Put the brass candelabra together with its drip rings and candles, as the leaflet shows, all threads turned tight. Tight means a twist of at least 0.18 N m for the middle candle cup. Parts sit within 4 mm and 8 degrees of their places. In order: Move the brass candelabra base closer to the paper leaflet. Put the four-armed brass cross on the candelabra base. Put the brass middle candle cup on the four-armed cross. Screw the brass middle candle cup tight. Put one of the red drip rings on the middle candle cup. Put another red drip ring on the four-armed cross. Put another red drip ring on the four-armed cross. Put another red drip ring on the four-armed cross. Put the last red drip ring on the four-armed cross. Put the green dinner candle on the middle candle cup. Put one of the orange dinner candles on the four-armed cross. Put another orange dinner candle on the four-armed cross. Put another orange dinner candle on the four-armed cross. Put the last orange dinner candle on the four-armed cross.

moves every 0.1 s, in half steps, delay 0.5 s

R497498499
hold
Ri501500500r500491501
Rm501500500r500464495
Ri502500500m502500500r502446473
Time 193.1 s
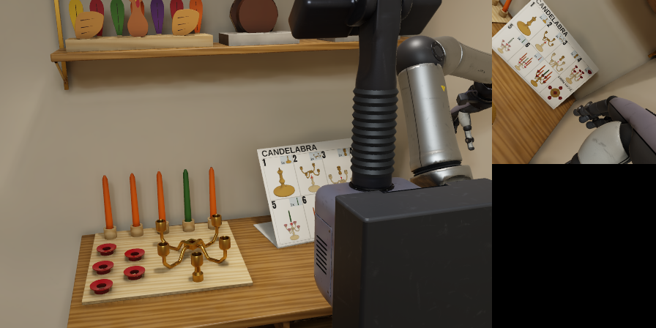C517 R627582563500600500474500596081t513490603i518589604m503590605r489590602e578526496

Rr502456456
Rr502479460
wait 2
Rr500500497
R499494498
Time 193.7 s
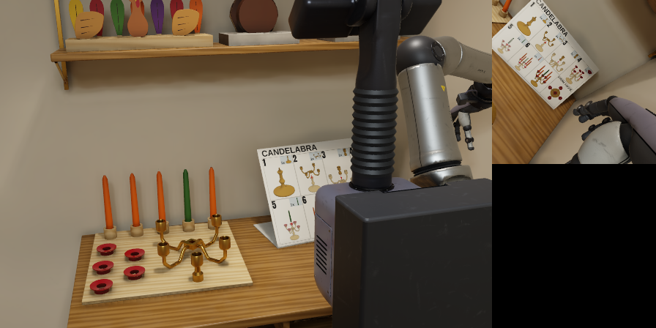C517 R627582563500600500474500596081t513490603i519589604m504590605r489555597e578526496

R499480498e500482500
R499460498e500464500
R499442498e502448499
R496432497e501442497
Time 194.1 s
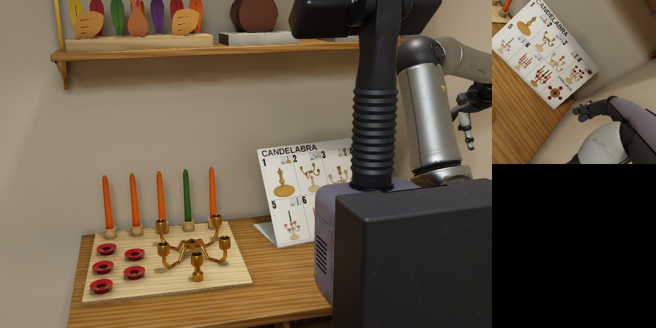C517 R627582563500600500474500596081t513489603i520589604m505590605r491534557e578526496

R496432497e501442497
R497440499e500444500
R497458499e502448504
hold
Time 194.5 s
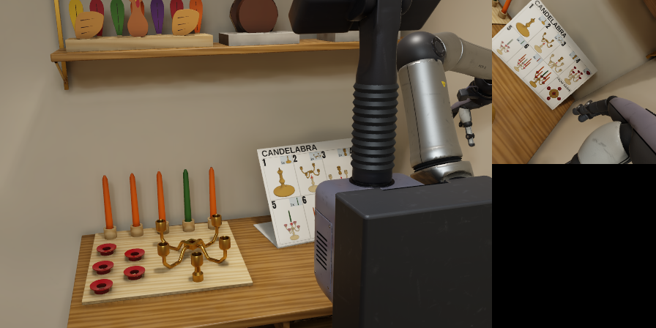C517 R627579563500600500474500596081t513489603i520589604m505590605r491534556e578524496

hold
hold
hold
hold
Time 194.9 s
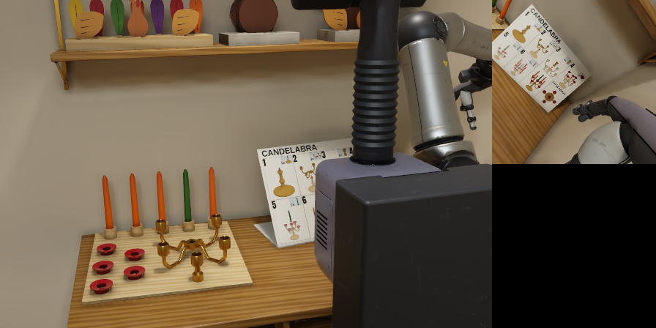C517 R627569563500600500474500596081t513489603i520589604m505590605r491534556e578516496

B501502500
B503508502
B506517504
B509526507
B512535509
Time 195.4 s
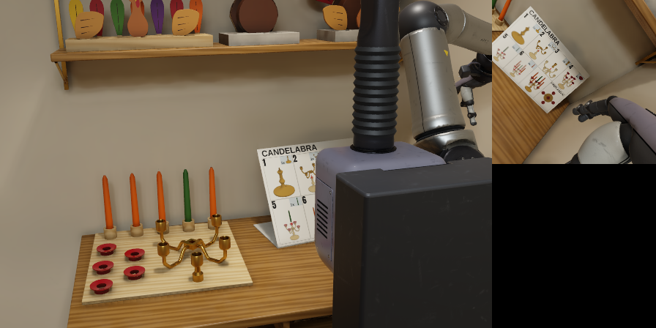C517 R627567563500600500474500596081t513489603i520589604m505590605r491534556e578511496

B515543510
B518550512
B520556513
B521561515
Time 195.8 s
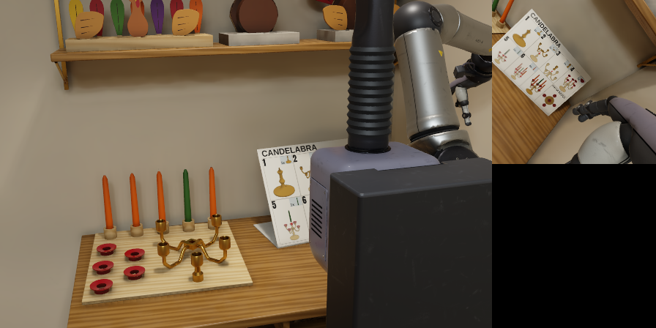C517 R622567564499600500473500596081t513489603i520589604m505590605r491534556e575511497

R497498499 B522565516
B523567517
B523569517
B523569516
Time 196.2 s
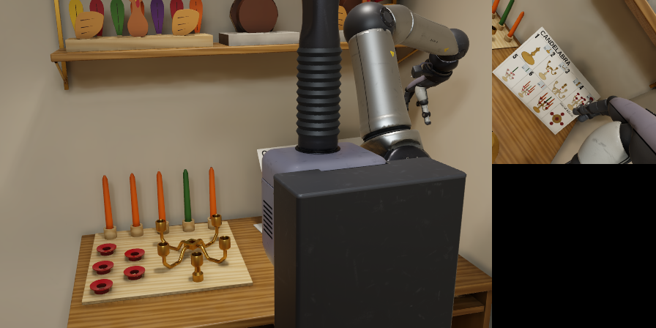C517 R594567568500600500469500595081t513489603i520589604m505590605r491534556e548511499

B523568516
B522565516
B521561515
B520556514
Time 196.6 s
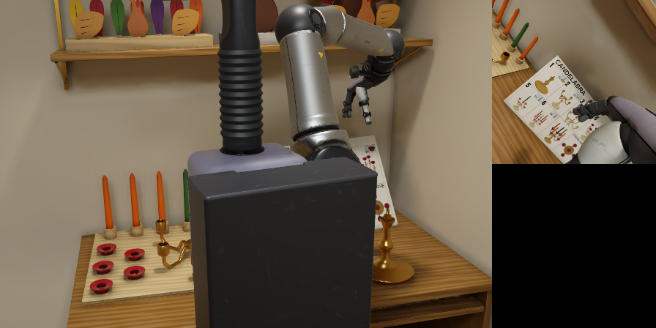C517 R562567571500600500466500594081t513489603i520589604m505590605r491534556e524511500

B518550512
B515543511
B512535509
B509527507
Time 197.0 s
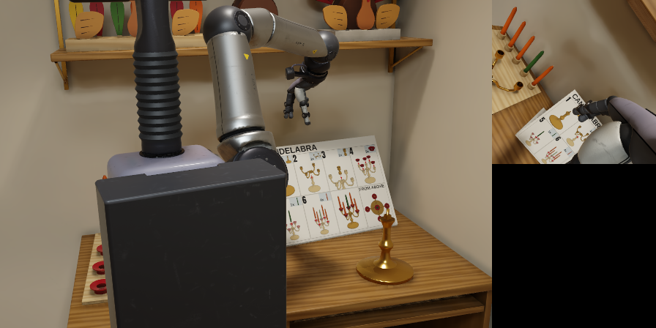C517 R526567573500600500461500592081t513489603i520589604m505590605r491534556e491511500

B506518504
B503509502
hold
hold
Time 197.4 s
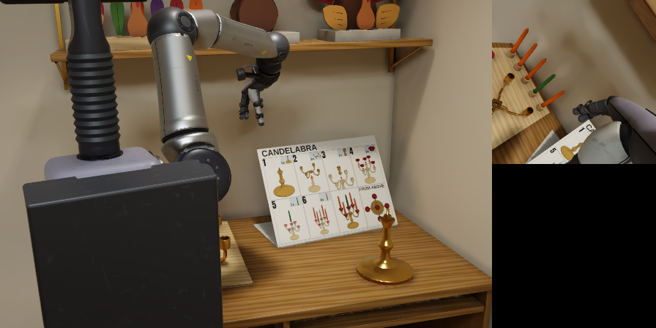C517 R500567574500600500458500591081t513489603i520589604m505590605r491534556e466511500

hold
hold
hold
R496498497
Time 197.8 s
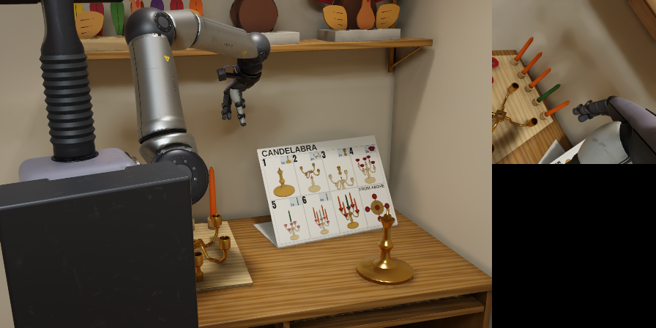C517 R492567573500600500457500590081t513489603i520589604m505590605r491534556e457511499

R501504497497502499500
R506516495491506500500e511500503
R511532492482512500500e520500508
R519548488472518499500e532500510
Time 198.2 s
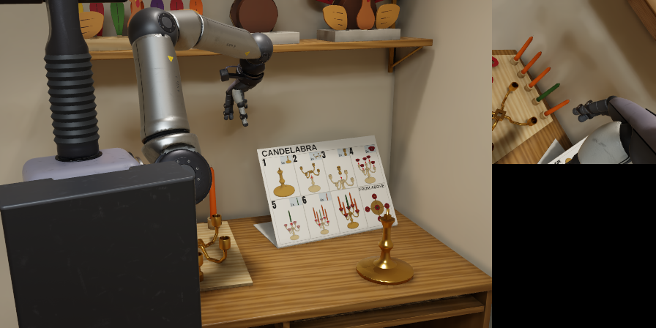C517 R493567573500600500457500590081t513489603i520589604m505590605r491534556e457511499

R528562485467524497500e543502513
R535574484462530493500e551504516
R538582487460534489500e560506516
R541586492463536485500e568510518
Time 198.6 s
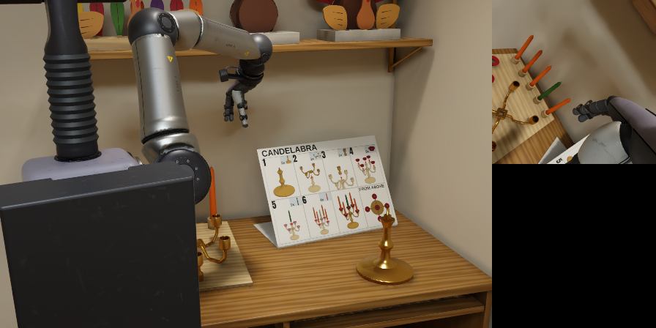C517 R493568573500600497458502591081t513489603i520589604m505590605r491534556e457511499

R541584501470536482500e576514519
R540578513480534479500e579518517
R535570529491532478500e581520516
R530562545504530478500e580524515
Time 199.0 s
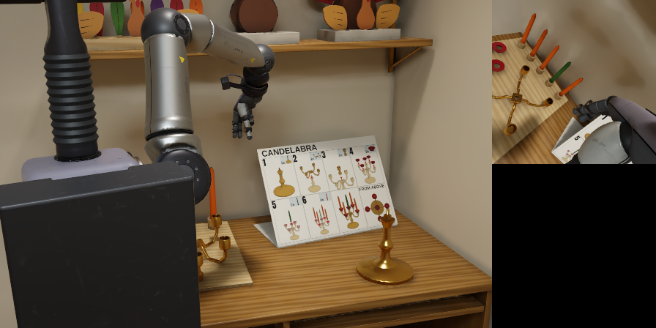C517 R498578570500598480471520594081t513489603i520589604m505590605r491534556e463511501

R521550561515526481500e579528513
R511538573527524486500e577530509
R500524581535520493500e572532508
R492512583540516499500e566532506
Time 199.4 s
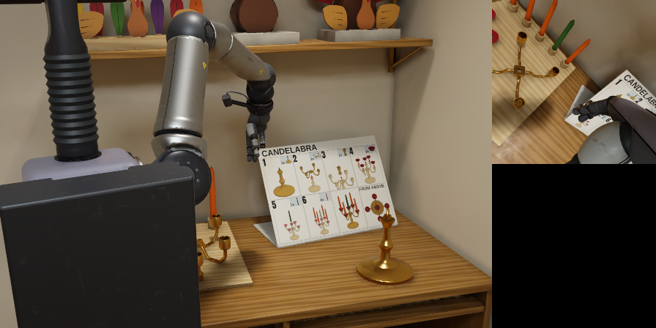C517 R504591570503593463491537593081t513489603i520589604m505590605r491534556e474513504

R485500580540512504500e558530503
R482492573539510506500e551528503
R481488562534508509500e541524501
R482486548530506509500e532520501
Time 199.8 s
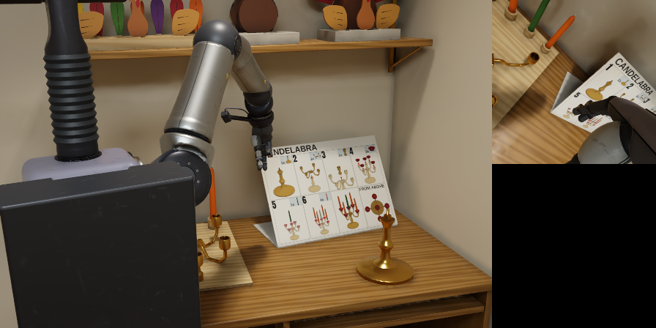C517 R508600580507595469508531595081t513489603i520589604m505590605r491534556e486517506

R485488532520504508500e522514500
hold
R495494507505500502500
hold
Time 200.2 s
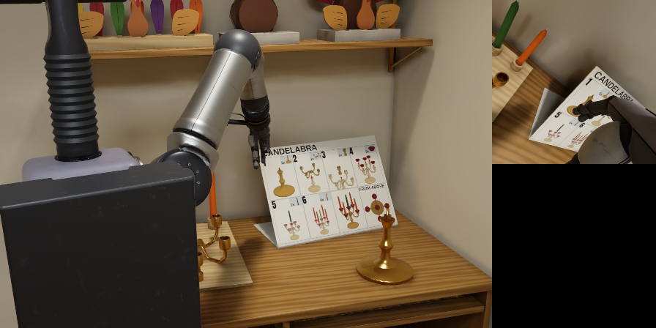C517 R506600593504599489515511598081t513489603i520589604m505590605r491534556e495522507

hold
hold
hold
hold
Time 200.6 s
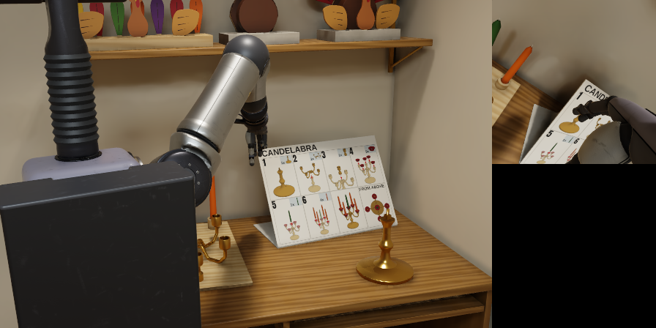C517 R504599599500600499517501599081t513489603i520589604m505590605r491534556e499524507

R498498496
R497498495
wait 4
Re514508497
Re530516493
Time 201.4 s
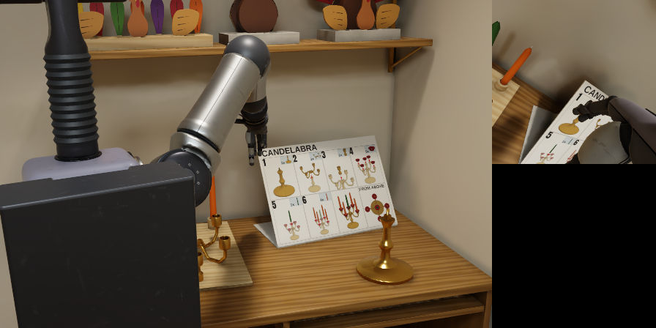C517 R504599599500600500516500599081t513489603i520589604m505590605r491534556e499525507

Re549528490
Re559538487
Re565546486
Re566556488
Re567564490
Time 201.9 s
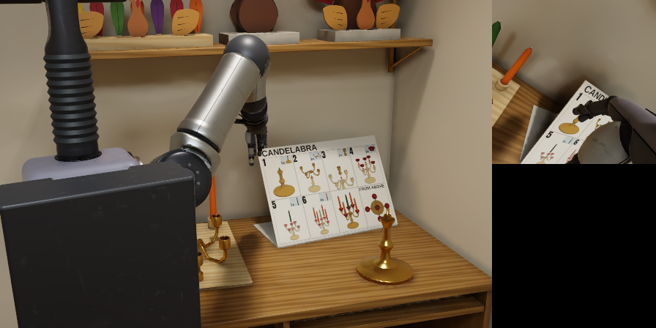C517 R504599598500600500516500599081t513489603i520589604m505590605r491534556e500524507

Re565574491
Re552566495
hold
hold
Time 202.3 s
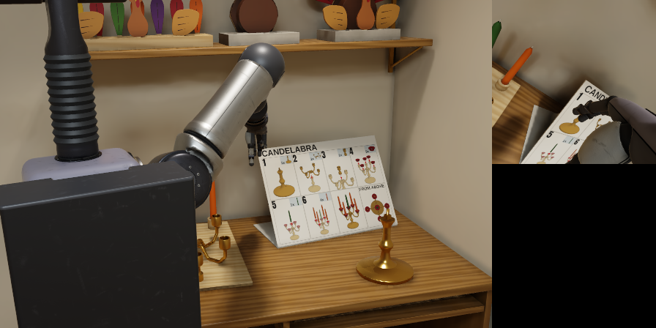C517 R504599598500600500516501599081t513489603i520589604m505590605r491534556e508529505

hold
hold
hold
hold
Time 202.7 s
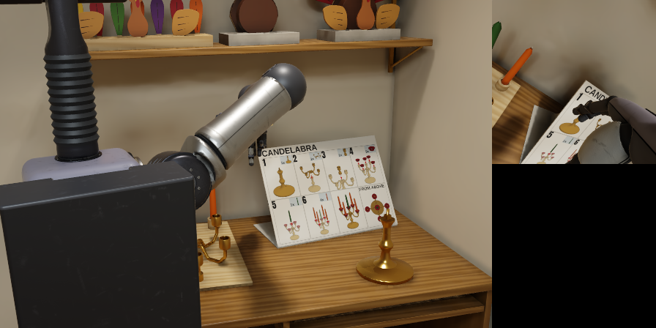C517 R504599598500600500516500599081t513489603i520589604m505590605r491534556e517539504

hold
hold
hold
hold
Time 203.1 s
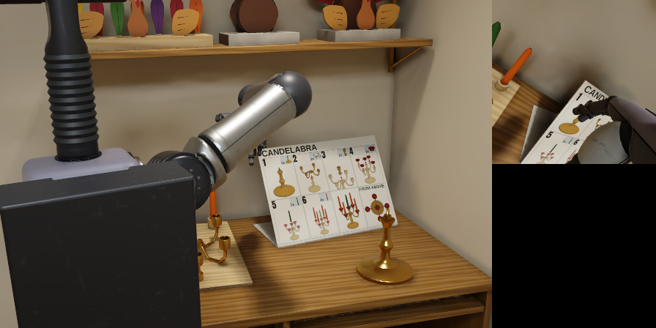C517 R504599598500600500516500599081t513489603i520589604m505590605r491534556e519542504

hold
R510486493500502500500t500507501i500490501m500493500e462442497
R529472487500506500500t500512501i500485501m500488500e445416490
R562468476500514500500t500512501m500488500e433400483
R595472466502524499500t500511500i500496500m500489500e440418480
R623484458502530499500t500505500i500497500m500495500e454440481
R638496453502534499500t500502500i500499500m500499500e469462484
R641504451502534499500t500508500i500494500m500497500r500500499e485480490
R640510449502534499500t500501500i500501500m500499500r501500500e499494494
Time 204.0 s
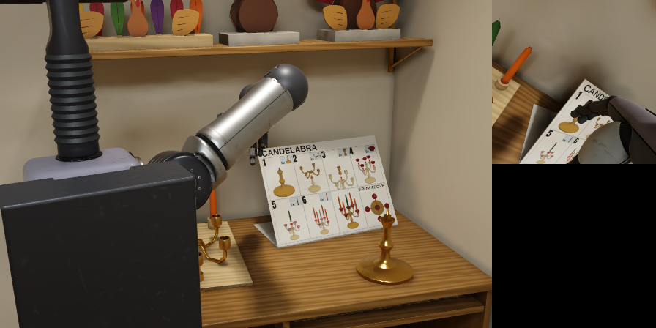C517 R505598598500600499517501599074t513495604i520580606m505584605r491534556e516536503

R639514447502534499500t500507500i500497500m500496500r500500499e510506497
R639518447500534500500t500498500i500501500m500499500r500500501e518516500
R640520449500534500500t500498500e524524503
R639524450499534498500m500501500e523530510
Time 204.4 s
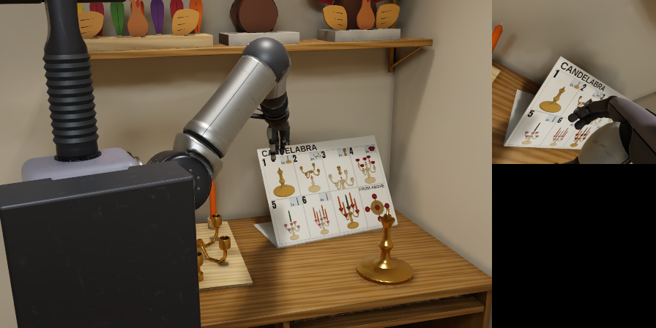C517 R521595592500600500530501595057t513505605i520574605m505574605r491534556e508525500

R639526450499534498500e523536517
R636528449499534498500r500500499e522544525
R636530449499534498500e524554528
R632534451499534498500e527564531
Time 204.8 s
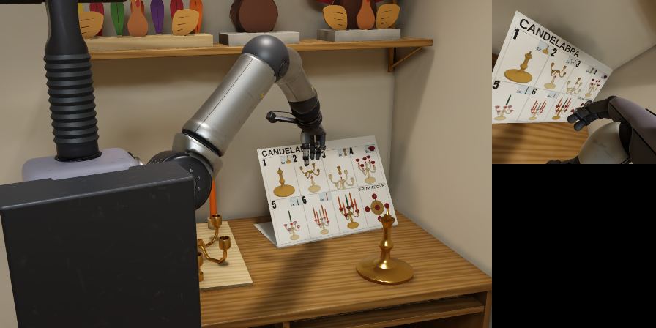C517 R543597585500600500547500588050t513509605i520572605m505572605r492534555e508525499

R621538455501528497500e531570529
R604542461501522497500e535574520
R571546472e532566513
R541546483e524552508
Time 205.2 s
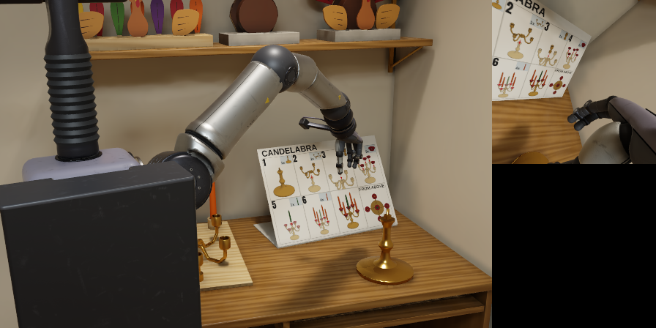C517 R565601577500600500562500578053t513507605i520572605m505572605r492534556e512530501

R518534491
hold
hold
hold
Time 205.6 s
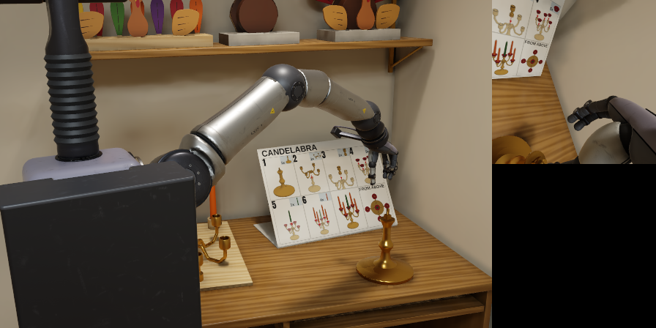C517 R585607570500600500574500568053t513506605i520572605m505572605r492534555e517540505

hold
hold
hold
R496498500
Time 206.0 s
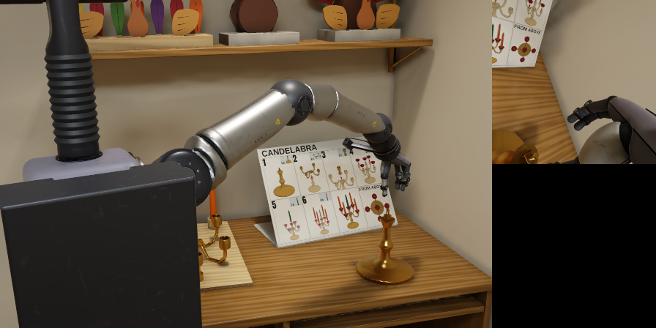C517 R591614568500600500576500566053t513506605i520572605m505573605r492534555e520546506

hold
hold
R496498500
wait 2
R488512495501492502500
R481528490501486502500e505498493
R479550486501486502500e508508498
R483566489500490500500e506520503
R489578492500494500500e513538507
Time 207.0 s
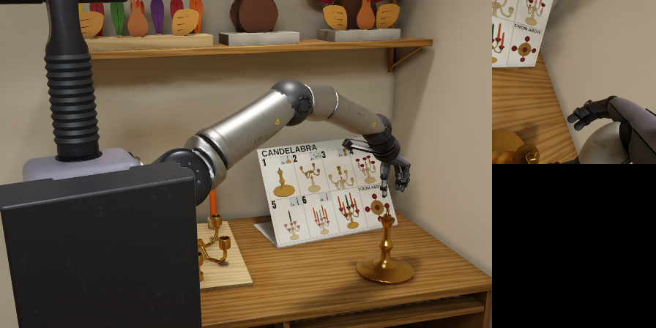C517 R590614568501600500576500566053t513506605i520572605m505573605r492534555e519546506

R494584497
R496576497
R498564496
R498542496
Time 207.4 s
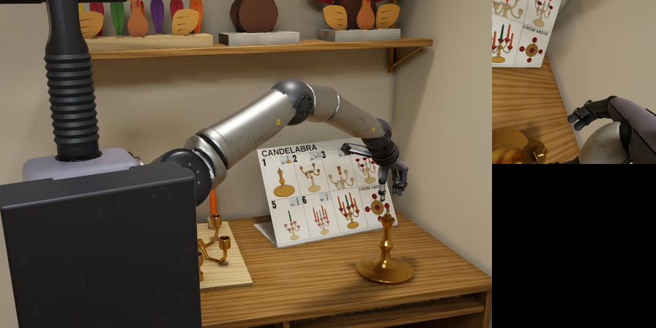C517 R589617568500600500572500569053t513506605i520572605m505573605r492534555e520545505

R497522499
hold
hold
hold
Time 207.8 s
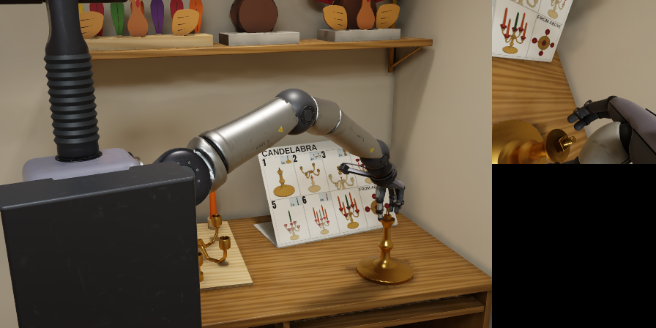C517 R588630567500600500570500571053t513506605i520572605m505573605r492534555e522551506

hold
Rt500505500i500496500m500495500
hold
Ri500496500m500495500
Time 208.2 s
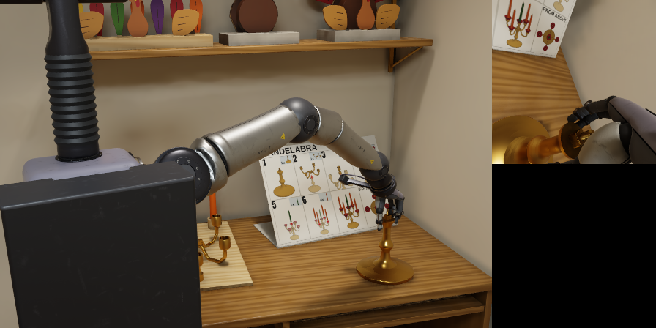C517 R588635567500600500570500571053t513506605i520572605m505573605r492534555e523555506

Rt500504500i500495500m500495500
Rt500504500i500495500m500495500
Rt500504500i500495500m500495500
Rt500504500i500495500m500495500
Rt500504500i500495500m500495500
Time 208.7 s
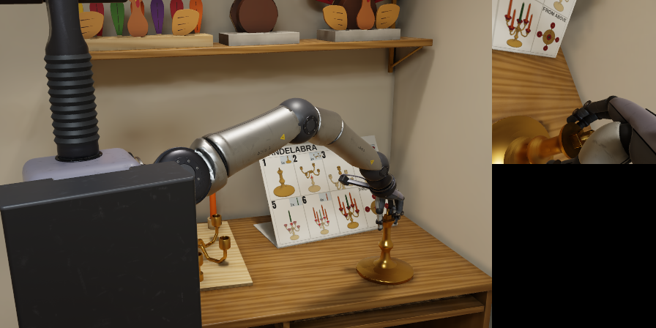C517 R588635567500600500570500571046t513510605i520569605m505568605r492534555e523555506

Rt500504500i500494500m500495500
Rt500505500i500494500m500495500
Rt500505500i500494500m500495500
Rt500505500i500494500m500499500
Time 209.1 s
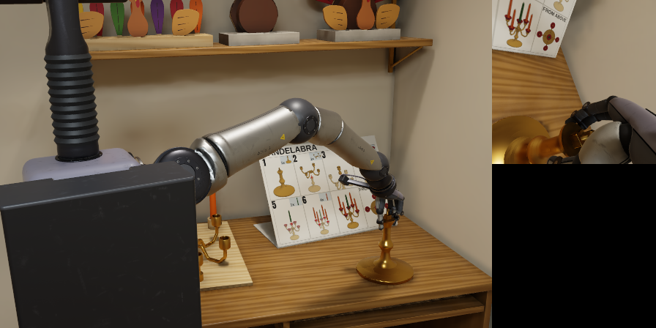C517 R588635567500600500570500571036t513514605i520564606m505563605r492534555e523555506

Rt500505500i500499500
Rt500506498i500496498m500496498
Rt501518495i499490497m500489496r500500498
Rt503528489i498484494m499484493
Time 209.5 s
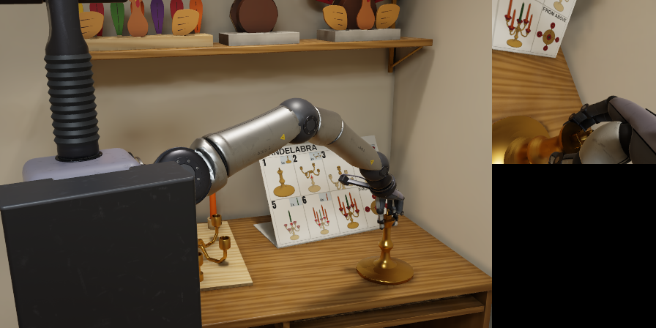C517 R588635567500600500570500571026t513519605i520557606m505558606r492534555e523555506

Rt503530487i497483494m499483493r500500497
Rt503530487i497484494m499483493
Ri497484494r500500498
Rm501484493r500500498
R499494498r500500498
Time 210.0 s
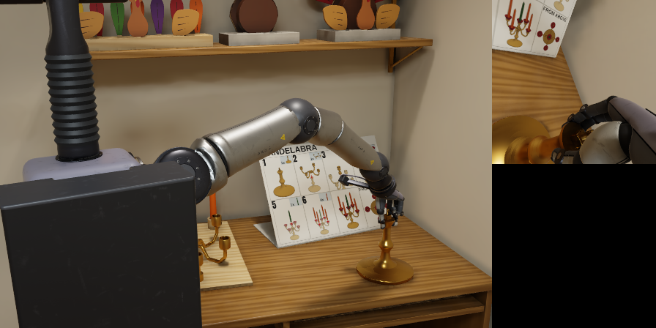C517 R588636567499600500570500571020t513523604i521554605m505556605r492534554e523555506

hold
Rr500501498
R499488498
R500478500
R500466500t502529487r500501498
R500454500
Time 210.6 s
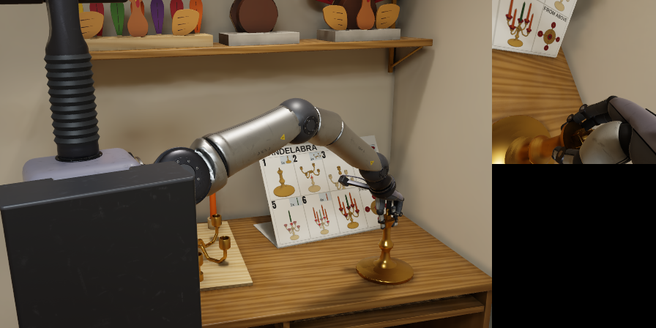C517 R587636567500600500570500571017t514524604i521553605m505555605r492534550e523555506

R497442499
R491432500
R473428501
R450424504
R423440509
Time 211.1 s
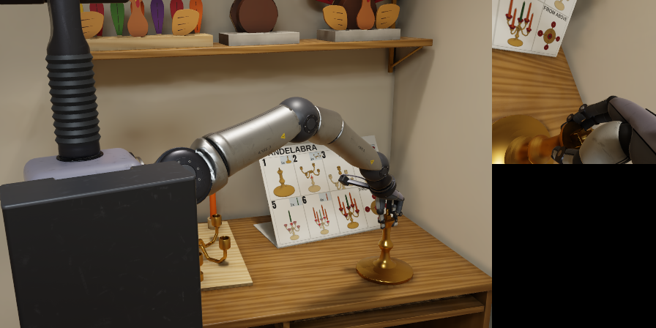C517 R588636567499600500570501571018t514524604i521554605m505555606r492535548e523554506

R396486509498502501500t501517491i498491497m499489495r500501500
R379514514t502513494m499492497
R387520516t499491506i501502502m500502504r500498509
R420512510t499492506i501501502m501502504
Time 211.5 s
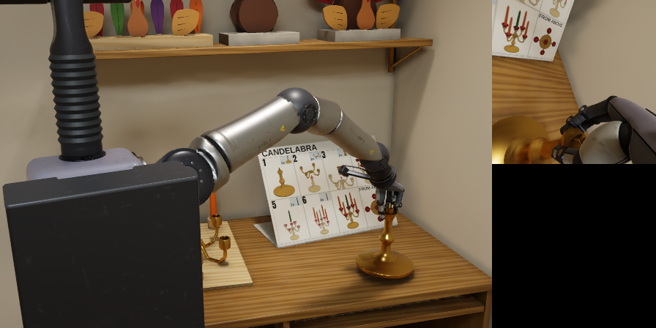C517 R587628568500600501570500571007t516531603i519544602m506556606r491536547e521549506

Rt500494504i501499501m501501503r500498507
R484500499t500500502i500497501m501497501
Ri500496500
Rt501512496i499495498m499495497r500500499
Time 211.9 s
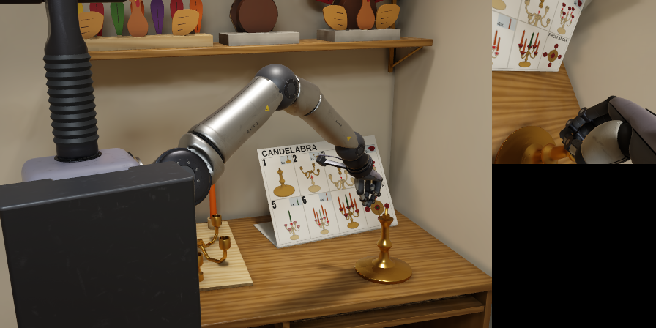C517 R572624570500600501571499571000t513541599i519545603m504543601r492536547e513539508

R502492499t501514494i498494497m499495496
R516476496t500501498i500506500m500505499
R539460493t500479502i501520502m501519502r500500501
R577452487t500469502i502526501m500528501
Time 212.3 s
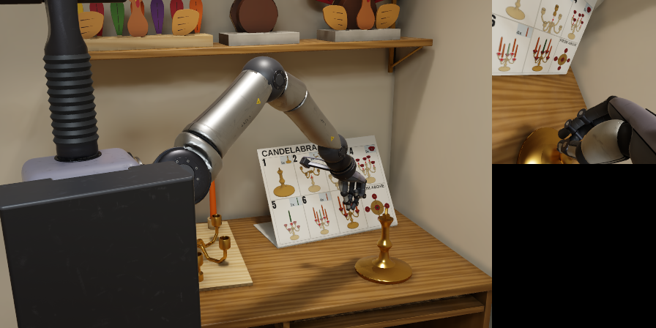C517 R564625571500600501571500571000t513535605i520545606m506543605r492534555e507535511

R604454484500498500500t500471501i500519500
R614468481i499513499m500514499
R602486483
R568510487
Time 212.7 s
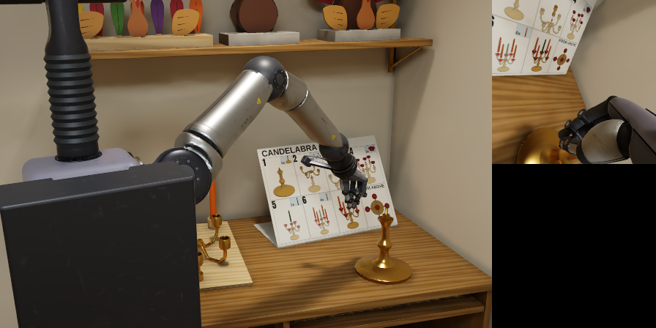C517 R565623571500600500571500571000t513537603i520546605m505545604r492534554e507535511

R537524492m500501500
R514522497
R504514498
hold
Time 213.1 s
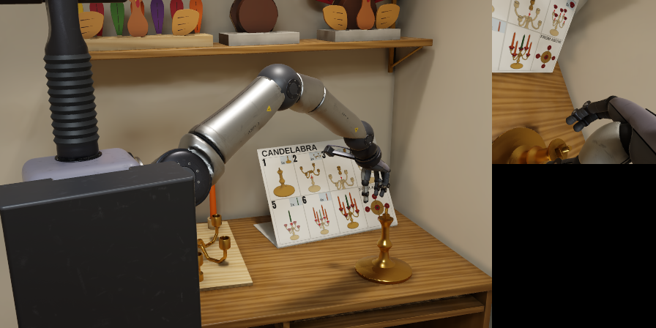C517 R581617569499600500570500571050t513507605i520570606m505571605r492534556e514538507

hold
hold
R497516499
R495536498
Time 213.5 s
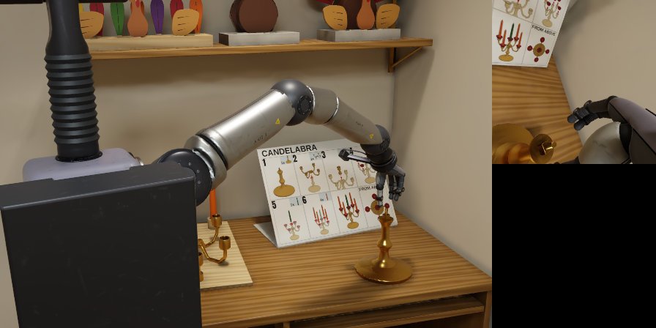C517 R587620567500600500570500571054t513506605i520572606m506572605r492534556e520546506

R495558498
R493568499
R496566500499500498500
R496556500
R497536499
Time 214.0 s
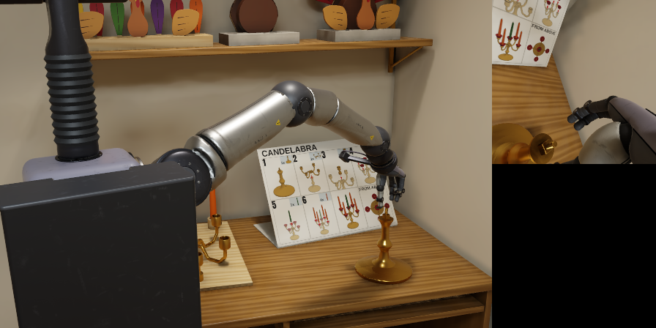C517 R588621567500600500570500571054t513506605i520572606m506572605r492534556e520547506

hold
hold
R497500499
hold
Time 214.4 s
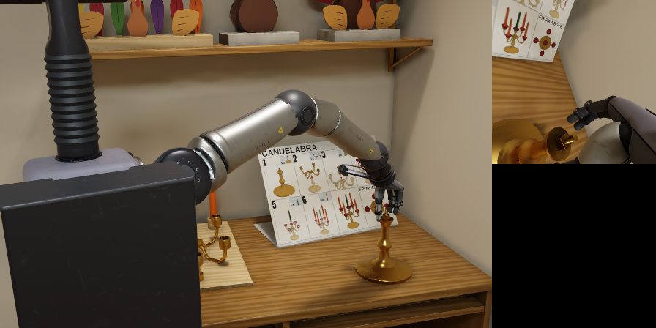C517 R587631567500600500570500571054t513506605i520572606m506572605r492534556e521552507

hold
Rt500504500i500497500m500496500
Rt500505500i500496500m500495500
Rm500495500
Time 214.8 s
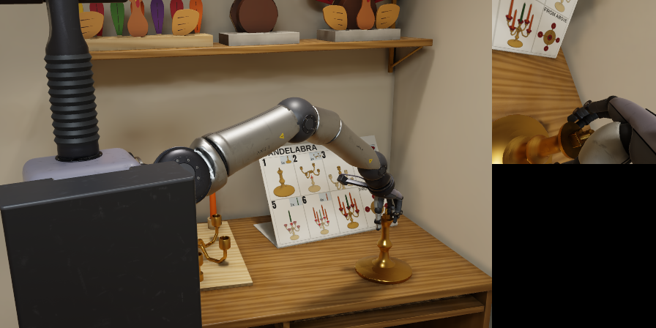C517 R587635567500600500570500571054t513506605i520572606m506572605r492534556e522555507

Rt500504500i500496500m500495500
Rt500504500i500495500m500495500
Rt500504500i500495500m500495500
Rt500504500i500495500m500495500
Rt500504500i500494500m500495500
Rt500504500i500494500m500495500
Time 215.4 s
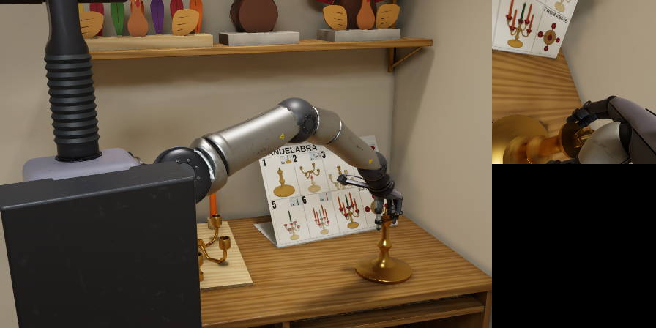C517 R587636567500600500570500571046t513510605i520569606m505568605r492534556e522555507

Rt500504500i500494500m500495500
Rt500505500i500494500m500495500
Rt500505500i500493500m500495500
Rt500505500i500498500m500500499
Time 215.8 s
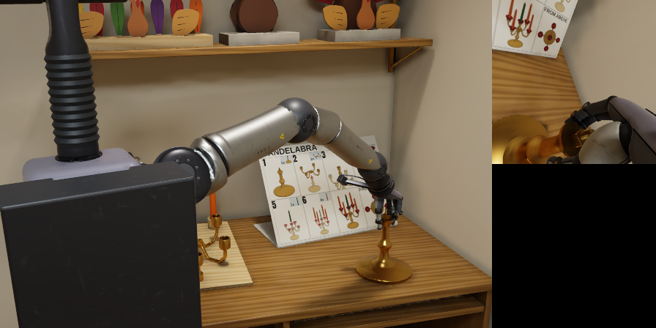C517 R587636567500600500570500571037t513514605i520563606m505562605r492534556e522555507

Rt500503500m500501500
Rt500512497i499492498m500493498r500500499
Rt502523492i498485495m499486495r500500497
Rt503530486i497480492m499482492
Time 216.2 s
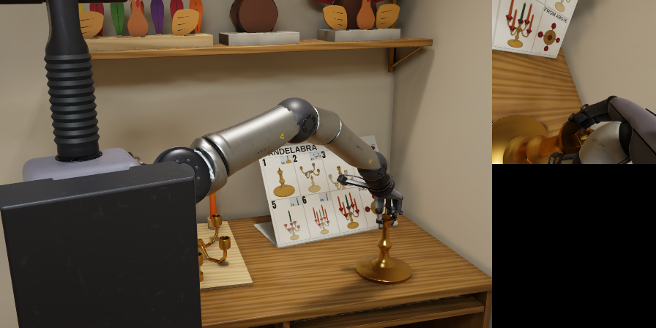C517 R587636568501600500570500571026t513518605i520557606m505557605r492534556e522555507

Rt503530487
Rt503530487i497481493m499484493r500500498
Rr500500498
Rr500500498
hold
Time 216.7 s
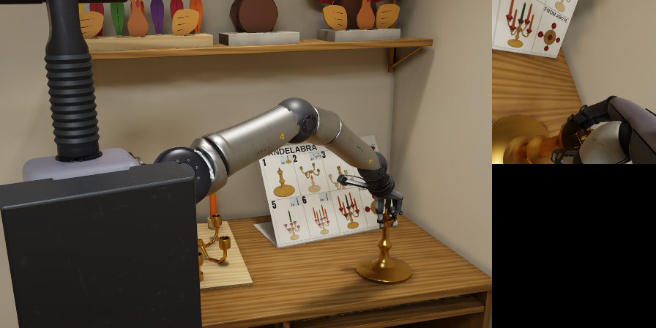C517 R587636568500600500570500571020t513523604i520554606m505555605r492534555e522555507

Rr500500498
hold
R499488498
R499482498r500501498
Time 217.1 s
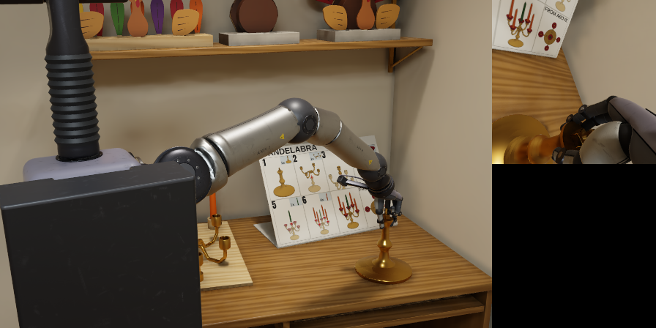C517 R587636568500600500570500571017t513524604i522552606m504554605r492534552e522555507

R499476498
R499470498
R499466498
R497460499i494481492m501484492r500501499
R495456498i495483493
R492454497
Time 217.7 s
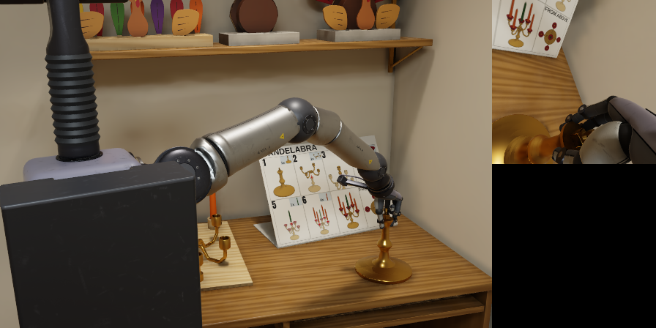C517 R587636568500600500570500571017t513524604i522552606m503554605r492534548e522555507

hold
R495456496
R495464496
hold
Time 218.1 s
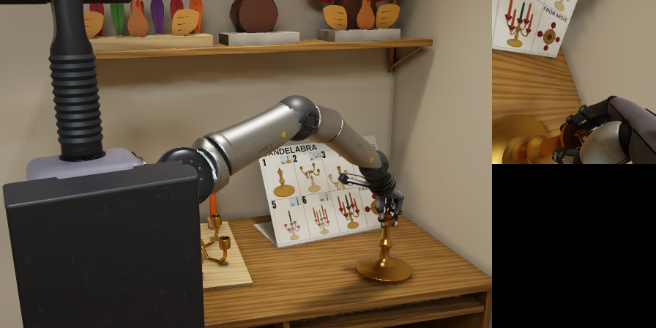C517 R588634568500600499570501571018t513524604i519553606m502554606r492536547e522553507

hold
hold
hold
hold
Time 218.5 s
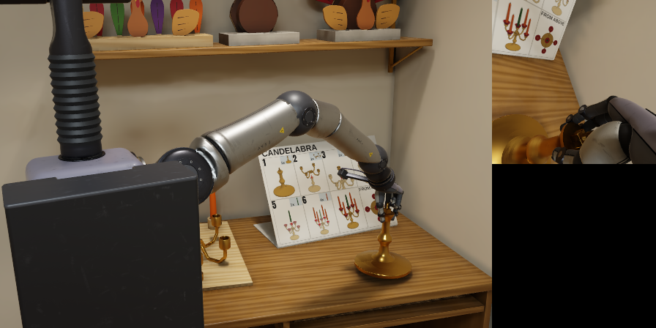C517 R587631568500600499570500571017t513524604i522553606m503554606r492536547e521551507

R493478495
R492476493
hold
R494476492
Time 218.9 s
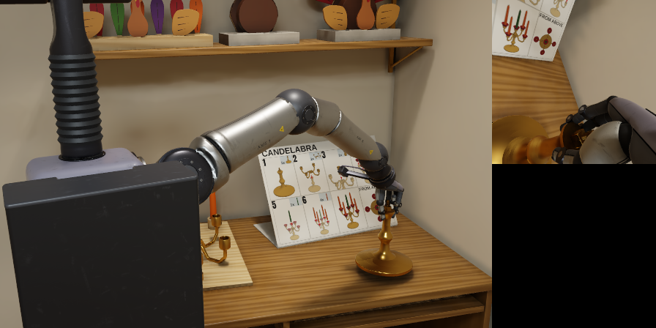C517 R587630568500600499570500571017t513524604i522553606m503554606r492536547e521550507

hold
hold
hold
R493470495
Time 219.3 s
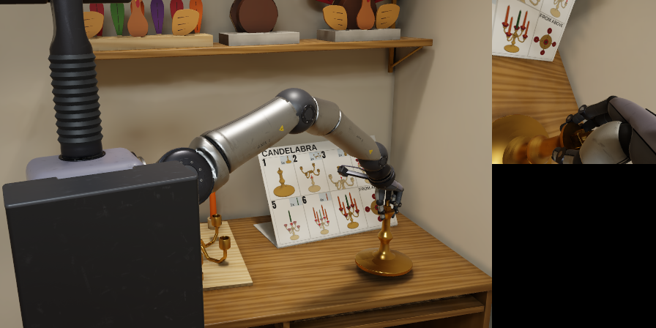C517 R587630568500600499570500571017t513524604i522553606m503554606r492536547e521550507

R489462497
R474454498
R457452500
R430460505
R410468509
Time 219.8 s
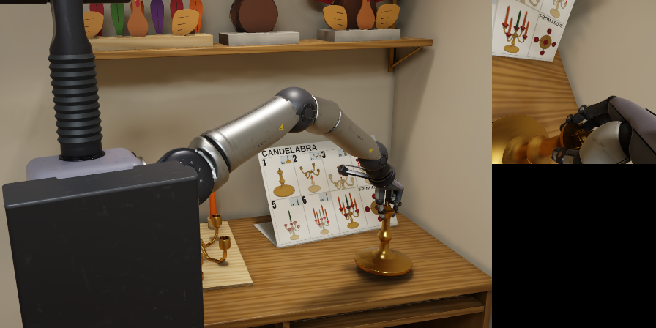C517 R587630567500600500570500571017t513524604i522553606m503554606r492536547e521549506

R389476513500502500500
R381482515
R375486516
R374486514500502500500
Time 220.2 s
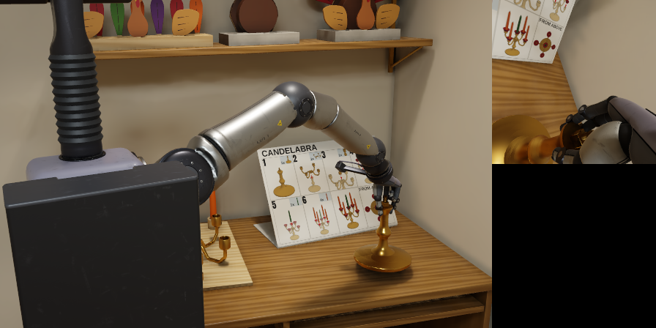C517 R585627568500600500570500571017t513524604i522553606m503554606r492536547e519546506

R374486514
R374484514
R374482514500502500500
R372480515
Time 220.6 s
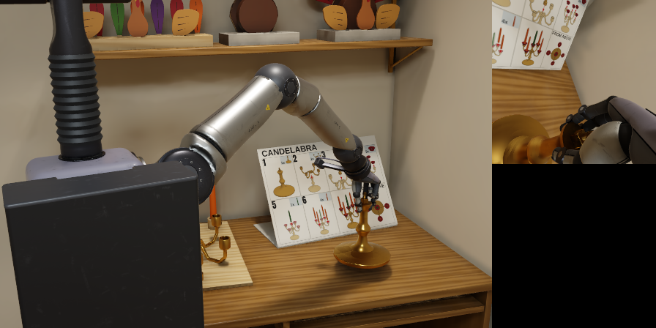C517 R570625570500600500571500571017t513524604i522553606m503554606r492536547e510537510

R374480514
R376480513500502500500
R388484511
R403488508
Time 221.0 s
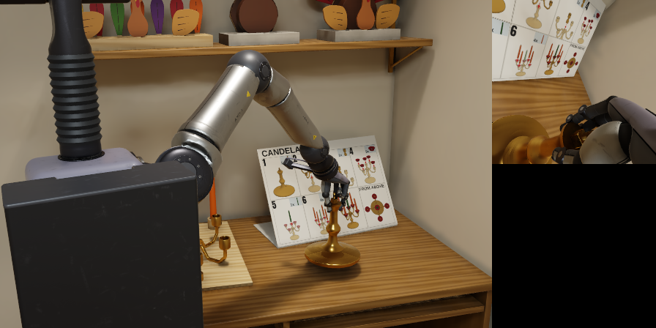C517 R552626573500600499571500570017t513524604i522553606m503554606r492536547e497531515

R426498505
R451506501
R474514498
R488518495
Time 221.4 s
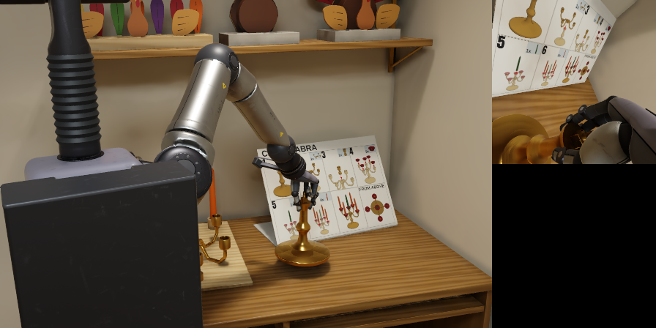C517 R532626576500600499572500570017t513524604i522553606m503554606r492536547e481528519

R495518496
R497518495
R497516495
R497514495
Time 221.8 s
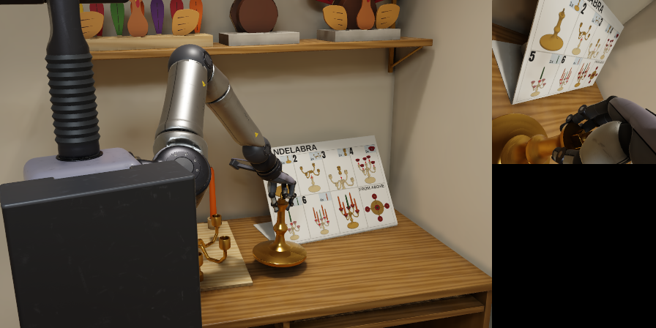C517 R519628578500600499572501569017t513524604i522553606m503554606r492536547e470529521

R497506495
hold
hold
hold
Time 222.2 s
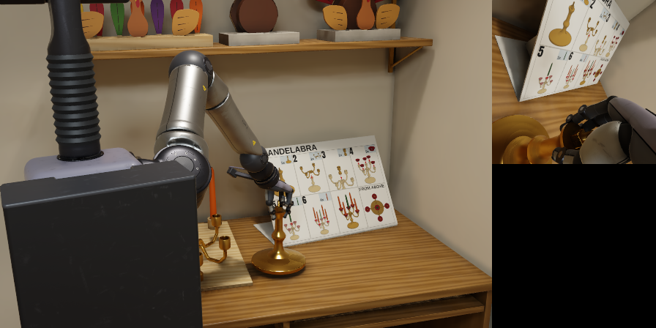C517 R518633578500600499572501569017t513524604i522553606m503554606r492536547e470532523

R502508495t502523492i496487496m501489495
Rt500508498i499496499m501496499
R503506494t500499500i500501500m500501500
R503504494t500498500i501502500m500502500
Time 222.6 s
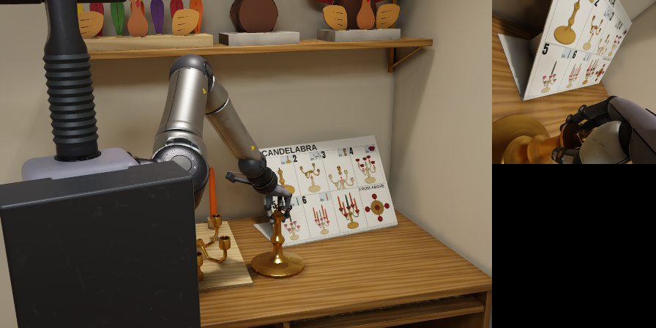C517 R518636578501600500572500569017t514524604i522552606m503554606r492536547e471534525

Rt500498500i500504500m499504500
R501496493t500498500i500505500m499505500
R498480492t499491500i499513500m500512500r500499504
R499460494t498480499i499520500m502518500
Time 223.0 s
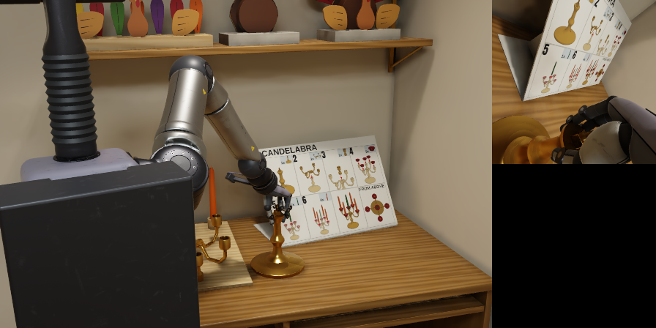C517 R518636578501600500572499569018t514522604i521552606m503554606r492536547e471535525

R497442495500500500500t499483500m502516500r500500505
R497432495t499491500m502510500r500499505
R494428497t500499500i499503499r500499504
R490428498500496500500r500499503
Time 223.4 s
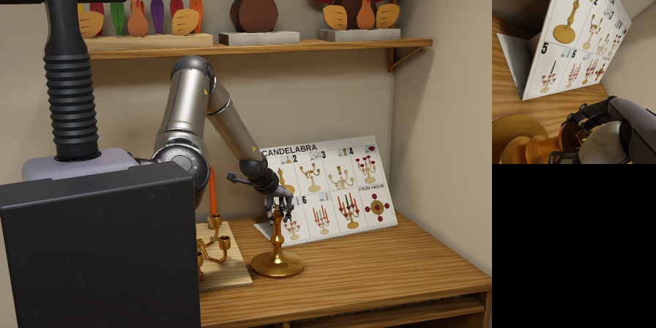C517 R518636578501600500572500569027t514518604i522557606m502558606r492536547e471535525

R472440503500484500500
R455456508500474500500
R434476512500462500500
R422490516500454500500
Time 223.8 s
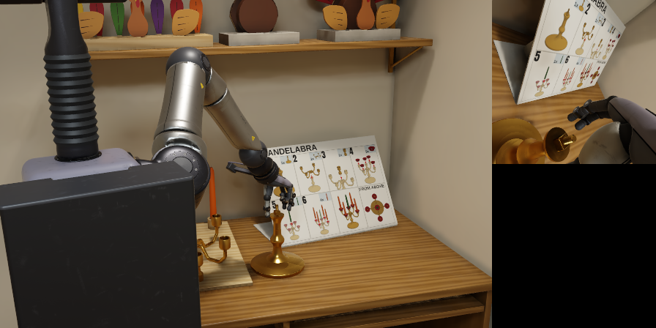C517 R518628578500600500572500569061t513502605i521575606m504575606r492534553e470530522

R414500518500450500500
R412506517501448502500
R410510518501448502500
R410514518501448502500
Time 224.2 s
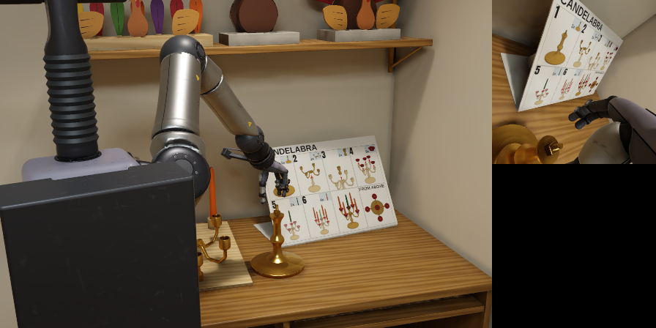C517 R514619579501600500566500575060t513503604i520575605m505576606r492534555e468524517

R412516517500448500500
R412516517500448500500
R412518517500448500500
R412520517501448502500
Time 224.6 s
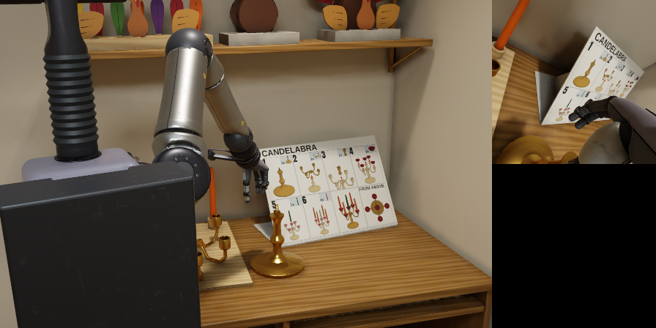C517 R501620581500600500544500590060t513503604i520575605m505576606r492534555e471521514

R413522519501448502500
R414524518501448502500
R414526518500450500500
R416528517500450500500
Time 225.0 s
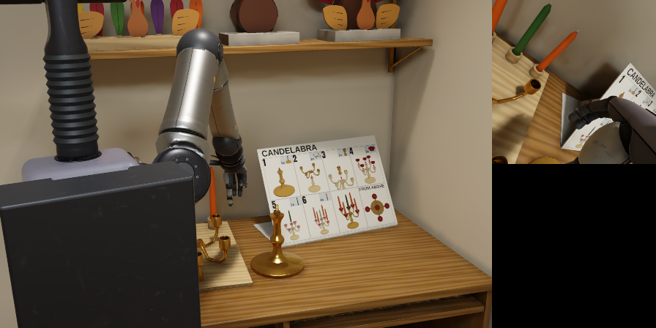C517 R488622584500600500518500598060t513503604i520575605m505576606r492534555e477521513

R420534515500454500500
R430540512501460502500
R450548508501472502500
R469548505
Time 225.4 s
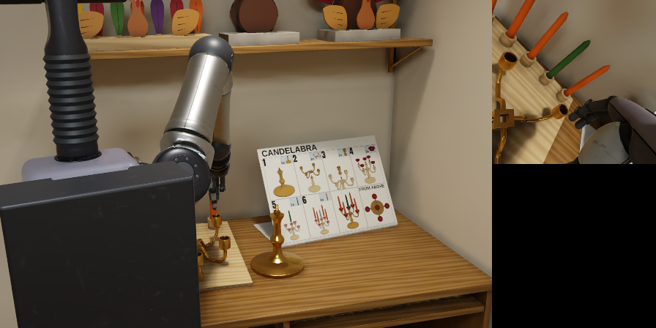C517 R474626587500600500490500599060t513503604i520575605m505576606r492534555e482525516

R485536501
hold
hold
R497500499500500500500
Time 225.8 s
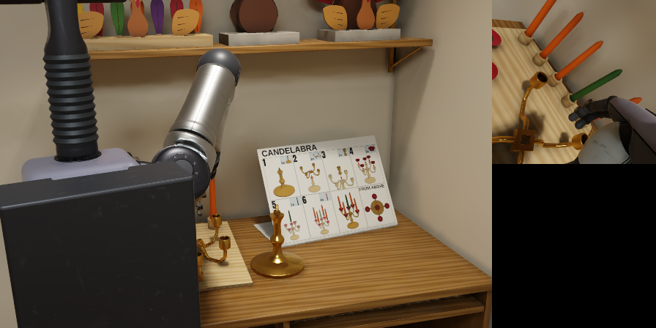C517 R462632590500600500466500594060t513503604i520575605m505576606r492534555e485531520

R499498498
hold
hold
hold
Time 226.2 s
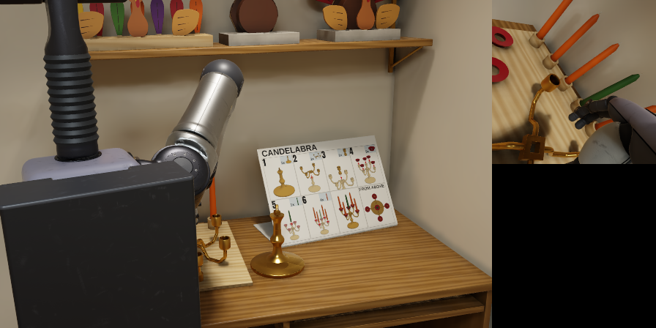C517 R460637590500600500462500593060t513503604i520575605m505576606r492534555e487537524

R499500498
R502502499
R503502501
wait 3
R498516501
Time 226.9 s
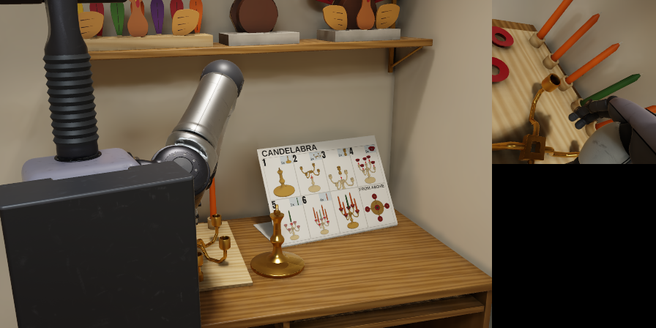C517 R460638590500600500462500593060t513503604i520575605m505576606r492534555e487537524

R498536505
R498556505
R500568504
R500574500
R499574498
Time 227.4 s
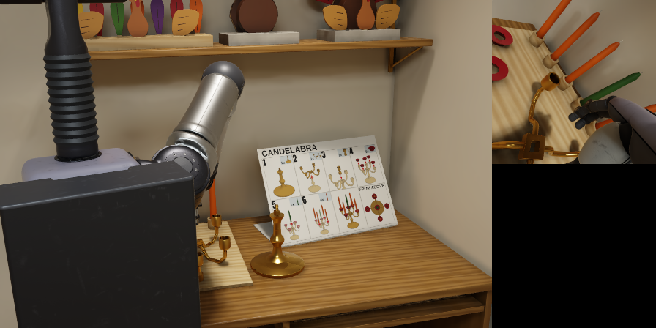C517 R460638591500600500462500593060t513503604i520575605m505576606r492534555e487538524

R499566498
R499554498
R499534498
hold
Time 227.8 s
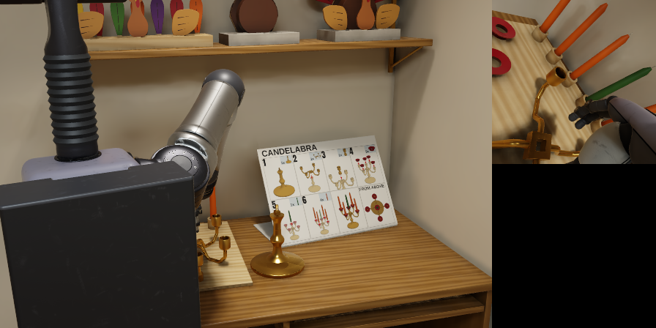C517 R460645592500600500462500593060t513503604i520575605m505576606r492534555e487544527

hold
hold
hold
Rt500504500i500495500m501496499
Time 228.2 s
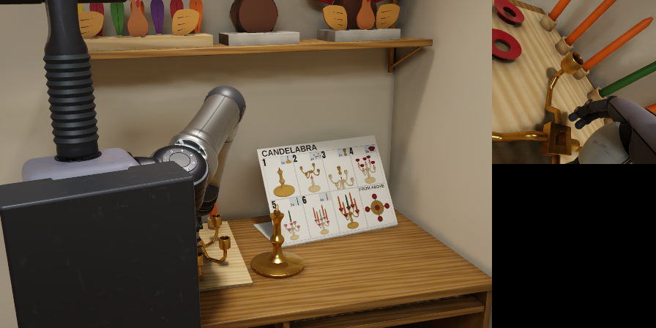C517 R460656592500600500462500593060t513503604i520575605m505576606r492534555e487552530

Rt500505500i500494500
Rt500505500i500494500m500495500
Rt500505500i500494500m500495500
Rt500505500i500495500m500495500
Ri500495500m500495500
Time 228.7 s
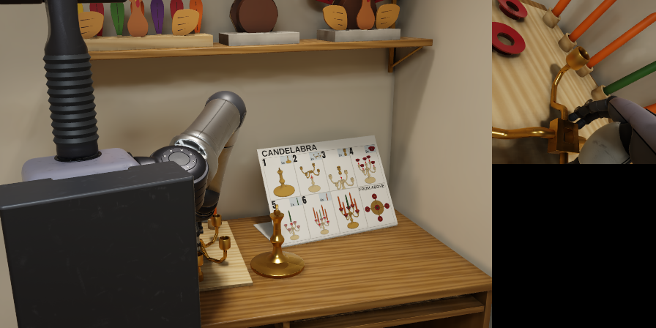C517 R460658592500600500462500593060t513503604i520575605m505576606r492534555e487554531

Rt500504500i500500501m500495500
Rt500504500i500501500m500495500
Rt500504500m500495500
Rt500504500m500501500
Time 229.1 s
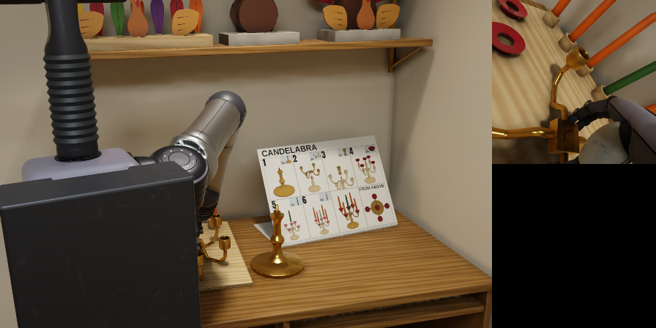C517 R460658592500600500462500593049t513508604i520569605m505571605r492534555e487554531

Rt500504500m500501500
Rt500504500
Rt500504500
Rt499504500
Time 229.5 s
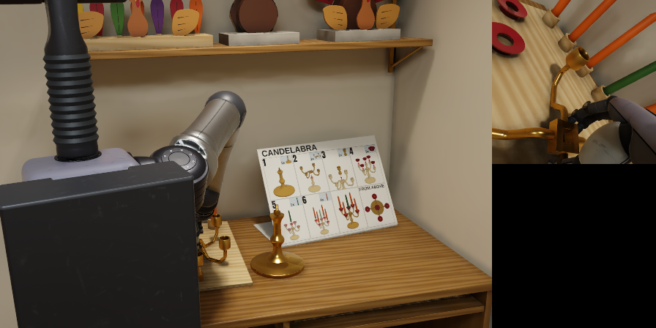C517 R460658592500600500462500593041t513513604i520567606m505565605r492534555e487554531

Rt500505499i499497500m500497499
Rt501517495i499490499m500490497r500500498
Rt502528490i499484498m500485496
Rt502529488i499484497m500485495r500500497
R497498499t503530488i498483496m500485495
Rm500485495r500500498
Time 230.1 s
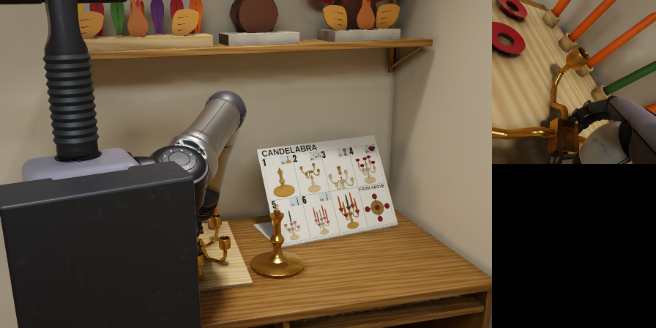C517 R460658592500600500462500593035t513519605i520567605m505565605r492534555e487554531

Rr500500498
Rr500500498
hold
Ri498484497r500500498
hold
R497494499
R499478498t502530488r500501498
R501458497500502500500
R510430497502504499500
R521410493502508499500
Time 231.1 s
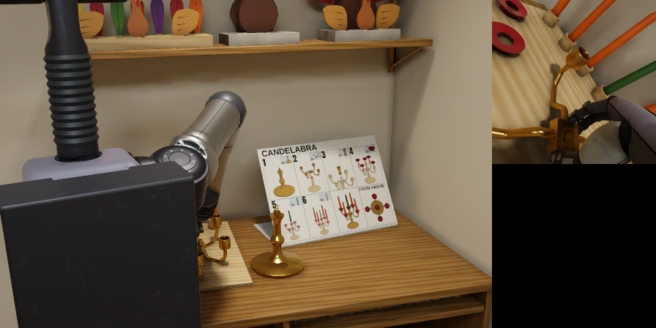C517 R460658592500600500462500593030t513521604i520565605m505562605r492534549e487554531

R544392493502516499500r500501500
R567382494500524500500
R588380495500530500500
R597382496500534500500
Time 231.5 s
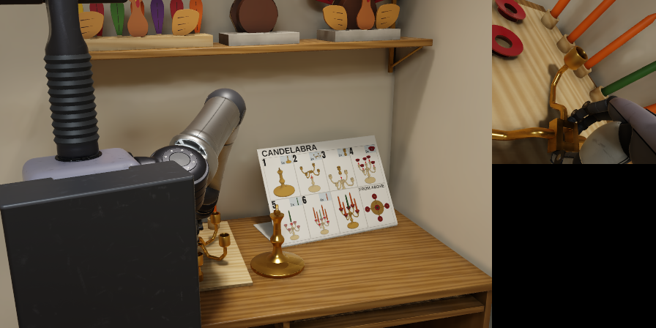C517 R460656592500600499462500593030t513521604i521565605m505562605r492535547e487553530

R603384494500534500500
R607386493500534500500
R610392490500534500500
R614398485500534500500
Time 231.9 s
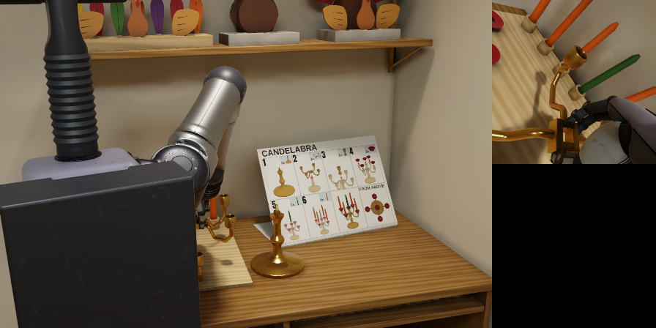C517 R467641591500600500470500596030t513521604i521565605m505562605r492536547e488541525

R619408478500534500500
R624420469500534500500
R624446456500532500500
R619476442502532499500
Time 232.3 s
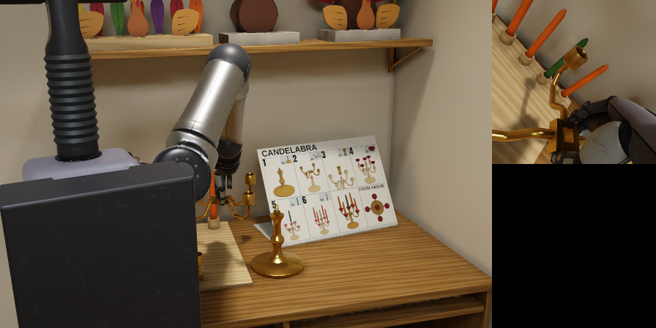C517 R483624591500600500488500599030t513521604i521565605m505562605r492536547e490529516

R599514435500528500500
R576544438500522500500
R546558454
R521556471499506498500
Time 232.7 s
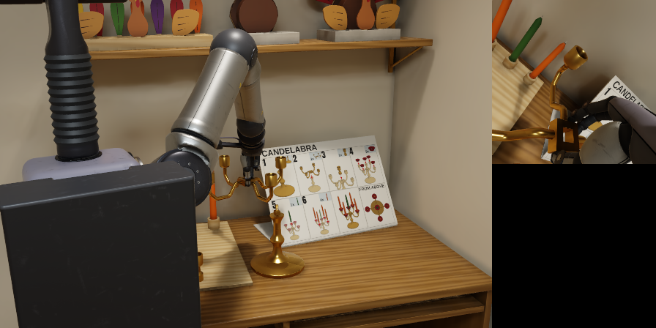C517 R502611588499600500506500600030t513521604i521565605m505562605r492536547e493521507

R507538487
Rt504530488i498483496
R498504496
hold
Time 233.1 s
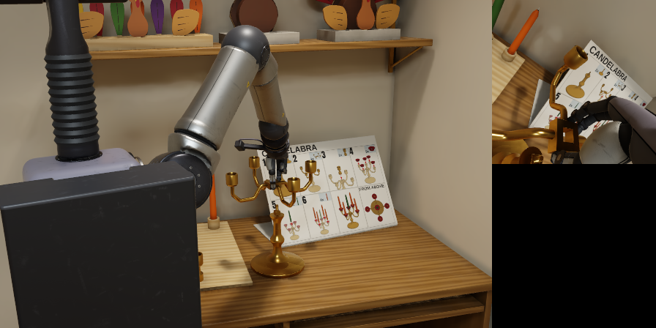C517 R517613579499600500520500598030t513521604i521565605m505562605r492536547e499520502

hold
hold
R496498497501502502500
R494502497502502504500
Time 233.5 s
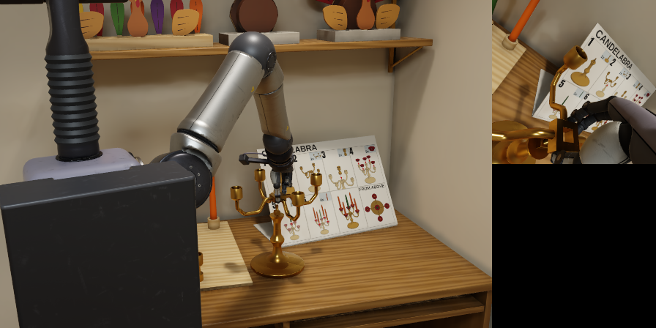C517 R519620577500600499522501598030t513521604i521565605m505562605r492536547e502523503

R494506497
R494508497
R496508497501500502500
R496508497
R499508498
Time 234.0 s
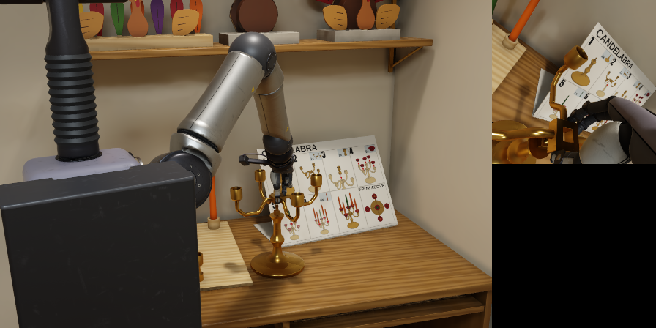C517 R519620577499600499522501597030t513521604i521565605m505562605r492536547e502523503

R499508498
R499508498
R498508496
R498508496
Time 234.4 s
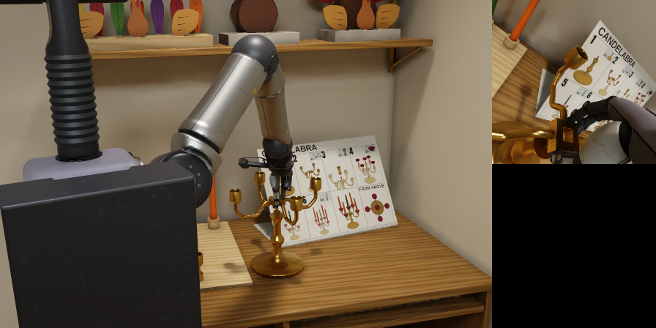C517 R519623577498600500523500597030t513521604i521565605m505562605r492536547e503524504

R498508496
R496508497
R497506499
R497506499
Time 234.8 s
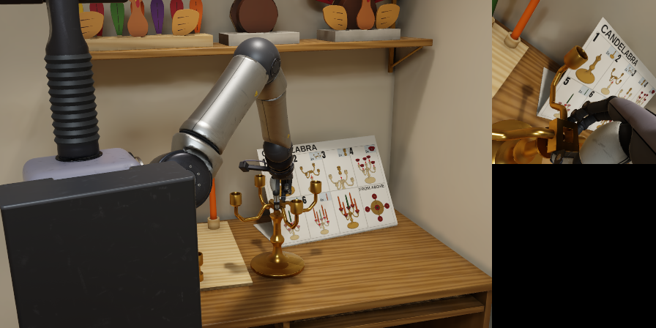C517 R519625577498600500523501597030t513521604i521565605m505562605r492536547e504526504

R499506498
R498508496
R498508496
R498508496
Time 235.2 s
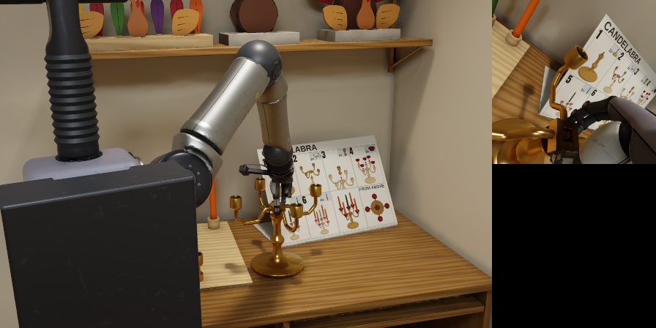C517 R519627577498600500523501597030t513521604i521565605m505562605r492536547e505527505

hold
R496500497
hold
hold
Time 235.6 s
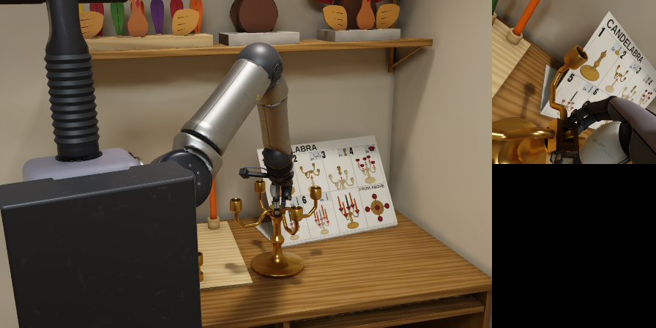C517 R519629577498600500523500597030t513521604i521565605m505562605r492536547e505528506

hold
R496502497t502517495i498490498m500492498
Rt500502500i500499500m500499500
R498500496t500499500i500501500m500501500
R499498498t500497500i500502500m500502500
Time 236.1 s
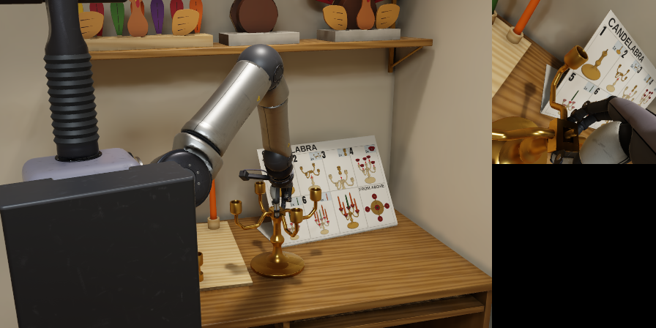C517 R519630577498600500523500597030t513521604i521565605m505562605r492536547e506529507

Rt500497500i500503500m500503500
R497492499t500490500i500506500m500507500r500499502
R497476499t500486500i499511500m500512500r500499504
R497458499t500489500i499507500m500509500r500498505
R495444503t500495500i499501500m500502500r500499505
R487440509i500496500r500499504
R464446526500494500500i500496500r500500503
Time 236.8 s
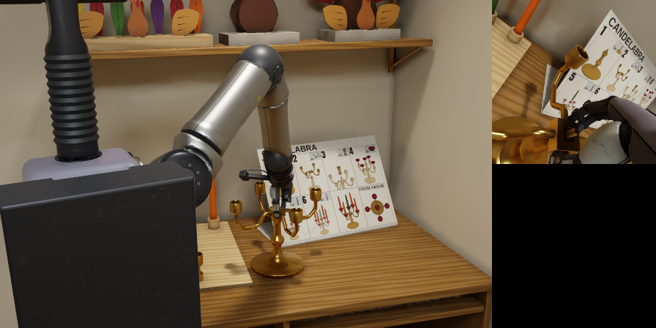C517 R519630577498600500523500597036t513518604i521568605m505565605r492536547e506529507

R437458544500488500500
R405476552499482498500
R380488551499478498500
R365502530501476497500
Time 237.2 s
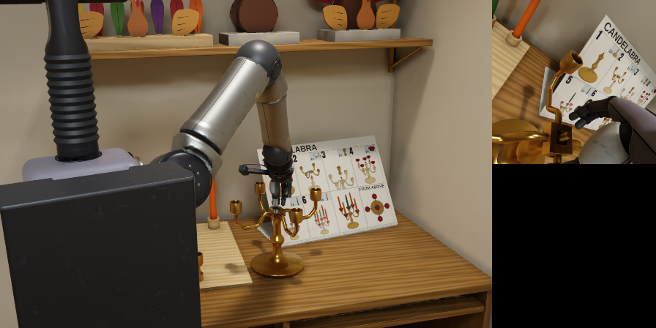C517 R518625577498600500523500597057t513506605i520577605m505575605r492534552e504526505

R357512507502476499500
R362524473502476499500
R372532445500474500500
R387544422500474500500
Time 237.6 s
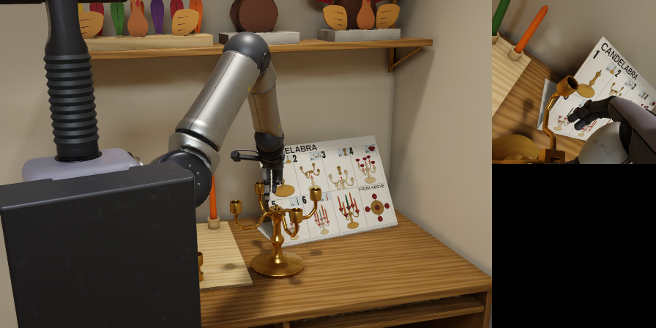C517 R511618582498600500518500598054t513506605i520573605m505573605r492534555e498523506

R401552405500474500500
R416562395500476500500e502504504
R430570392500476500500
R444576398500478500500
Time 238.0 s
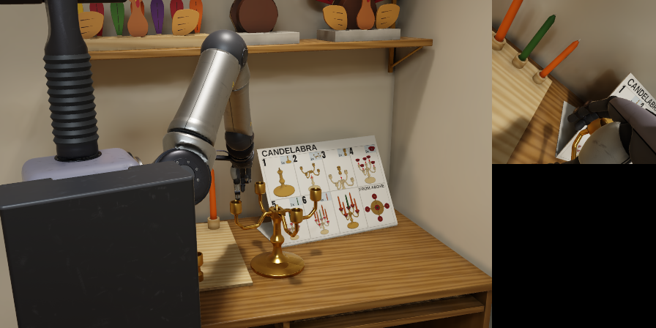C517 R490620585499600500506500600054t513506605i520573605m505573605r492534555e488522511

R458578411500482500500
R472574438
R483562464500494500500
R492542481
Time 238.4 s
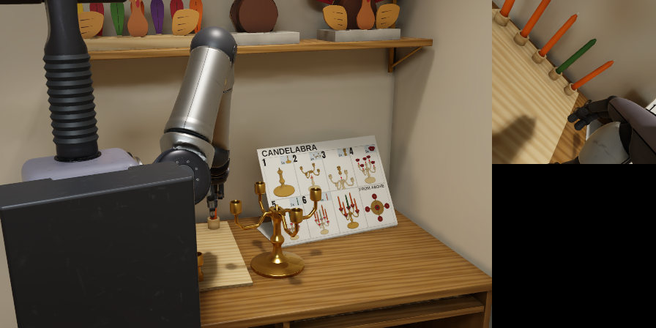C517 R474627572500600500492500600054t513506605i520573605m505573605r492534555e484520511

R496522493
hold
hold
hold
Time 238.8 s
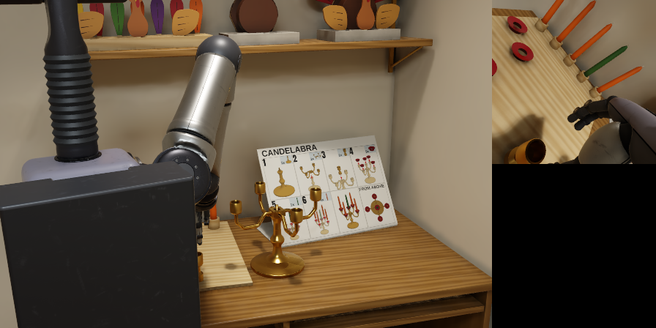C517 R466641558500600500482500598054t513506605i520573605m505573605r492534555e486528517

hold
hold
hold
hold
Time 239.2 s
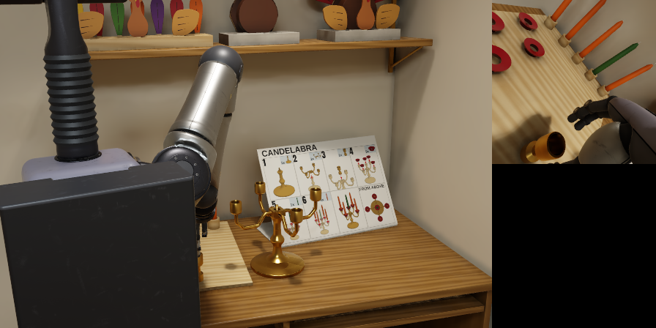C517 R466645556500600500481500598054t513506605i520573605m505573605r492534555e487530519

hold
R497518499t500505500i500495500m500495500
R497536499
R497550499i500495500m500495500
R498548501t500504500i500495500m500495500
R499534498t500504500i500495500m500495500
R499518498t500504500i500495500m500495500
Rt499504500i500495500m500495500
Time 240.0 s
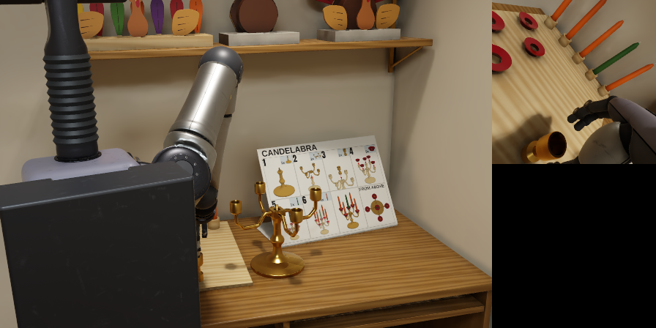C517 R465646556500600500481500598050t513508605i520571605m505571605r492534555e487530519

Rt499504500i500495500m500495500
Rt500504500i500495500m500495500
Rt500504500i500495500m500495500
R499500498499500498500t500505500i500495500m500495500
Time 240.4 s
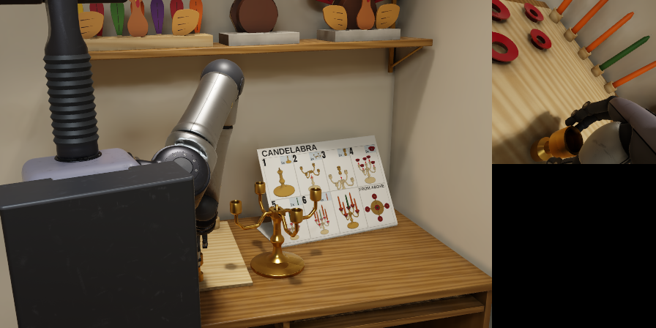C517 R465653557500600500481500598039t513513605i520564605m505565605r492534555e487537523

Rt500502500i500494500m500495500
Rt500504499i499498499m500499499
Rt501510498i499497499m500497499r500500498
Rt502516496i499495498m500495498
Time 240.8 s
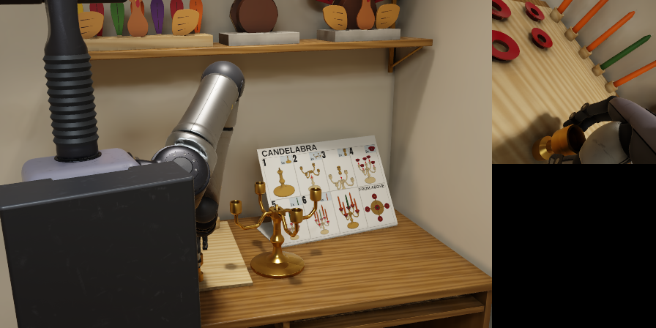C517 R465654556500600500481500598029t513517605i520559605m505559605r492534555e487538524

Rr500500497
Rt501515496i499492498m500493497
Rr500500498
R497494499t500510498i499494499m500495498r500500498
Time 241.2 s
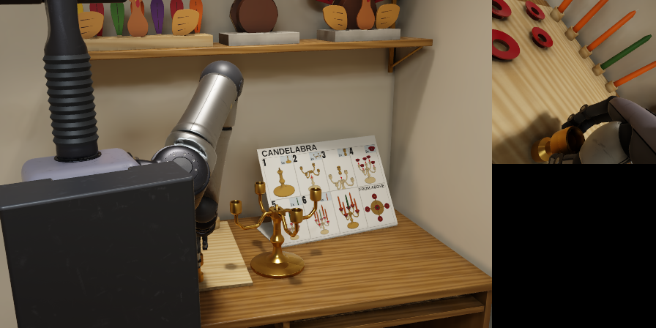C517 R465654556500600500481500598026t512517605i520556605m505556605r492534555e486538524

R499478498r500500498
R499458503500498500500r500500498
R505436518500494500500r500500498
R512420536500486500500
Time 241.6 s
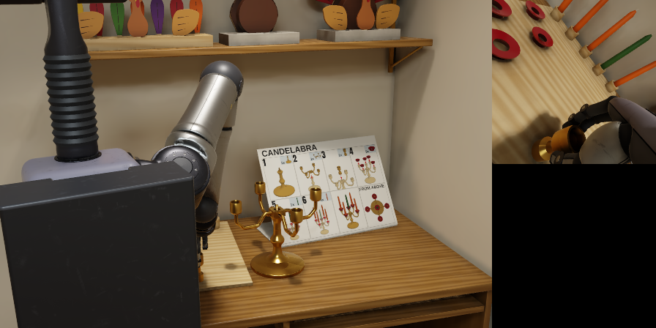C517 R466654556500600500481500598024t513520604i520556605m505557605r492534552e486538524

R524410564500478500500t501512497m500494498r500501498
R538408586500470500500t501514497i499493498
R551408597500466500500t502515497m500493498
R564410600500462500500r500501499
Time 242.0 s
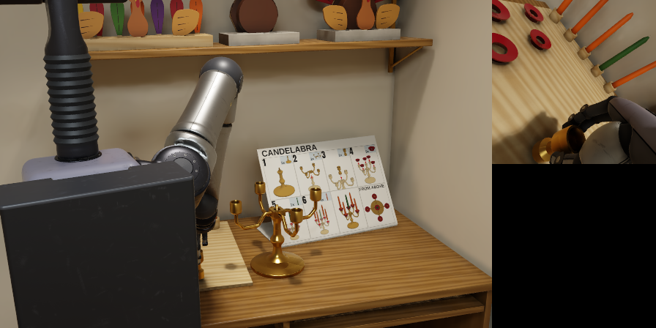C517 R466651557500600500480500598025t512519604i520556606m505557605r492534550e486536523

R574410594502462499500
R585412584502462499500r500501499
R597412569502462499500
R607414553499462498500e576560469
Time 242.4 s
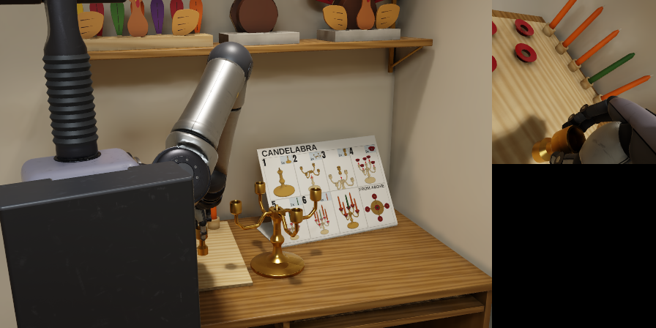C517 R469637567500600500469500595024t512519604i520556606m505557605r492535548e491528515

R615418530499462498500e545536479
R622422508499462498500e514506488
R621430482500460500500e494480489
R618438463501462502500e485470492
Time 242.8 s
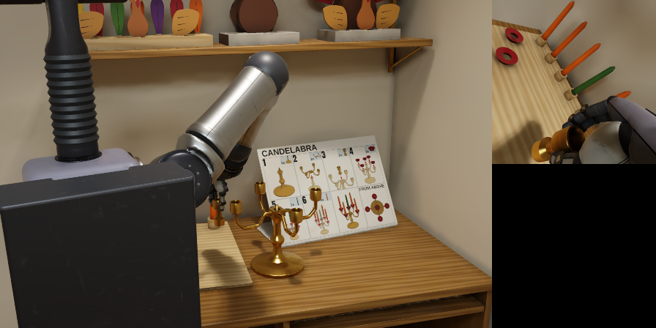C517 R481624582500600500450500587024t513519605i520556606m505557605r492536547e508532507

R603456451503470501500e483468493
R583478447503478501500e484474495
R554504461502488499500e486484503
R530524475e488496511
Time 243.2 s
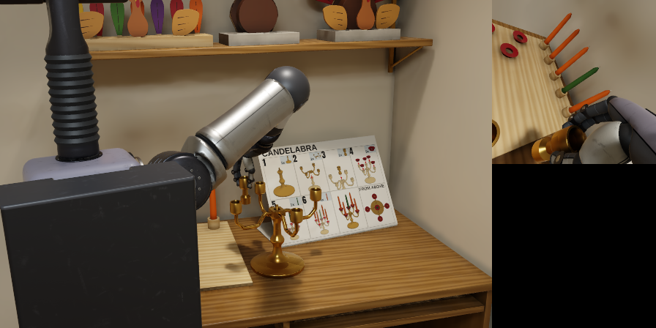C517 R499612587501600499434501575024t513519605i520556606m505557605r492536546e518539503

R512524489e491502514
R502518495
hold
hold
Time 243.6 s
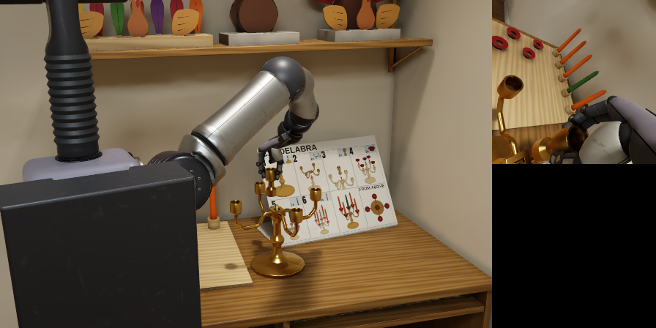C517 R515606580500600500423500564024t513519605i520556606m505557605r492536546e516535501

hold
hold
hold
R497502499
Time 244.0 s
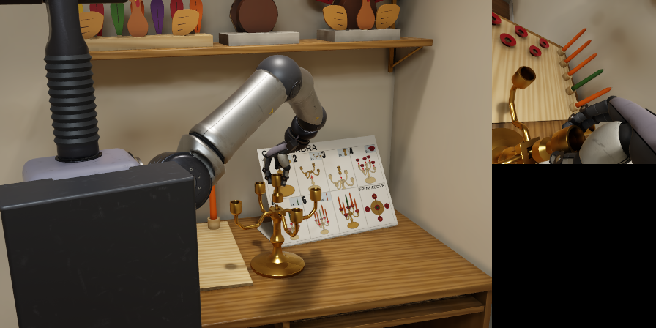C517 R518609578500600500422500562024t513519605i520556606m505557605r492536546e514534503

R496506500
R496510500e494502510
R496512500e491502514
R497512499e490502515
R496512497e493502513
R498510496e494502510
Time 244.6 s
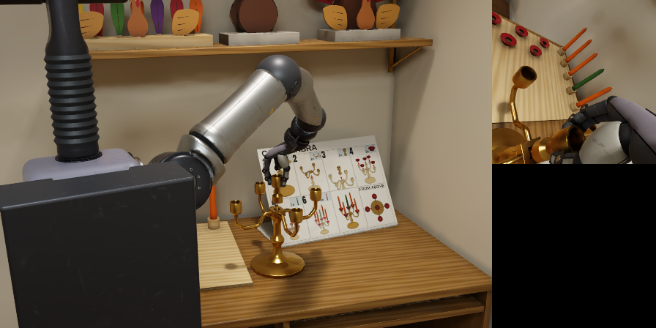C517 R518610578500600500422500562024t513519605i520556606m505557605r492536546e514534503

R498510496e492502511
R499508498e494504510
hold
hold
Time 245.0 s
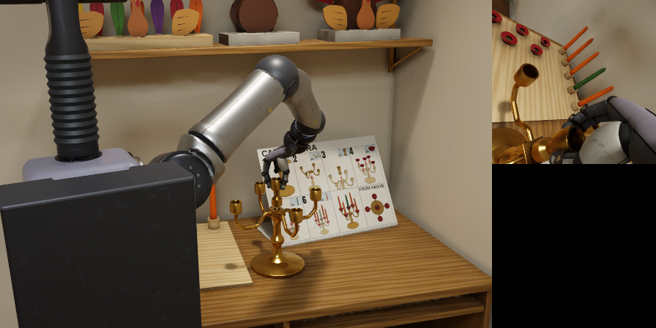C517 R517612578500600500422500563024t513519605i520556606m505557605r492536546e513534504

hold
hold
R497502499500514500500e490492503
R497502499500532500500t501513497e477478503
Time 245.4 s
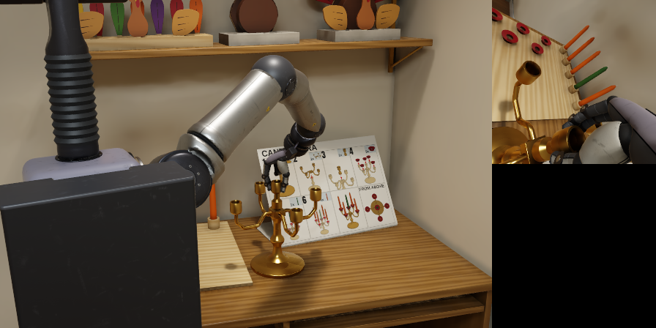C517 R517614578500600500422500563024t513519605i520556605m505556605r492536546e512534506

R498502501500560500500e449456506
R498502501500586500500i500494499e433446506
R499502503500604500500i500495499m499494498
R500502500499614498500t502513497
R500502500500618500500
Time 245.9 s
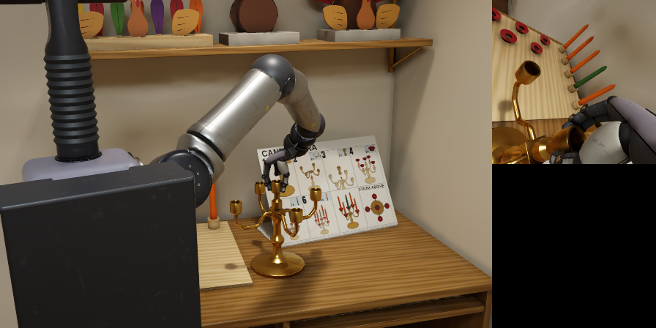C517 R517614578500600500424500565024t513519605i520556605m505556605r492536546e511534506

R502502499498618501500
R502502499500618500500
R501502497497618499500
R501502497499618498500
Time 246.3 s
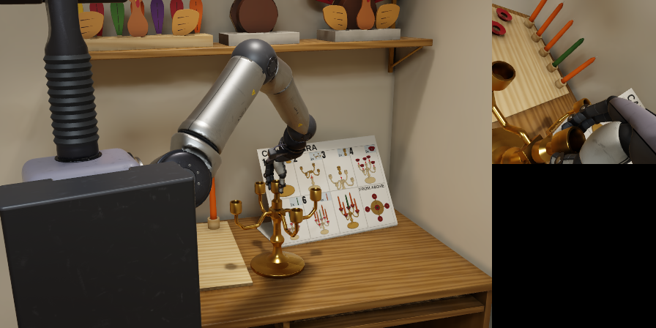C517 R517614578500600500458500591024t512518605i521555605m505556605r492536546e503526506

R499502498499614498500
R496502500502598499500
R492502502502576499500
R494502501502550499500
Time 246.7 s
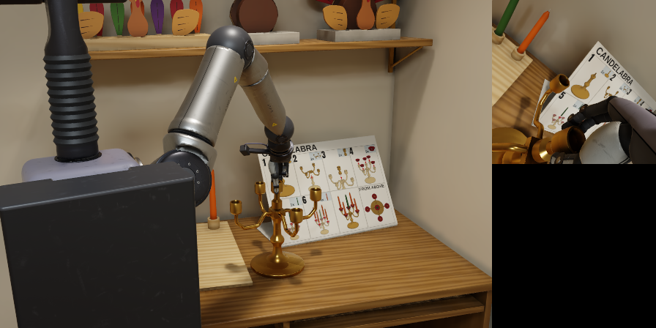C517 R518614578500600499519501598024t512519604i521555605m505556605r492536546e492520507

hold
hold
Rt504512497
hold
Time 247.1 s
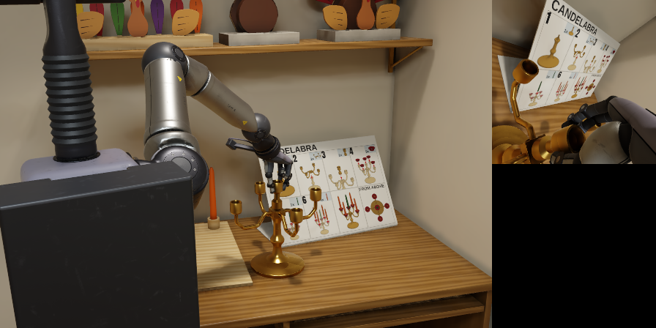C517 R518614578500600499570501571024t512519604i521556606m504556605r492536546e459528519

hold
R497498499500500500500
hold
Rt504512498i498494498
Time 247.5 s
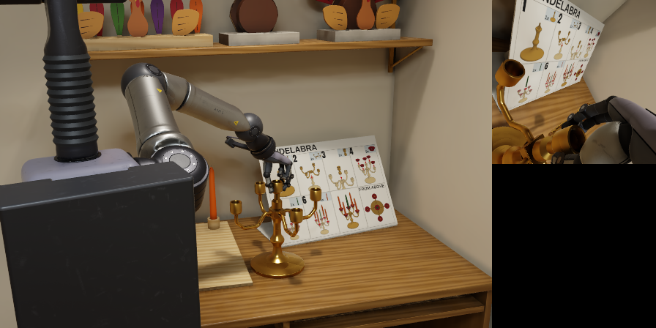C517 R518614578500600500581500559024t511520604i521555606m504556605r492536546e446538523

hold
R497498499
hold
hold
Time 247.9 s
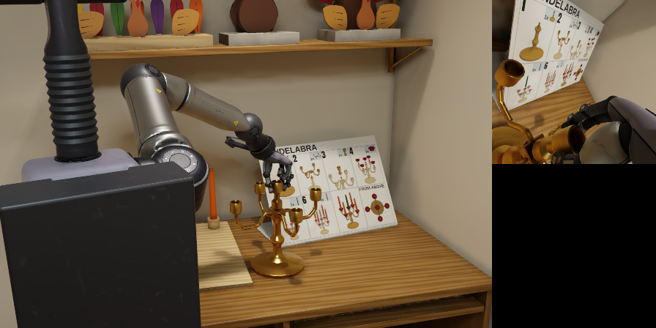C517 R518614578500600500581500559024t512520604i521556606m504556605r492536546e446538523

hold
R497498499500498500500t504511498
R497500499500484500500t502505499i499497499m500497499
R498502501500468500500t500499500i500501500m500501500
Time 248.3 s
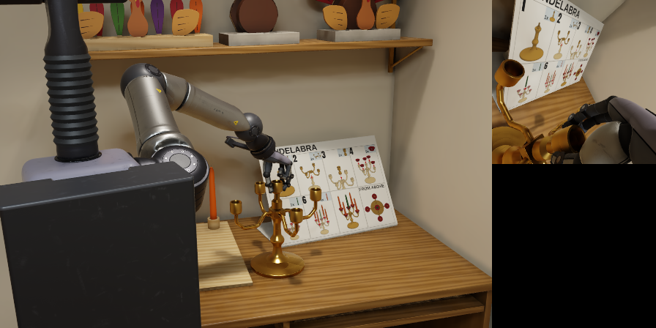C517 R518614578500600500581500559024t512520604i520556605m504556605r492536546e446538522

R500502500500440500500t500498500i500502500m500502500
R499500498500416500500t500498500i500503500m500503500
R498498496500396500500t500497500i500504500m500504500
R495498498500382500500t500496500i500506500m500506500r500499503
R493496499502374499500m501504500r500499504e681492432
R492496502503370501500t500499500m501503500r500499504
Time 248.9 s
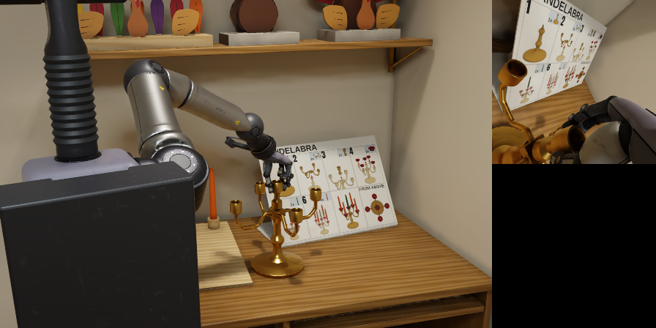C517 R518614578500600500577500564025t512519604i520556605m504557605r492536546e449535522

R494496501503370501500r500499505
R497498499502370499500r500499505
R502498495502372499500
R502498495500374500500e552570529
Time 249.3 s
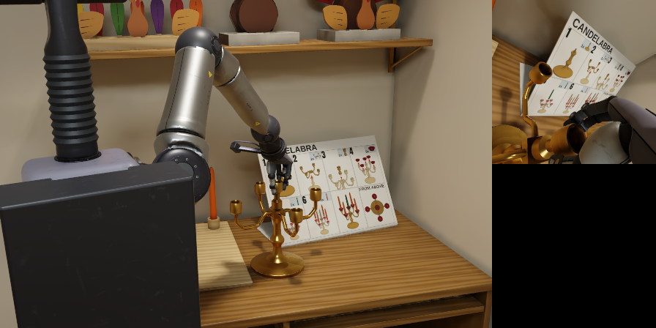C517 R518614578500600499539501592033t512515604i520561605m504561605r492536547e481520511

R501498493500388500500r500500501
R499498494498410501500
R499498494498440501500
R500498496
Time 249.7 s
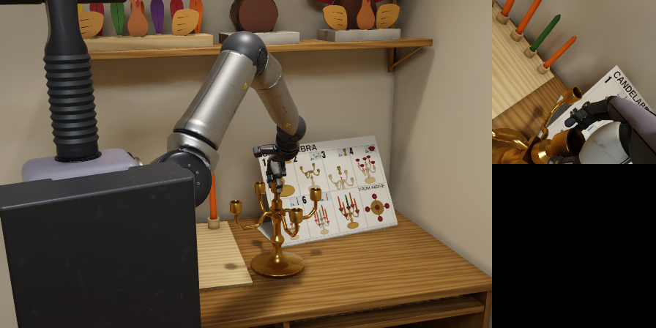C517 R517614579500600500470500595038t512514604i520564605m505564605r492534553e500524506

hold
hold
hold
hold
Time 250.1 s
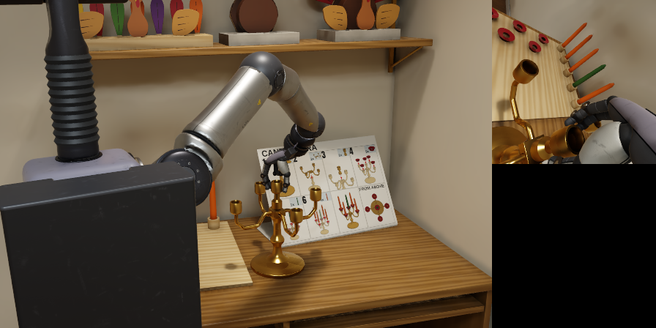C517 R518614579500600500420500560037t512514604i520564605m505564605r492534555e507534510

R497498499502514499500t500505500i500495500m500495500
R498498501502532499500
R496496502502564499500t500505500i500495500m500495500
R496496500500594500500t500504500i499495500m500495500
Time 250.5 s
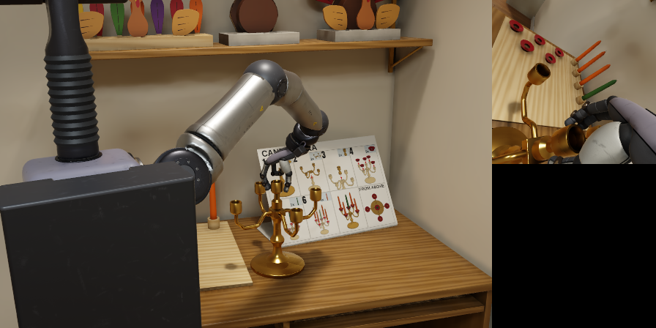C517 R518614578500600500412500548037t512514604i520564605m505564605r492534555e508537512

R497496499500614500500t500499500i500495500m500495500e457432470
R498498496500624500500t501500500i500495500m500495500
R498498496500628500500i500499500m500495500
R500498496500630500500m500495500
R502498495500630500500t501506499i499498499m500498499
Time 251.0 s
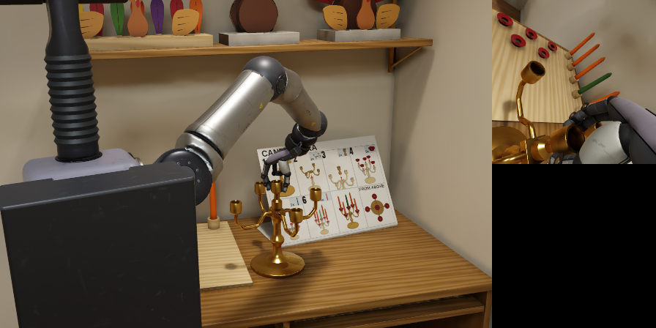C517 R518614579500600500420500559029t512518605i520559605m505560605r492534555e507534510

R503500494499628498500t502510498i499495499m500496498r500500499
R503500492499624498500t501514497i499494498m500494496r500500497
R502500495499618498500i499493498m500492496
R496500497501602497500t500511498
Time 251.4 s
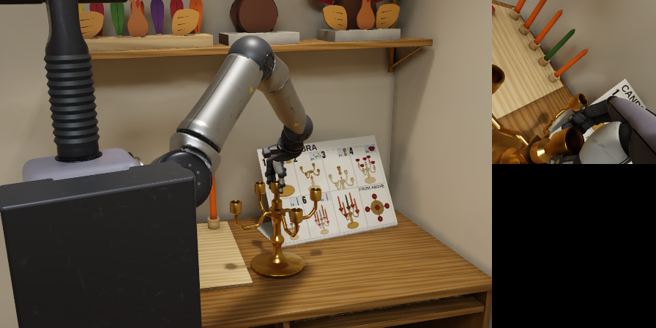C517 R517613579500600500470500595027t511516605i520555606m505555606r492534555e500524506

R493498499501584497500r500500498
R491498500502556499500t499510498r500500498
R492498497502532499500r500500498
R494498497
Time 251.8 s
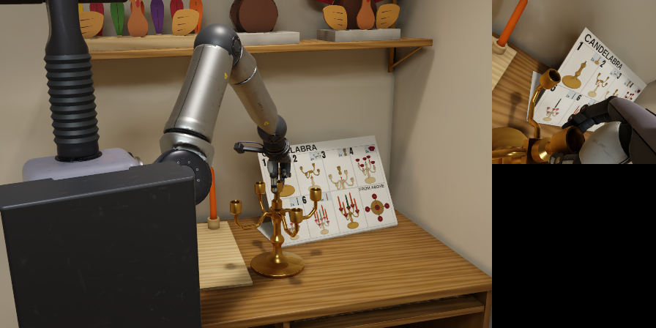C517 R518613578499600499537501593025t513518604i520555605m505556606r492534554e481519510

Rt503510498r500500498
hold
hold
R498498496500500500500r500501498
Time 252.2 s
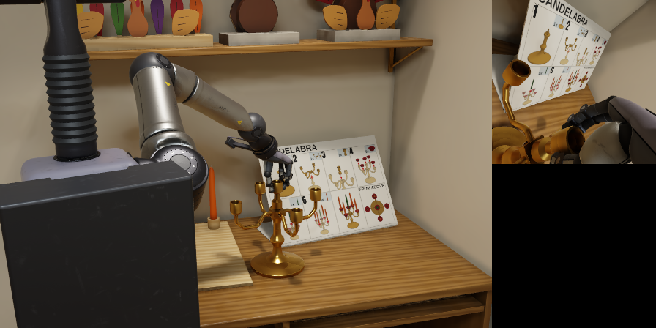C517 R518614578500600500577500564024t511519604i520555605m505556605r492534551e449534522

hold
hold
hold
Rr500501499
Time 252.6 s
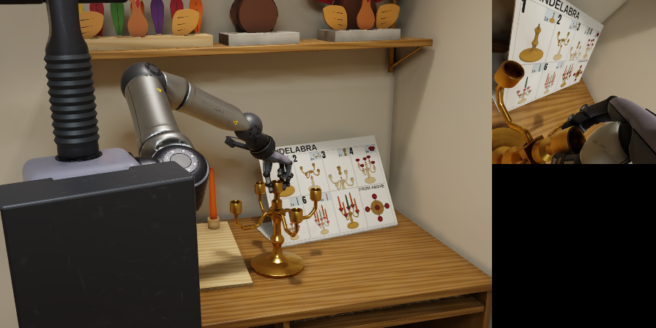C517 R518614578501600500581499559024t511519604i520555605m505556605r492534549e446538522

R496498497498490501500t501505499i499497499m500496499r500501500
R495498498498476501500t499500500i500499500m500499500r500500501
R495498498498464501500t500499500i500501500m500502500r500499501
R495498498499458503500t500497500i500503500m500503500r500499500
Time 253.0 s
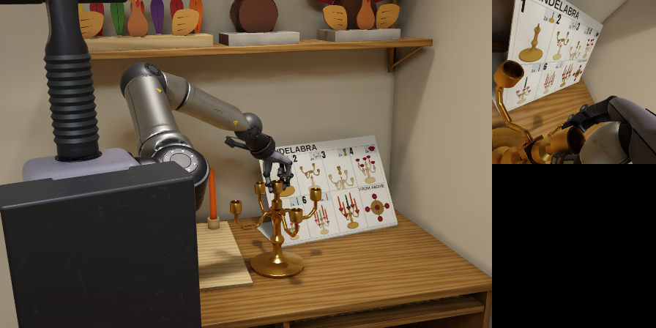C517 R518614578501600500581499559024t511519604i520555605m505556605r492535547e446538522

R496498497501456502500t500497500i500503500m500503500
R496498497501458502500
R496498497500458500500t500501500
R496498497500456500500t501501500i500503500m500502500r500500503
R497498499500440500500r500499505
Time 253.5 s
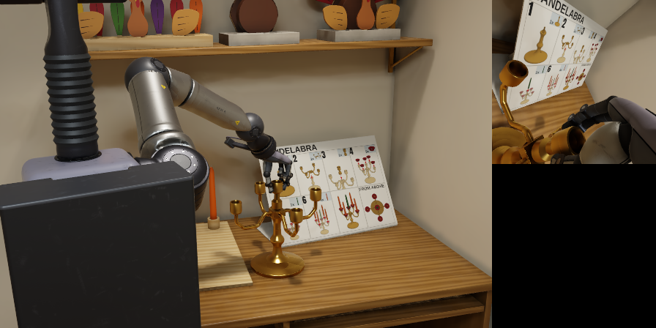C517 R518613579501600500576500565026t511518604i520556605m505557606r492535548e450534521

R499498498500416500500e656482441
R499498498502394499500r500499505
R497498499502380499500t501501500e629522462
R497498499503374501500m500500499
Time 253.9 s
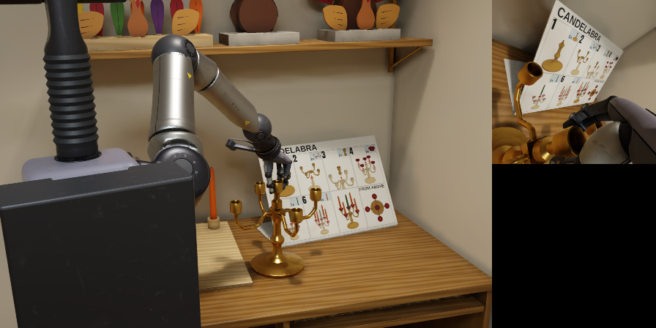C517 R517614578500600500559500581032t511515604i520559605m505560606r492535547e466523516

R497498499502372499500
R499498498500372500500e566560518
R501500497500372500500
R501500497500384500500
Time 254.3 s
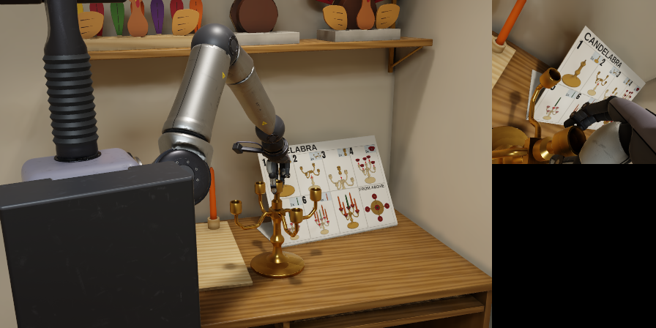C517 R517614578500600499524501597033t512516604i520561605m505562606r492534553e488519508

R501500497500406500500
R500498496500434500500
Rt499502500
R498498496
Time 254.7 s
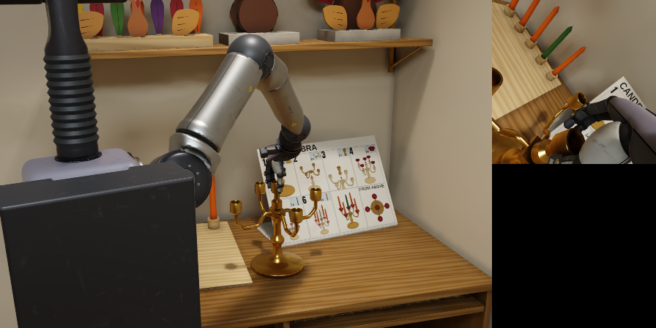C517 R517613579500600500457500590033t513516604i520561605m505562605r492533555e502525506

Rt500501500
hold
Rt501500500
hold
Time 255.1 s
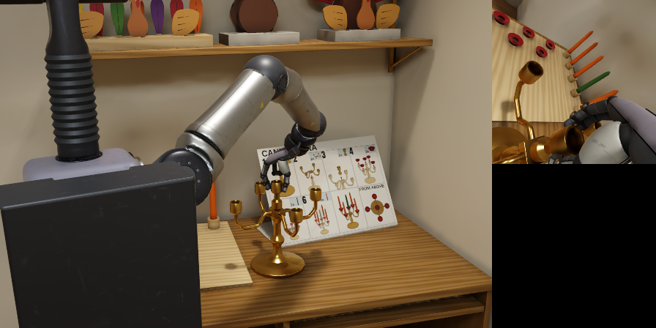C517 R517614579500600501416500554033t513516604i520561605m505562605r492533555e508535510

R497498499500508500500t500505500i500495500m500496500r500500501
R498498501498522501500
R498498501498548501500t499500500i500495500m500496500e485470488
R498498501498578501500t500499500i500497500m500496500
R498498501500604500500i499500500m500496501
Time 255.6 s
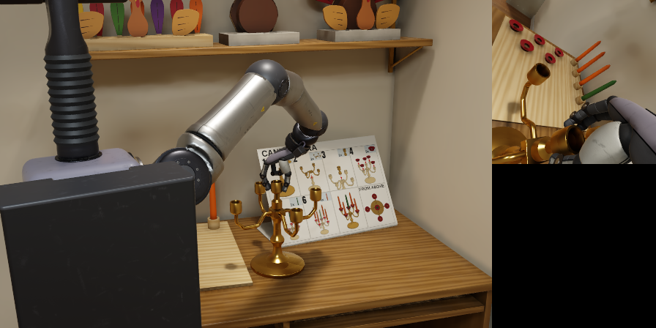C517 R517614578500600500412500548032t513517604i520561605m505562605r492533555e509537511

R499498498500620500500m500496501
R500498496500626500500m500495500
R500498496499628498500m500494500
R502498495499630498500t501505500i500498500m500498499
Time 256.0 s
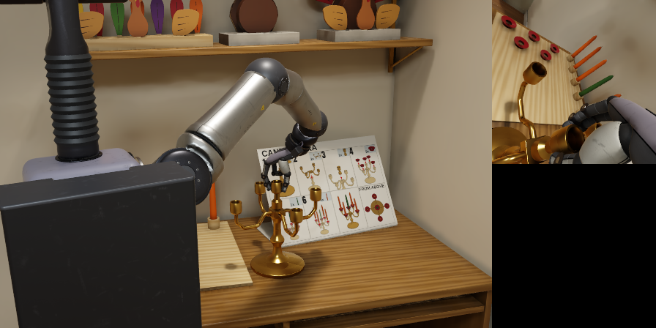C517 R518614578500600500417500556027t512518605i521558606m505558605r492533555e508535510

R502498495499630498500t501510499i500495499m500496498r500501499
R503498492499628498500t502514497i500494498m499493496r500500497e324494561
R501498493499624498500t501511498i500496499
R498500496501612497500t500509498r500500498
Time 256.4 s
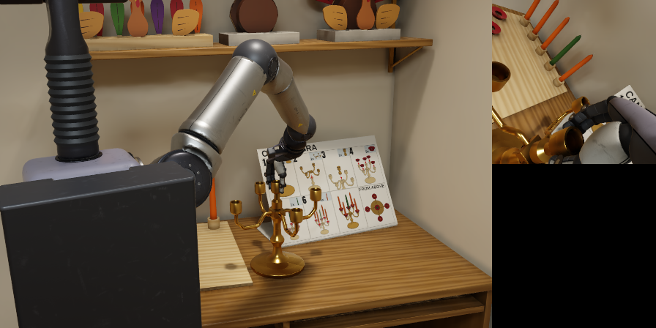C517 R517614579499600500462500592028t512515605i520557606m505554606r492533556e502525506

R493498499504592498500i499494499m500491497r500500498
R489498501504568498500t499508498m500493497r500500498
R491498500502542499500t500507499i499495499r500500498
Rt501509498m500492497r500500498
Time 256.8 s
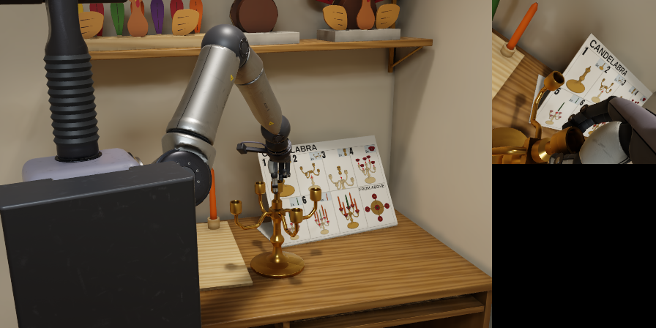C517 R518613578499600499530501595025t512518605i520555605m506556606r492534554e486519508

Rt502510498i499495498r500500498
Rt503511498m500491497r500500498
Rr500501498
hold
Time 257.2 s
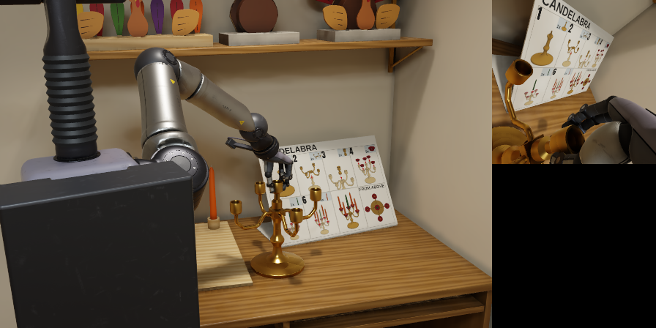C517 R518614578500600500575500567024t511519604i521555605m505555606r492534552e452532521

R496498497500500500500i498494499
hold
Rt504510498r500501499
hold
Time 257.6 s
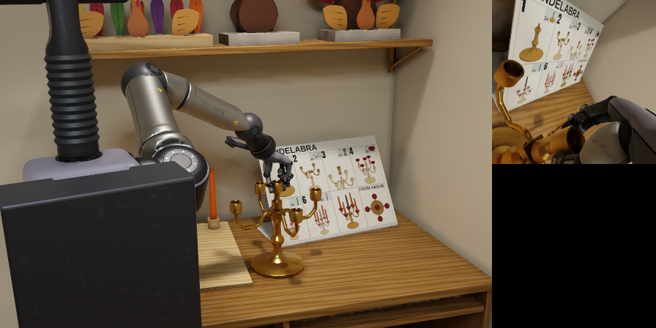C517 R518614578501600500581500559024t510519604i521555605m505555606r492534549e446538522

R497498499501496502500t502507499i499495499m500494498
R496498500499482503500t500502500i500499500m500498500r500499500
R496498500499468503500t499499500i500501500m500501500r500499501
R495498498499460503500t499498500i500502500m500502500
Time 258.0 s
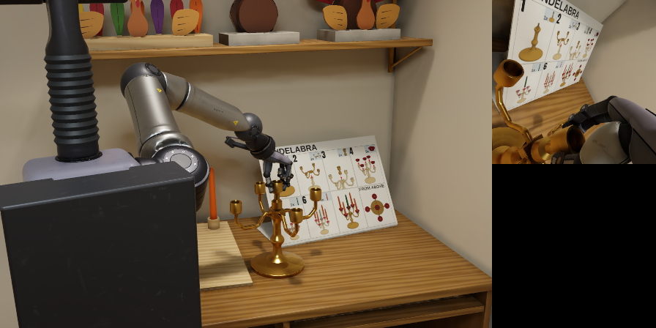C517 R518614578501600500581499559024t511519604i520556605m505555606r492535548e446538522

R495498498499456503500t500497500i500503500m500504500
R496498500500456500500t500497500i500504500
R496498500500456500500t500498500m500502500
R497498499500456500500t500501500i500503500m500504499r500500501
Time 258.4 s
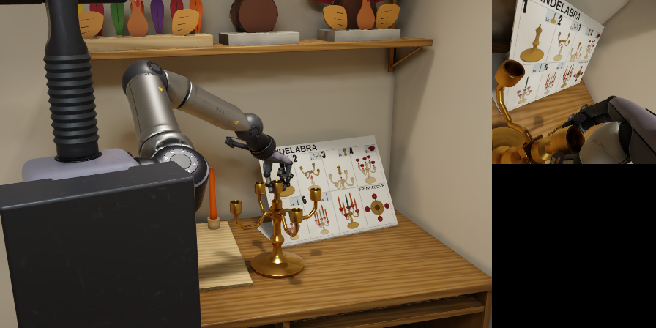C517 R518614578501600500579499562025t511518605i520556606m505556606r492535547e447537522

R499498498501448502500t501501500m500503499r500499504e621466455
R499498498501426502500m500502499r500499505
R497498499501402502500t501501500r500499505
R497498499502384499500m500499500r500500504
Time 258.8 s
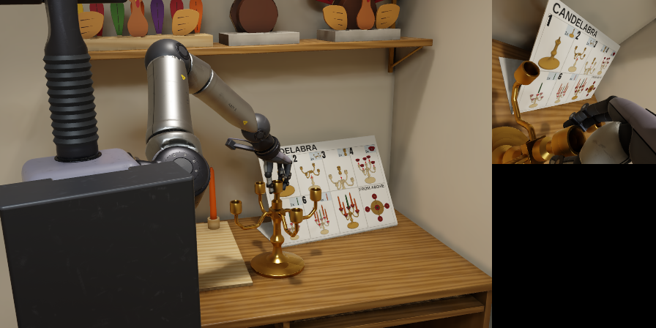C517 R518614578500600500563500578032t511515605i520560606m505560606r492535548e460526518

R497498499502376499500
R497498499502374499500
R498498496500372500500
R500500496500372500500
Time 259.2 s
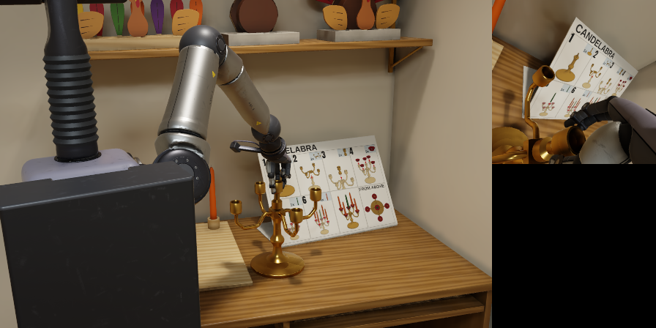C517 R518614578499600499536501593034t512516605i520562606m505563605r492533552e478520511

R501500497500378500500t500501500e547572534
R501500497500398500500
R501500497500422500500t500502500
R498498496500452500500
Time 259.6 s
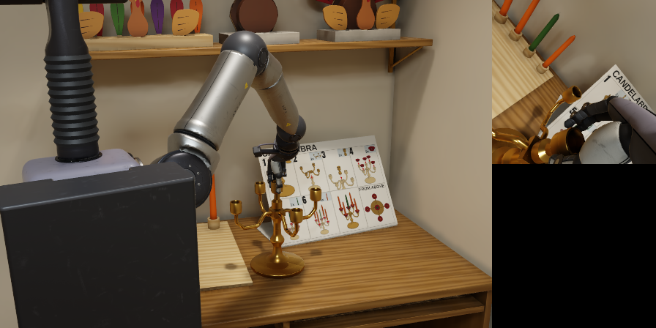C517 R517613579500600500472500596033t512516605i520562606m505562605r492534555e498523505

hold
hold
Rt500500499
hold
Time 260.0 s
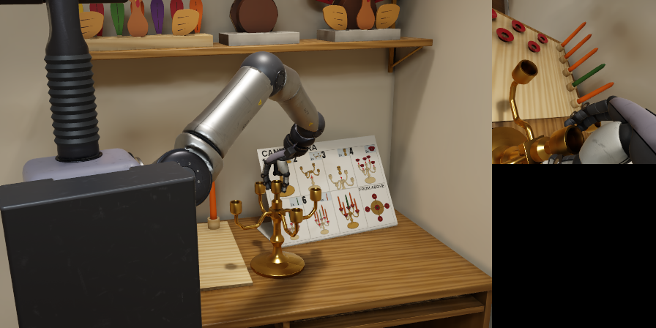C517 R518614579500600500421500561033t513516605i520562606m505562605r492534555e507533509

hold
R499498498500514500500t500504501i500494500m500495500
R497498499500534500500t500504501
R498498501500566500500i500493500m500494500
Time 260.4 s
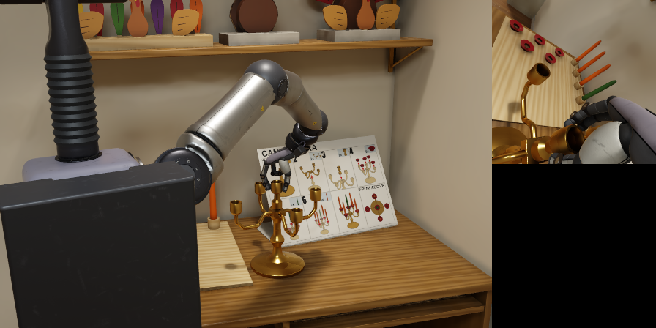C517 R518614578500600500412500548032t513517605i520562606m505562605r492534555e508537511

R497498499500594500500t500499500i500493500m500494500e470442473
R499498498500614500500i500499500m500494500e448432478
R500498496500624500500m500497499
R502498495500628500500t502510499i499496499e426442489
R502498495500630500500t502515497i499493498m500498498r500500498
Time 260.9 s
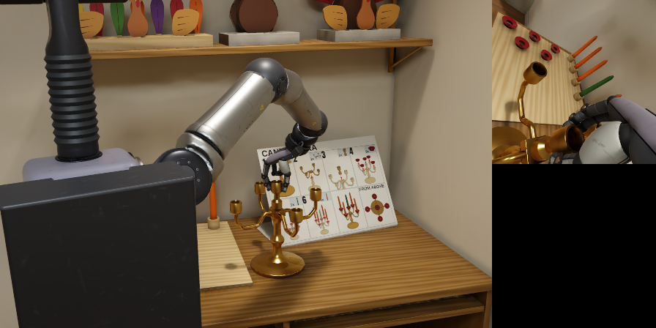C517 R518614578500600500417500556027t512518605i520558606m505558606r492534555e508536511

R502500495499630498500t502517497i499492498m500496498
R500498496499628498500m500494498r500500497
R500498496499624498500t503514497
R500498496501618497500r500500498
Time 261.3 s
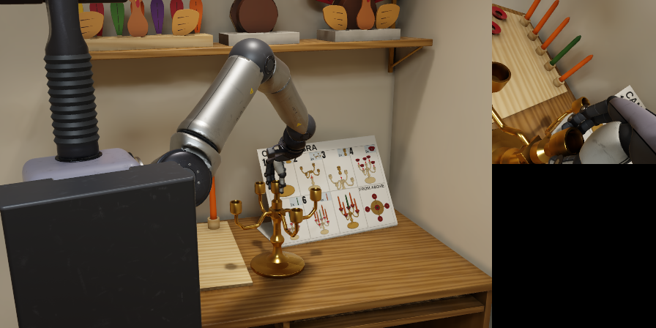C517 R517614579499600500462500592027t512515605i520556606m505554606r492534555e502526507

R496500497501602497500i498491497m500493497r500500498
R493500499502582499500
R491500500502556499500t500511498i499492498m500495498r500500498
Rt501512497m500494498r500500498
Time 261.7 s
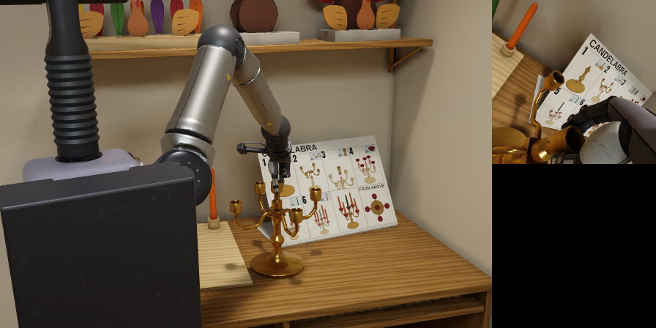C517 R518614578499600499530501595024t511519605i520555606m505555606r492534553e487520508

Rt503513497i499491498r500500498
R495498498500506500500r500501498
Rm499493497
hold
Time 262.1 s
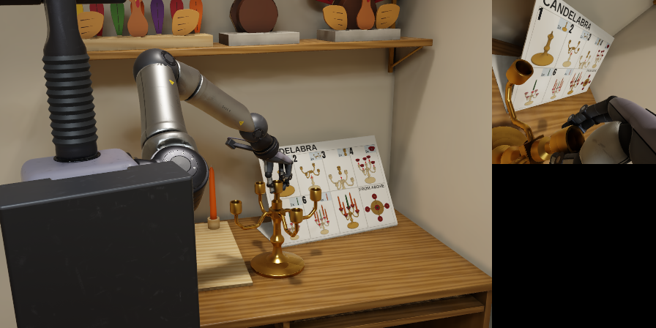C517 R518614578500600500574500567024t511519605i520555606m505555605r492534551e454531520

hold
R497498499500500500500t505513497r500501499
hold
hold
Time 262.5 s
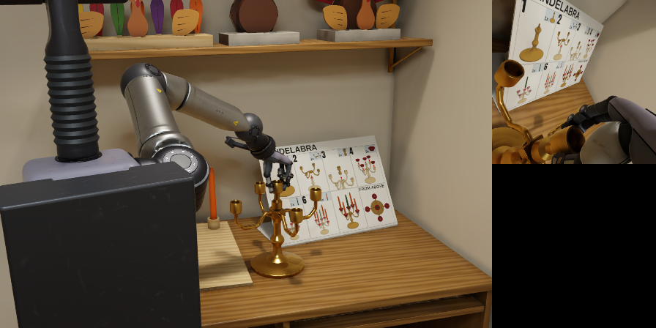C517 R518614578501600500581499559024t510519604i521555606m505556606r492534548e446538522

hold
hold
R496498497499484503500t502507499i499495499m500496499
R495498498499470503500t500501500i500501500m500500501
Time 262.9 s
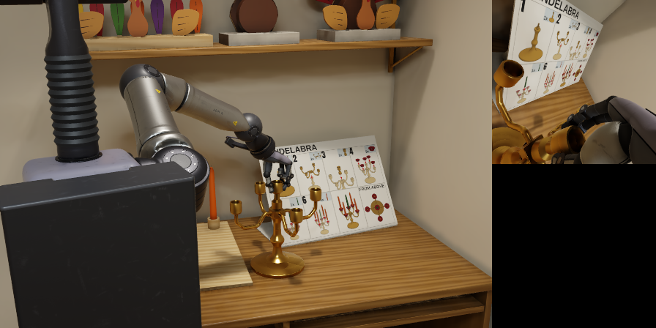C517 R518614578501600500581499559024t511519604i521555606m505556605r492535547e445539522

R495498498499458503500t500498500i500502500m500502500
R496498497499456503500t500497500i500502500m500503500
R496498497501456502500t500496500i500503500m500504499
R497498499500458500500i500503500e605444463
R497498499500456500500t500499500i500503500m500503500e608454461
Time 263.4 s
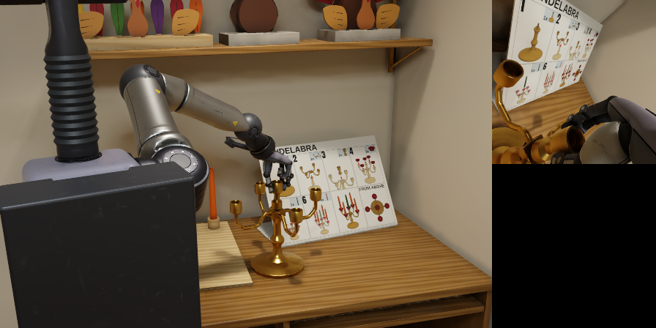C517 R518614578501600500580499559024t511519605i521555606m505556605r492536547e446538522

R497498499500450500500t501501500i499504499r500499504
R497498499501428502500i499502499m501501500r500499505
R497498499501404502500r500500506e652488445
R497498499501386502500t501501500r500499505
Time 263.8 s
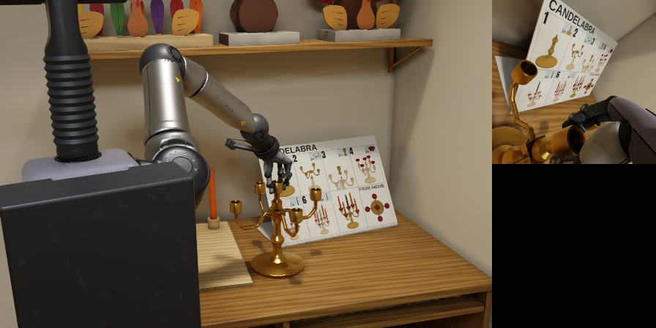C517 R518614578500600500566500576030t511516605i521558606m504559606r492536547e459527518

R499498498502376499500
R497498499502374499500r500499502
R499498498502372499500i500499500e571554510
R499498498500372500500
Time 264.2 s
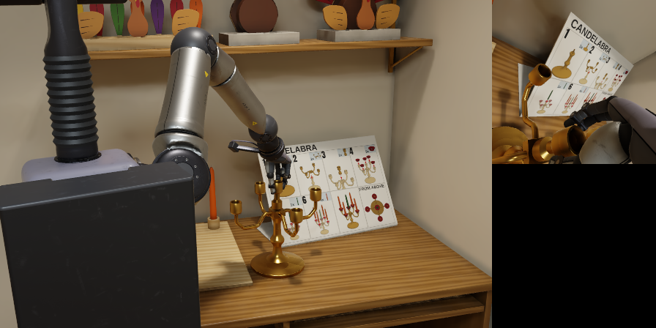C517 R517614578500600499543501590034t512516605i520562606m505562606r492535550e477520511

R500500496500376500500
R500500496500394500500t500501500
R500500496500418500500
R500498496500450500500t500502500
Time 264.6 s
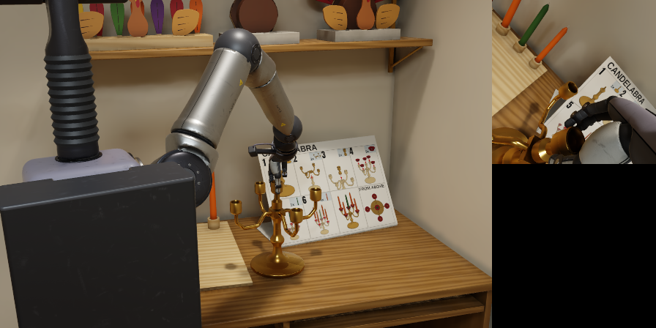C517 R517614579500600500482500598033t512516605i520562605m505562605r492534555e497522506

Rt500501500
hold
hold
hold
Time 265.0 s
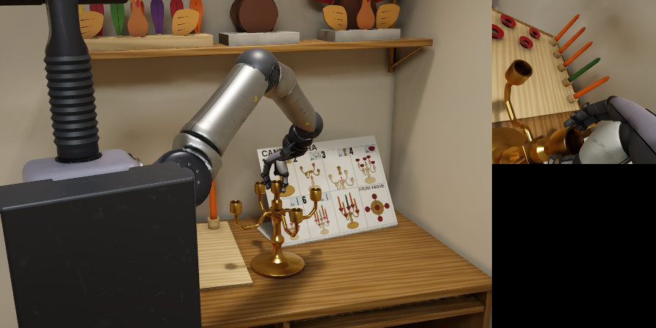C517 R517614579500600500425500566033t513516605i520562605m505562605r492534555e505532510

hold
R498500501500514500500t500506500i500495500m500495500
R498500501500532500500
R498500501500564500500t500501500i500495500m500495500e480458483
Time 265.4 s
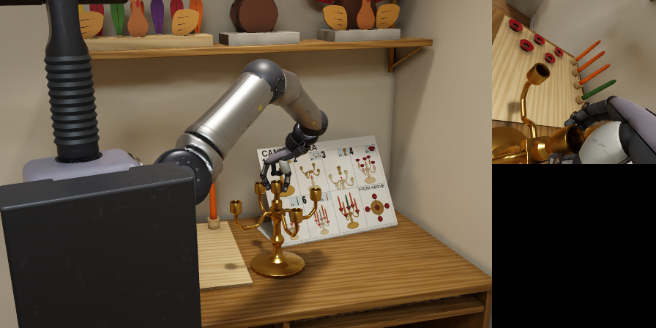C517 R518613578500600500412500548032t513517605i520561605m505562605r492534555e507536512

R498498501500594500500i500499500m500495500
R497498499500614500500m500495500
R499498498500624500500i500501500m500495500
R500498496500628500500t501504500i500499500m500499500
R500498496500630500500t502510498i500497499m500498498e425452494
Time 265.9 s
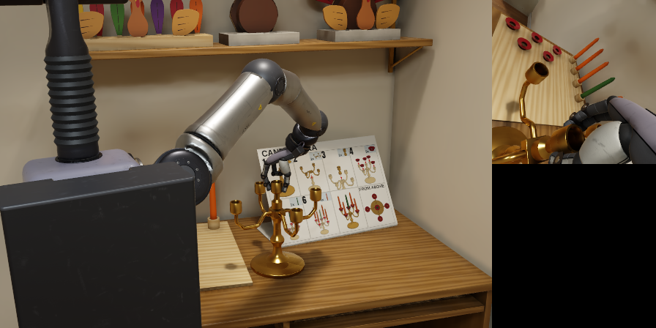C517 R518614578500600500415500553027t513519605i520558605m505559605r492534555e507536511

R499498494500630500500t502514497i499495499m500496498r500500498
R497498495499630498500t503515497i499494499m499494498
R497498495499624498500m499493497r500500497
R496498497499618498500t503512498
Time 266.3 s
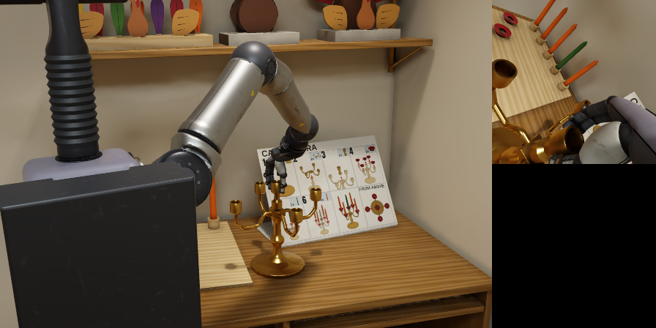C517 R518614579500600500454500589028t511516605i520557605m505554606r492534555e501526507

R493498499502602499500i499493498m500492497r500500498
R489500501502584499500t501511497m500494498r500500498
R490500503502558499500
Rt502512497r500500498
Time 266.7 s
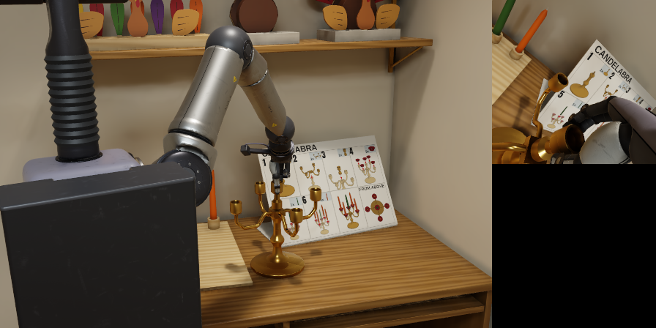C517 R518614578499600500521501598025t511519605i520556605m506556606r492534554e488520508

hold
Rt504512498r500501498
hold
hold
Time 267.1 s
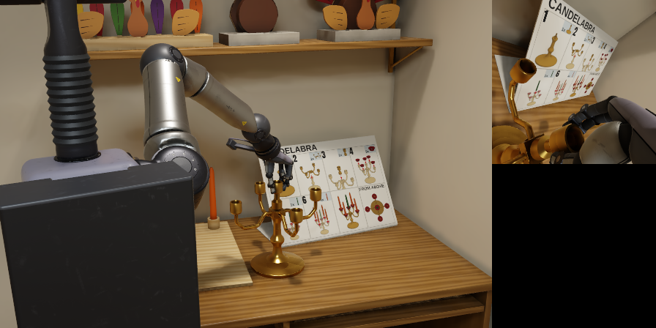C517 R518614578500600499571501570024t512519605i520556605m505555605r492534551e454530520

R497498499500500500500
Rt505512498r499501499
hold
hold
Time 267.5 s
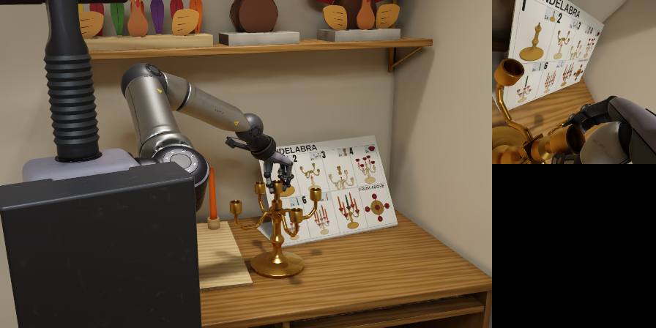C517 R518614578500600500581500559024t510519604i520556605m505555605r492534549e446538522

hold
R494498501501484502500t502506499i500497499m500497499
R494498501499470503500t499500500i500499500m500500501
R494498501499460503500t500498500i500501500m500502500
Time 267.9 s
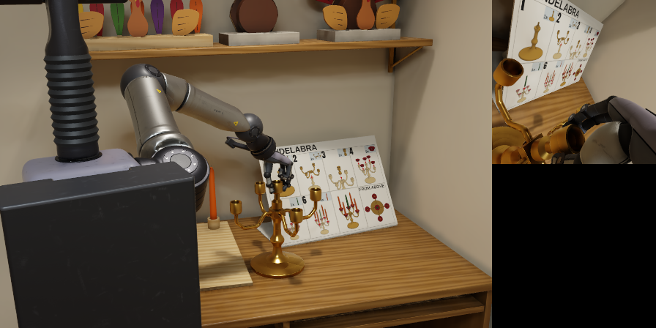C517 R518614578501600500581499559024t511519605i520556605m505555605r491535548e446538522

R494498501499456503500t500497500i500503500m500503500
R496498500500456500500t500496500i500504500m500503499
R496498500500456500500m500503500e609442463
R497498499500456500500t500498500m500502500e612452459
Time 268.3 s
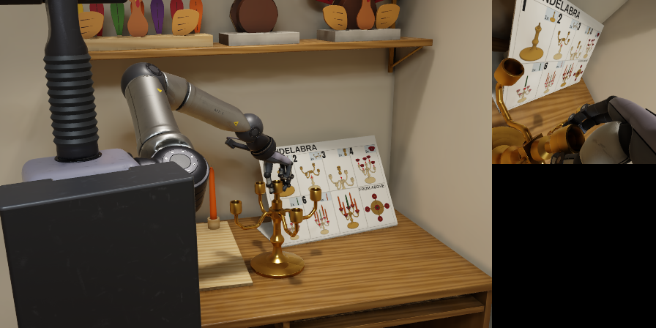C517 R518614578501600500579499561024t511519605i520557605m504555605r491536547e446538522

R497498499501450502500t501500500i500501500m500503500r500499503e621462455
R497498499501428502500t502502500m501502500r501498505
R497498499501404502500r501498506
R497498499502384499500r500500505e640508456
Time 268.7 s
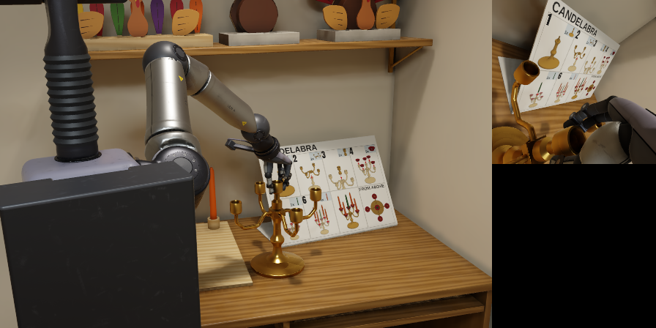C517 R518614578500600500563500577031t511515605i520560605m504559605r491536547e459527518

R499498498502376499500r500500503
R499498498502372499500r500500502
R498500496500372500500
R498500496500372500500
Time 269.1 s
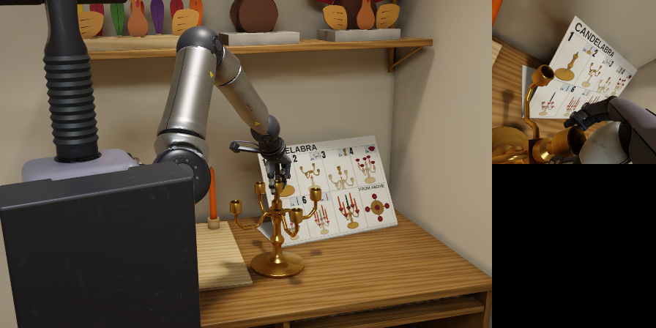C517 R517614578500600499538501593034t512515605i520561605m505562606r492534551e477520512

R500500496500376500500e549572533
R500500496500396500500t500502500
R500498496500420500500t500502499
R498498496500450500500
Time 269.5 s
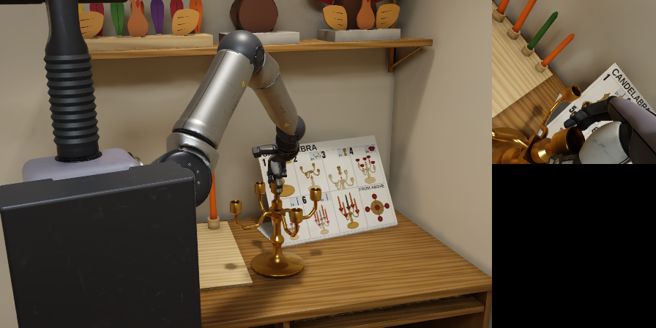C517 R517614579500600500473500596033t513516605i520561605m505562606r492534555e496522506

hold
hold
Rt500500501
hold
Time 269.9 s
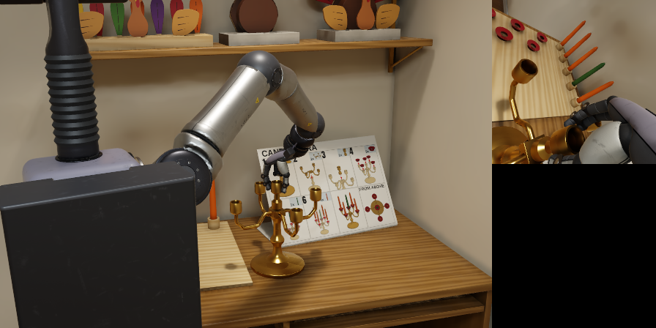C517 R517614579500600500421500561033t513516605i520561605m505562606r492534555e505532510

hold
R497498499498514501500t500504500i500495500m500495500
R498498501498532501500t500506500m500494500
R498496501501566502500t500507500i500495500
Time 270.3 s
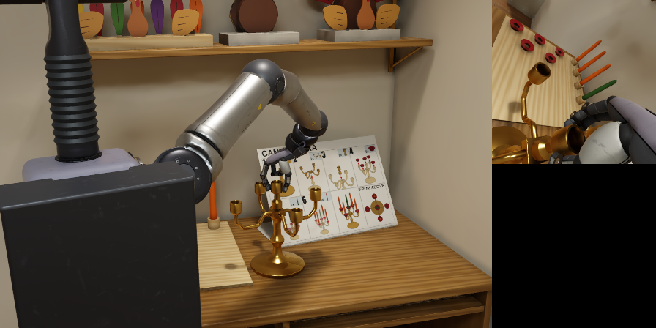C517 R518614578500600500412500548032t513517604i520561605m505562606r492534555e507536512

R498496501500594500500t500501500i500494500m500494500
R497496499500614500500t500501499i500499500m500494500e458432468
R498498496500624500500m500496500
R500498496500630500500t502511498i499498499m500499499
R501498493500630500500t503517497i499495499m500498498r500501498
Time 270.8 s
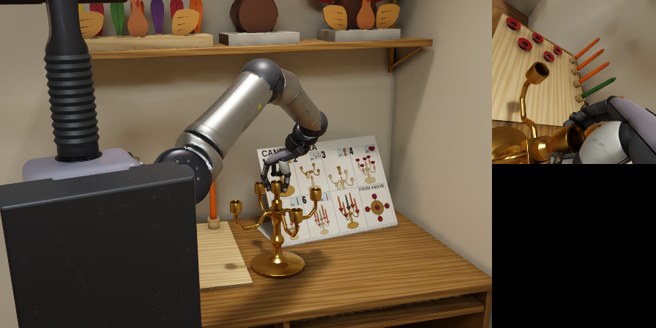C517 R518614578500600499415500553027t513518605i520558605m505558606r492534555e506536512

R499498494500630500500t504519496i499493498m500496497r500500497e403462513
R497498495499630498500m500494497
R498498496499626498500t504515497r500500498
R496498497499620498500m499493497r500500498
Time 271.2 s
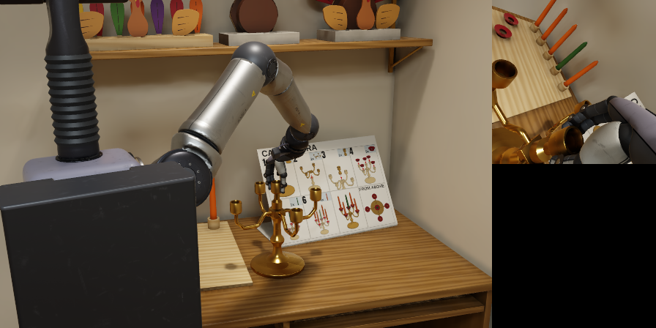C517 R517614579499600500453500588026t510516605i520556606m505554606r492534555e501526507

R493498499501604497500i499492498r500500498
R489498501501584497500
R489498501502558499500r500500498
hold
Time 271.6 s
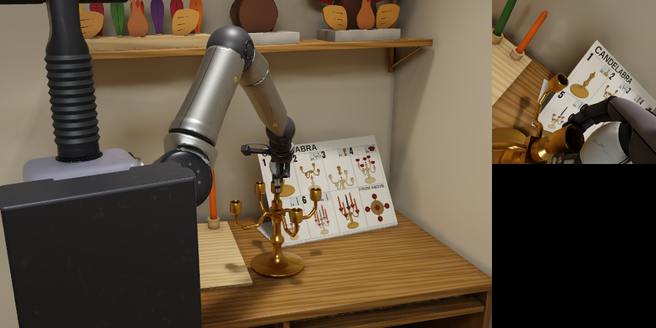C517 R518614578499600500521500598024t510520605i520556606m506556606r492534553e488520508

hold
R494498501t506514497i498492498r500501498
hold
hold
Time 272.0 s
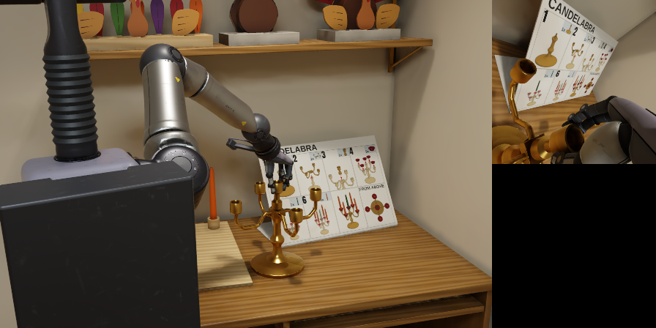C517 R518614578500600499571501570023t511520605i521556605m505555605r492534551e454531520

R497498499500500500500
Rr500501499
hold
hold
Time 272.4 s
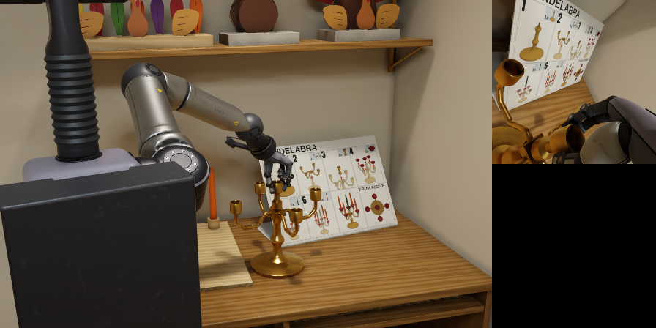C517 R518614578500600500581500559023t510520605i521556606m505556605r492534549e446538522

hold
R496498500501484502500t502507499i499495499m500496499
R494498501501470502500t499500500i500499500m500500501
R494498501501460502500t500499500i500502500m500502500
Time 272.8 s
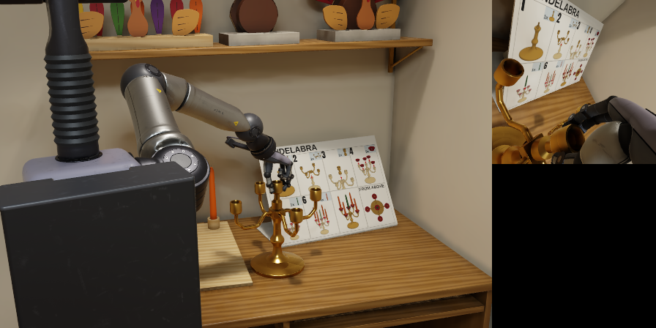C517 R518614578500600500581500559024t511520605i520556606m505556605r492535547e446538522

R494498501500456500500t500497500i500503500m500503500
R496498500500456500500t500496500i500504500m500504499
R497498499500456500500t501497500i500504500m500504500r500499502e603444464
R499498498500456500500t501499500m500503500r500499504
R499498498500450500500t502500500r500500505
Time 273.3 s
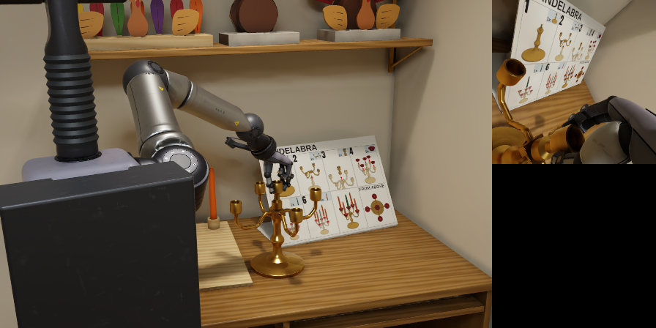C517 R518614578500600500578500563025t511519605i520557606m505556606r492536547e448535522

R497498499500430500500t501501500m501500500r500499505
R497498499501406502500i500499500r500499504
R497498499501386502500t501501500r500499504
R497498499503376501500
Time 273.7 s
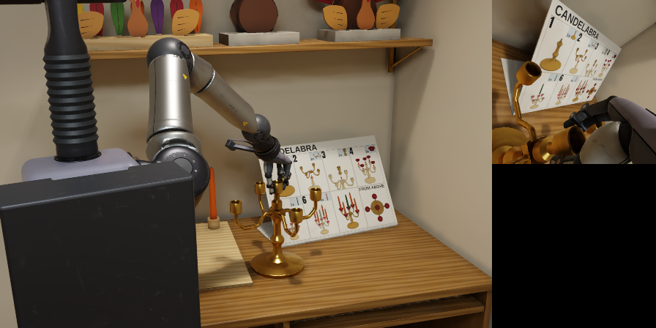C517 R518614578500600500561500579033t510516605i520561606m505561605r492536547e463524517

R498498496502372499500
R498498496502372499500e570554513
R499500498500372500500
R499500498500376500500t499501499
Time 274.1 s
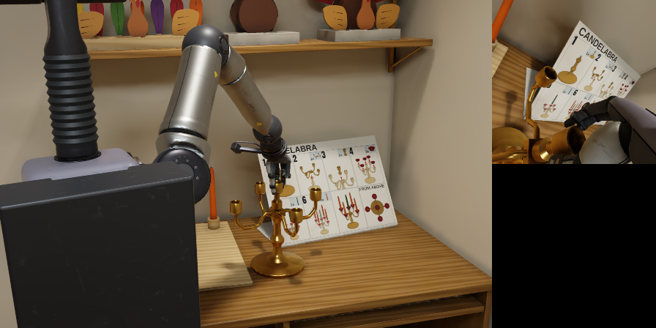C517 R517614578500600500531500595033t512516605i520563606m505562606r492534553e483519510

R500500496500394500500
R500498496500418500500t499502499
R500498496500450500500
hold
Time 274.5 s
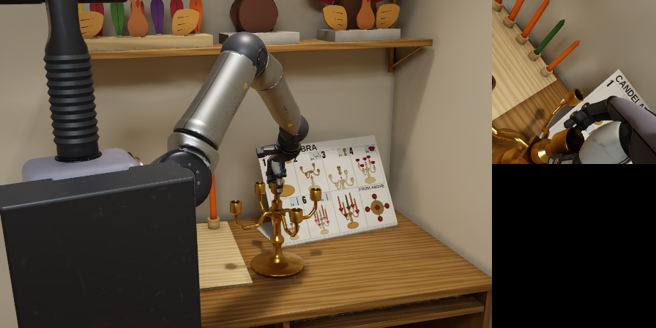C517 R517613579499600500465499594033t513516605i520562606m506562606r492534555e499524507

hold
hold
hold
hold
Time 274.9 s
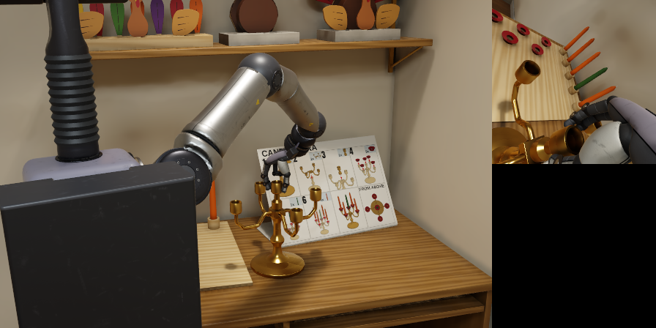C517 R517614579500600500418499558033t513516604i520562606m506562606r492534556e506534511

R497498499499514498500t500504501i500493500m500494500
R497500499499532498500
R498498501499564498500t500499500i500493499m500494499e477456483
R498498501500594500500i500497499m500494499
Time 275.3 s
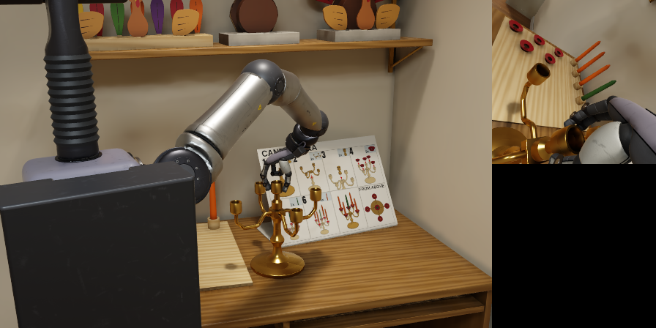C517 R518614578499600500412499548032t513517604i520562606m506562606r492534556e507537512

R500498500500614500500t501506499i499496499m500498499
R501498497500624500500t502513498i499496499m499497499r500500498
R502498495500628500500t502517497i499496499e436444482
R499498494500630500500t503516497i499495499m500496499r500500497
R497498495499630498500m500496498
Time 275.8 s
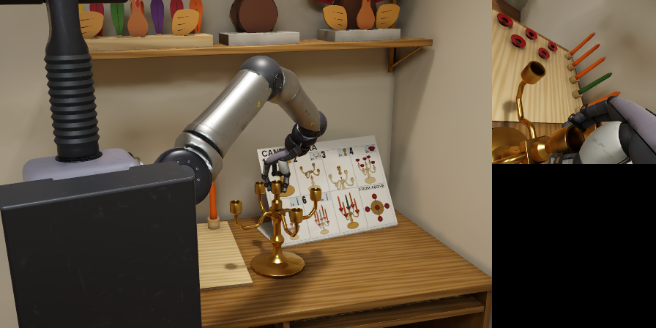C517 R517614579500600500420500560027t512517605i520556606m506557606r492534556e505534511

R498498496499628498500i499493498m500495498r500500498
R498498496499624498500t504513497r500500498
R496498497500618500500m500494498r500500498
R493498499502602499500t503512498r500500498
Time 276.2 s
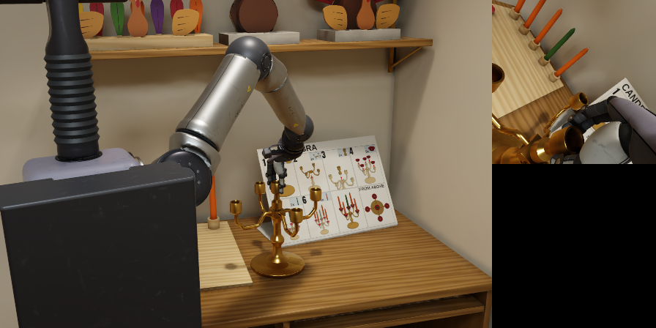C517 R518614579499600500470500595025t511518605i520555605m505555605r492534554e499524507

R489500501502584499500t501509498i499493498m500496498r500500498
R489500501502556499500r500500498
R491500500502532499500t502511498r500501498
Rt504512497m500494498
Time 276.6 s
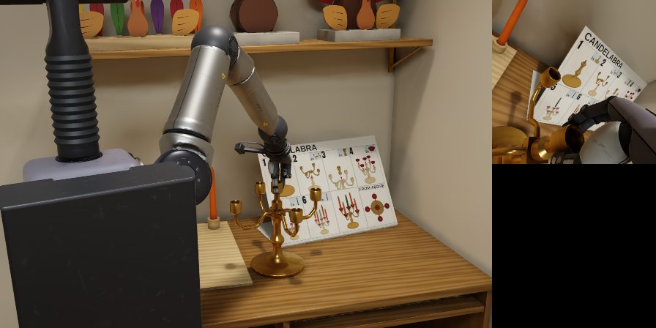C517 R518614578499600499537501593024t512519605i520556606m505556605r492534552e480520511

Rt505513497i499492498
Rr500501499
R494498501m499493498
hold
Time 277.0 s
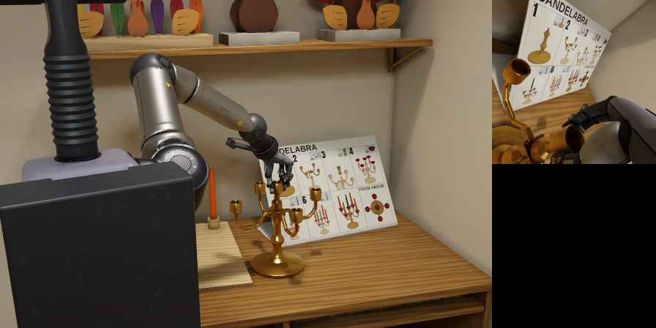C517 R518614578500600500577500564024t511519605i520556605m505556605r492534549e449535522

R497498499500500500500
hold
hold
hold
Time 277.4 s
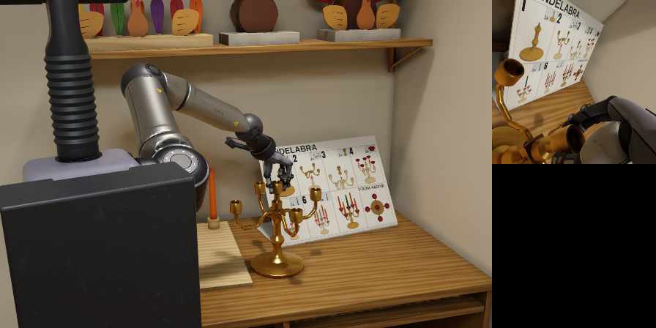C517 R518614578500600500581499559024t511520604i520556606m506556605r492535548e446538522

hold
R496498500499484503500t503506499i499496499m500497499
R494498501499470503500t499500500i500499500m500500501
R494498501499460503500t500499500i500502500m500502500
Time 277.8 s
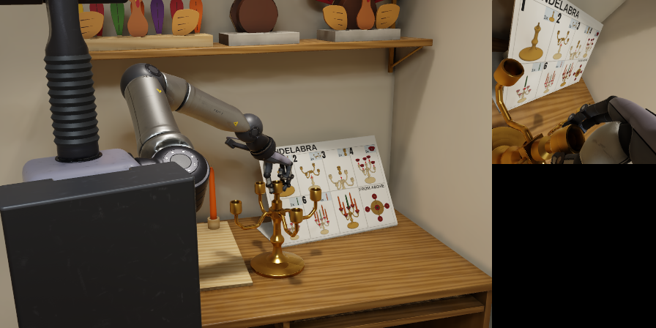C517 R518614578501600500581499559024t511520604i520556606m505556605r492536547e446538522

R494498501499456503500t500497500i500503500m500503500
R496498500498456501500t500496500i500504500m500504500
R497498499500456500500t500497500m500503500e603444464
R497498499500456500500t500499500
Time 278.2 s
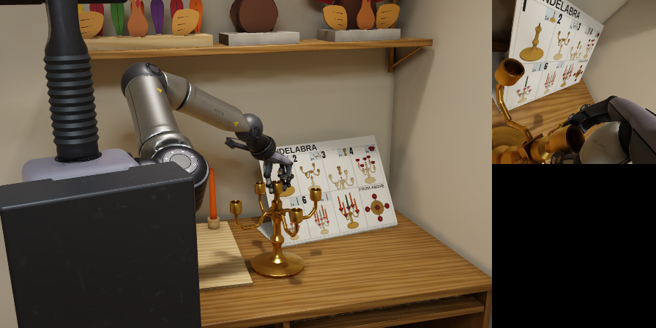C517 R518614578501600500579499561025t512519604i520557606m505556605r492536547e446538522

R498498496501450502500t501501500i500502500r500499503
R498498496501428502500i500501500m500501500r500499504
R497498499500404500500m501501500r500499504
R497498499502386499500t501501500r500499505
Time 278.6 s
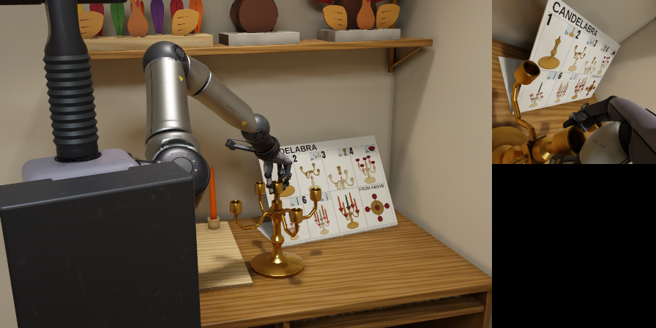C517 R518614578500600499563501577032t511516604i520560606m505560606r492536547e459527518

R498498501502376499500r500499504e610528476
R497498499502374499500
R499500498500372500500r500500502
R498500496500372500500e560564525
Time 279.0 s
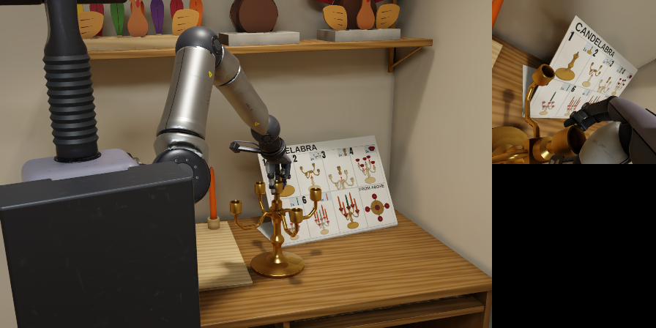C517 R517614578499600499538501593033t512516604i520562606m505561606r492535550e477520512

R500500496500376500500
R500500496500394500500
R500498496500418500500
R500498496498450501500
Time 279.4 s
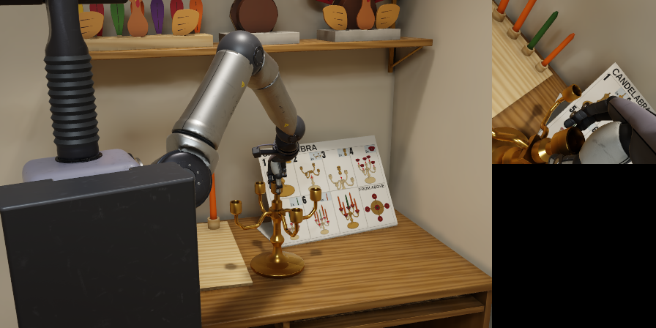C517 R517614579500600500473500596033t513516605i520562606m506562606r492534554e496522506

hold
hold
hold
hold
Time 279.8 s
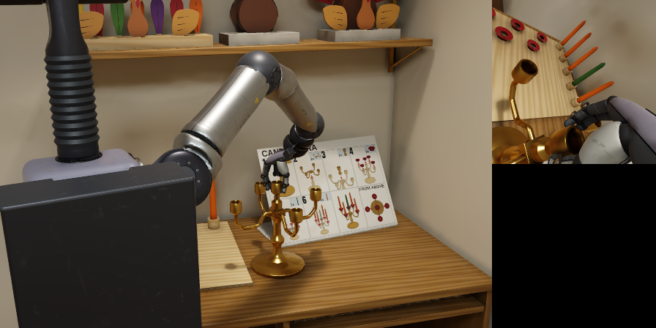C517 R517614579501600500421500561033t513516605i520562606m506562606r492534555e505532510

hold
R497498499502514499500t500505500i500493500m500494500
R498498501503532501500
R496498502503564501500t500505500i499493500m500494500e482456478
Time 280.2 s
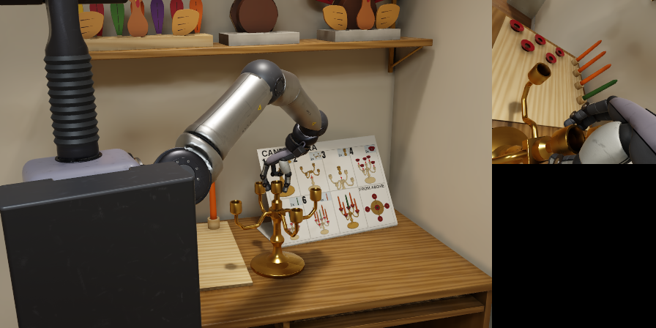C517 R518614578500600499412500548033t513517605i520562606m506562606r492534555e506537513

R498498501502594499500t500499500i499495500m500494500
R497498499500614500500t501505499i499496499m500498499
R499498498500624500500t502510498i499495498m500498498r500500498
R500498496500628500500t503516497i499495498m499497498
R500496496500630500500r500500497e425452494
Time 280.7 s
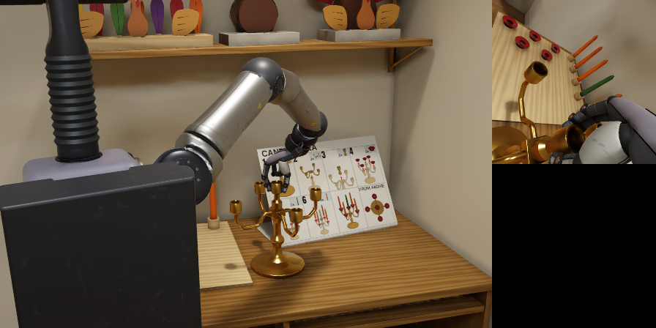C517 R518614578500600500417500556027t513518605i521557606m506557606r492534555e506536512

R498496496499630498500
R498498496499628498500t504513497r500500498
R498498496499624498500i499493498r500500498
R496498497502618499500r500500498
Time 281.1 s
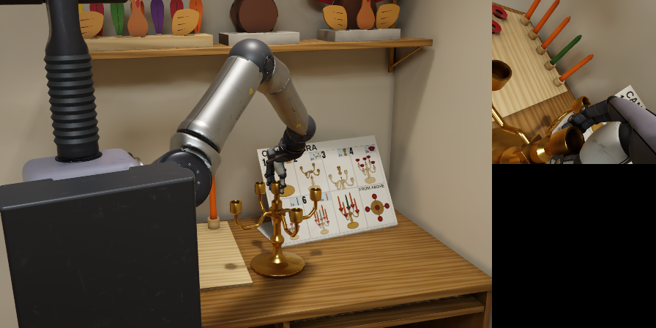C517 R518614579500600500461500592025t511517605i520555605m506555605r492534555e501526507

R493498499502602499500t503511497r500500498
R489498501502584499500t501508498i499494498m500497499r500500498
R490498503502556499500i499493498r500500498
R492498502502532499500t502510498r500501498
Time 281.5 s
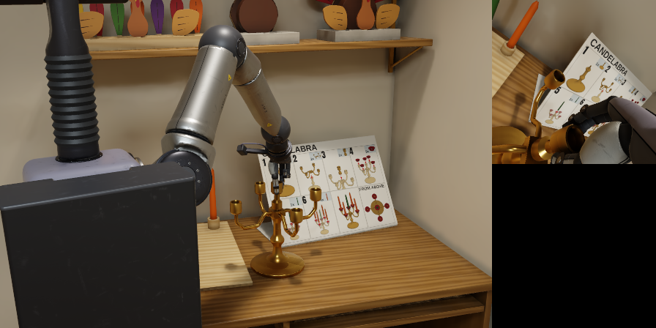C517 R518614578500600499529501596024t511519605i520556606m505556605r492534552e488520508

Rt504511498m500496499
Rt505512497i499493498m500495498
Rr500501499
Rt505512498
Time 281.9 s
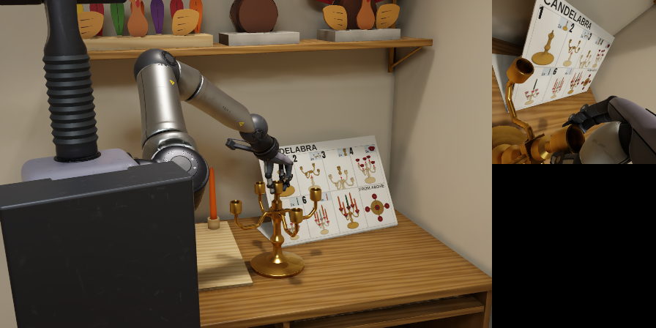C517 R518614578500600499574500567024t512519604i520556605m505556605r492534549e454531520

R497498499500500500500i499492498
hold
hold
hold
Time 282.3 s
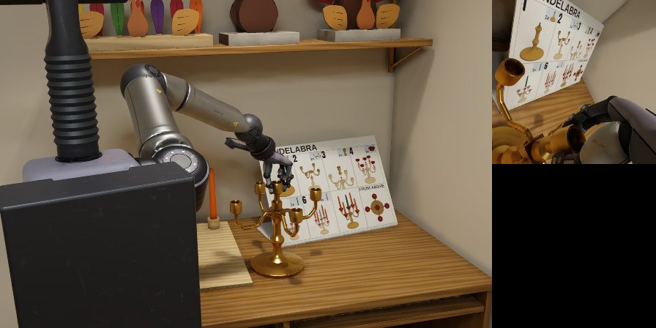C517 R518614578501600500581499559024t511520604i520556605m505556605r492535548e446538522

hold
R496498500499484503500t502506499i500496499m500497499
R494496501499470503500t499500500i499500500m500500501
R494496501499460503500t500498500i500502500m500502500
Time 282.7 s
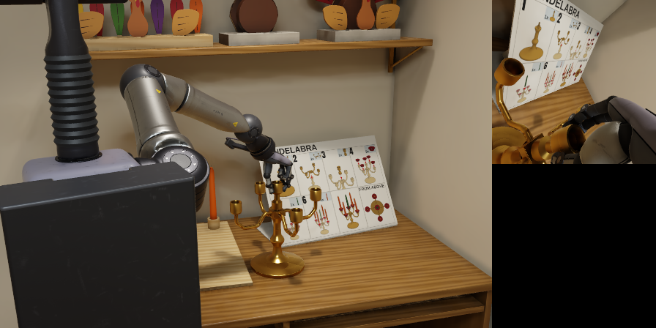C517 R518614578501600500581499559024t511520604i520556605m505556605r492536547e445538522

R494496501501456502500t500497500i500503500m500503500
R496498500500456500500t500496500i500503500m500504499
R497498499500458500500t500498500e604444466
R496498497500456500500
R496498497500450500500t501500500i500502500m500501500r500499504
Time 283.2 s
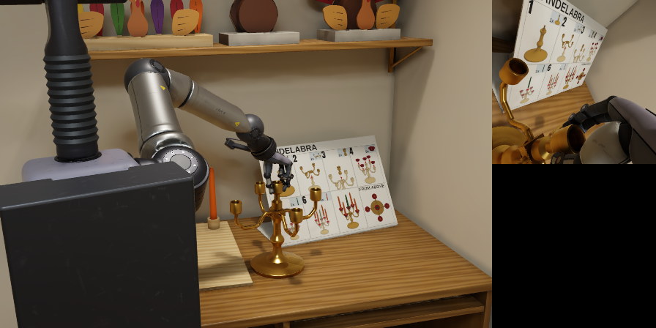C517 R518614578501600500576500565026t511519605i520558606m504557606r492536547e448536522

R497498499501428502500t501501500i500501500r500498505
R497498499500404500500t502501500m501501500r500498505e652490445
R499498498500386500500t501501500r500499505
R497498499502376499500
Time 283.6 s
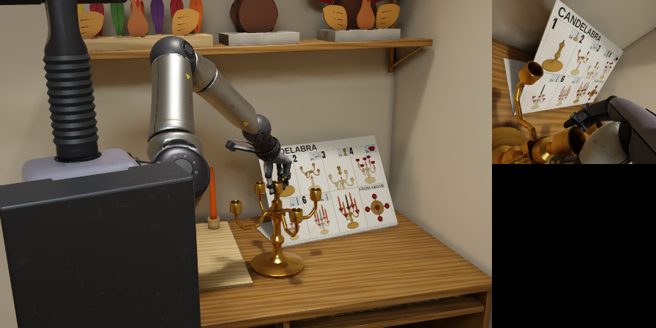C517 R517614578501600500559500581033t511516605i520561606m504561605r492536547e463525517

R497498499502372499500
R499500498500372500500e570554513
R501500497500372500500t500501500
R500500496500376500500
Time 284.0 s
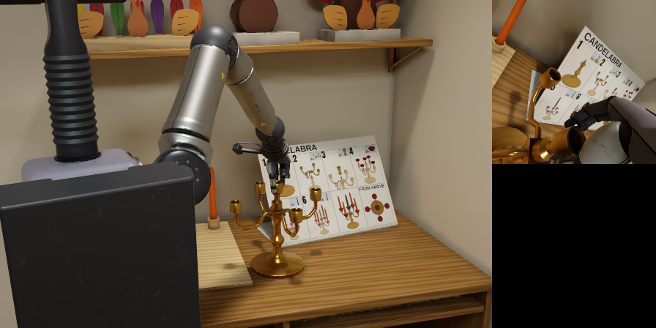C517 R517614578500600499524500597033t512516605i520562606m505562605r492534552e484519509

R500500496500394500500
R500498496498418501500t500502500
R500498496498450501500
hold
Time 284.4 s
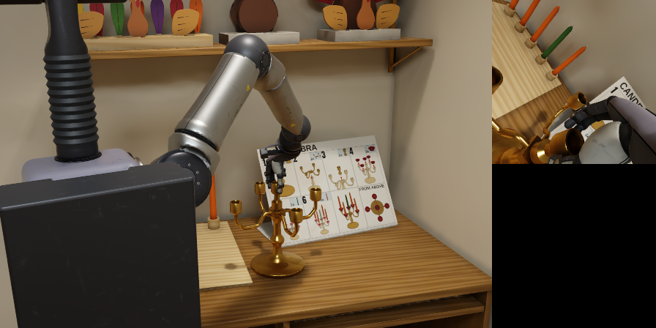C517 R517614579501600501457500590034t513516605i520562606m505562605r492533555e500524506

hold
hold
hold
hold
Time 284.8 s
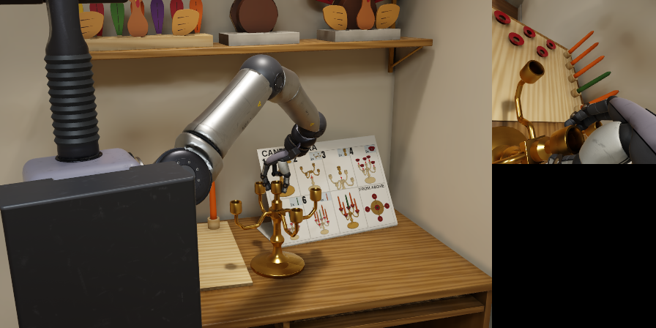C517 R517614579500600500416500554033t513516605i520562606m505562605r492533555e506534511

R498498501500514500500t500506500i500494500m500496501
R498498501500534500500e487478493
R498498501500566500500t499501500i500494500m500495500
R498498501502594499500i500498499m500494499
R497498499500614500500m500494499
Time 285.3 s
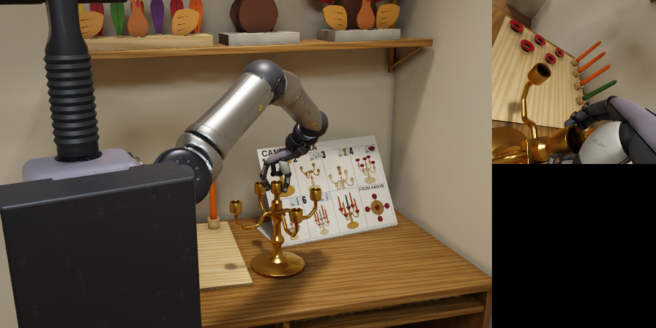C517 R517614578500600500412500548033t513517605i520562606m505562605r492533555e507537512

R499498498500624500500m500495500
R500498496500628500500i500501500m500498500e437444483
R500498496499630498500t503509499i500499500
R499500494499630498500t503513497i500497499m500497498r500501498
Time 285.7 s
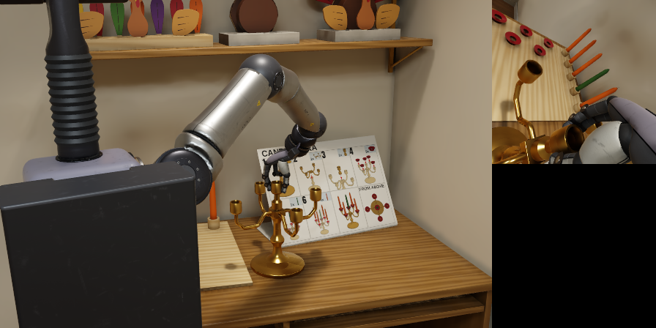C517 R518614579500600500424500564027t512517605i520557606m505558606r492533555e506534511

R499500494499628498500t503516497i500495499m499495497r500500497
R499500494499624498500t503514497m499493497
R496498497500618500500i499495499r500500498
R493498499502602499500t502511498i499494499r500500498
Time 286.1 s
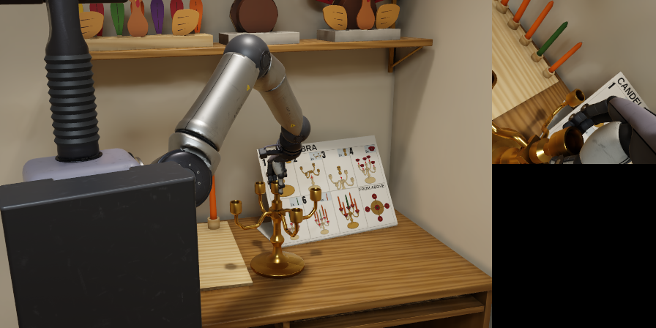C517 R518614579500600500478499598027t510516605i520556605m506554606r492533555e499524506

R488500502502584499500r500500498
R490500503502558499500
Rr500500498
hold
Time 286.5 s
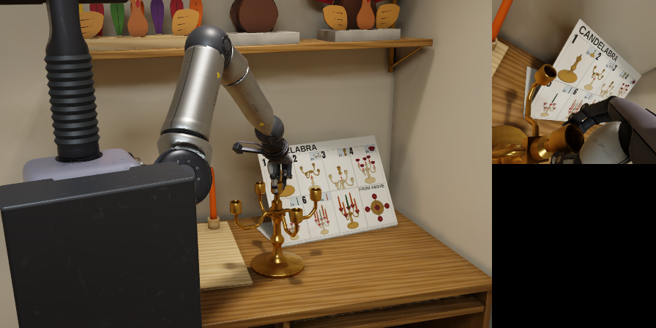C517 R519614578500600499545501589023t512520605i521557605m505555605r492534552e481520511

hold
R492498502i498494498r500501498
hold
hold
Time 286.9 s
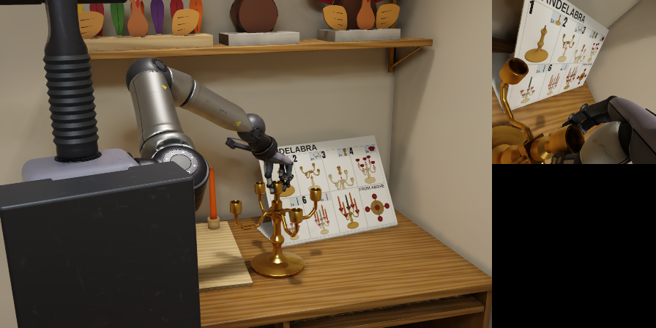C517 R518614578500600500578500562023t510519605i521556605m504554605r492534550e449535522

R497498499500500500500
Rt505511498r499501499
hold
hold
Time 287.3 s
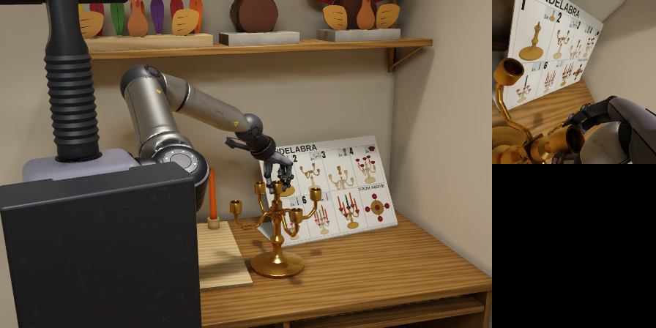C517 R518614578501600500581500559023t510519605i520556605m504555605r492534548e445539523

R496498500
R496498500501490502500t502506499i500497499m500497499
R494498501499476503500t499500500i500499500m500501500
R494498501499464503500t500498500i500501500m500502500
R494500501498458501500t500497500i500503500m500503500
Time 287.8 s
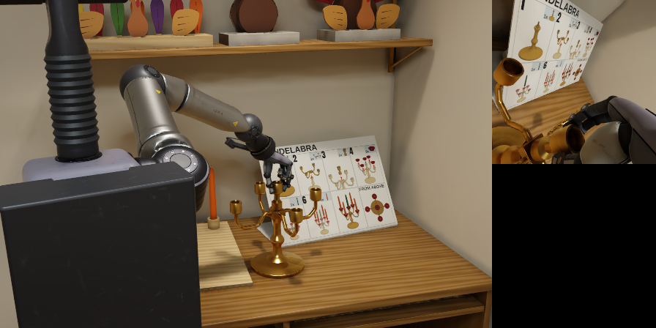C517 R518614578501600500581499559024t510519605i520556605m504555605r491535547e445539523

R494500501500456500500t500496500i500504500m500503500
R496498500500458500500e600440468
R497498499501456502500i500501500m500502500
R499498498500454500500t501500500m500503500r500499503
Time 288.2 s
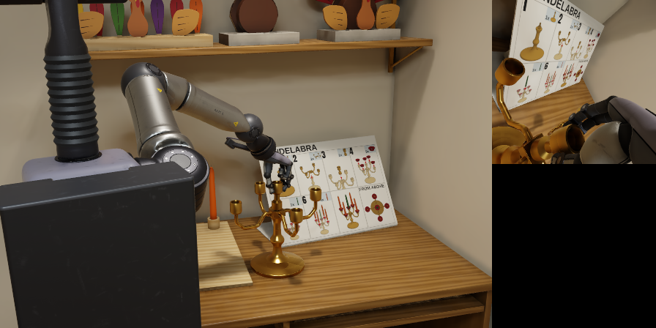C517 R518614578501600500579499561025t510519605i520557605m504555605r491536547e447537522

R499498498500440500500t502501500i500501500m501502500r501498505e636464449
R497498499500416500500t502502500r501498507
R497498499501394502500
R497498499501380502500t501501500r500500504e625518464
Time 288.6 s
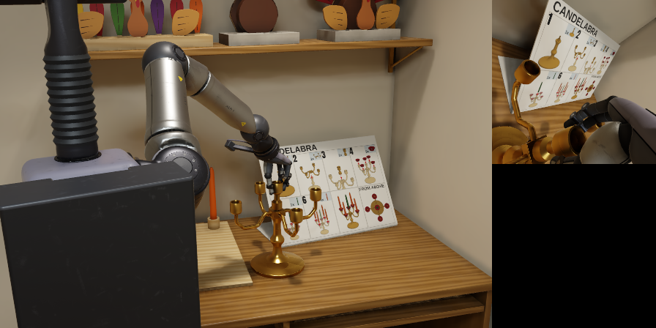C517 R517614578501600500563500577032t510515605i520561605m504559606r491536547e460526518

R499498498503374501500
R498498496502372499500e576546503
R498498496502372499500
R498498496500372500500t500501500
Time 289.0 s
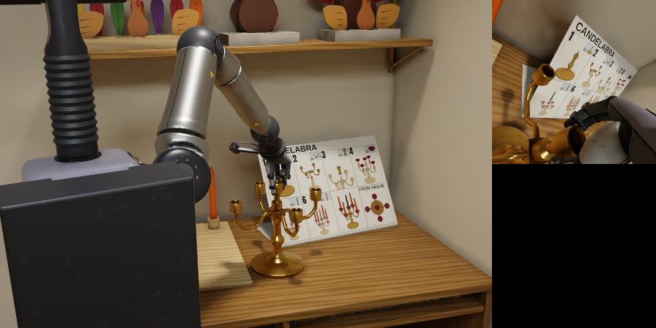C517 R518614578501600499538501593034t511515605i520561605m505562606r492534551e480520511

R498500496500384500500
R500500496500406500500t500502499
R500500496500436500500
R500498496500464500500
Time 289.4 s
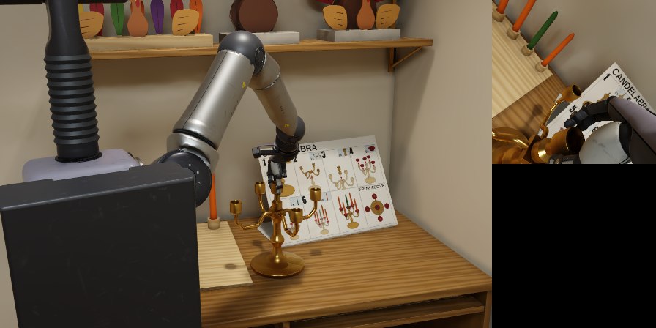C517 R517614579500600500473500596033t512516605i520562605m505562606r492534555e498523506

hold
hold
hold
Rt500499500
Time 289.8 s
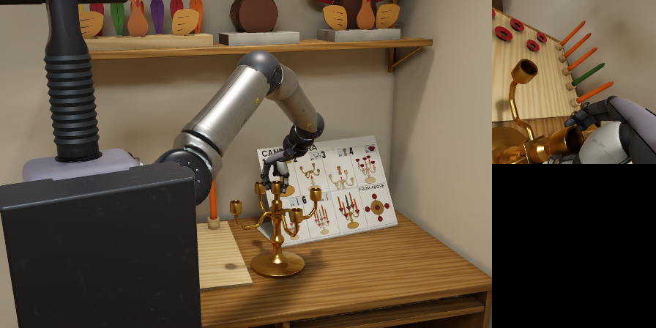C517 R517614579500600501421500561033t513516605i520562605m505562606r492534555e506533511

hold
R498498501498508501500t500504500i500495500m500494499
R498498501498522501500t500504500
R498498501498548501500m500495500e484472490
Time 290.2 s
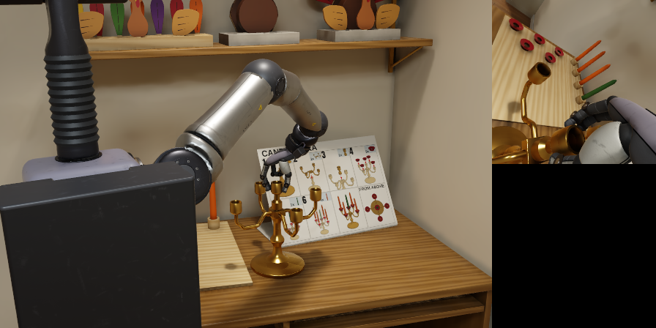C517 R518614578500600501412500548032t513517604i520562605m505562606r492534555e507536512

R498498501500580500500t500498500i500495500m500496500
R498498501500604500500i500501500m500496500
R499498498500620500500i500501500m500495500
R500498496500626500500t501502500i500499500m501500500
R502498495499628498500t501508499i499496499m500499499e431446489
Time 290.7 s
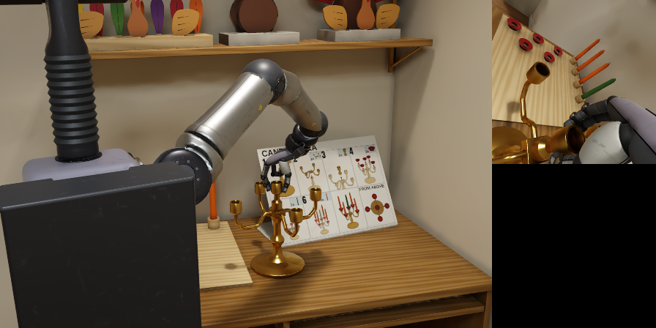C517 R518614578500600500414500551027t513518604i520559605m505558605r492534555e507536512

R502498495499628498500t501513498i499494499m500497498r500500498
R500498496499628498500t502514498i499494499m499495498
R500498496499626498500t502512498m500494498r500500497
R500498496499622498500m500493498
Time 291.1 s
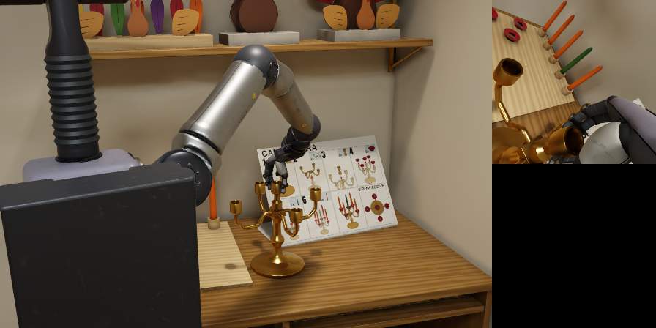C517 R517614579499600500447500585028t512515604i520558605m505554605r492534555e502528508

R496500497502612499500t502510498r500500498
R493500499502594499500i499493498r500500498
R489500501502570499500t500507499i499495499m499495498r500500498
R491500500502544499500t501508499r500500498
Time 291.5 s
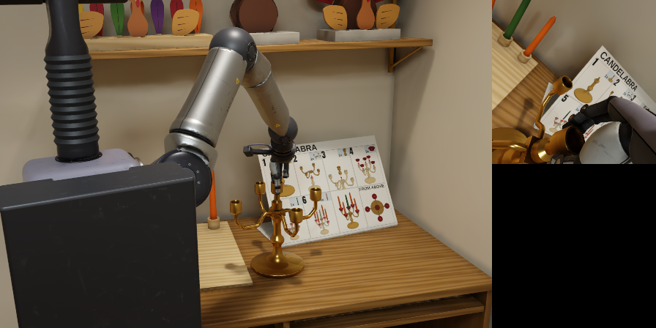C517 R518614579499600500513500599025t511518604i520555605m505555605r492534554e491520507

Rt502509498i500494498m499494497r500500498
Rt503511498m500493497r500501498
hold
Rr500501499
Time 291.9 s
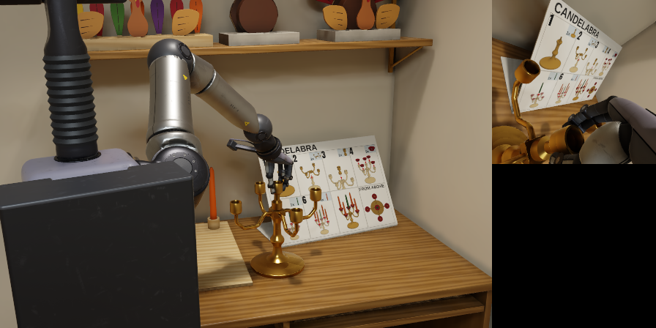C517 R518614578500600500568501574025t512518604i520556605m506555606r492534551e458528519

Rr500501499
R497498499500500500500
hold
hold
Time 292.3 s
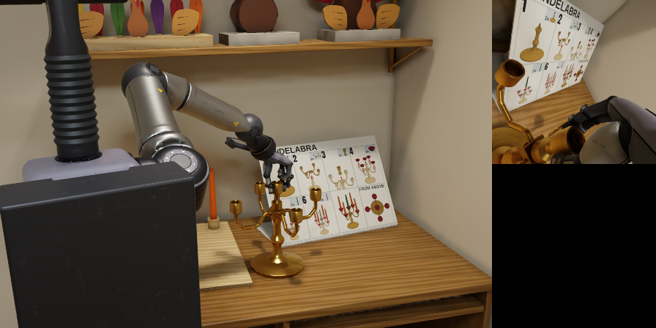C517 R518614578500600501581499559025t511518604i520555605m505556605r492534549e446538522

hold
R496498500499484503500t503508499i499496499m500494498
R495498498499468503500t501503500i500499500m500498500
R495498498499458503500t500499500i500501500m500501500
R495498498499456503500t500498500i500502500m500502500
R496498500498456501500t500496500i500503500m500503500
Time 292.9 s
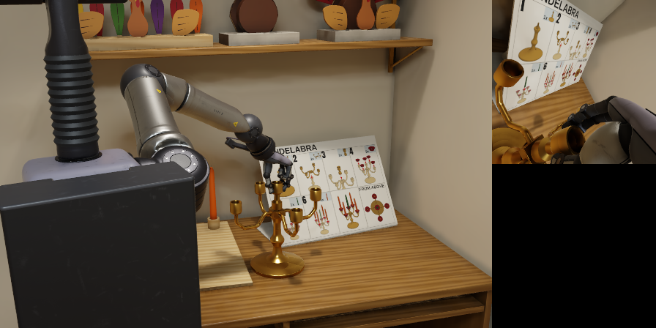C517 R518614578501600501581499558025t511518604i521555605m505556605r492536547e446538522

R496498500500456500500e603446464
R497498499500456500500t499500500m500502500
R496498497500450500500t500501500
R497498499500428500500i500502500m500502500r500500501
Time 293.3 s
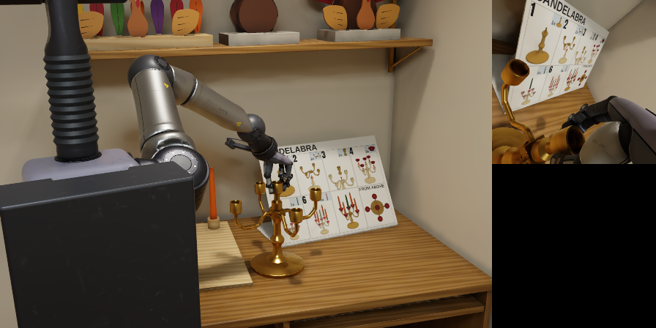C517 R518614578500600500574500567026t511518604i521556605m505556606r492536547e452532521

R497498499501404502500t501501500m500502500r500499504
R497498499501386502500
R499498498503376501500t501501500i499501500m500501499r500499505
R499498498502374499500t501501500r500499504e588542495
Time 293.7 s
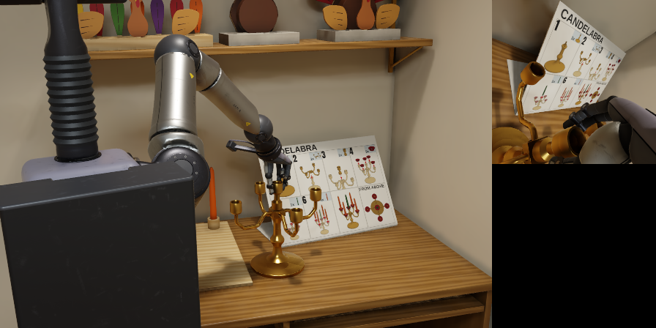C517 R518614578500600500556500583032t511514604i521559605m505559606r492536547e467523516

R499500498502372499500r500499504
R499500498500372500500
R498500496500376500500r500500501
R500500496500394500500
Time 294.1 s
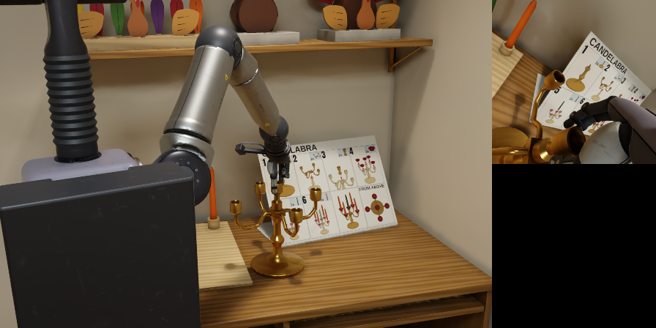C517 R517614579499600499516501599033t511516604i521561605m505562606r492535550e489520508

R500498496500418500500t500502500e521556532
R500498496500450500500t500502500
Rt500501500
hold
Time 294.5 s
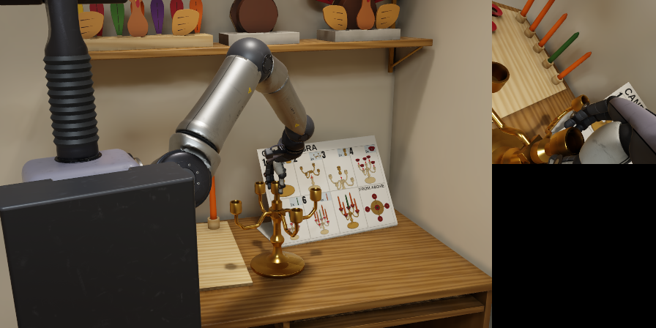C517 R517614579500600500449500586034t513516605i520561605m505562605r492533555e502527508

hold
hold
hold
R498500501500514500500t500505500i500495500m500496500
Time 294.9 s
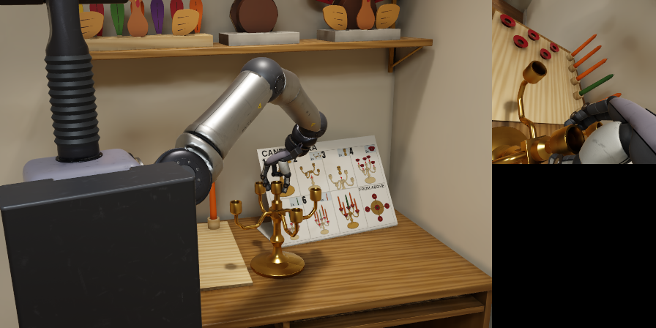C517 R518614579500600500414500552032t513517605i520561605m505562605r492534555e506536512

R498500501500532500500
R498498501500564500500t500502500i500495500m500496500
R498498501500594500500t500499500i500499500m500496500
R497498499500614500500m500496501
R498498496500624500500m500496501e448434473
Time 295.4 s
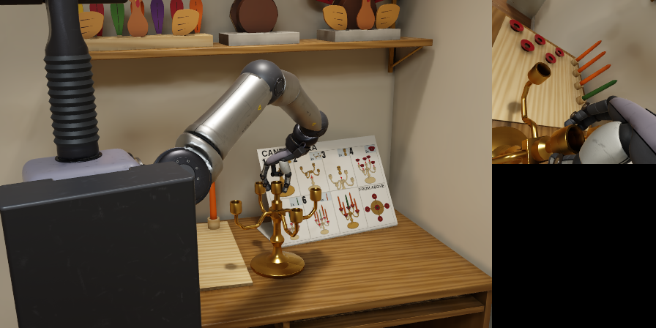C517 R518614578500600500412500548032t513517605i520561605m505562605r492534555e506537513

R498498496500628500500m500495500
R500498496500630500500m500494500
R500498496499630498500t501506499i500498499m500497498
R501498493499628498500t502511498i500496499m500496498r500500499
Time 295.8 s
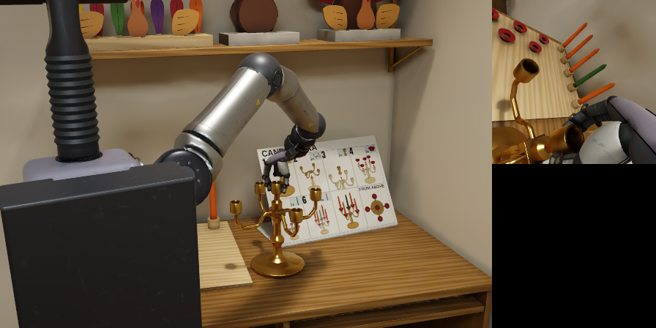C517 R518614579500600500428500569027t512517605i520557606m505557605r492534555e505532510

R501500493499624498500t502515497i499494499m499494497r500500497
R497498495500618500500m499492497
R495498498502602499500t501511498i499494499
R491500500502584499500t500509498r500500498
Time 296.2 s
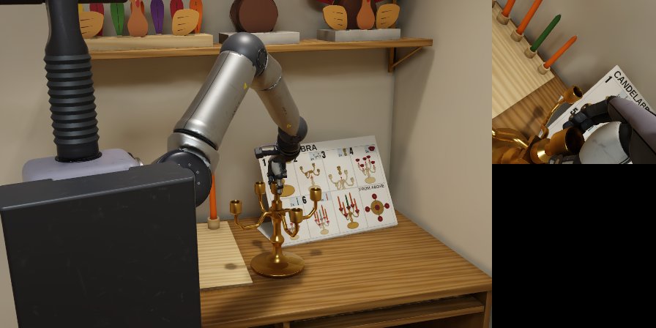C517 R518614579499600500487500599028t512515605i520557606m506554606r492534555e496522506

R489500501502556499500t499507499i500495499m500493497r500500498
R491500500502532499500t501508499r500500498
R493498499500514500500t502510499m500492497r500500498
R493498499t503511498i499495499r500500498
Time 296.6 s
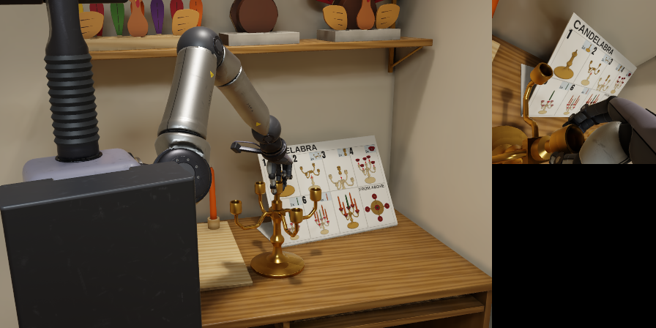C517 R518614578499600499551501586024t513519604i520556605m505555606r492534553e472522514

Ri499495498m500491496r500501498
Ri499494498
R497498499500500500500r500501499
hold
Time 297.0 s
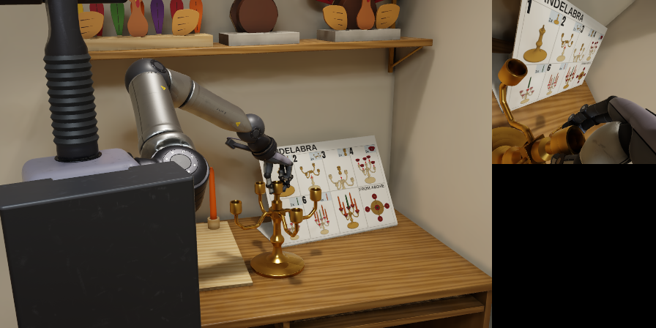C517 R518614578500600500579500561025t511518604i520556605m505555606r492534551e447537522

hold
Rt504511498r500501499
hold
R496498500501490502500t502506499i499497499m500495498
R494498501499476503500t499500500i500499500m500500501r500499501
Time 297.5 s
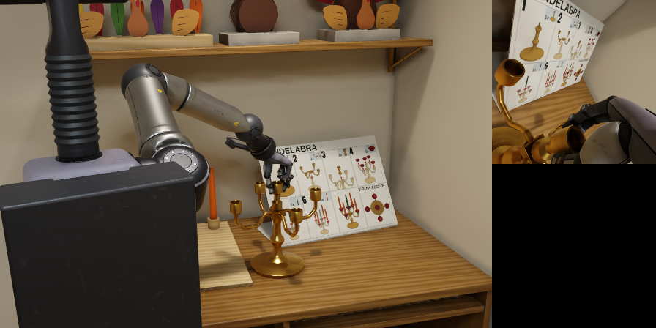C517 R518614578500600500581500559024t511519605i520556605m505555606r492535548e446538522

R494498501499464503500t499498500i500502500m500502500r500499501
R493498499499458503500t500497500i500503500m500503500
R495498498501458502500t500496500i500504500m500503499
R496498497500458500500t500497500
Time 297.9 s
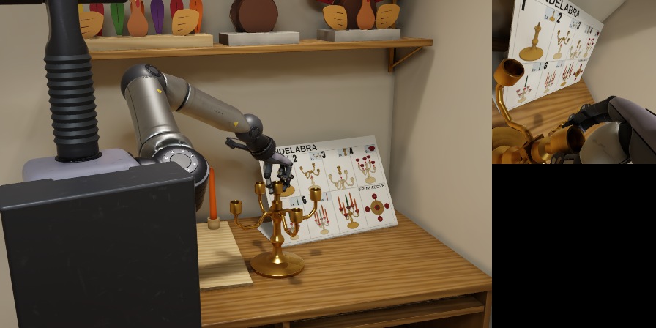C517 R518614578501600500581499559024t511519605i520556605m505555606r492536547e446538523

R497498499500458500500t500499500m500502500e607450462
R499498498500454500500m500501500e610460460
R499498498500440500500m500502500r500500501
R499498498501416502500t501502500i500501500r500499504
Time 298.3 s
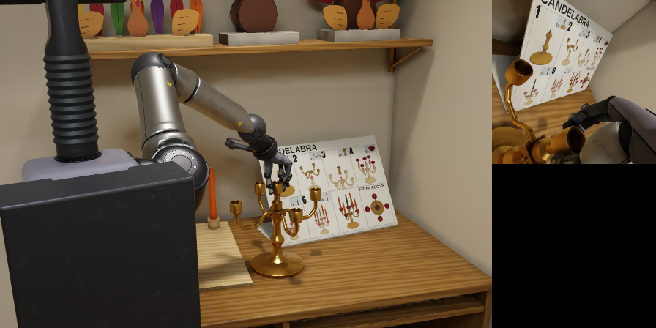C517 R518614579500600500572500570029t510517605i520558605m505558606r492535548e454531520

R497498499501394502500t502502500r500499505
R497498499503380501500r500499505e625520466
R497498499502374499500r500500504
R497498499502372499500
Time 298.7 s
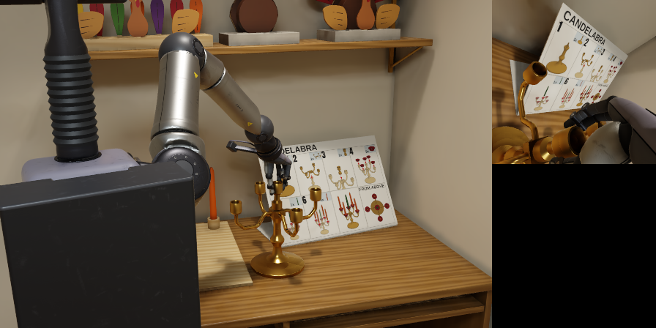C517 R517614578500600499554501584034t510514605i520561605m505560606r492535548e470522515

R499500498502372499500
R501500497500372500500
R500500496500384500500t500502500
R500500496500406500500
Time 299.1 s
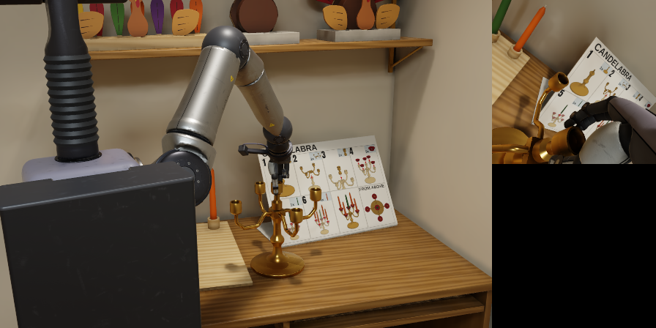C517 R517614579499600499507501600033t512516605i520561605m506562606r492534553e492521507

R500498496500436500500t499503499
R498498496500464500500
hold
hold
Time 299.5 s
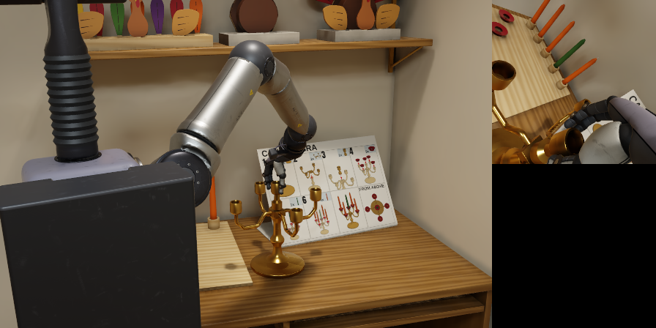C517 R517614579500600500442500582034t513515605i520562605m506562606r492534555e503528508

Rt500501500
hold
hold
hold
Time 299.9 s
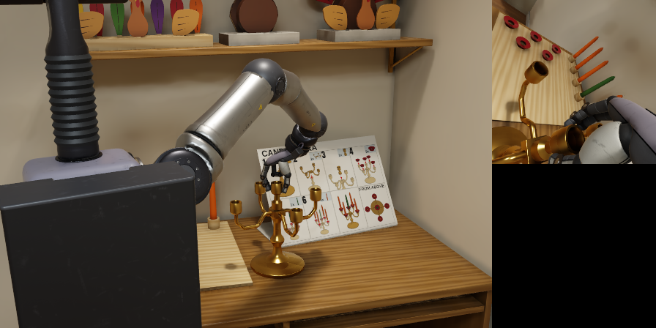C517 R517614579500600500413500550032t513517604i520562605m506562606r492534555e507536512

R499498498500514500500t500500501i500496500m500495499e491490500
R499496498500532500500t500499500i500495500m500494499
R500496500500564500500i500495500m500494500
R500496500500594500500i500495500m500495500
R499498498500614500500i500495500m500495500
R500498496500624500500i500495500m500495500
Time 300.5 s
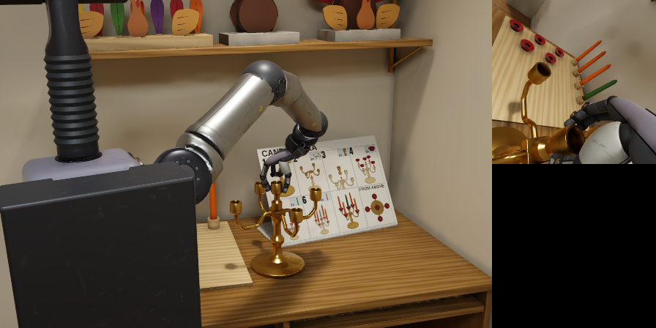C517 R517614578500600500412500548032t513517604i520562605m506562606r492534555e507537512

R502498495499628498500t501502500i500499500m500499500e438442481
R503498494499630498500t501507499i499499499m500498498
R503500494499630498500t501511499i499497499m499495498r500500498
R501500493499628498500t501513498i499495498m499493497
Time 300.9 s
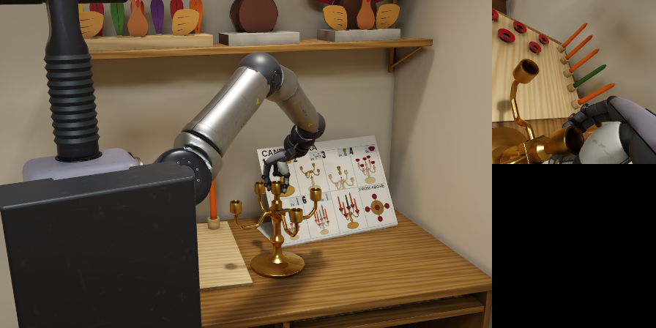C517 R517614579500600500428500569028t512515604i520556605m505555605r492534555e505532510

R503498492499624498500t501509499m499493498r500500497
R502500495499618498500t501507499
R496500497501602497500t500507499m500492497r500500498
R492500497502582499500t499509498i499493498r500500498
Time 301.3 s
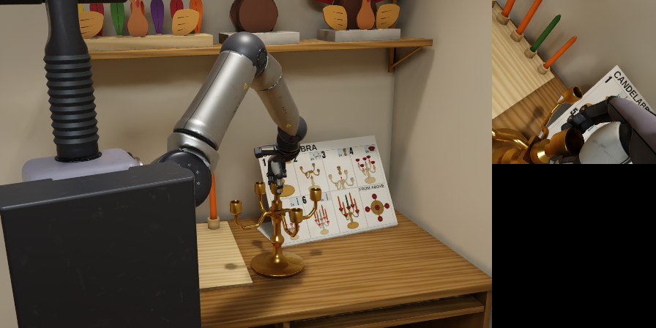C517 R517614579499600500487500599027t512515604i520554606m506555606r492534555e496522506

R490500498502556499500r500500498
Rr500500498
Rr500500498
R493498499r500501498
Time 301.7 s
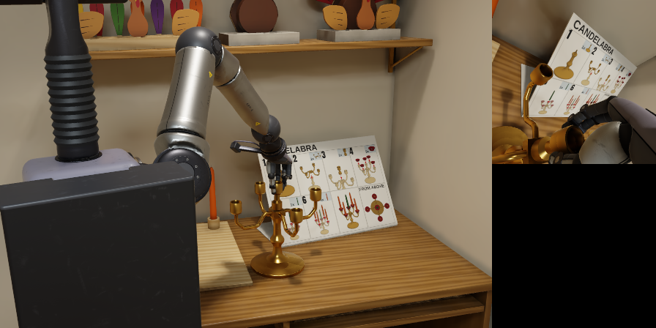C517 R518614578499600499552501585025t514518604i520555605m505555606r492534552e471522514

hold
hold
Rt503508499r500501499
R496498497500500500500
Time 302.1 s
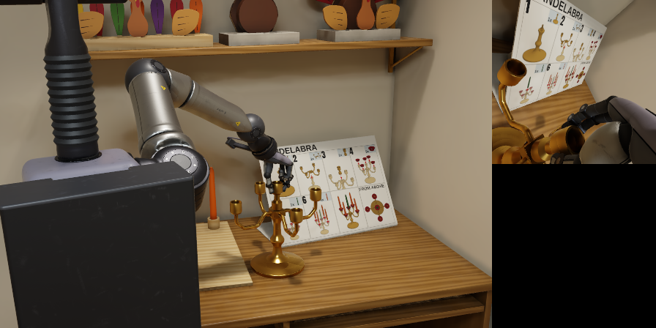C517 R518614578500600500580500561024t511518604i521555605m505555606r492534550e447537522

hold
hold
hold
hold
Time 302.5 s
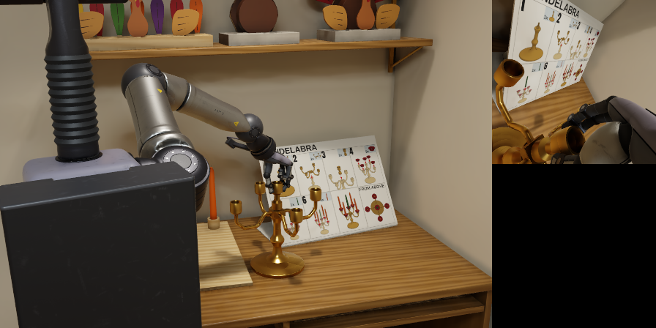C517 R518614578500600500581500559024t511518604i521555605m505555606r492535548e446538522

R495498498498482501500t502504499i499497499m500496498
R495498498498468501500t499500500i500499500m500500501
R495498498498458501500t500498500i500502500m500502500
R495498498498454501500t500497500i500503500m500503500
R495498498498456501500t500496500i500503500m500503499
R496498500500456500500t500498500
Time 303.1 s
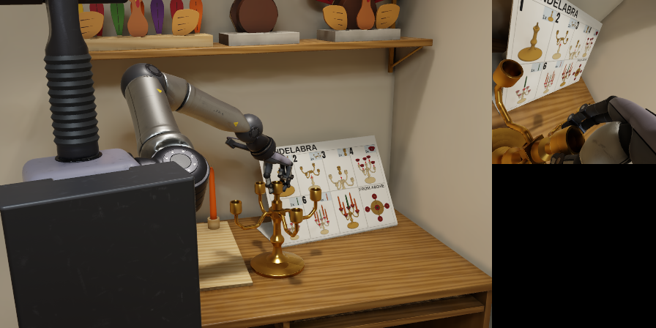C517 R518614578500600501581499558024t511518604i521555605m505555606r492536547e446538522

R497498499500456500500t500501500
R497498499500450500500i500503500m500504500r500499502e621464455
R497498499500428500500t501502500i499503500m500503500r500499504
R497498499500404500500r500498505e650492446
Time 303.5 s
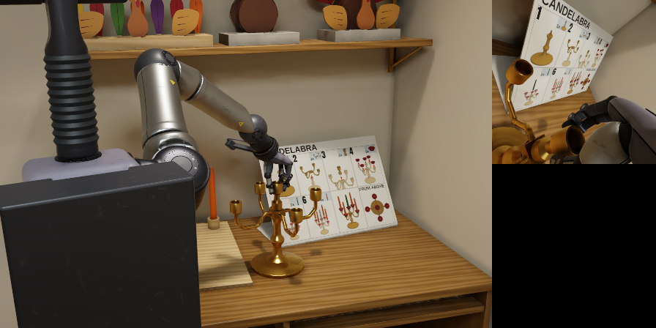C517 R518614578500600500570500571029t511516604i521557605m505558606r492536547e456529520

R497498499501384502500r500499505
R497498499503376501500r500500504
R497500499502372499500r500500503e588544495
R499500498502372499500
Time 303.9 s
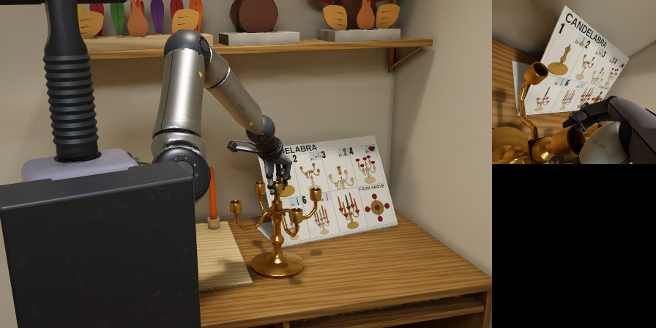C517 R518614578500600500551500586032t511515604i521559605m505560605r492535548e473521513

R500500496500372500500
R500500496500376500500t500501500
R500500496500394500500
R500498496500420500500t500502500e521556532
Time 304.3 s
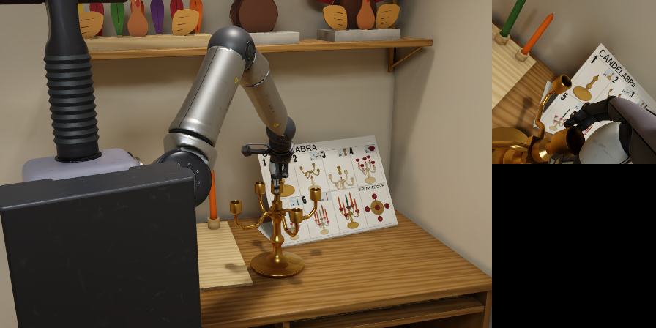C517 R517614578499600499499501600033t512516604i520562605m505562605r492534554e494521506

R500498496498450501500
Rt500501500
hold
hold
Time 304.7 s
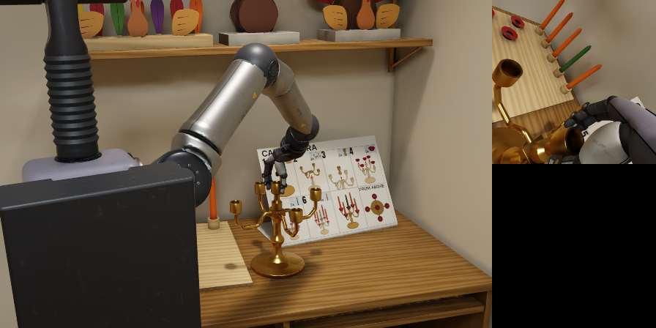C517 R517614579500600500435500576034t513516604i520562605m505562605r492534555e505530508

hold
R497498499
hold
hold
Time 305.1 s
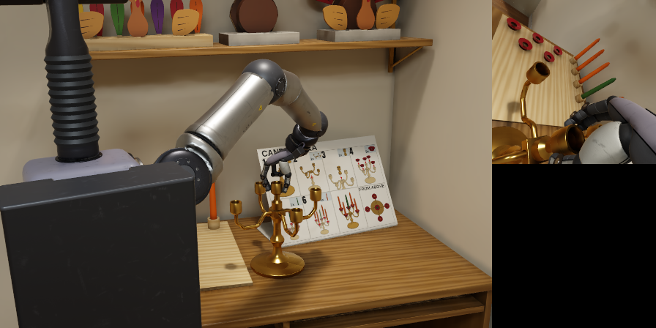C517 R518614578500600500413500549032t513517604i520562605m505562605r492534555e507537512

hold
R497496499
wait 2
R497498499502514499500t500505500i500495500m500495500
R498498501502532499500
R498498501502564499500t500499500i500495500m500495500
R497498499502594499500t500499500i500495500m500495500
R497498499502614499500i500494500m500495500
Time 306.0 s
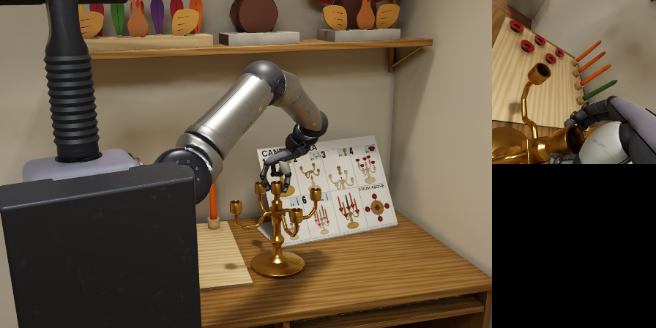C517 R517614578500600499412500548032t513517604i520562605m505562605r492534555e507537512

R498498496499624498500i500494500m500495500e448434473
R500498496499628498500i499500500m500494500
R502500495499630498500t501506499i499498499m500498499
R502500495500630500500t502511498i499496498m500497497r500500499
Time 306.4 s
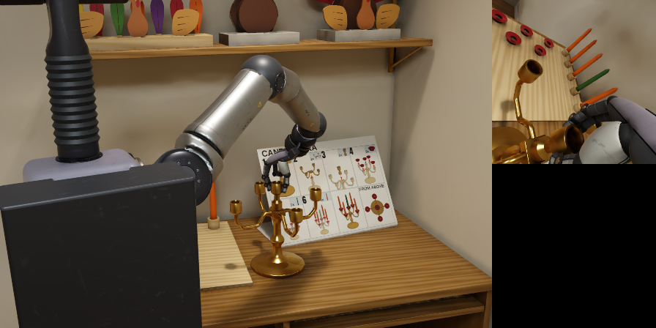C517 R518614579500600500423500564028t512517605i520557606m505557605r492534555e506534511

R501500493500628500500t502515497i499493498m500495497r500500497
R501500493499624498500m500493497
R499498494499618498500t502511498i499492498m500492497
R495500498501602497500i499490497r500500498
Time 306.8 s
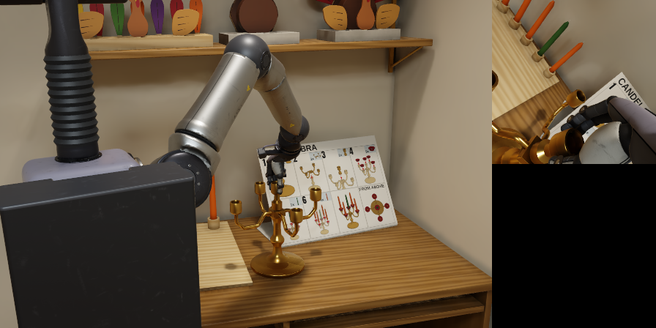C517 R517614579500600500478500598026t511515605i520554606m505554606r492534555e500524506

R491500500501582497500t500510498r500500498
R490500498502556499500r500500498
hold
Rt502511498i498492498r500500498
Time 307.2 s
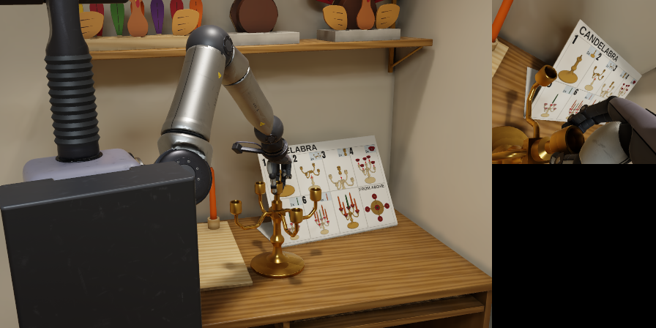C517 R518614578500600499545501589024t513518604i520556606m505555606r492534553e481520510

hold
hold
Rt503511498r500501498
R496496497500500500500
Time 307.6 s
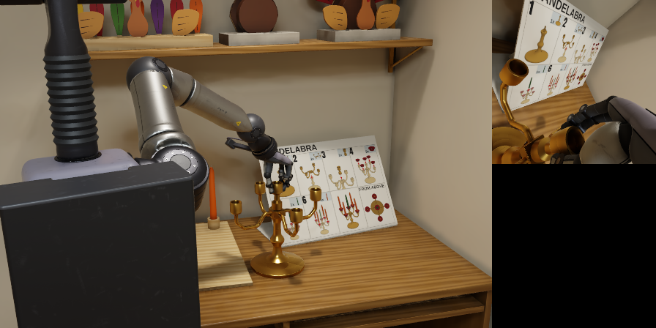C517 R518614578500600500579500562024t511518604i521554606m506555605r492534551e449535522

hold
R496498497
R496498497t503511498r499501500
hold
R498496496500500500500
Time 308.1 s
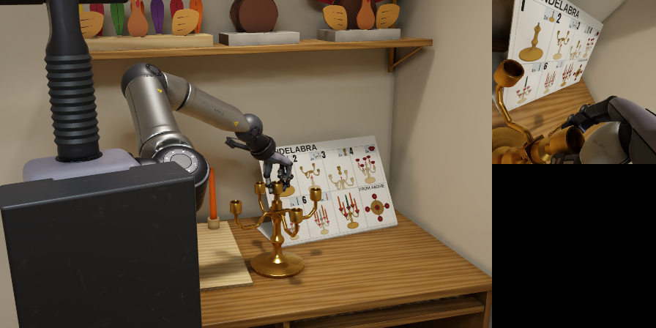C517 R518614578500600500581499559024t511518604i521555606m506555606r492534549e446538522

hold
hold
hold
R498498496500500500500
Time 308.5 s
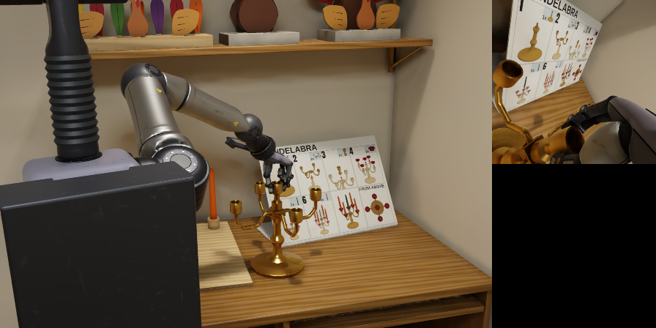C517 R518614578501600501582499558024t512518604i521555606m506555606r492535547e446538522

hold
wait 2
R495498498496482500500t501508499i499494498m499494498
R493498499496466500500t500502500i500498500m500498500
R493498499496456502500t500499500i500501500m500501500
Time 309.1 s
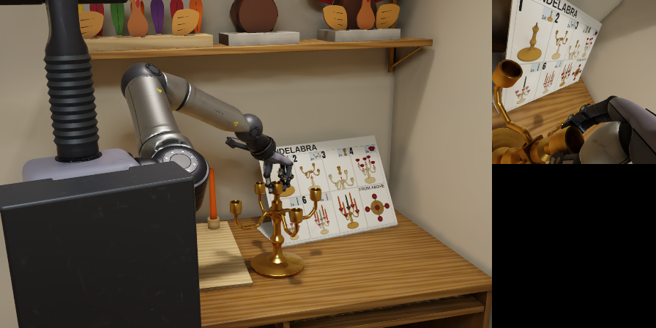C517 R518614578501600501582499558024t512518604i521555606m506555605r491536547e446538522

R494498497498456501500t500498500i500502500m501502500
R495500498500458500500t500496500i500503500m500503500
R495500498500458500500i500503500m500503500
R496498500500456500500t500499500
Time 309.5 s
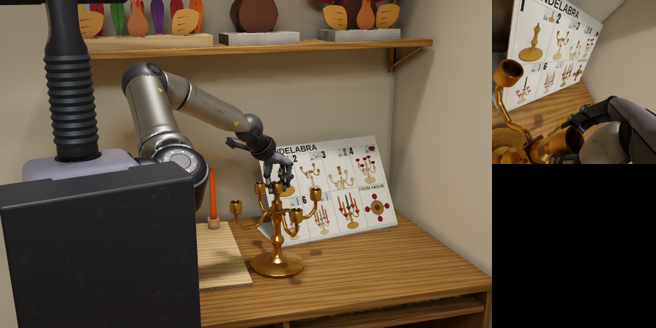C517 R518614578501600500580499561025t512518604i521555606m505555606r491536547e446537522

R497498499500450500500t500501500m500502499
R499498498500428500500e650472442
R499498498501404502500i499503500m500503500r500499502
R499498498503386501500t500501500i499503499m500502500r500499504e644510452
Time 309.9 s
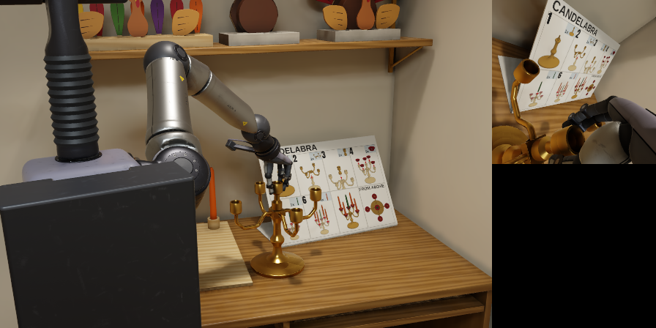C517 R518614578500600499563500577031t512515605i521558606m505558606r491536547e459527518

R497498499503376501500t500501500i499502499r501498505
R497498499502372499500t500501500r501499505
R496498497502372499500t500501500r500500504
R498500496500372500500
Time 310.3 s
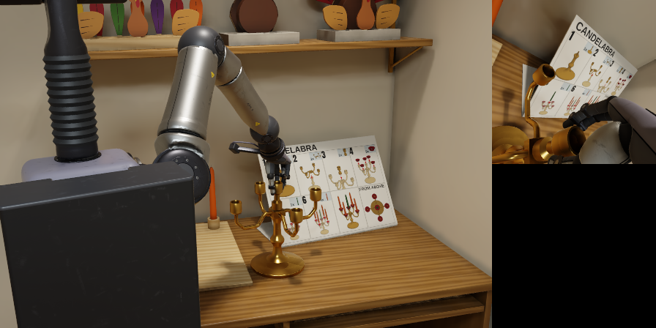C517 R518614578500600499538501593033t512515605i521560606m505561605r491536547e478520512

R500500496500376500500
R502500495500394500500t500502500
R501498497500418500500
R500498496500450500500
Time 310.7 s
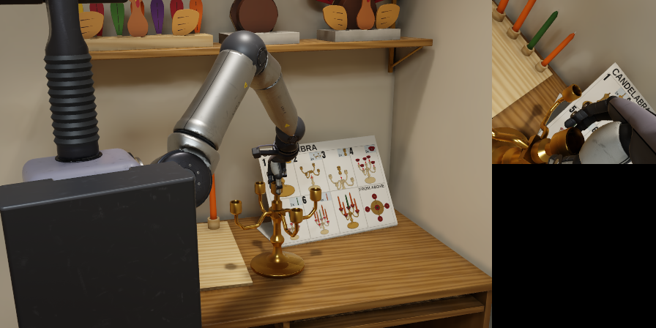C517 R517614579500600500473500596034t513516605i520562605m505562605r492534553e498522506

hold
hold
hold
hold
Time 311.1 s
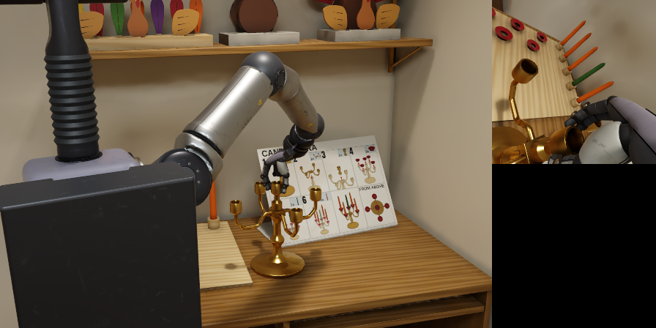C517 R517614579500600501421500561034t513516605i520562605m505562605r491534555e507532509

hold
R498500501498514501500t500506500i500496500m500495500r500500501
R499500503498532501500
R497498504498566501500t500501500i500496500m500495500e480460483
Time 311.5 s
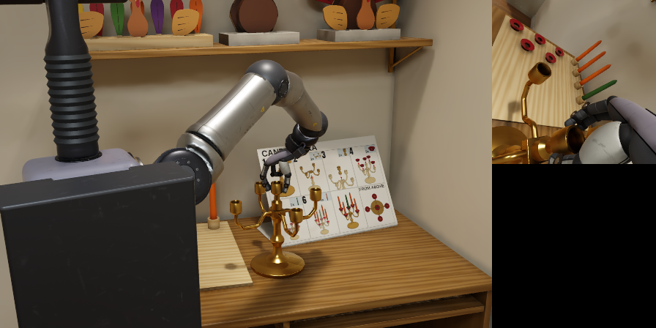C517 R518614578500600501412500548033t513517605i520562605m505562605r491534555e508537511

R496498502500594500500i500496500m500495500
R497498499500614500500i500501500m500495500
R498498496500624500500i500501500m500495500
R500498496500628500500i500502500m500495500e437442483
R500498496500630500500t502507499i500498500m500498499
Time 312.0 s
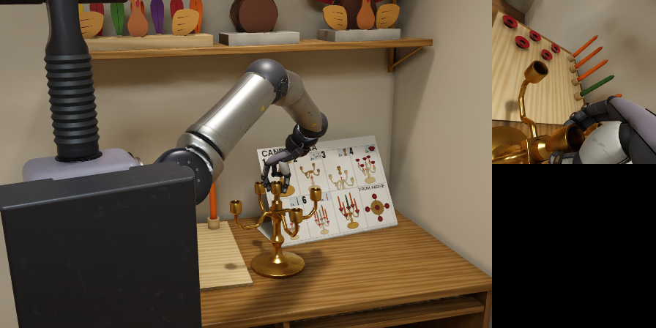C517 R518614578500600500417500556027t513519605i520559605m505558605r491534556e508536511

R499500494499630498500t502512498i500495499m500497498r500500498
R499500494499630498500t503516497i499493499m499495497
R497500495499626498500t503514497m499494497r500500497
R496498497500620500500i499495499m499491497
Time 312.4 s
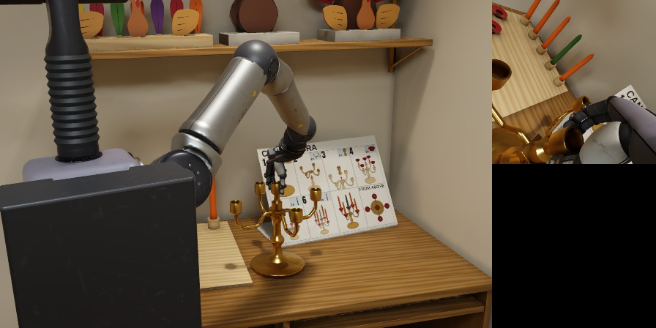C517 R518614579500600500461500592028t511516605i520559605m505554606r491534556e503527506

R493498499502604499500m500492497r500500498
R490498503502584499500t501509498m500494498r500500498
R488498504502556499500i499495499r500500498
R490498503502532499500t502510498r500500498
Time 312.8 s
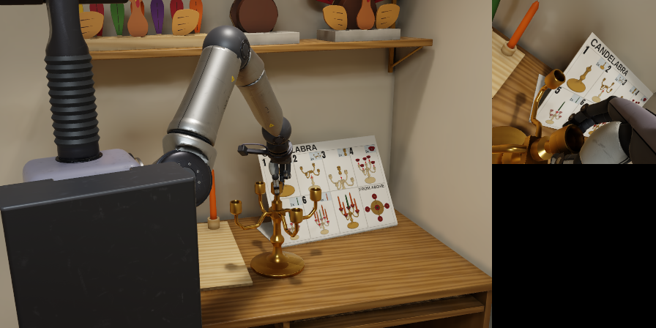C517 R518614578499600499529501596024t511519605i520556605m505555606r491534554e489520507

Rt503512498r500501498
Ri500495498m501493497r500501498
Rt504512498r500501498
Rm500492497r500501498
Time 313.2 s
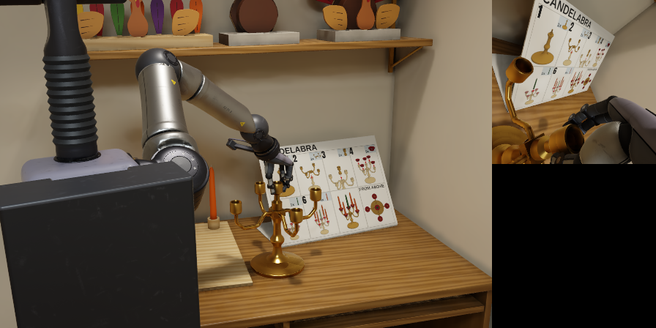C517 R518614578500600500575501567024t511519604i520556605m505554605r491534551e455531520

R497498499500500500500t505512498m500493498
hold
Ri499494499m500492497
hold
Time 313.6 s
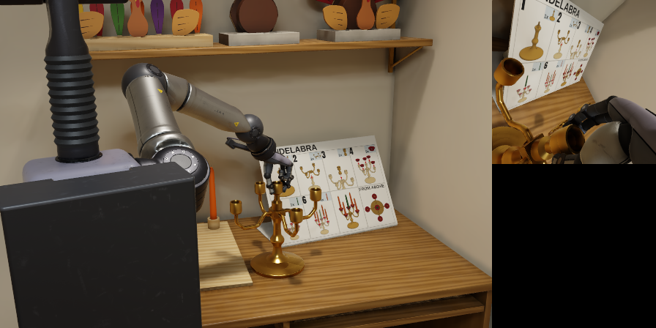C517 R518614578500600500581500559024t510519604i520556605m505555606r491535549e446538522

hold
R497498499500500500500
hold
hold
hold
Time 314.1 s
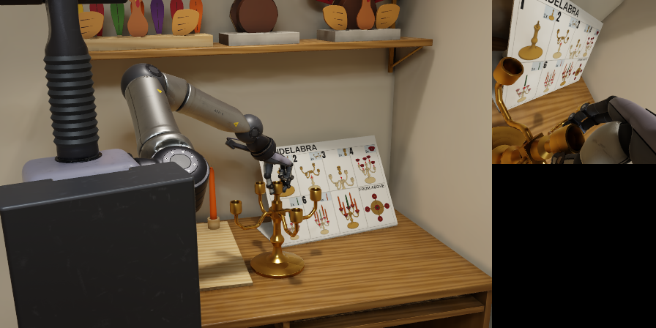C517 R518614578501600500581499558023t511519605i520556605m505555606r491536547e446538522

R495498503499482503500t502507498i499496499m500495498
R493498504499468503500t500501500i500499500m500499500
R493498504499458503500t500499500i500501500m500501500
R492498502501456502500t500498500i500503500m500503500
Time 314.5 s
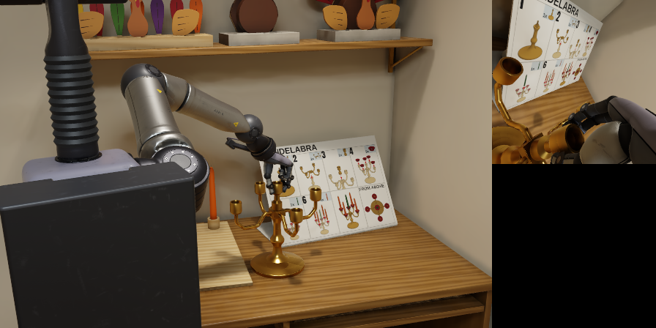C517 R518614578501600500581499558023t511519605i520556605m505554605r491536547e446538522

R492498502500456500500t500497500i500504500m500504500
R494498501500456500500t500496500i500504500m500503500
R497498499500456500500t500498500i500502500m500503500e610454460
R499498498500450500500m500501500
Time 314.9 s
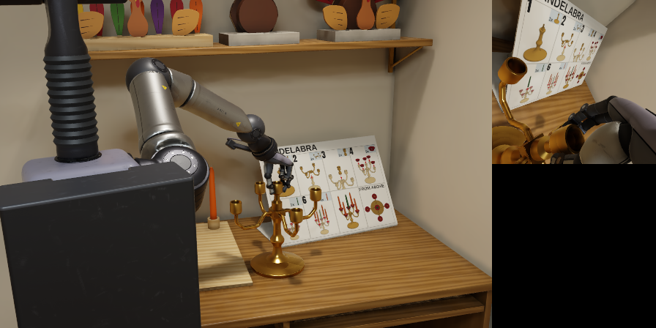C517 R518614578500600500576500565025t511518605i520557605m505555606r491536547e449535522

R499498498500428500500t501501500m500503500r500499503
R497498499501404502500r500498505
R497498499501386502500t501502500i500501500m501502499r500498506
R497498499501376502500e612530473
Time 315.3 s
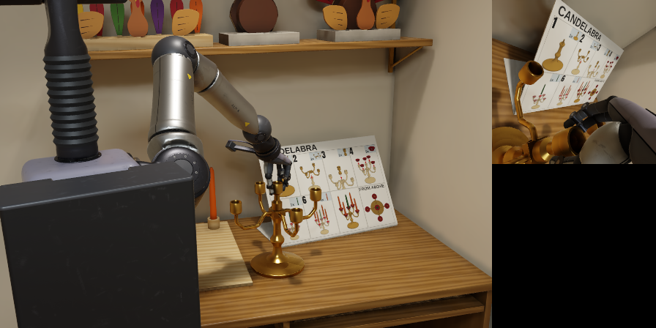C517 R518614579500600500559500581033t511515605i520561605m505559606r491536547e464525517

R496500497502372499500t501501500r500500503
R496500497502372499500
R498500496502372499500e558564524
R501500497500376500500
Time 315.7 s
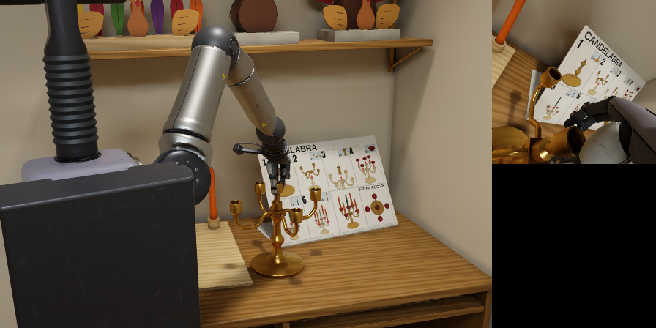C517 R518614579500600499524501597034t511515605i520561605m505562606r491534551e485520509

R501500497500394500500t500502499
R500498496498418501500
R500498496498450501500
Rt500502500
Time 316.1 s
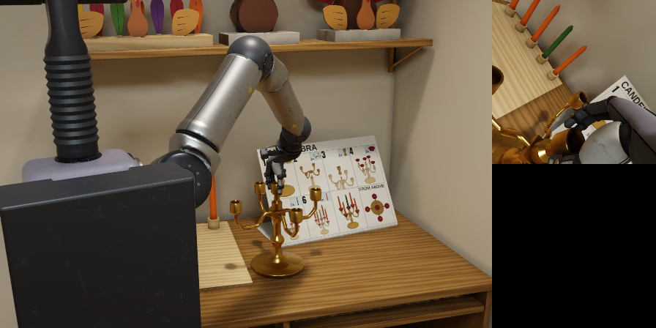C517 R517614579500600500457500590034t513515605i520562605m506562605r491534555e501525506

Rt499500500
hold
R497498499t500499500
hold
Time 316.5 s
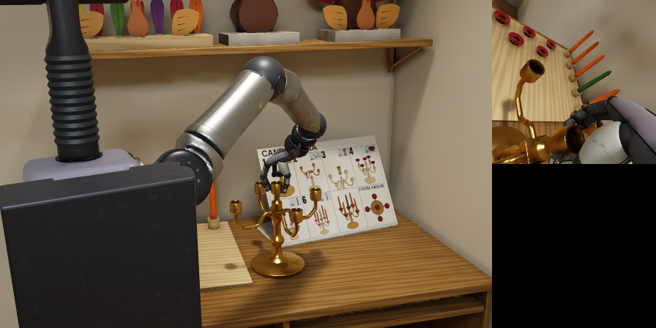C517 R518615579500600500416500554033t513517604i520562605m506562605r491534555e507535511

R497498499502502499500t500503500i499496500m500496500r500500501
R497498499502514499500t500504500i499495500
R497498499502532499500m500496500
R497498499502564499500t500499500i500495500m500496500
R497496499502594499500i501500500m500496500e471440470
R497496499500614500500i500501500m500496500
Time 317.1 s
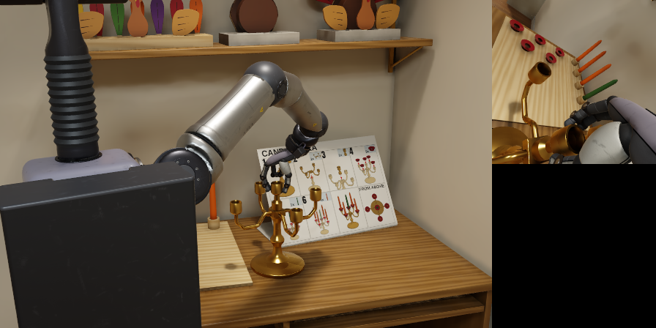C517 R518615578500600499412500548033t513517604i520562605m506562605r491534555e508537512

R498496496500624500500m500496500
R500498496500628500500m500495500
R502500495500630500500t501504500i500498500m500499500
R502500495499630498500t501509499i500496499m500498499r500500498
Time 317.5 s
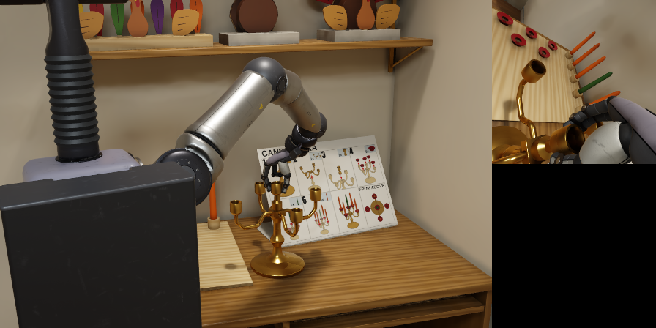C517 R518615579500600500420500560027t512518604i520557605m506558605r491534556e507534510

R503500494499628498500t501512498i500495499m499496497
R502500495499624498500t501506499i500498499r500500497
R500500496501618497500
R495498498501602497500i499497499r500500498
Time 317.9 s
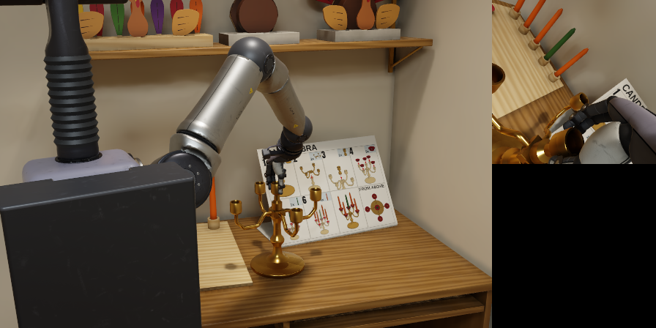C517 R517614579500600500470500595029t512515604i520558605m506554606r491534556e500524506

R491498500502582499500t499505499i499495499m500495499r500500498
R488498502502556499500m500496499r500500498
Rt501506499r500500498
Rt503508499m500494498r500501498
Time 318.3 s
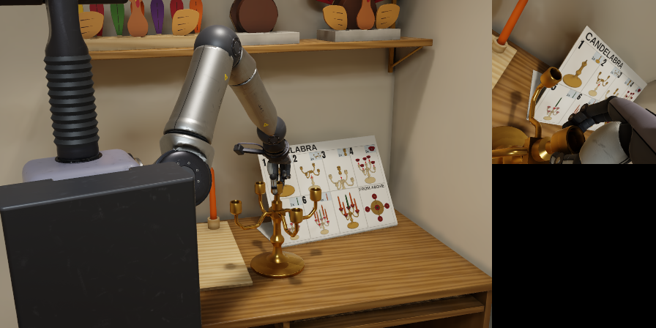C517 R518614578500600499538501593025t513519604i520556605m505556605r491534554e481520510

Rt504509499i499495499m500493498r500501498
R493498499501502502500r500501498
Ri499494499r500501498
R494500501m500492497
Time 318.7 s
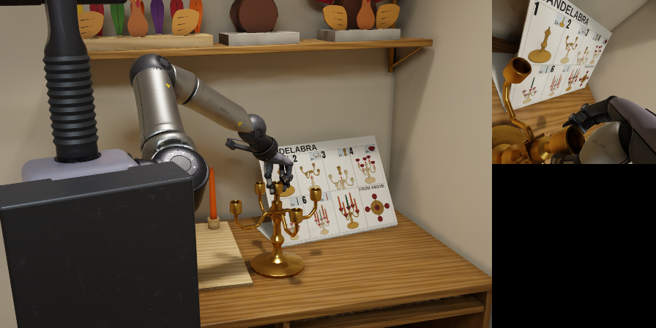C517 R518614578500600499577500564025t510518604i520556605m505555605r491534551e449535522

R497498499500500500500
hold
hold
hold
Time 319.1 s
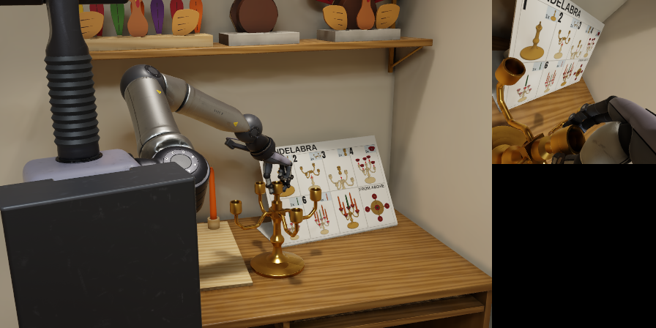C517 R518614578501600499581500559024t510520604i520557605m505556605r491535549e445539522

hold
R494498501499484503500t502504499i499497499m500496499
R492500502499470503500t499500500i500501500m500500501
R492500502499458503500t500499500i500502500m500502500
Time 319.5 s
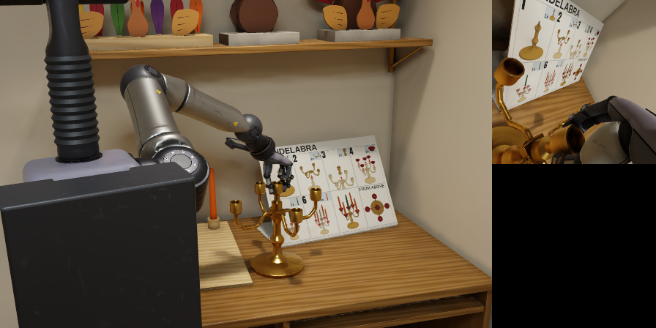C517 R518614578501600500581499559024t511519604i520556605m505556605r491536547e445539522

R494500501501456502500t500497500i500503500m500503500
R496498500500456500500t500497500i500503500m500503499
R497498499500456500500
R496498497500456500500t500499500e612452459
R496498497500450500500t501501500i500501500m500502500r500499502
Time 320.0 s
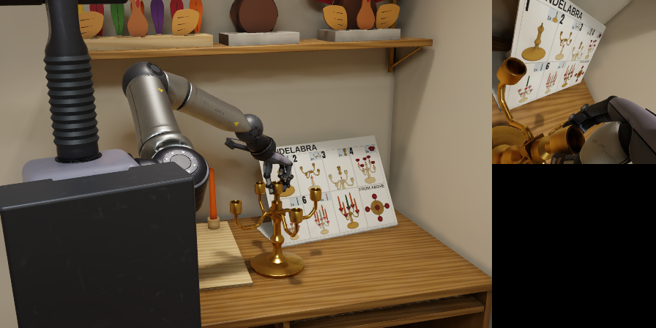C517 R518614578501600499576500565026t510518604i520558605m505557606r491536547e451533521

R496498497501428502500r500499504
R497498499501404502500t502501500r500499504
R497498499501386502500r500499505e646510451
R500498500502376499500r500499504
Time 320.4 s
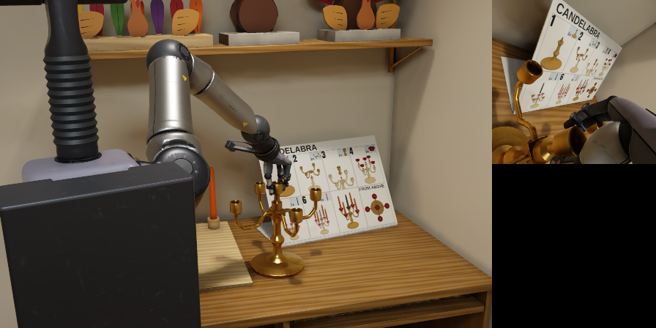C517 R517615579501600499561500579032t510516604i520561605m505560605r491536547e463525517

R497498499502372499500
R497498499502372499500r500500502e571552510
R499500498500372500500
R501500497500376500500
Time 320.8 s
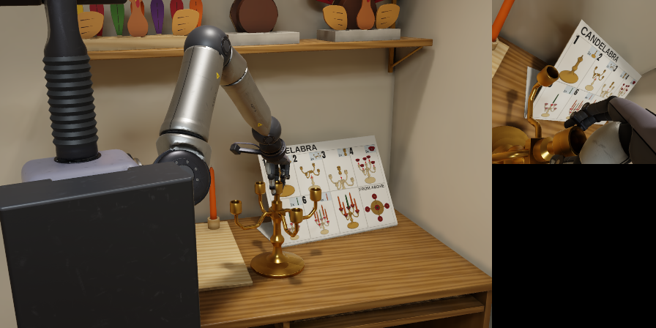C517 R517614578500600499531501595032t511517604i520561605m505562605r491535551e485520509

R501500497500394500500t499502500
R501498497500420500500t499503500
R500498496500450500500
hold
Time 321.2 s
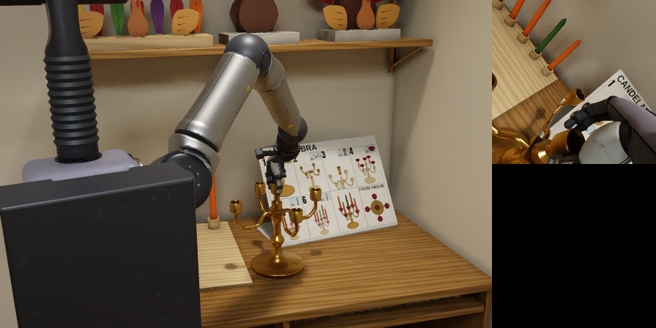C517 R517614579501600500465500594034t513515604i520561605m505562605r491534555e501525506

Rt499502500
hold
hold
Rt500502500
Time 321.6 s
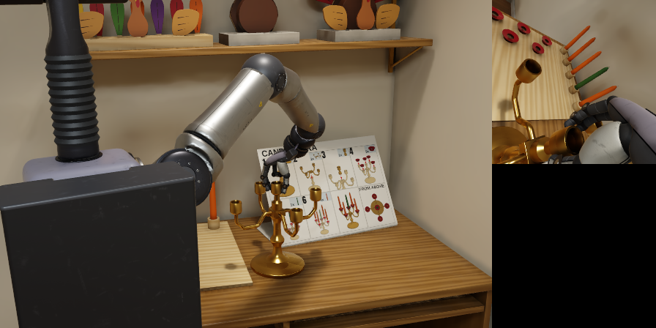C517 R517615579500600501418500558033t513516604i520561605m505562605r491534555e507535510

R497498499500502500500i500496500m500496500
R498498501498514501500t500501500i500495500m500495500
R498498501498532501500i500495500m500495500
R498498501498562501500i500495500m500495500e482462482
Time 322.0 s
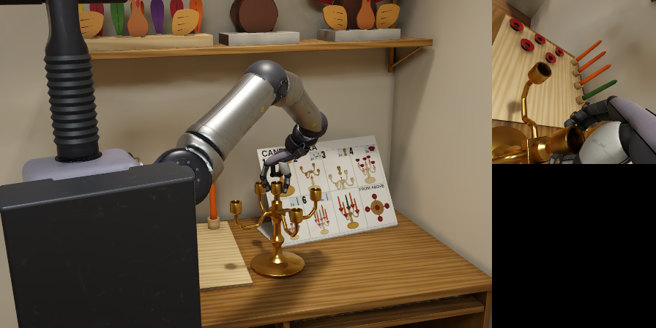C517 R517614578500600501412500548032t512517605i520561605m505562605r491534555e508537511

R498500501500590500500i500495500m500495500
R499498498500610500500i500499500m500495500
R501498497499620498500i500501500m500495500
R502498495499622498500t502505499i500498499m500499499
R499500494500620500500t502510499i500495499m500497498r500500499
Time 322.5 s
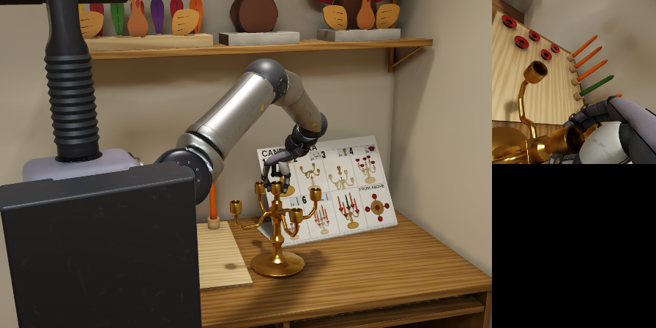C517 R517614579500600500417500556028t512517605i520557606m505557605r491534555e508536511

R499500494500602500500t503514497i499493498m500495497r500500497
R495498496500580500500t503514497i499493498m500493497
R495498496500550500500
Rt503512498i499492498m500492497r500500498
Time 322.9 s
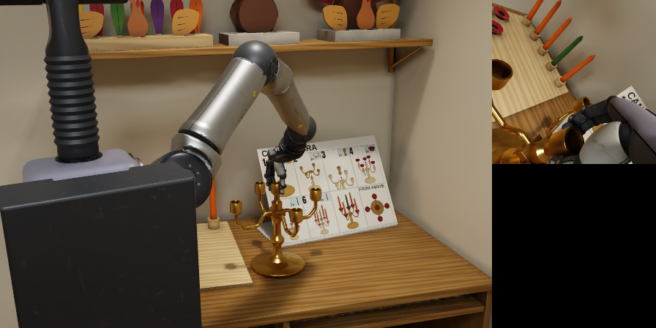C517 R517614579500600500460500592027t511515605i520555606m505553606r491534555e503527507

R494498497500510500500r500500498
hold
Rt504512498r500500498
hold
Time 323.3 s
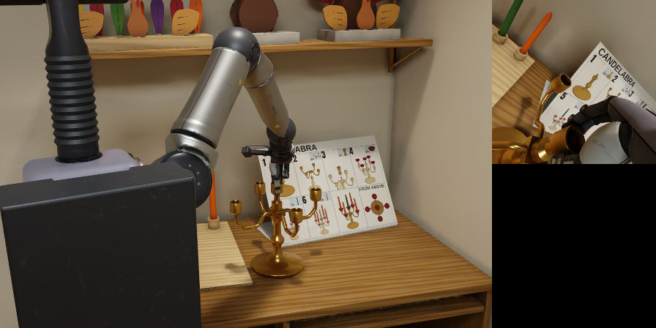C517 R518615579500600500512500599024t511518604i520555605m505554606r491534553e494521505

R496498497500500500500r500501498
hold
hold
R496498497r500501498
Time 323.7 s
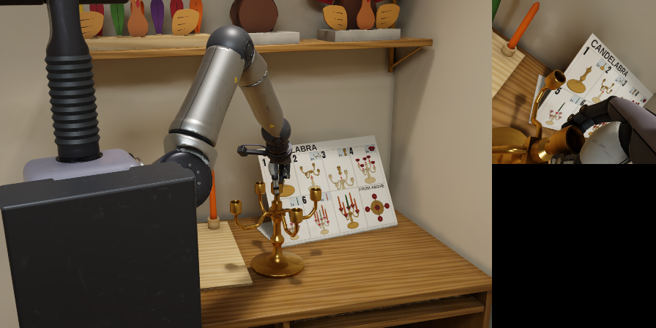C517 R518615579500600500520500598024t511518604i521555606m505554606r491534551e491520506

Rt503510498i499493498m499493497
R495498498500488500500t501504499i499497499m500497499r500500499
R494498497500476500500t500499500i500501500m500501500r500499501
R494498497500464500500t500498500i500502500m500502500
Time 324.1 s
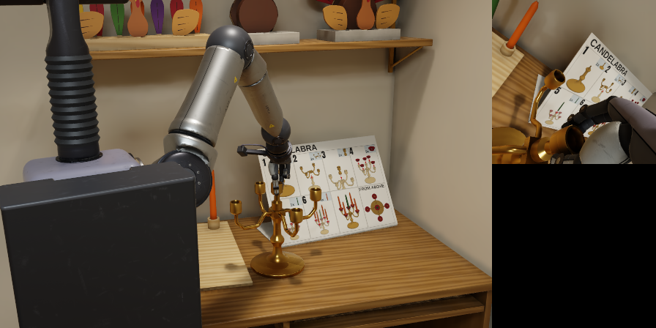C517 R518615579500600500521500598024t511518605i521555606m505554606r491535549e491520506

R494498497500460500500t500497500i500503500m500503500
R495498498500458500500t500496500i500503500m500504500
R497498499500460500500t500498500i500503500
R497498499500458500500
R499500498500454500500t500501500i500503500m500503500r500500502
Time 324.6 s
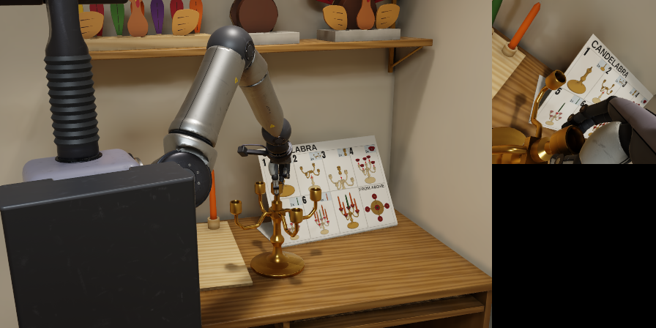C517 R518615579500600500518500598026t511517604i520556606m505555606r491535547e492520506

R499500498500434500500t501502500r500499504e524526512
R499500498500410500500t501502500m500502499r500499505
R497498499500392500500t501502500r500499505e529554534
R497498499500382500500i499500500
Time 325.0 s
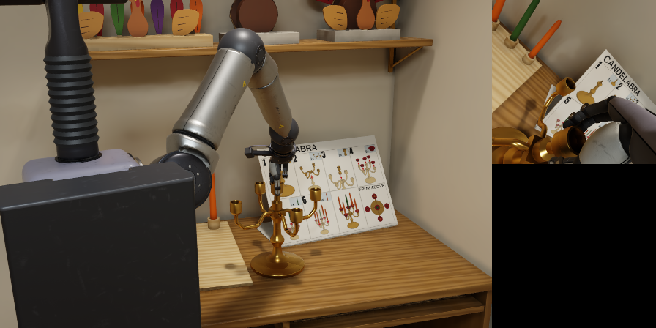C517 R517614578500600500496500600033t511514604i521559606m505559606r491535548e497521504

R499498498500394500500
R500498496500414500500
R500498496500444500500
hold
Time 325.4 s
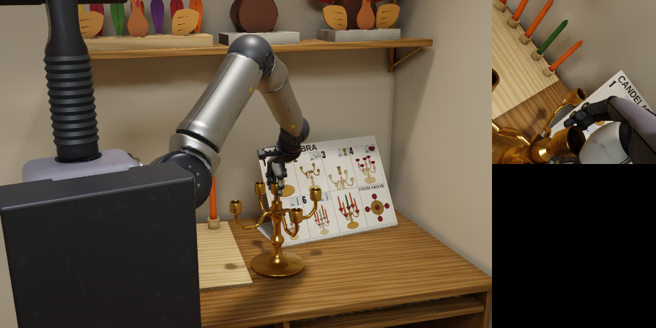C517 R517615578500600500465500594034t512515604i521562606m505562606r491534552e502525505

hold
hold
hold
hold
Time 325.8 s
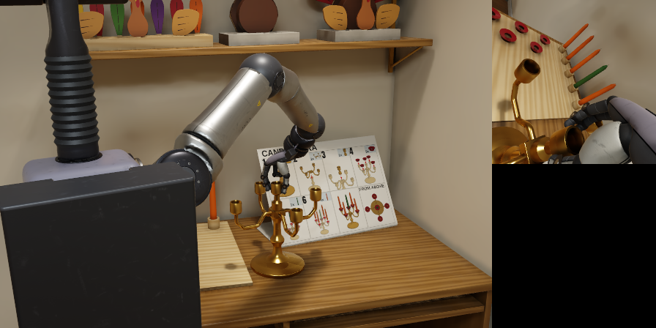C517 R517615579500600500419500559034t513516605i520562606m505562605r491533555e506535511

Rt500505500i500494499m500496500r500500501
hold
Rt500505500i500494500m500496500
Rt500499500i500501500m500496500
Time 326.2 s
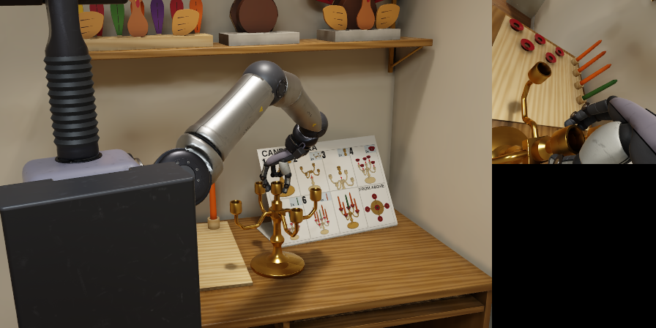C517 R518615578500600500412500548033t513516605i520562606m505562605r491533555e507537512

Ri500501500m500496500
Rm500495501
Rt501509498i500496499m500498499r500500499
Rt501516497i499492499m500496498r500500498
Rt501514497i499494499m500497498
Rt501514497i499494499m500495498r500500497
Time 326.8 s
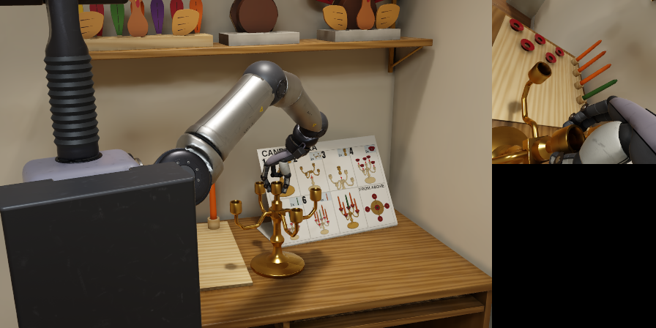C517 R518614578500600500412500548027t512518605i520558605m505557605r491533556e508537512

Rt501516496i499492498m500494497
Rt502517495m500493497r500500498
Rr500500498
Rr500500498
Ri499492498r500500498
R497498499500506500500
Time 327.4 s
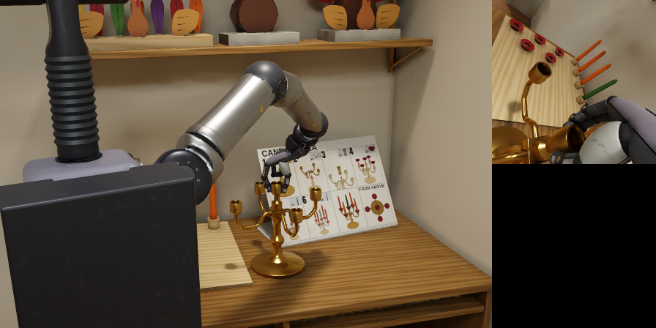C517 R518615578500600500412500548024t512520604i520557605m505556605r491533553e508537512

R497498499500520500500r500501498
R497498499500534500500
R497498499500544500500
R497498499500550500500t502518495i499491497r500501499
R497498499500552500500r500501499
R497498499500552500500
R497498499500552500500i498492498r500501499
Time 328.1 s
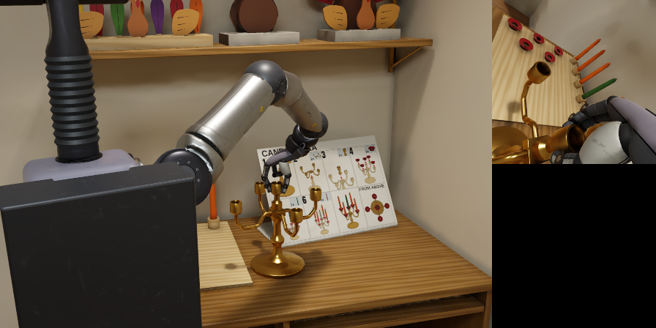C517 R518615578500600500414500551024t512520604i520557605m505556605r491534549e507537512

R499498498499552498500t504520495m499492497e476470492
R499498498499552498500t504519495
R497498499499552498500t504517496m500493498
R497498499500552500500
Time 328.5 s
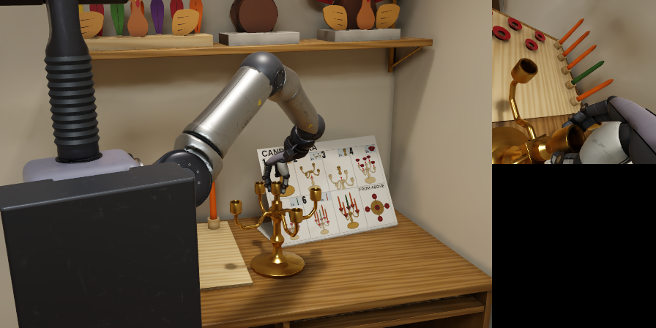C517 R518615578500600500429500570023t512520604i521556605m506556605r491535548e506532509

R497498499500552500500
R497498499500552500500t503518495
R497498499500552500500t503521494i499490497m499492497
R497498499500552500500t503518495i499491498m499493497
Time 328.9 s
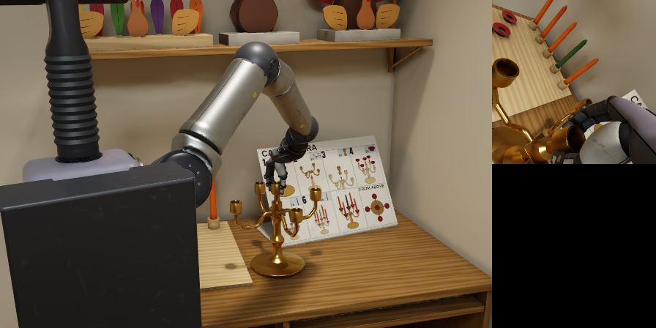C517 R518615578500600500451500587023t512520604i520556605m505556605r491536547e503527507

R497498499500552500500t504521494i498490497m499492497
R497498499502552499500t504523493i498489497m500491496
R497498499502552499500t504522493
R497500499500552500500t504523493
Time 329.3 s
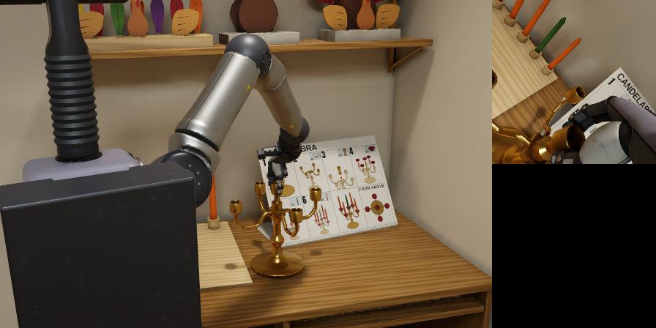C517 R518615578500600499477500597024t512520604i520556605m506556605r491536547e499523506

R497498499500550500500t504524492m500490496
R497498499499552498500e417500535
R497498499499552498500t504521494m500491497
R497498499499552498500t504523492i498488496m500490496
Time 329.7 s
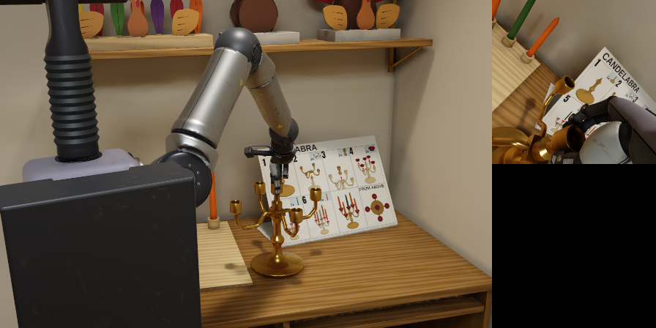C517 R518615578499600500505500600023t512520604i520556605m505556605r491536547e495521506

R497498499500552500500t504518495i498491497m500493497
R497500499500550500500t503517496i498492498
R497498499500550500500
R497498499500552500500
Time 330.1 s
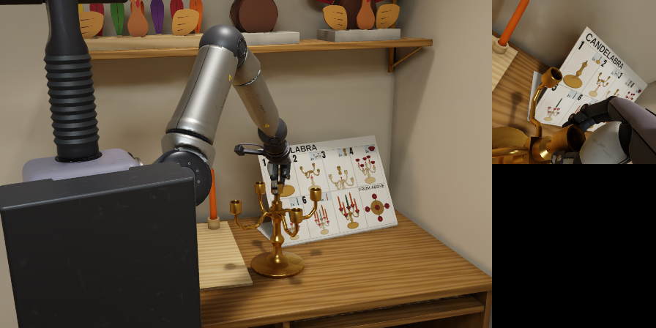C517 R518615578499600500532500595023t512521604i520556605m505556605r491536547e486519508

R496498500500552500500m499494498
R496500500502552499500
R496500500502546499500t503518494i499490497m500493497
R496500500502532499500t504520494i499489497m500491497
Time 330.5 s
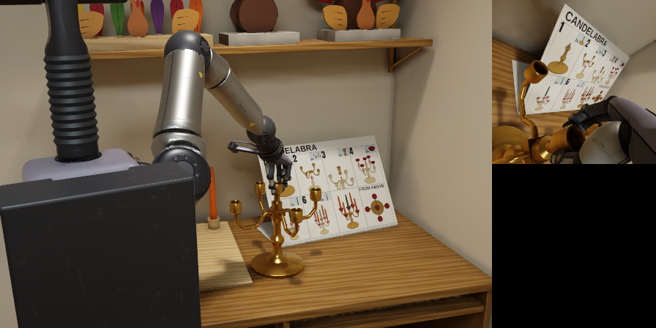C517 R518615578500600500557501582023t513520604i520557605m505556605r491536547e468523516

R496498500500518500500t504522492i499488496m500490496
Rt504523492
R497498499i498487496m500489496
hold
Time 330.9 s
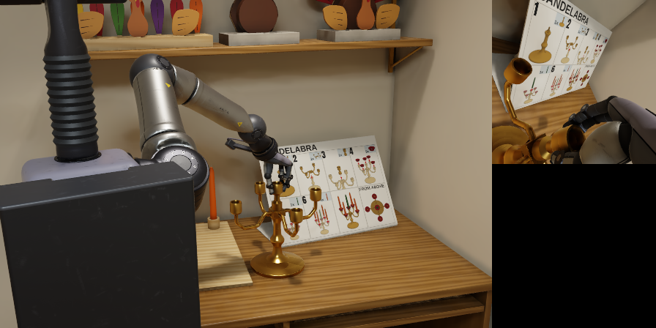C517 R518615578499600500577501564024t512520605i519557605m505556605r491536547e449535522

hold
R497498499500486500500t503514497i499492498m500493498e516482496
R498498501500468500500t500502500i500499500m500499500
R500498500500440500500t500499500i500501500m500501500
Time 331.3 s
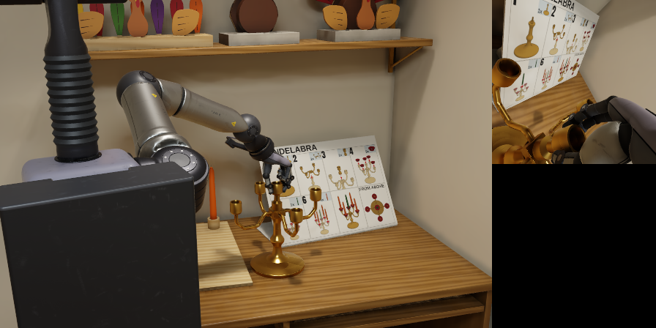C517 R518615578500600500585500552023t512521604i520557605m505557605r491536547e443542523

R499498498500418500500t500498500i500503500m500503500
R499498498500398500500t500497500i500504500m500504500
R496498497501384502500e746414409
R496498500503372501500t499499499m500501500
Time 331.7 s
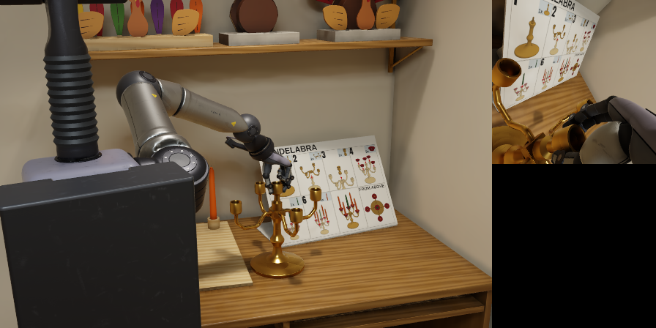C517 R518615578500600500584500554023t512521604i520557605m504557605r491536547e443542523

R492498502503366501500t500499500r500499502e661504450
R492498502504362498500m501500500r500498505e615530478
R496498500502362499500t501500500m501501500r501498506
R498498496502364499500r500499505
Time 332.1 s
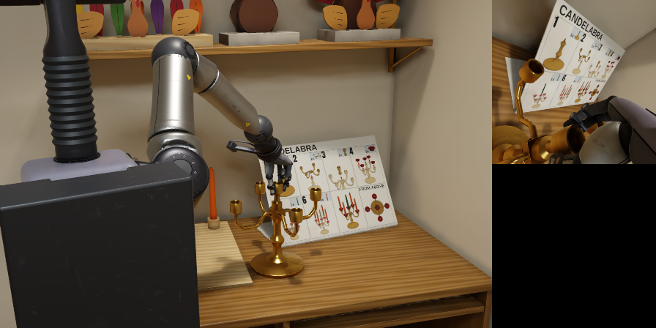C517 R518615578500600499554501584031t512517605i520560605m504560605r491536547e464525517

R500500496500366500500r500500503
R502500495500378500500
R503500496500402500500t499502500
R500498496500432500500t499502500
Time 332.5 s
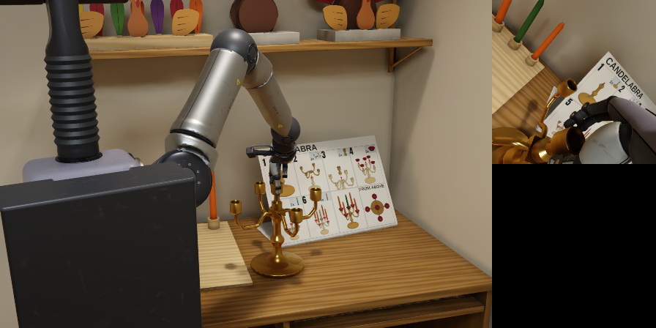C517 R517615579500600500486500599033t512516605i520561605m505561605r491534550e493522507

R500498496500462500500
hold
hold
Rr500500501
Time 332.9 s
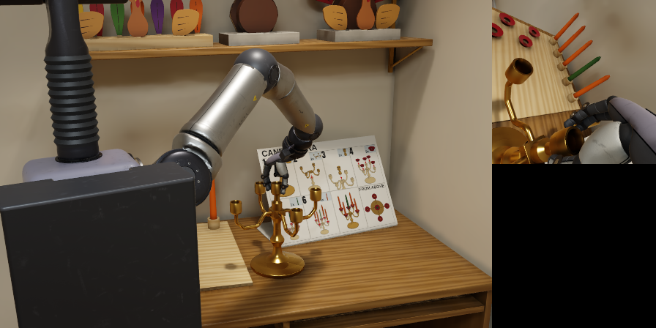C517 R517615579500600500425500567034t513515604i520561605m505562605r491534554e503531510

hold
hold
R497498499t500505500i500495500m500495500r500500501
hold
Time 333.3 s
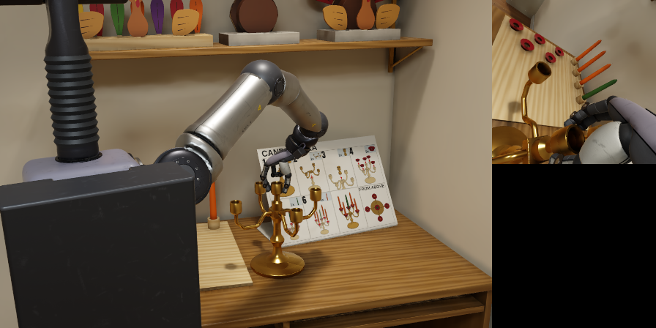C517 R518615578500600500412500548032t512517604i520561605m505562605r491534554e506537513

R496498500i500495500m500495500
Rt500499500i500499500m500495500
Rm500495500
Rt501506499i499497499m500498499
Rt502517496i499492498m500496498r500500498
Rt502522495i499491498m500494497
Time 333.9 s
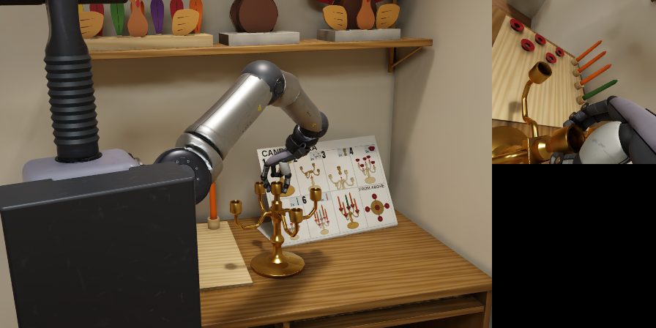C517 R518615578500600500412500548027t512519605i520558606m505559605r491534555e506537513

R499498498500502500500t502519495i499492498r500500497
R497498499498516501500t502519495i499491498e491492500
R497498499497530499500m499493497r500500498
R497498499499542498500r500500498
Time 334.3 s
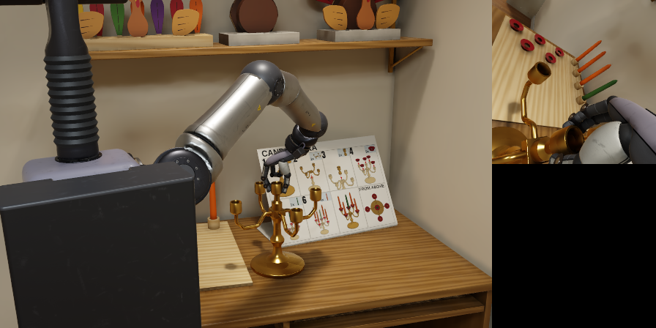C517 R517615578500600500412500548026t512518605i520557605m505556605r491534556e506537513

R497498499500548500500t503522493i498490497m499492496r500500498
R497498499500552500500r500500498
R497498499500552500500t504524492i498489496m500491496r500500498
R497498499500552500500t504525491i498488496r500501498
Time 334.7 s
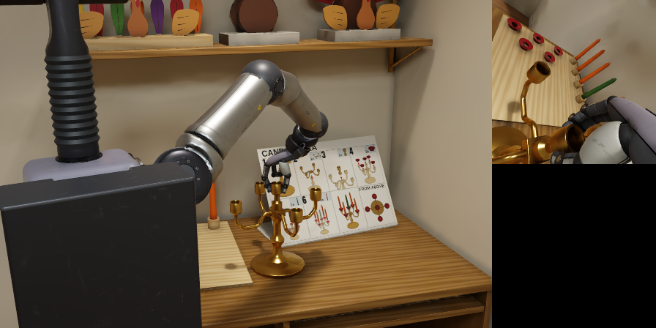C517 R518615578500600500414500551024t512520605i520556605m506556605r491534553e506537513

R497498499500552500500r500501498
R497498499500552500500t505525492r500501498
R497498499500552500500
R497498499502552499500e471474492
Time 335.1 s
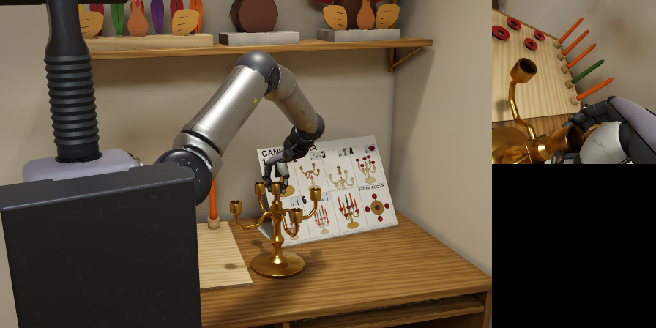C517 R518615578500600499430500571023t511520604i520556605m505555605r491534550e504532511

R497498499502552499500
R496498497499552498500
R496498497499552498500
R497498499500552500500
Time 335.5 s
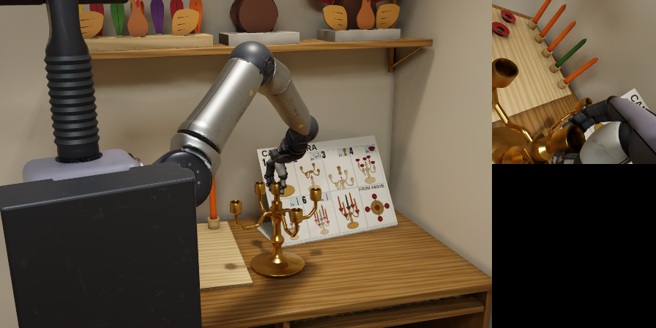C517 R518615578499600499452500588023t511520604i520556605m505555605r491535548e501528508

R496498497500552500500
R496498497500552500500
R496498500500552500500
R496498500500552500500
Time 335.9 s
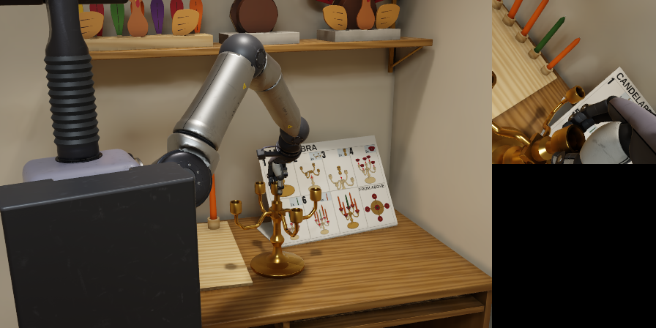C517 R518615578500600500478500598023t511520604i520556605m505556605r491535547e497524507

R496498500500552500500
R496498500500552500500
R496498500500552500500
R496498500500552500500
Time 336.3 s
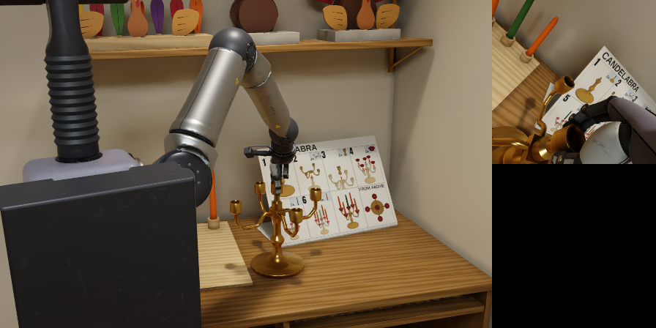C517 R518615578499600500506500600023t511520604i520556605m505556605r491535547e492521507

R496498500500552500500t506525492r500501499
R496498500500552500500
R496498500499552498500
R496498500499552498500
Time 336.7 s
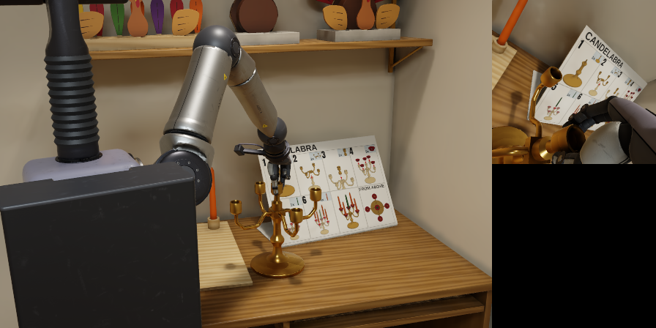C517 R518615578499600500533501594023t511520604i520556605m505556605r491535547e485520509

R496498500499550498500
R494498501500550500500
R494498501500548500500
R494498501502536499500
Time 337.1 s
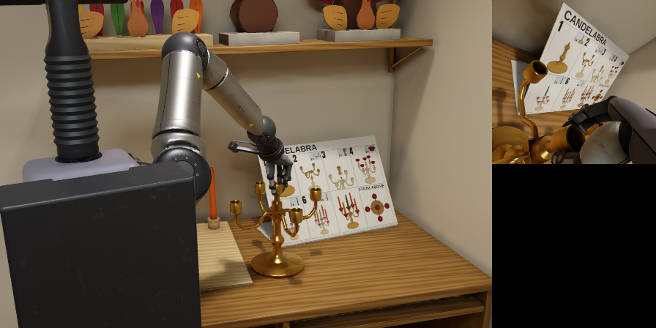C517 R518615578499600500558501581023t511521604i520556605m505556605r491536547e469523515

hold
R494498501500510500500
hold
hold
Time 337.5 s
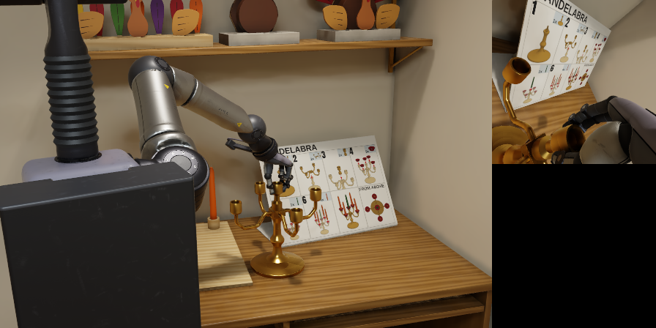C517 R518615578499600500578501563023t511521604i520556605m505556605r491536546e450534522

Rt507524492i498486496
hold
R497498499500500500500
hold
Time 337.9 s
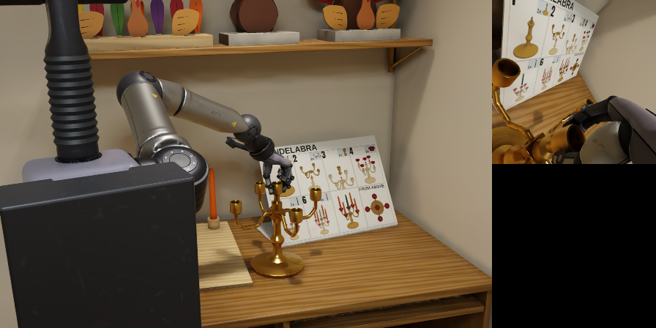C517 R518615578499600500585500552023t511521604i520557605m505556605r491536546e443542523

hold
hold
R496498502500484500500t505521493i499488496m500491497
R495498503500468500500t502509498i500495499m500496499
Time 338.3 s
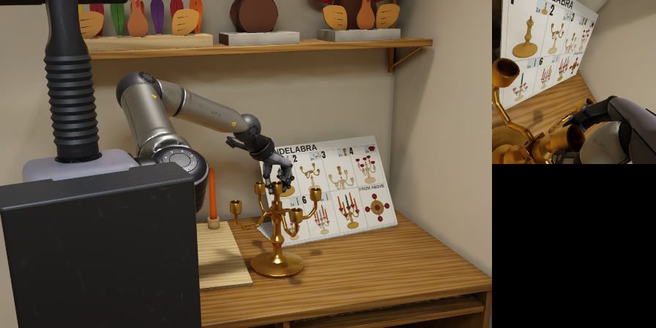C517 R518615578499600500586500551023t512521604i520557605m505556605r491536546e443542524

R495498503500458500500t500499500i500501500m500501500
R495498503500454500500t499498500i499502500m500502500
R494498501499452498500t500497500i499503500m500503500
R496498500500452500500t500497500i500504500m500504500
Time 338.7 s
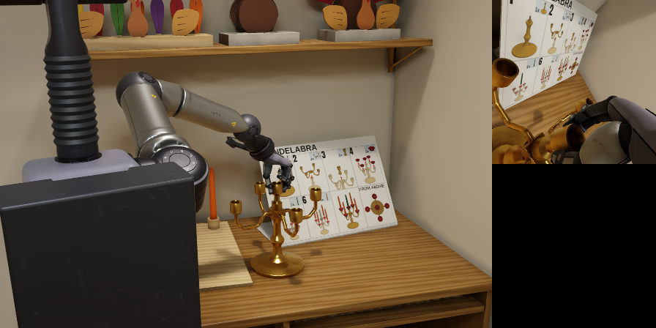C517 R518615578499600501586500551023t512521604i520557605m505556605r491536546e443542524

R497496499500452500500i500503500e611440462
R499498498500448500500t500498500r500500501
R498498496500426500500t500499500r500499504
R496498497500402500500t501500500r500498506
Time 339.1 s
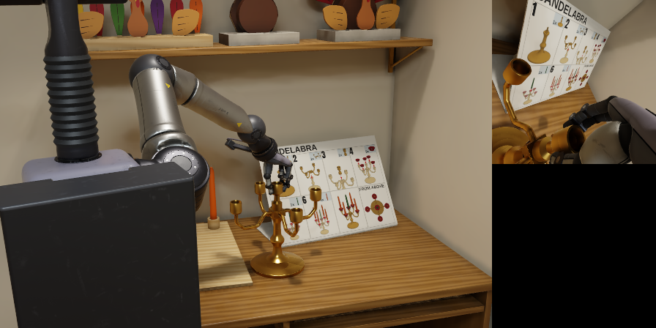C517 R518615578499600500574500568028t512518605i519559605m505558605r491536546e451534521

R497498499500380500500t500501500r500498506
R497498499502370499500r500499505
R497498499502366499500
R497498499500366500500i501500500r500500502
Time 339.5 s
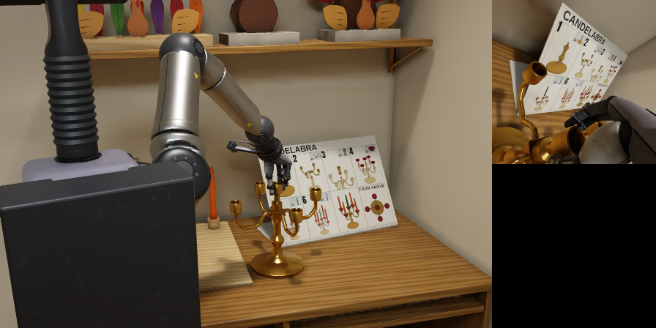C517 R517615578500600500553500585033t512516605i519562605m505562605r491536547e468523515

R499500498500366500500e562566524
R500500496500370500500
R503500496500390500500
R500500496500416500500t500502500
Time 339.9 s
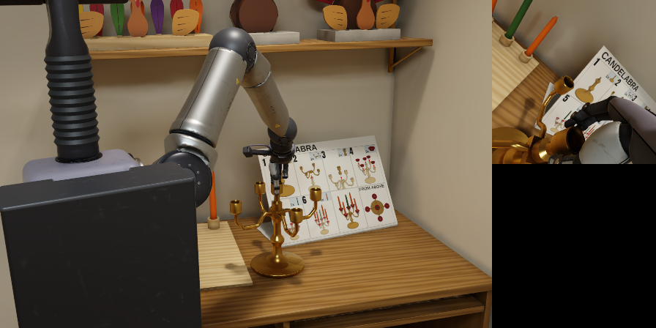C517 R517614579499600500495500600033t513516605i519562605m505562605r491534554e492521507

R500498496500450500500t500503500
R498498496500474500500
Rt500501500
hold
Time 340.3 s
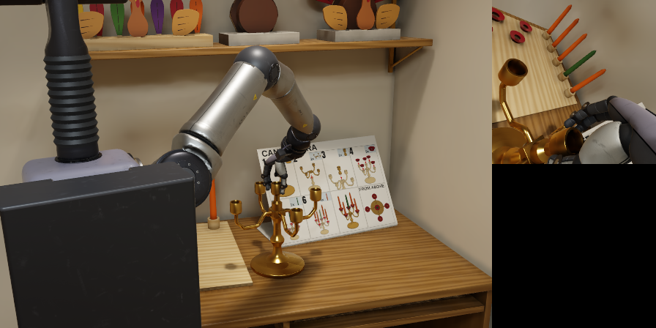C517 R517614579500600500430500572034t513515605i520562605m505562605r491534555e504530509

hold
hold
Rt500506500i500494500m500495500
hold
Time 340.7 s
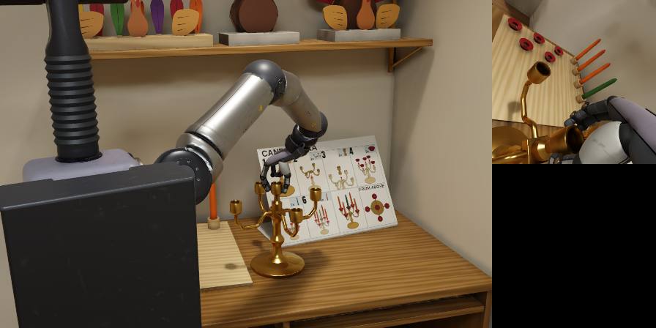C517 R517615578500600500413500549032t513517605i520562605m505562605r491534555e507537512

Rt500501500m500495500
Ri500496500m500495500
R496498497t500503499i499498500m500499500
Rt501513497i499495499m500497499r500500499
Rt502523494i499492497m500494497r500500497
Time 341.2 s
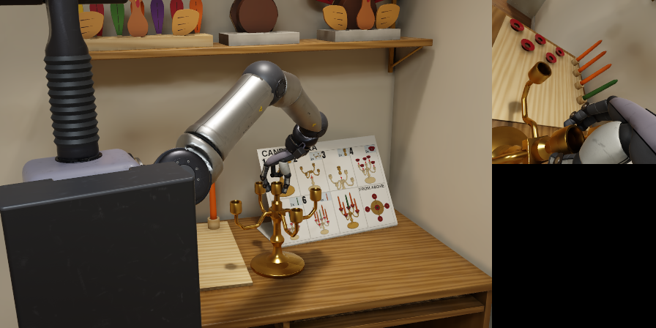C517 R518615578500600500412500548029t513518605i520559606m505560605r491534555e507537512

Rt503528491i498488496m500490496
hold
Ri498487496m499490496r500500498
R497498499500508500500r500500498
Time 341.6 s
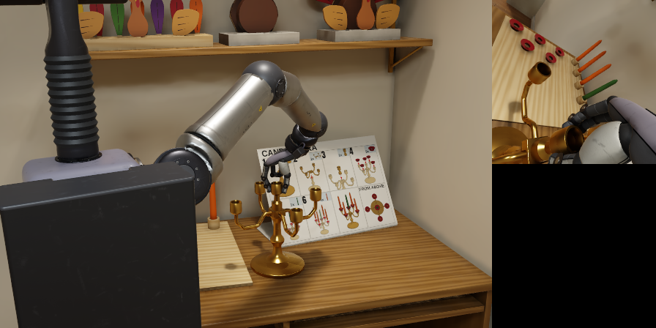C517 R517615578500600500412500548026t513518605i520557606m505556605r491534555e507537512

R497498499500524500500r500500498
R497498499500538500500
R497498499500546500500r500501498
R497498499500550500500
R497498499500552500500e480468488
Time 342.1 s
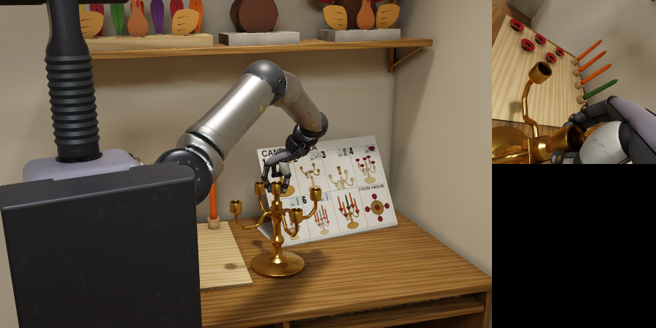C517 R518615578500600500412500548023t512520605i520557605m505556605r491534552e507537512

R497498499500552500500r500501498
R497498499500552500500
R497498499500552500500
R497498499500552500500
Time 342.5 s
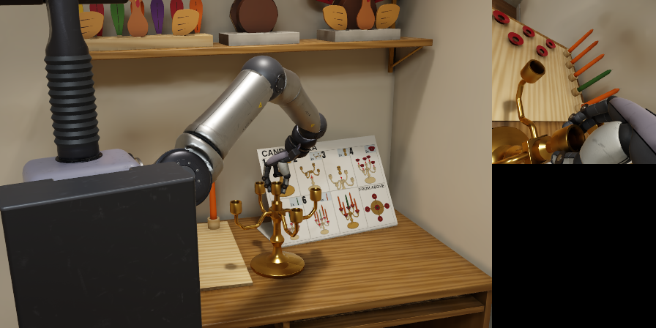C517 R518615578500600500421500561023t512521605i520557605m504556605r491534550e506534510

R497498499500552500500
R497498499499552498500
R497498499499552498500
R497498499500552500500
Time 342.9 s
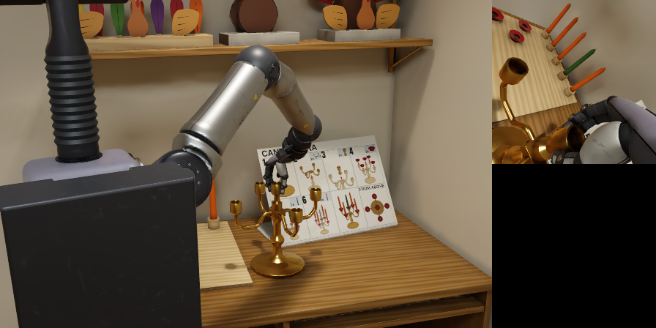C517 R518615578500600500440500580023t512521605i520556605m504556605r491536548e504529508

R497498499502552499500
R497498499502552499500
R497498499500552500500
R497498499500552500500
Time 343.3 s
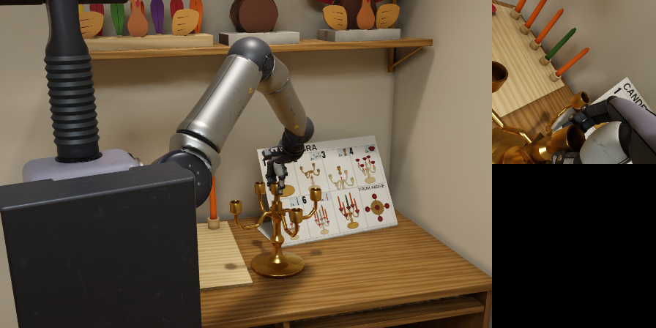C517 R518615578499600500465500594023t511521605i520556605m504556605r491536547e500525506

R497498499500552500500
R497498499500552500500
R497498499500552500500
R497498499500552500500t506525492m500489496
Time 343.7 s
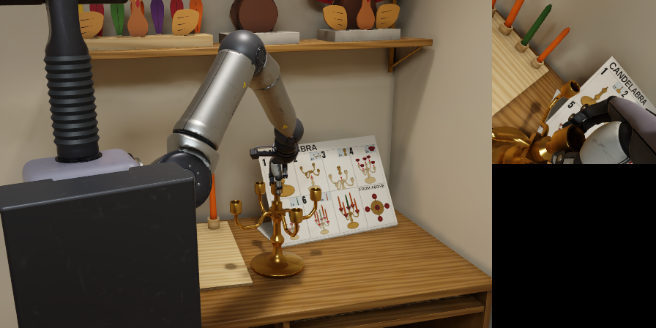C517 R518615578500600500492500600023t511521605i520556605m504556605r491536547e497522505

R497498499499552498500
R497498499499552498500e377522549
R497498499499552498500
R497498499500552500500
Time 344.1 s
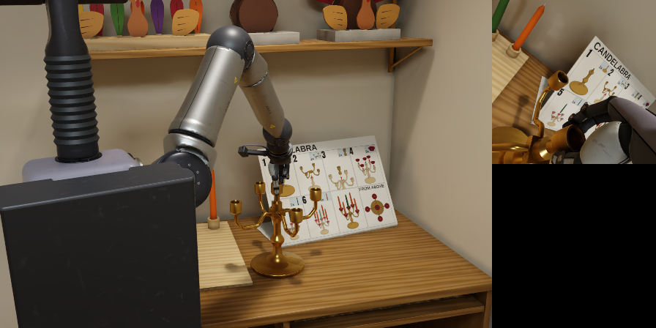C517 R518615578499600500520500598023t511521604i520556605m504556605r491536547e491520507

R497498499500552500500
R496498500502552499500
R496498500502552499500
R496498500502552499500
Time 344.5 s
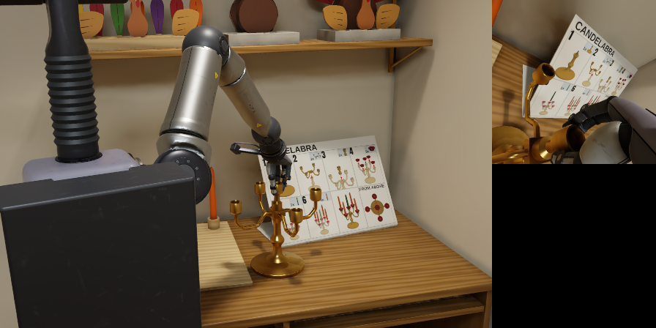C517 R518615578500600500546501589023t512521605i520557605m504556605r491536547e477520512

R496498500500544500500
R496498500500530500500
hold
hold
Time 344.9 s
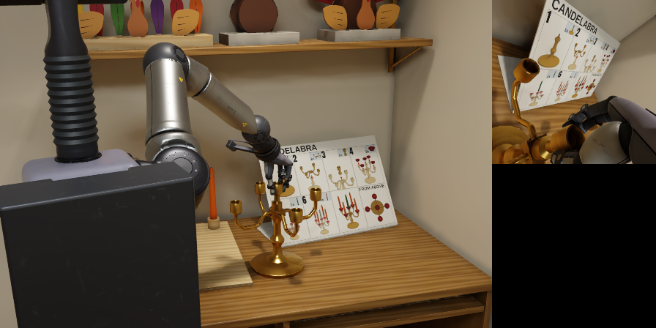C517 R518615578500600499569501573023t512521605i520557605m504556605r491536547e456529520

hold
hold
hold
R496498500500486500500t503513497i499493498m500494498
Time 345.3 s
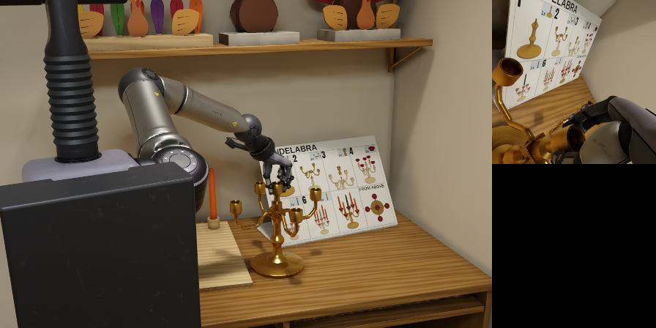C517 R518615578500600500584500554023t512521605i520557605m504556605r491536547e444541523

R497498499500468500500t500499500i500499500m500499500e545446488
R497498499501440502500t500498500i500501500m500501500
R499498498501418502500t500497500i500502500m500503500e669372448
R498498496500398500500t500497500i500504500m500504500
R496498497500382500500t500497500i500504500m500504500
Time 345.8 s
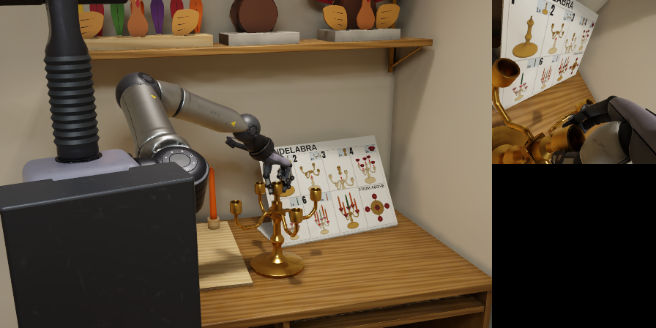C517 R518615578500600500586500552023t512521605i520557605m504556605r491536547e443543524

R495498498502372499500m500502500
R494498501502364499500r500499503
R495498503504364498500t501500500m501500500r500498505
R496498500502364499500t501501500r500498505
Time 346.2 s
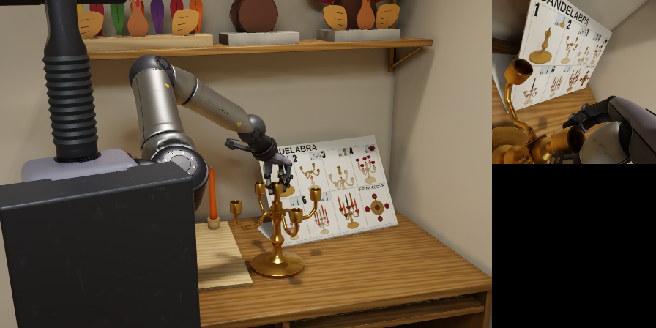C517 R518615578500600500571501571027t512518605i520558605m504558605r491536547e455531520

R496498497500364500500r500499505e570558517
R500498496500364500500
R502500495500378500500
R502500495500402500500t499502500
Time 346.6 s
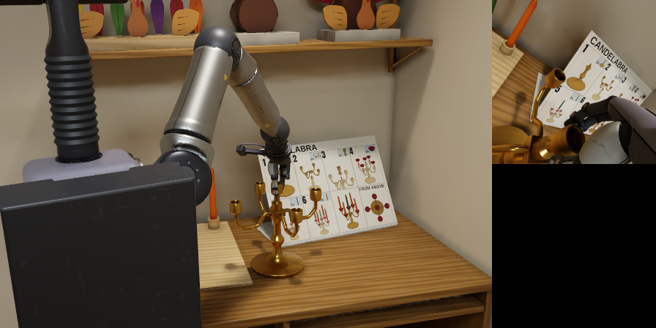C517 R518615578499600499514501599034t512515605i520562606m504561605r491536548e488520508

R500500496498434501500
R498498496498462501500
hold
hold
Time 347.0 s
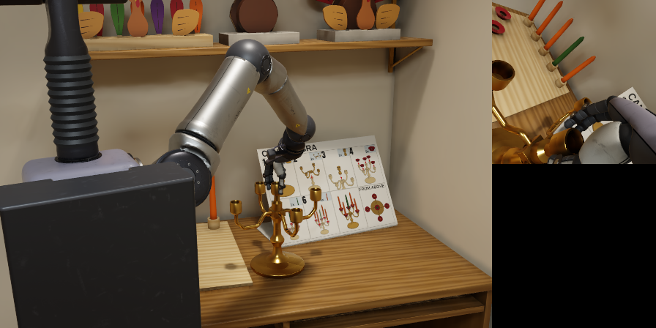C517 R517614579500600500444500583034t513515605i520562606m505561605r491534554e501528509

hold
hold
Rt500505500i500495500m500495500r500500501
R499498498502500499500t500506500i500494500
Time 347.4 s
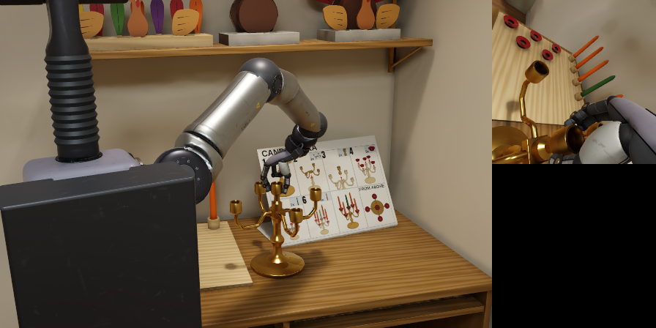C517 R518615578500600500414500551033t512517605i520562606m505561605r491534554e506536513

Rt500501500i500494500m500495500
Ri500494500m500494500
R497498499t501507498i499497499m500497499
Rt502518495i499493497m500494497r500500498
Rt503527491i498490496m500491495
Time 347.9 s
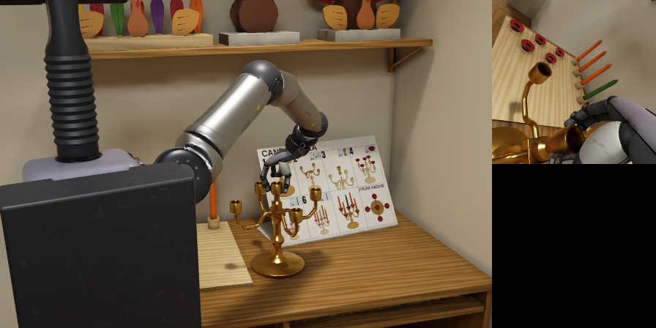C517 R518615578500600499412500548031t512517605i520561606m505561605r491534555e506537513

Rt503527491i499488496m500490495r500500497
R496496497500504500500
R496496497500516500500t503525492r500500498
R497496499500532500500r500500498e489478492
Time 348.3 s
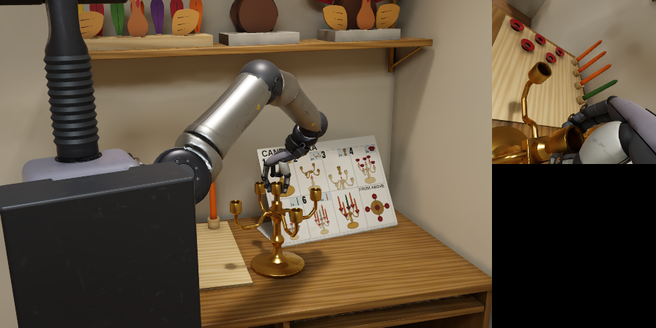C517 R517615578500600500412500548026t512518605i520556606m505556606r491534555e506537513

R497496499500542500500r500500498
R497496499500548500500
R497496499502552499500t506525492m499489496r500501498
R497496499502552499500
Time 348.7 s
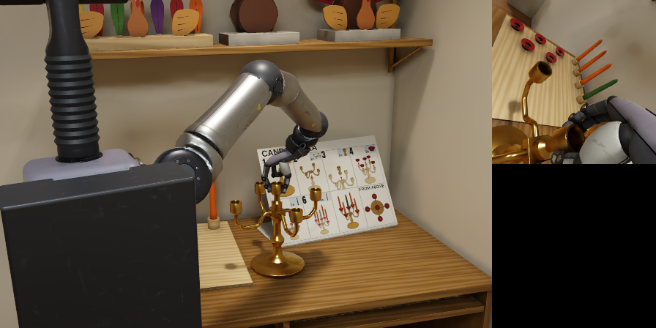C517 R518615578500600500412500548023t512521604i521557605m505556605r491534553e506537513

R497496499500554500500t509525492i497489497r500501498
R497496499500552500500
R497496499500552500500t513525492r500501498
R497496499500552500500e475476491
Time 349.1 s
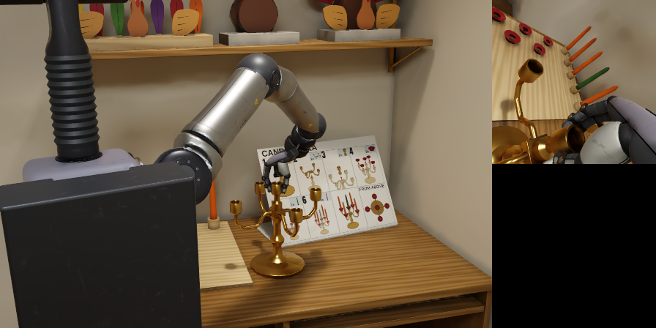C517 R518615578500600500423500563023t509521604i521556605m505557605r491534550e504533511

R500498500500544500500
R500498500500534500500t514525491m500488495
R497500499500494500500
hold
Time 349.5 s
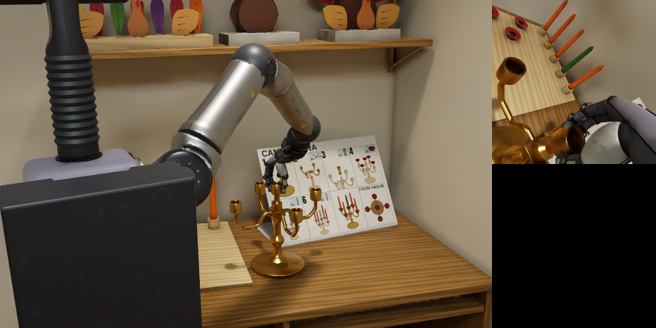C517 R518615578500600500443500582022t506521604i522555605m505556605r491535548e502528509

Rt514525491i497488496m499490496
hold
hold
R492498497500502500500
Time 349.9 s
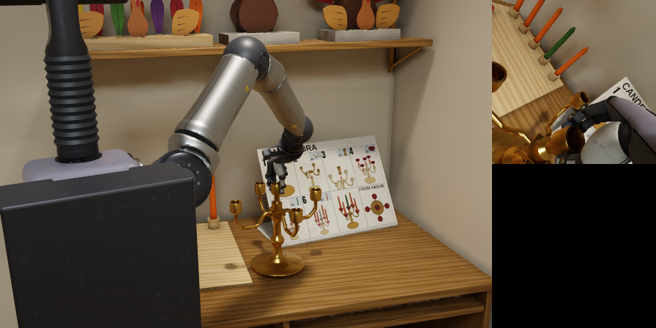C517 R518615578500600500464500593021t507521604i521555605m505555605r491536547e499525507

R494498497500510500500
R494498497500520500500
R494498497498526501500t513525491i497486495
R492498497498530501500
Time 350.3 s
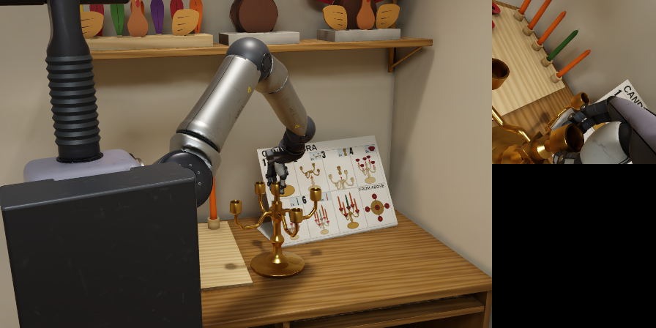C517 R518615578500600500458500591022t510521604i521556605m504555605r491536547e500526507

R492498497500532500500
R492500497500532500500t515525491
R492498497500534500500
R492498497500532500500
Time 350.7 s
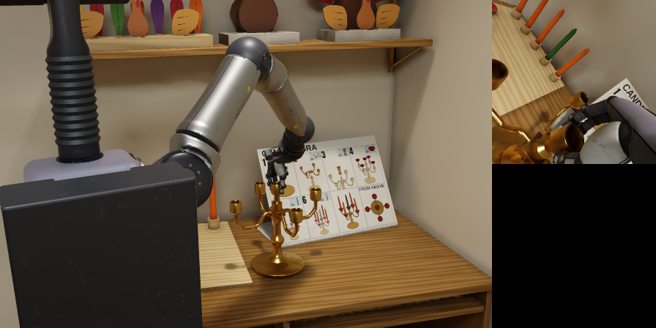C517 R518615578500600501462500592021t510522604i521556605m504555605r491536547e499525507

R497498499500496500500
hold
hold
R493498499
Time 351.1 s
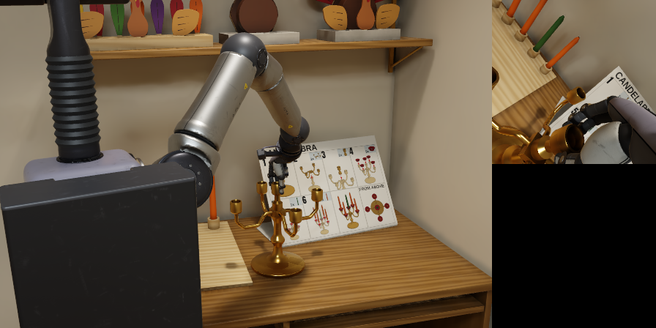C517 R518615578500600500477500597021t508522604i521556605m504555605r491536547e497523506

hold
R496498500500500500500i497485495m501492497
hold
R495498498
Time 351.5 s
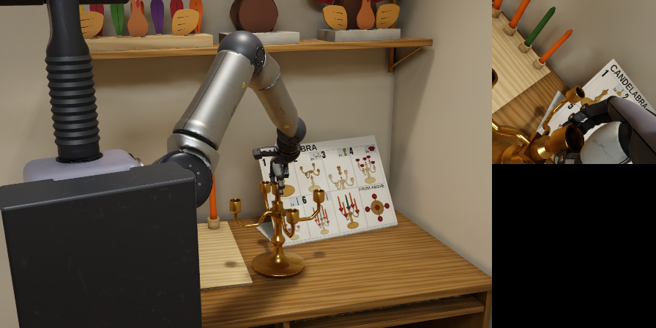C517 R519615578500600500482500598022t510521604i520556605m504555605r491536547e497523506

hold
hold
Rt507515496i498492498m500496498
Rt500501500i500499500m500499500
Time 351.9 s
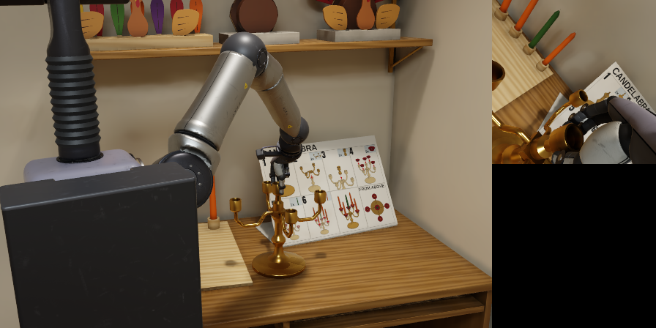C517 R519615578501600500479500598022t512521604i520557605m504554604r491536547e497523506

Rt500499500i500501500m500501500
Rt500497500i500502500m500503500
Rt501497500i500504500m500504500
Rt502495500i500506500m500506500r500499502
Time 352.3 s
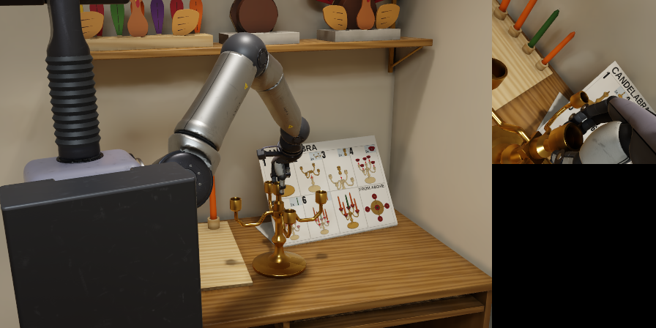C517 R520615578501600500480500598022t513521604i520557605m504554605r491536547e498523506

Ri500504500m501506500r500499504
Rt500498500r500499504
Rm501502500r500499505
Rt500501500r500499505
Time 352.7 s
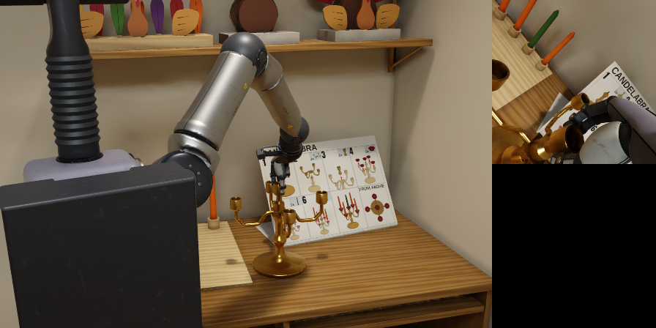C517 R519614578500600500480500598027t511518605i520558605m504557605r491536547e497523506

hold
hold
R495478498t500493500i500508500m500507500
R493460499t500485500i500516500m500516500
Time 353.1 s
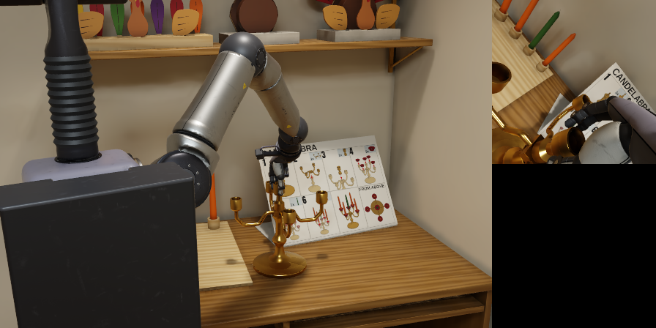C517 R519614578500600500480500598037t513514605i520563605m505563605r491535550e497523506

R483448498t500480500i500519500m500520500
R469450496500498500500
R441470495500494500500i500507500
R411490495500492500500
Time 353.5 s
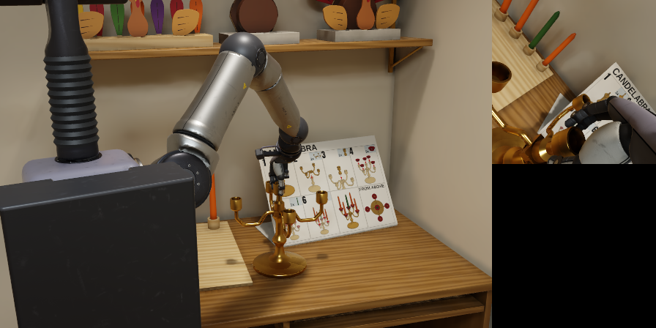C517 R519614578500600500480500598036t513515605i520563605m505564605r491534555e498523506

R383512491500488500500
R367528491500486500500e477488494
R357538489500484500500
R355544490500484500500
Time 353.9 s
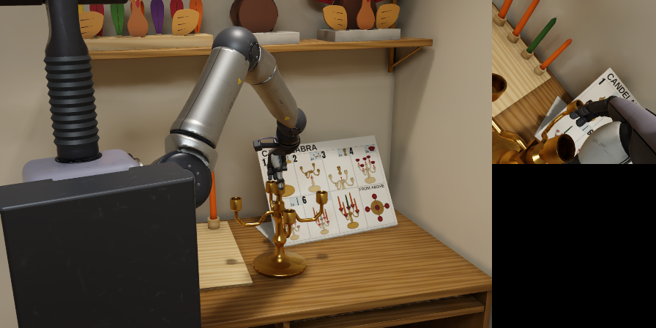C517 R517608578500600500479500598074t513496605i520582606m505582605r491534555e494520505

R354548488500482500500
R357548489500482500500
R357550489500482500500
R357550489500484500500
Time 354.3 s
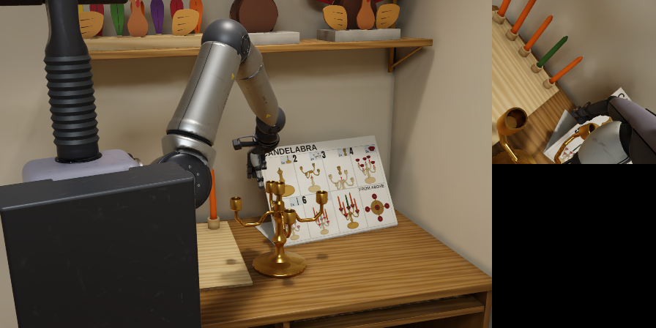C517 R502609577500600501474500597078t513494605i520585606m505584605r491534555e489517503

R357552489500484500500
R358552488501484502500e530568557
R358552488501482502500e513574563
R359552490501484502500e492574567
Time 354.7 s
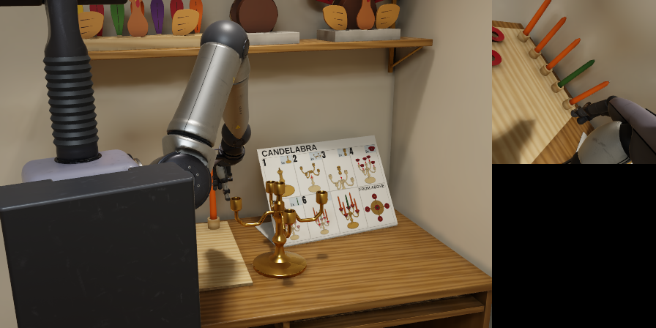C517 R479616576501600500466500594078t513494605i520585606m505585605r491534555e490518504

R359552490501484502500e466570568
R359554490501484502500e445566567
R358558488501482502500e427564563
R359560490499482503500e415564558
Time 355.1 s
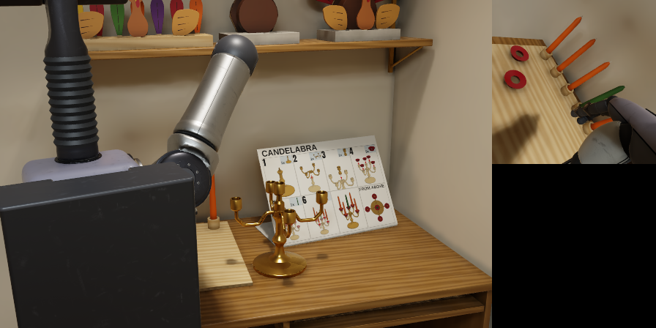C517 R457625574501600500457500590078t513494605i520585606m505585605r491534555e494526511

R361562489499484503500
R363564488499484503500
R376566488501488502500
R392566489501490502500
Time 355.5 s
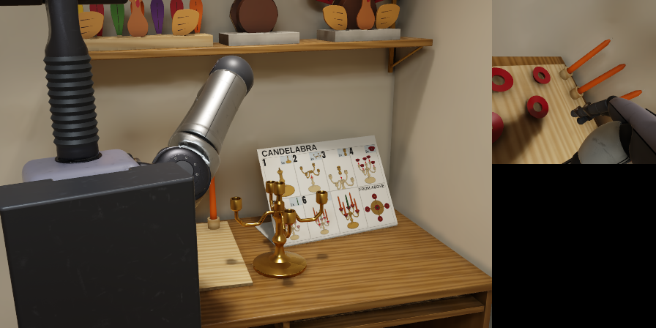C517 R436633573501600500450500586078t513494605i520585606m505585605r491534555e490536521

R426560492
R456552494
R482536496
hold
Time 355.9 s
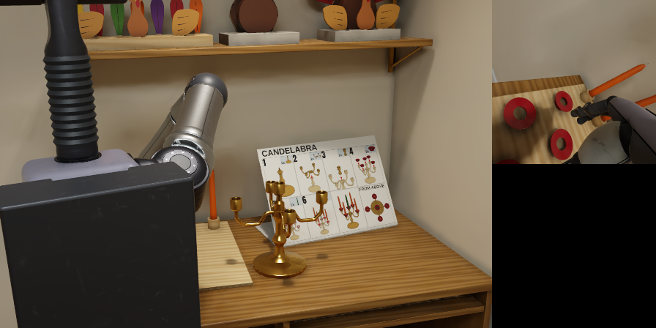C517 R415643572501600500442500581078t513494605i520585606m505585605r491534555e476546530

hold
hold
hold
hold
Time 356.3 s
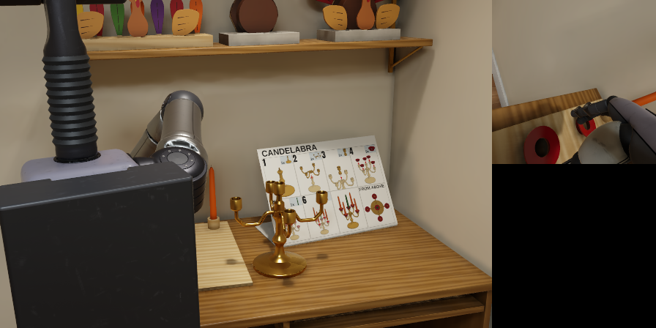C517 R401653571500600500439500579078t513494605i520585606m505585605r491534555e464555533

hold
hold
R501498497
hold
hold
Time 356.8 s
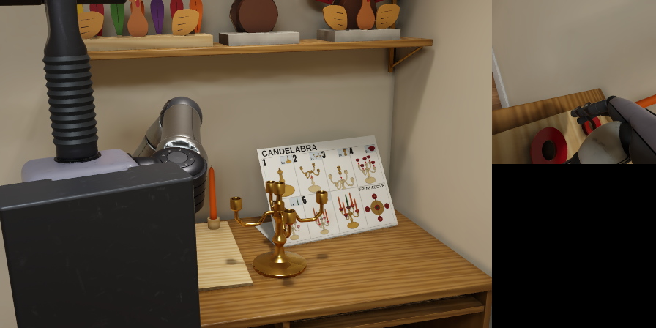C517 R400655571500600500438500579078t513494605i520585606m505585605r491534555e464557534

hold
R502516499t500504500i500499499m500495500
R503532501499500498500t500505500i500498499
R503544501i500498499m500495500
R500542500t500504500i500496500m500495500
R499530498t500504500i500494500m500495500
Rt500504500i500494500m500495500
Rt500504500i500495500m500495500
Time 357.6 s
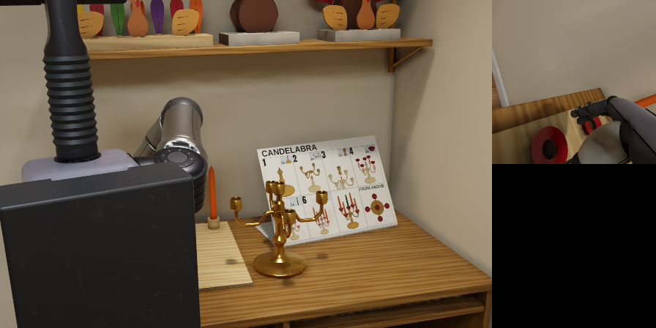C517 R401656571500600500439500579074t513496605i520583606m505582605r491534555e464558534

R499500498t500504500i500494500m500495500
Rt500504500i500494500m500495500
Rt500504500i500495500m500495500
Rt500504500i500495500m500495500
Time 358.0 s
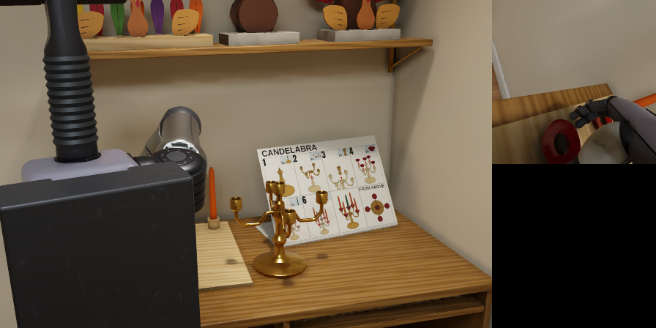C517 R401662571500600500438501579063t513501605i520578605m505576605r491534555e463563535

Rt500499500i500495500m500501500
Ri500499500m500499500
Rt500505500i500499500m500498500
Rt500507500r500500498
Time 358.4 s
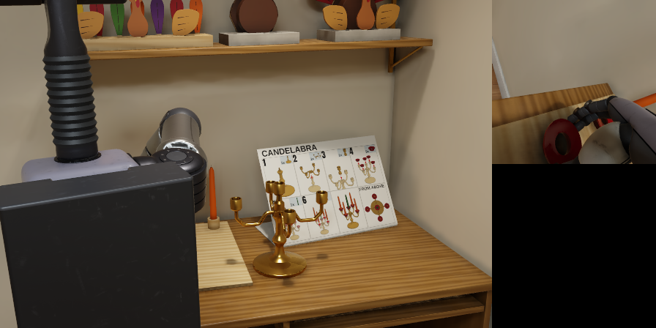C517 R401663571500600500438500579053t513505605i520571605m505571605r491534555e463564535

hold
Ri500498500m500497499r500500497
Ri500497500
Rr500500498
Rr500501498
Re490494498
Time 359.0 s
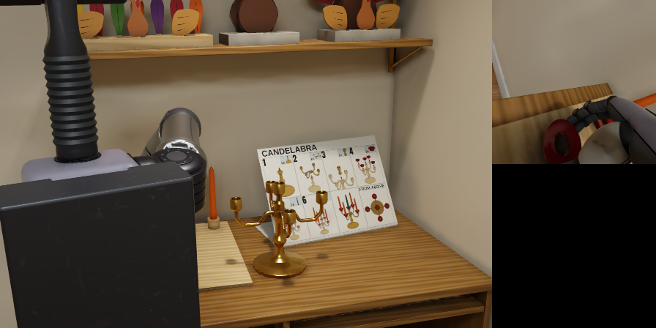C517 R401663571500600500438500579051t513506605i520569605m505569605r491534554e463564535

R499494498e482484496
R501476502e483468493
R508456507500502500500e493452490
R529438525500508500500
R552428543500512500500
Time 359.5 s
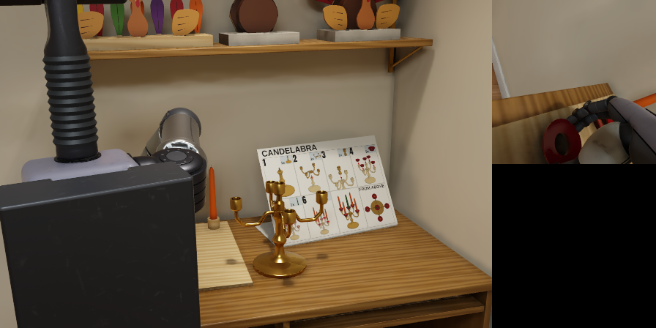C517 R401663571500600500439501579051t513506605i520569605m505569605r491534551e463564535

R578422554500520500500
R599420559500524500500
R614420553500528500500
R622422547502528499500
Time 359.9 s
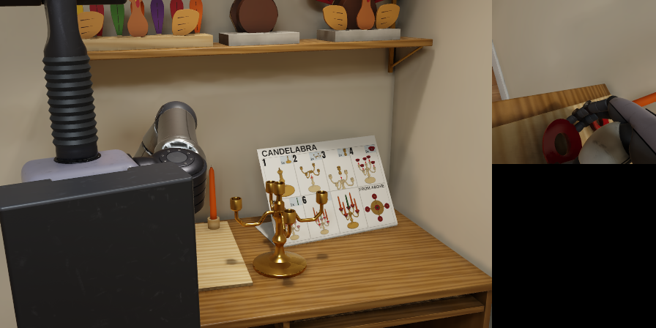C517 R401659572500600500439500579051t513506605i520569605m505569605r491535550e461560534

R627424535502528499500
R629424527500528500500
R633426516500528500500e542430455
R634426511499530498500e534432453
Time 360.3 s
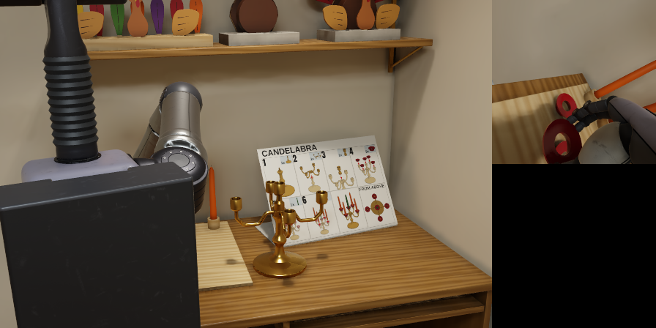C517 R413648580500600500447500585051t513506605i520569605m505569605r491535550e464549531

R637428503499530498500e528434449
R636428497499530498500t501505500e513436448
R637430489500528500500e501438445
R636430488502528499500e490444447
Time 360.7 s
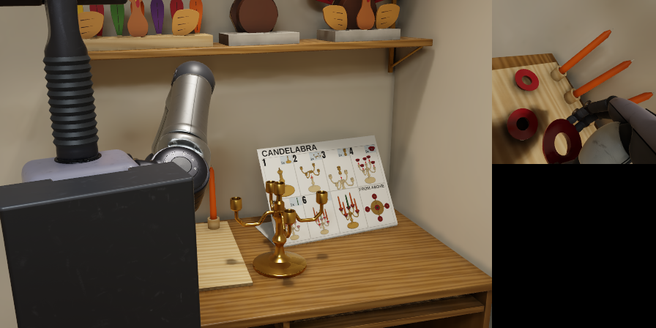C517 R433636587500600500460500592051t513506605i520569605m505569605r491535550e472538526

R637430482502528499500e480450449
R637432478499530498500e475458457
R636432476499530498500e475464461
R637434473499530498500e479472468
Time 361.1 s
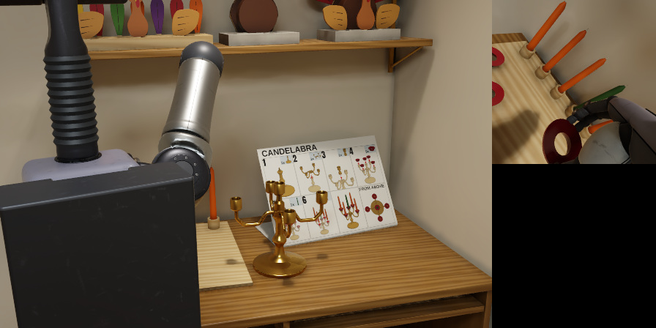C517 R454625587500600499475501597051t513506605i520569605m505569605r491535550e477528519

R637436473499528498500e484480474
R637438473500528500500e492486481
R637442473500528500500e501492488
R633448473500526500500e509498495
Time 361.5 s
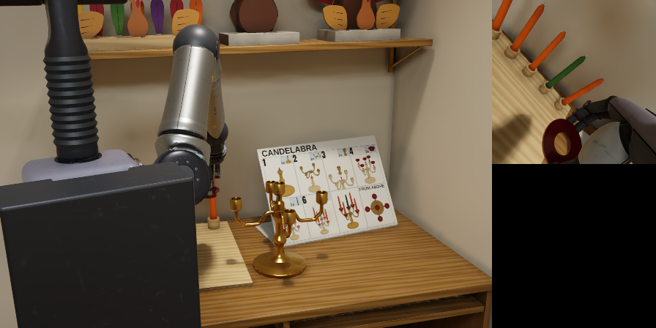C517 R478614585500600500492500600051t513506605i520569605m505569605r491535550e475518509

R619460478499518498500
R598478485
R565502491
R536522495
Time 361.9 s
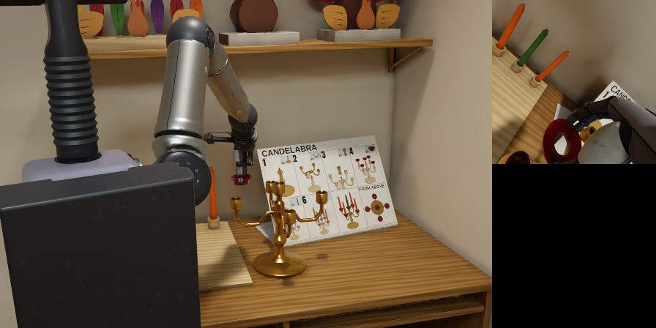C517 R497605581500600500506500600051t513506605i520569605m505569605r491535550e473515506

R514522497
R504514498502502499500
R499504498
hold
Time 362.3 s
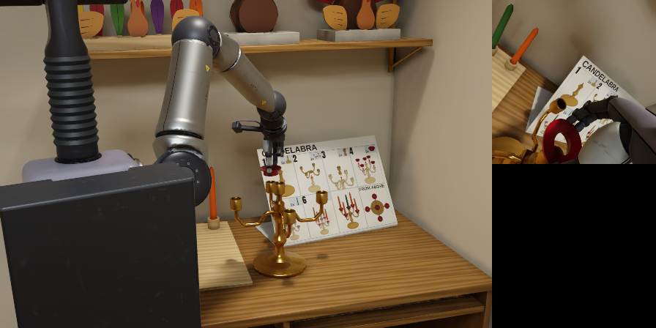C517 R516600579500600499515501599051t513506605i520569605m505569605r491535550e476515506

R496500497500500500500
hold
R499500498
R500502500499500503500
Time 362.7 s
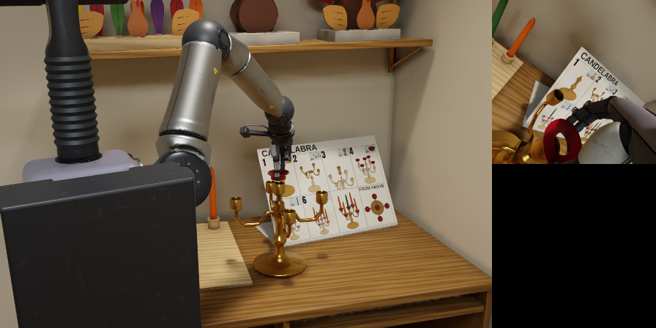C517 R519603578500600499516501599051t513506605i520569605m505569605r491535550e480517506

R503506501500500504500
R505510502501500506500
R503512501
R500512500
R497510499
R497510499
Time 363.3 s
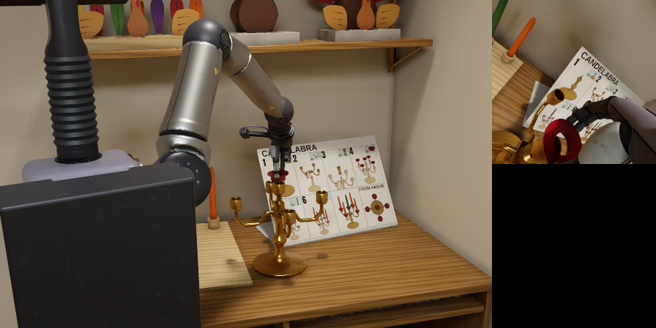C517 R519603578500600499516501599051t513506605i520569605m505569605r491535550e481517506

R499510498
R499512498
R499512498
R497510499
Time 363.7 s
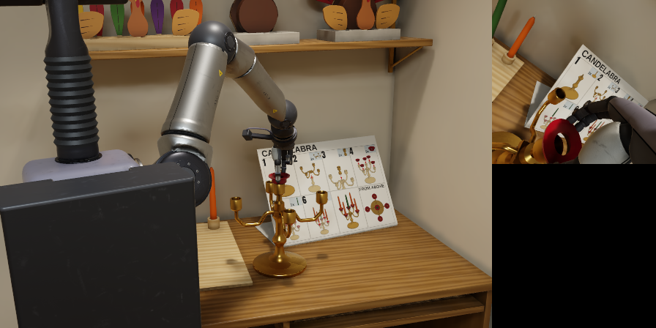C517 R520605579497600500516501599051t513506605i520569605m505569605r491535550e483518507

hold
hold
hold
hold
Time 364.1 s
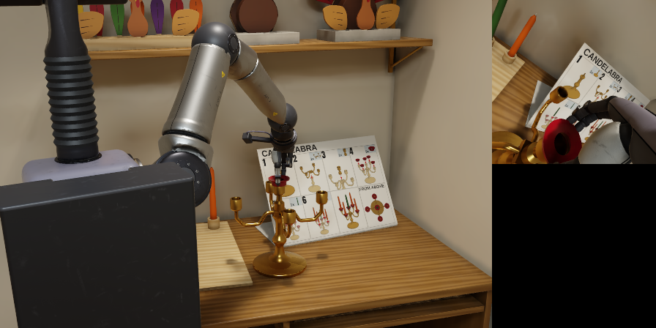C517 R520607579497600500516501599051t513506605i520569605m505569605r491535550e485518507

hold
hold
R499498498t500504500i499498500m500498500
Rt500502500i500499500m500499500
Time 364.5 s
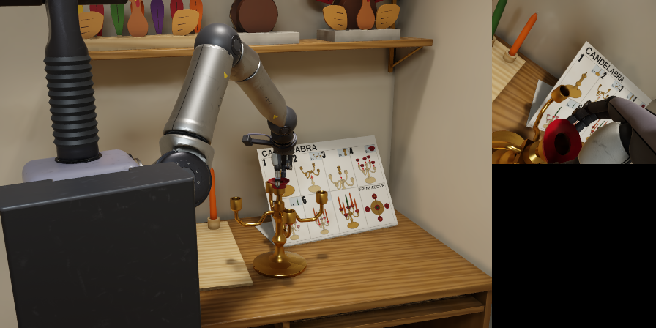C517 R519609579497600500516501599051t513506605i520569605m505569605r491535550e486519507

R499496498t500499500i500501500m500501500
R499492498t500498500i500502500m500502500
R496478497t500497500i500504500m500504500
R488464499t500496500i500505500m500504500
R465464502500496500500t500489500i500513500m500512500r500500502
R435476505500492500500t500491500i500510500m500512500r500499503e453486497
R401498509500486500500i500508500r500499504
R375516511500480500500t500499500i500503500
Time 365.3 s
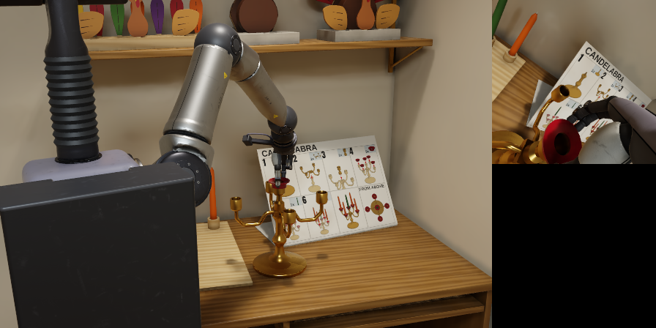C517 R520608579497600500516501599054t513504605i520570605m505570605r491535550e486519507

R358530513500476500500i500502500r500500502
R354538514500474500500
R351546513500474500500
R352550514501474497500
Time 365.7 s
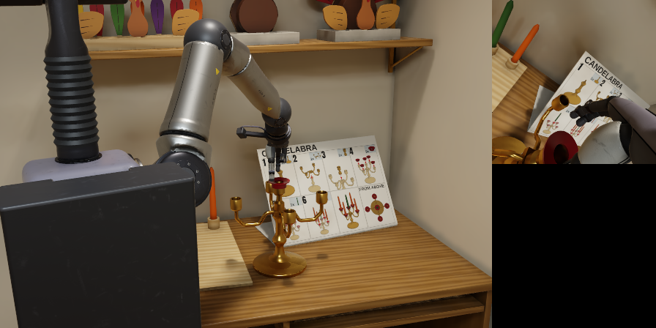C517 R514604579497600500513501599076t513494605i520582606m505582605r491534553e481517506

R354552514502474499500
R354554514502474499500
R355556513502474499500
R357560512502472499500
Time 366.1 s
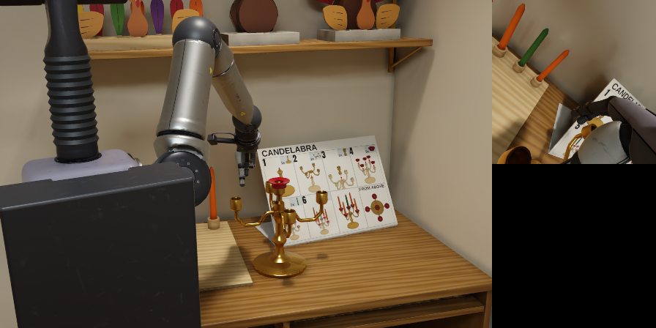C517 R493608581498600499501501600078t513494605i520585605m505584605r491534555e476515506

R358564513500472500500e510562558
R360568512500472500500e498568562
R364572512500474500500e482576564
R366576511502474499500e467580562
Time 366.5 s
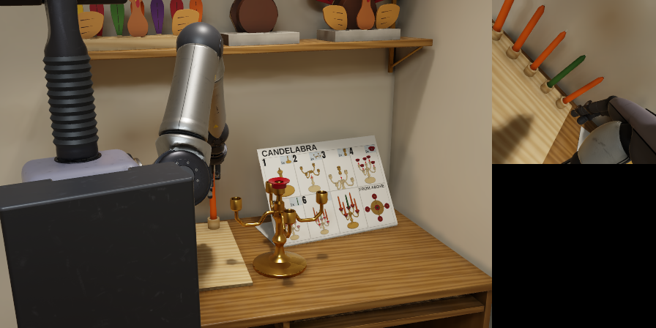C517 R470617584499600499487500599078t513494605i520585605m505584605r491534555e477518509

R371582511503474501500e455586560
R375588511503474501500e446592556
R387594509501478502500e445596549
R404594507500484500500e449596540
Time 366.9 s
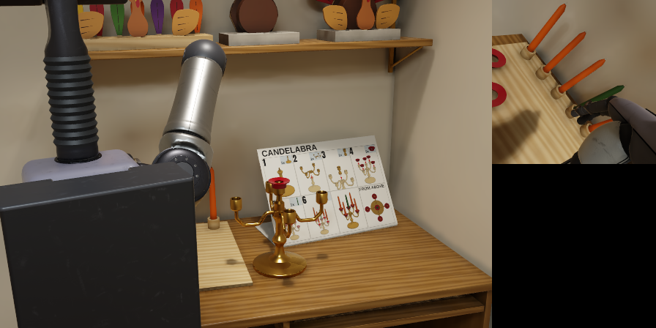C517 R449627586500600499473501596078t513494605i520585605m505584605r491534555e478527518

R432584504500490500500e467586531
R460568501e483572523
R482544500e500548513
Re504526507
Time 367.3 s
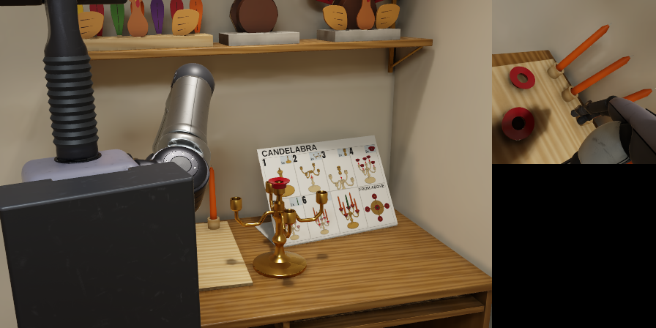C517 R429640588500600500460500591078t513494605i520585605m505584605r491534555e471539527

hold
R498500496
hold
hold
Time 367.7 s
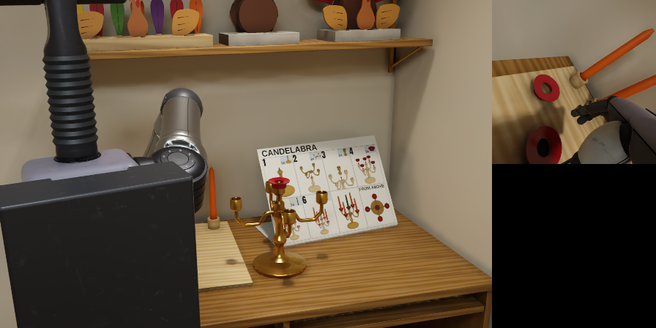C517 R418653589501600499454501589078t513494605i520585605m505584605r491534555e464553533

R499516498t500504500i500496500m500495500
R500530500501500502500
R500542500t500504500i500496500m500495500
R501540502t499504500i500496500m500495501
R502528499t499504500i500496500m500495500
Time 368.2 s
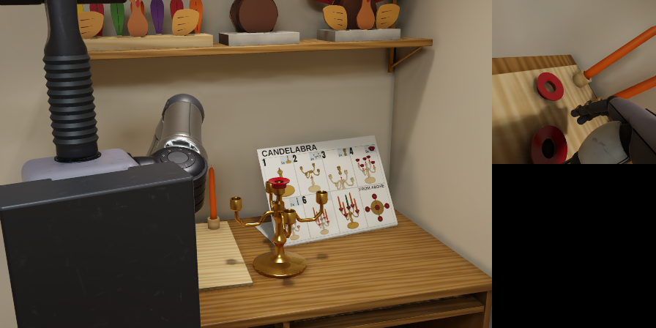C517 R418655589500600500454500589078t513494605i520585605m505584605r491534555e465556533

Rt500504500i500496500m500495500
Rt500503500i500496500m500495500
R499500498t500503500i500496500m500495500
Rt500503500i500496500m500495500
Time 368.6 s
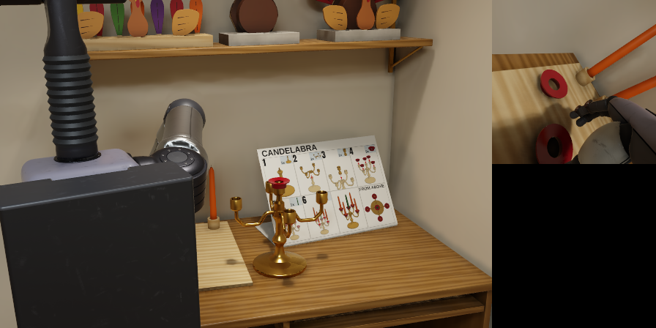C517 R418659589500600500454500589070t513498605i520581606m505580605r491534555e465559534

Rt500503500i500496500m500495500
Rt500503500i500496500m500495500
Rt500499500i500496500m500499500
Ri500496500
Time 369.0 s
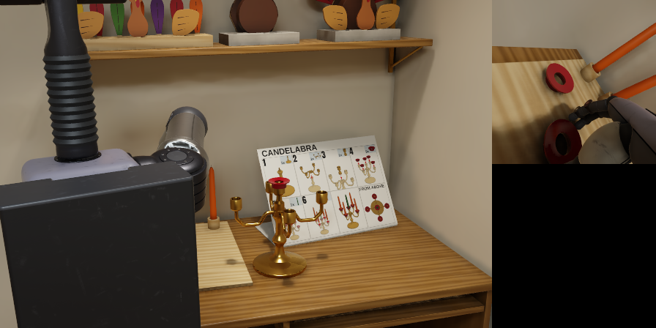C517 R418663589500600500454500589060t513502605i520576606m505574605r491534555e466563535

Ri500496500m500501500
Rt500499500i500495500
Rt500503500i500499500m500498500
Rt500506500m500497499r500500498
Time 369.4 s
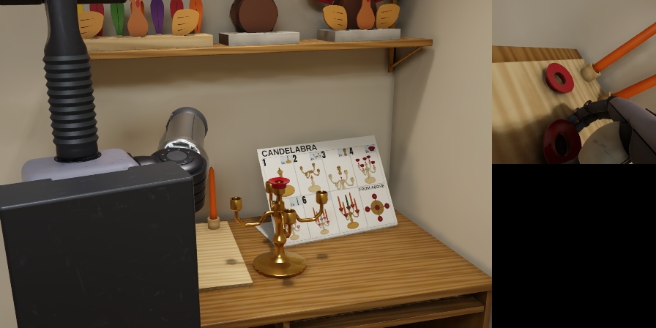C517 R418663590499600500454500589053t513505605i520571606m505569605r491534555e466563535

hold
Ri500498499m500497499r500500497
Ri499497499m500497500
Rr500500498
Rr500501498
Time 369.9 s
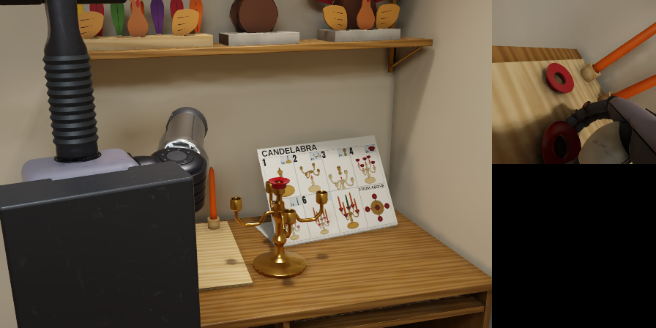C517 R418663590499600500454500589053t513502605i520567606m505569605r491534555e466563535

hold
hold
R502478499
R507454501
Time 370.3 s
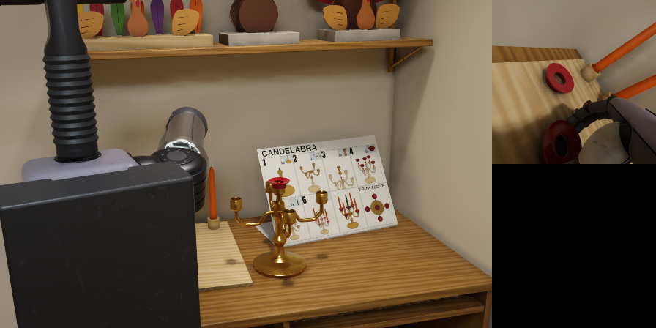C517 R418663590500600500454500589051t513504605i520568605m505568605r491534552e466563535

R530428509502506499500
R554412517502514499500
R580402524500522500500
R599400525500526500500
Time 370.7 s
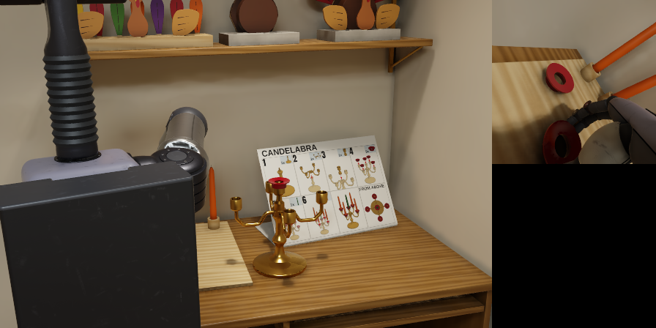C517 R418663590500600500454500589051t513504605i520567605m505567605r491535550e466563535

R610400524500528500500
R616404523499530498500
R620406518499532498500
R625408518500532500500e435428453
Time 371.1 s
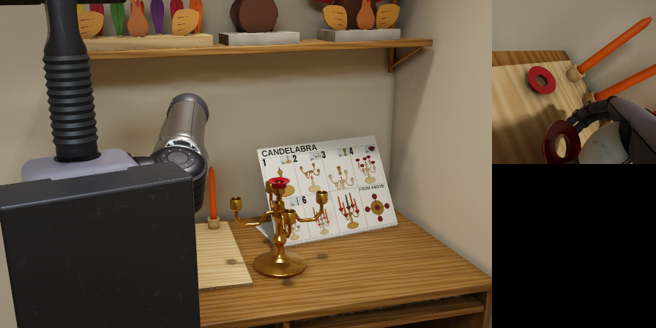C517 R423653592500600501458499591051t513504605i520567605m505567605r491535550e467555533

R627408515502532499500e438444456
R628410512502532499500e449458463
R631414508502532499500e465468471
R632418503500532500500
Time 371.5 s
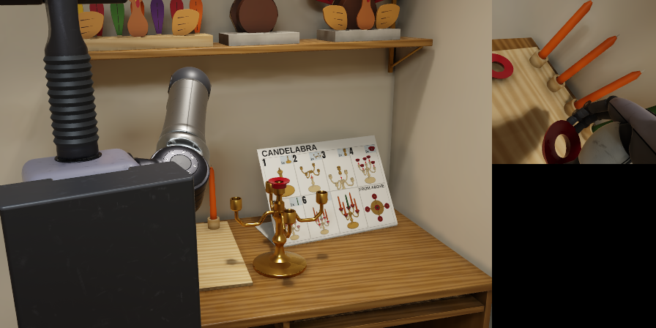C517 R440638596500600500471500596051t513504605i520567605m505567605r491535550e469541528

R634424497499532498500
R637428494499532498500
R639434490499530498500
R640438488500530500500
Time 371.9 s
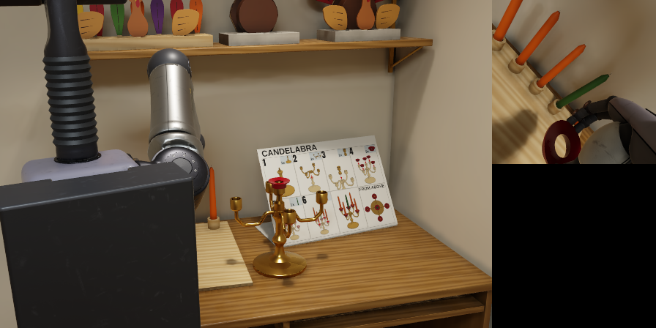C517 R460624598500600501488499599051t513504605i520567605m505567605r491535550e460531521

R642444482500530500500e530496500
R643450479500532500500
R644458472499532498500
R644466470501532497500
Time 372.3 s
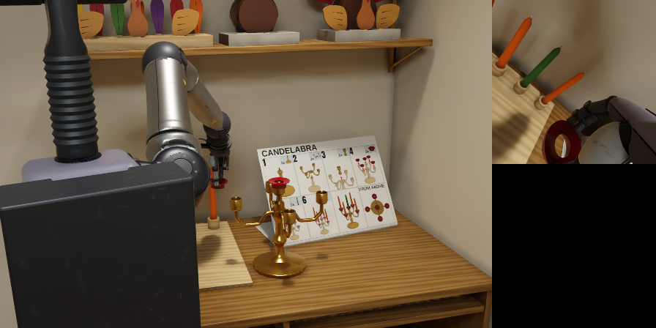C517 R481613599500600500505500600051t513504605i520567605m505567605r491535550e458527518

R645474462501530497500
R645484458502530499500
R644500452500530500500e564518510
R638516448500530500500
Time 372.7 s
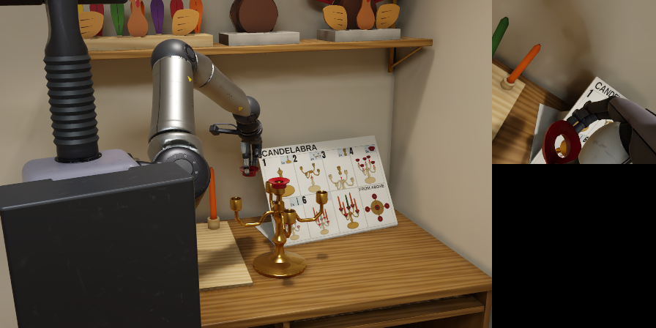C517 R503605596499600500521500598051t513504605i519567605m505567605r491535550e463526518

R620532449499522498500
R598544453499514498500
R564550467
R535548480
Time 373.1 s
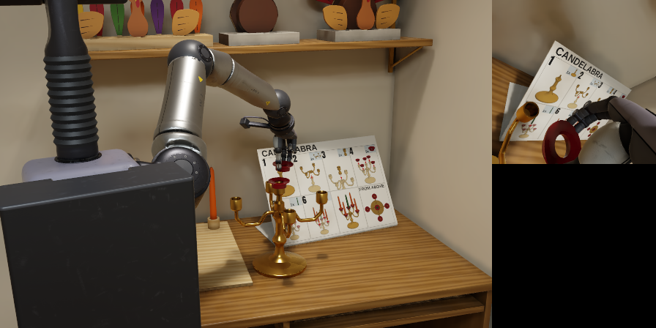C517 R526601591500600501537500593051t513504605i519567605m505567605r491535550e471527519

R513534491
hold
hold
hold
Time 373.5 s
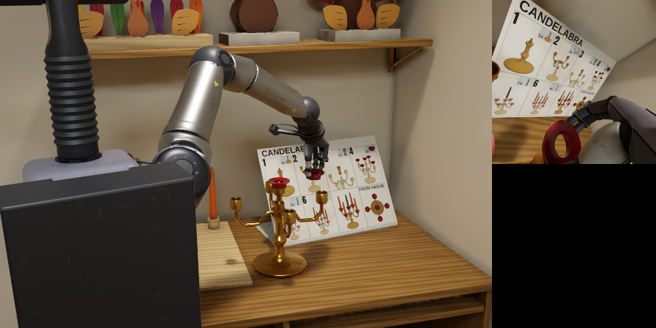C517 R544606584500600500548500588051t513504605i519567605m505567605r491535550e482530520

hold
R497500499
R498502501498500496500
R500506504495500496500
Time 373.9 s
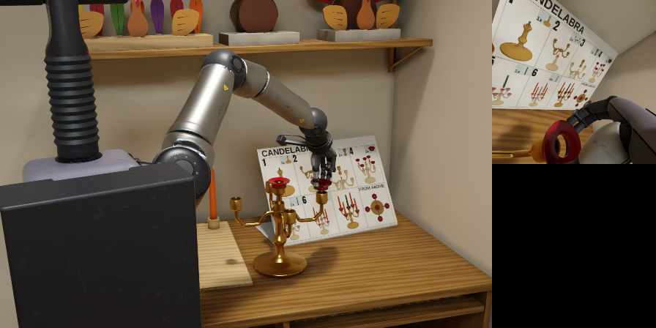C517 R547611582500600500548500588051t513504605i519567605m505567605r491535550e487532519

R501508506495500494500
R500510504495500494500
R498512501
R497512499
R497510499
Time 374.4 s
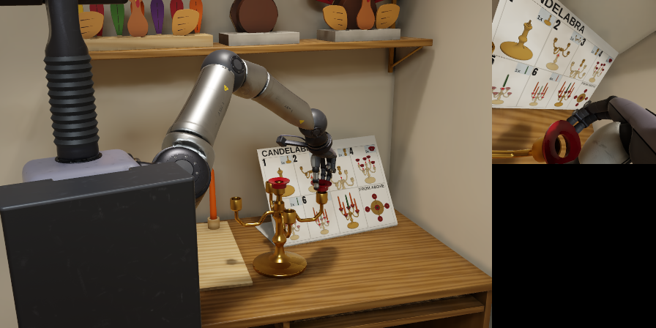C517 R547612582501600500548500588051t513504605i519567605m505567605r491535550e487532520

R499510498
R499510498
R499510498
R499510498
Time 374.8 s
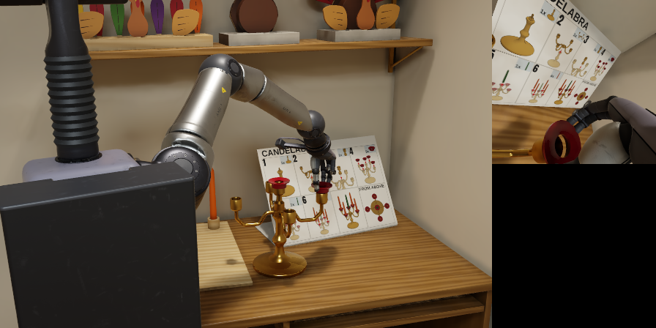C517 R548614583504600497548501588051t513504605i519567605m505567605r491535550e486534522

hold
hold
hold
hold
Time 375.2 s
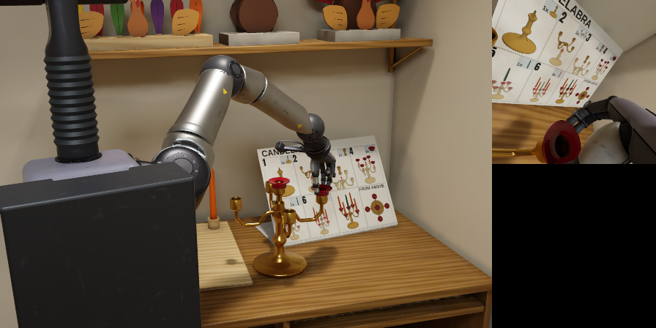C517 R548616583504600497548501587051t513504605i519567605m505567605r491535550e486535522

hold
hold
hold
hold
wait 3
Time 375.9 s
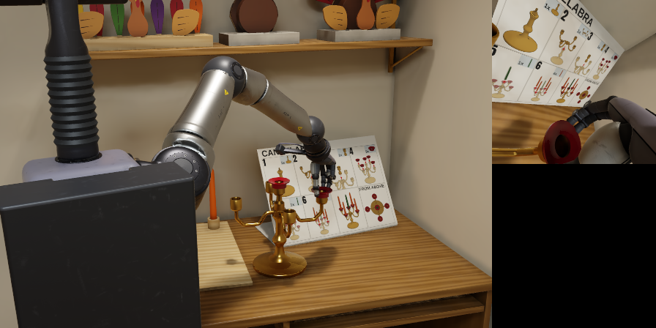C517 R548617583504600497548501588051t513504605i519567605m505567605r491535550e487535522

Rt499505500i501498500m500497499
Rt499504500m500498499
Rt500501500i500499500m500499500
Rt501499500i499501500m500501500
R497496499t501498500i499503500m500502500
R496492497t500497500i499504500m500504500
R494474497t500496500i500505500m500505500
R487456493500498500500t500489499i500515500m500515500r500499502
R460440487500494500500t500492500i500513500r500499504e461460482
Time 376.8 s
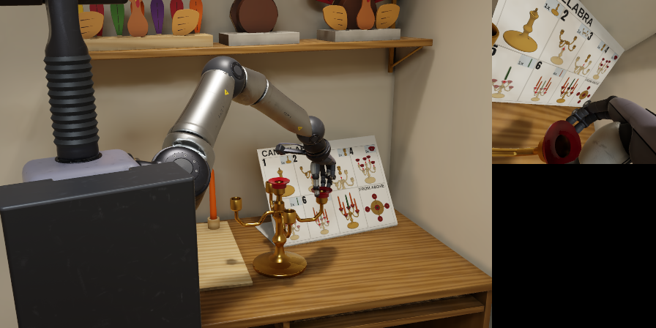C517 R548617583504600497548501588051t512504604i520567605m505567605r491535550e487535522

R426436480501488502500t500496500m500510500e446442470
R390444476501480502500i500503500r500500503e437432456
R368456477501474502500e437430449
R355474481500470500500e441438447
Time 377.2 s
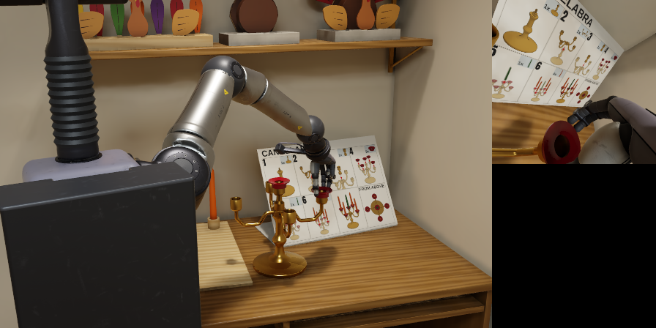C517 R548616583504600497548501588058t513500604i519571605m505571605r491535550e487535522

R349488487500468500500e447448451
R345502493498468501500
R344512500499468503500
R344522505499468503500
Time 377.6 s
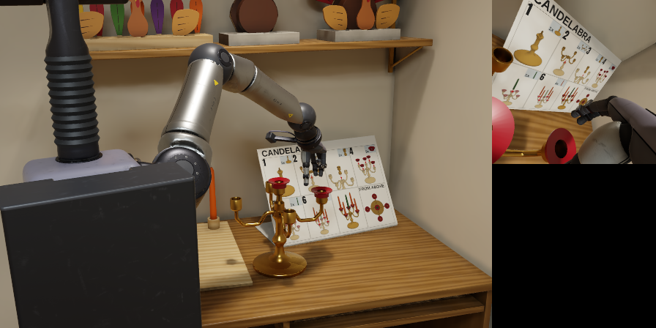C517 R539607581504600498544501590078t513493604i519584605m505584605r491534554e480527518

R346528508499468503500
R348534512501468502500
R350538515501468502500
R351542517501468502500
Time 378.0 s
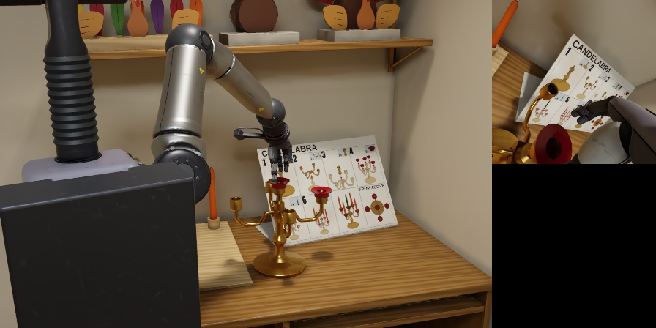C517 R516605579504600498529500596078t513494604i519585605m505584605r491534555e471518510

R352546519499468503500
R353550521499468503500
R355552524501468502500
R356554526501468502500
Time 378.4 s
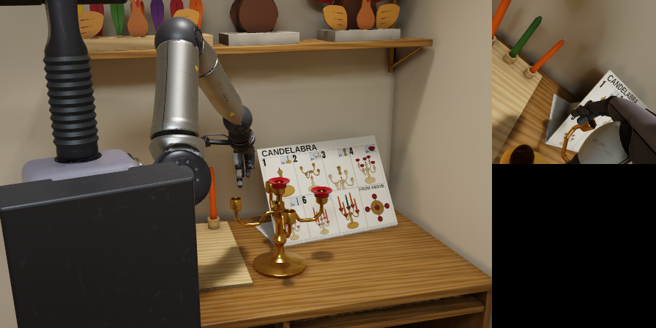C517 R493609580503600499512501599078t513494604i519585605m505584605r491534555e468515507

R358556527501468502500
R358558527501468502500
R359560529501468502500
R359562529502468504500
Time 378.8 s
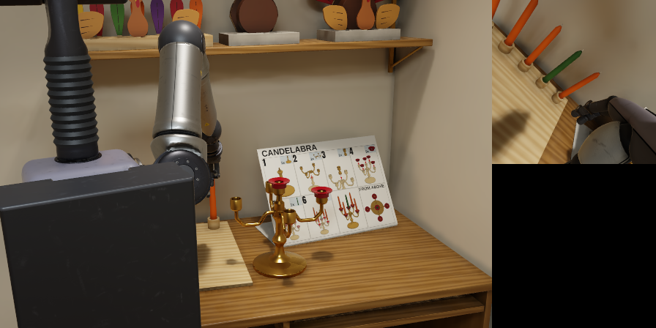C517 R470616583503600499495501600078t513494604i519585605m505584605r491534555e469518510

R360562530502468504500
R362564529500468504500e397584527
R362566529499468503500
R361568528501468502500
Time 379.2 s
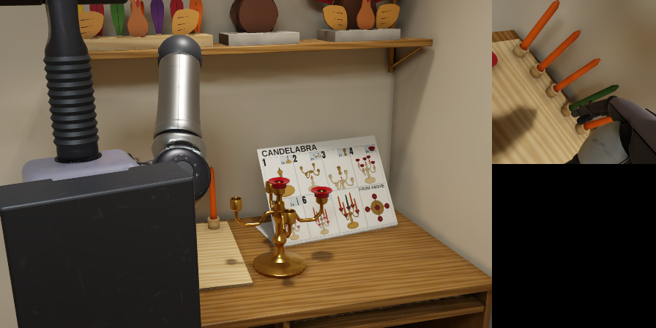C517 R448625588503600499478501597078t513494604i519585605m505584605r491534555e465525517

R360568526501470502500
R373566521501478502500
R391564516501486502500
R422558507501492502500
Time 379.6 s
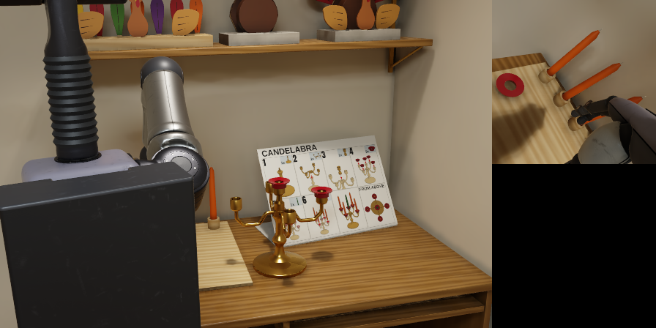C517 R427635593501600500462501592078t513494604i519585605m505584605r491534555e453537524

R451552501
R477534499
hold
R497506499
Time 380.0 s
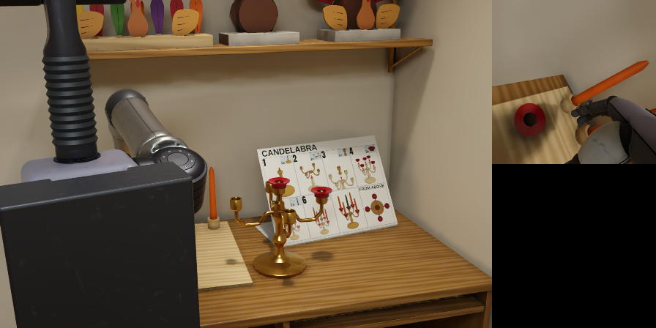C517 R406646598501600500447501585078t513494604i519585605m505584605r491534555e435554524

hold
hold
hold
R503512501t500505500i500496500m500496500
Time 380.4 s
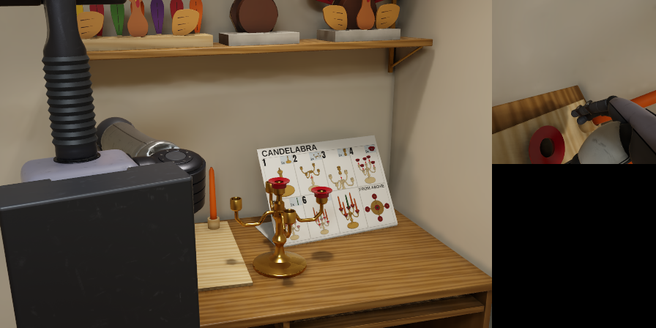C517 R396654599500600500444500583078t513494604i519585605m505584605r491534555e430567523

R505528502i500495500m500495500
R505540502t500505500m500495500
R503540501t500504500i501496500m500495500
R500530500t500505500i501495500m500495500
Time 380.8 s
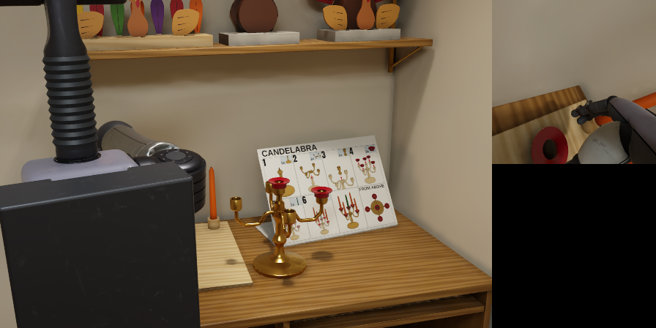C517 R395655599500600500444500583078t513494604i519585605m505584605r491534555e430568524

Rt500505500m500495500
Rt500504500i500496500m500495500
Rt500504500i500495500m500495500
Rt500504500m500495500
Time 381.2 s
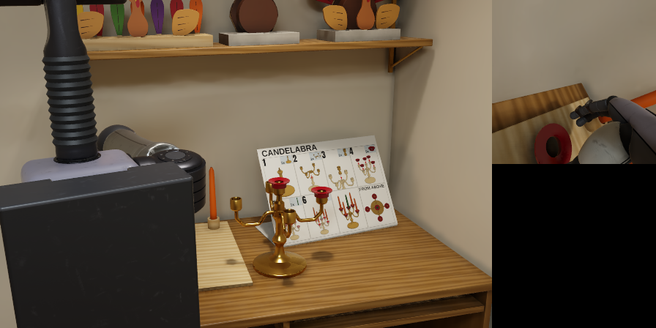C517 R396659599500600500445500583069t513499605i519580605m505580605r491534555e430571524

Rt500504500i500495500m500495500
Rt500504500i500495500m500495500
Rt500499500i500495500m501500500
Rt500503500i500499500m500499500
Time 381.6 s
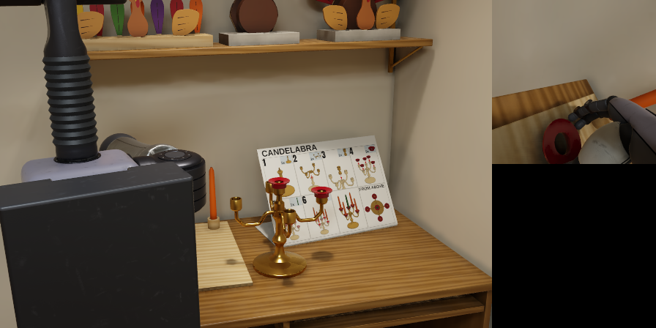C517 R396663599500600500445500583058t513504605i520575605m505574605r491534555e431575525

Rt500506500m500498499r500500498
Rt500508500i499500500
Ri499498500r500500498
Rt500506500m500497500r500500498
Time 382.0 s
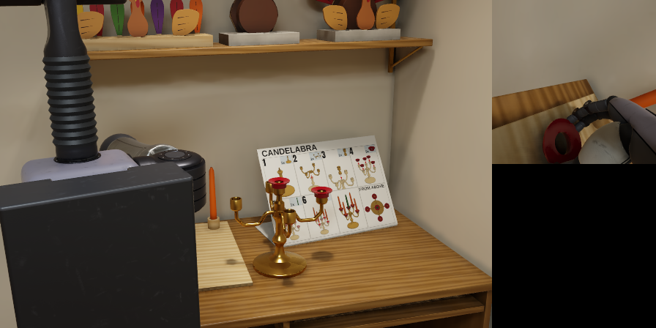C517 R396663600500600500445500583051t513506605i520570605m505569606r491534555e431575525

Rt500505500r500500498
R501494497
R504476498
R512456498500502500500r500501499
R539434502500508500500
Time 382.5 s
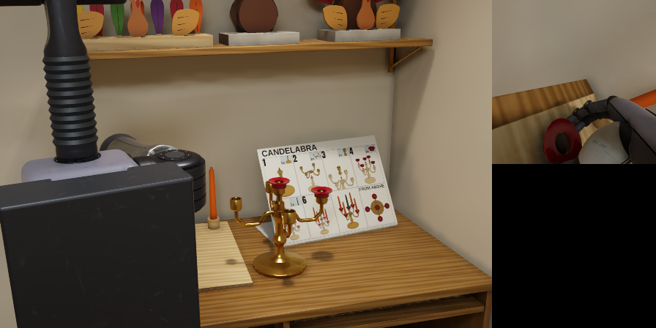C517 R396663600500600500445500583051t513507605i520570605m505570605r491534553e431575525

R571420501500516500500e523402506
R604416504500522500500e542392507
R621418502500526500500
R632424503500528500500
R637428503500530500500
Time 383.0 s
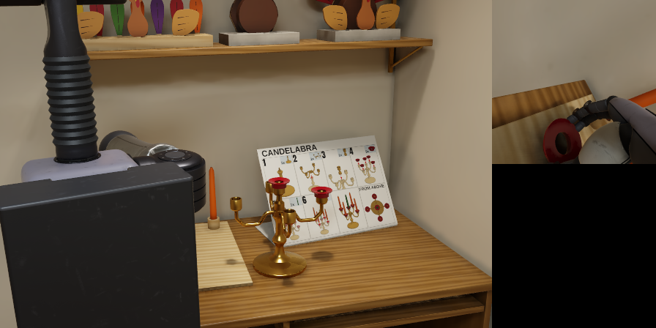C517 R397660600500600500445500583051t513507605i520570605m505570605r491534551e431572525

R641430503500530500500
R644432504500532500500
R644432504499530498500e547440487
R644434504499530498500e535450484
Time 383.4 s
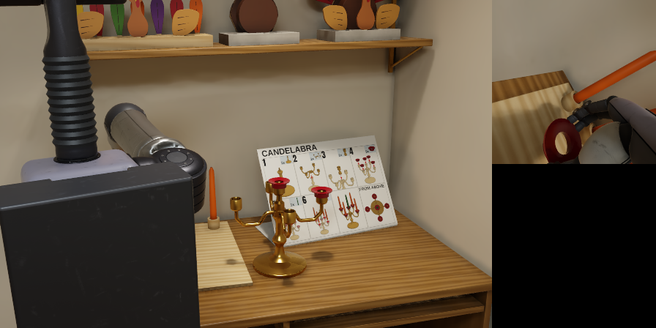C517 R410648601500600500453500588051t513507605i520570605m505570605r491535551e437557526

R642434504499530498500e527458483
R643436506500532500500e527466486
R645436505500532500500e526472489
R647438504500532500500e525480491
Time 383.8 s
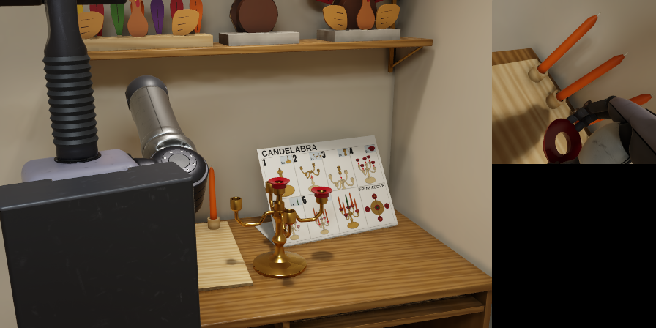C517 R432638602500600501468499595051t513507605i520570605m505570605r491535551e449543526

R645438505500530500500e525486496
R645440505499530498500
R645440505499530498500
R647444504499530498500
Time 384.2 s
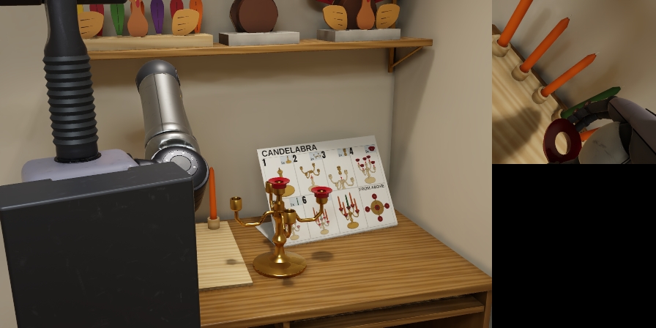C517 R454628603500600500484500599051t513507605i520570605m505570605r491535551e454536524

R648446506502530499500
R645452505502530499500
R632464506502522499500
R608480504500514500500e550528517
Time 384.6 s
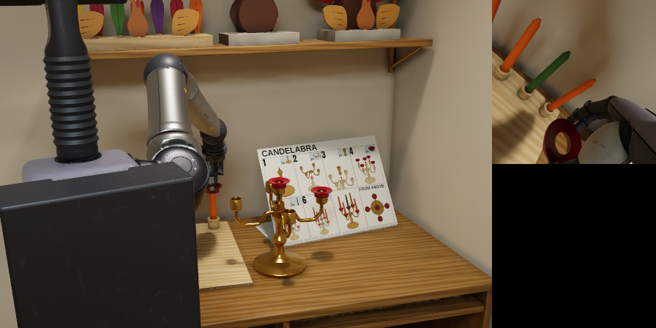C517 R477618605500600500500500600051t513507605i520570605m505570605r491535551e458533523

R573502502
R540522499
R517522498
R504516498
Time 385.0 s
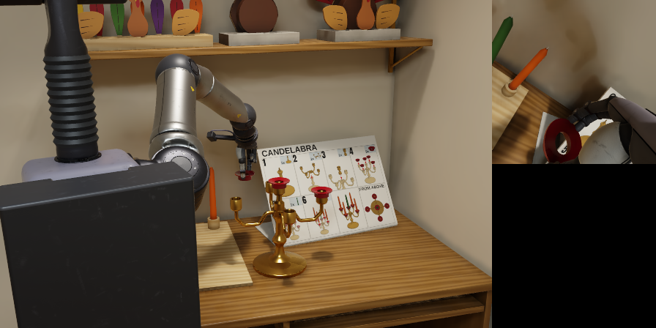C517 R500610606500600500516500599051t513507605i520570605m505570605r491535551e465534524

hold
hold
hold
hold
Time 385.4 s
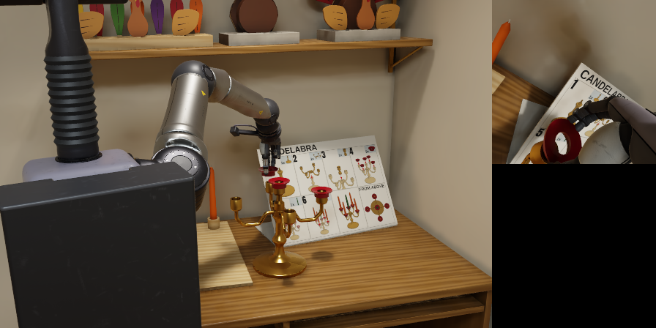C517 R514609607500600500522500597051t513507605i520570605m505570605r491535551e472538527

R499500498499500498500
R501504497
R501508497500500496500
R500510496
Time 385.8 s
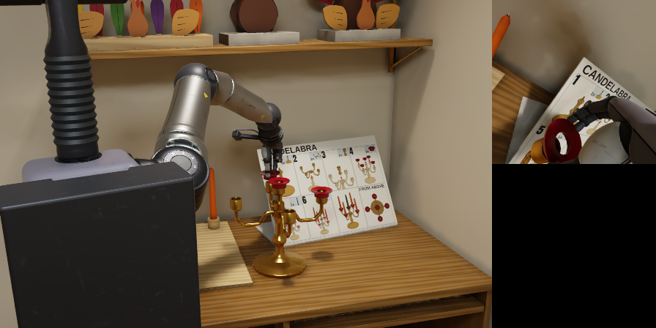C517 R515612607500600500522500597051t513507605i520570605m505570605r491535551e473539527

R500510496
R498510496
R499510498
R499512498
R499510498
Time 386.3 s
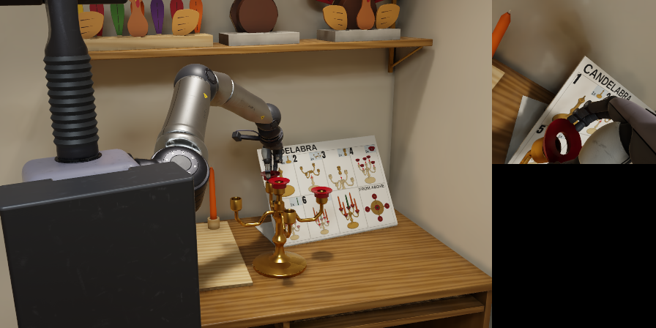C517 R515612607501600500522500597051t513507605i520570605m505570605r491535551e473539527

R499510498
R499510498
hold
hold
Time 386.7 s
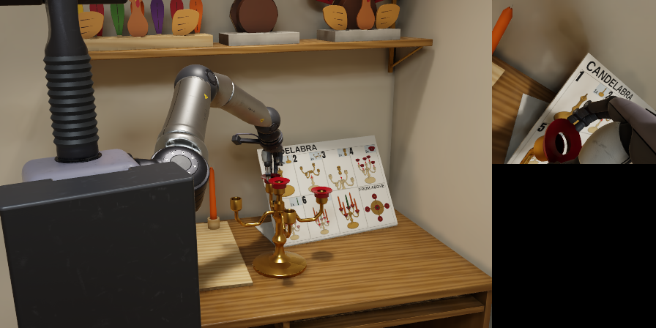C517 R515614607502600500523500597051t513507605i520570605m505570605r491535551e473540527

hold
hold
R498498496t500503500i500499500m500498500
R498496496t501500500i500500501m500499500
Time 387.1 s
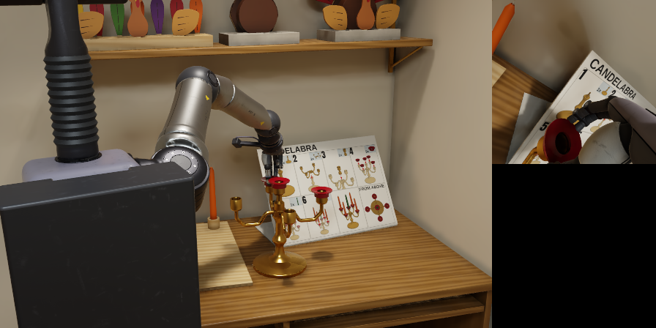C517 R515616607502600500522500597051t513507605i520570605m505570605r491535551e473541528

Rt500498500i500502500m500502500
R499492498t500497500i500503500m500503500
R496478497t500496500i500504499m500504500
R491462496t500492500i500508500m500509500r500500501
R469460484500494500500t500490500i500509500m500512500r500499503
R444468471500488500500i500508500r500499504
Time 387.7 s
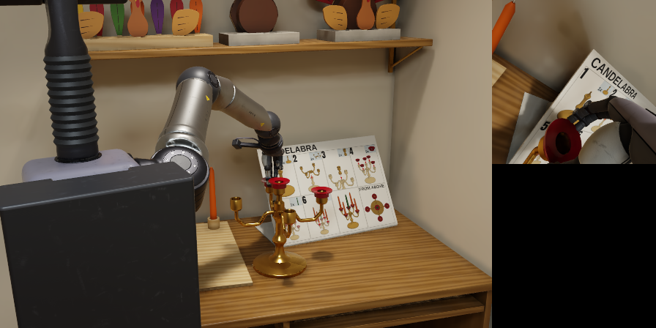C517 R515617607502600500523500597051t513506605i520571606m505570606r491535551e473541528

R411488454500480500500i500505500e472440463
R387504444500472500500r500500502e479436455
R372518436500466500500i500501500e493436452
R368526434498464501500r500500501e512442453
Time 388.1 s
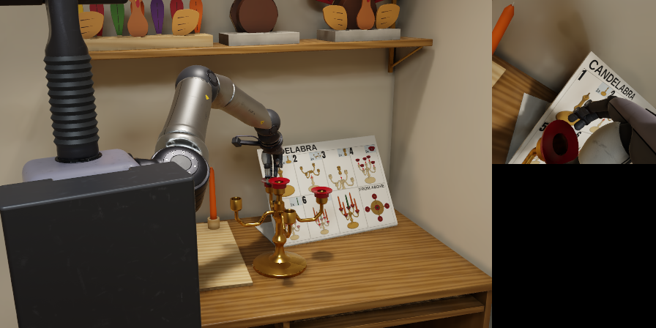C517 R515615607502600500523500597061t513502605i520575606m505575606r491535551e473540527

R368532434498462501500e533452456
R368538434498462501500e559466462
R366542435499462503500e590484469
R365544433499462503500e615506478
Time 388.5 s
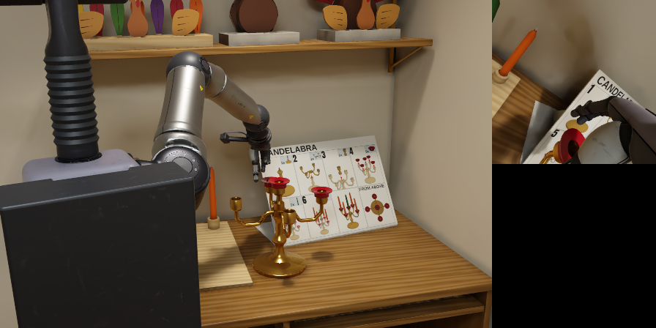C517 R504612601502600500514500599078t513494605i520584606m505584606r491534555e469531522

R366546435500462500500e622532492
R366546435500462500500e606550508
R370548437500462500500e579562522
R371552439501462502500e549568533
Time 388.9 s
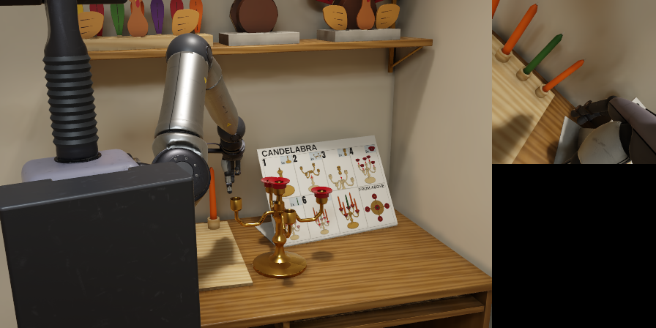C517 R484617592502600500495500600078t513494605i520584606m505584606r491534555e473523515

R374558440501462502500e525572543
R376566441501462502500
R382574442501464502500
R387580444499464503500
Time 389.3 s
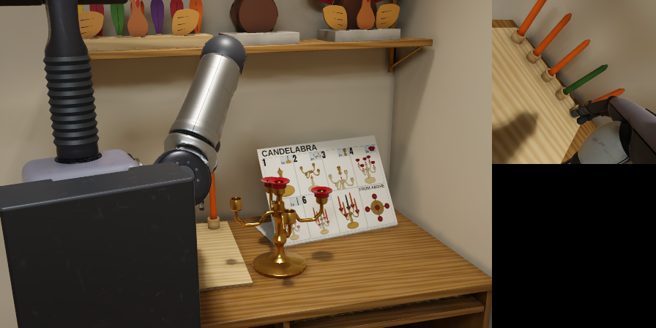C517 R464625581501600500475501597078t513494605i520584606m505584606r491534555e490526513

R399586449499470503500
R414586457499476503500
R439578469
R463564481
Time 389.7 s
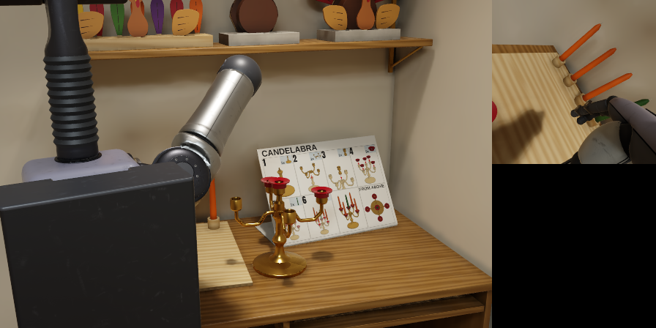C517 R444633572501600500455501590078t513494605i520584606m505584606r491534555e496536519

R484542490
hold
R498508496
hold
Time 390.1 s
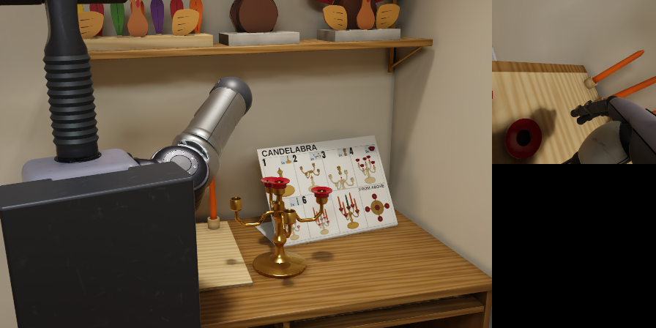C517 R428646564501600500441501581078t513494605i520584606m505584606r491534555e490548528

hold
hold
R500516500t500504500i500496500m500496500
R499532503
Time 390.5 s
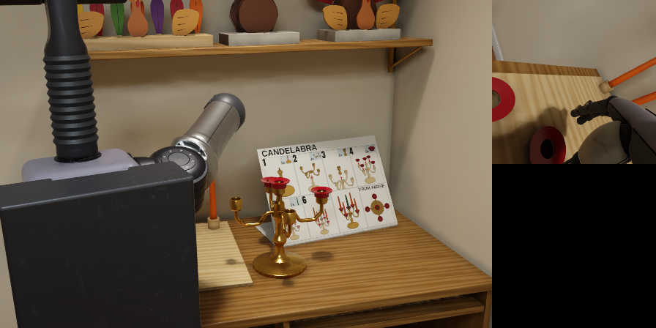C517 R423655562500600500438500579078t513494605i520584606m505584606r491534555e487556531

R499542503t500504500i500496500m500496500
R498542501500498500500t500503500i500497500m500496500e499542507
R500528500t500504500i500497500m500495500
R501516497i500497500
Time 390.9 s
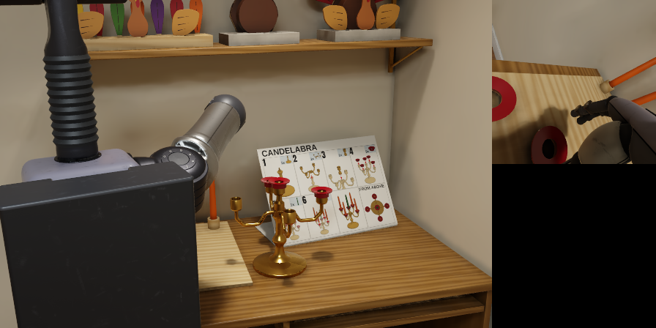C517 R423655562500600500439500579078t513494605i520584606m505584606r491534555e487556531

Rt500503500i500497500m500495500
Rt500503500i500497500m500495500
Rt500503500i500497500m500495500
Rt500503500i500497500m500495500
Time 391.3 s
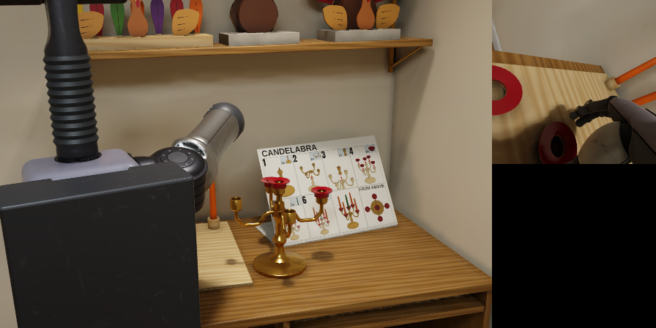C517 R423661563500600500438500579067t513499605i520579606m505579606r491534555e486561532

Rt500503500i500497500m500495500
Rt500503500i500496500m500495500
Rt500499500m500500499
Ri500496500
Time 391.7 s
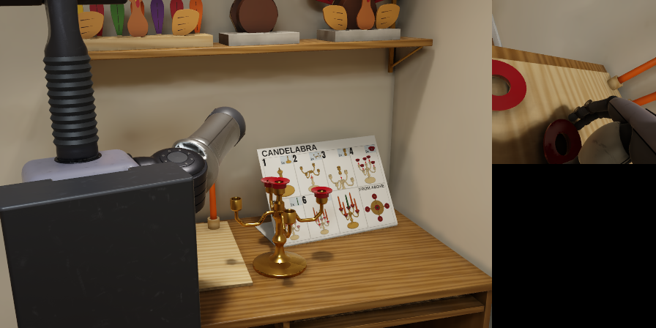C517 R423663563500600500438500578058t513503605i520575606m505573606r491534555e487563532

Ri500496500
Rt499499500i500496500
Ri500499500
Rt500504500i500499499m500498500r500500499
Rt501506500r500500497
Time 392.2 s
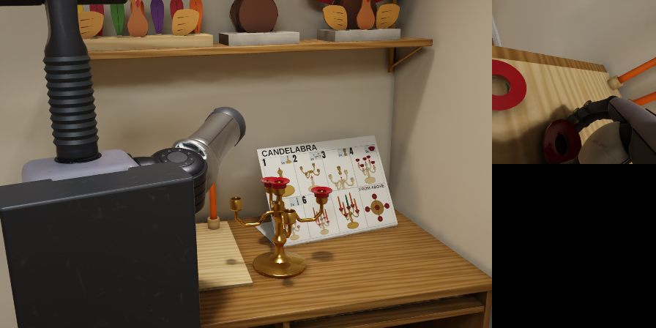C517 R423663563500600500438500578053t513505605i520571606m505569606r491534555e487563532

Rt500505500i500498500
Rt500504500i500497500m500498500
Ri500496500m500497500r500500498
Rt500504500
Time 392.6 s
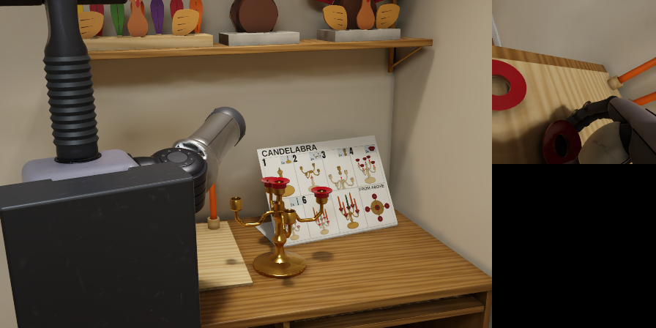C517 R423663563500600500438500578053t513503605i520568606m505570605r491534555e487563532

Rr500501498
Rt500505500
hold
hold
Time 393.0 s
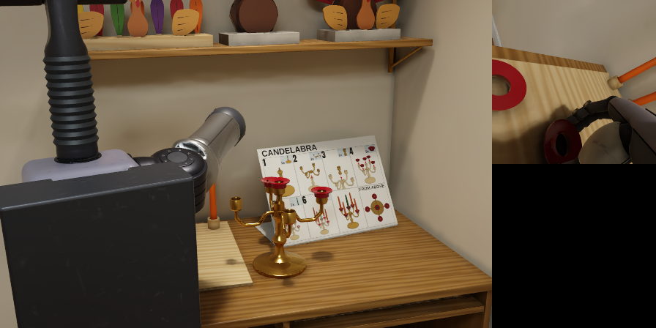C517 R423663563500600500438500578051t513505605i520568605m505569605r491534553e487563532

R500478500500502500500
R506454503500504500500
R524428512502514499500
R544412520502524499500
R563406526500536500500e549428463
R577404530500546500500
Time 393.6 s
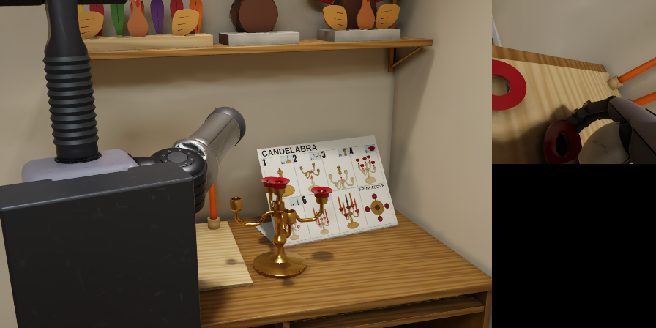C517 R423663563500600500438500578050t513505605i520567605m505568605r491535550e487563532

R583406529500550500500
R589408528500552500500
R593410526499552498500
R594412525499552498500e551450442
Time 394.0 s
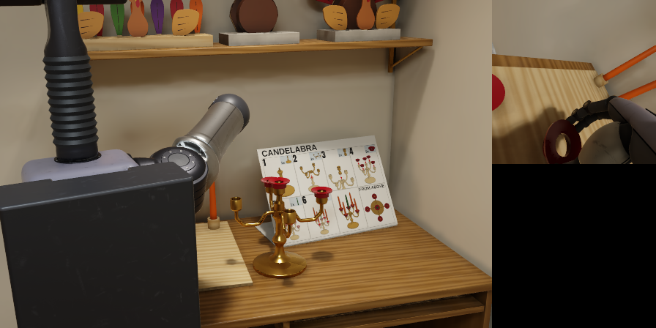C517 R427653565500600500444500583050t513505605i520567605m505568605r491535550e489556530

R597414521499552498500e550456440
R600416518500552500500e549462438
R602418514500552500500e544464437
R602422510500552500500e537466438
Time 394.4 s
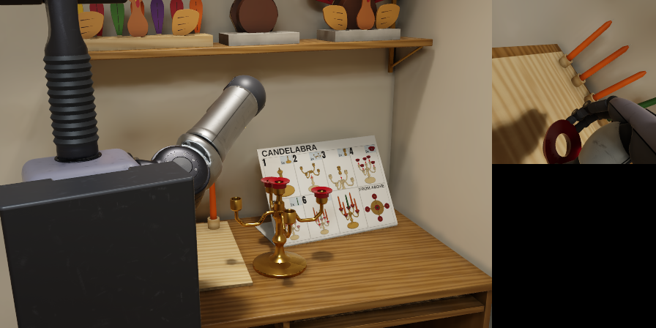C517 R441638570500600500468500595050t512505605i520567605m505568605r491535550e498545523

R598430505499548498500e533472442
R590440503499544498500e516466449
R587446497499540498500e459420452
R594446494499544498500e400382451
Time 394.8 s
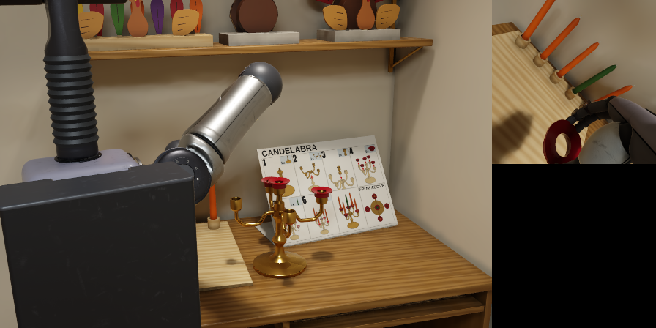C517 R456625574500600500495500600050t512505605i520567605m505568605r491535550e506538514

R603442489501548497500e368374450
R611438483502552499500e368396452
R616442475502552499500e389426456
R620450466502552499500e413450462
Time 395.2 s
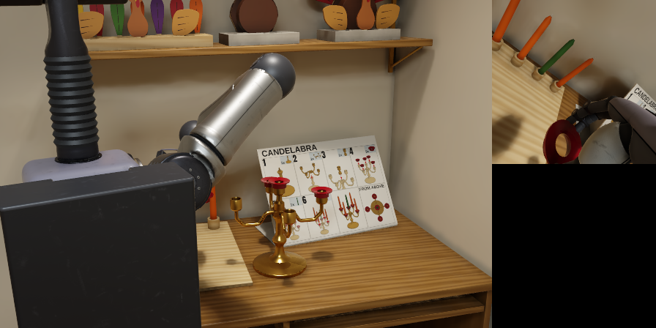C517 R471615575499600500520500598050t512505605i520567605m505568605r491535550e511533505

R619462456502552499500e429466472
R613476445502554499500e434476482
R608488434499554498500e434484494
R602504424499554498500e438492507
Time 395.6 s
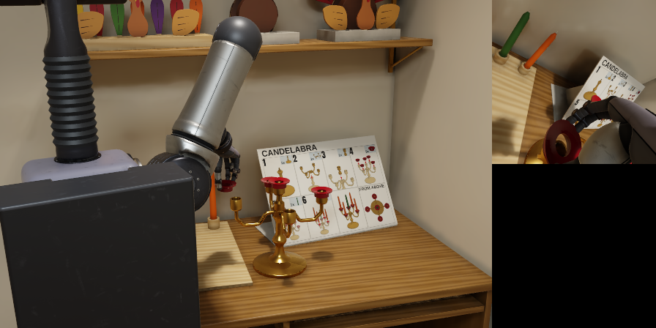C517 R487607573500600499544501590050t512505605i520567605m505568605r491535550e496516497

R593518420499548498500e449500515
R576534422500536500500
R559544431500522500500
R535548450
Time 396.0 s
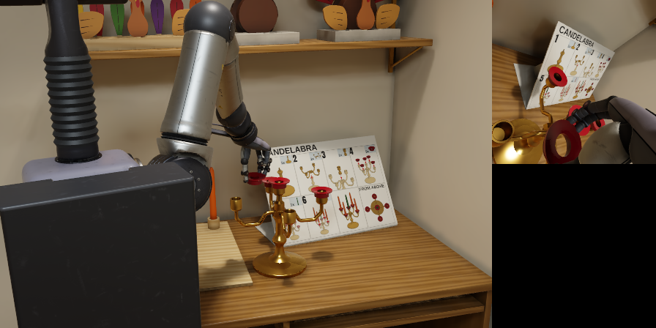C517 R506601566499600500567500574050t512505605i520567605m505568605r491535550e483509492

R516546471499504498500
R504532487
hold
hold
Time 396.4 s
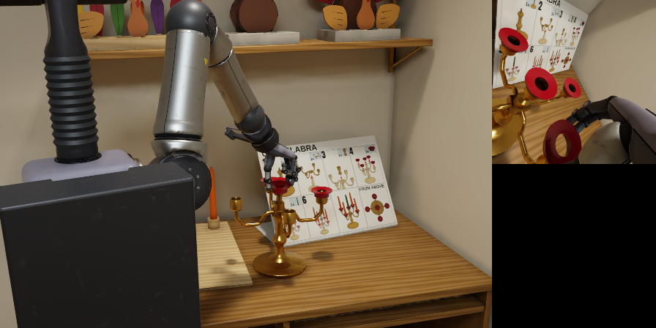C517 R520604554499600500583501556050t512505605i520567605m505568605r491535550e475508493

hold
hold
hold
hold
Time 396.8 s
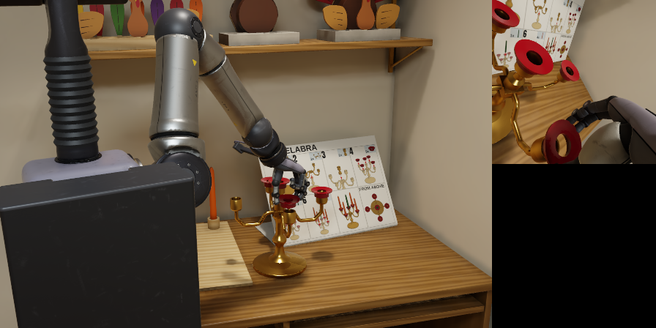C517 R523611550500600499585500553050t512505605i520567605m505568605r491535550e469512501

hold
R497498499
R496498502
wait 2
R497498499
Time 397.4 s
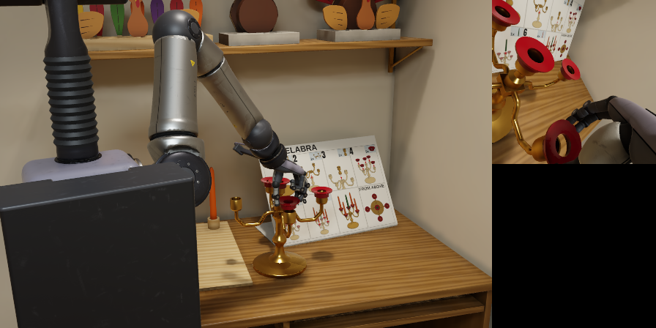C517 R523612550500600499585500553050t512505605i520567605m505568605r491535550e467512502

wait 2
R499500498
R500504500496500500500
R503508501492500497500
R504510503490500498500
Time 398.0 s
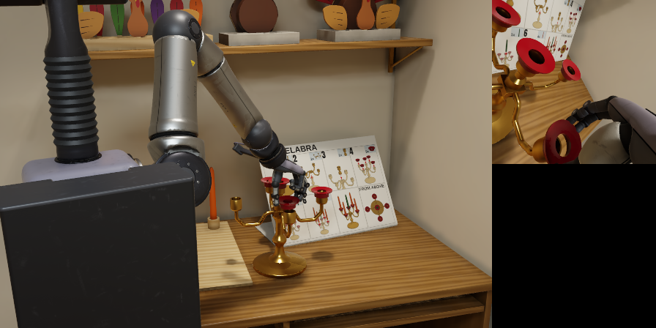C517 R523612550500600499585500553050t512505605i520567605m505568605r491535550e468512502

R503512501
R500512500
R497512499
R497510499
R497510499
R499510498
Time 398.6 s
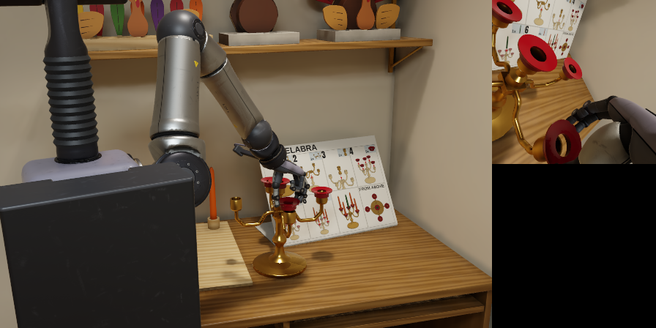C517 R524613550501600496585501553050t512505605i520567605m505568605r491535550e470513502

R499510498
R499508498
hold
hold
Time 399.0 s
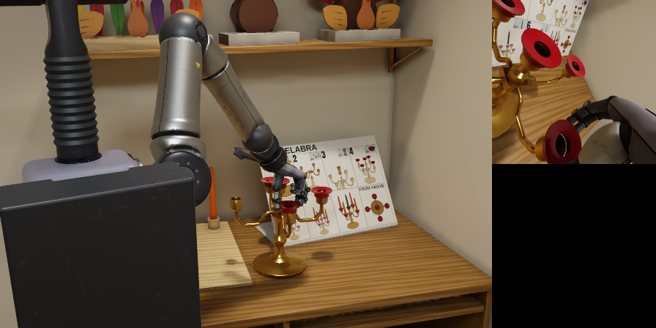C517 R524615550501600495585502553050t512505605i520567605m505568605r491535550e470514504

R499500498
hold
hold
hold
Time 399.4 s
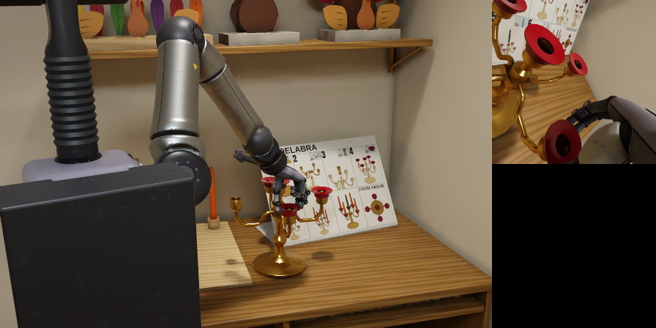C517 R524616550501600495585502553050t512505605i520567605m505568605r491535550e468515506

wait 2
Re508496498
Re517494493
Rt501503500i499499500m500499500e519492490
R497498499t501500500i500499500m500499500
R497496499t500498500i500502500m500502500
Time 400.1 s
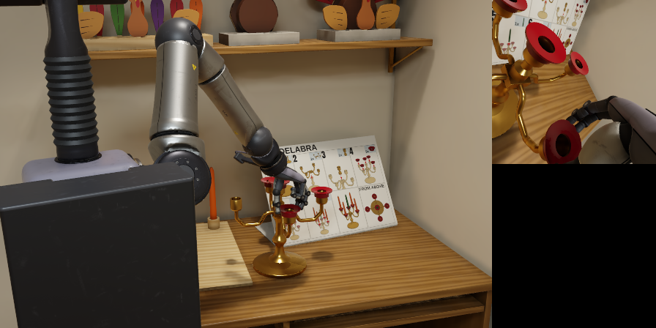C517 R524617550501600495585502553050t512505605i520567605m505568605r491535550e468516507

R497494499t500497500i500503500m500503500
R497486499t499496500i500504500m500505500
R496470500t500493500i500511500m500511500r500500501
R481460508500496500500t500491499i500512500m500514500r500499503
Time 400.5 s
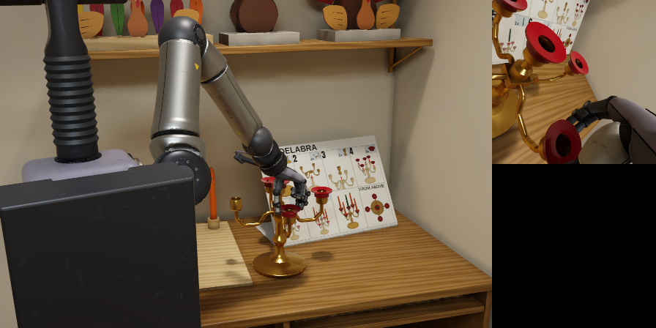C517 R524617550501600495585502553051t513504605i520567605m505568605r491535550e469515506

R457458518500490500500t500495500m500511500r500499504e544472441
R428462531500478500500i500507500
R401468540500466500500r500500502
R385474547501456502500
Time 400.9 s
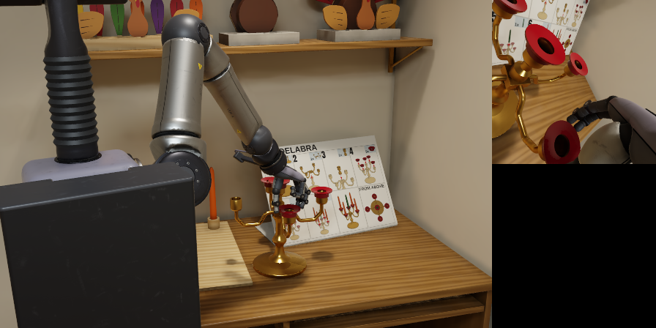C517 R524616550501600495585502553058t513501605i520571605m505572605r491535550e471514505

R375480545501452502500r500500501
R373482542501450502500
R370484536501448502500e480494492
R368488533501448502500
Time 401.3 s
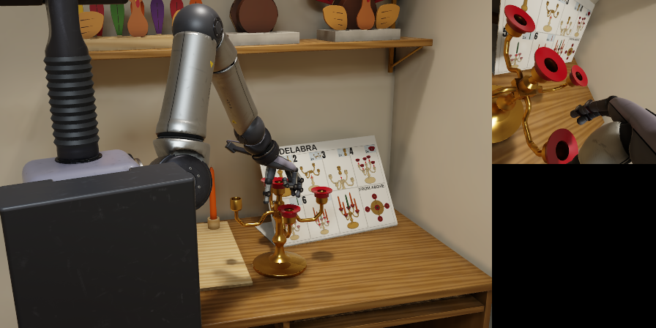C517 R517610553501600495581502558078t512494604i520584605m505584605r491534554e477510496

R365492528501448502500
R364496524501448502500
R363500518502448504500
R364506512502448504500e462504509
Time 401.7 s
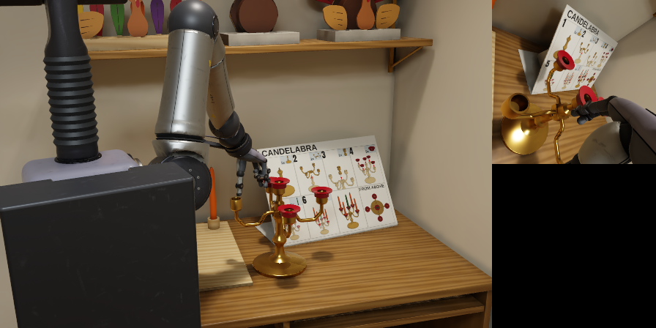C517 R499607560502600495564502577078t512494604i520585605m505585605r491534555e476508493

R365512505502448504500e447506512
R364518499501448502500e424508510
R366526494501448502500e413512510
R370538485501448502500e458516527
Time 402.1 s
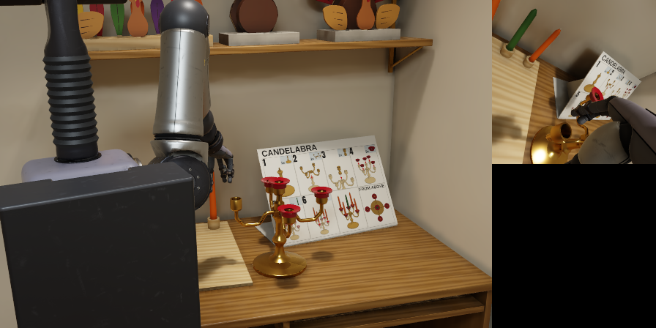C517 R478606565502600496540502592078t512494604i520585605m505585605r491534555e473508492

R373548476499448503500e515522546
R377556472499448503500e555532566
R383558471502448504500
R389564465502448504500
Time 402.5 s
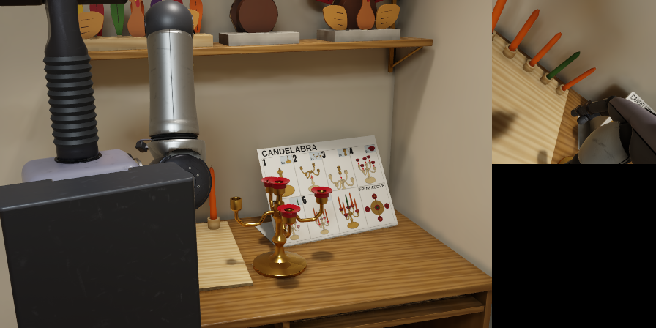C517 R457608566502600498513502599078t512494604i520585605m505585605r491534555e465508494

R394570461502448504500
R400580455502448504500
R408586453502448504500
R417594449502450504500
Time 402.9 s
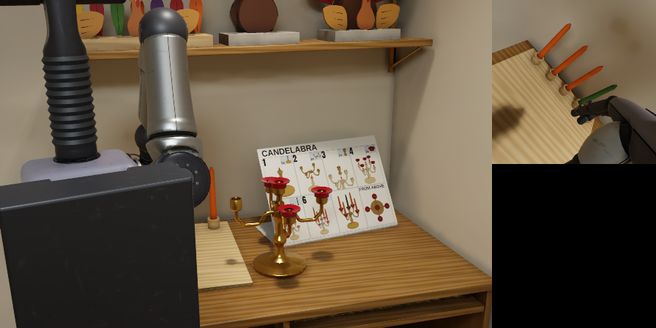C517 R438616563503600498485503599078t512494604i520585605m505585605r491534555e462511500

R425598447502450504500
R434600447502456504500
R444600450501466502500
R458590459501480502500
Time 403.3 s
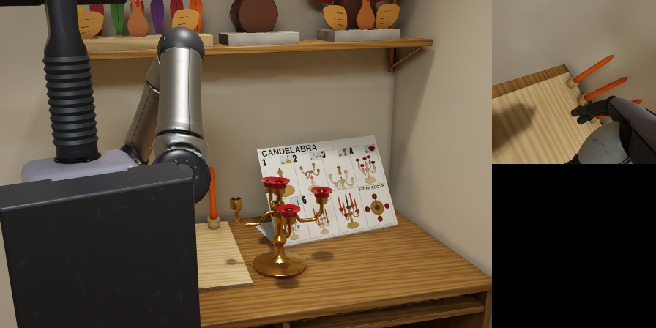C517 R422627557502600499459502591078t512494604i520585605m505585605r491534555e468520512

R474576471e487580536
R484554483501496502500e495560525
R495532491
hold
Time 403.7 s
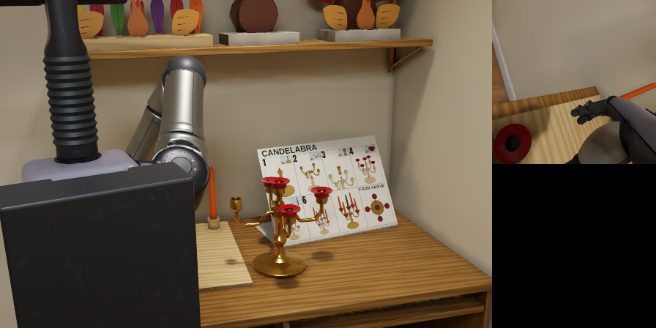C517 R410642549501600500437500577078t512494604i520585605m505585605r491534555e467535525

hold
hold
hold
hold
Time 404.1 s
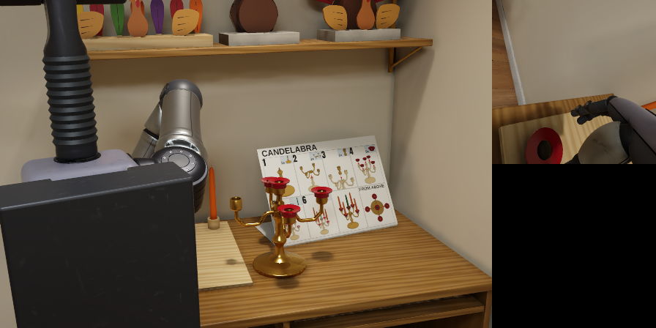C517 R406654545500600500432500573078t512494604i520585605m505585605r491534555e464548531

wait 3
R501516497t500505500i500496500m500495500
R502532499498500501500
R503544501i500496500m500495500
R501542502t500504500i500496500m500495500
R500530500t500504500i500496500m500495500
Rt500504500i500496500m500495500
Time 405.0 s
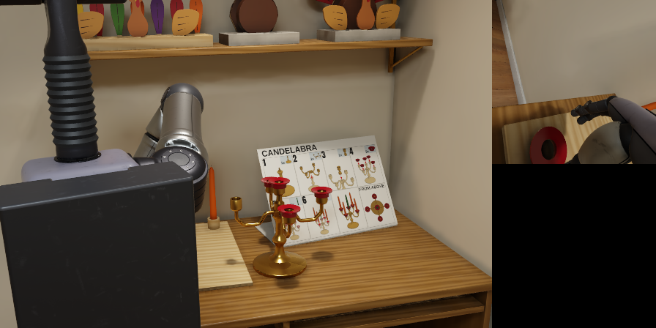C517 R406655545500600501432500573078t512494604i520585605m505585605r491534555e465550532

Rt500504500i500496500m500495500
Rt500504500i500496500m500495500
Rt500504500i500496500m500495500
Rt500504500i500496500m500495500
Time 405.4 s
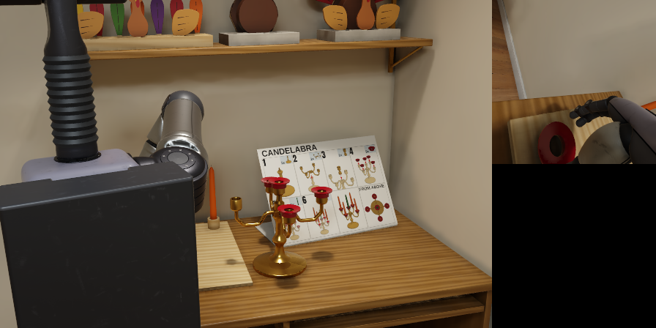C517 R406661545500600500432500573067t513500605i520580606m505579605r491534555e465555533

Rt500504500i500496500m500495500
Rt500499500i500496500m501500500
Ri500496500m500501500
Ri500495500
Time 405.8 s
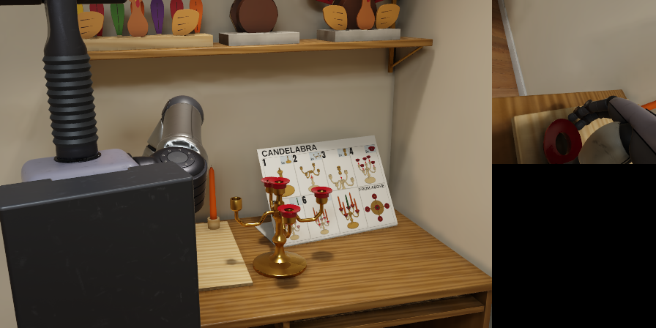C517 R406663545500600500432500573057t513504605i520575606m505573605r491534555e464557534

Rt500505500i499500500m500498500
Rt500507500i499500500m500496500r500500498
hold
Ri500498499r500500497
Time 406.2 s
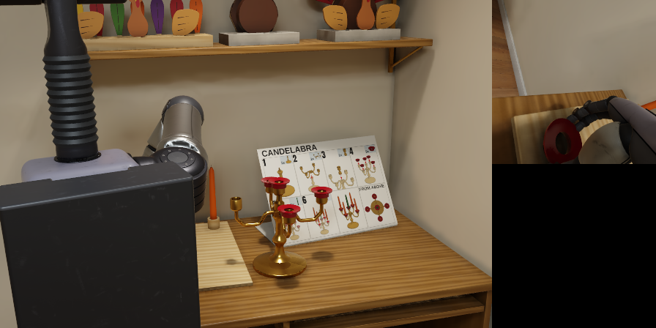C517 R406663545500600500432500573052t513506605i520570606m505570605r491534555e464557534

R501494497m500497499
R504476498r500500498
R510454502500502500500i500498500r500501498
R532430510500512500500
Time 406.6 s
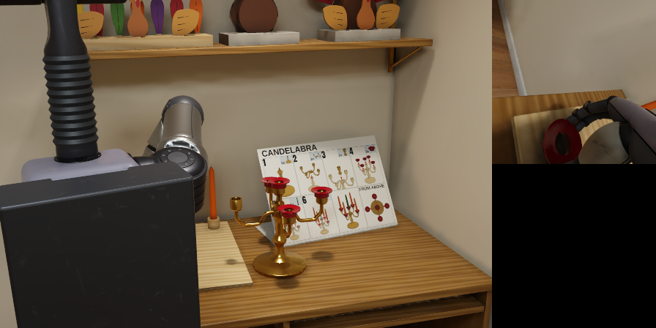C517 R406663545500600500432500573051t513506605i520570606m505570606r491534555e464557534

R559414519501522497500
R589406528501534497500e574412461
R605406533500540500500e586414453
R616410536500544500500e590420444
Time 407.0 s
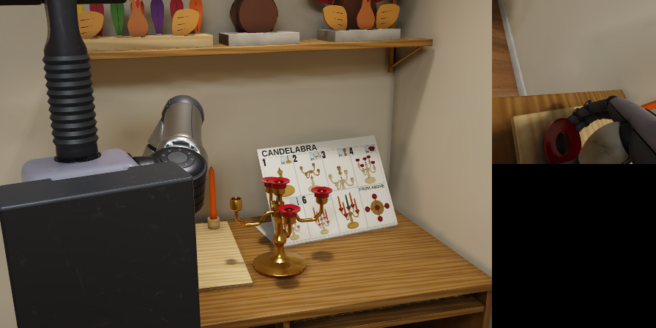C517 R407662545500600500432500573051t513506605i520569605m505569605r492534552e465556534

R621414538500544500500
R624418539500544500500
R624420539500544500500
R625420541499544498500
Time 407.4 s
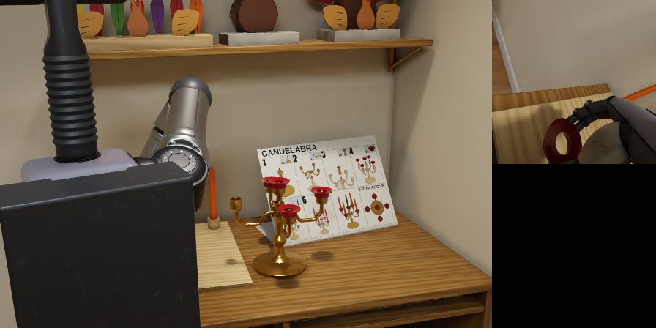C517 R414651548500600500439500579051t513506605i520570605m505569605r491535551e471545530

R628422541499544498500
R629422543499544498500e509432418
R629422543502546499500e492436425
R629424543502546499500e469440433
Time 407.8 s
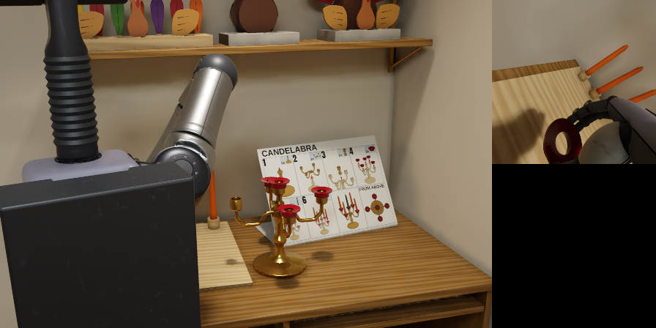C517 R432637554499600500458500591051t513506605i520570605m505569605r491535551e485533521

R629426543502546499500e442446445
R630430545501544497500e417456462
R627434544502542499500
R613448540502532499500
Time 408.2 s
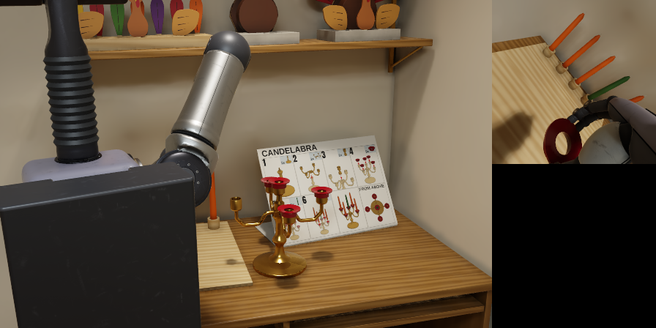C517 R452625561499600499481501598051t513506605i520570605m505569605r491535551e490521508

R594468532502520499500
R561496522
R535518511
R515524503
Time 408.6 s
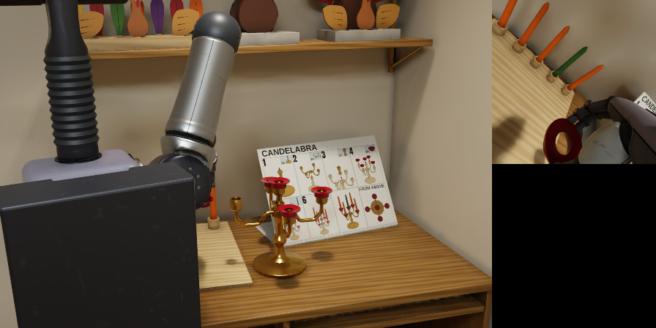C517 R473614567499600500505501600051t513506605i520570605m505569605r491535551e484513499

hold
hold
hold
hold
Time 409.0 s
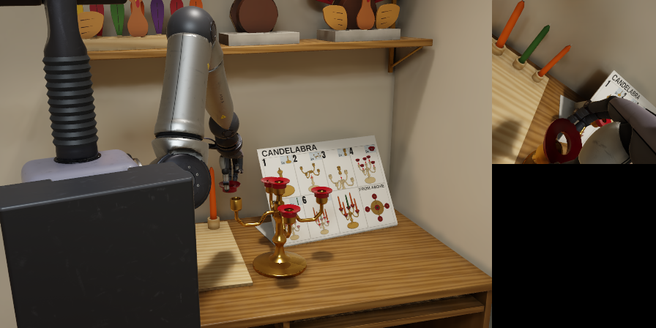C517 R488608573499600500519500598051t513506605i520570605m505569605r491535551e475511499

hold
hold
R499502498499502498500
R500508500497502495500
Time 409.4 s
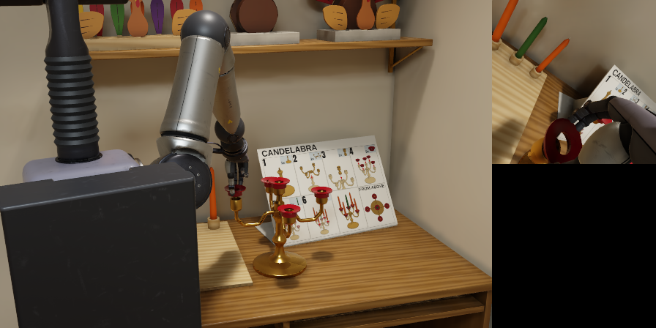C517 R491612574500600500519500598051t513506605i520570605m505569605r491535551e481513501

R502512499495500496500
R500512500
R500512500
R499512498499500498500
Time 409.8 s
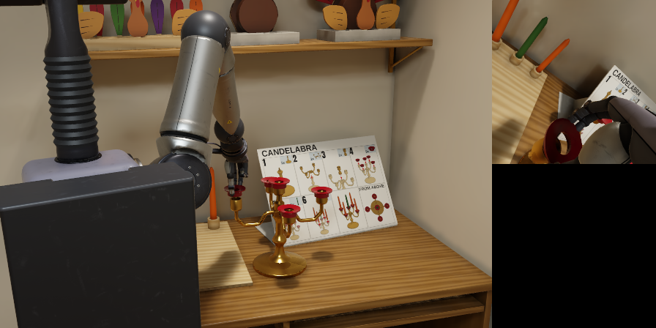C517 R490612574500600500519500598051t513506605i520570605m505569605r491535551e481513501

R499512498
R499512498
R499512498
R499510498
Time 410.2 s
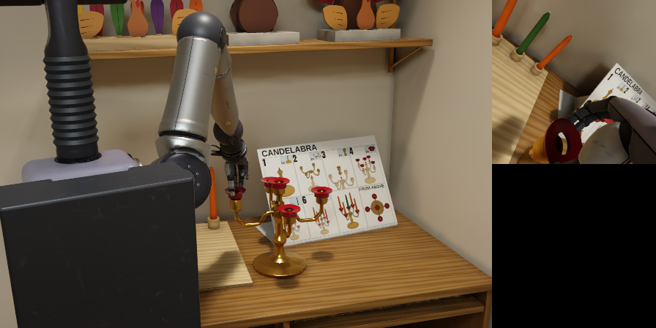C517 R491613574502600498520501598051t513506605i520570605m505569605r491535551e479514502

R499510498
hold
hold
hold
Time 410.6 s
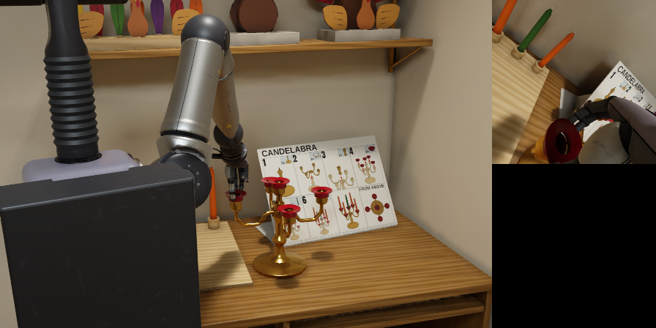C517 R491615574502600498520502598051t513506605i520570605m505569605r491535551e481515503

hold
hold
hold
hold
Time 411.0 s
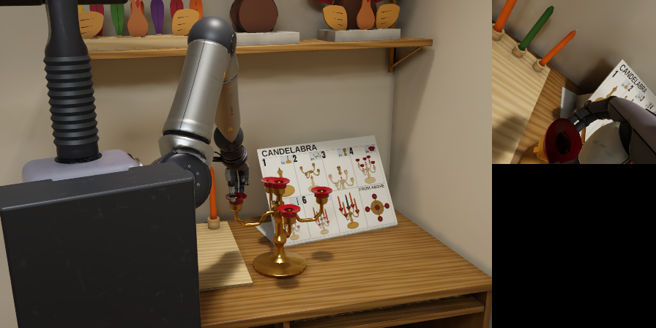C517 R491617574502600498520502598051t513506605i520569605m505569605r491535551e484516504

hold
R497498499t500503500i500499500m500498500
Rt500501500m500499500
R497496499t500499500i500501500m500501500
R497492499t500498500i500503500m500503500
R497476499t500496500i500504500m500504500
R494458505503500501500t500495500i500507500m500506500r500500501
R480446526507496501500t500498500i500505500m500505500r500499503
R463446553513490500500r500499504
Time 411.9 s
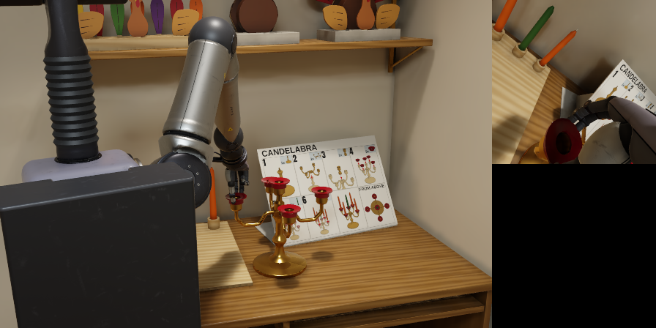C517 R491617574502600498520502598051t513506604i520569605m505569605r491535551e484516504

R446456582518484500500m500502500
R432468603523480501500r500500502
R423478617526478502500
R419484621528478501500
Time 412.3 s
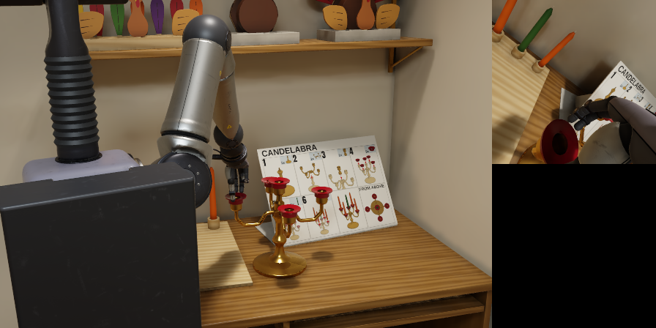C517 R491615574502600498520501598059t512502605i520574605m505573605r491535551e480514503

R420488623528476501500
R420492623528476501500
R420496623528476501500
R420500623530478502500
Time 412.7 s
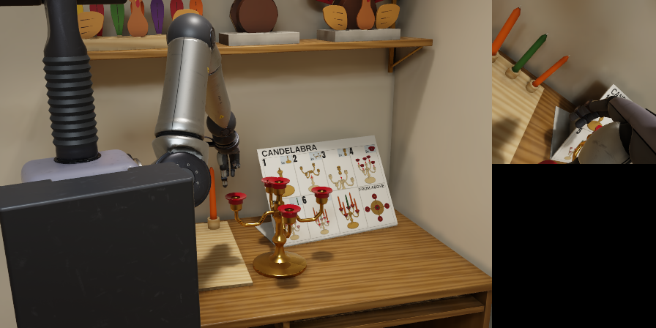C517 R484608585502600506513494599063t512502604i520577605m505577605r492534555e474515505

R421504625530478502500
R424508621529478503500
R432516612526482502500
R441526594519486501500
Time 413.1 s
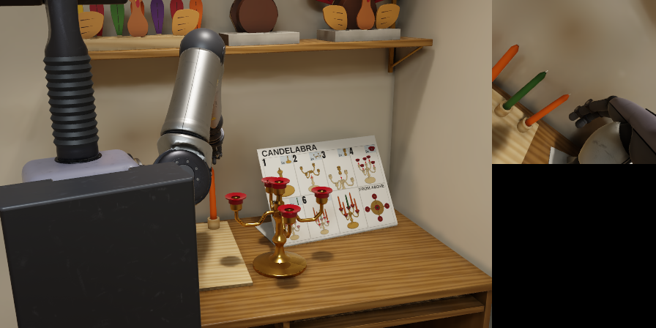C517 R472606604500598520500480598063t512502604i520577605m505577605r492534555e479522514

R459536564513492500500
R476540535
R490532515
hold
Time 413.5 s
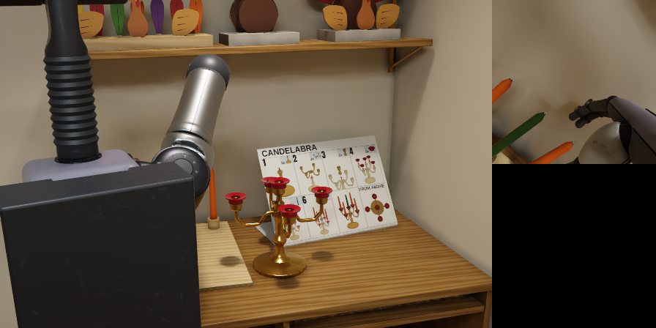C517 R459606624495594534489466593063t512502604i520577605m505577605r492534555e479536525

hold
hold
hold
hold
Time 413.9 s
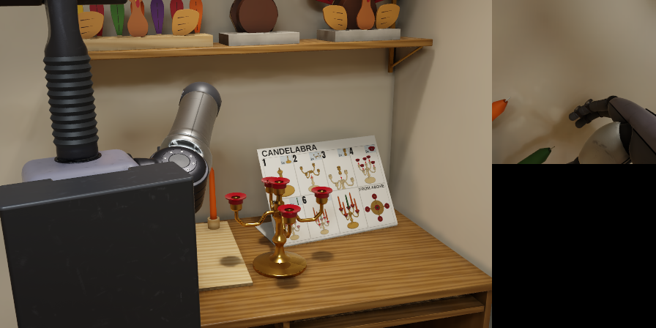C517 R451612637493591541483459589063t512502604i520577605m505577605r492534555e474550532

hold
hold
R498496496
hold
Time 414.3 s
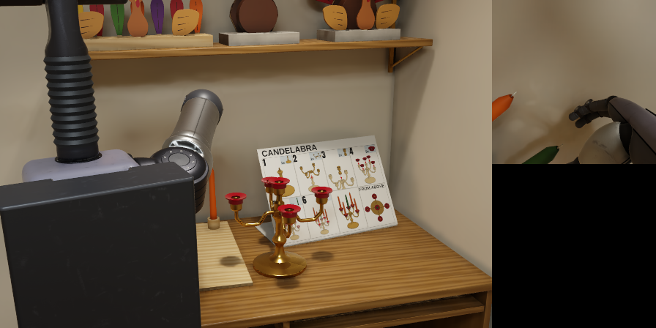C517 R451614638493591542483458589063t512502604i520577605m505577605r492534555e475553533

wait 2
R499510498501498502500t500504500i500495500m500496500
R499526498t500505500i500494500m500495500
R499544498t500505500i500494500m500495500
R499552498t500505500i500494500m500495500
R499548498t500504500i500494500m500495500
R499540498t500504500i500495500m500495500
Rt500504500i500495500m500495500
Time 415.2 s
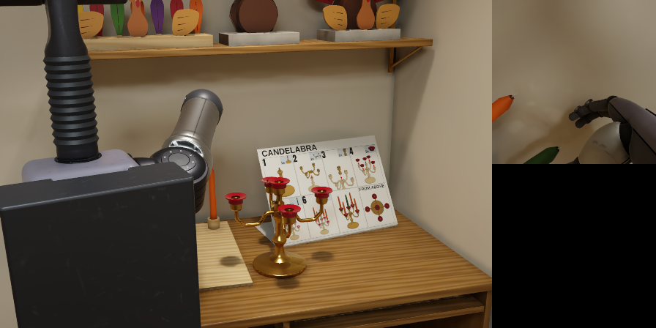C517 R451614638493591542483458589062t512502605i520576605m505577605r492534555e475554533

R501512497t500504500i500495500m500495500
Rt500504500i500495500m500495500
Rt500504500i500495500m500495500
Rt500504500i500496500m500495500
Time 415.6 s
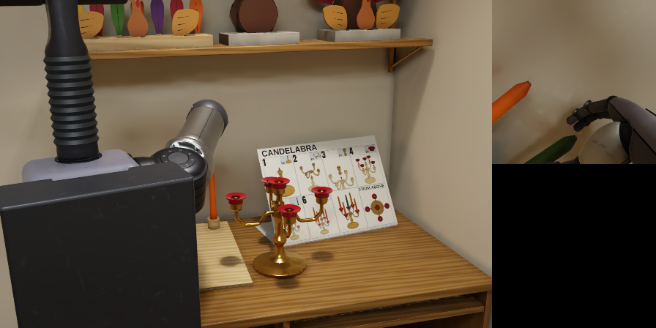C517 R451622638492591542483458589048t513508605i520568605m505570605r492534555e477560534

Rt500504500i500496500m500495500
Rt500504500i500496500m500495500
Rt500505500i500496500m500495500
Rt500505500i500496500m500495500
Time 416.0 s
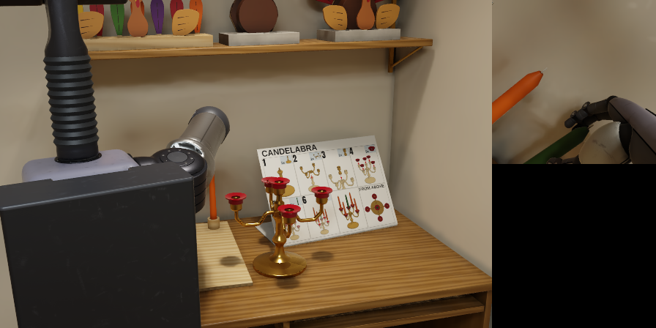C517 R451625638492591542483457589038t513513605i520562605m505564605r492534555e478563534

Rt500505500i500496500m500495500
Rt500505500i500495500m500495500
Rt500505500i500495500m500495500
Rt500505500i500495500m500495500
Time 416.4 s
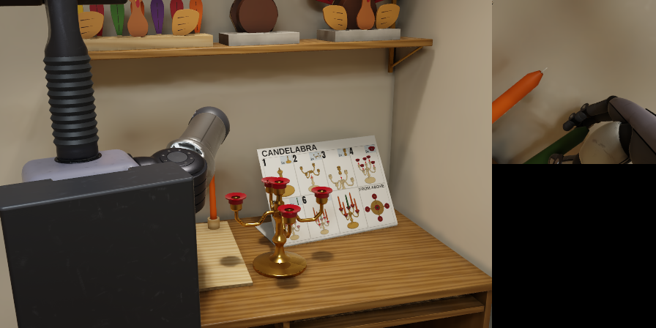C517 R451625638492590542483457589028t513517605i520557605m505558605r492534555e478563534

Rt500500499i500495500m500500499
Rt500504499i500499500m500498499
Rt501510497i499497498m500495497r500500499
Rt501516496i498496498m500492497r500500498
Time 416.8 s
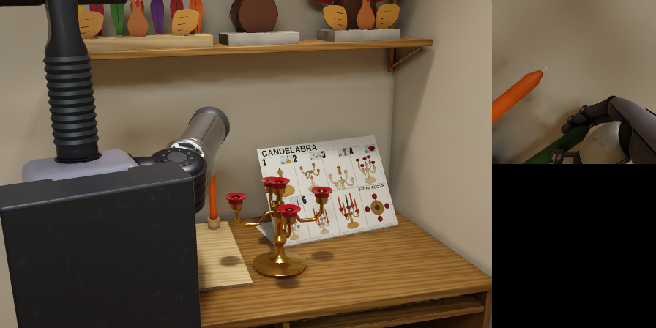C517 R451625638492590542483457589017t513522605i520552605m505552605r492534555e478563534

Rt501513497i499496498m500494498
Rr500500498
Rt500510497i499495498m499493497r500500498
R499494498r500500498
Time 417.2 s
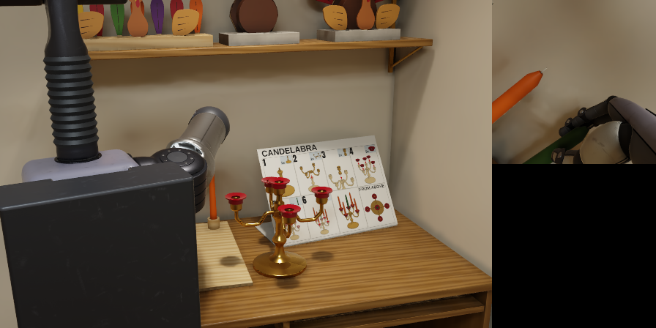C517 R451625638492590542483457589014t513523605i520548606m505551605r492534555e478563534

R499478498
R499458498r500500498
R498440496
R499428494
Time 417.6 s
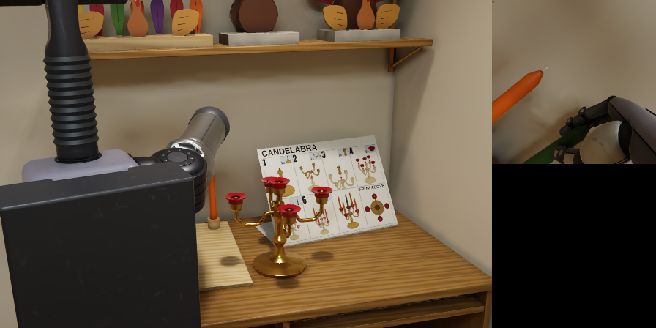C517 R451625638492591542483458589011t513526604i520549605m506551606r492534553e478563534

R510414485500506500500t501511497r500501498
R525400474498512501500
R545392456498520501500t501513496m500493497r500501498e502386456
R564388442496528500500t501514496i499496499e503378442
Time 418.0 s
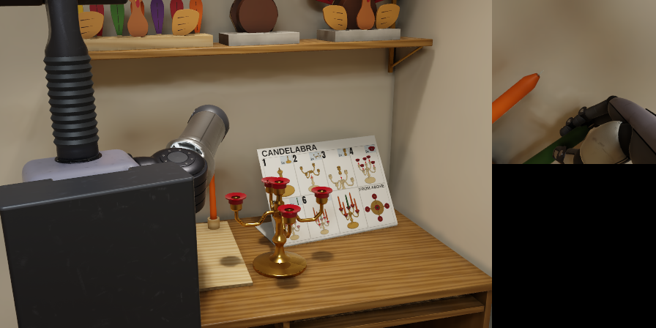C517 R451623638492591542483458589011t513525604i520548605m505550605r492534551e478561534

R576392429496532500500t501515495i499495498m500492497r500501499e501378432
R585400421496534500500r500501499e490384424
R590406417496534500500t500514495i499494498e476392420
R593412415496536500500m500492496e459402418
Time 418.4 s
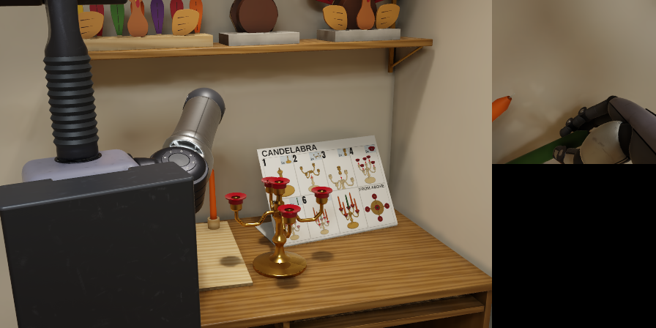C517 R452611637492591542485458589010t513526604i519547605m505549605r492535549e476551532

R594418412496536500500e435416419
R596422411495536498500e400434426
R598424410496536500500e371456434
R598424408496536500500
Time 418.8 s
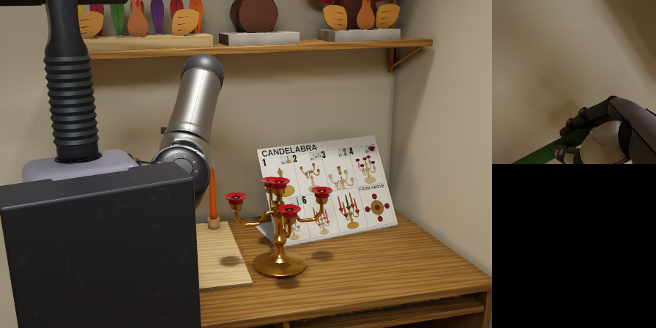C517 R462595628498591541498459591009t513527604i519547605m505550605r491536547e477532522

R597426409496534500500
R596430407497534499500
R598436406496534500500
R599442405496534500500
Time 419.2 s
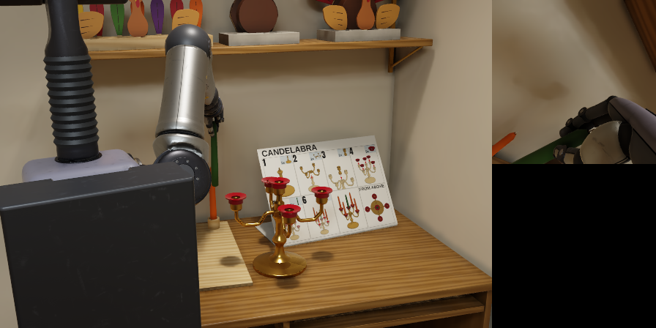C517 R477582615505592538515462591009t513526604i519547605m505549605r491536547e470518510

R599446405496534500500e459506483
R597452409496532500500e471504488
R584466420496524500500e492496489
R569482434497516499500e514486484
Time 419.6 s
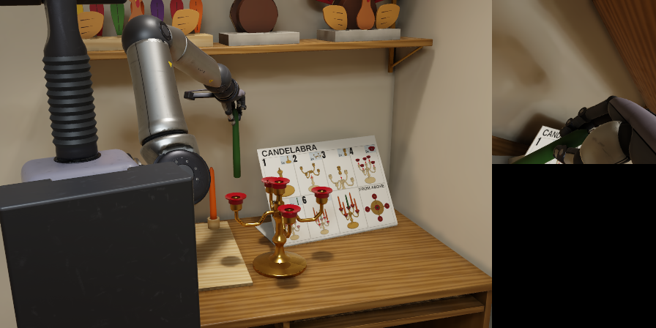C517 R493571601511593535532464588009t513526604i519547605m505549605r491536547e452514501

R546506454
R526522473
R509524486
hold
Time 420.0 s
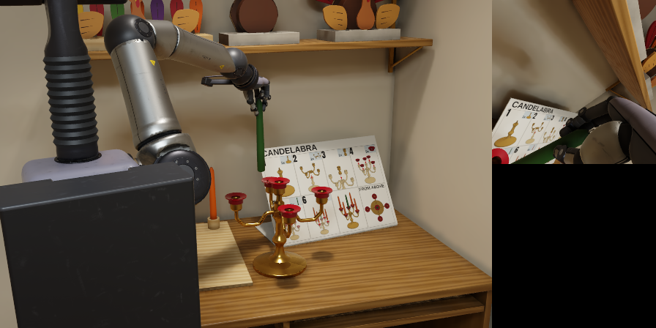C517 R509563587517594530547466581009t513526604i519547605m505549605r491536547e446514497

hold
Rt499514495i499495498
hold
hold
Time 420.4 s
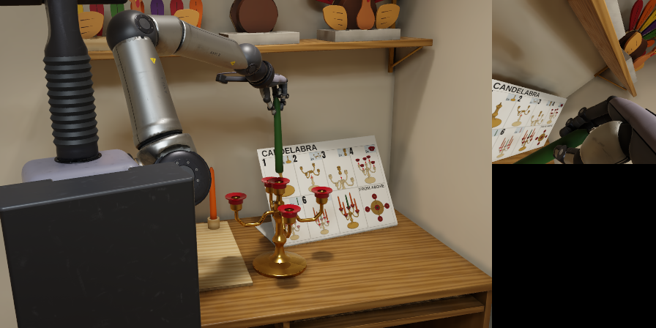C517 R518562578519594528553467578009t513526604i519547605m505549605r491536547e449512495

hold
hold
R498498501
hold
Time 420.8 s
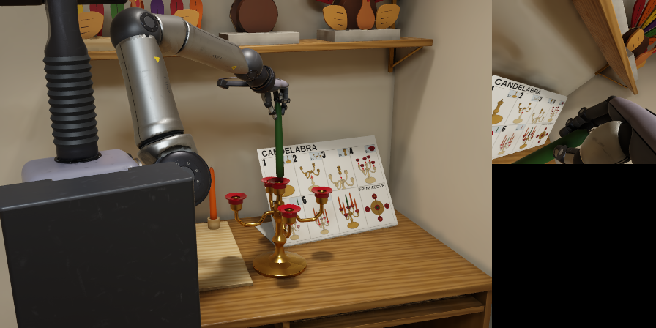C517 R518564578519594528553466578009t513526604i519547605m505549605r491536547e450511494

hold
hold
hold
R499498498496500502500
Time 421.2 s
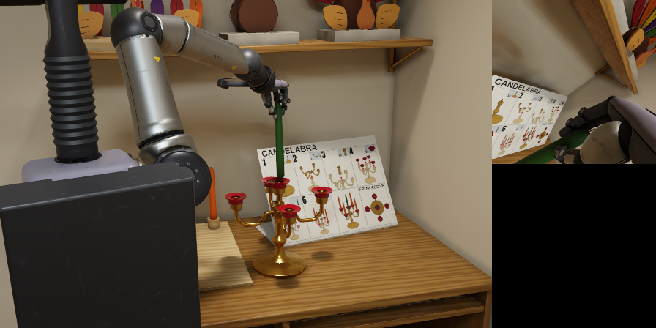C517 R519564578519594528553467578009t512526604i519547605m505550605r491536547e450511494

R500500500493500504500
R501498502489500506500
R499498503489500506500
hold
hold
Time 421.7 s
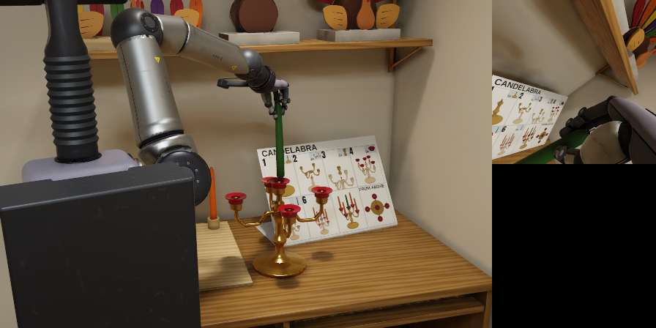C517 R519564578519594528553467578009t512526604i519547605m505550605r491536547e450511495

hold
hold
hold
hold
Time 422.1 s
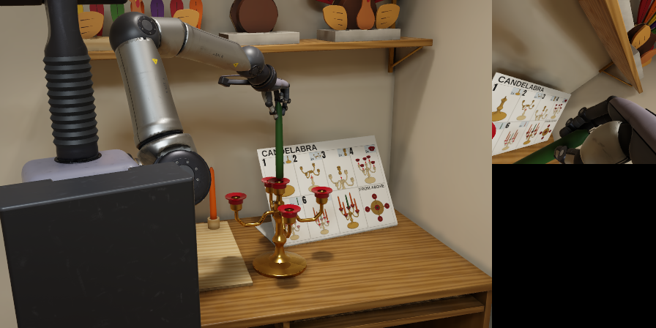C517 R519565578516596523553471580009t512526604i519547605m505550605r491536547e449513498

R496502497
R498506496
R497510495
R498512496
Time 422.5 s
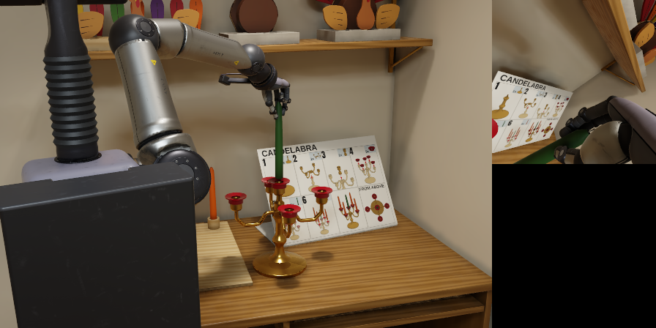C517 R519565578516596522554473580009t512526604i519547605m505550605r491536547e448514499

R498512496
R497512499
R497512499t501514496
R497512499
R498512496
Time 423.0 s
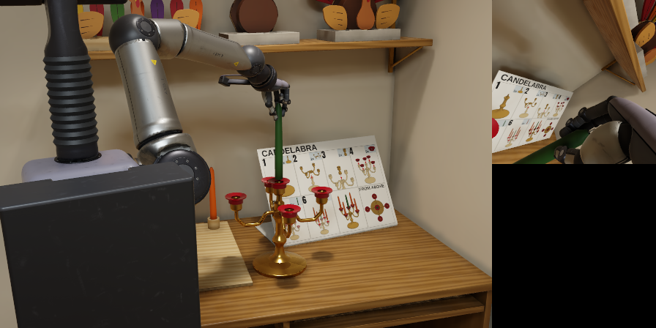C517 R519565578516596522554473580009t512526604i519547605m505550605r491536547e448514498

R498512496
R498512496
R497512499
R499512498
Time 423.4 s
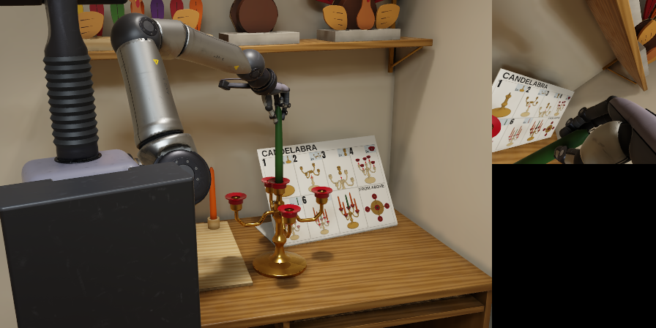C517 R519568578516596522554473580009t512526604i519547605m505550605r491536547e449513498

R499512498
R499512498
R497512499
R497512499
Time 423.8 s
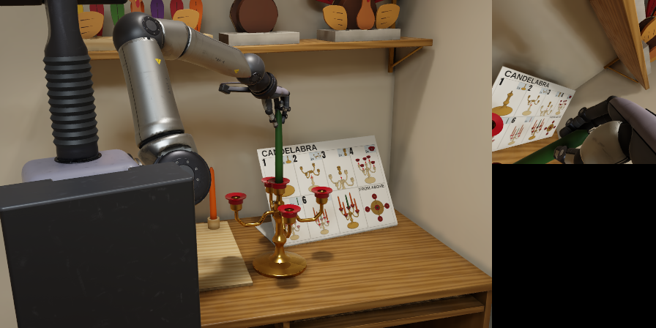C517 R519570578516596522554473580009t512526604i519547605m505550605r491536547e450513498

R497512499
R498512496
hold
hold
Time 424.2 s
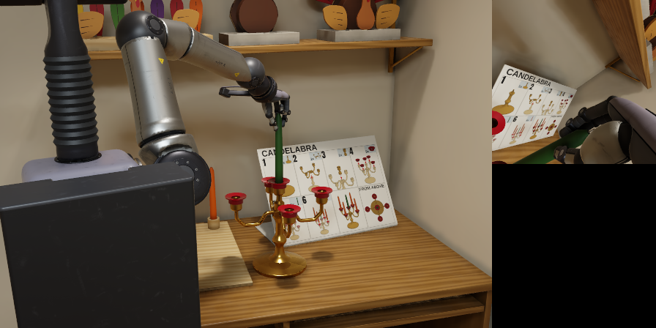C517 R519572578516596522554473580009t512526604i519547605m505550605r491536547e452512498

R499502498
hold
hold
R497498499
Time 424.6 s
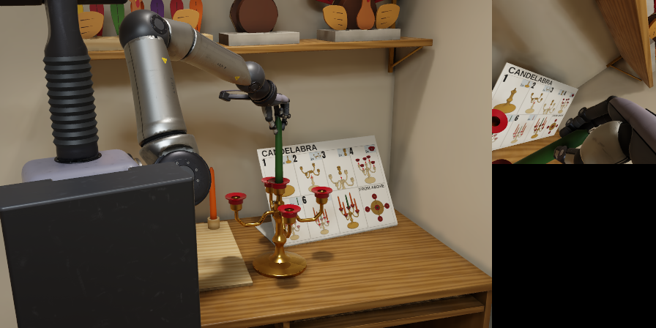C517 R519574578516596522554473580009t512526604i519547605m505550605r491536547e453512498

hold
hold
hold
Rt502514495m500491496
hold
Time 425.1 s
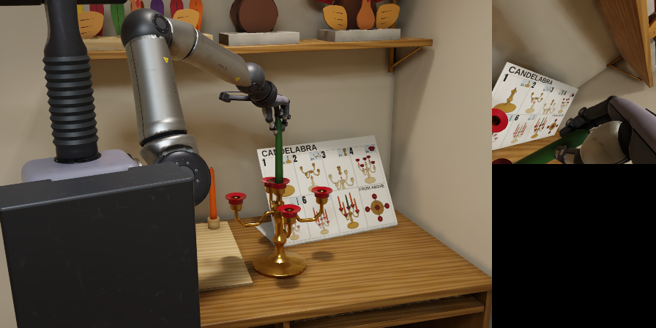C517 R519575578516596522554473580009t512526604i519547605m505550605r491536547e454512498

Rt501508498i500498499m500495498
Rt500501500i500499500m500499500
R500496500t499499500i500501500m500501500
Rt500498500i500503500m500503500
R499488498t500497500i500504500m500504500
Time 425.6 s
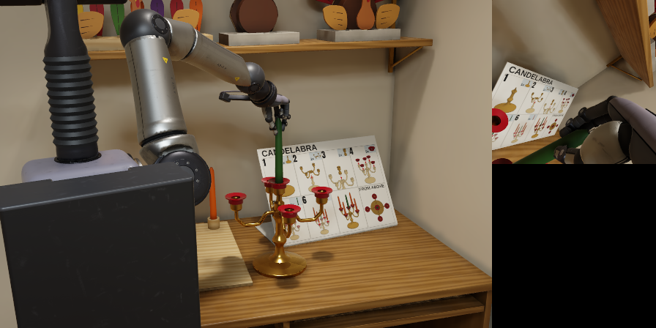C517 R519575578516596522554473580009t512526604i519547605m505550605r491536547e454512498

R497468499t500493500i500510500m499508500r500499502
R496448497t500486500i500517501m500515500r500499504
R496434497t500489500r500499504
R494434501i500510500r500499505
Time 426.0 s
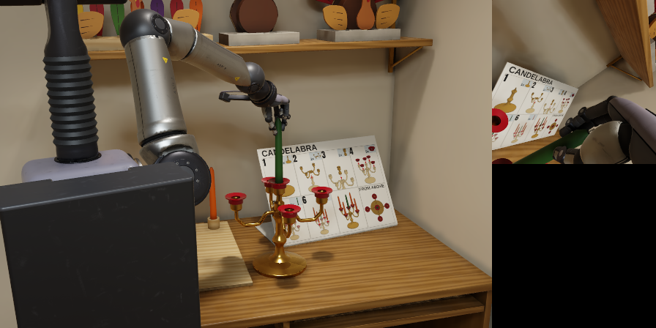C517 R519574578516596522554473580012t512525605i520548605m505551606r491536547e454512498

R489442513r500499504
R476466531500496500500r500499504
R458494554502490499500
R440524574505484497500t501500500e498518526
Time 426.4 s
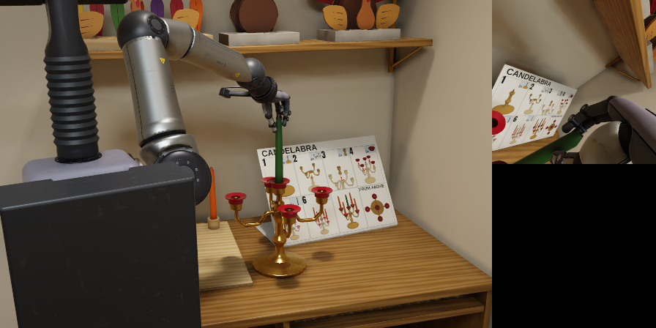C517 R519571578516596522554473580028t512518605i520557605m505559606r492535549e451512498

R429546589508478498500e508518532
R422562597508476498500e517518536
R421570600508474498500e529518539
R420574601508474498500
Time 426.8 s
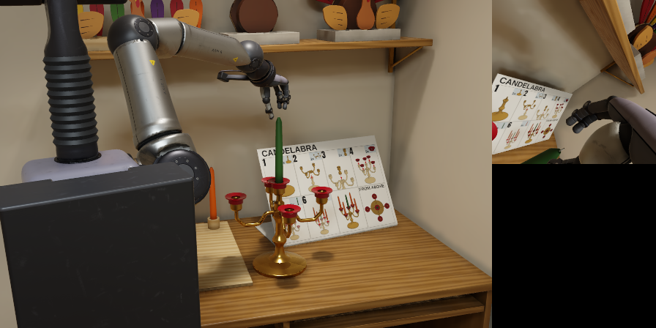C517 R517562580515596522553473580044t512511604i520567605m505568605r492534554e447514499

R420576601508474498500
R420578598510474497500
R420580598510474497500
R422580597511474499500
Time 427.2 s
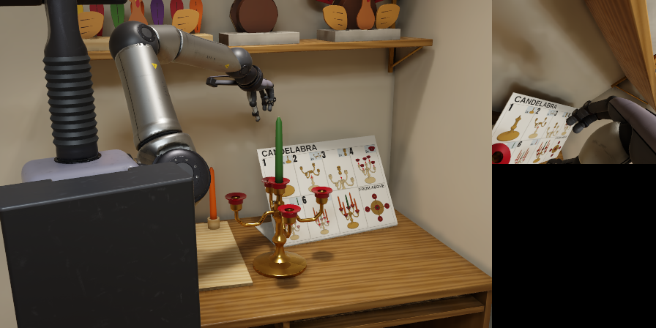C517 R508567593514596526545470584044t513511604i520567605m505568605r492534555e448517504

R422580597509474500500
R424580596509474500500
R427580597510474497500
R431584593510476497500
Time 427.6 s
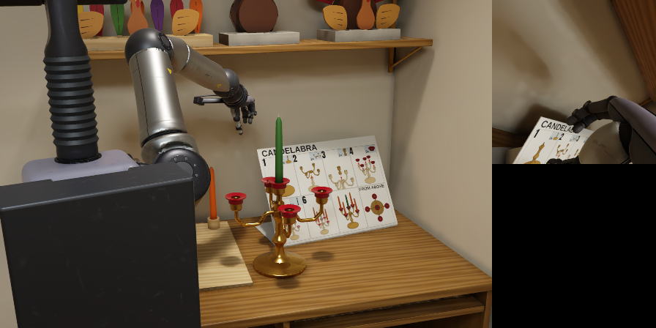C517 R496580609512594531532467589044t513511604i520567605m505568605r492534555e454521511

R440584583508480498500
R451582566506484499500
R464574544
R478558523
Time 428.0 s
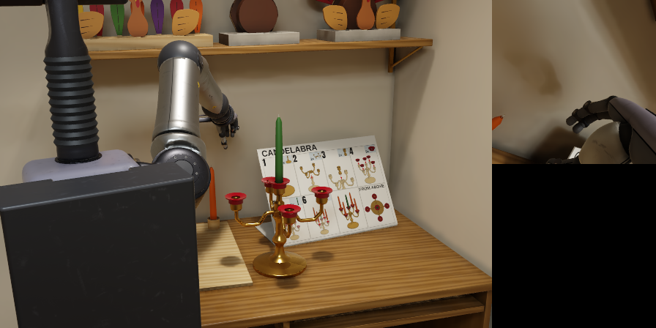C517 R483593624507593536519463591044t513511604i520567605m505568605r492534555e467529520

R491534509
hold
hold
hold
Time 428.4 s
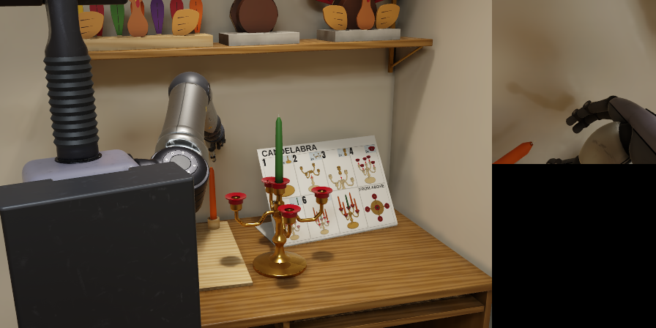C517 R473608639504591541508459591044t513511604i520567605m505568605r492534555e468550532

hold
hold
hold
hold
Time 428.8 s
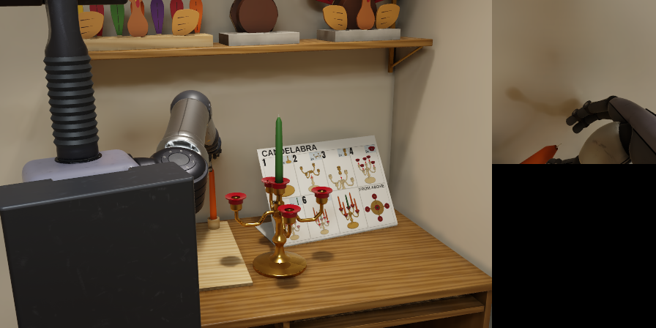C517 R471614641503591542506458591044t513511604i520567605m505568605r492534555e469554533

R500496496
hold
hold
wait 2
R496522497501498502500t500505500i500495500m500495500
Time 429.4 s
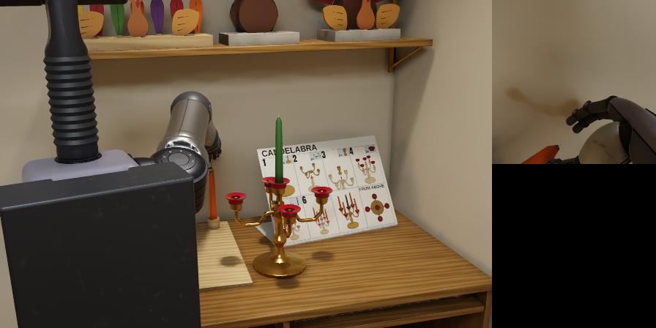C517 R471614641503591542506458591044t513511604i520567605m505568605r492534555e469554533

R497544499
R497560499t500505500i500495500m500495500
R500558500t500504500i500495500m500495500
R499542498t500504500i500496500m500495500
R499522498t500504500i500495500m500495500
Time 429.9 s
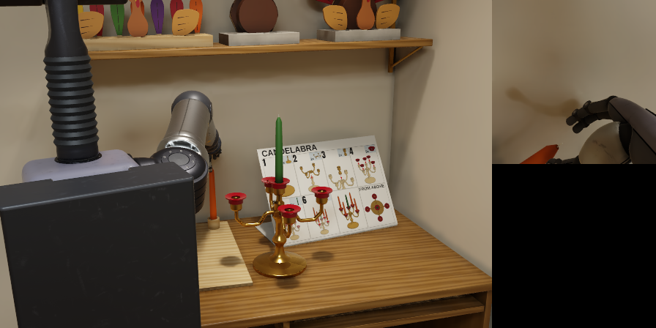C517 R471614641503591542506458591044t513511604i520567605m505568605r492534555e469554533

Rt500504500i500496500m500495500
Rt500504500i500496500m500495500
Rt500504500i500495500m500495500
Rt500505500m500495500
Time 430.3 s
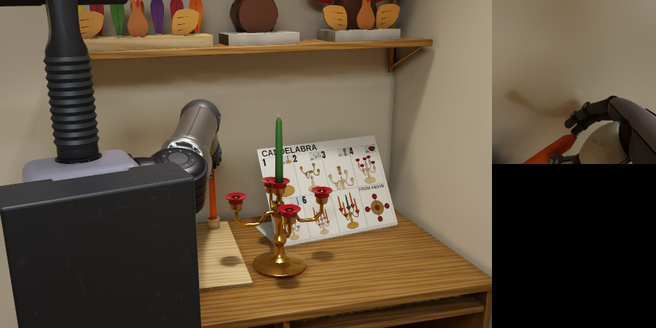C517 R471622641502591542506458591033t513516604i520562605m505562605r492534555e474560534

Rt500505500i500495500m500495500
Rt500505500i500495500m500494500
Rt499500500i500495500m500499500
Ri500495500m500500499
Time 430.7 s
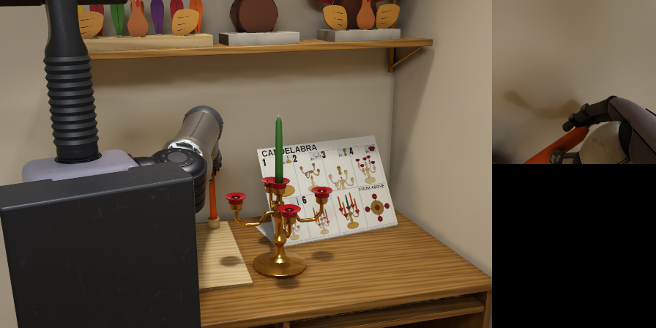C517 R471625641502591542506458591023t513521605i520556605m505556605r492534555e475563535

Rt500508498i499498499m500496498
Rt501514496i499497498m500493497r500500498
Rt502515496
Rt501513496i499496498m500493497r500500497
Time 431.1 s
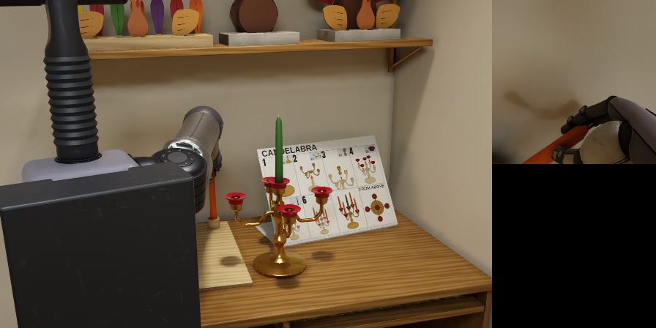C517 R471625641502591542506458591014t513524605i520551605m505551606r492534555e475563535

R499492498
R499476498t501511497r500500498
R499456498r500500498
R498436496
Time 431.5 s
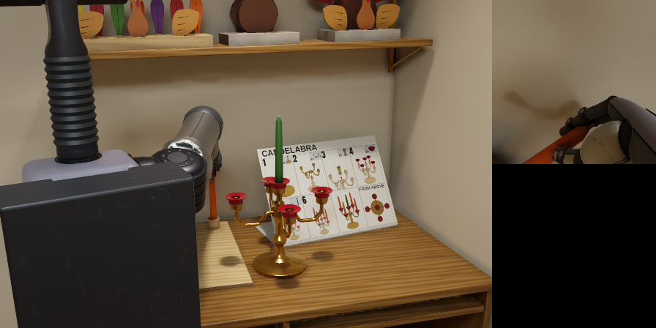C517 R471625641502591542506458591012t513525605i520549605m505550606r492534555e475563535

R501422493r500500498
R512406485500506500500
R527392474498512501500t500513496i499494498m499492497r500501498
R546378462498518501500t500514495r500501498e428408466
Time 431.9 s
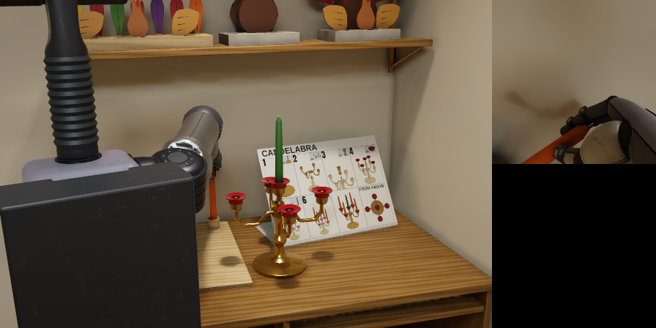C517 R471624641502591542506458591011t513526604i520550605m506550606r492534552e474562534

R562370450498522501500t500516494i499494498m499491496e421412458
R577368440498526501500r500501499e432416452
R586374432498526501500t500515495i499494498r500501499e444426453
R594384426496528502500e460434453
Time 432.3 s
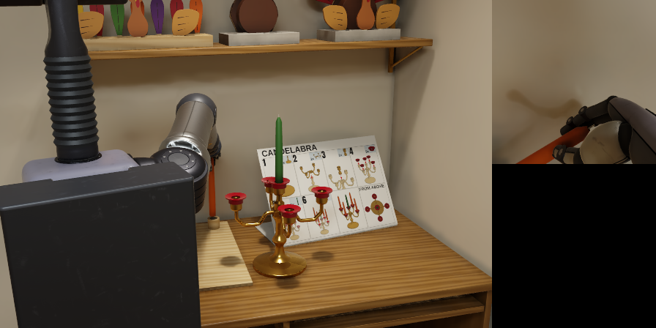C517 R471614641502591542506458591011t514526604i520549605m506550605r492534550e471554533

R599396421496528500500e470442455
R601406418496528500500e482448457
R604416414496526500500e490454460
R607426412496526502500
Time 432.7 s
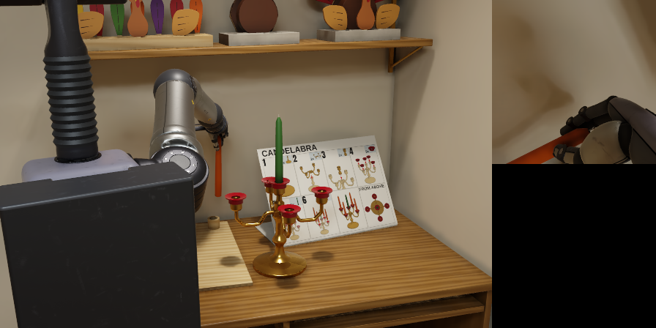C517 R479596635506591540515460590010t514527604i520549605m505550605r492535548e460540527

R613434409496526502500
R614444407496526502500
R617454405496526500500
R619466404496526500500t500513496i499495499m500493497
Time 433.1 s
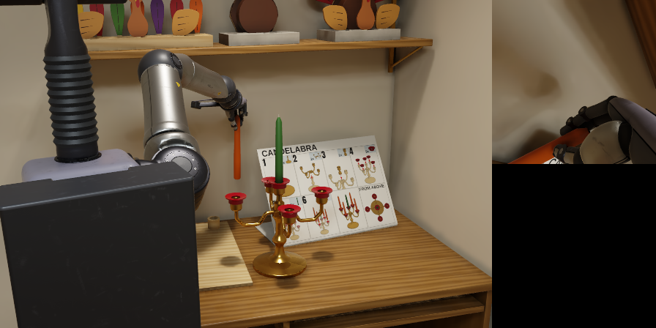C517 R494580624510592537528461588010t514527604i520549605m505549605r492536547e455530520

R619476404494526501500t499511497i499496499m500494498e528478481
R621488403494526501500e535482484
R619500404496526502500e540484486
R607516412496520502500e552482482
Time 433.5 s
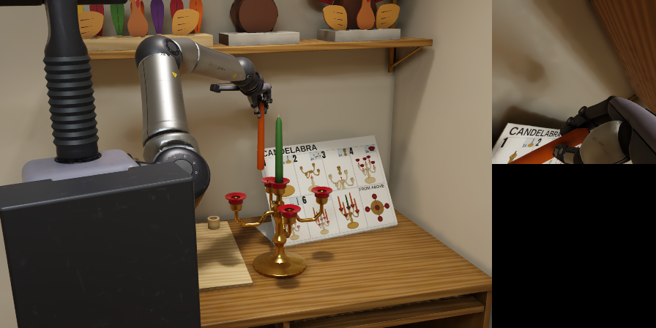C517 R511569610514593534540463584010t514527604i520549605m505549605r492536547e456523514

R590530426498514501500e560480477
R561542448e559484478
R533546469e549488481
R513534486499502498500e532494488
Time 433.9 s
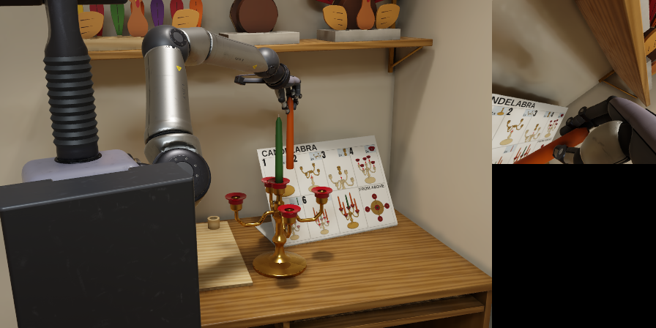C517 R530565596518594529552466578010t513526604i520549605m505550606r492536547e461519510

R502520495e518498495
Re506500499
hold
hold
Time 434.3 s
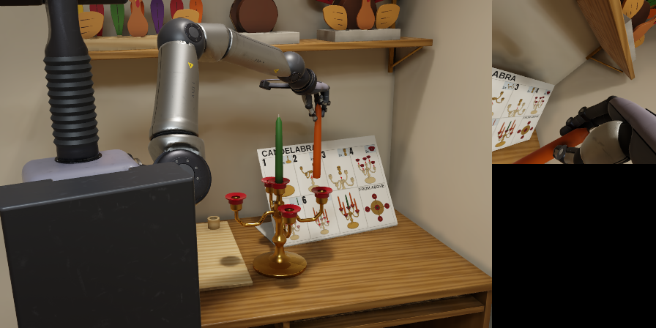C517 R546568584520594526559467574010t513526605i520549605m505550606r492536547e470516507

hold
hold
hold
R497498499
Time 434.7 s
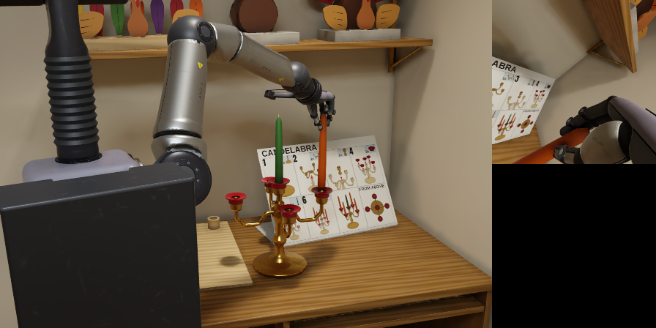C517 R548573582520594526559467573010t513526605i520549605m505550606r492536547e474515505

hold
hold
R496498502496502500500
R496498502493502499500
R495496503492502497500
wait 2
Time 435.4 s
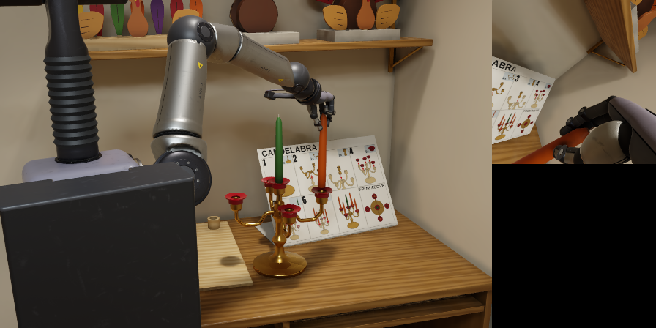C517 R547573582521594526560467573010t513526605i520549605m505550606r492536547e474515506

hold
hold
hold
hold
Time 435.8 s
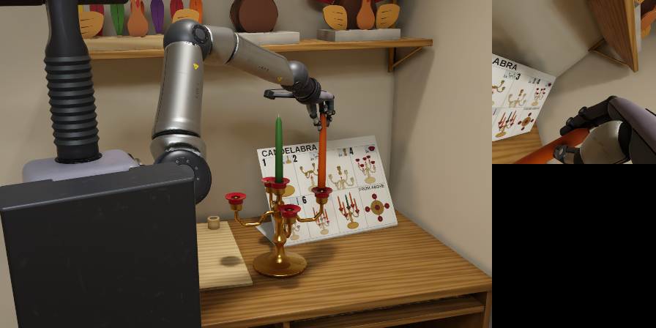C517 R547573583521595523560469574010t513526605i520549605m505550606r492536547e471517508

R498502496
R501506493
R501510493
R501512493
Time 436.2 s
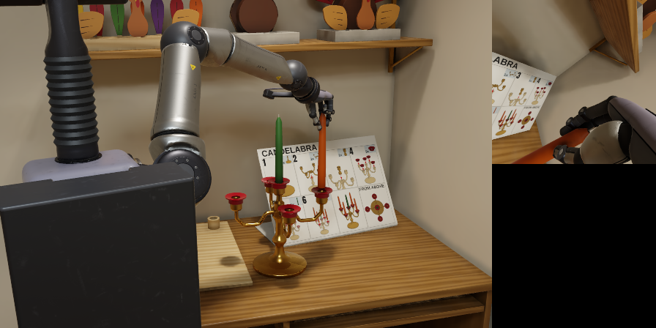C517 R547573583522595522560470574010t513526605i520549605m505550606r492536547e470518509

R500512496
R499512498
R497512499
R497512499
R497512499
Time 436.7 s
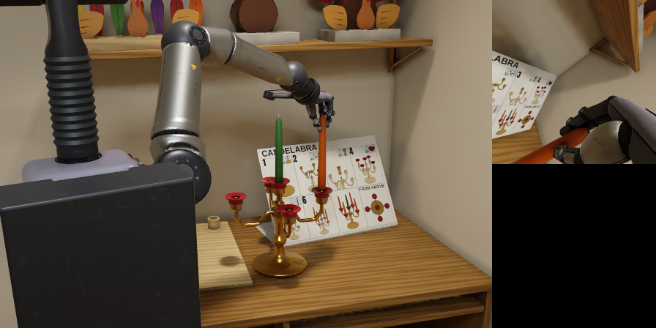C517 R547574582522595522560470574010t513526605i520549605m505550606r492536547e470517509

R499512498
R498514496
R498514496
R498512496
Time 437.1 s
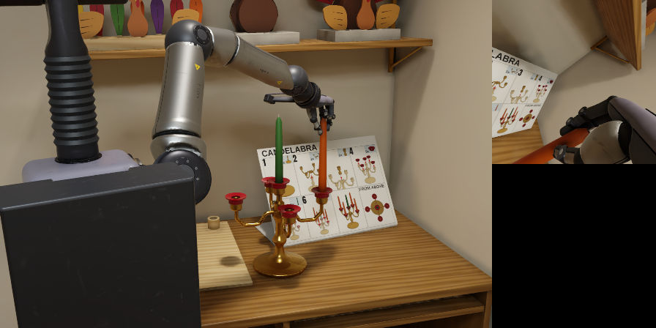C517 R548576582522595522560470574010t513526605i520549605m505550606r492536547e472517508

R497512499
R497510499
R497512499
R499512498
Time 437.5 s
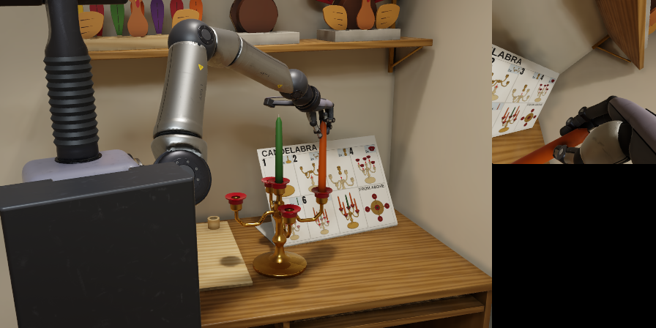C517 R548578582522595522560470574010t513526605i520549605m505550606r492536547e474517508

R499512498
R499510498
hold
R496504497
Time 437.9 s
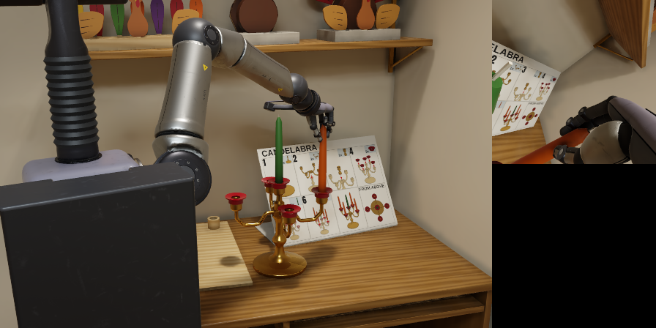C517 R547581582522595522560470574010t513526605i520549605m505550606r492536547e476516507

hold
Rt501513496m500492496
Rt501514495i499495498
Rt501516495i499494498m499491496
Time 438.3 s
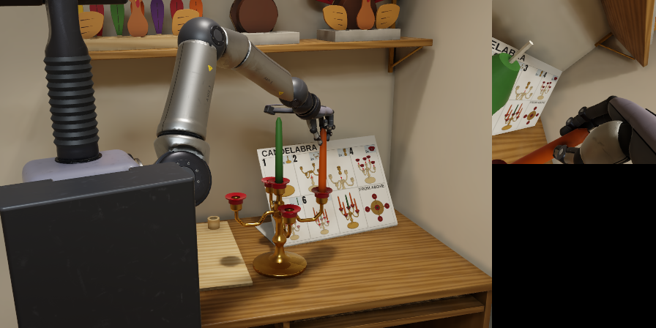C517 R548583582522595522560470574010t513526605i520549605m505550606r492536547e479516506

R499498498m499491496
Rt501515495
hold
hold
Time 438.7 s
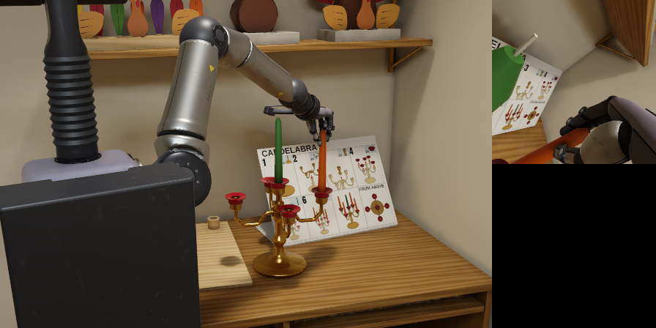C517 R547583582522595522560469574010t513527604i520549605m505550606r492536547e479516505

hold
hold
R498498501t500509498i499496499m500494498
Rt500502500i500499500m500499500
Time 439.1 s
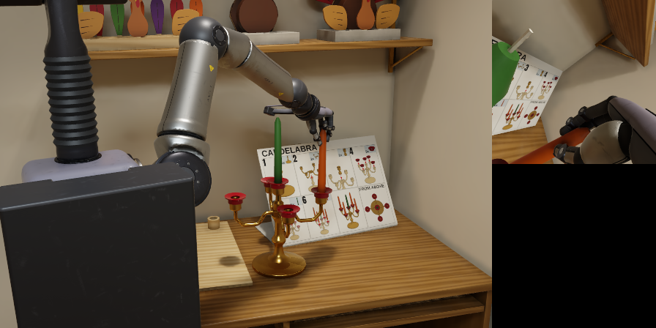C517 R547583582522595522560470574009t513527604i520549605m505550606r492536547e479516505

R498496501t500499500i500501500m500501500
R499492498t500498500i500503500m500503500
R499476498t500497499i500504499m500504499
R499456498t500494500i500507500m500507500r500499501
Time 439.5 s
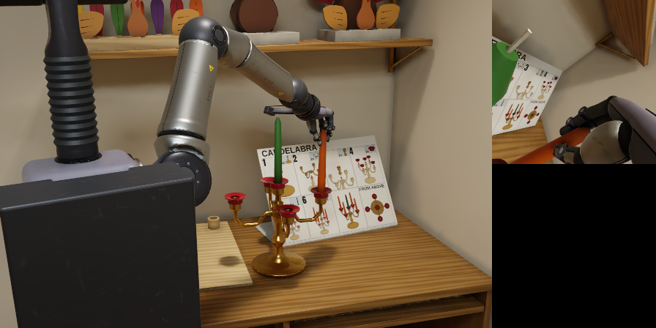C517 R547583582522595522560470574009t514527604i520549605m505550606r492536547e479516505

R497438499t500486500i500515500m500514500r500499504
R494430501t499488500i500514501m500513500r500498505
R484436513i500510500r500498505
R469450527500496500500r500499505
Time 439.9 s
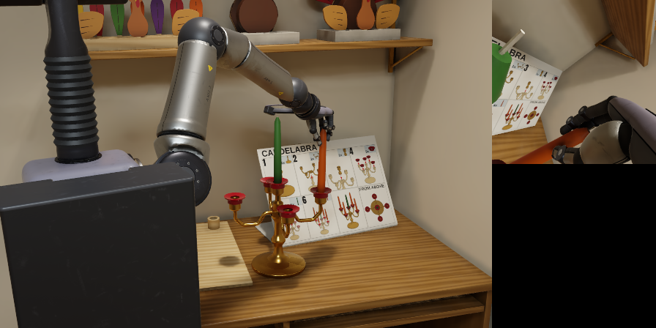C517 R548583582521595522560470574014t514525605i520551605m505552606r492536547e478516506

R442474549500488500500
R415494567500480500500
R393514576501474502500e469514514
R379524579501470502500e472512510
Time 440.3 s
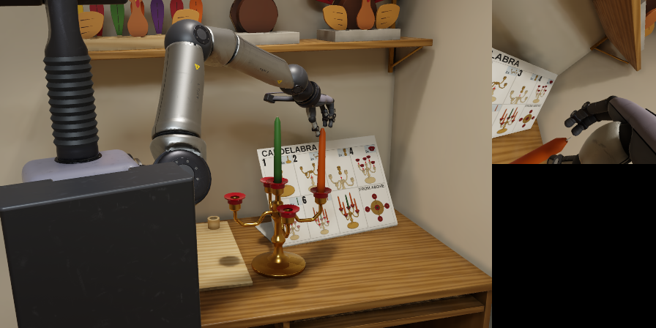C517 R547574582522595522560470574040t513513605i520565606m505566606r492534551e472517508

R371534577503468501500e477508508
R366538572503466501500e482506505
R365540566503466501500
R365542562503466501500
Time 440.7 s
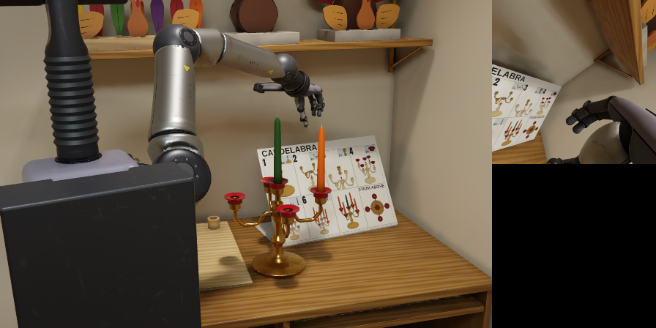C517 R539570590520595523555470578044t513511604i520568605m505568606r492534555e466519511

R363542558503466501500
R361544555503466501500
R360546551501466502500
R360546548501466502500
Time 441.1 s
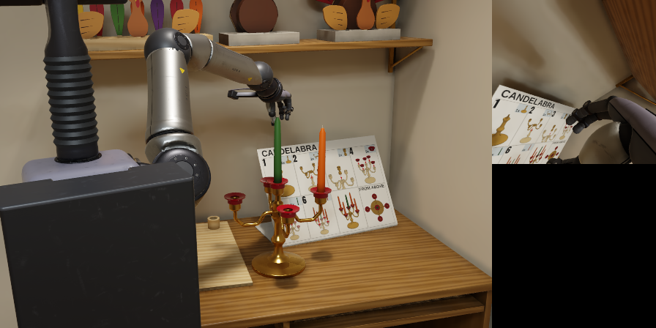C517 R519575602515595527541469586044t513511604i520568605m505568606r492534555e461521512

R360546548503466501500e501524524
R360548546503466501500e501530529
R359548545503466501500e499536532
R360548544501468502500
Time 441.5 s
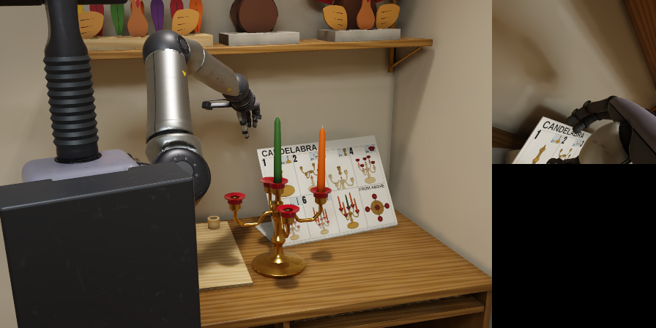C517 R498583611510595530525468591044t513511604i520568605m505568606r492534555e460522513

R360550544501468502500
R359552542504466503500
R359556542504466503500
R366556541504468503500
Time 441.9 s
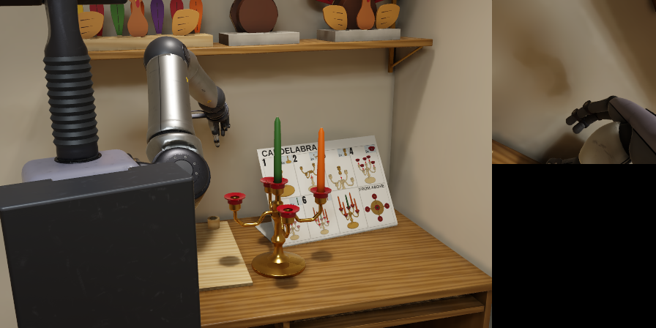C517 R476590619504595532509468594044t513511604i520568605m505568606r492534555e460525516

R378558539503474501500
R392560534501482502500
R422558523
R453552513
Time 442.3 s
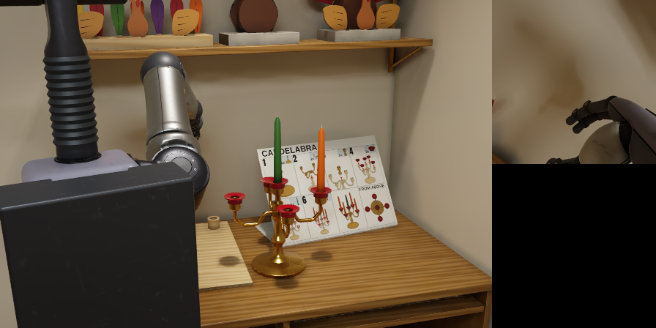C517 R454599626498595533492467594044t513511604i520568605m505568606r492534555e457532522

R479534504
R493518499
hold
hold
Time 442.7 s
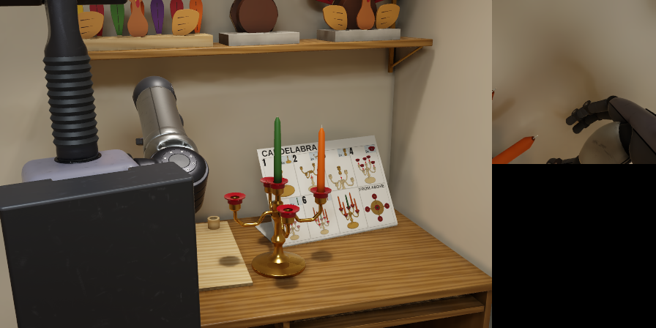C517 R436608633493594533480466592044t513511604i520568605m505568606r492534555e451545528

hold
hold
hold
hold
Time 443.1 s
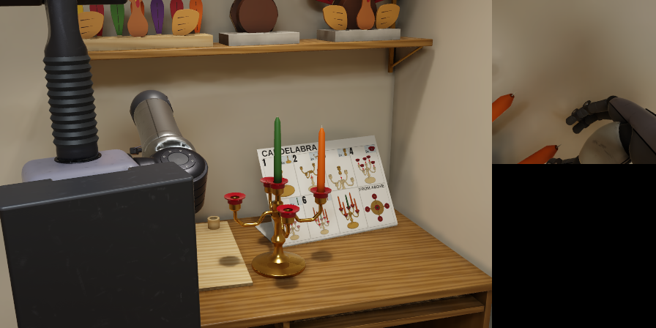C517 R432614634492594533479466592044t513511604i520568605m505568606r492534555e448553530

hold
R498496496
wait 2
R498520496502498499500t500506500i500495500m500495500
R498542496
R498560496502498499500i500495500m500495500
R499560498t500504500i500495500m501494500
R498544496t500504500i500495500m501494500
Ri500495500m500494500
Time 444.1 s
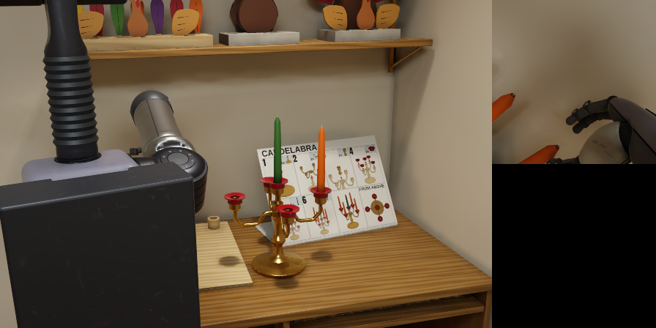C517 R432614634492594533479466592044t513511604i520568605m505568606r492534555e448553530

Rt500504500i500495500m500494500
Rt500504500i500495500m500494500
Rt500504500i500495500m500494500
Rt500504500i500495500m500494500
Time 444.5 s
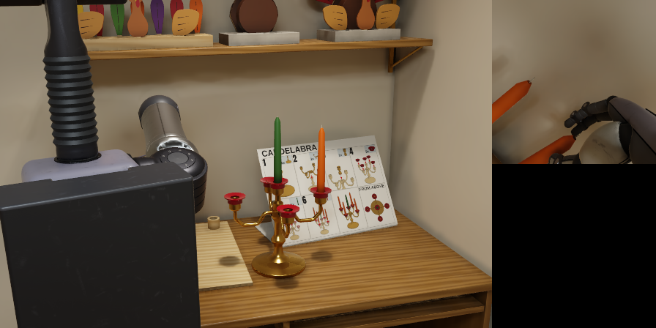C517 R431622634492594533478466591032t513517604i520562605m505562606r492534555e453557532

Rt500504500i500494500m500494500
Rt499500500i500494500m500498499
Ri499494500
Ri499494500m500500499
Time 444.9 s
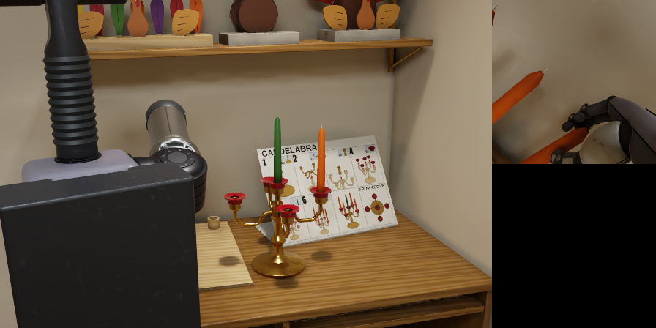C517 R431625634492594534478466591021t513521605i520556605m505554606r492534555e455559533

R499498498t500502500m500499500
Rt501509498i499497498m500496498
Rt502515496i499496497m499493497r500500498
hold
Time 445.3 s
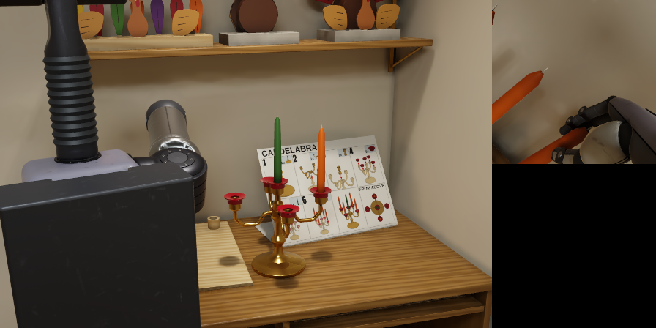C517 R431625634492594534478466591013t513523605i520549606m506550606r492534555e455559533

R499494498i499495498r500500497
R499476498t501512497m500493497
R498456496r500500498
R498436496t500511497r500500498
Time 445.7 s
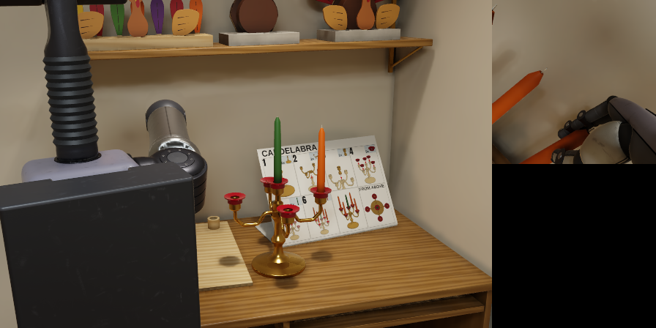C517 R431625634492594534478466591012t512523605i520545606m506549606r492534555e455559533

R502426495
R522416491500504500500r500500498e474446475
R547410482499510498500e487430471
R577406471497518499500r500501498e502414465
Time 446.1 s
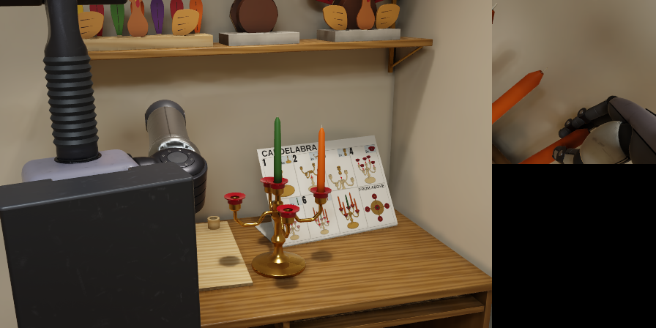C517 R431624634492594533478466591010t513525604i520546605m505549605r492534552e454558533

R599406461497522499500r500501498e514408461
R617412457496526500500
R624418456496526500500i499496499r500501499
R627422454496528500500t501512496r500501499
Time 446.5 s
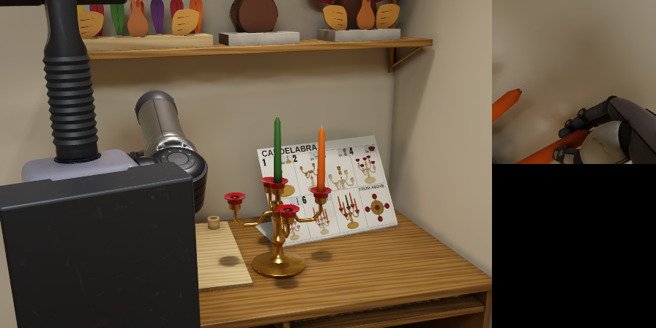C517 R432614634492594533478466591009t513525604i520545605m505549605r492534550e450552530

R627424454496526500500t501514496i499495498m499492497
R628426451496528500500t501515495i499494497m499491496r500501499
R628428451496526500500t501513496i499495498m500492497
R631430452497528499500t500512497i499497499m500493497
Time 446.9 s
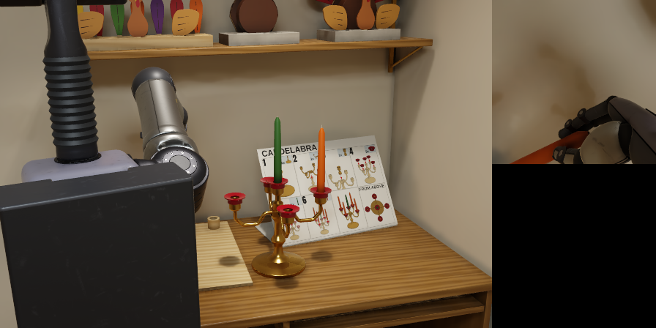C517 R445601629496594533487467593009t513525604i520545605m505549605r492535548e452539524

R632430454497528499500t500511497i499498499e509474477
R632432454496528500500e510480484
R631434452496526500500t500512497i499497499e512484489
R631438452496526500500t500513496i499496499m500492496
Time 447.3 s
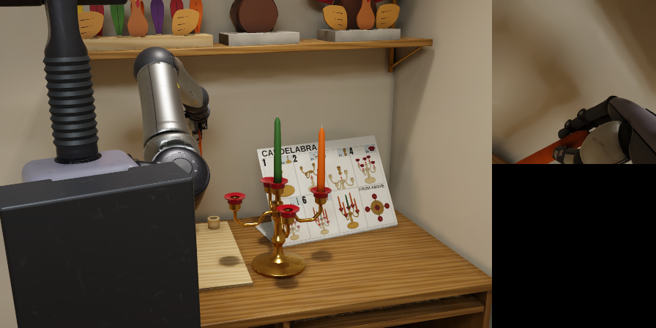C517 R465589623500595531501469595008t513525604i520544605m505549605r492536547e454529518

R629446453496526500500t500515495i499495498m500491496
R615460458497520499500t500516495
R597478465497514499500
R564502476
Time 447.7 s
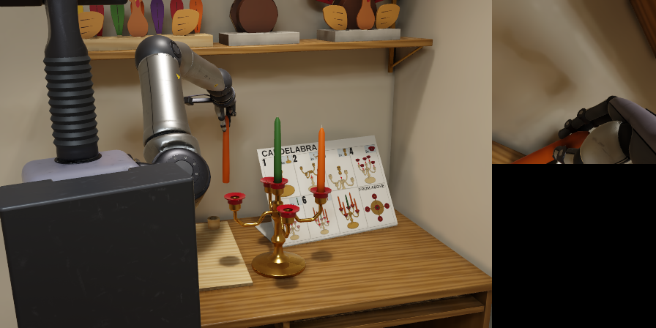C517 R486579616504596529515471594009t513525604i520545605m505549606r492536547e456524514

R536522486
R512522494t501513496i499497499
Rt501511497i499498500m499492497
R498506496
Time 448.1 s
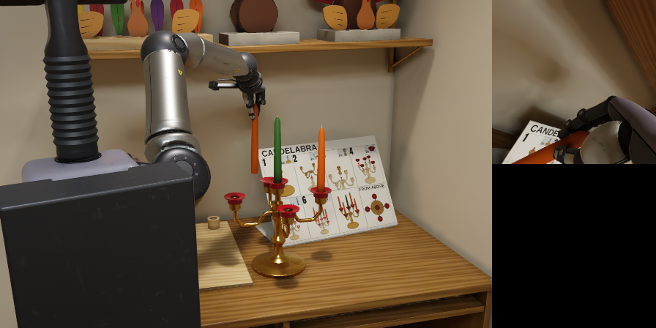C517 R506570609507596526528473592008t512526604i520544605m506549606r492536547e460522513

Rt500511497m499492496
hold
hold
hold
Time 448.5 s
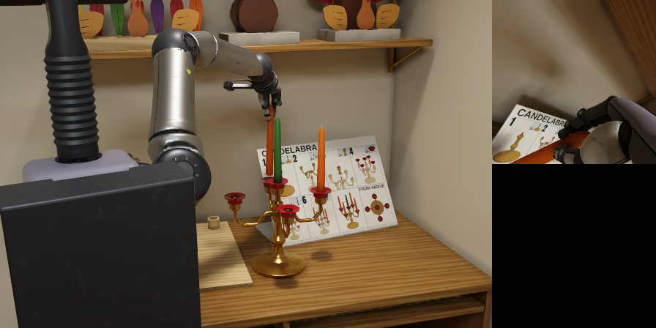C517 R515572606508597525530474592008t512526604i520544605m506549606r492536547e465521513

hold
hold
R497498499
hold
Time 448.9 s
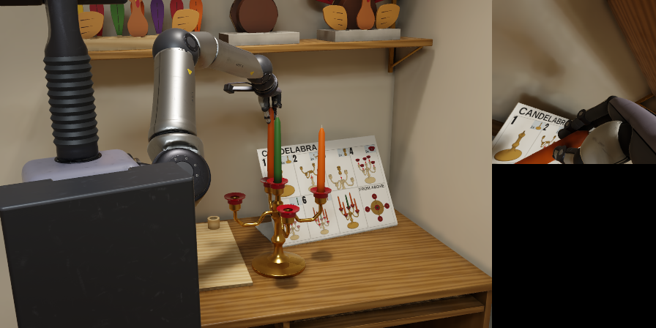C517 R515573606508596525530474592009t513525605i520545605m505549605r492536547e465521513

hold
hold
hold
R496498497
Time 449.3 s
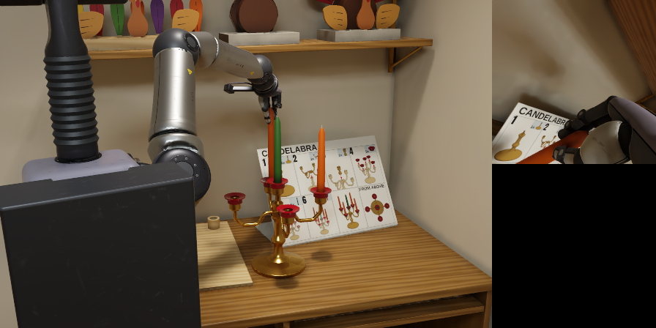C517 R515573606508597525530474592009t513525605i520544605m505549605r492536547e465521513

R494502497
R491506496
R488508495
R491510496
R494510497
R496512497
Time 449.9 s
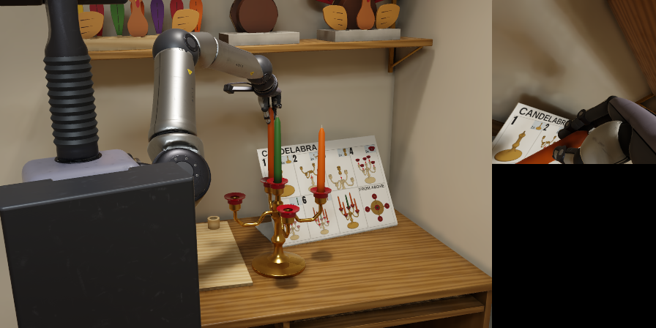C517 R515573606508597525530474592009t513525605i520544605m505549605r492536547e465521513

R499512498
R499512498t499511497m500493497
R499512498
R498512496
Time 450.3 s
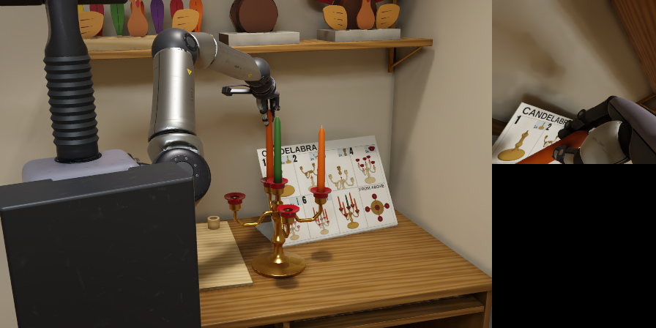C517 R513575606508596525530474592009t513525605i520544605m505549605r492536547e465521513

R498512496
R498512496
R498512496
R499510498
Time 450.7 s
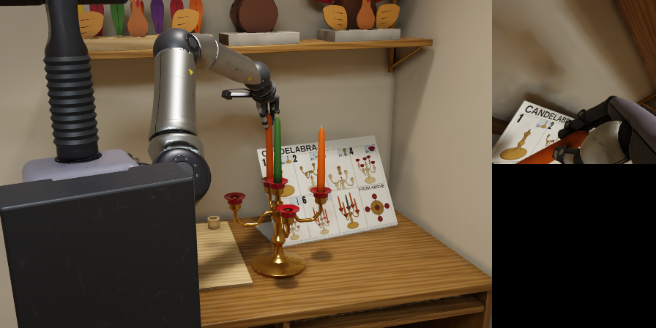C517 R513577606508596525530474592009t513525605i520544605m505549605r492536547e465521513

R499510498
R499510498e502504504
R498512496
R498512496
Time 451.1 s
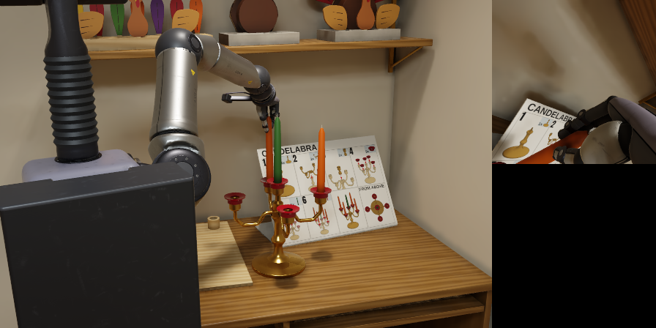C517 R513579606508597525530474592009t512525605i520544605m505549605r492536547e466521513

R498512496
hold
hold
hold
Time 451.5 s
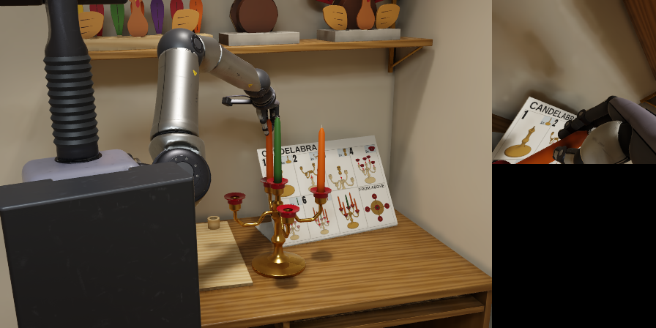C517 R513581606508597525530474592009t512525605i520544605m505549605r492536547e467521513

R497500499
Rt499512496i499497498m500492496
Rt500514495i499496498m500491496
Rt500516495
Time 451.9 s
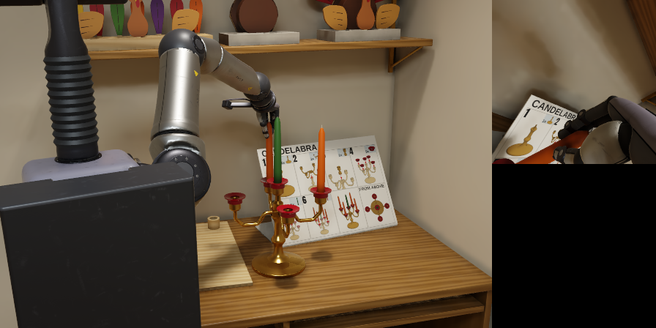C517 R513583606508596525530474592009t512525605i520544605m505549605r492536547e468521513

Rt500514496
Rt500506498i499498499m500496498
R499498498t500499500i500501500m499500500
Rt500498500i500502500m500502500
R499496498t500497500i500503500m500503500
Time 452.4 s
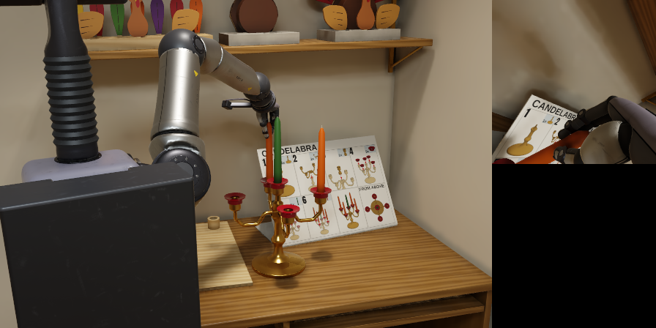C517 R513583606508596525530474592008t512526604i520544605m505549605r492536547e468521513

R499480498t500496500i500504500m500504500
R499460498t500491500i500514500m500510499r500499503
R497440499t501486500i500519501m500515500r500498505
R496430497t501491500i500517501r500498506
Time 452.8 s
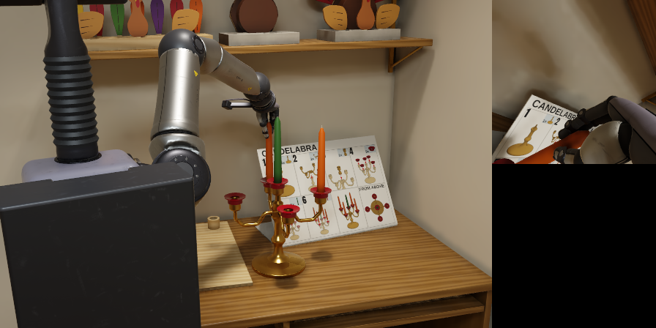C517 R513583606508596525530474592010t512525604i520545605m506550606r492536547e468521513

R485434501i500510500r500499505
R469446505502496499500t500499500r500500504
R437470513503490501500
R404494519504482500500e466496491
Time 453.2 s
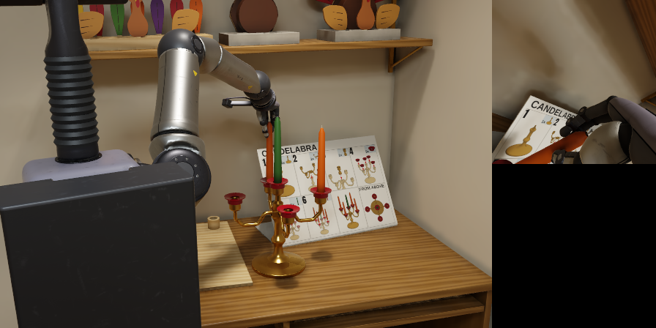C517 R513581606508597525530474592020t512520604i520550605m505555606r492536547e467521513

R376516527506476499500
R362534529506472499500
R356544530507470501500
R354548531507468501500
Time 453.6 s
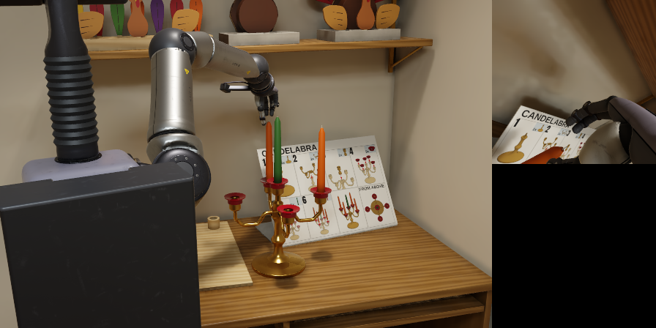C517 R512571606508596525530474592043t513511604i520567605m505567606r492534554e463521513

R356552530507468501500e508504507
R356552530507468501500e516510514
R356554530507468501500e527516522
R356556530508466503500e544524531
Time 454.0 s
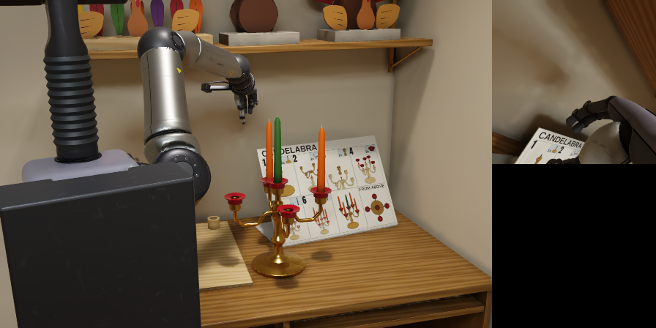C517 R495572610506596528520471594044t512511605i520567605m505567606r492534555e458520511

R356560530508468503500e563536542
R357558530508468503500e570552551
R359556529507468501500e557566558
R360554530509468500500e532578560
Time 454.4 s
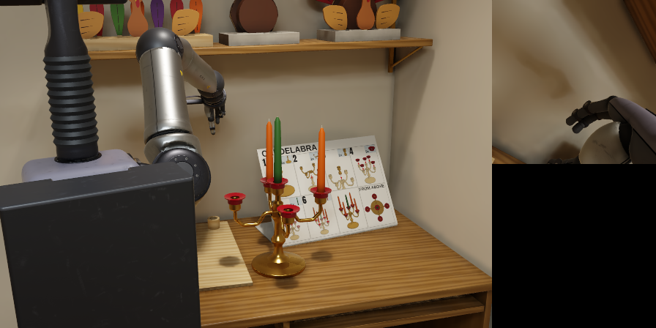C517 R473580616500595532504468595044t512511605i520567605m505567606r492534555e458521512

R361556532510468502500
R363562531510468502500
R372568531508472503500
R383570527505478502500
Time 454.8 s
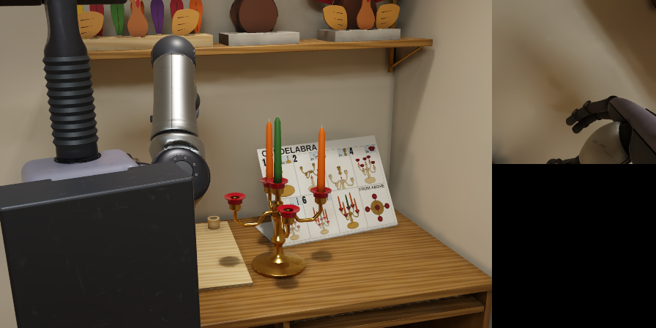C517 R450590621494593535488464593044t512511605i520567605m505567606r492534555e465525517

R410568518503484501500
R441562508
R470546502
hold
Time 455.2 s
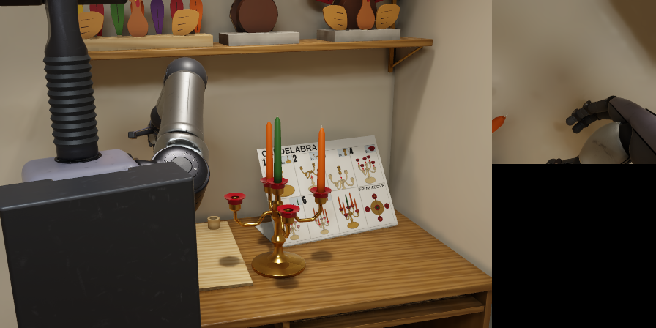C517 R429599626488592538472460588044t512511605i520567605m505567606r492534555e467538526

hold
hold
hold
hold
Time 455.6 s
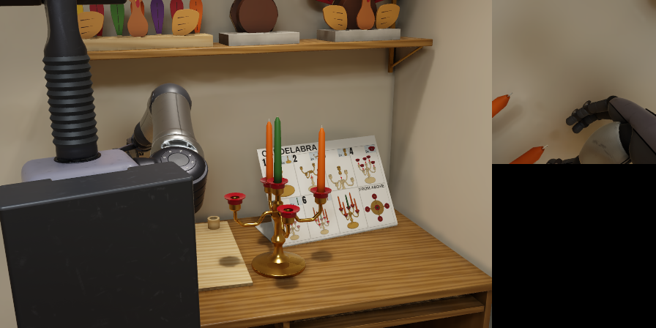C517 R413610630484591538464459584044t512511605i520567605m505567606r492534555e458551531

R499512498t500503500i500498500m500498500
R499526498503500501500t500506500i500495500m500494500
R499542498
R500550500t500505500i500495500m500494500
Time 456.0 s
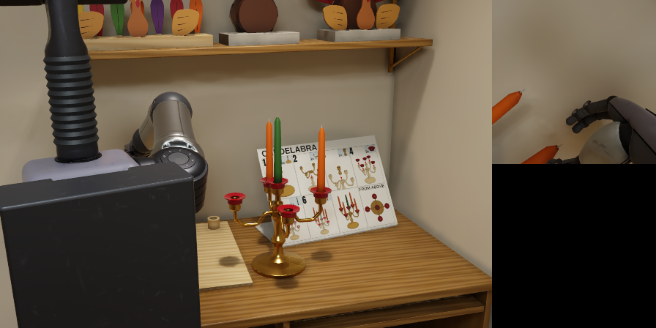C517 R412614630483591538463458583044t512511605i520567605m505567606r492534555e458554532

R500548500t500504500i500495500m500494500
R499540498t500504500i500495500m500494500
R499526498t500504500i500495500m500494500
Rt500505500i500495500m500494500
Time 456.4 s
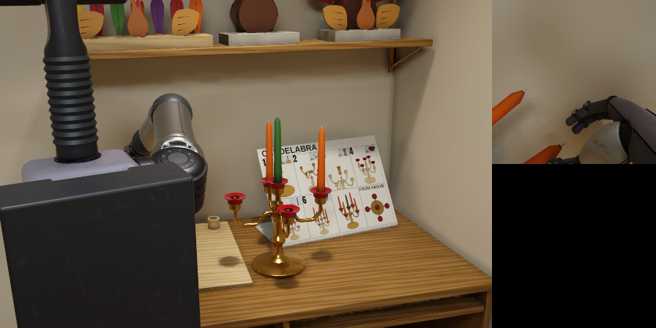C517 R412616630483591538463458583040t513513605i520566605m505565606r492534555e459556533

Rt500505500i500495500m500494500
Rt500505500i500495500m500494500
Rt500505500i500495500m500494500
Rt500501500i500495500m500499499
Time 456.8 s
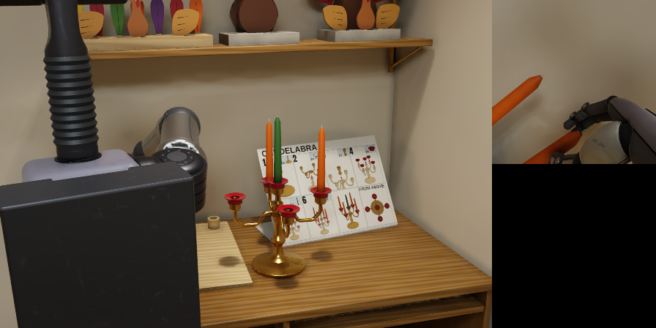C517 R412623630483591539463458583027t513518605i520559605m505558606r492534555e462564535

Ri500495500
Rt500505499i499499500m500496499
Rt501511497i499497499m500493498r500500499
Rt501515496i499496498m499492497r500500498
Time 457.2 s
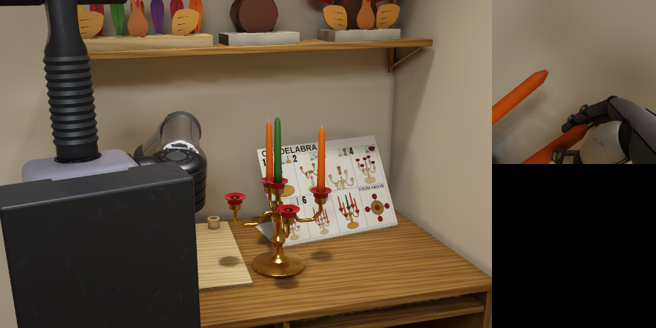C517 R412625630483590539463457583016t513523605i520553605m505551606r492534555e462566535

Rt501513496i499495498
Ri499495498m499492497r500500498
R498494496r500500498
R498478496r500500498
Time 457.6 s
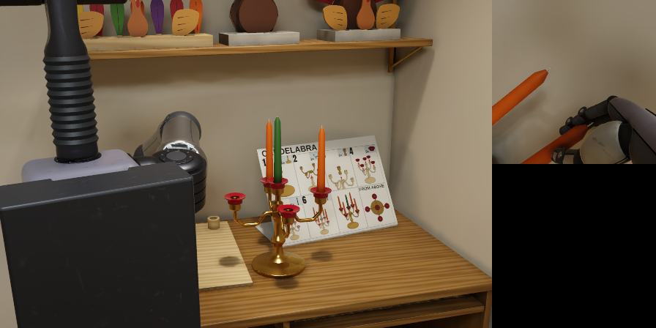C517 R412625630483590539463457583014t513524605i520550606m506550606r492534555e462566535

R498458496
R498438496r500500498
R500428496
R509420479500502500500e520430487
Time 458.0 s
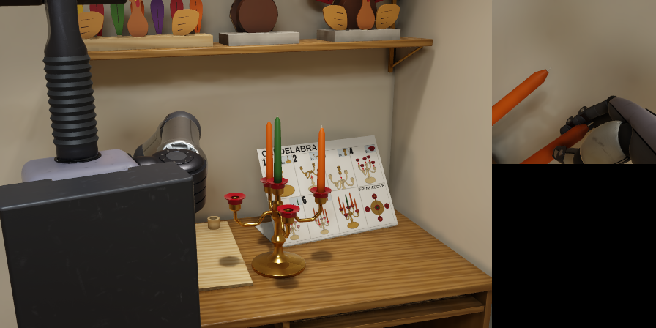C517 R412625630483591539463458583011t513526604i520550605m505549606r492534553e462566535

R520418460500504500500t500514496i499494498r500501498e552422482
R535414434500510500500t500515496i499494498e590412473
R547412412497514499500r500501498e604408461
R557412398497516499500t500516495i499493498m500492496r500501498e609410450
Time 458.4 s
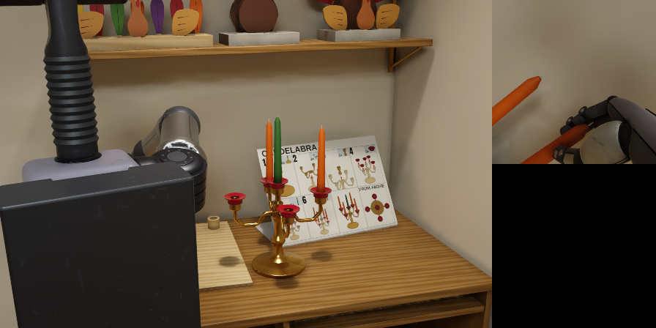C517 R412621630483591539463458583011t513525604i520550605m505548606r492534551e462561534

R565416391497518499500
R573424389497518499500
R578428391496520500500
R584432393496520500500
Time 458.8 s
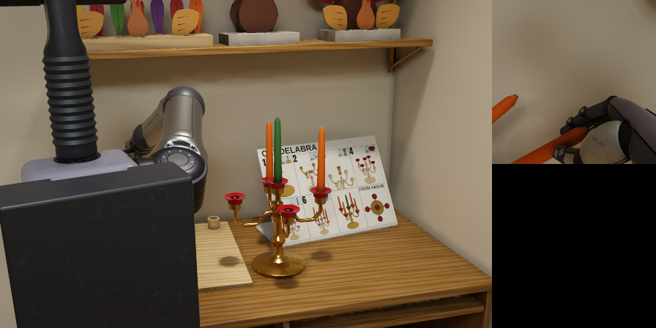C517 R414609626484591539465458584010t513526604i520549605m505548606r492535549e467550532

R589436395496520500500e599458414
R596440398495520498500e599472410
R596444402495520498500e605494411
R587452416495518498500e622558440
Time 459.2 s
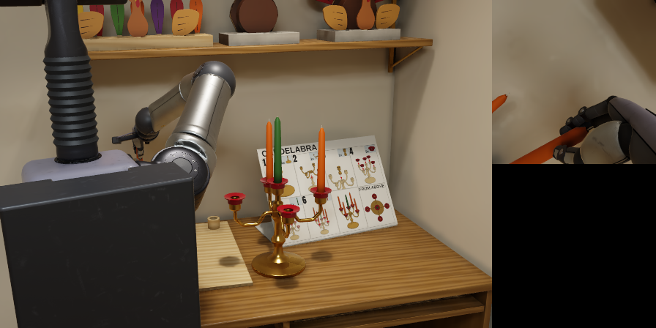C517 R424596611487591540473458587010t513526605i520549605m505548606r492536547e484537523

R575462427497514499500e629624471
R570468439497512499500e617662491
R577468440497514499500e596682493
R592462434496516497500
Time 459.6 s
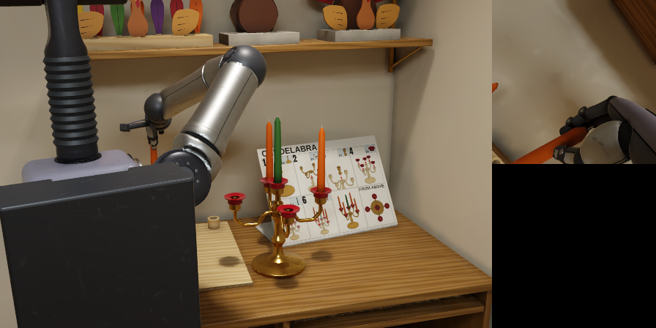C517 R438586595491592539482460590010t513526605i520549605m505548606r492536547e500529511

R605460425495520498500
R618462420495520498500
R626466422495522498500e524632460
R630470425495522498500e520606451
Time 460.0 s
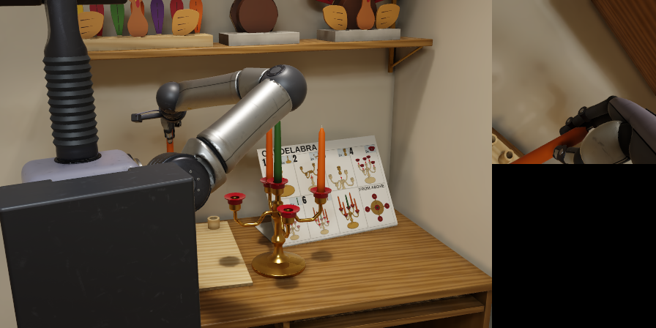C517 R450579583494592539490461592010t513526605i520549605m505548606r492536547e519542503

R633472430495522498500e519578442
R636474433495522498500e518564439
R638480437495522498500e516552435
R639484443495522498500e518542427
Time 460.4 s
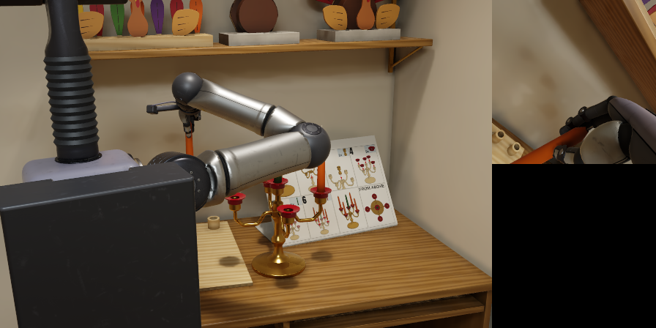C517 R465573572497593538498462593010t513526605i520549605m505548606r492536547e529570501

R640490449495522498500e515538429
R641498455495520498500e509538432
R630508464496516497500e506536434
R612518473e502536438
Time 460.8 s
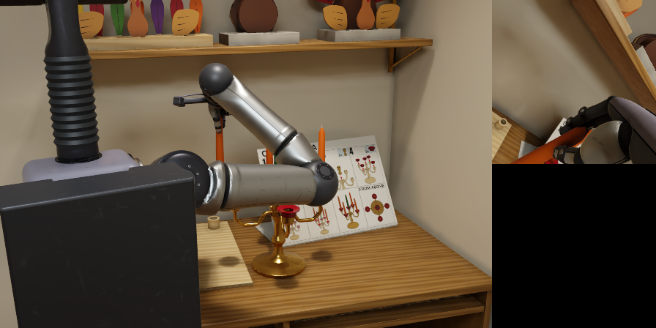C517 R485568561501593536508464593010t513526605i520549605m505548606r492536547e532585493

R581528482
R549536490
R522534495
R506522499
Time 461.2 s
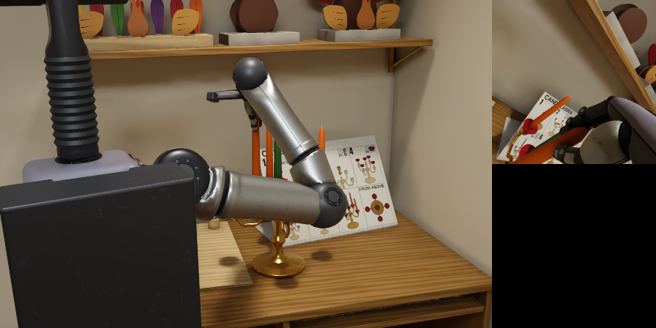C517 R507566553505594534518466592010t513526605i520549605m505548606r492536547e534591483

hold
hold
hold
hold
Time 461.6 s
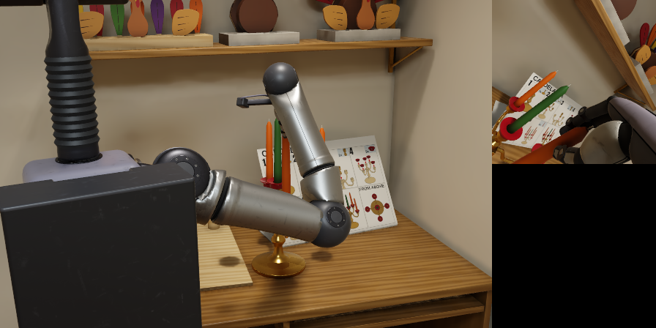C517 R523570549507594532521467592010t513526605i520549605m505548606r492536547e534597474

hold
hold
R496500502
hold
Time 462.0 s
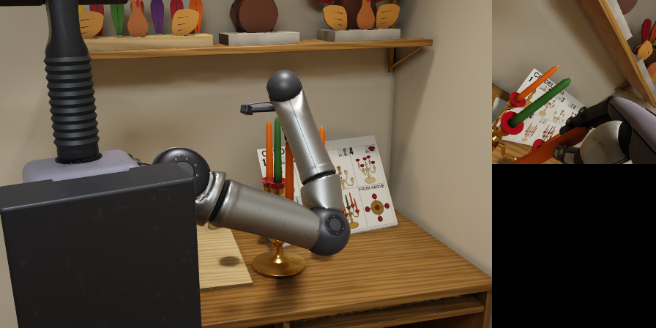C517 R524573549508594532521467592010t513526605i520549605m505548606r492536547e533599472

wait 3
R496498500496500500500
R496498500492500502500
R495496498488500502500
R495496498488500502500
hold
hold
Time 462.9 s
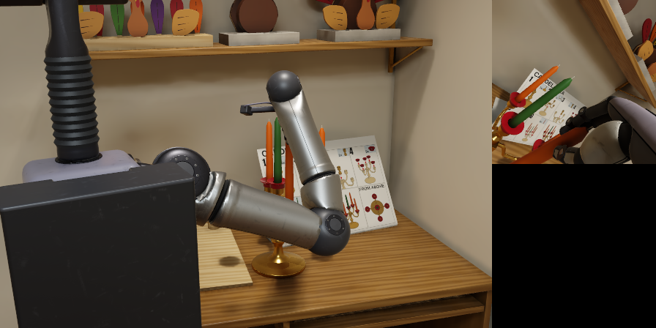C517 R524573550508594532521467592010t513526605i520549605m505548606r492536547e533599472

hold
hold
hold
R497504499
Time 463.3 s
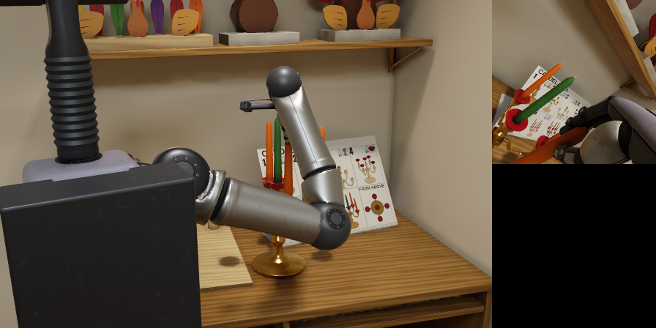C517 R523573549507596527522473594010t513526605i520549605m505548606r492536547e534597474

R497508499
R497512499
R497512499
R497514499
R498514501
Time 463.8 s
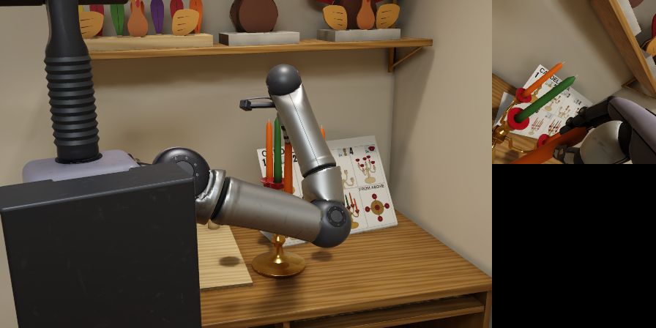C517 R523573549506596525522474594010t513526605i520549605m505548606r492536547e534596474

R498514501
R498512501
R497512499
R497512499
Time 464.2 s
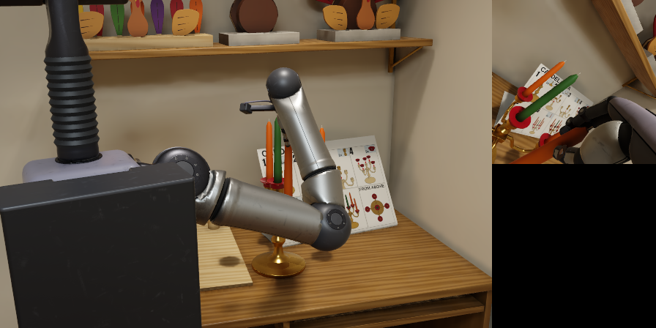C517 R523575549507596525522474594010t513526605i520549605m505548606r492536547e534597473

R497514499
R497514499
R496514500
R497512499
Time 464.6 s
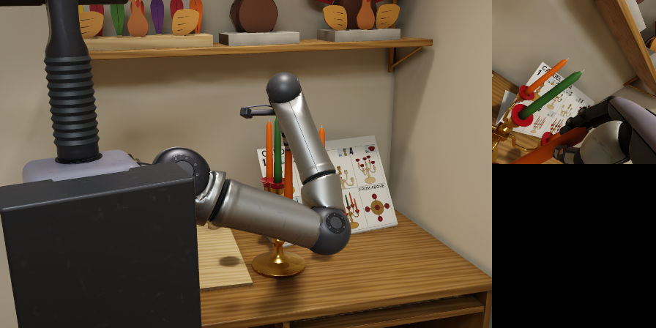C517 R523577549507596526522474594010t513526605i520549605m505548606r492536547e533598472

R497512499
R498512501
R498512501
R498512501
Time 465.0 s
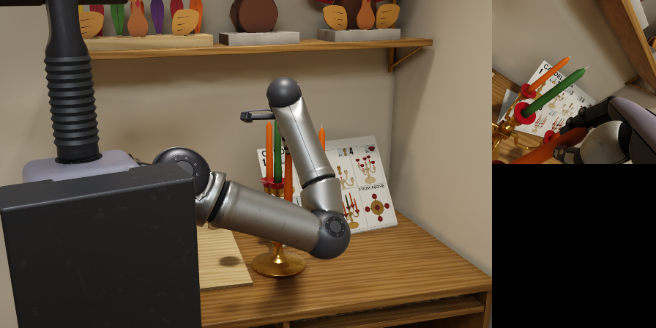C517 R523580549507596526522474594010t513526605i520549605m505548606r492536547e533600470

R497510499
hold
hold
hold
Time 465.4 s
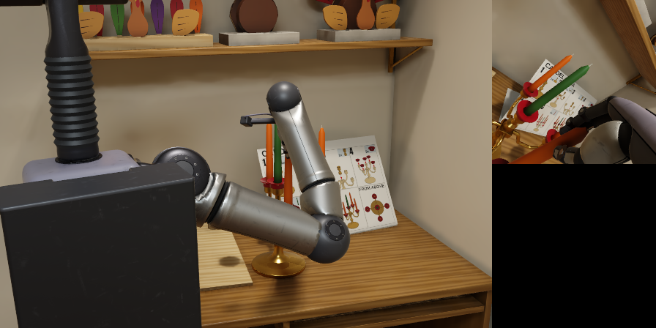C517 R523582549506596526522474594010t513526605i520549605m505548606r492536547e533601469

hold
hold
Rt501512496i499495498m500494498
Rt500504499i500498499m500498499
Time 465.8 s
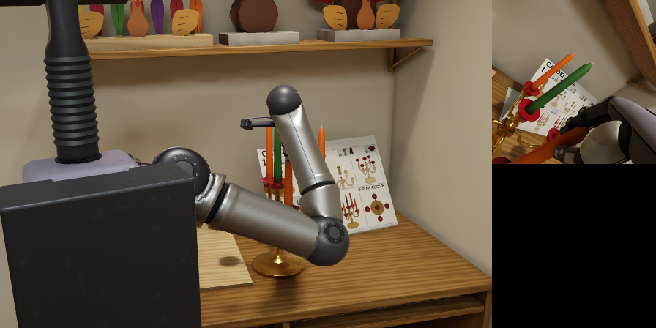C517 R523583549507596526522473594009t513526605i520549605m505548606r492536547e532602468

R496498502t500499500i500501500m500501500
R496494502t500498500i500502500m500502500
R496478502t500497500i500503500m500503500
R498458501t500496500i500504500m500504500
R497440499t500489499i500512500m500514499r500499504
R494430501t500487500i500515500m500517499
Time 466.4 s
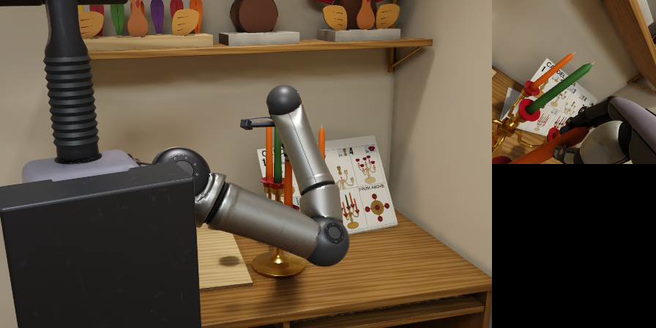C517 R523583549507596526522474594010t513526605i520549605m506548606r492536547e532602468

R481438508t500491500m500513499r500499504
R463450519r500499505
R434472537503494501500
R405490556503490501500i499501500r500499504
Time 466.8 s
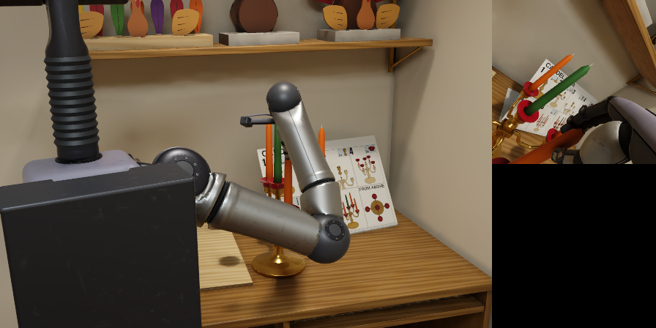C517 R523581549506597525522474594017t513523605i521552605m506552606r492536547e533600469

R384508568504484500500
R372520574504482500500
R368528576505482502500
R365532575505480502500
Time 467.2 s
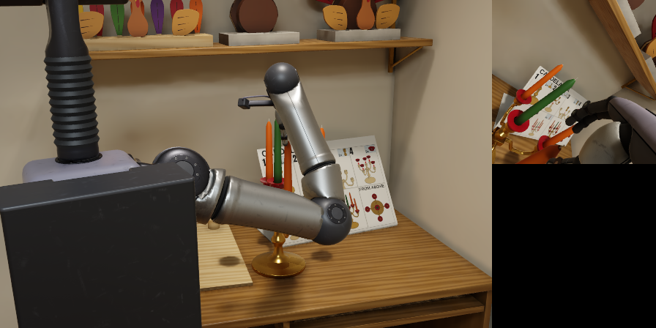C517 R522571550506596525522474594043t513511605i521567605m506567605r492535552e534594476

R367534574505480502500
R368536576507480501500
R368536576507480501500
R368538576507480501500
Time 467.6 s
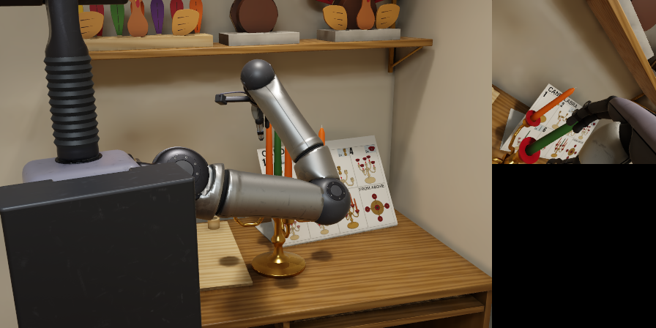C517 R506571559505596527516472595044t513511605i520567605m506568605r492534555e535587483

R367540574505480502500
R367540574505480502500
R370540575505482502500
R370540575505480502500
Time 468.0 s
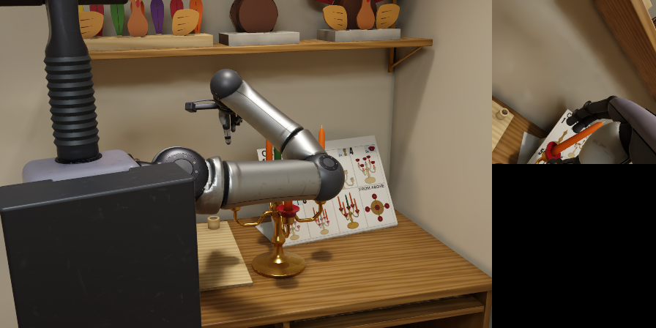C517 R486576571501595530506470595044t513511605i520567605m506568605r492534556e533578492

R370540575507482501500
R370540575507480501500
R370540575507480501500
R370542575507480501500e393482572
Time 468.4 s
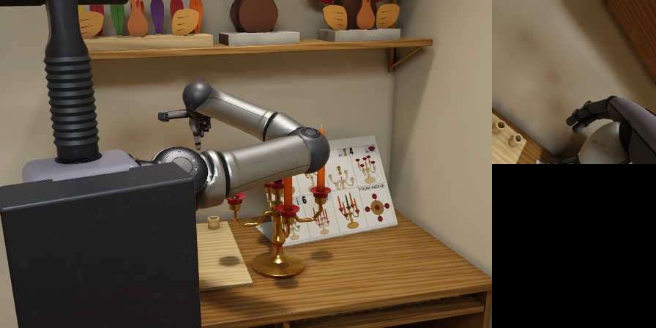C517 R465582583498594533496467594044t513511605i520567605m506568605r492534556e527568504

R370542575507480501500e387496568
R370542575505480502500e381506562
R369544573505480502500e377512553
R371544572505482502500e370520545
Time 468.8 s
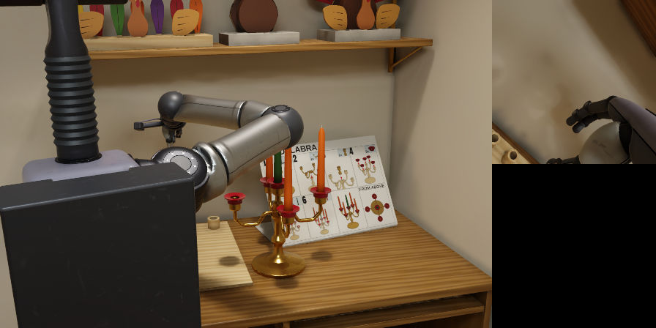C517 R445589595494593535487465593044t513511605i520567605m506568605r492534556e515559516

R371548572507482501500e360534539
R375548572507482501500
R386552567505486502500
R403552556505490502500
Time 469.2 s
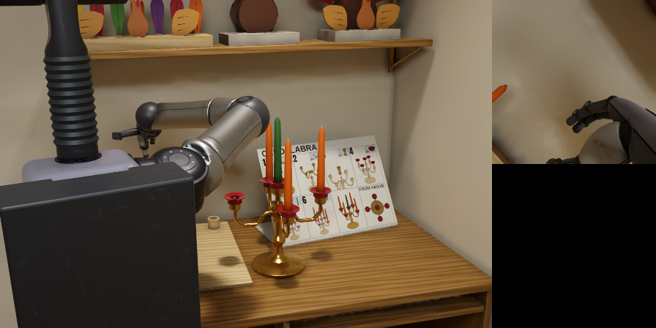C517 R425596607490593537478462590044t513511605i520567605m506568605r492534556e498557527

R432550538
R459544521
R482530509
hold
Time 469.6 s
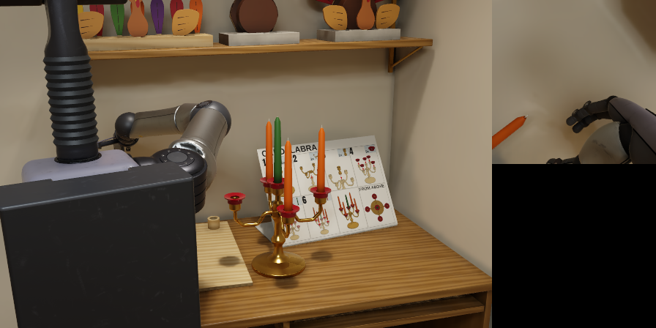C517 R406603618486592537469460586044t513511605i520567605m506568605r492534556e476561534

hold
hold
hold
hold
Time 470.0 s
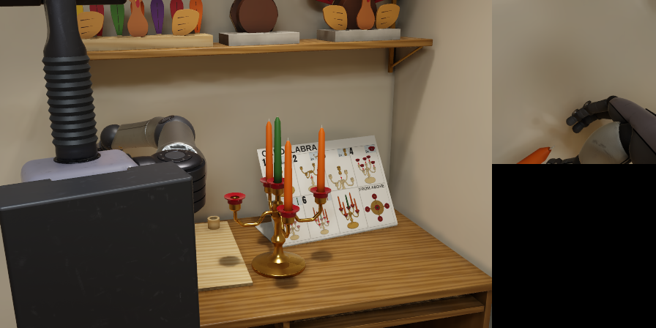C517 R393612626484591538465459584044t513511605i520567605m506568605r492534556e458569535

hold
R501496497
R502496495
hold
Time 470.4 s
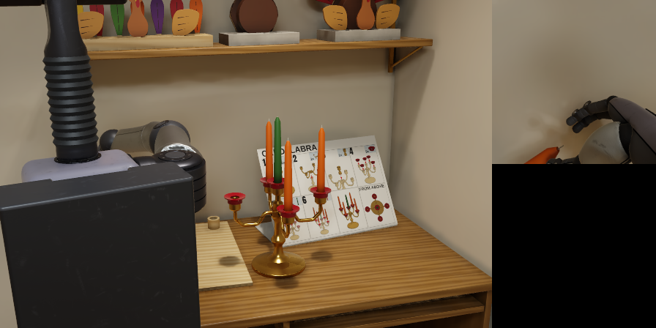C517 R392614627484591539465458584044t513511605i520567605m506568605r492534556e456570534

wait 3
R499520498t500505500i500495500m500495500
R499544498
R499562498t500505500
R499562498t500505500i500495500m500495500
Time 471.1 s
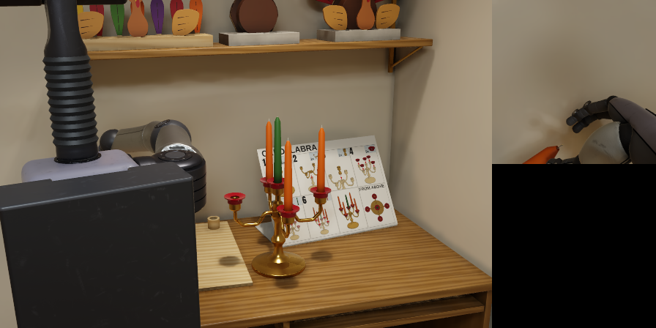C517 R392614626484591539465458584044t513511605i520567605m506568605r492534556e457570535

R499544498t500504500i500495500m500495500
R498524496t500505500i500495500
Rt500505500i500495500m500495500
Rt500505500i500495500m500495500
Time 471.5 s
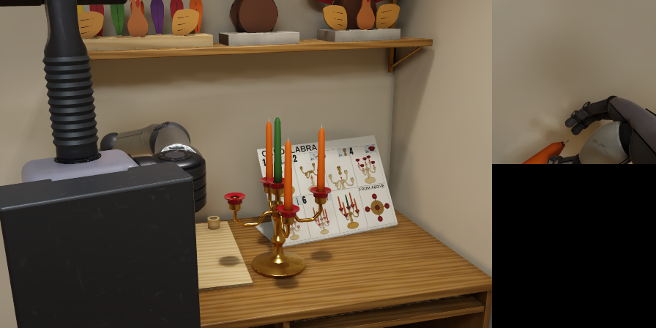C517 R392618626484591539465458584036t513515605i520563605m506563605r492534556e456571534

Rt500505500i500495500m500495500
Rt500505500i500495500m500495500
Rt500505500i500495500m500495500
Rt500501500i500495500m500495500
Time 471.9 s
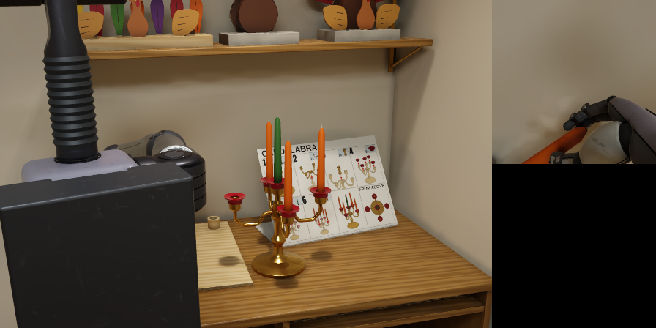C517 R392625627484591539465458584026t513520605i520558605m506558605r492534556e454576534

Rt500505498i500499499m499499499
Rt501511496i499497498m499497498r500500498
Rt501517494i499495497m499495497
Rt501516495i499493498m500493497r500500497
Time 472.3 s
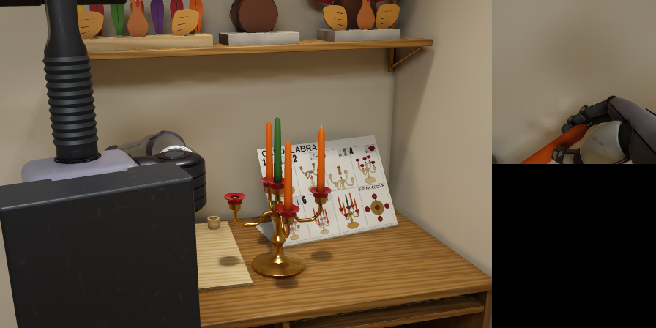C517 R392625626484591539465458584015t513525605i520552605m506553605r492534556e454576534

hold
Ri499492498r500500498
R499494498r500500498
R499478498r500500498
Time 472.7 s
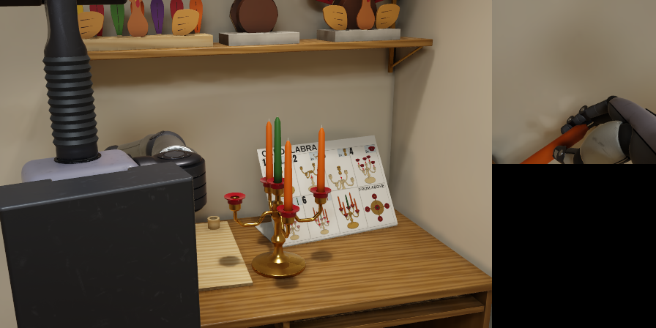C517 R392625626484591539465458584012t513527604i520552605m505552605r492534555e454576534

R499458498
R499438498r500500498
R503428494
R519420485500504500500
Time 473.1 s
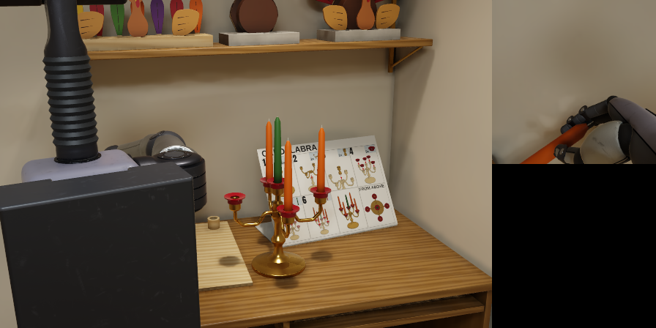C517 R392625626484591539465458584011t513528604i520551605m505551605r492534552e454576534

R541418474500506500500r500501498e577444505
R571418458500512500500e609440502
R594420446497514499500e629440491
R610424438497518499500e635444481
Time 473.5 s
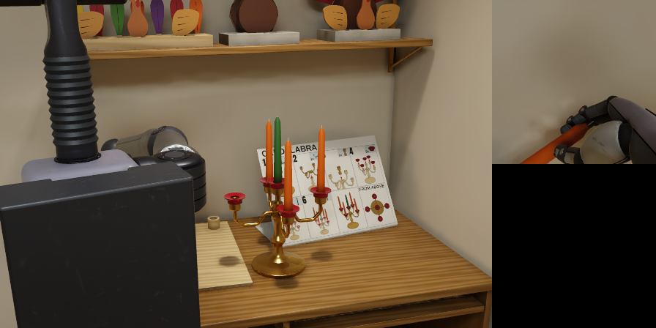C517 R392619627484591539466458584011t513528604i520551605m505551605r492534550e455574534

R616428432496518500500r500501499e633456473
R619434429496520500500
R620436428496520500500
R623440429495520498500
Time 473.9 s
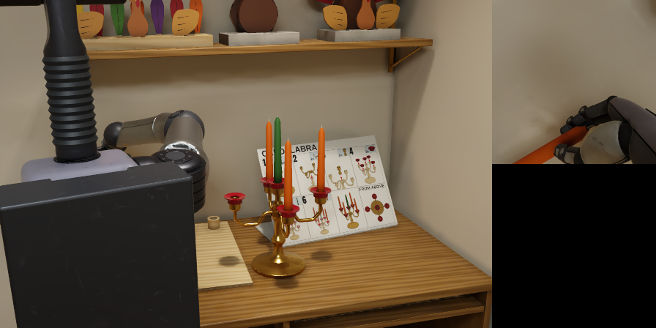C517 R399607623486591539469458585010t513528604i520550605m505551605r492535548e465565535

R623442429495520498500
R623444429495520498500
R623444429495520498500
R625444428495520498500
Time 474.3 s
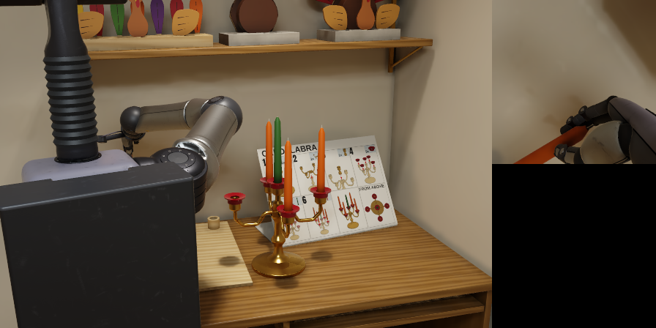C517 R417596613489592539477460589010t513528604i520550605m505551605r492536547e485557532

R626446430495520498500
R626448430493520499500
R626448430493520499500
R626450430493520499500
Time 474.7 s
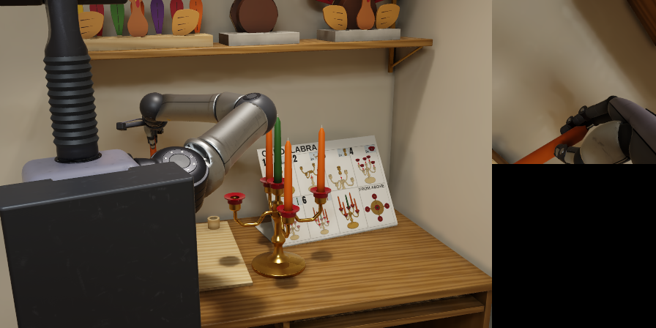C517 R436587603493592538487462591010t513528604i520550605m505551605r492536547e503555524

R625452428495520498500
R626454430495520498500
R622460431495518498500
R608472439495514498500
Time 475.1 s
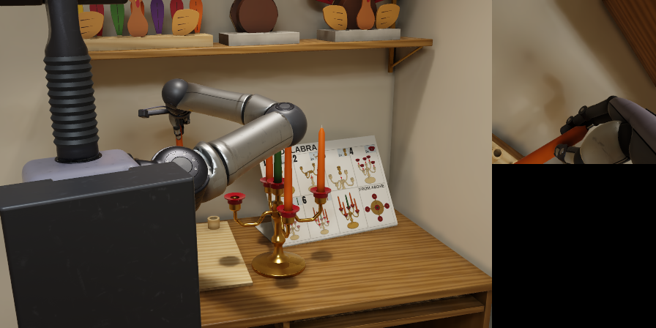C517 R456579592498593536497464593010t513528604i520550605m505551605r492536547e518558513

R590488448
R561510466
R533526481
R511526492
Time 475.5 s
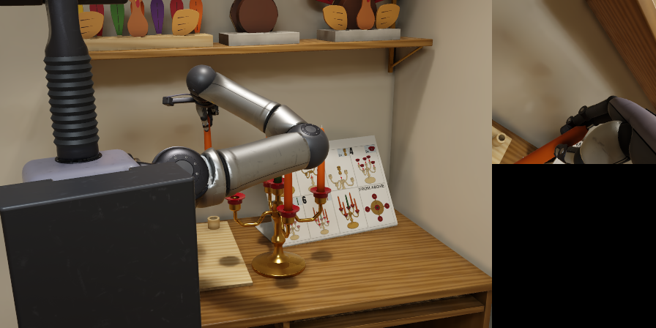C517 R476571582501594534507466594010t513528604i520550605m505551605r492536547e528567503

hold
R499506498
hold
hold
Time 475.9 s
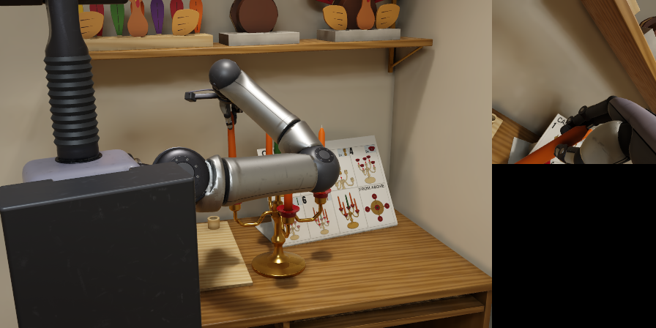C517 R490570574503595532511468594010t513528604i520550605m505551605r492536547e532577495

hold
Rt502513496i498492497r500501500
hold
R496500502
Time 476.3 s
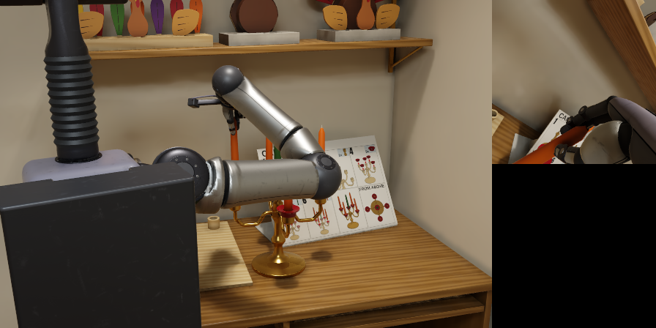C517 R491573573504595532511468594010t513528604i520550605m505551605r492536547e533580493

hold
hold
hold
hold
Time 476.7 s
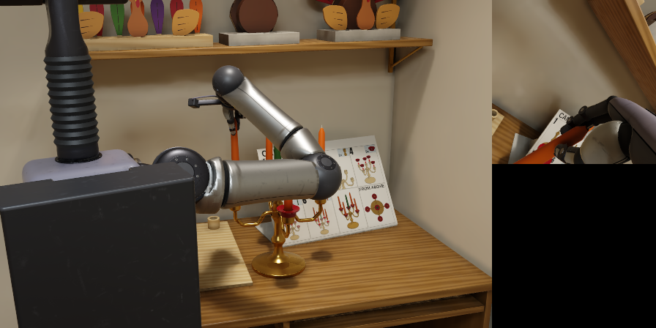C517 R491573573504595532511468594010t513528604i520550605m505551605r492536547e533580493

R495498498496500500500
R495496498494500501500
R495496498489500501500
R496496500489500501500
hold
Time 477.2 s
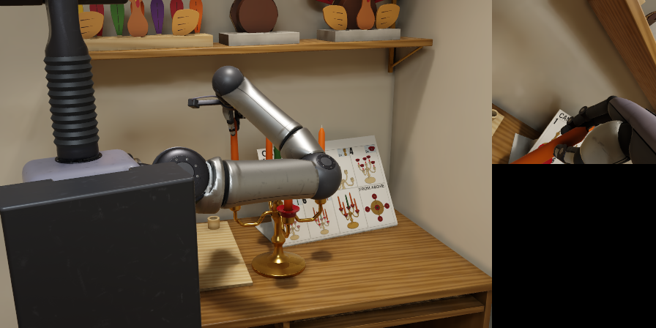C517 R491573574504595532511468594010t513527604i519550605m505550604r492537547e533580493

hold
hold
hold
R496500497
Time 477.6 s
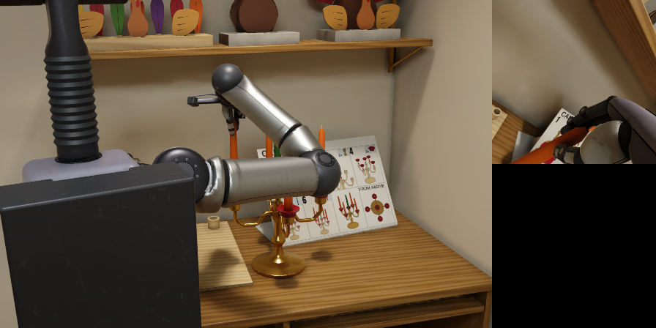C517 R490573574503596528511471595010t513527604i519550605m505550604r492537547e532579494

R497506495
R497510495
R497512495
R498512496
R499512498t500514495i499493497m500496498
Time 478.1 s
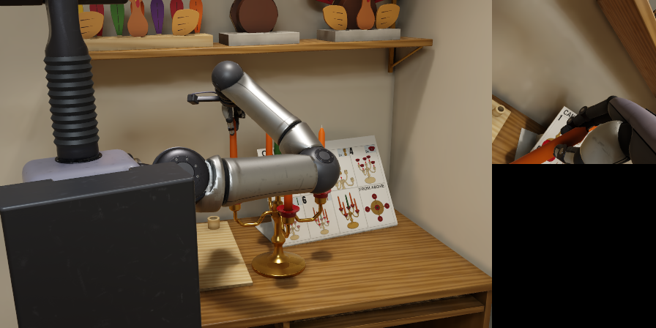C517 R490573574503597526511474596010t513527604i519550605m505550604r492537547e532577495

R497514499
R497514499
R497514499
R497512499
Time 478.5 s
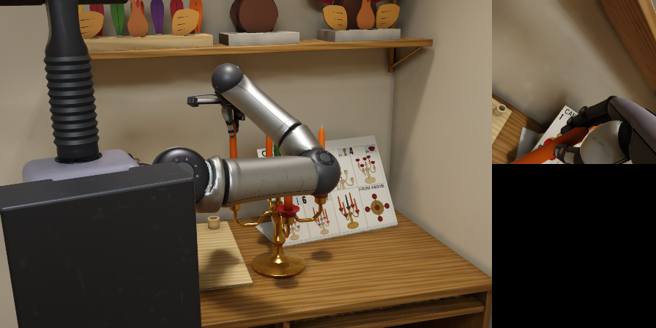C517 R490575573503597526511474596010t513527604i519550605m505550604r492537547e532578494

R497512499
R497512499
R497514499
R499514498
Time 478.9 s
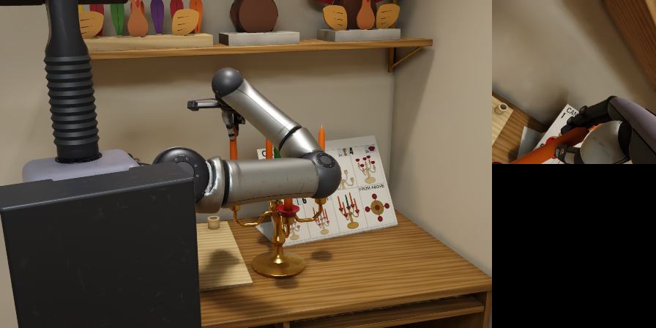C517 R490577573503597526511474596010t512528604i519550604m506551604r492537547e532579493

R499514498
R499512498e503500492
R497512499
R497512499
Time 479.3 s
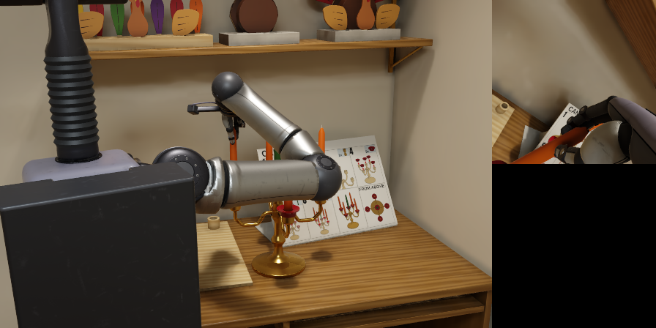C517 R490579573503597526511474596010t512528604i520550604m506551604r492537547e533580493

R497512499
hold
Rt502514496i499493498m499495498
R497502499
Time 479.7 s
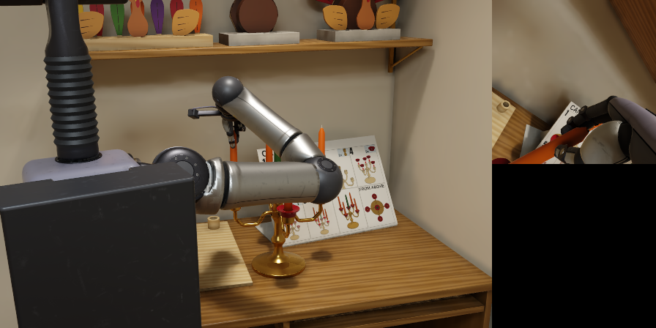C517 R490582573503597526511474596010t512528604i520550604m506551604r492537547e533581491

hold
hold
Rt502510496i499494498
R498500501t501504499i499498499m500498499
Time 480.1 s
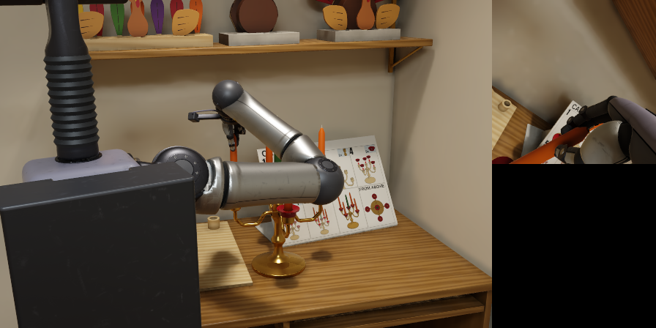C517 R490583573503597526511474596010t512528604i520550604m506551604r492537547e533581491

R497498499t500499500i500501500m500501500
R497494499t500498500i500502500m500502500
R497478499t500497500i500503500m500503500
R497460499t500496500i500504500m500504500
R497442499t500489500i500511500m500511500r500498503
R496434497t500486500i500514500m500513500r500499504
R489428492497500499500m500511501r500499504
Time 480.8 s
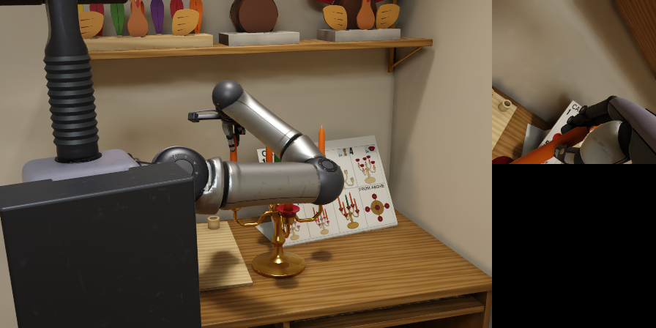C517 R490583573503597526511474596012t512527604i520552605m505552604r492537547e533581491

R478424484494500501500r500499505
R451428467489498501500r500499504
R425438447485496501500m501501500r500499504
R403452431480496501500
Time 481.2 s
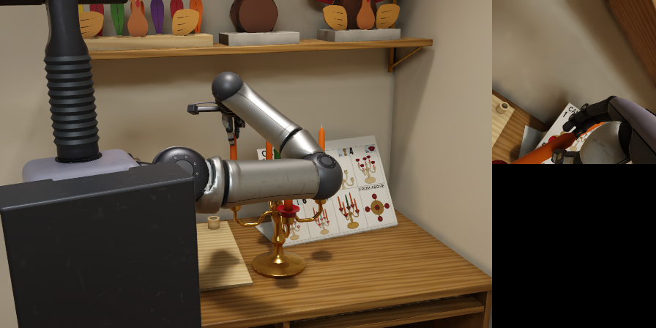C517 R490577573503597526511474596027t512520605i520559605m505559605r492535548e533580492

R391466422478496500500
R387478417478496500500
R386488415478496500500
R388498416479496502500
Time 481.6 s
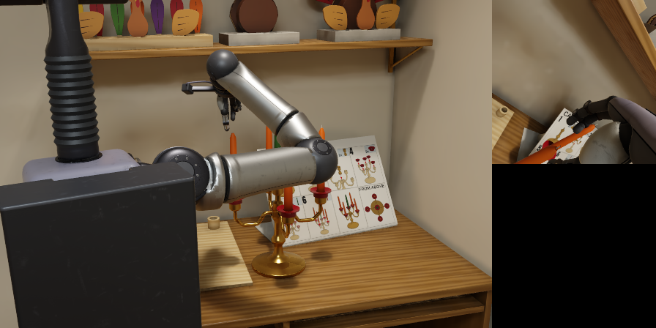C517 R486566570502597522511477597044t512511604i520568605m505568605r492534554e531573497

R393506421479496502500
R410508432
R429506447489498501500
R456504467
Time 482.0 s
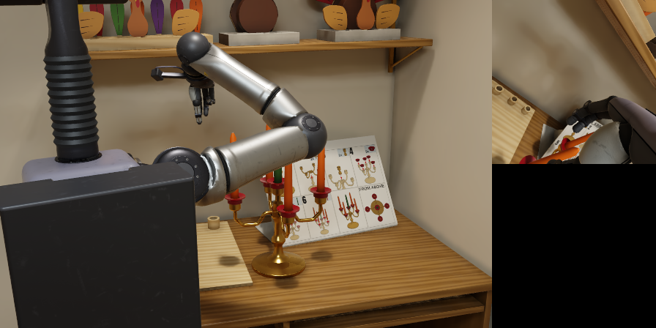C517 R470561558501599512509488599045t512511604i520568605m506568605r492534555e527562503

hold
hold
hold
hold
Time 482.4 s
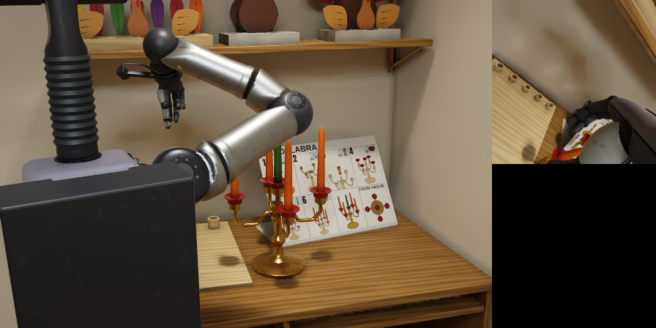C517 R454562546500600502507498600045t512511604i520568605m506568605r492534555e520552508

hold
hold
hold
hold
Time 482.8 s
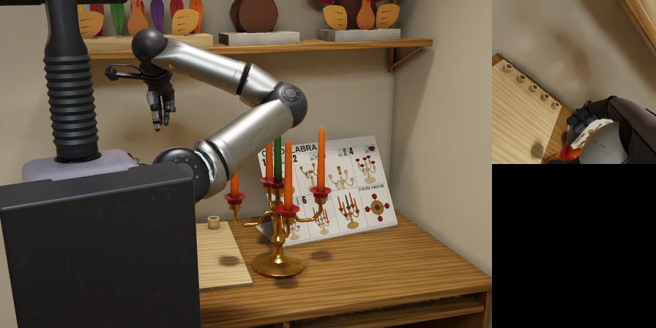C517 R450562543500600500507500600045t512511604i520568605m506568605r492534555e518548509

hold
hold
hold
hold
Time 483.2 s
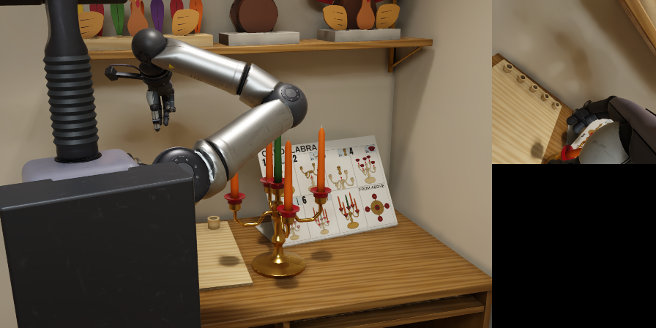C517 R450562543500600500507500600045t512511604i520568605m506568605r492534555e518548509

hold
hold
hold
hold
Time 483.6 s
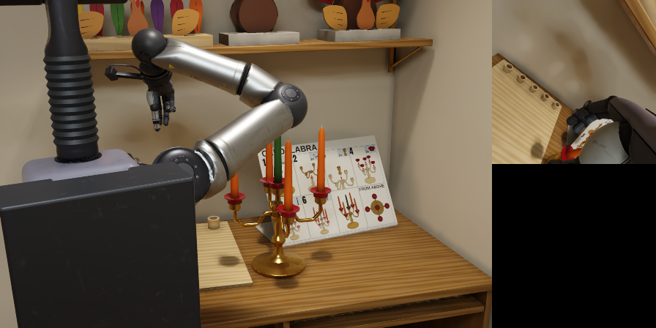C517 R450562543500600500507500600045t512511604i520568605m506568605r492534555e518548509

done
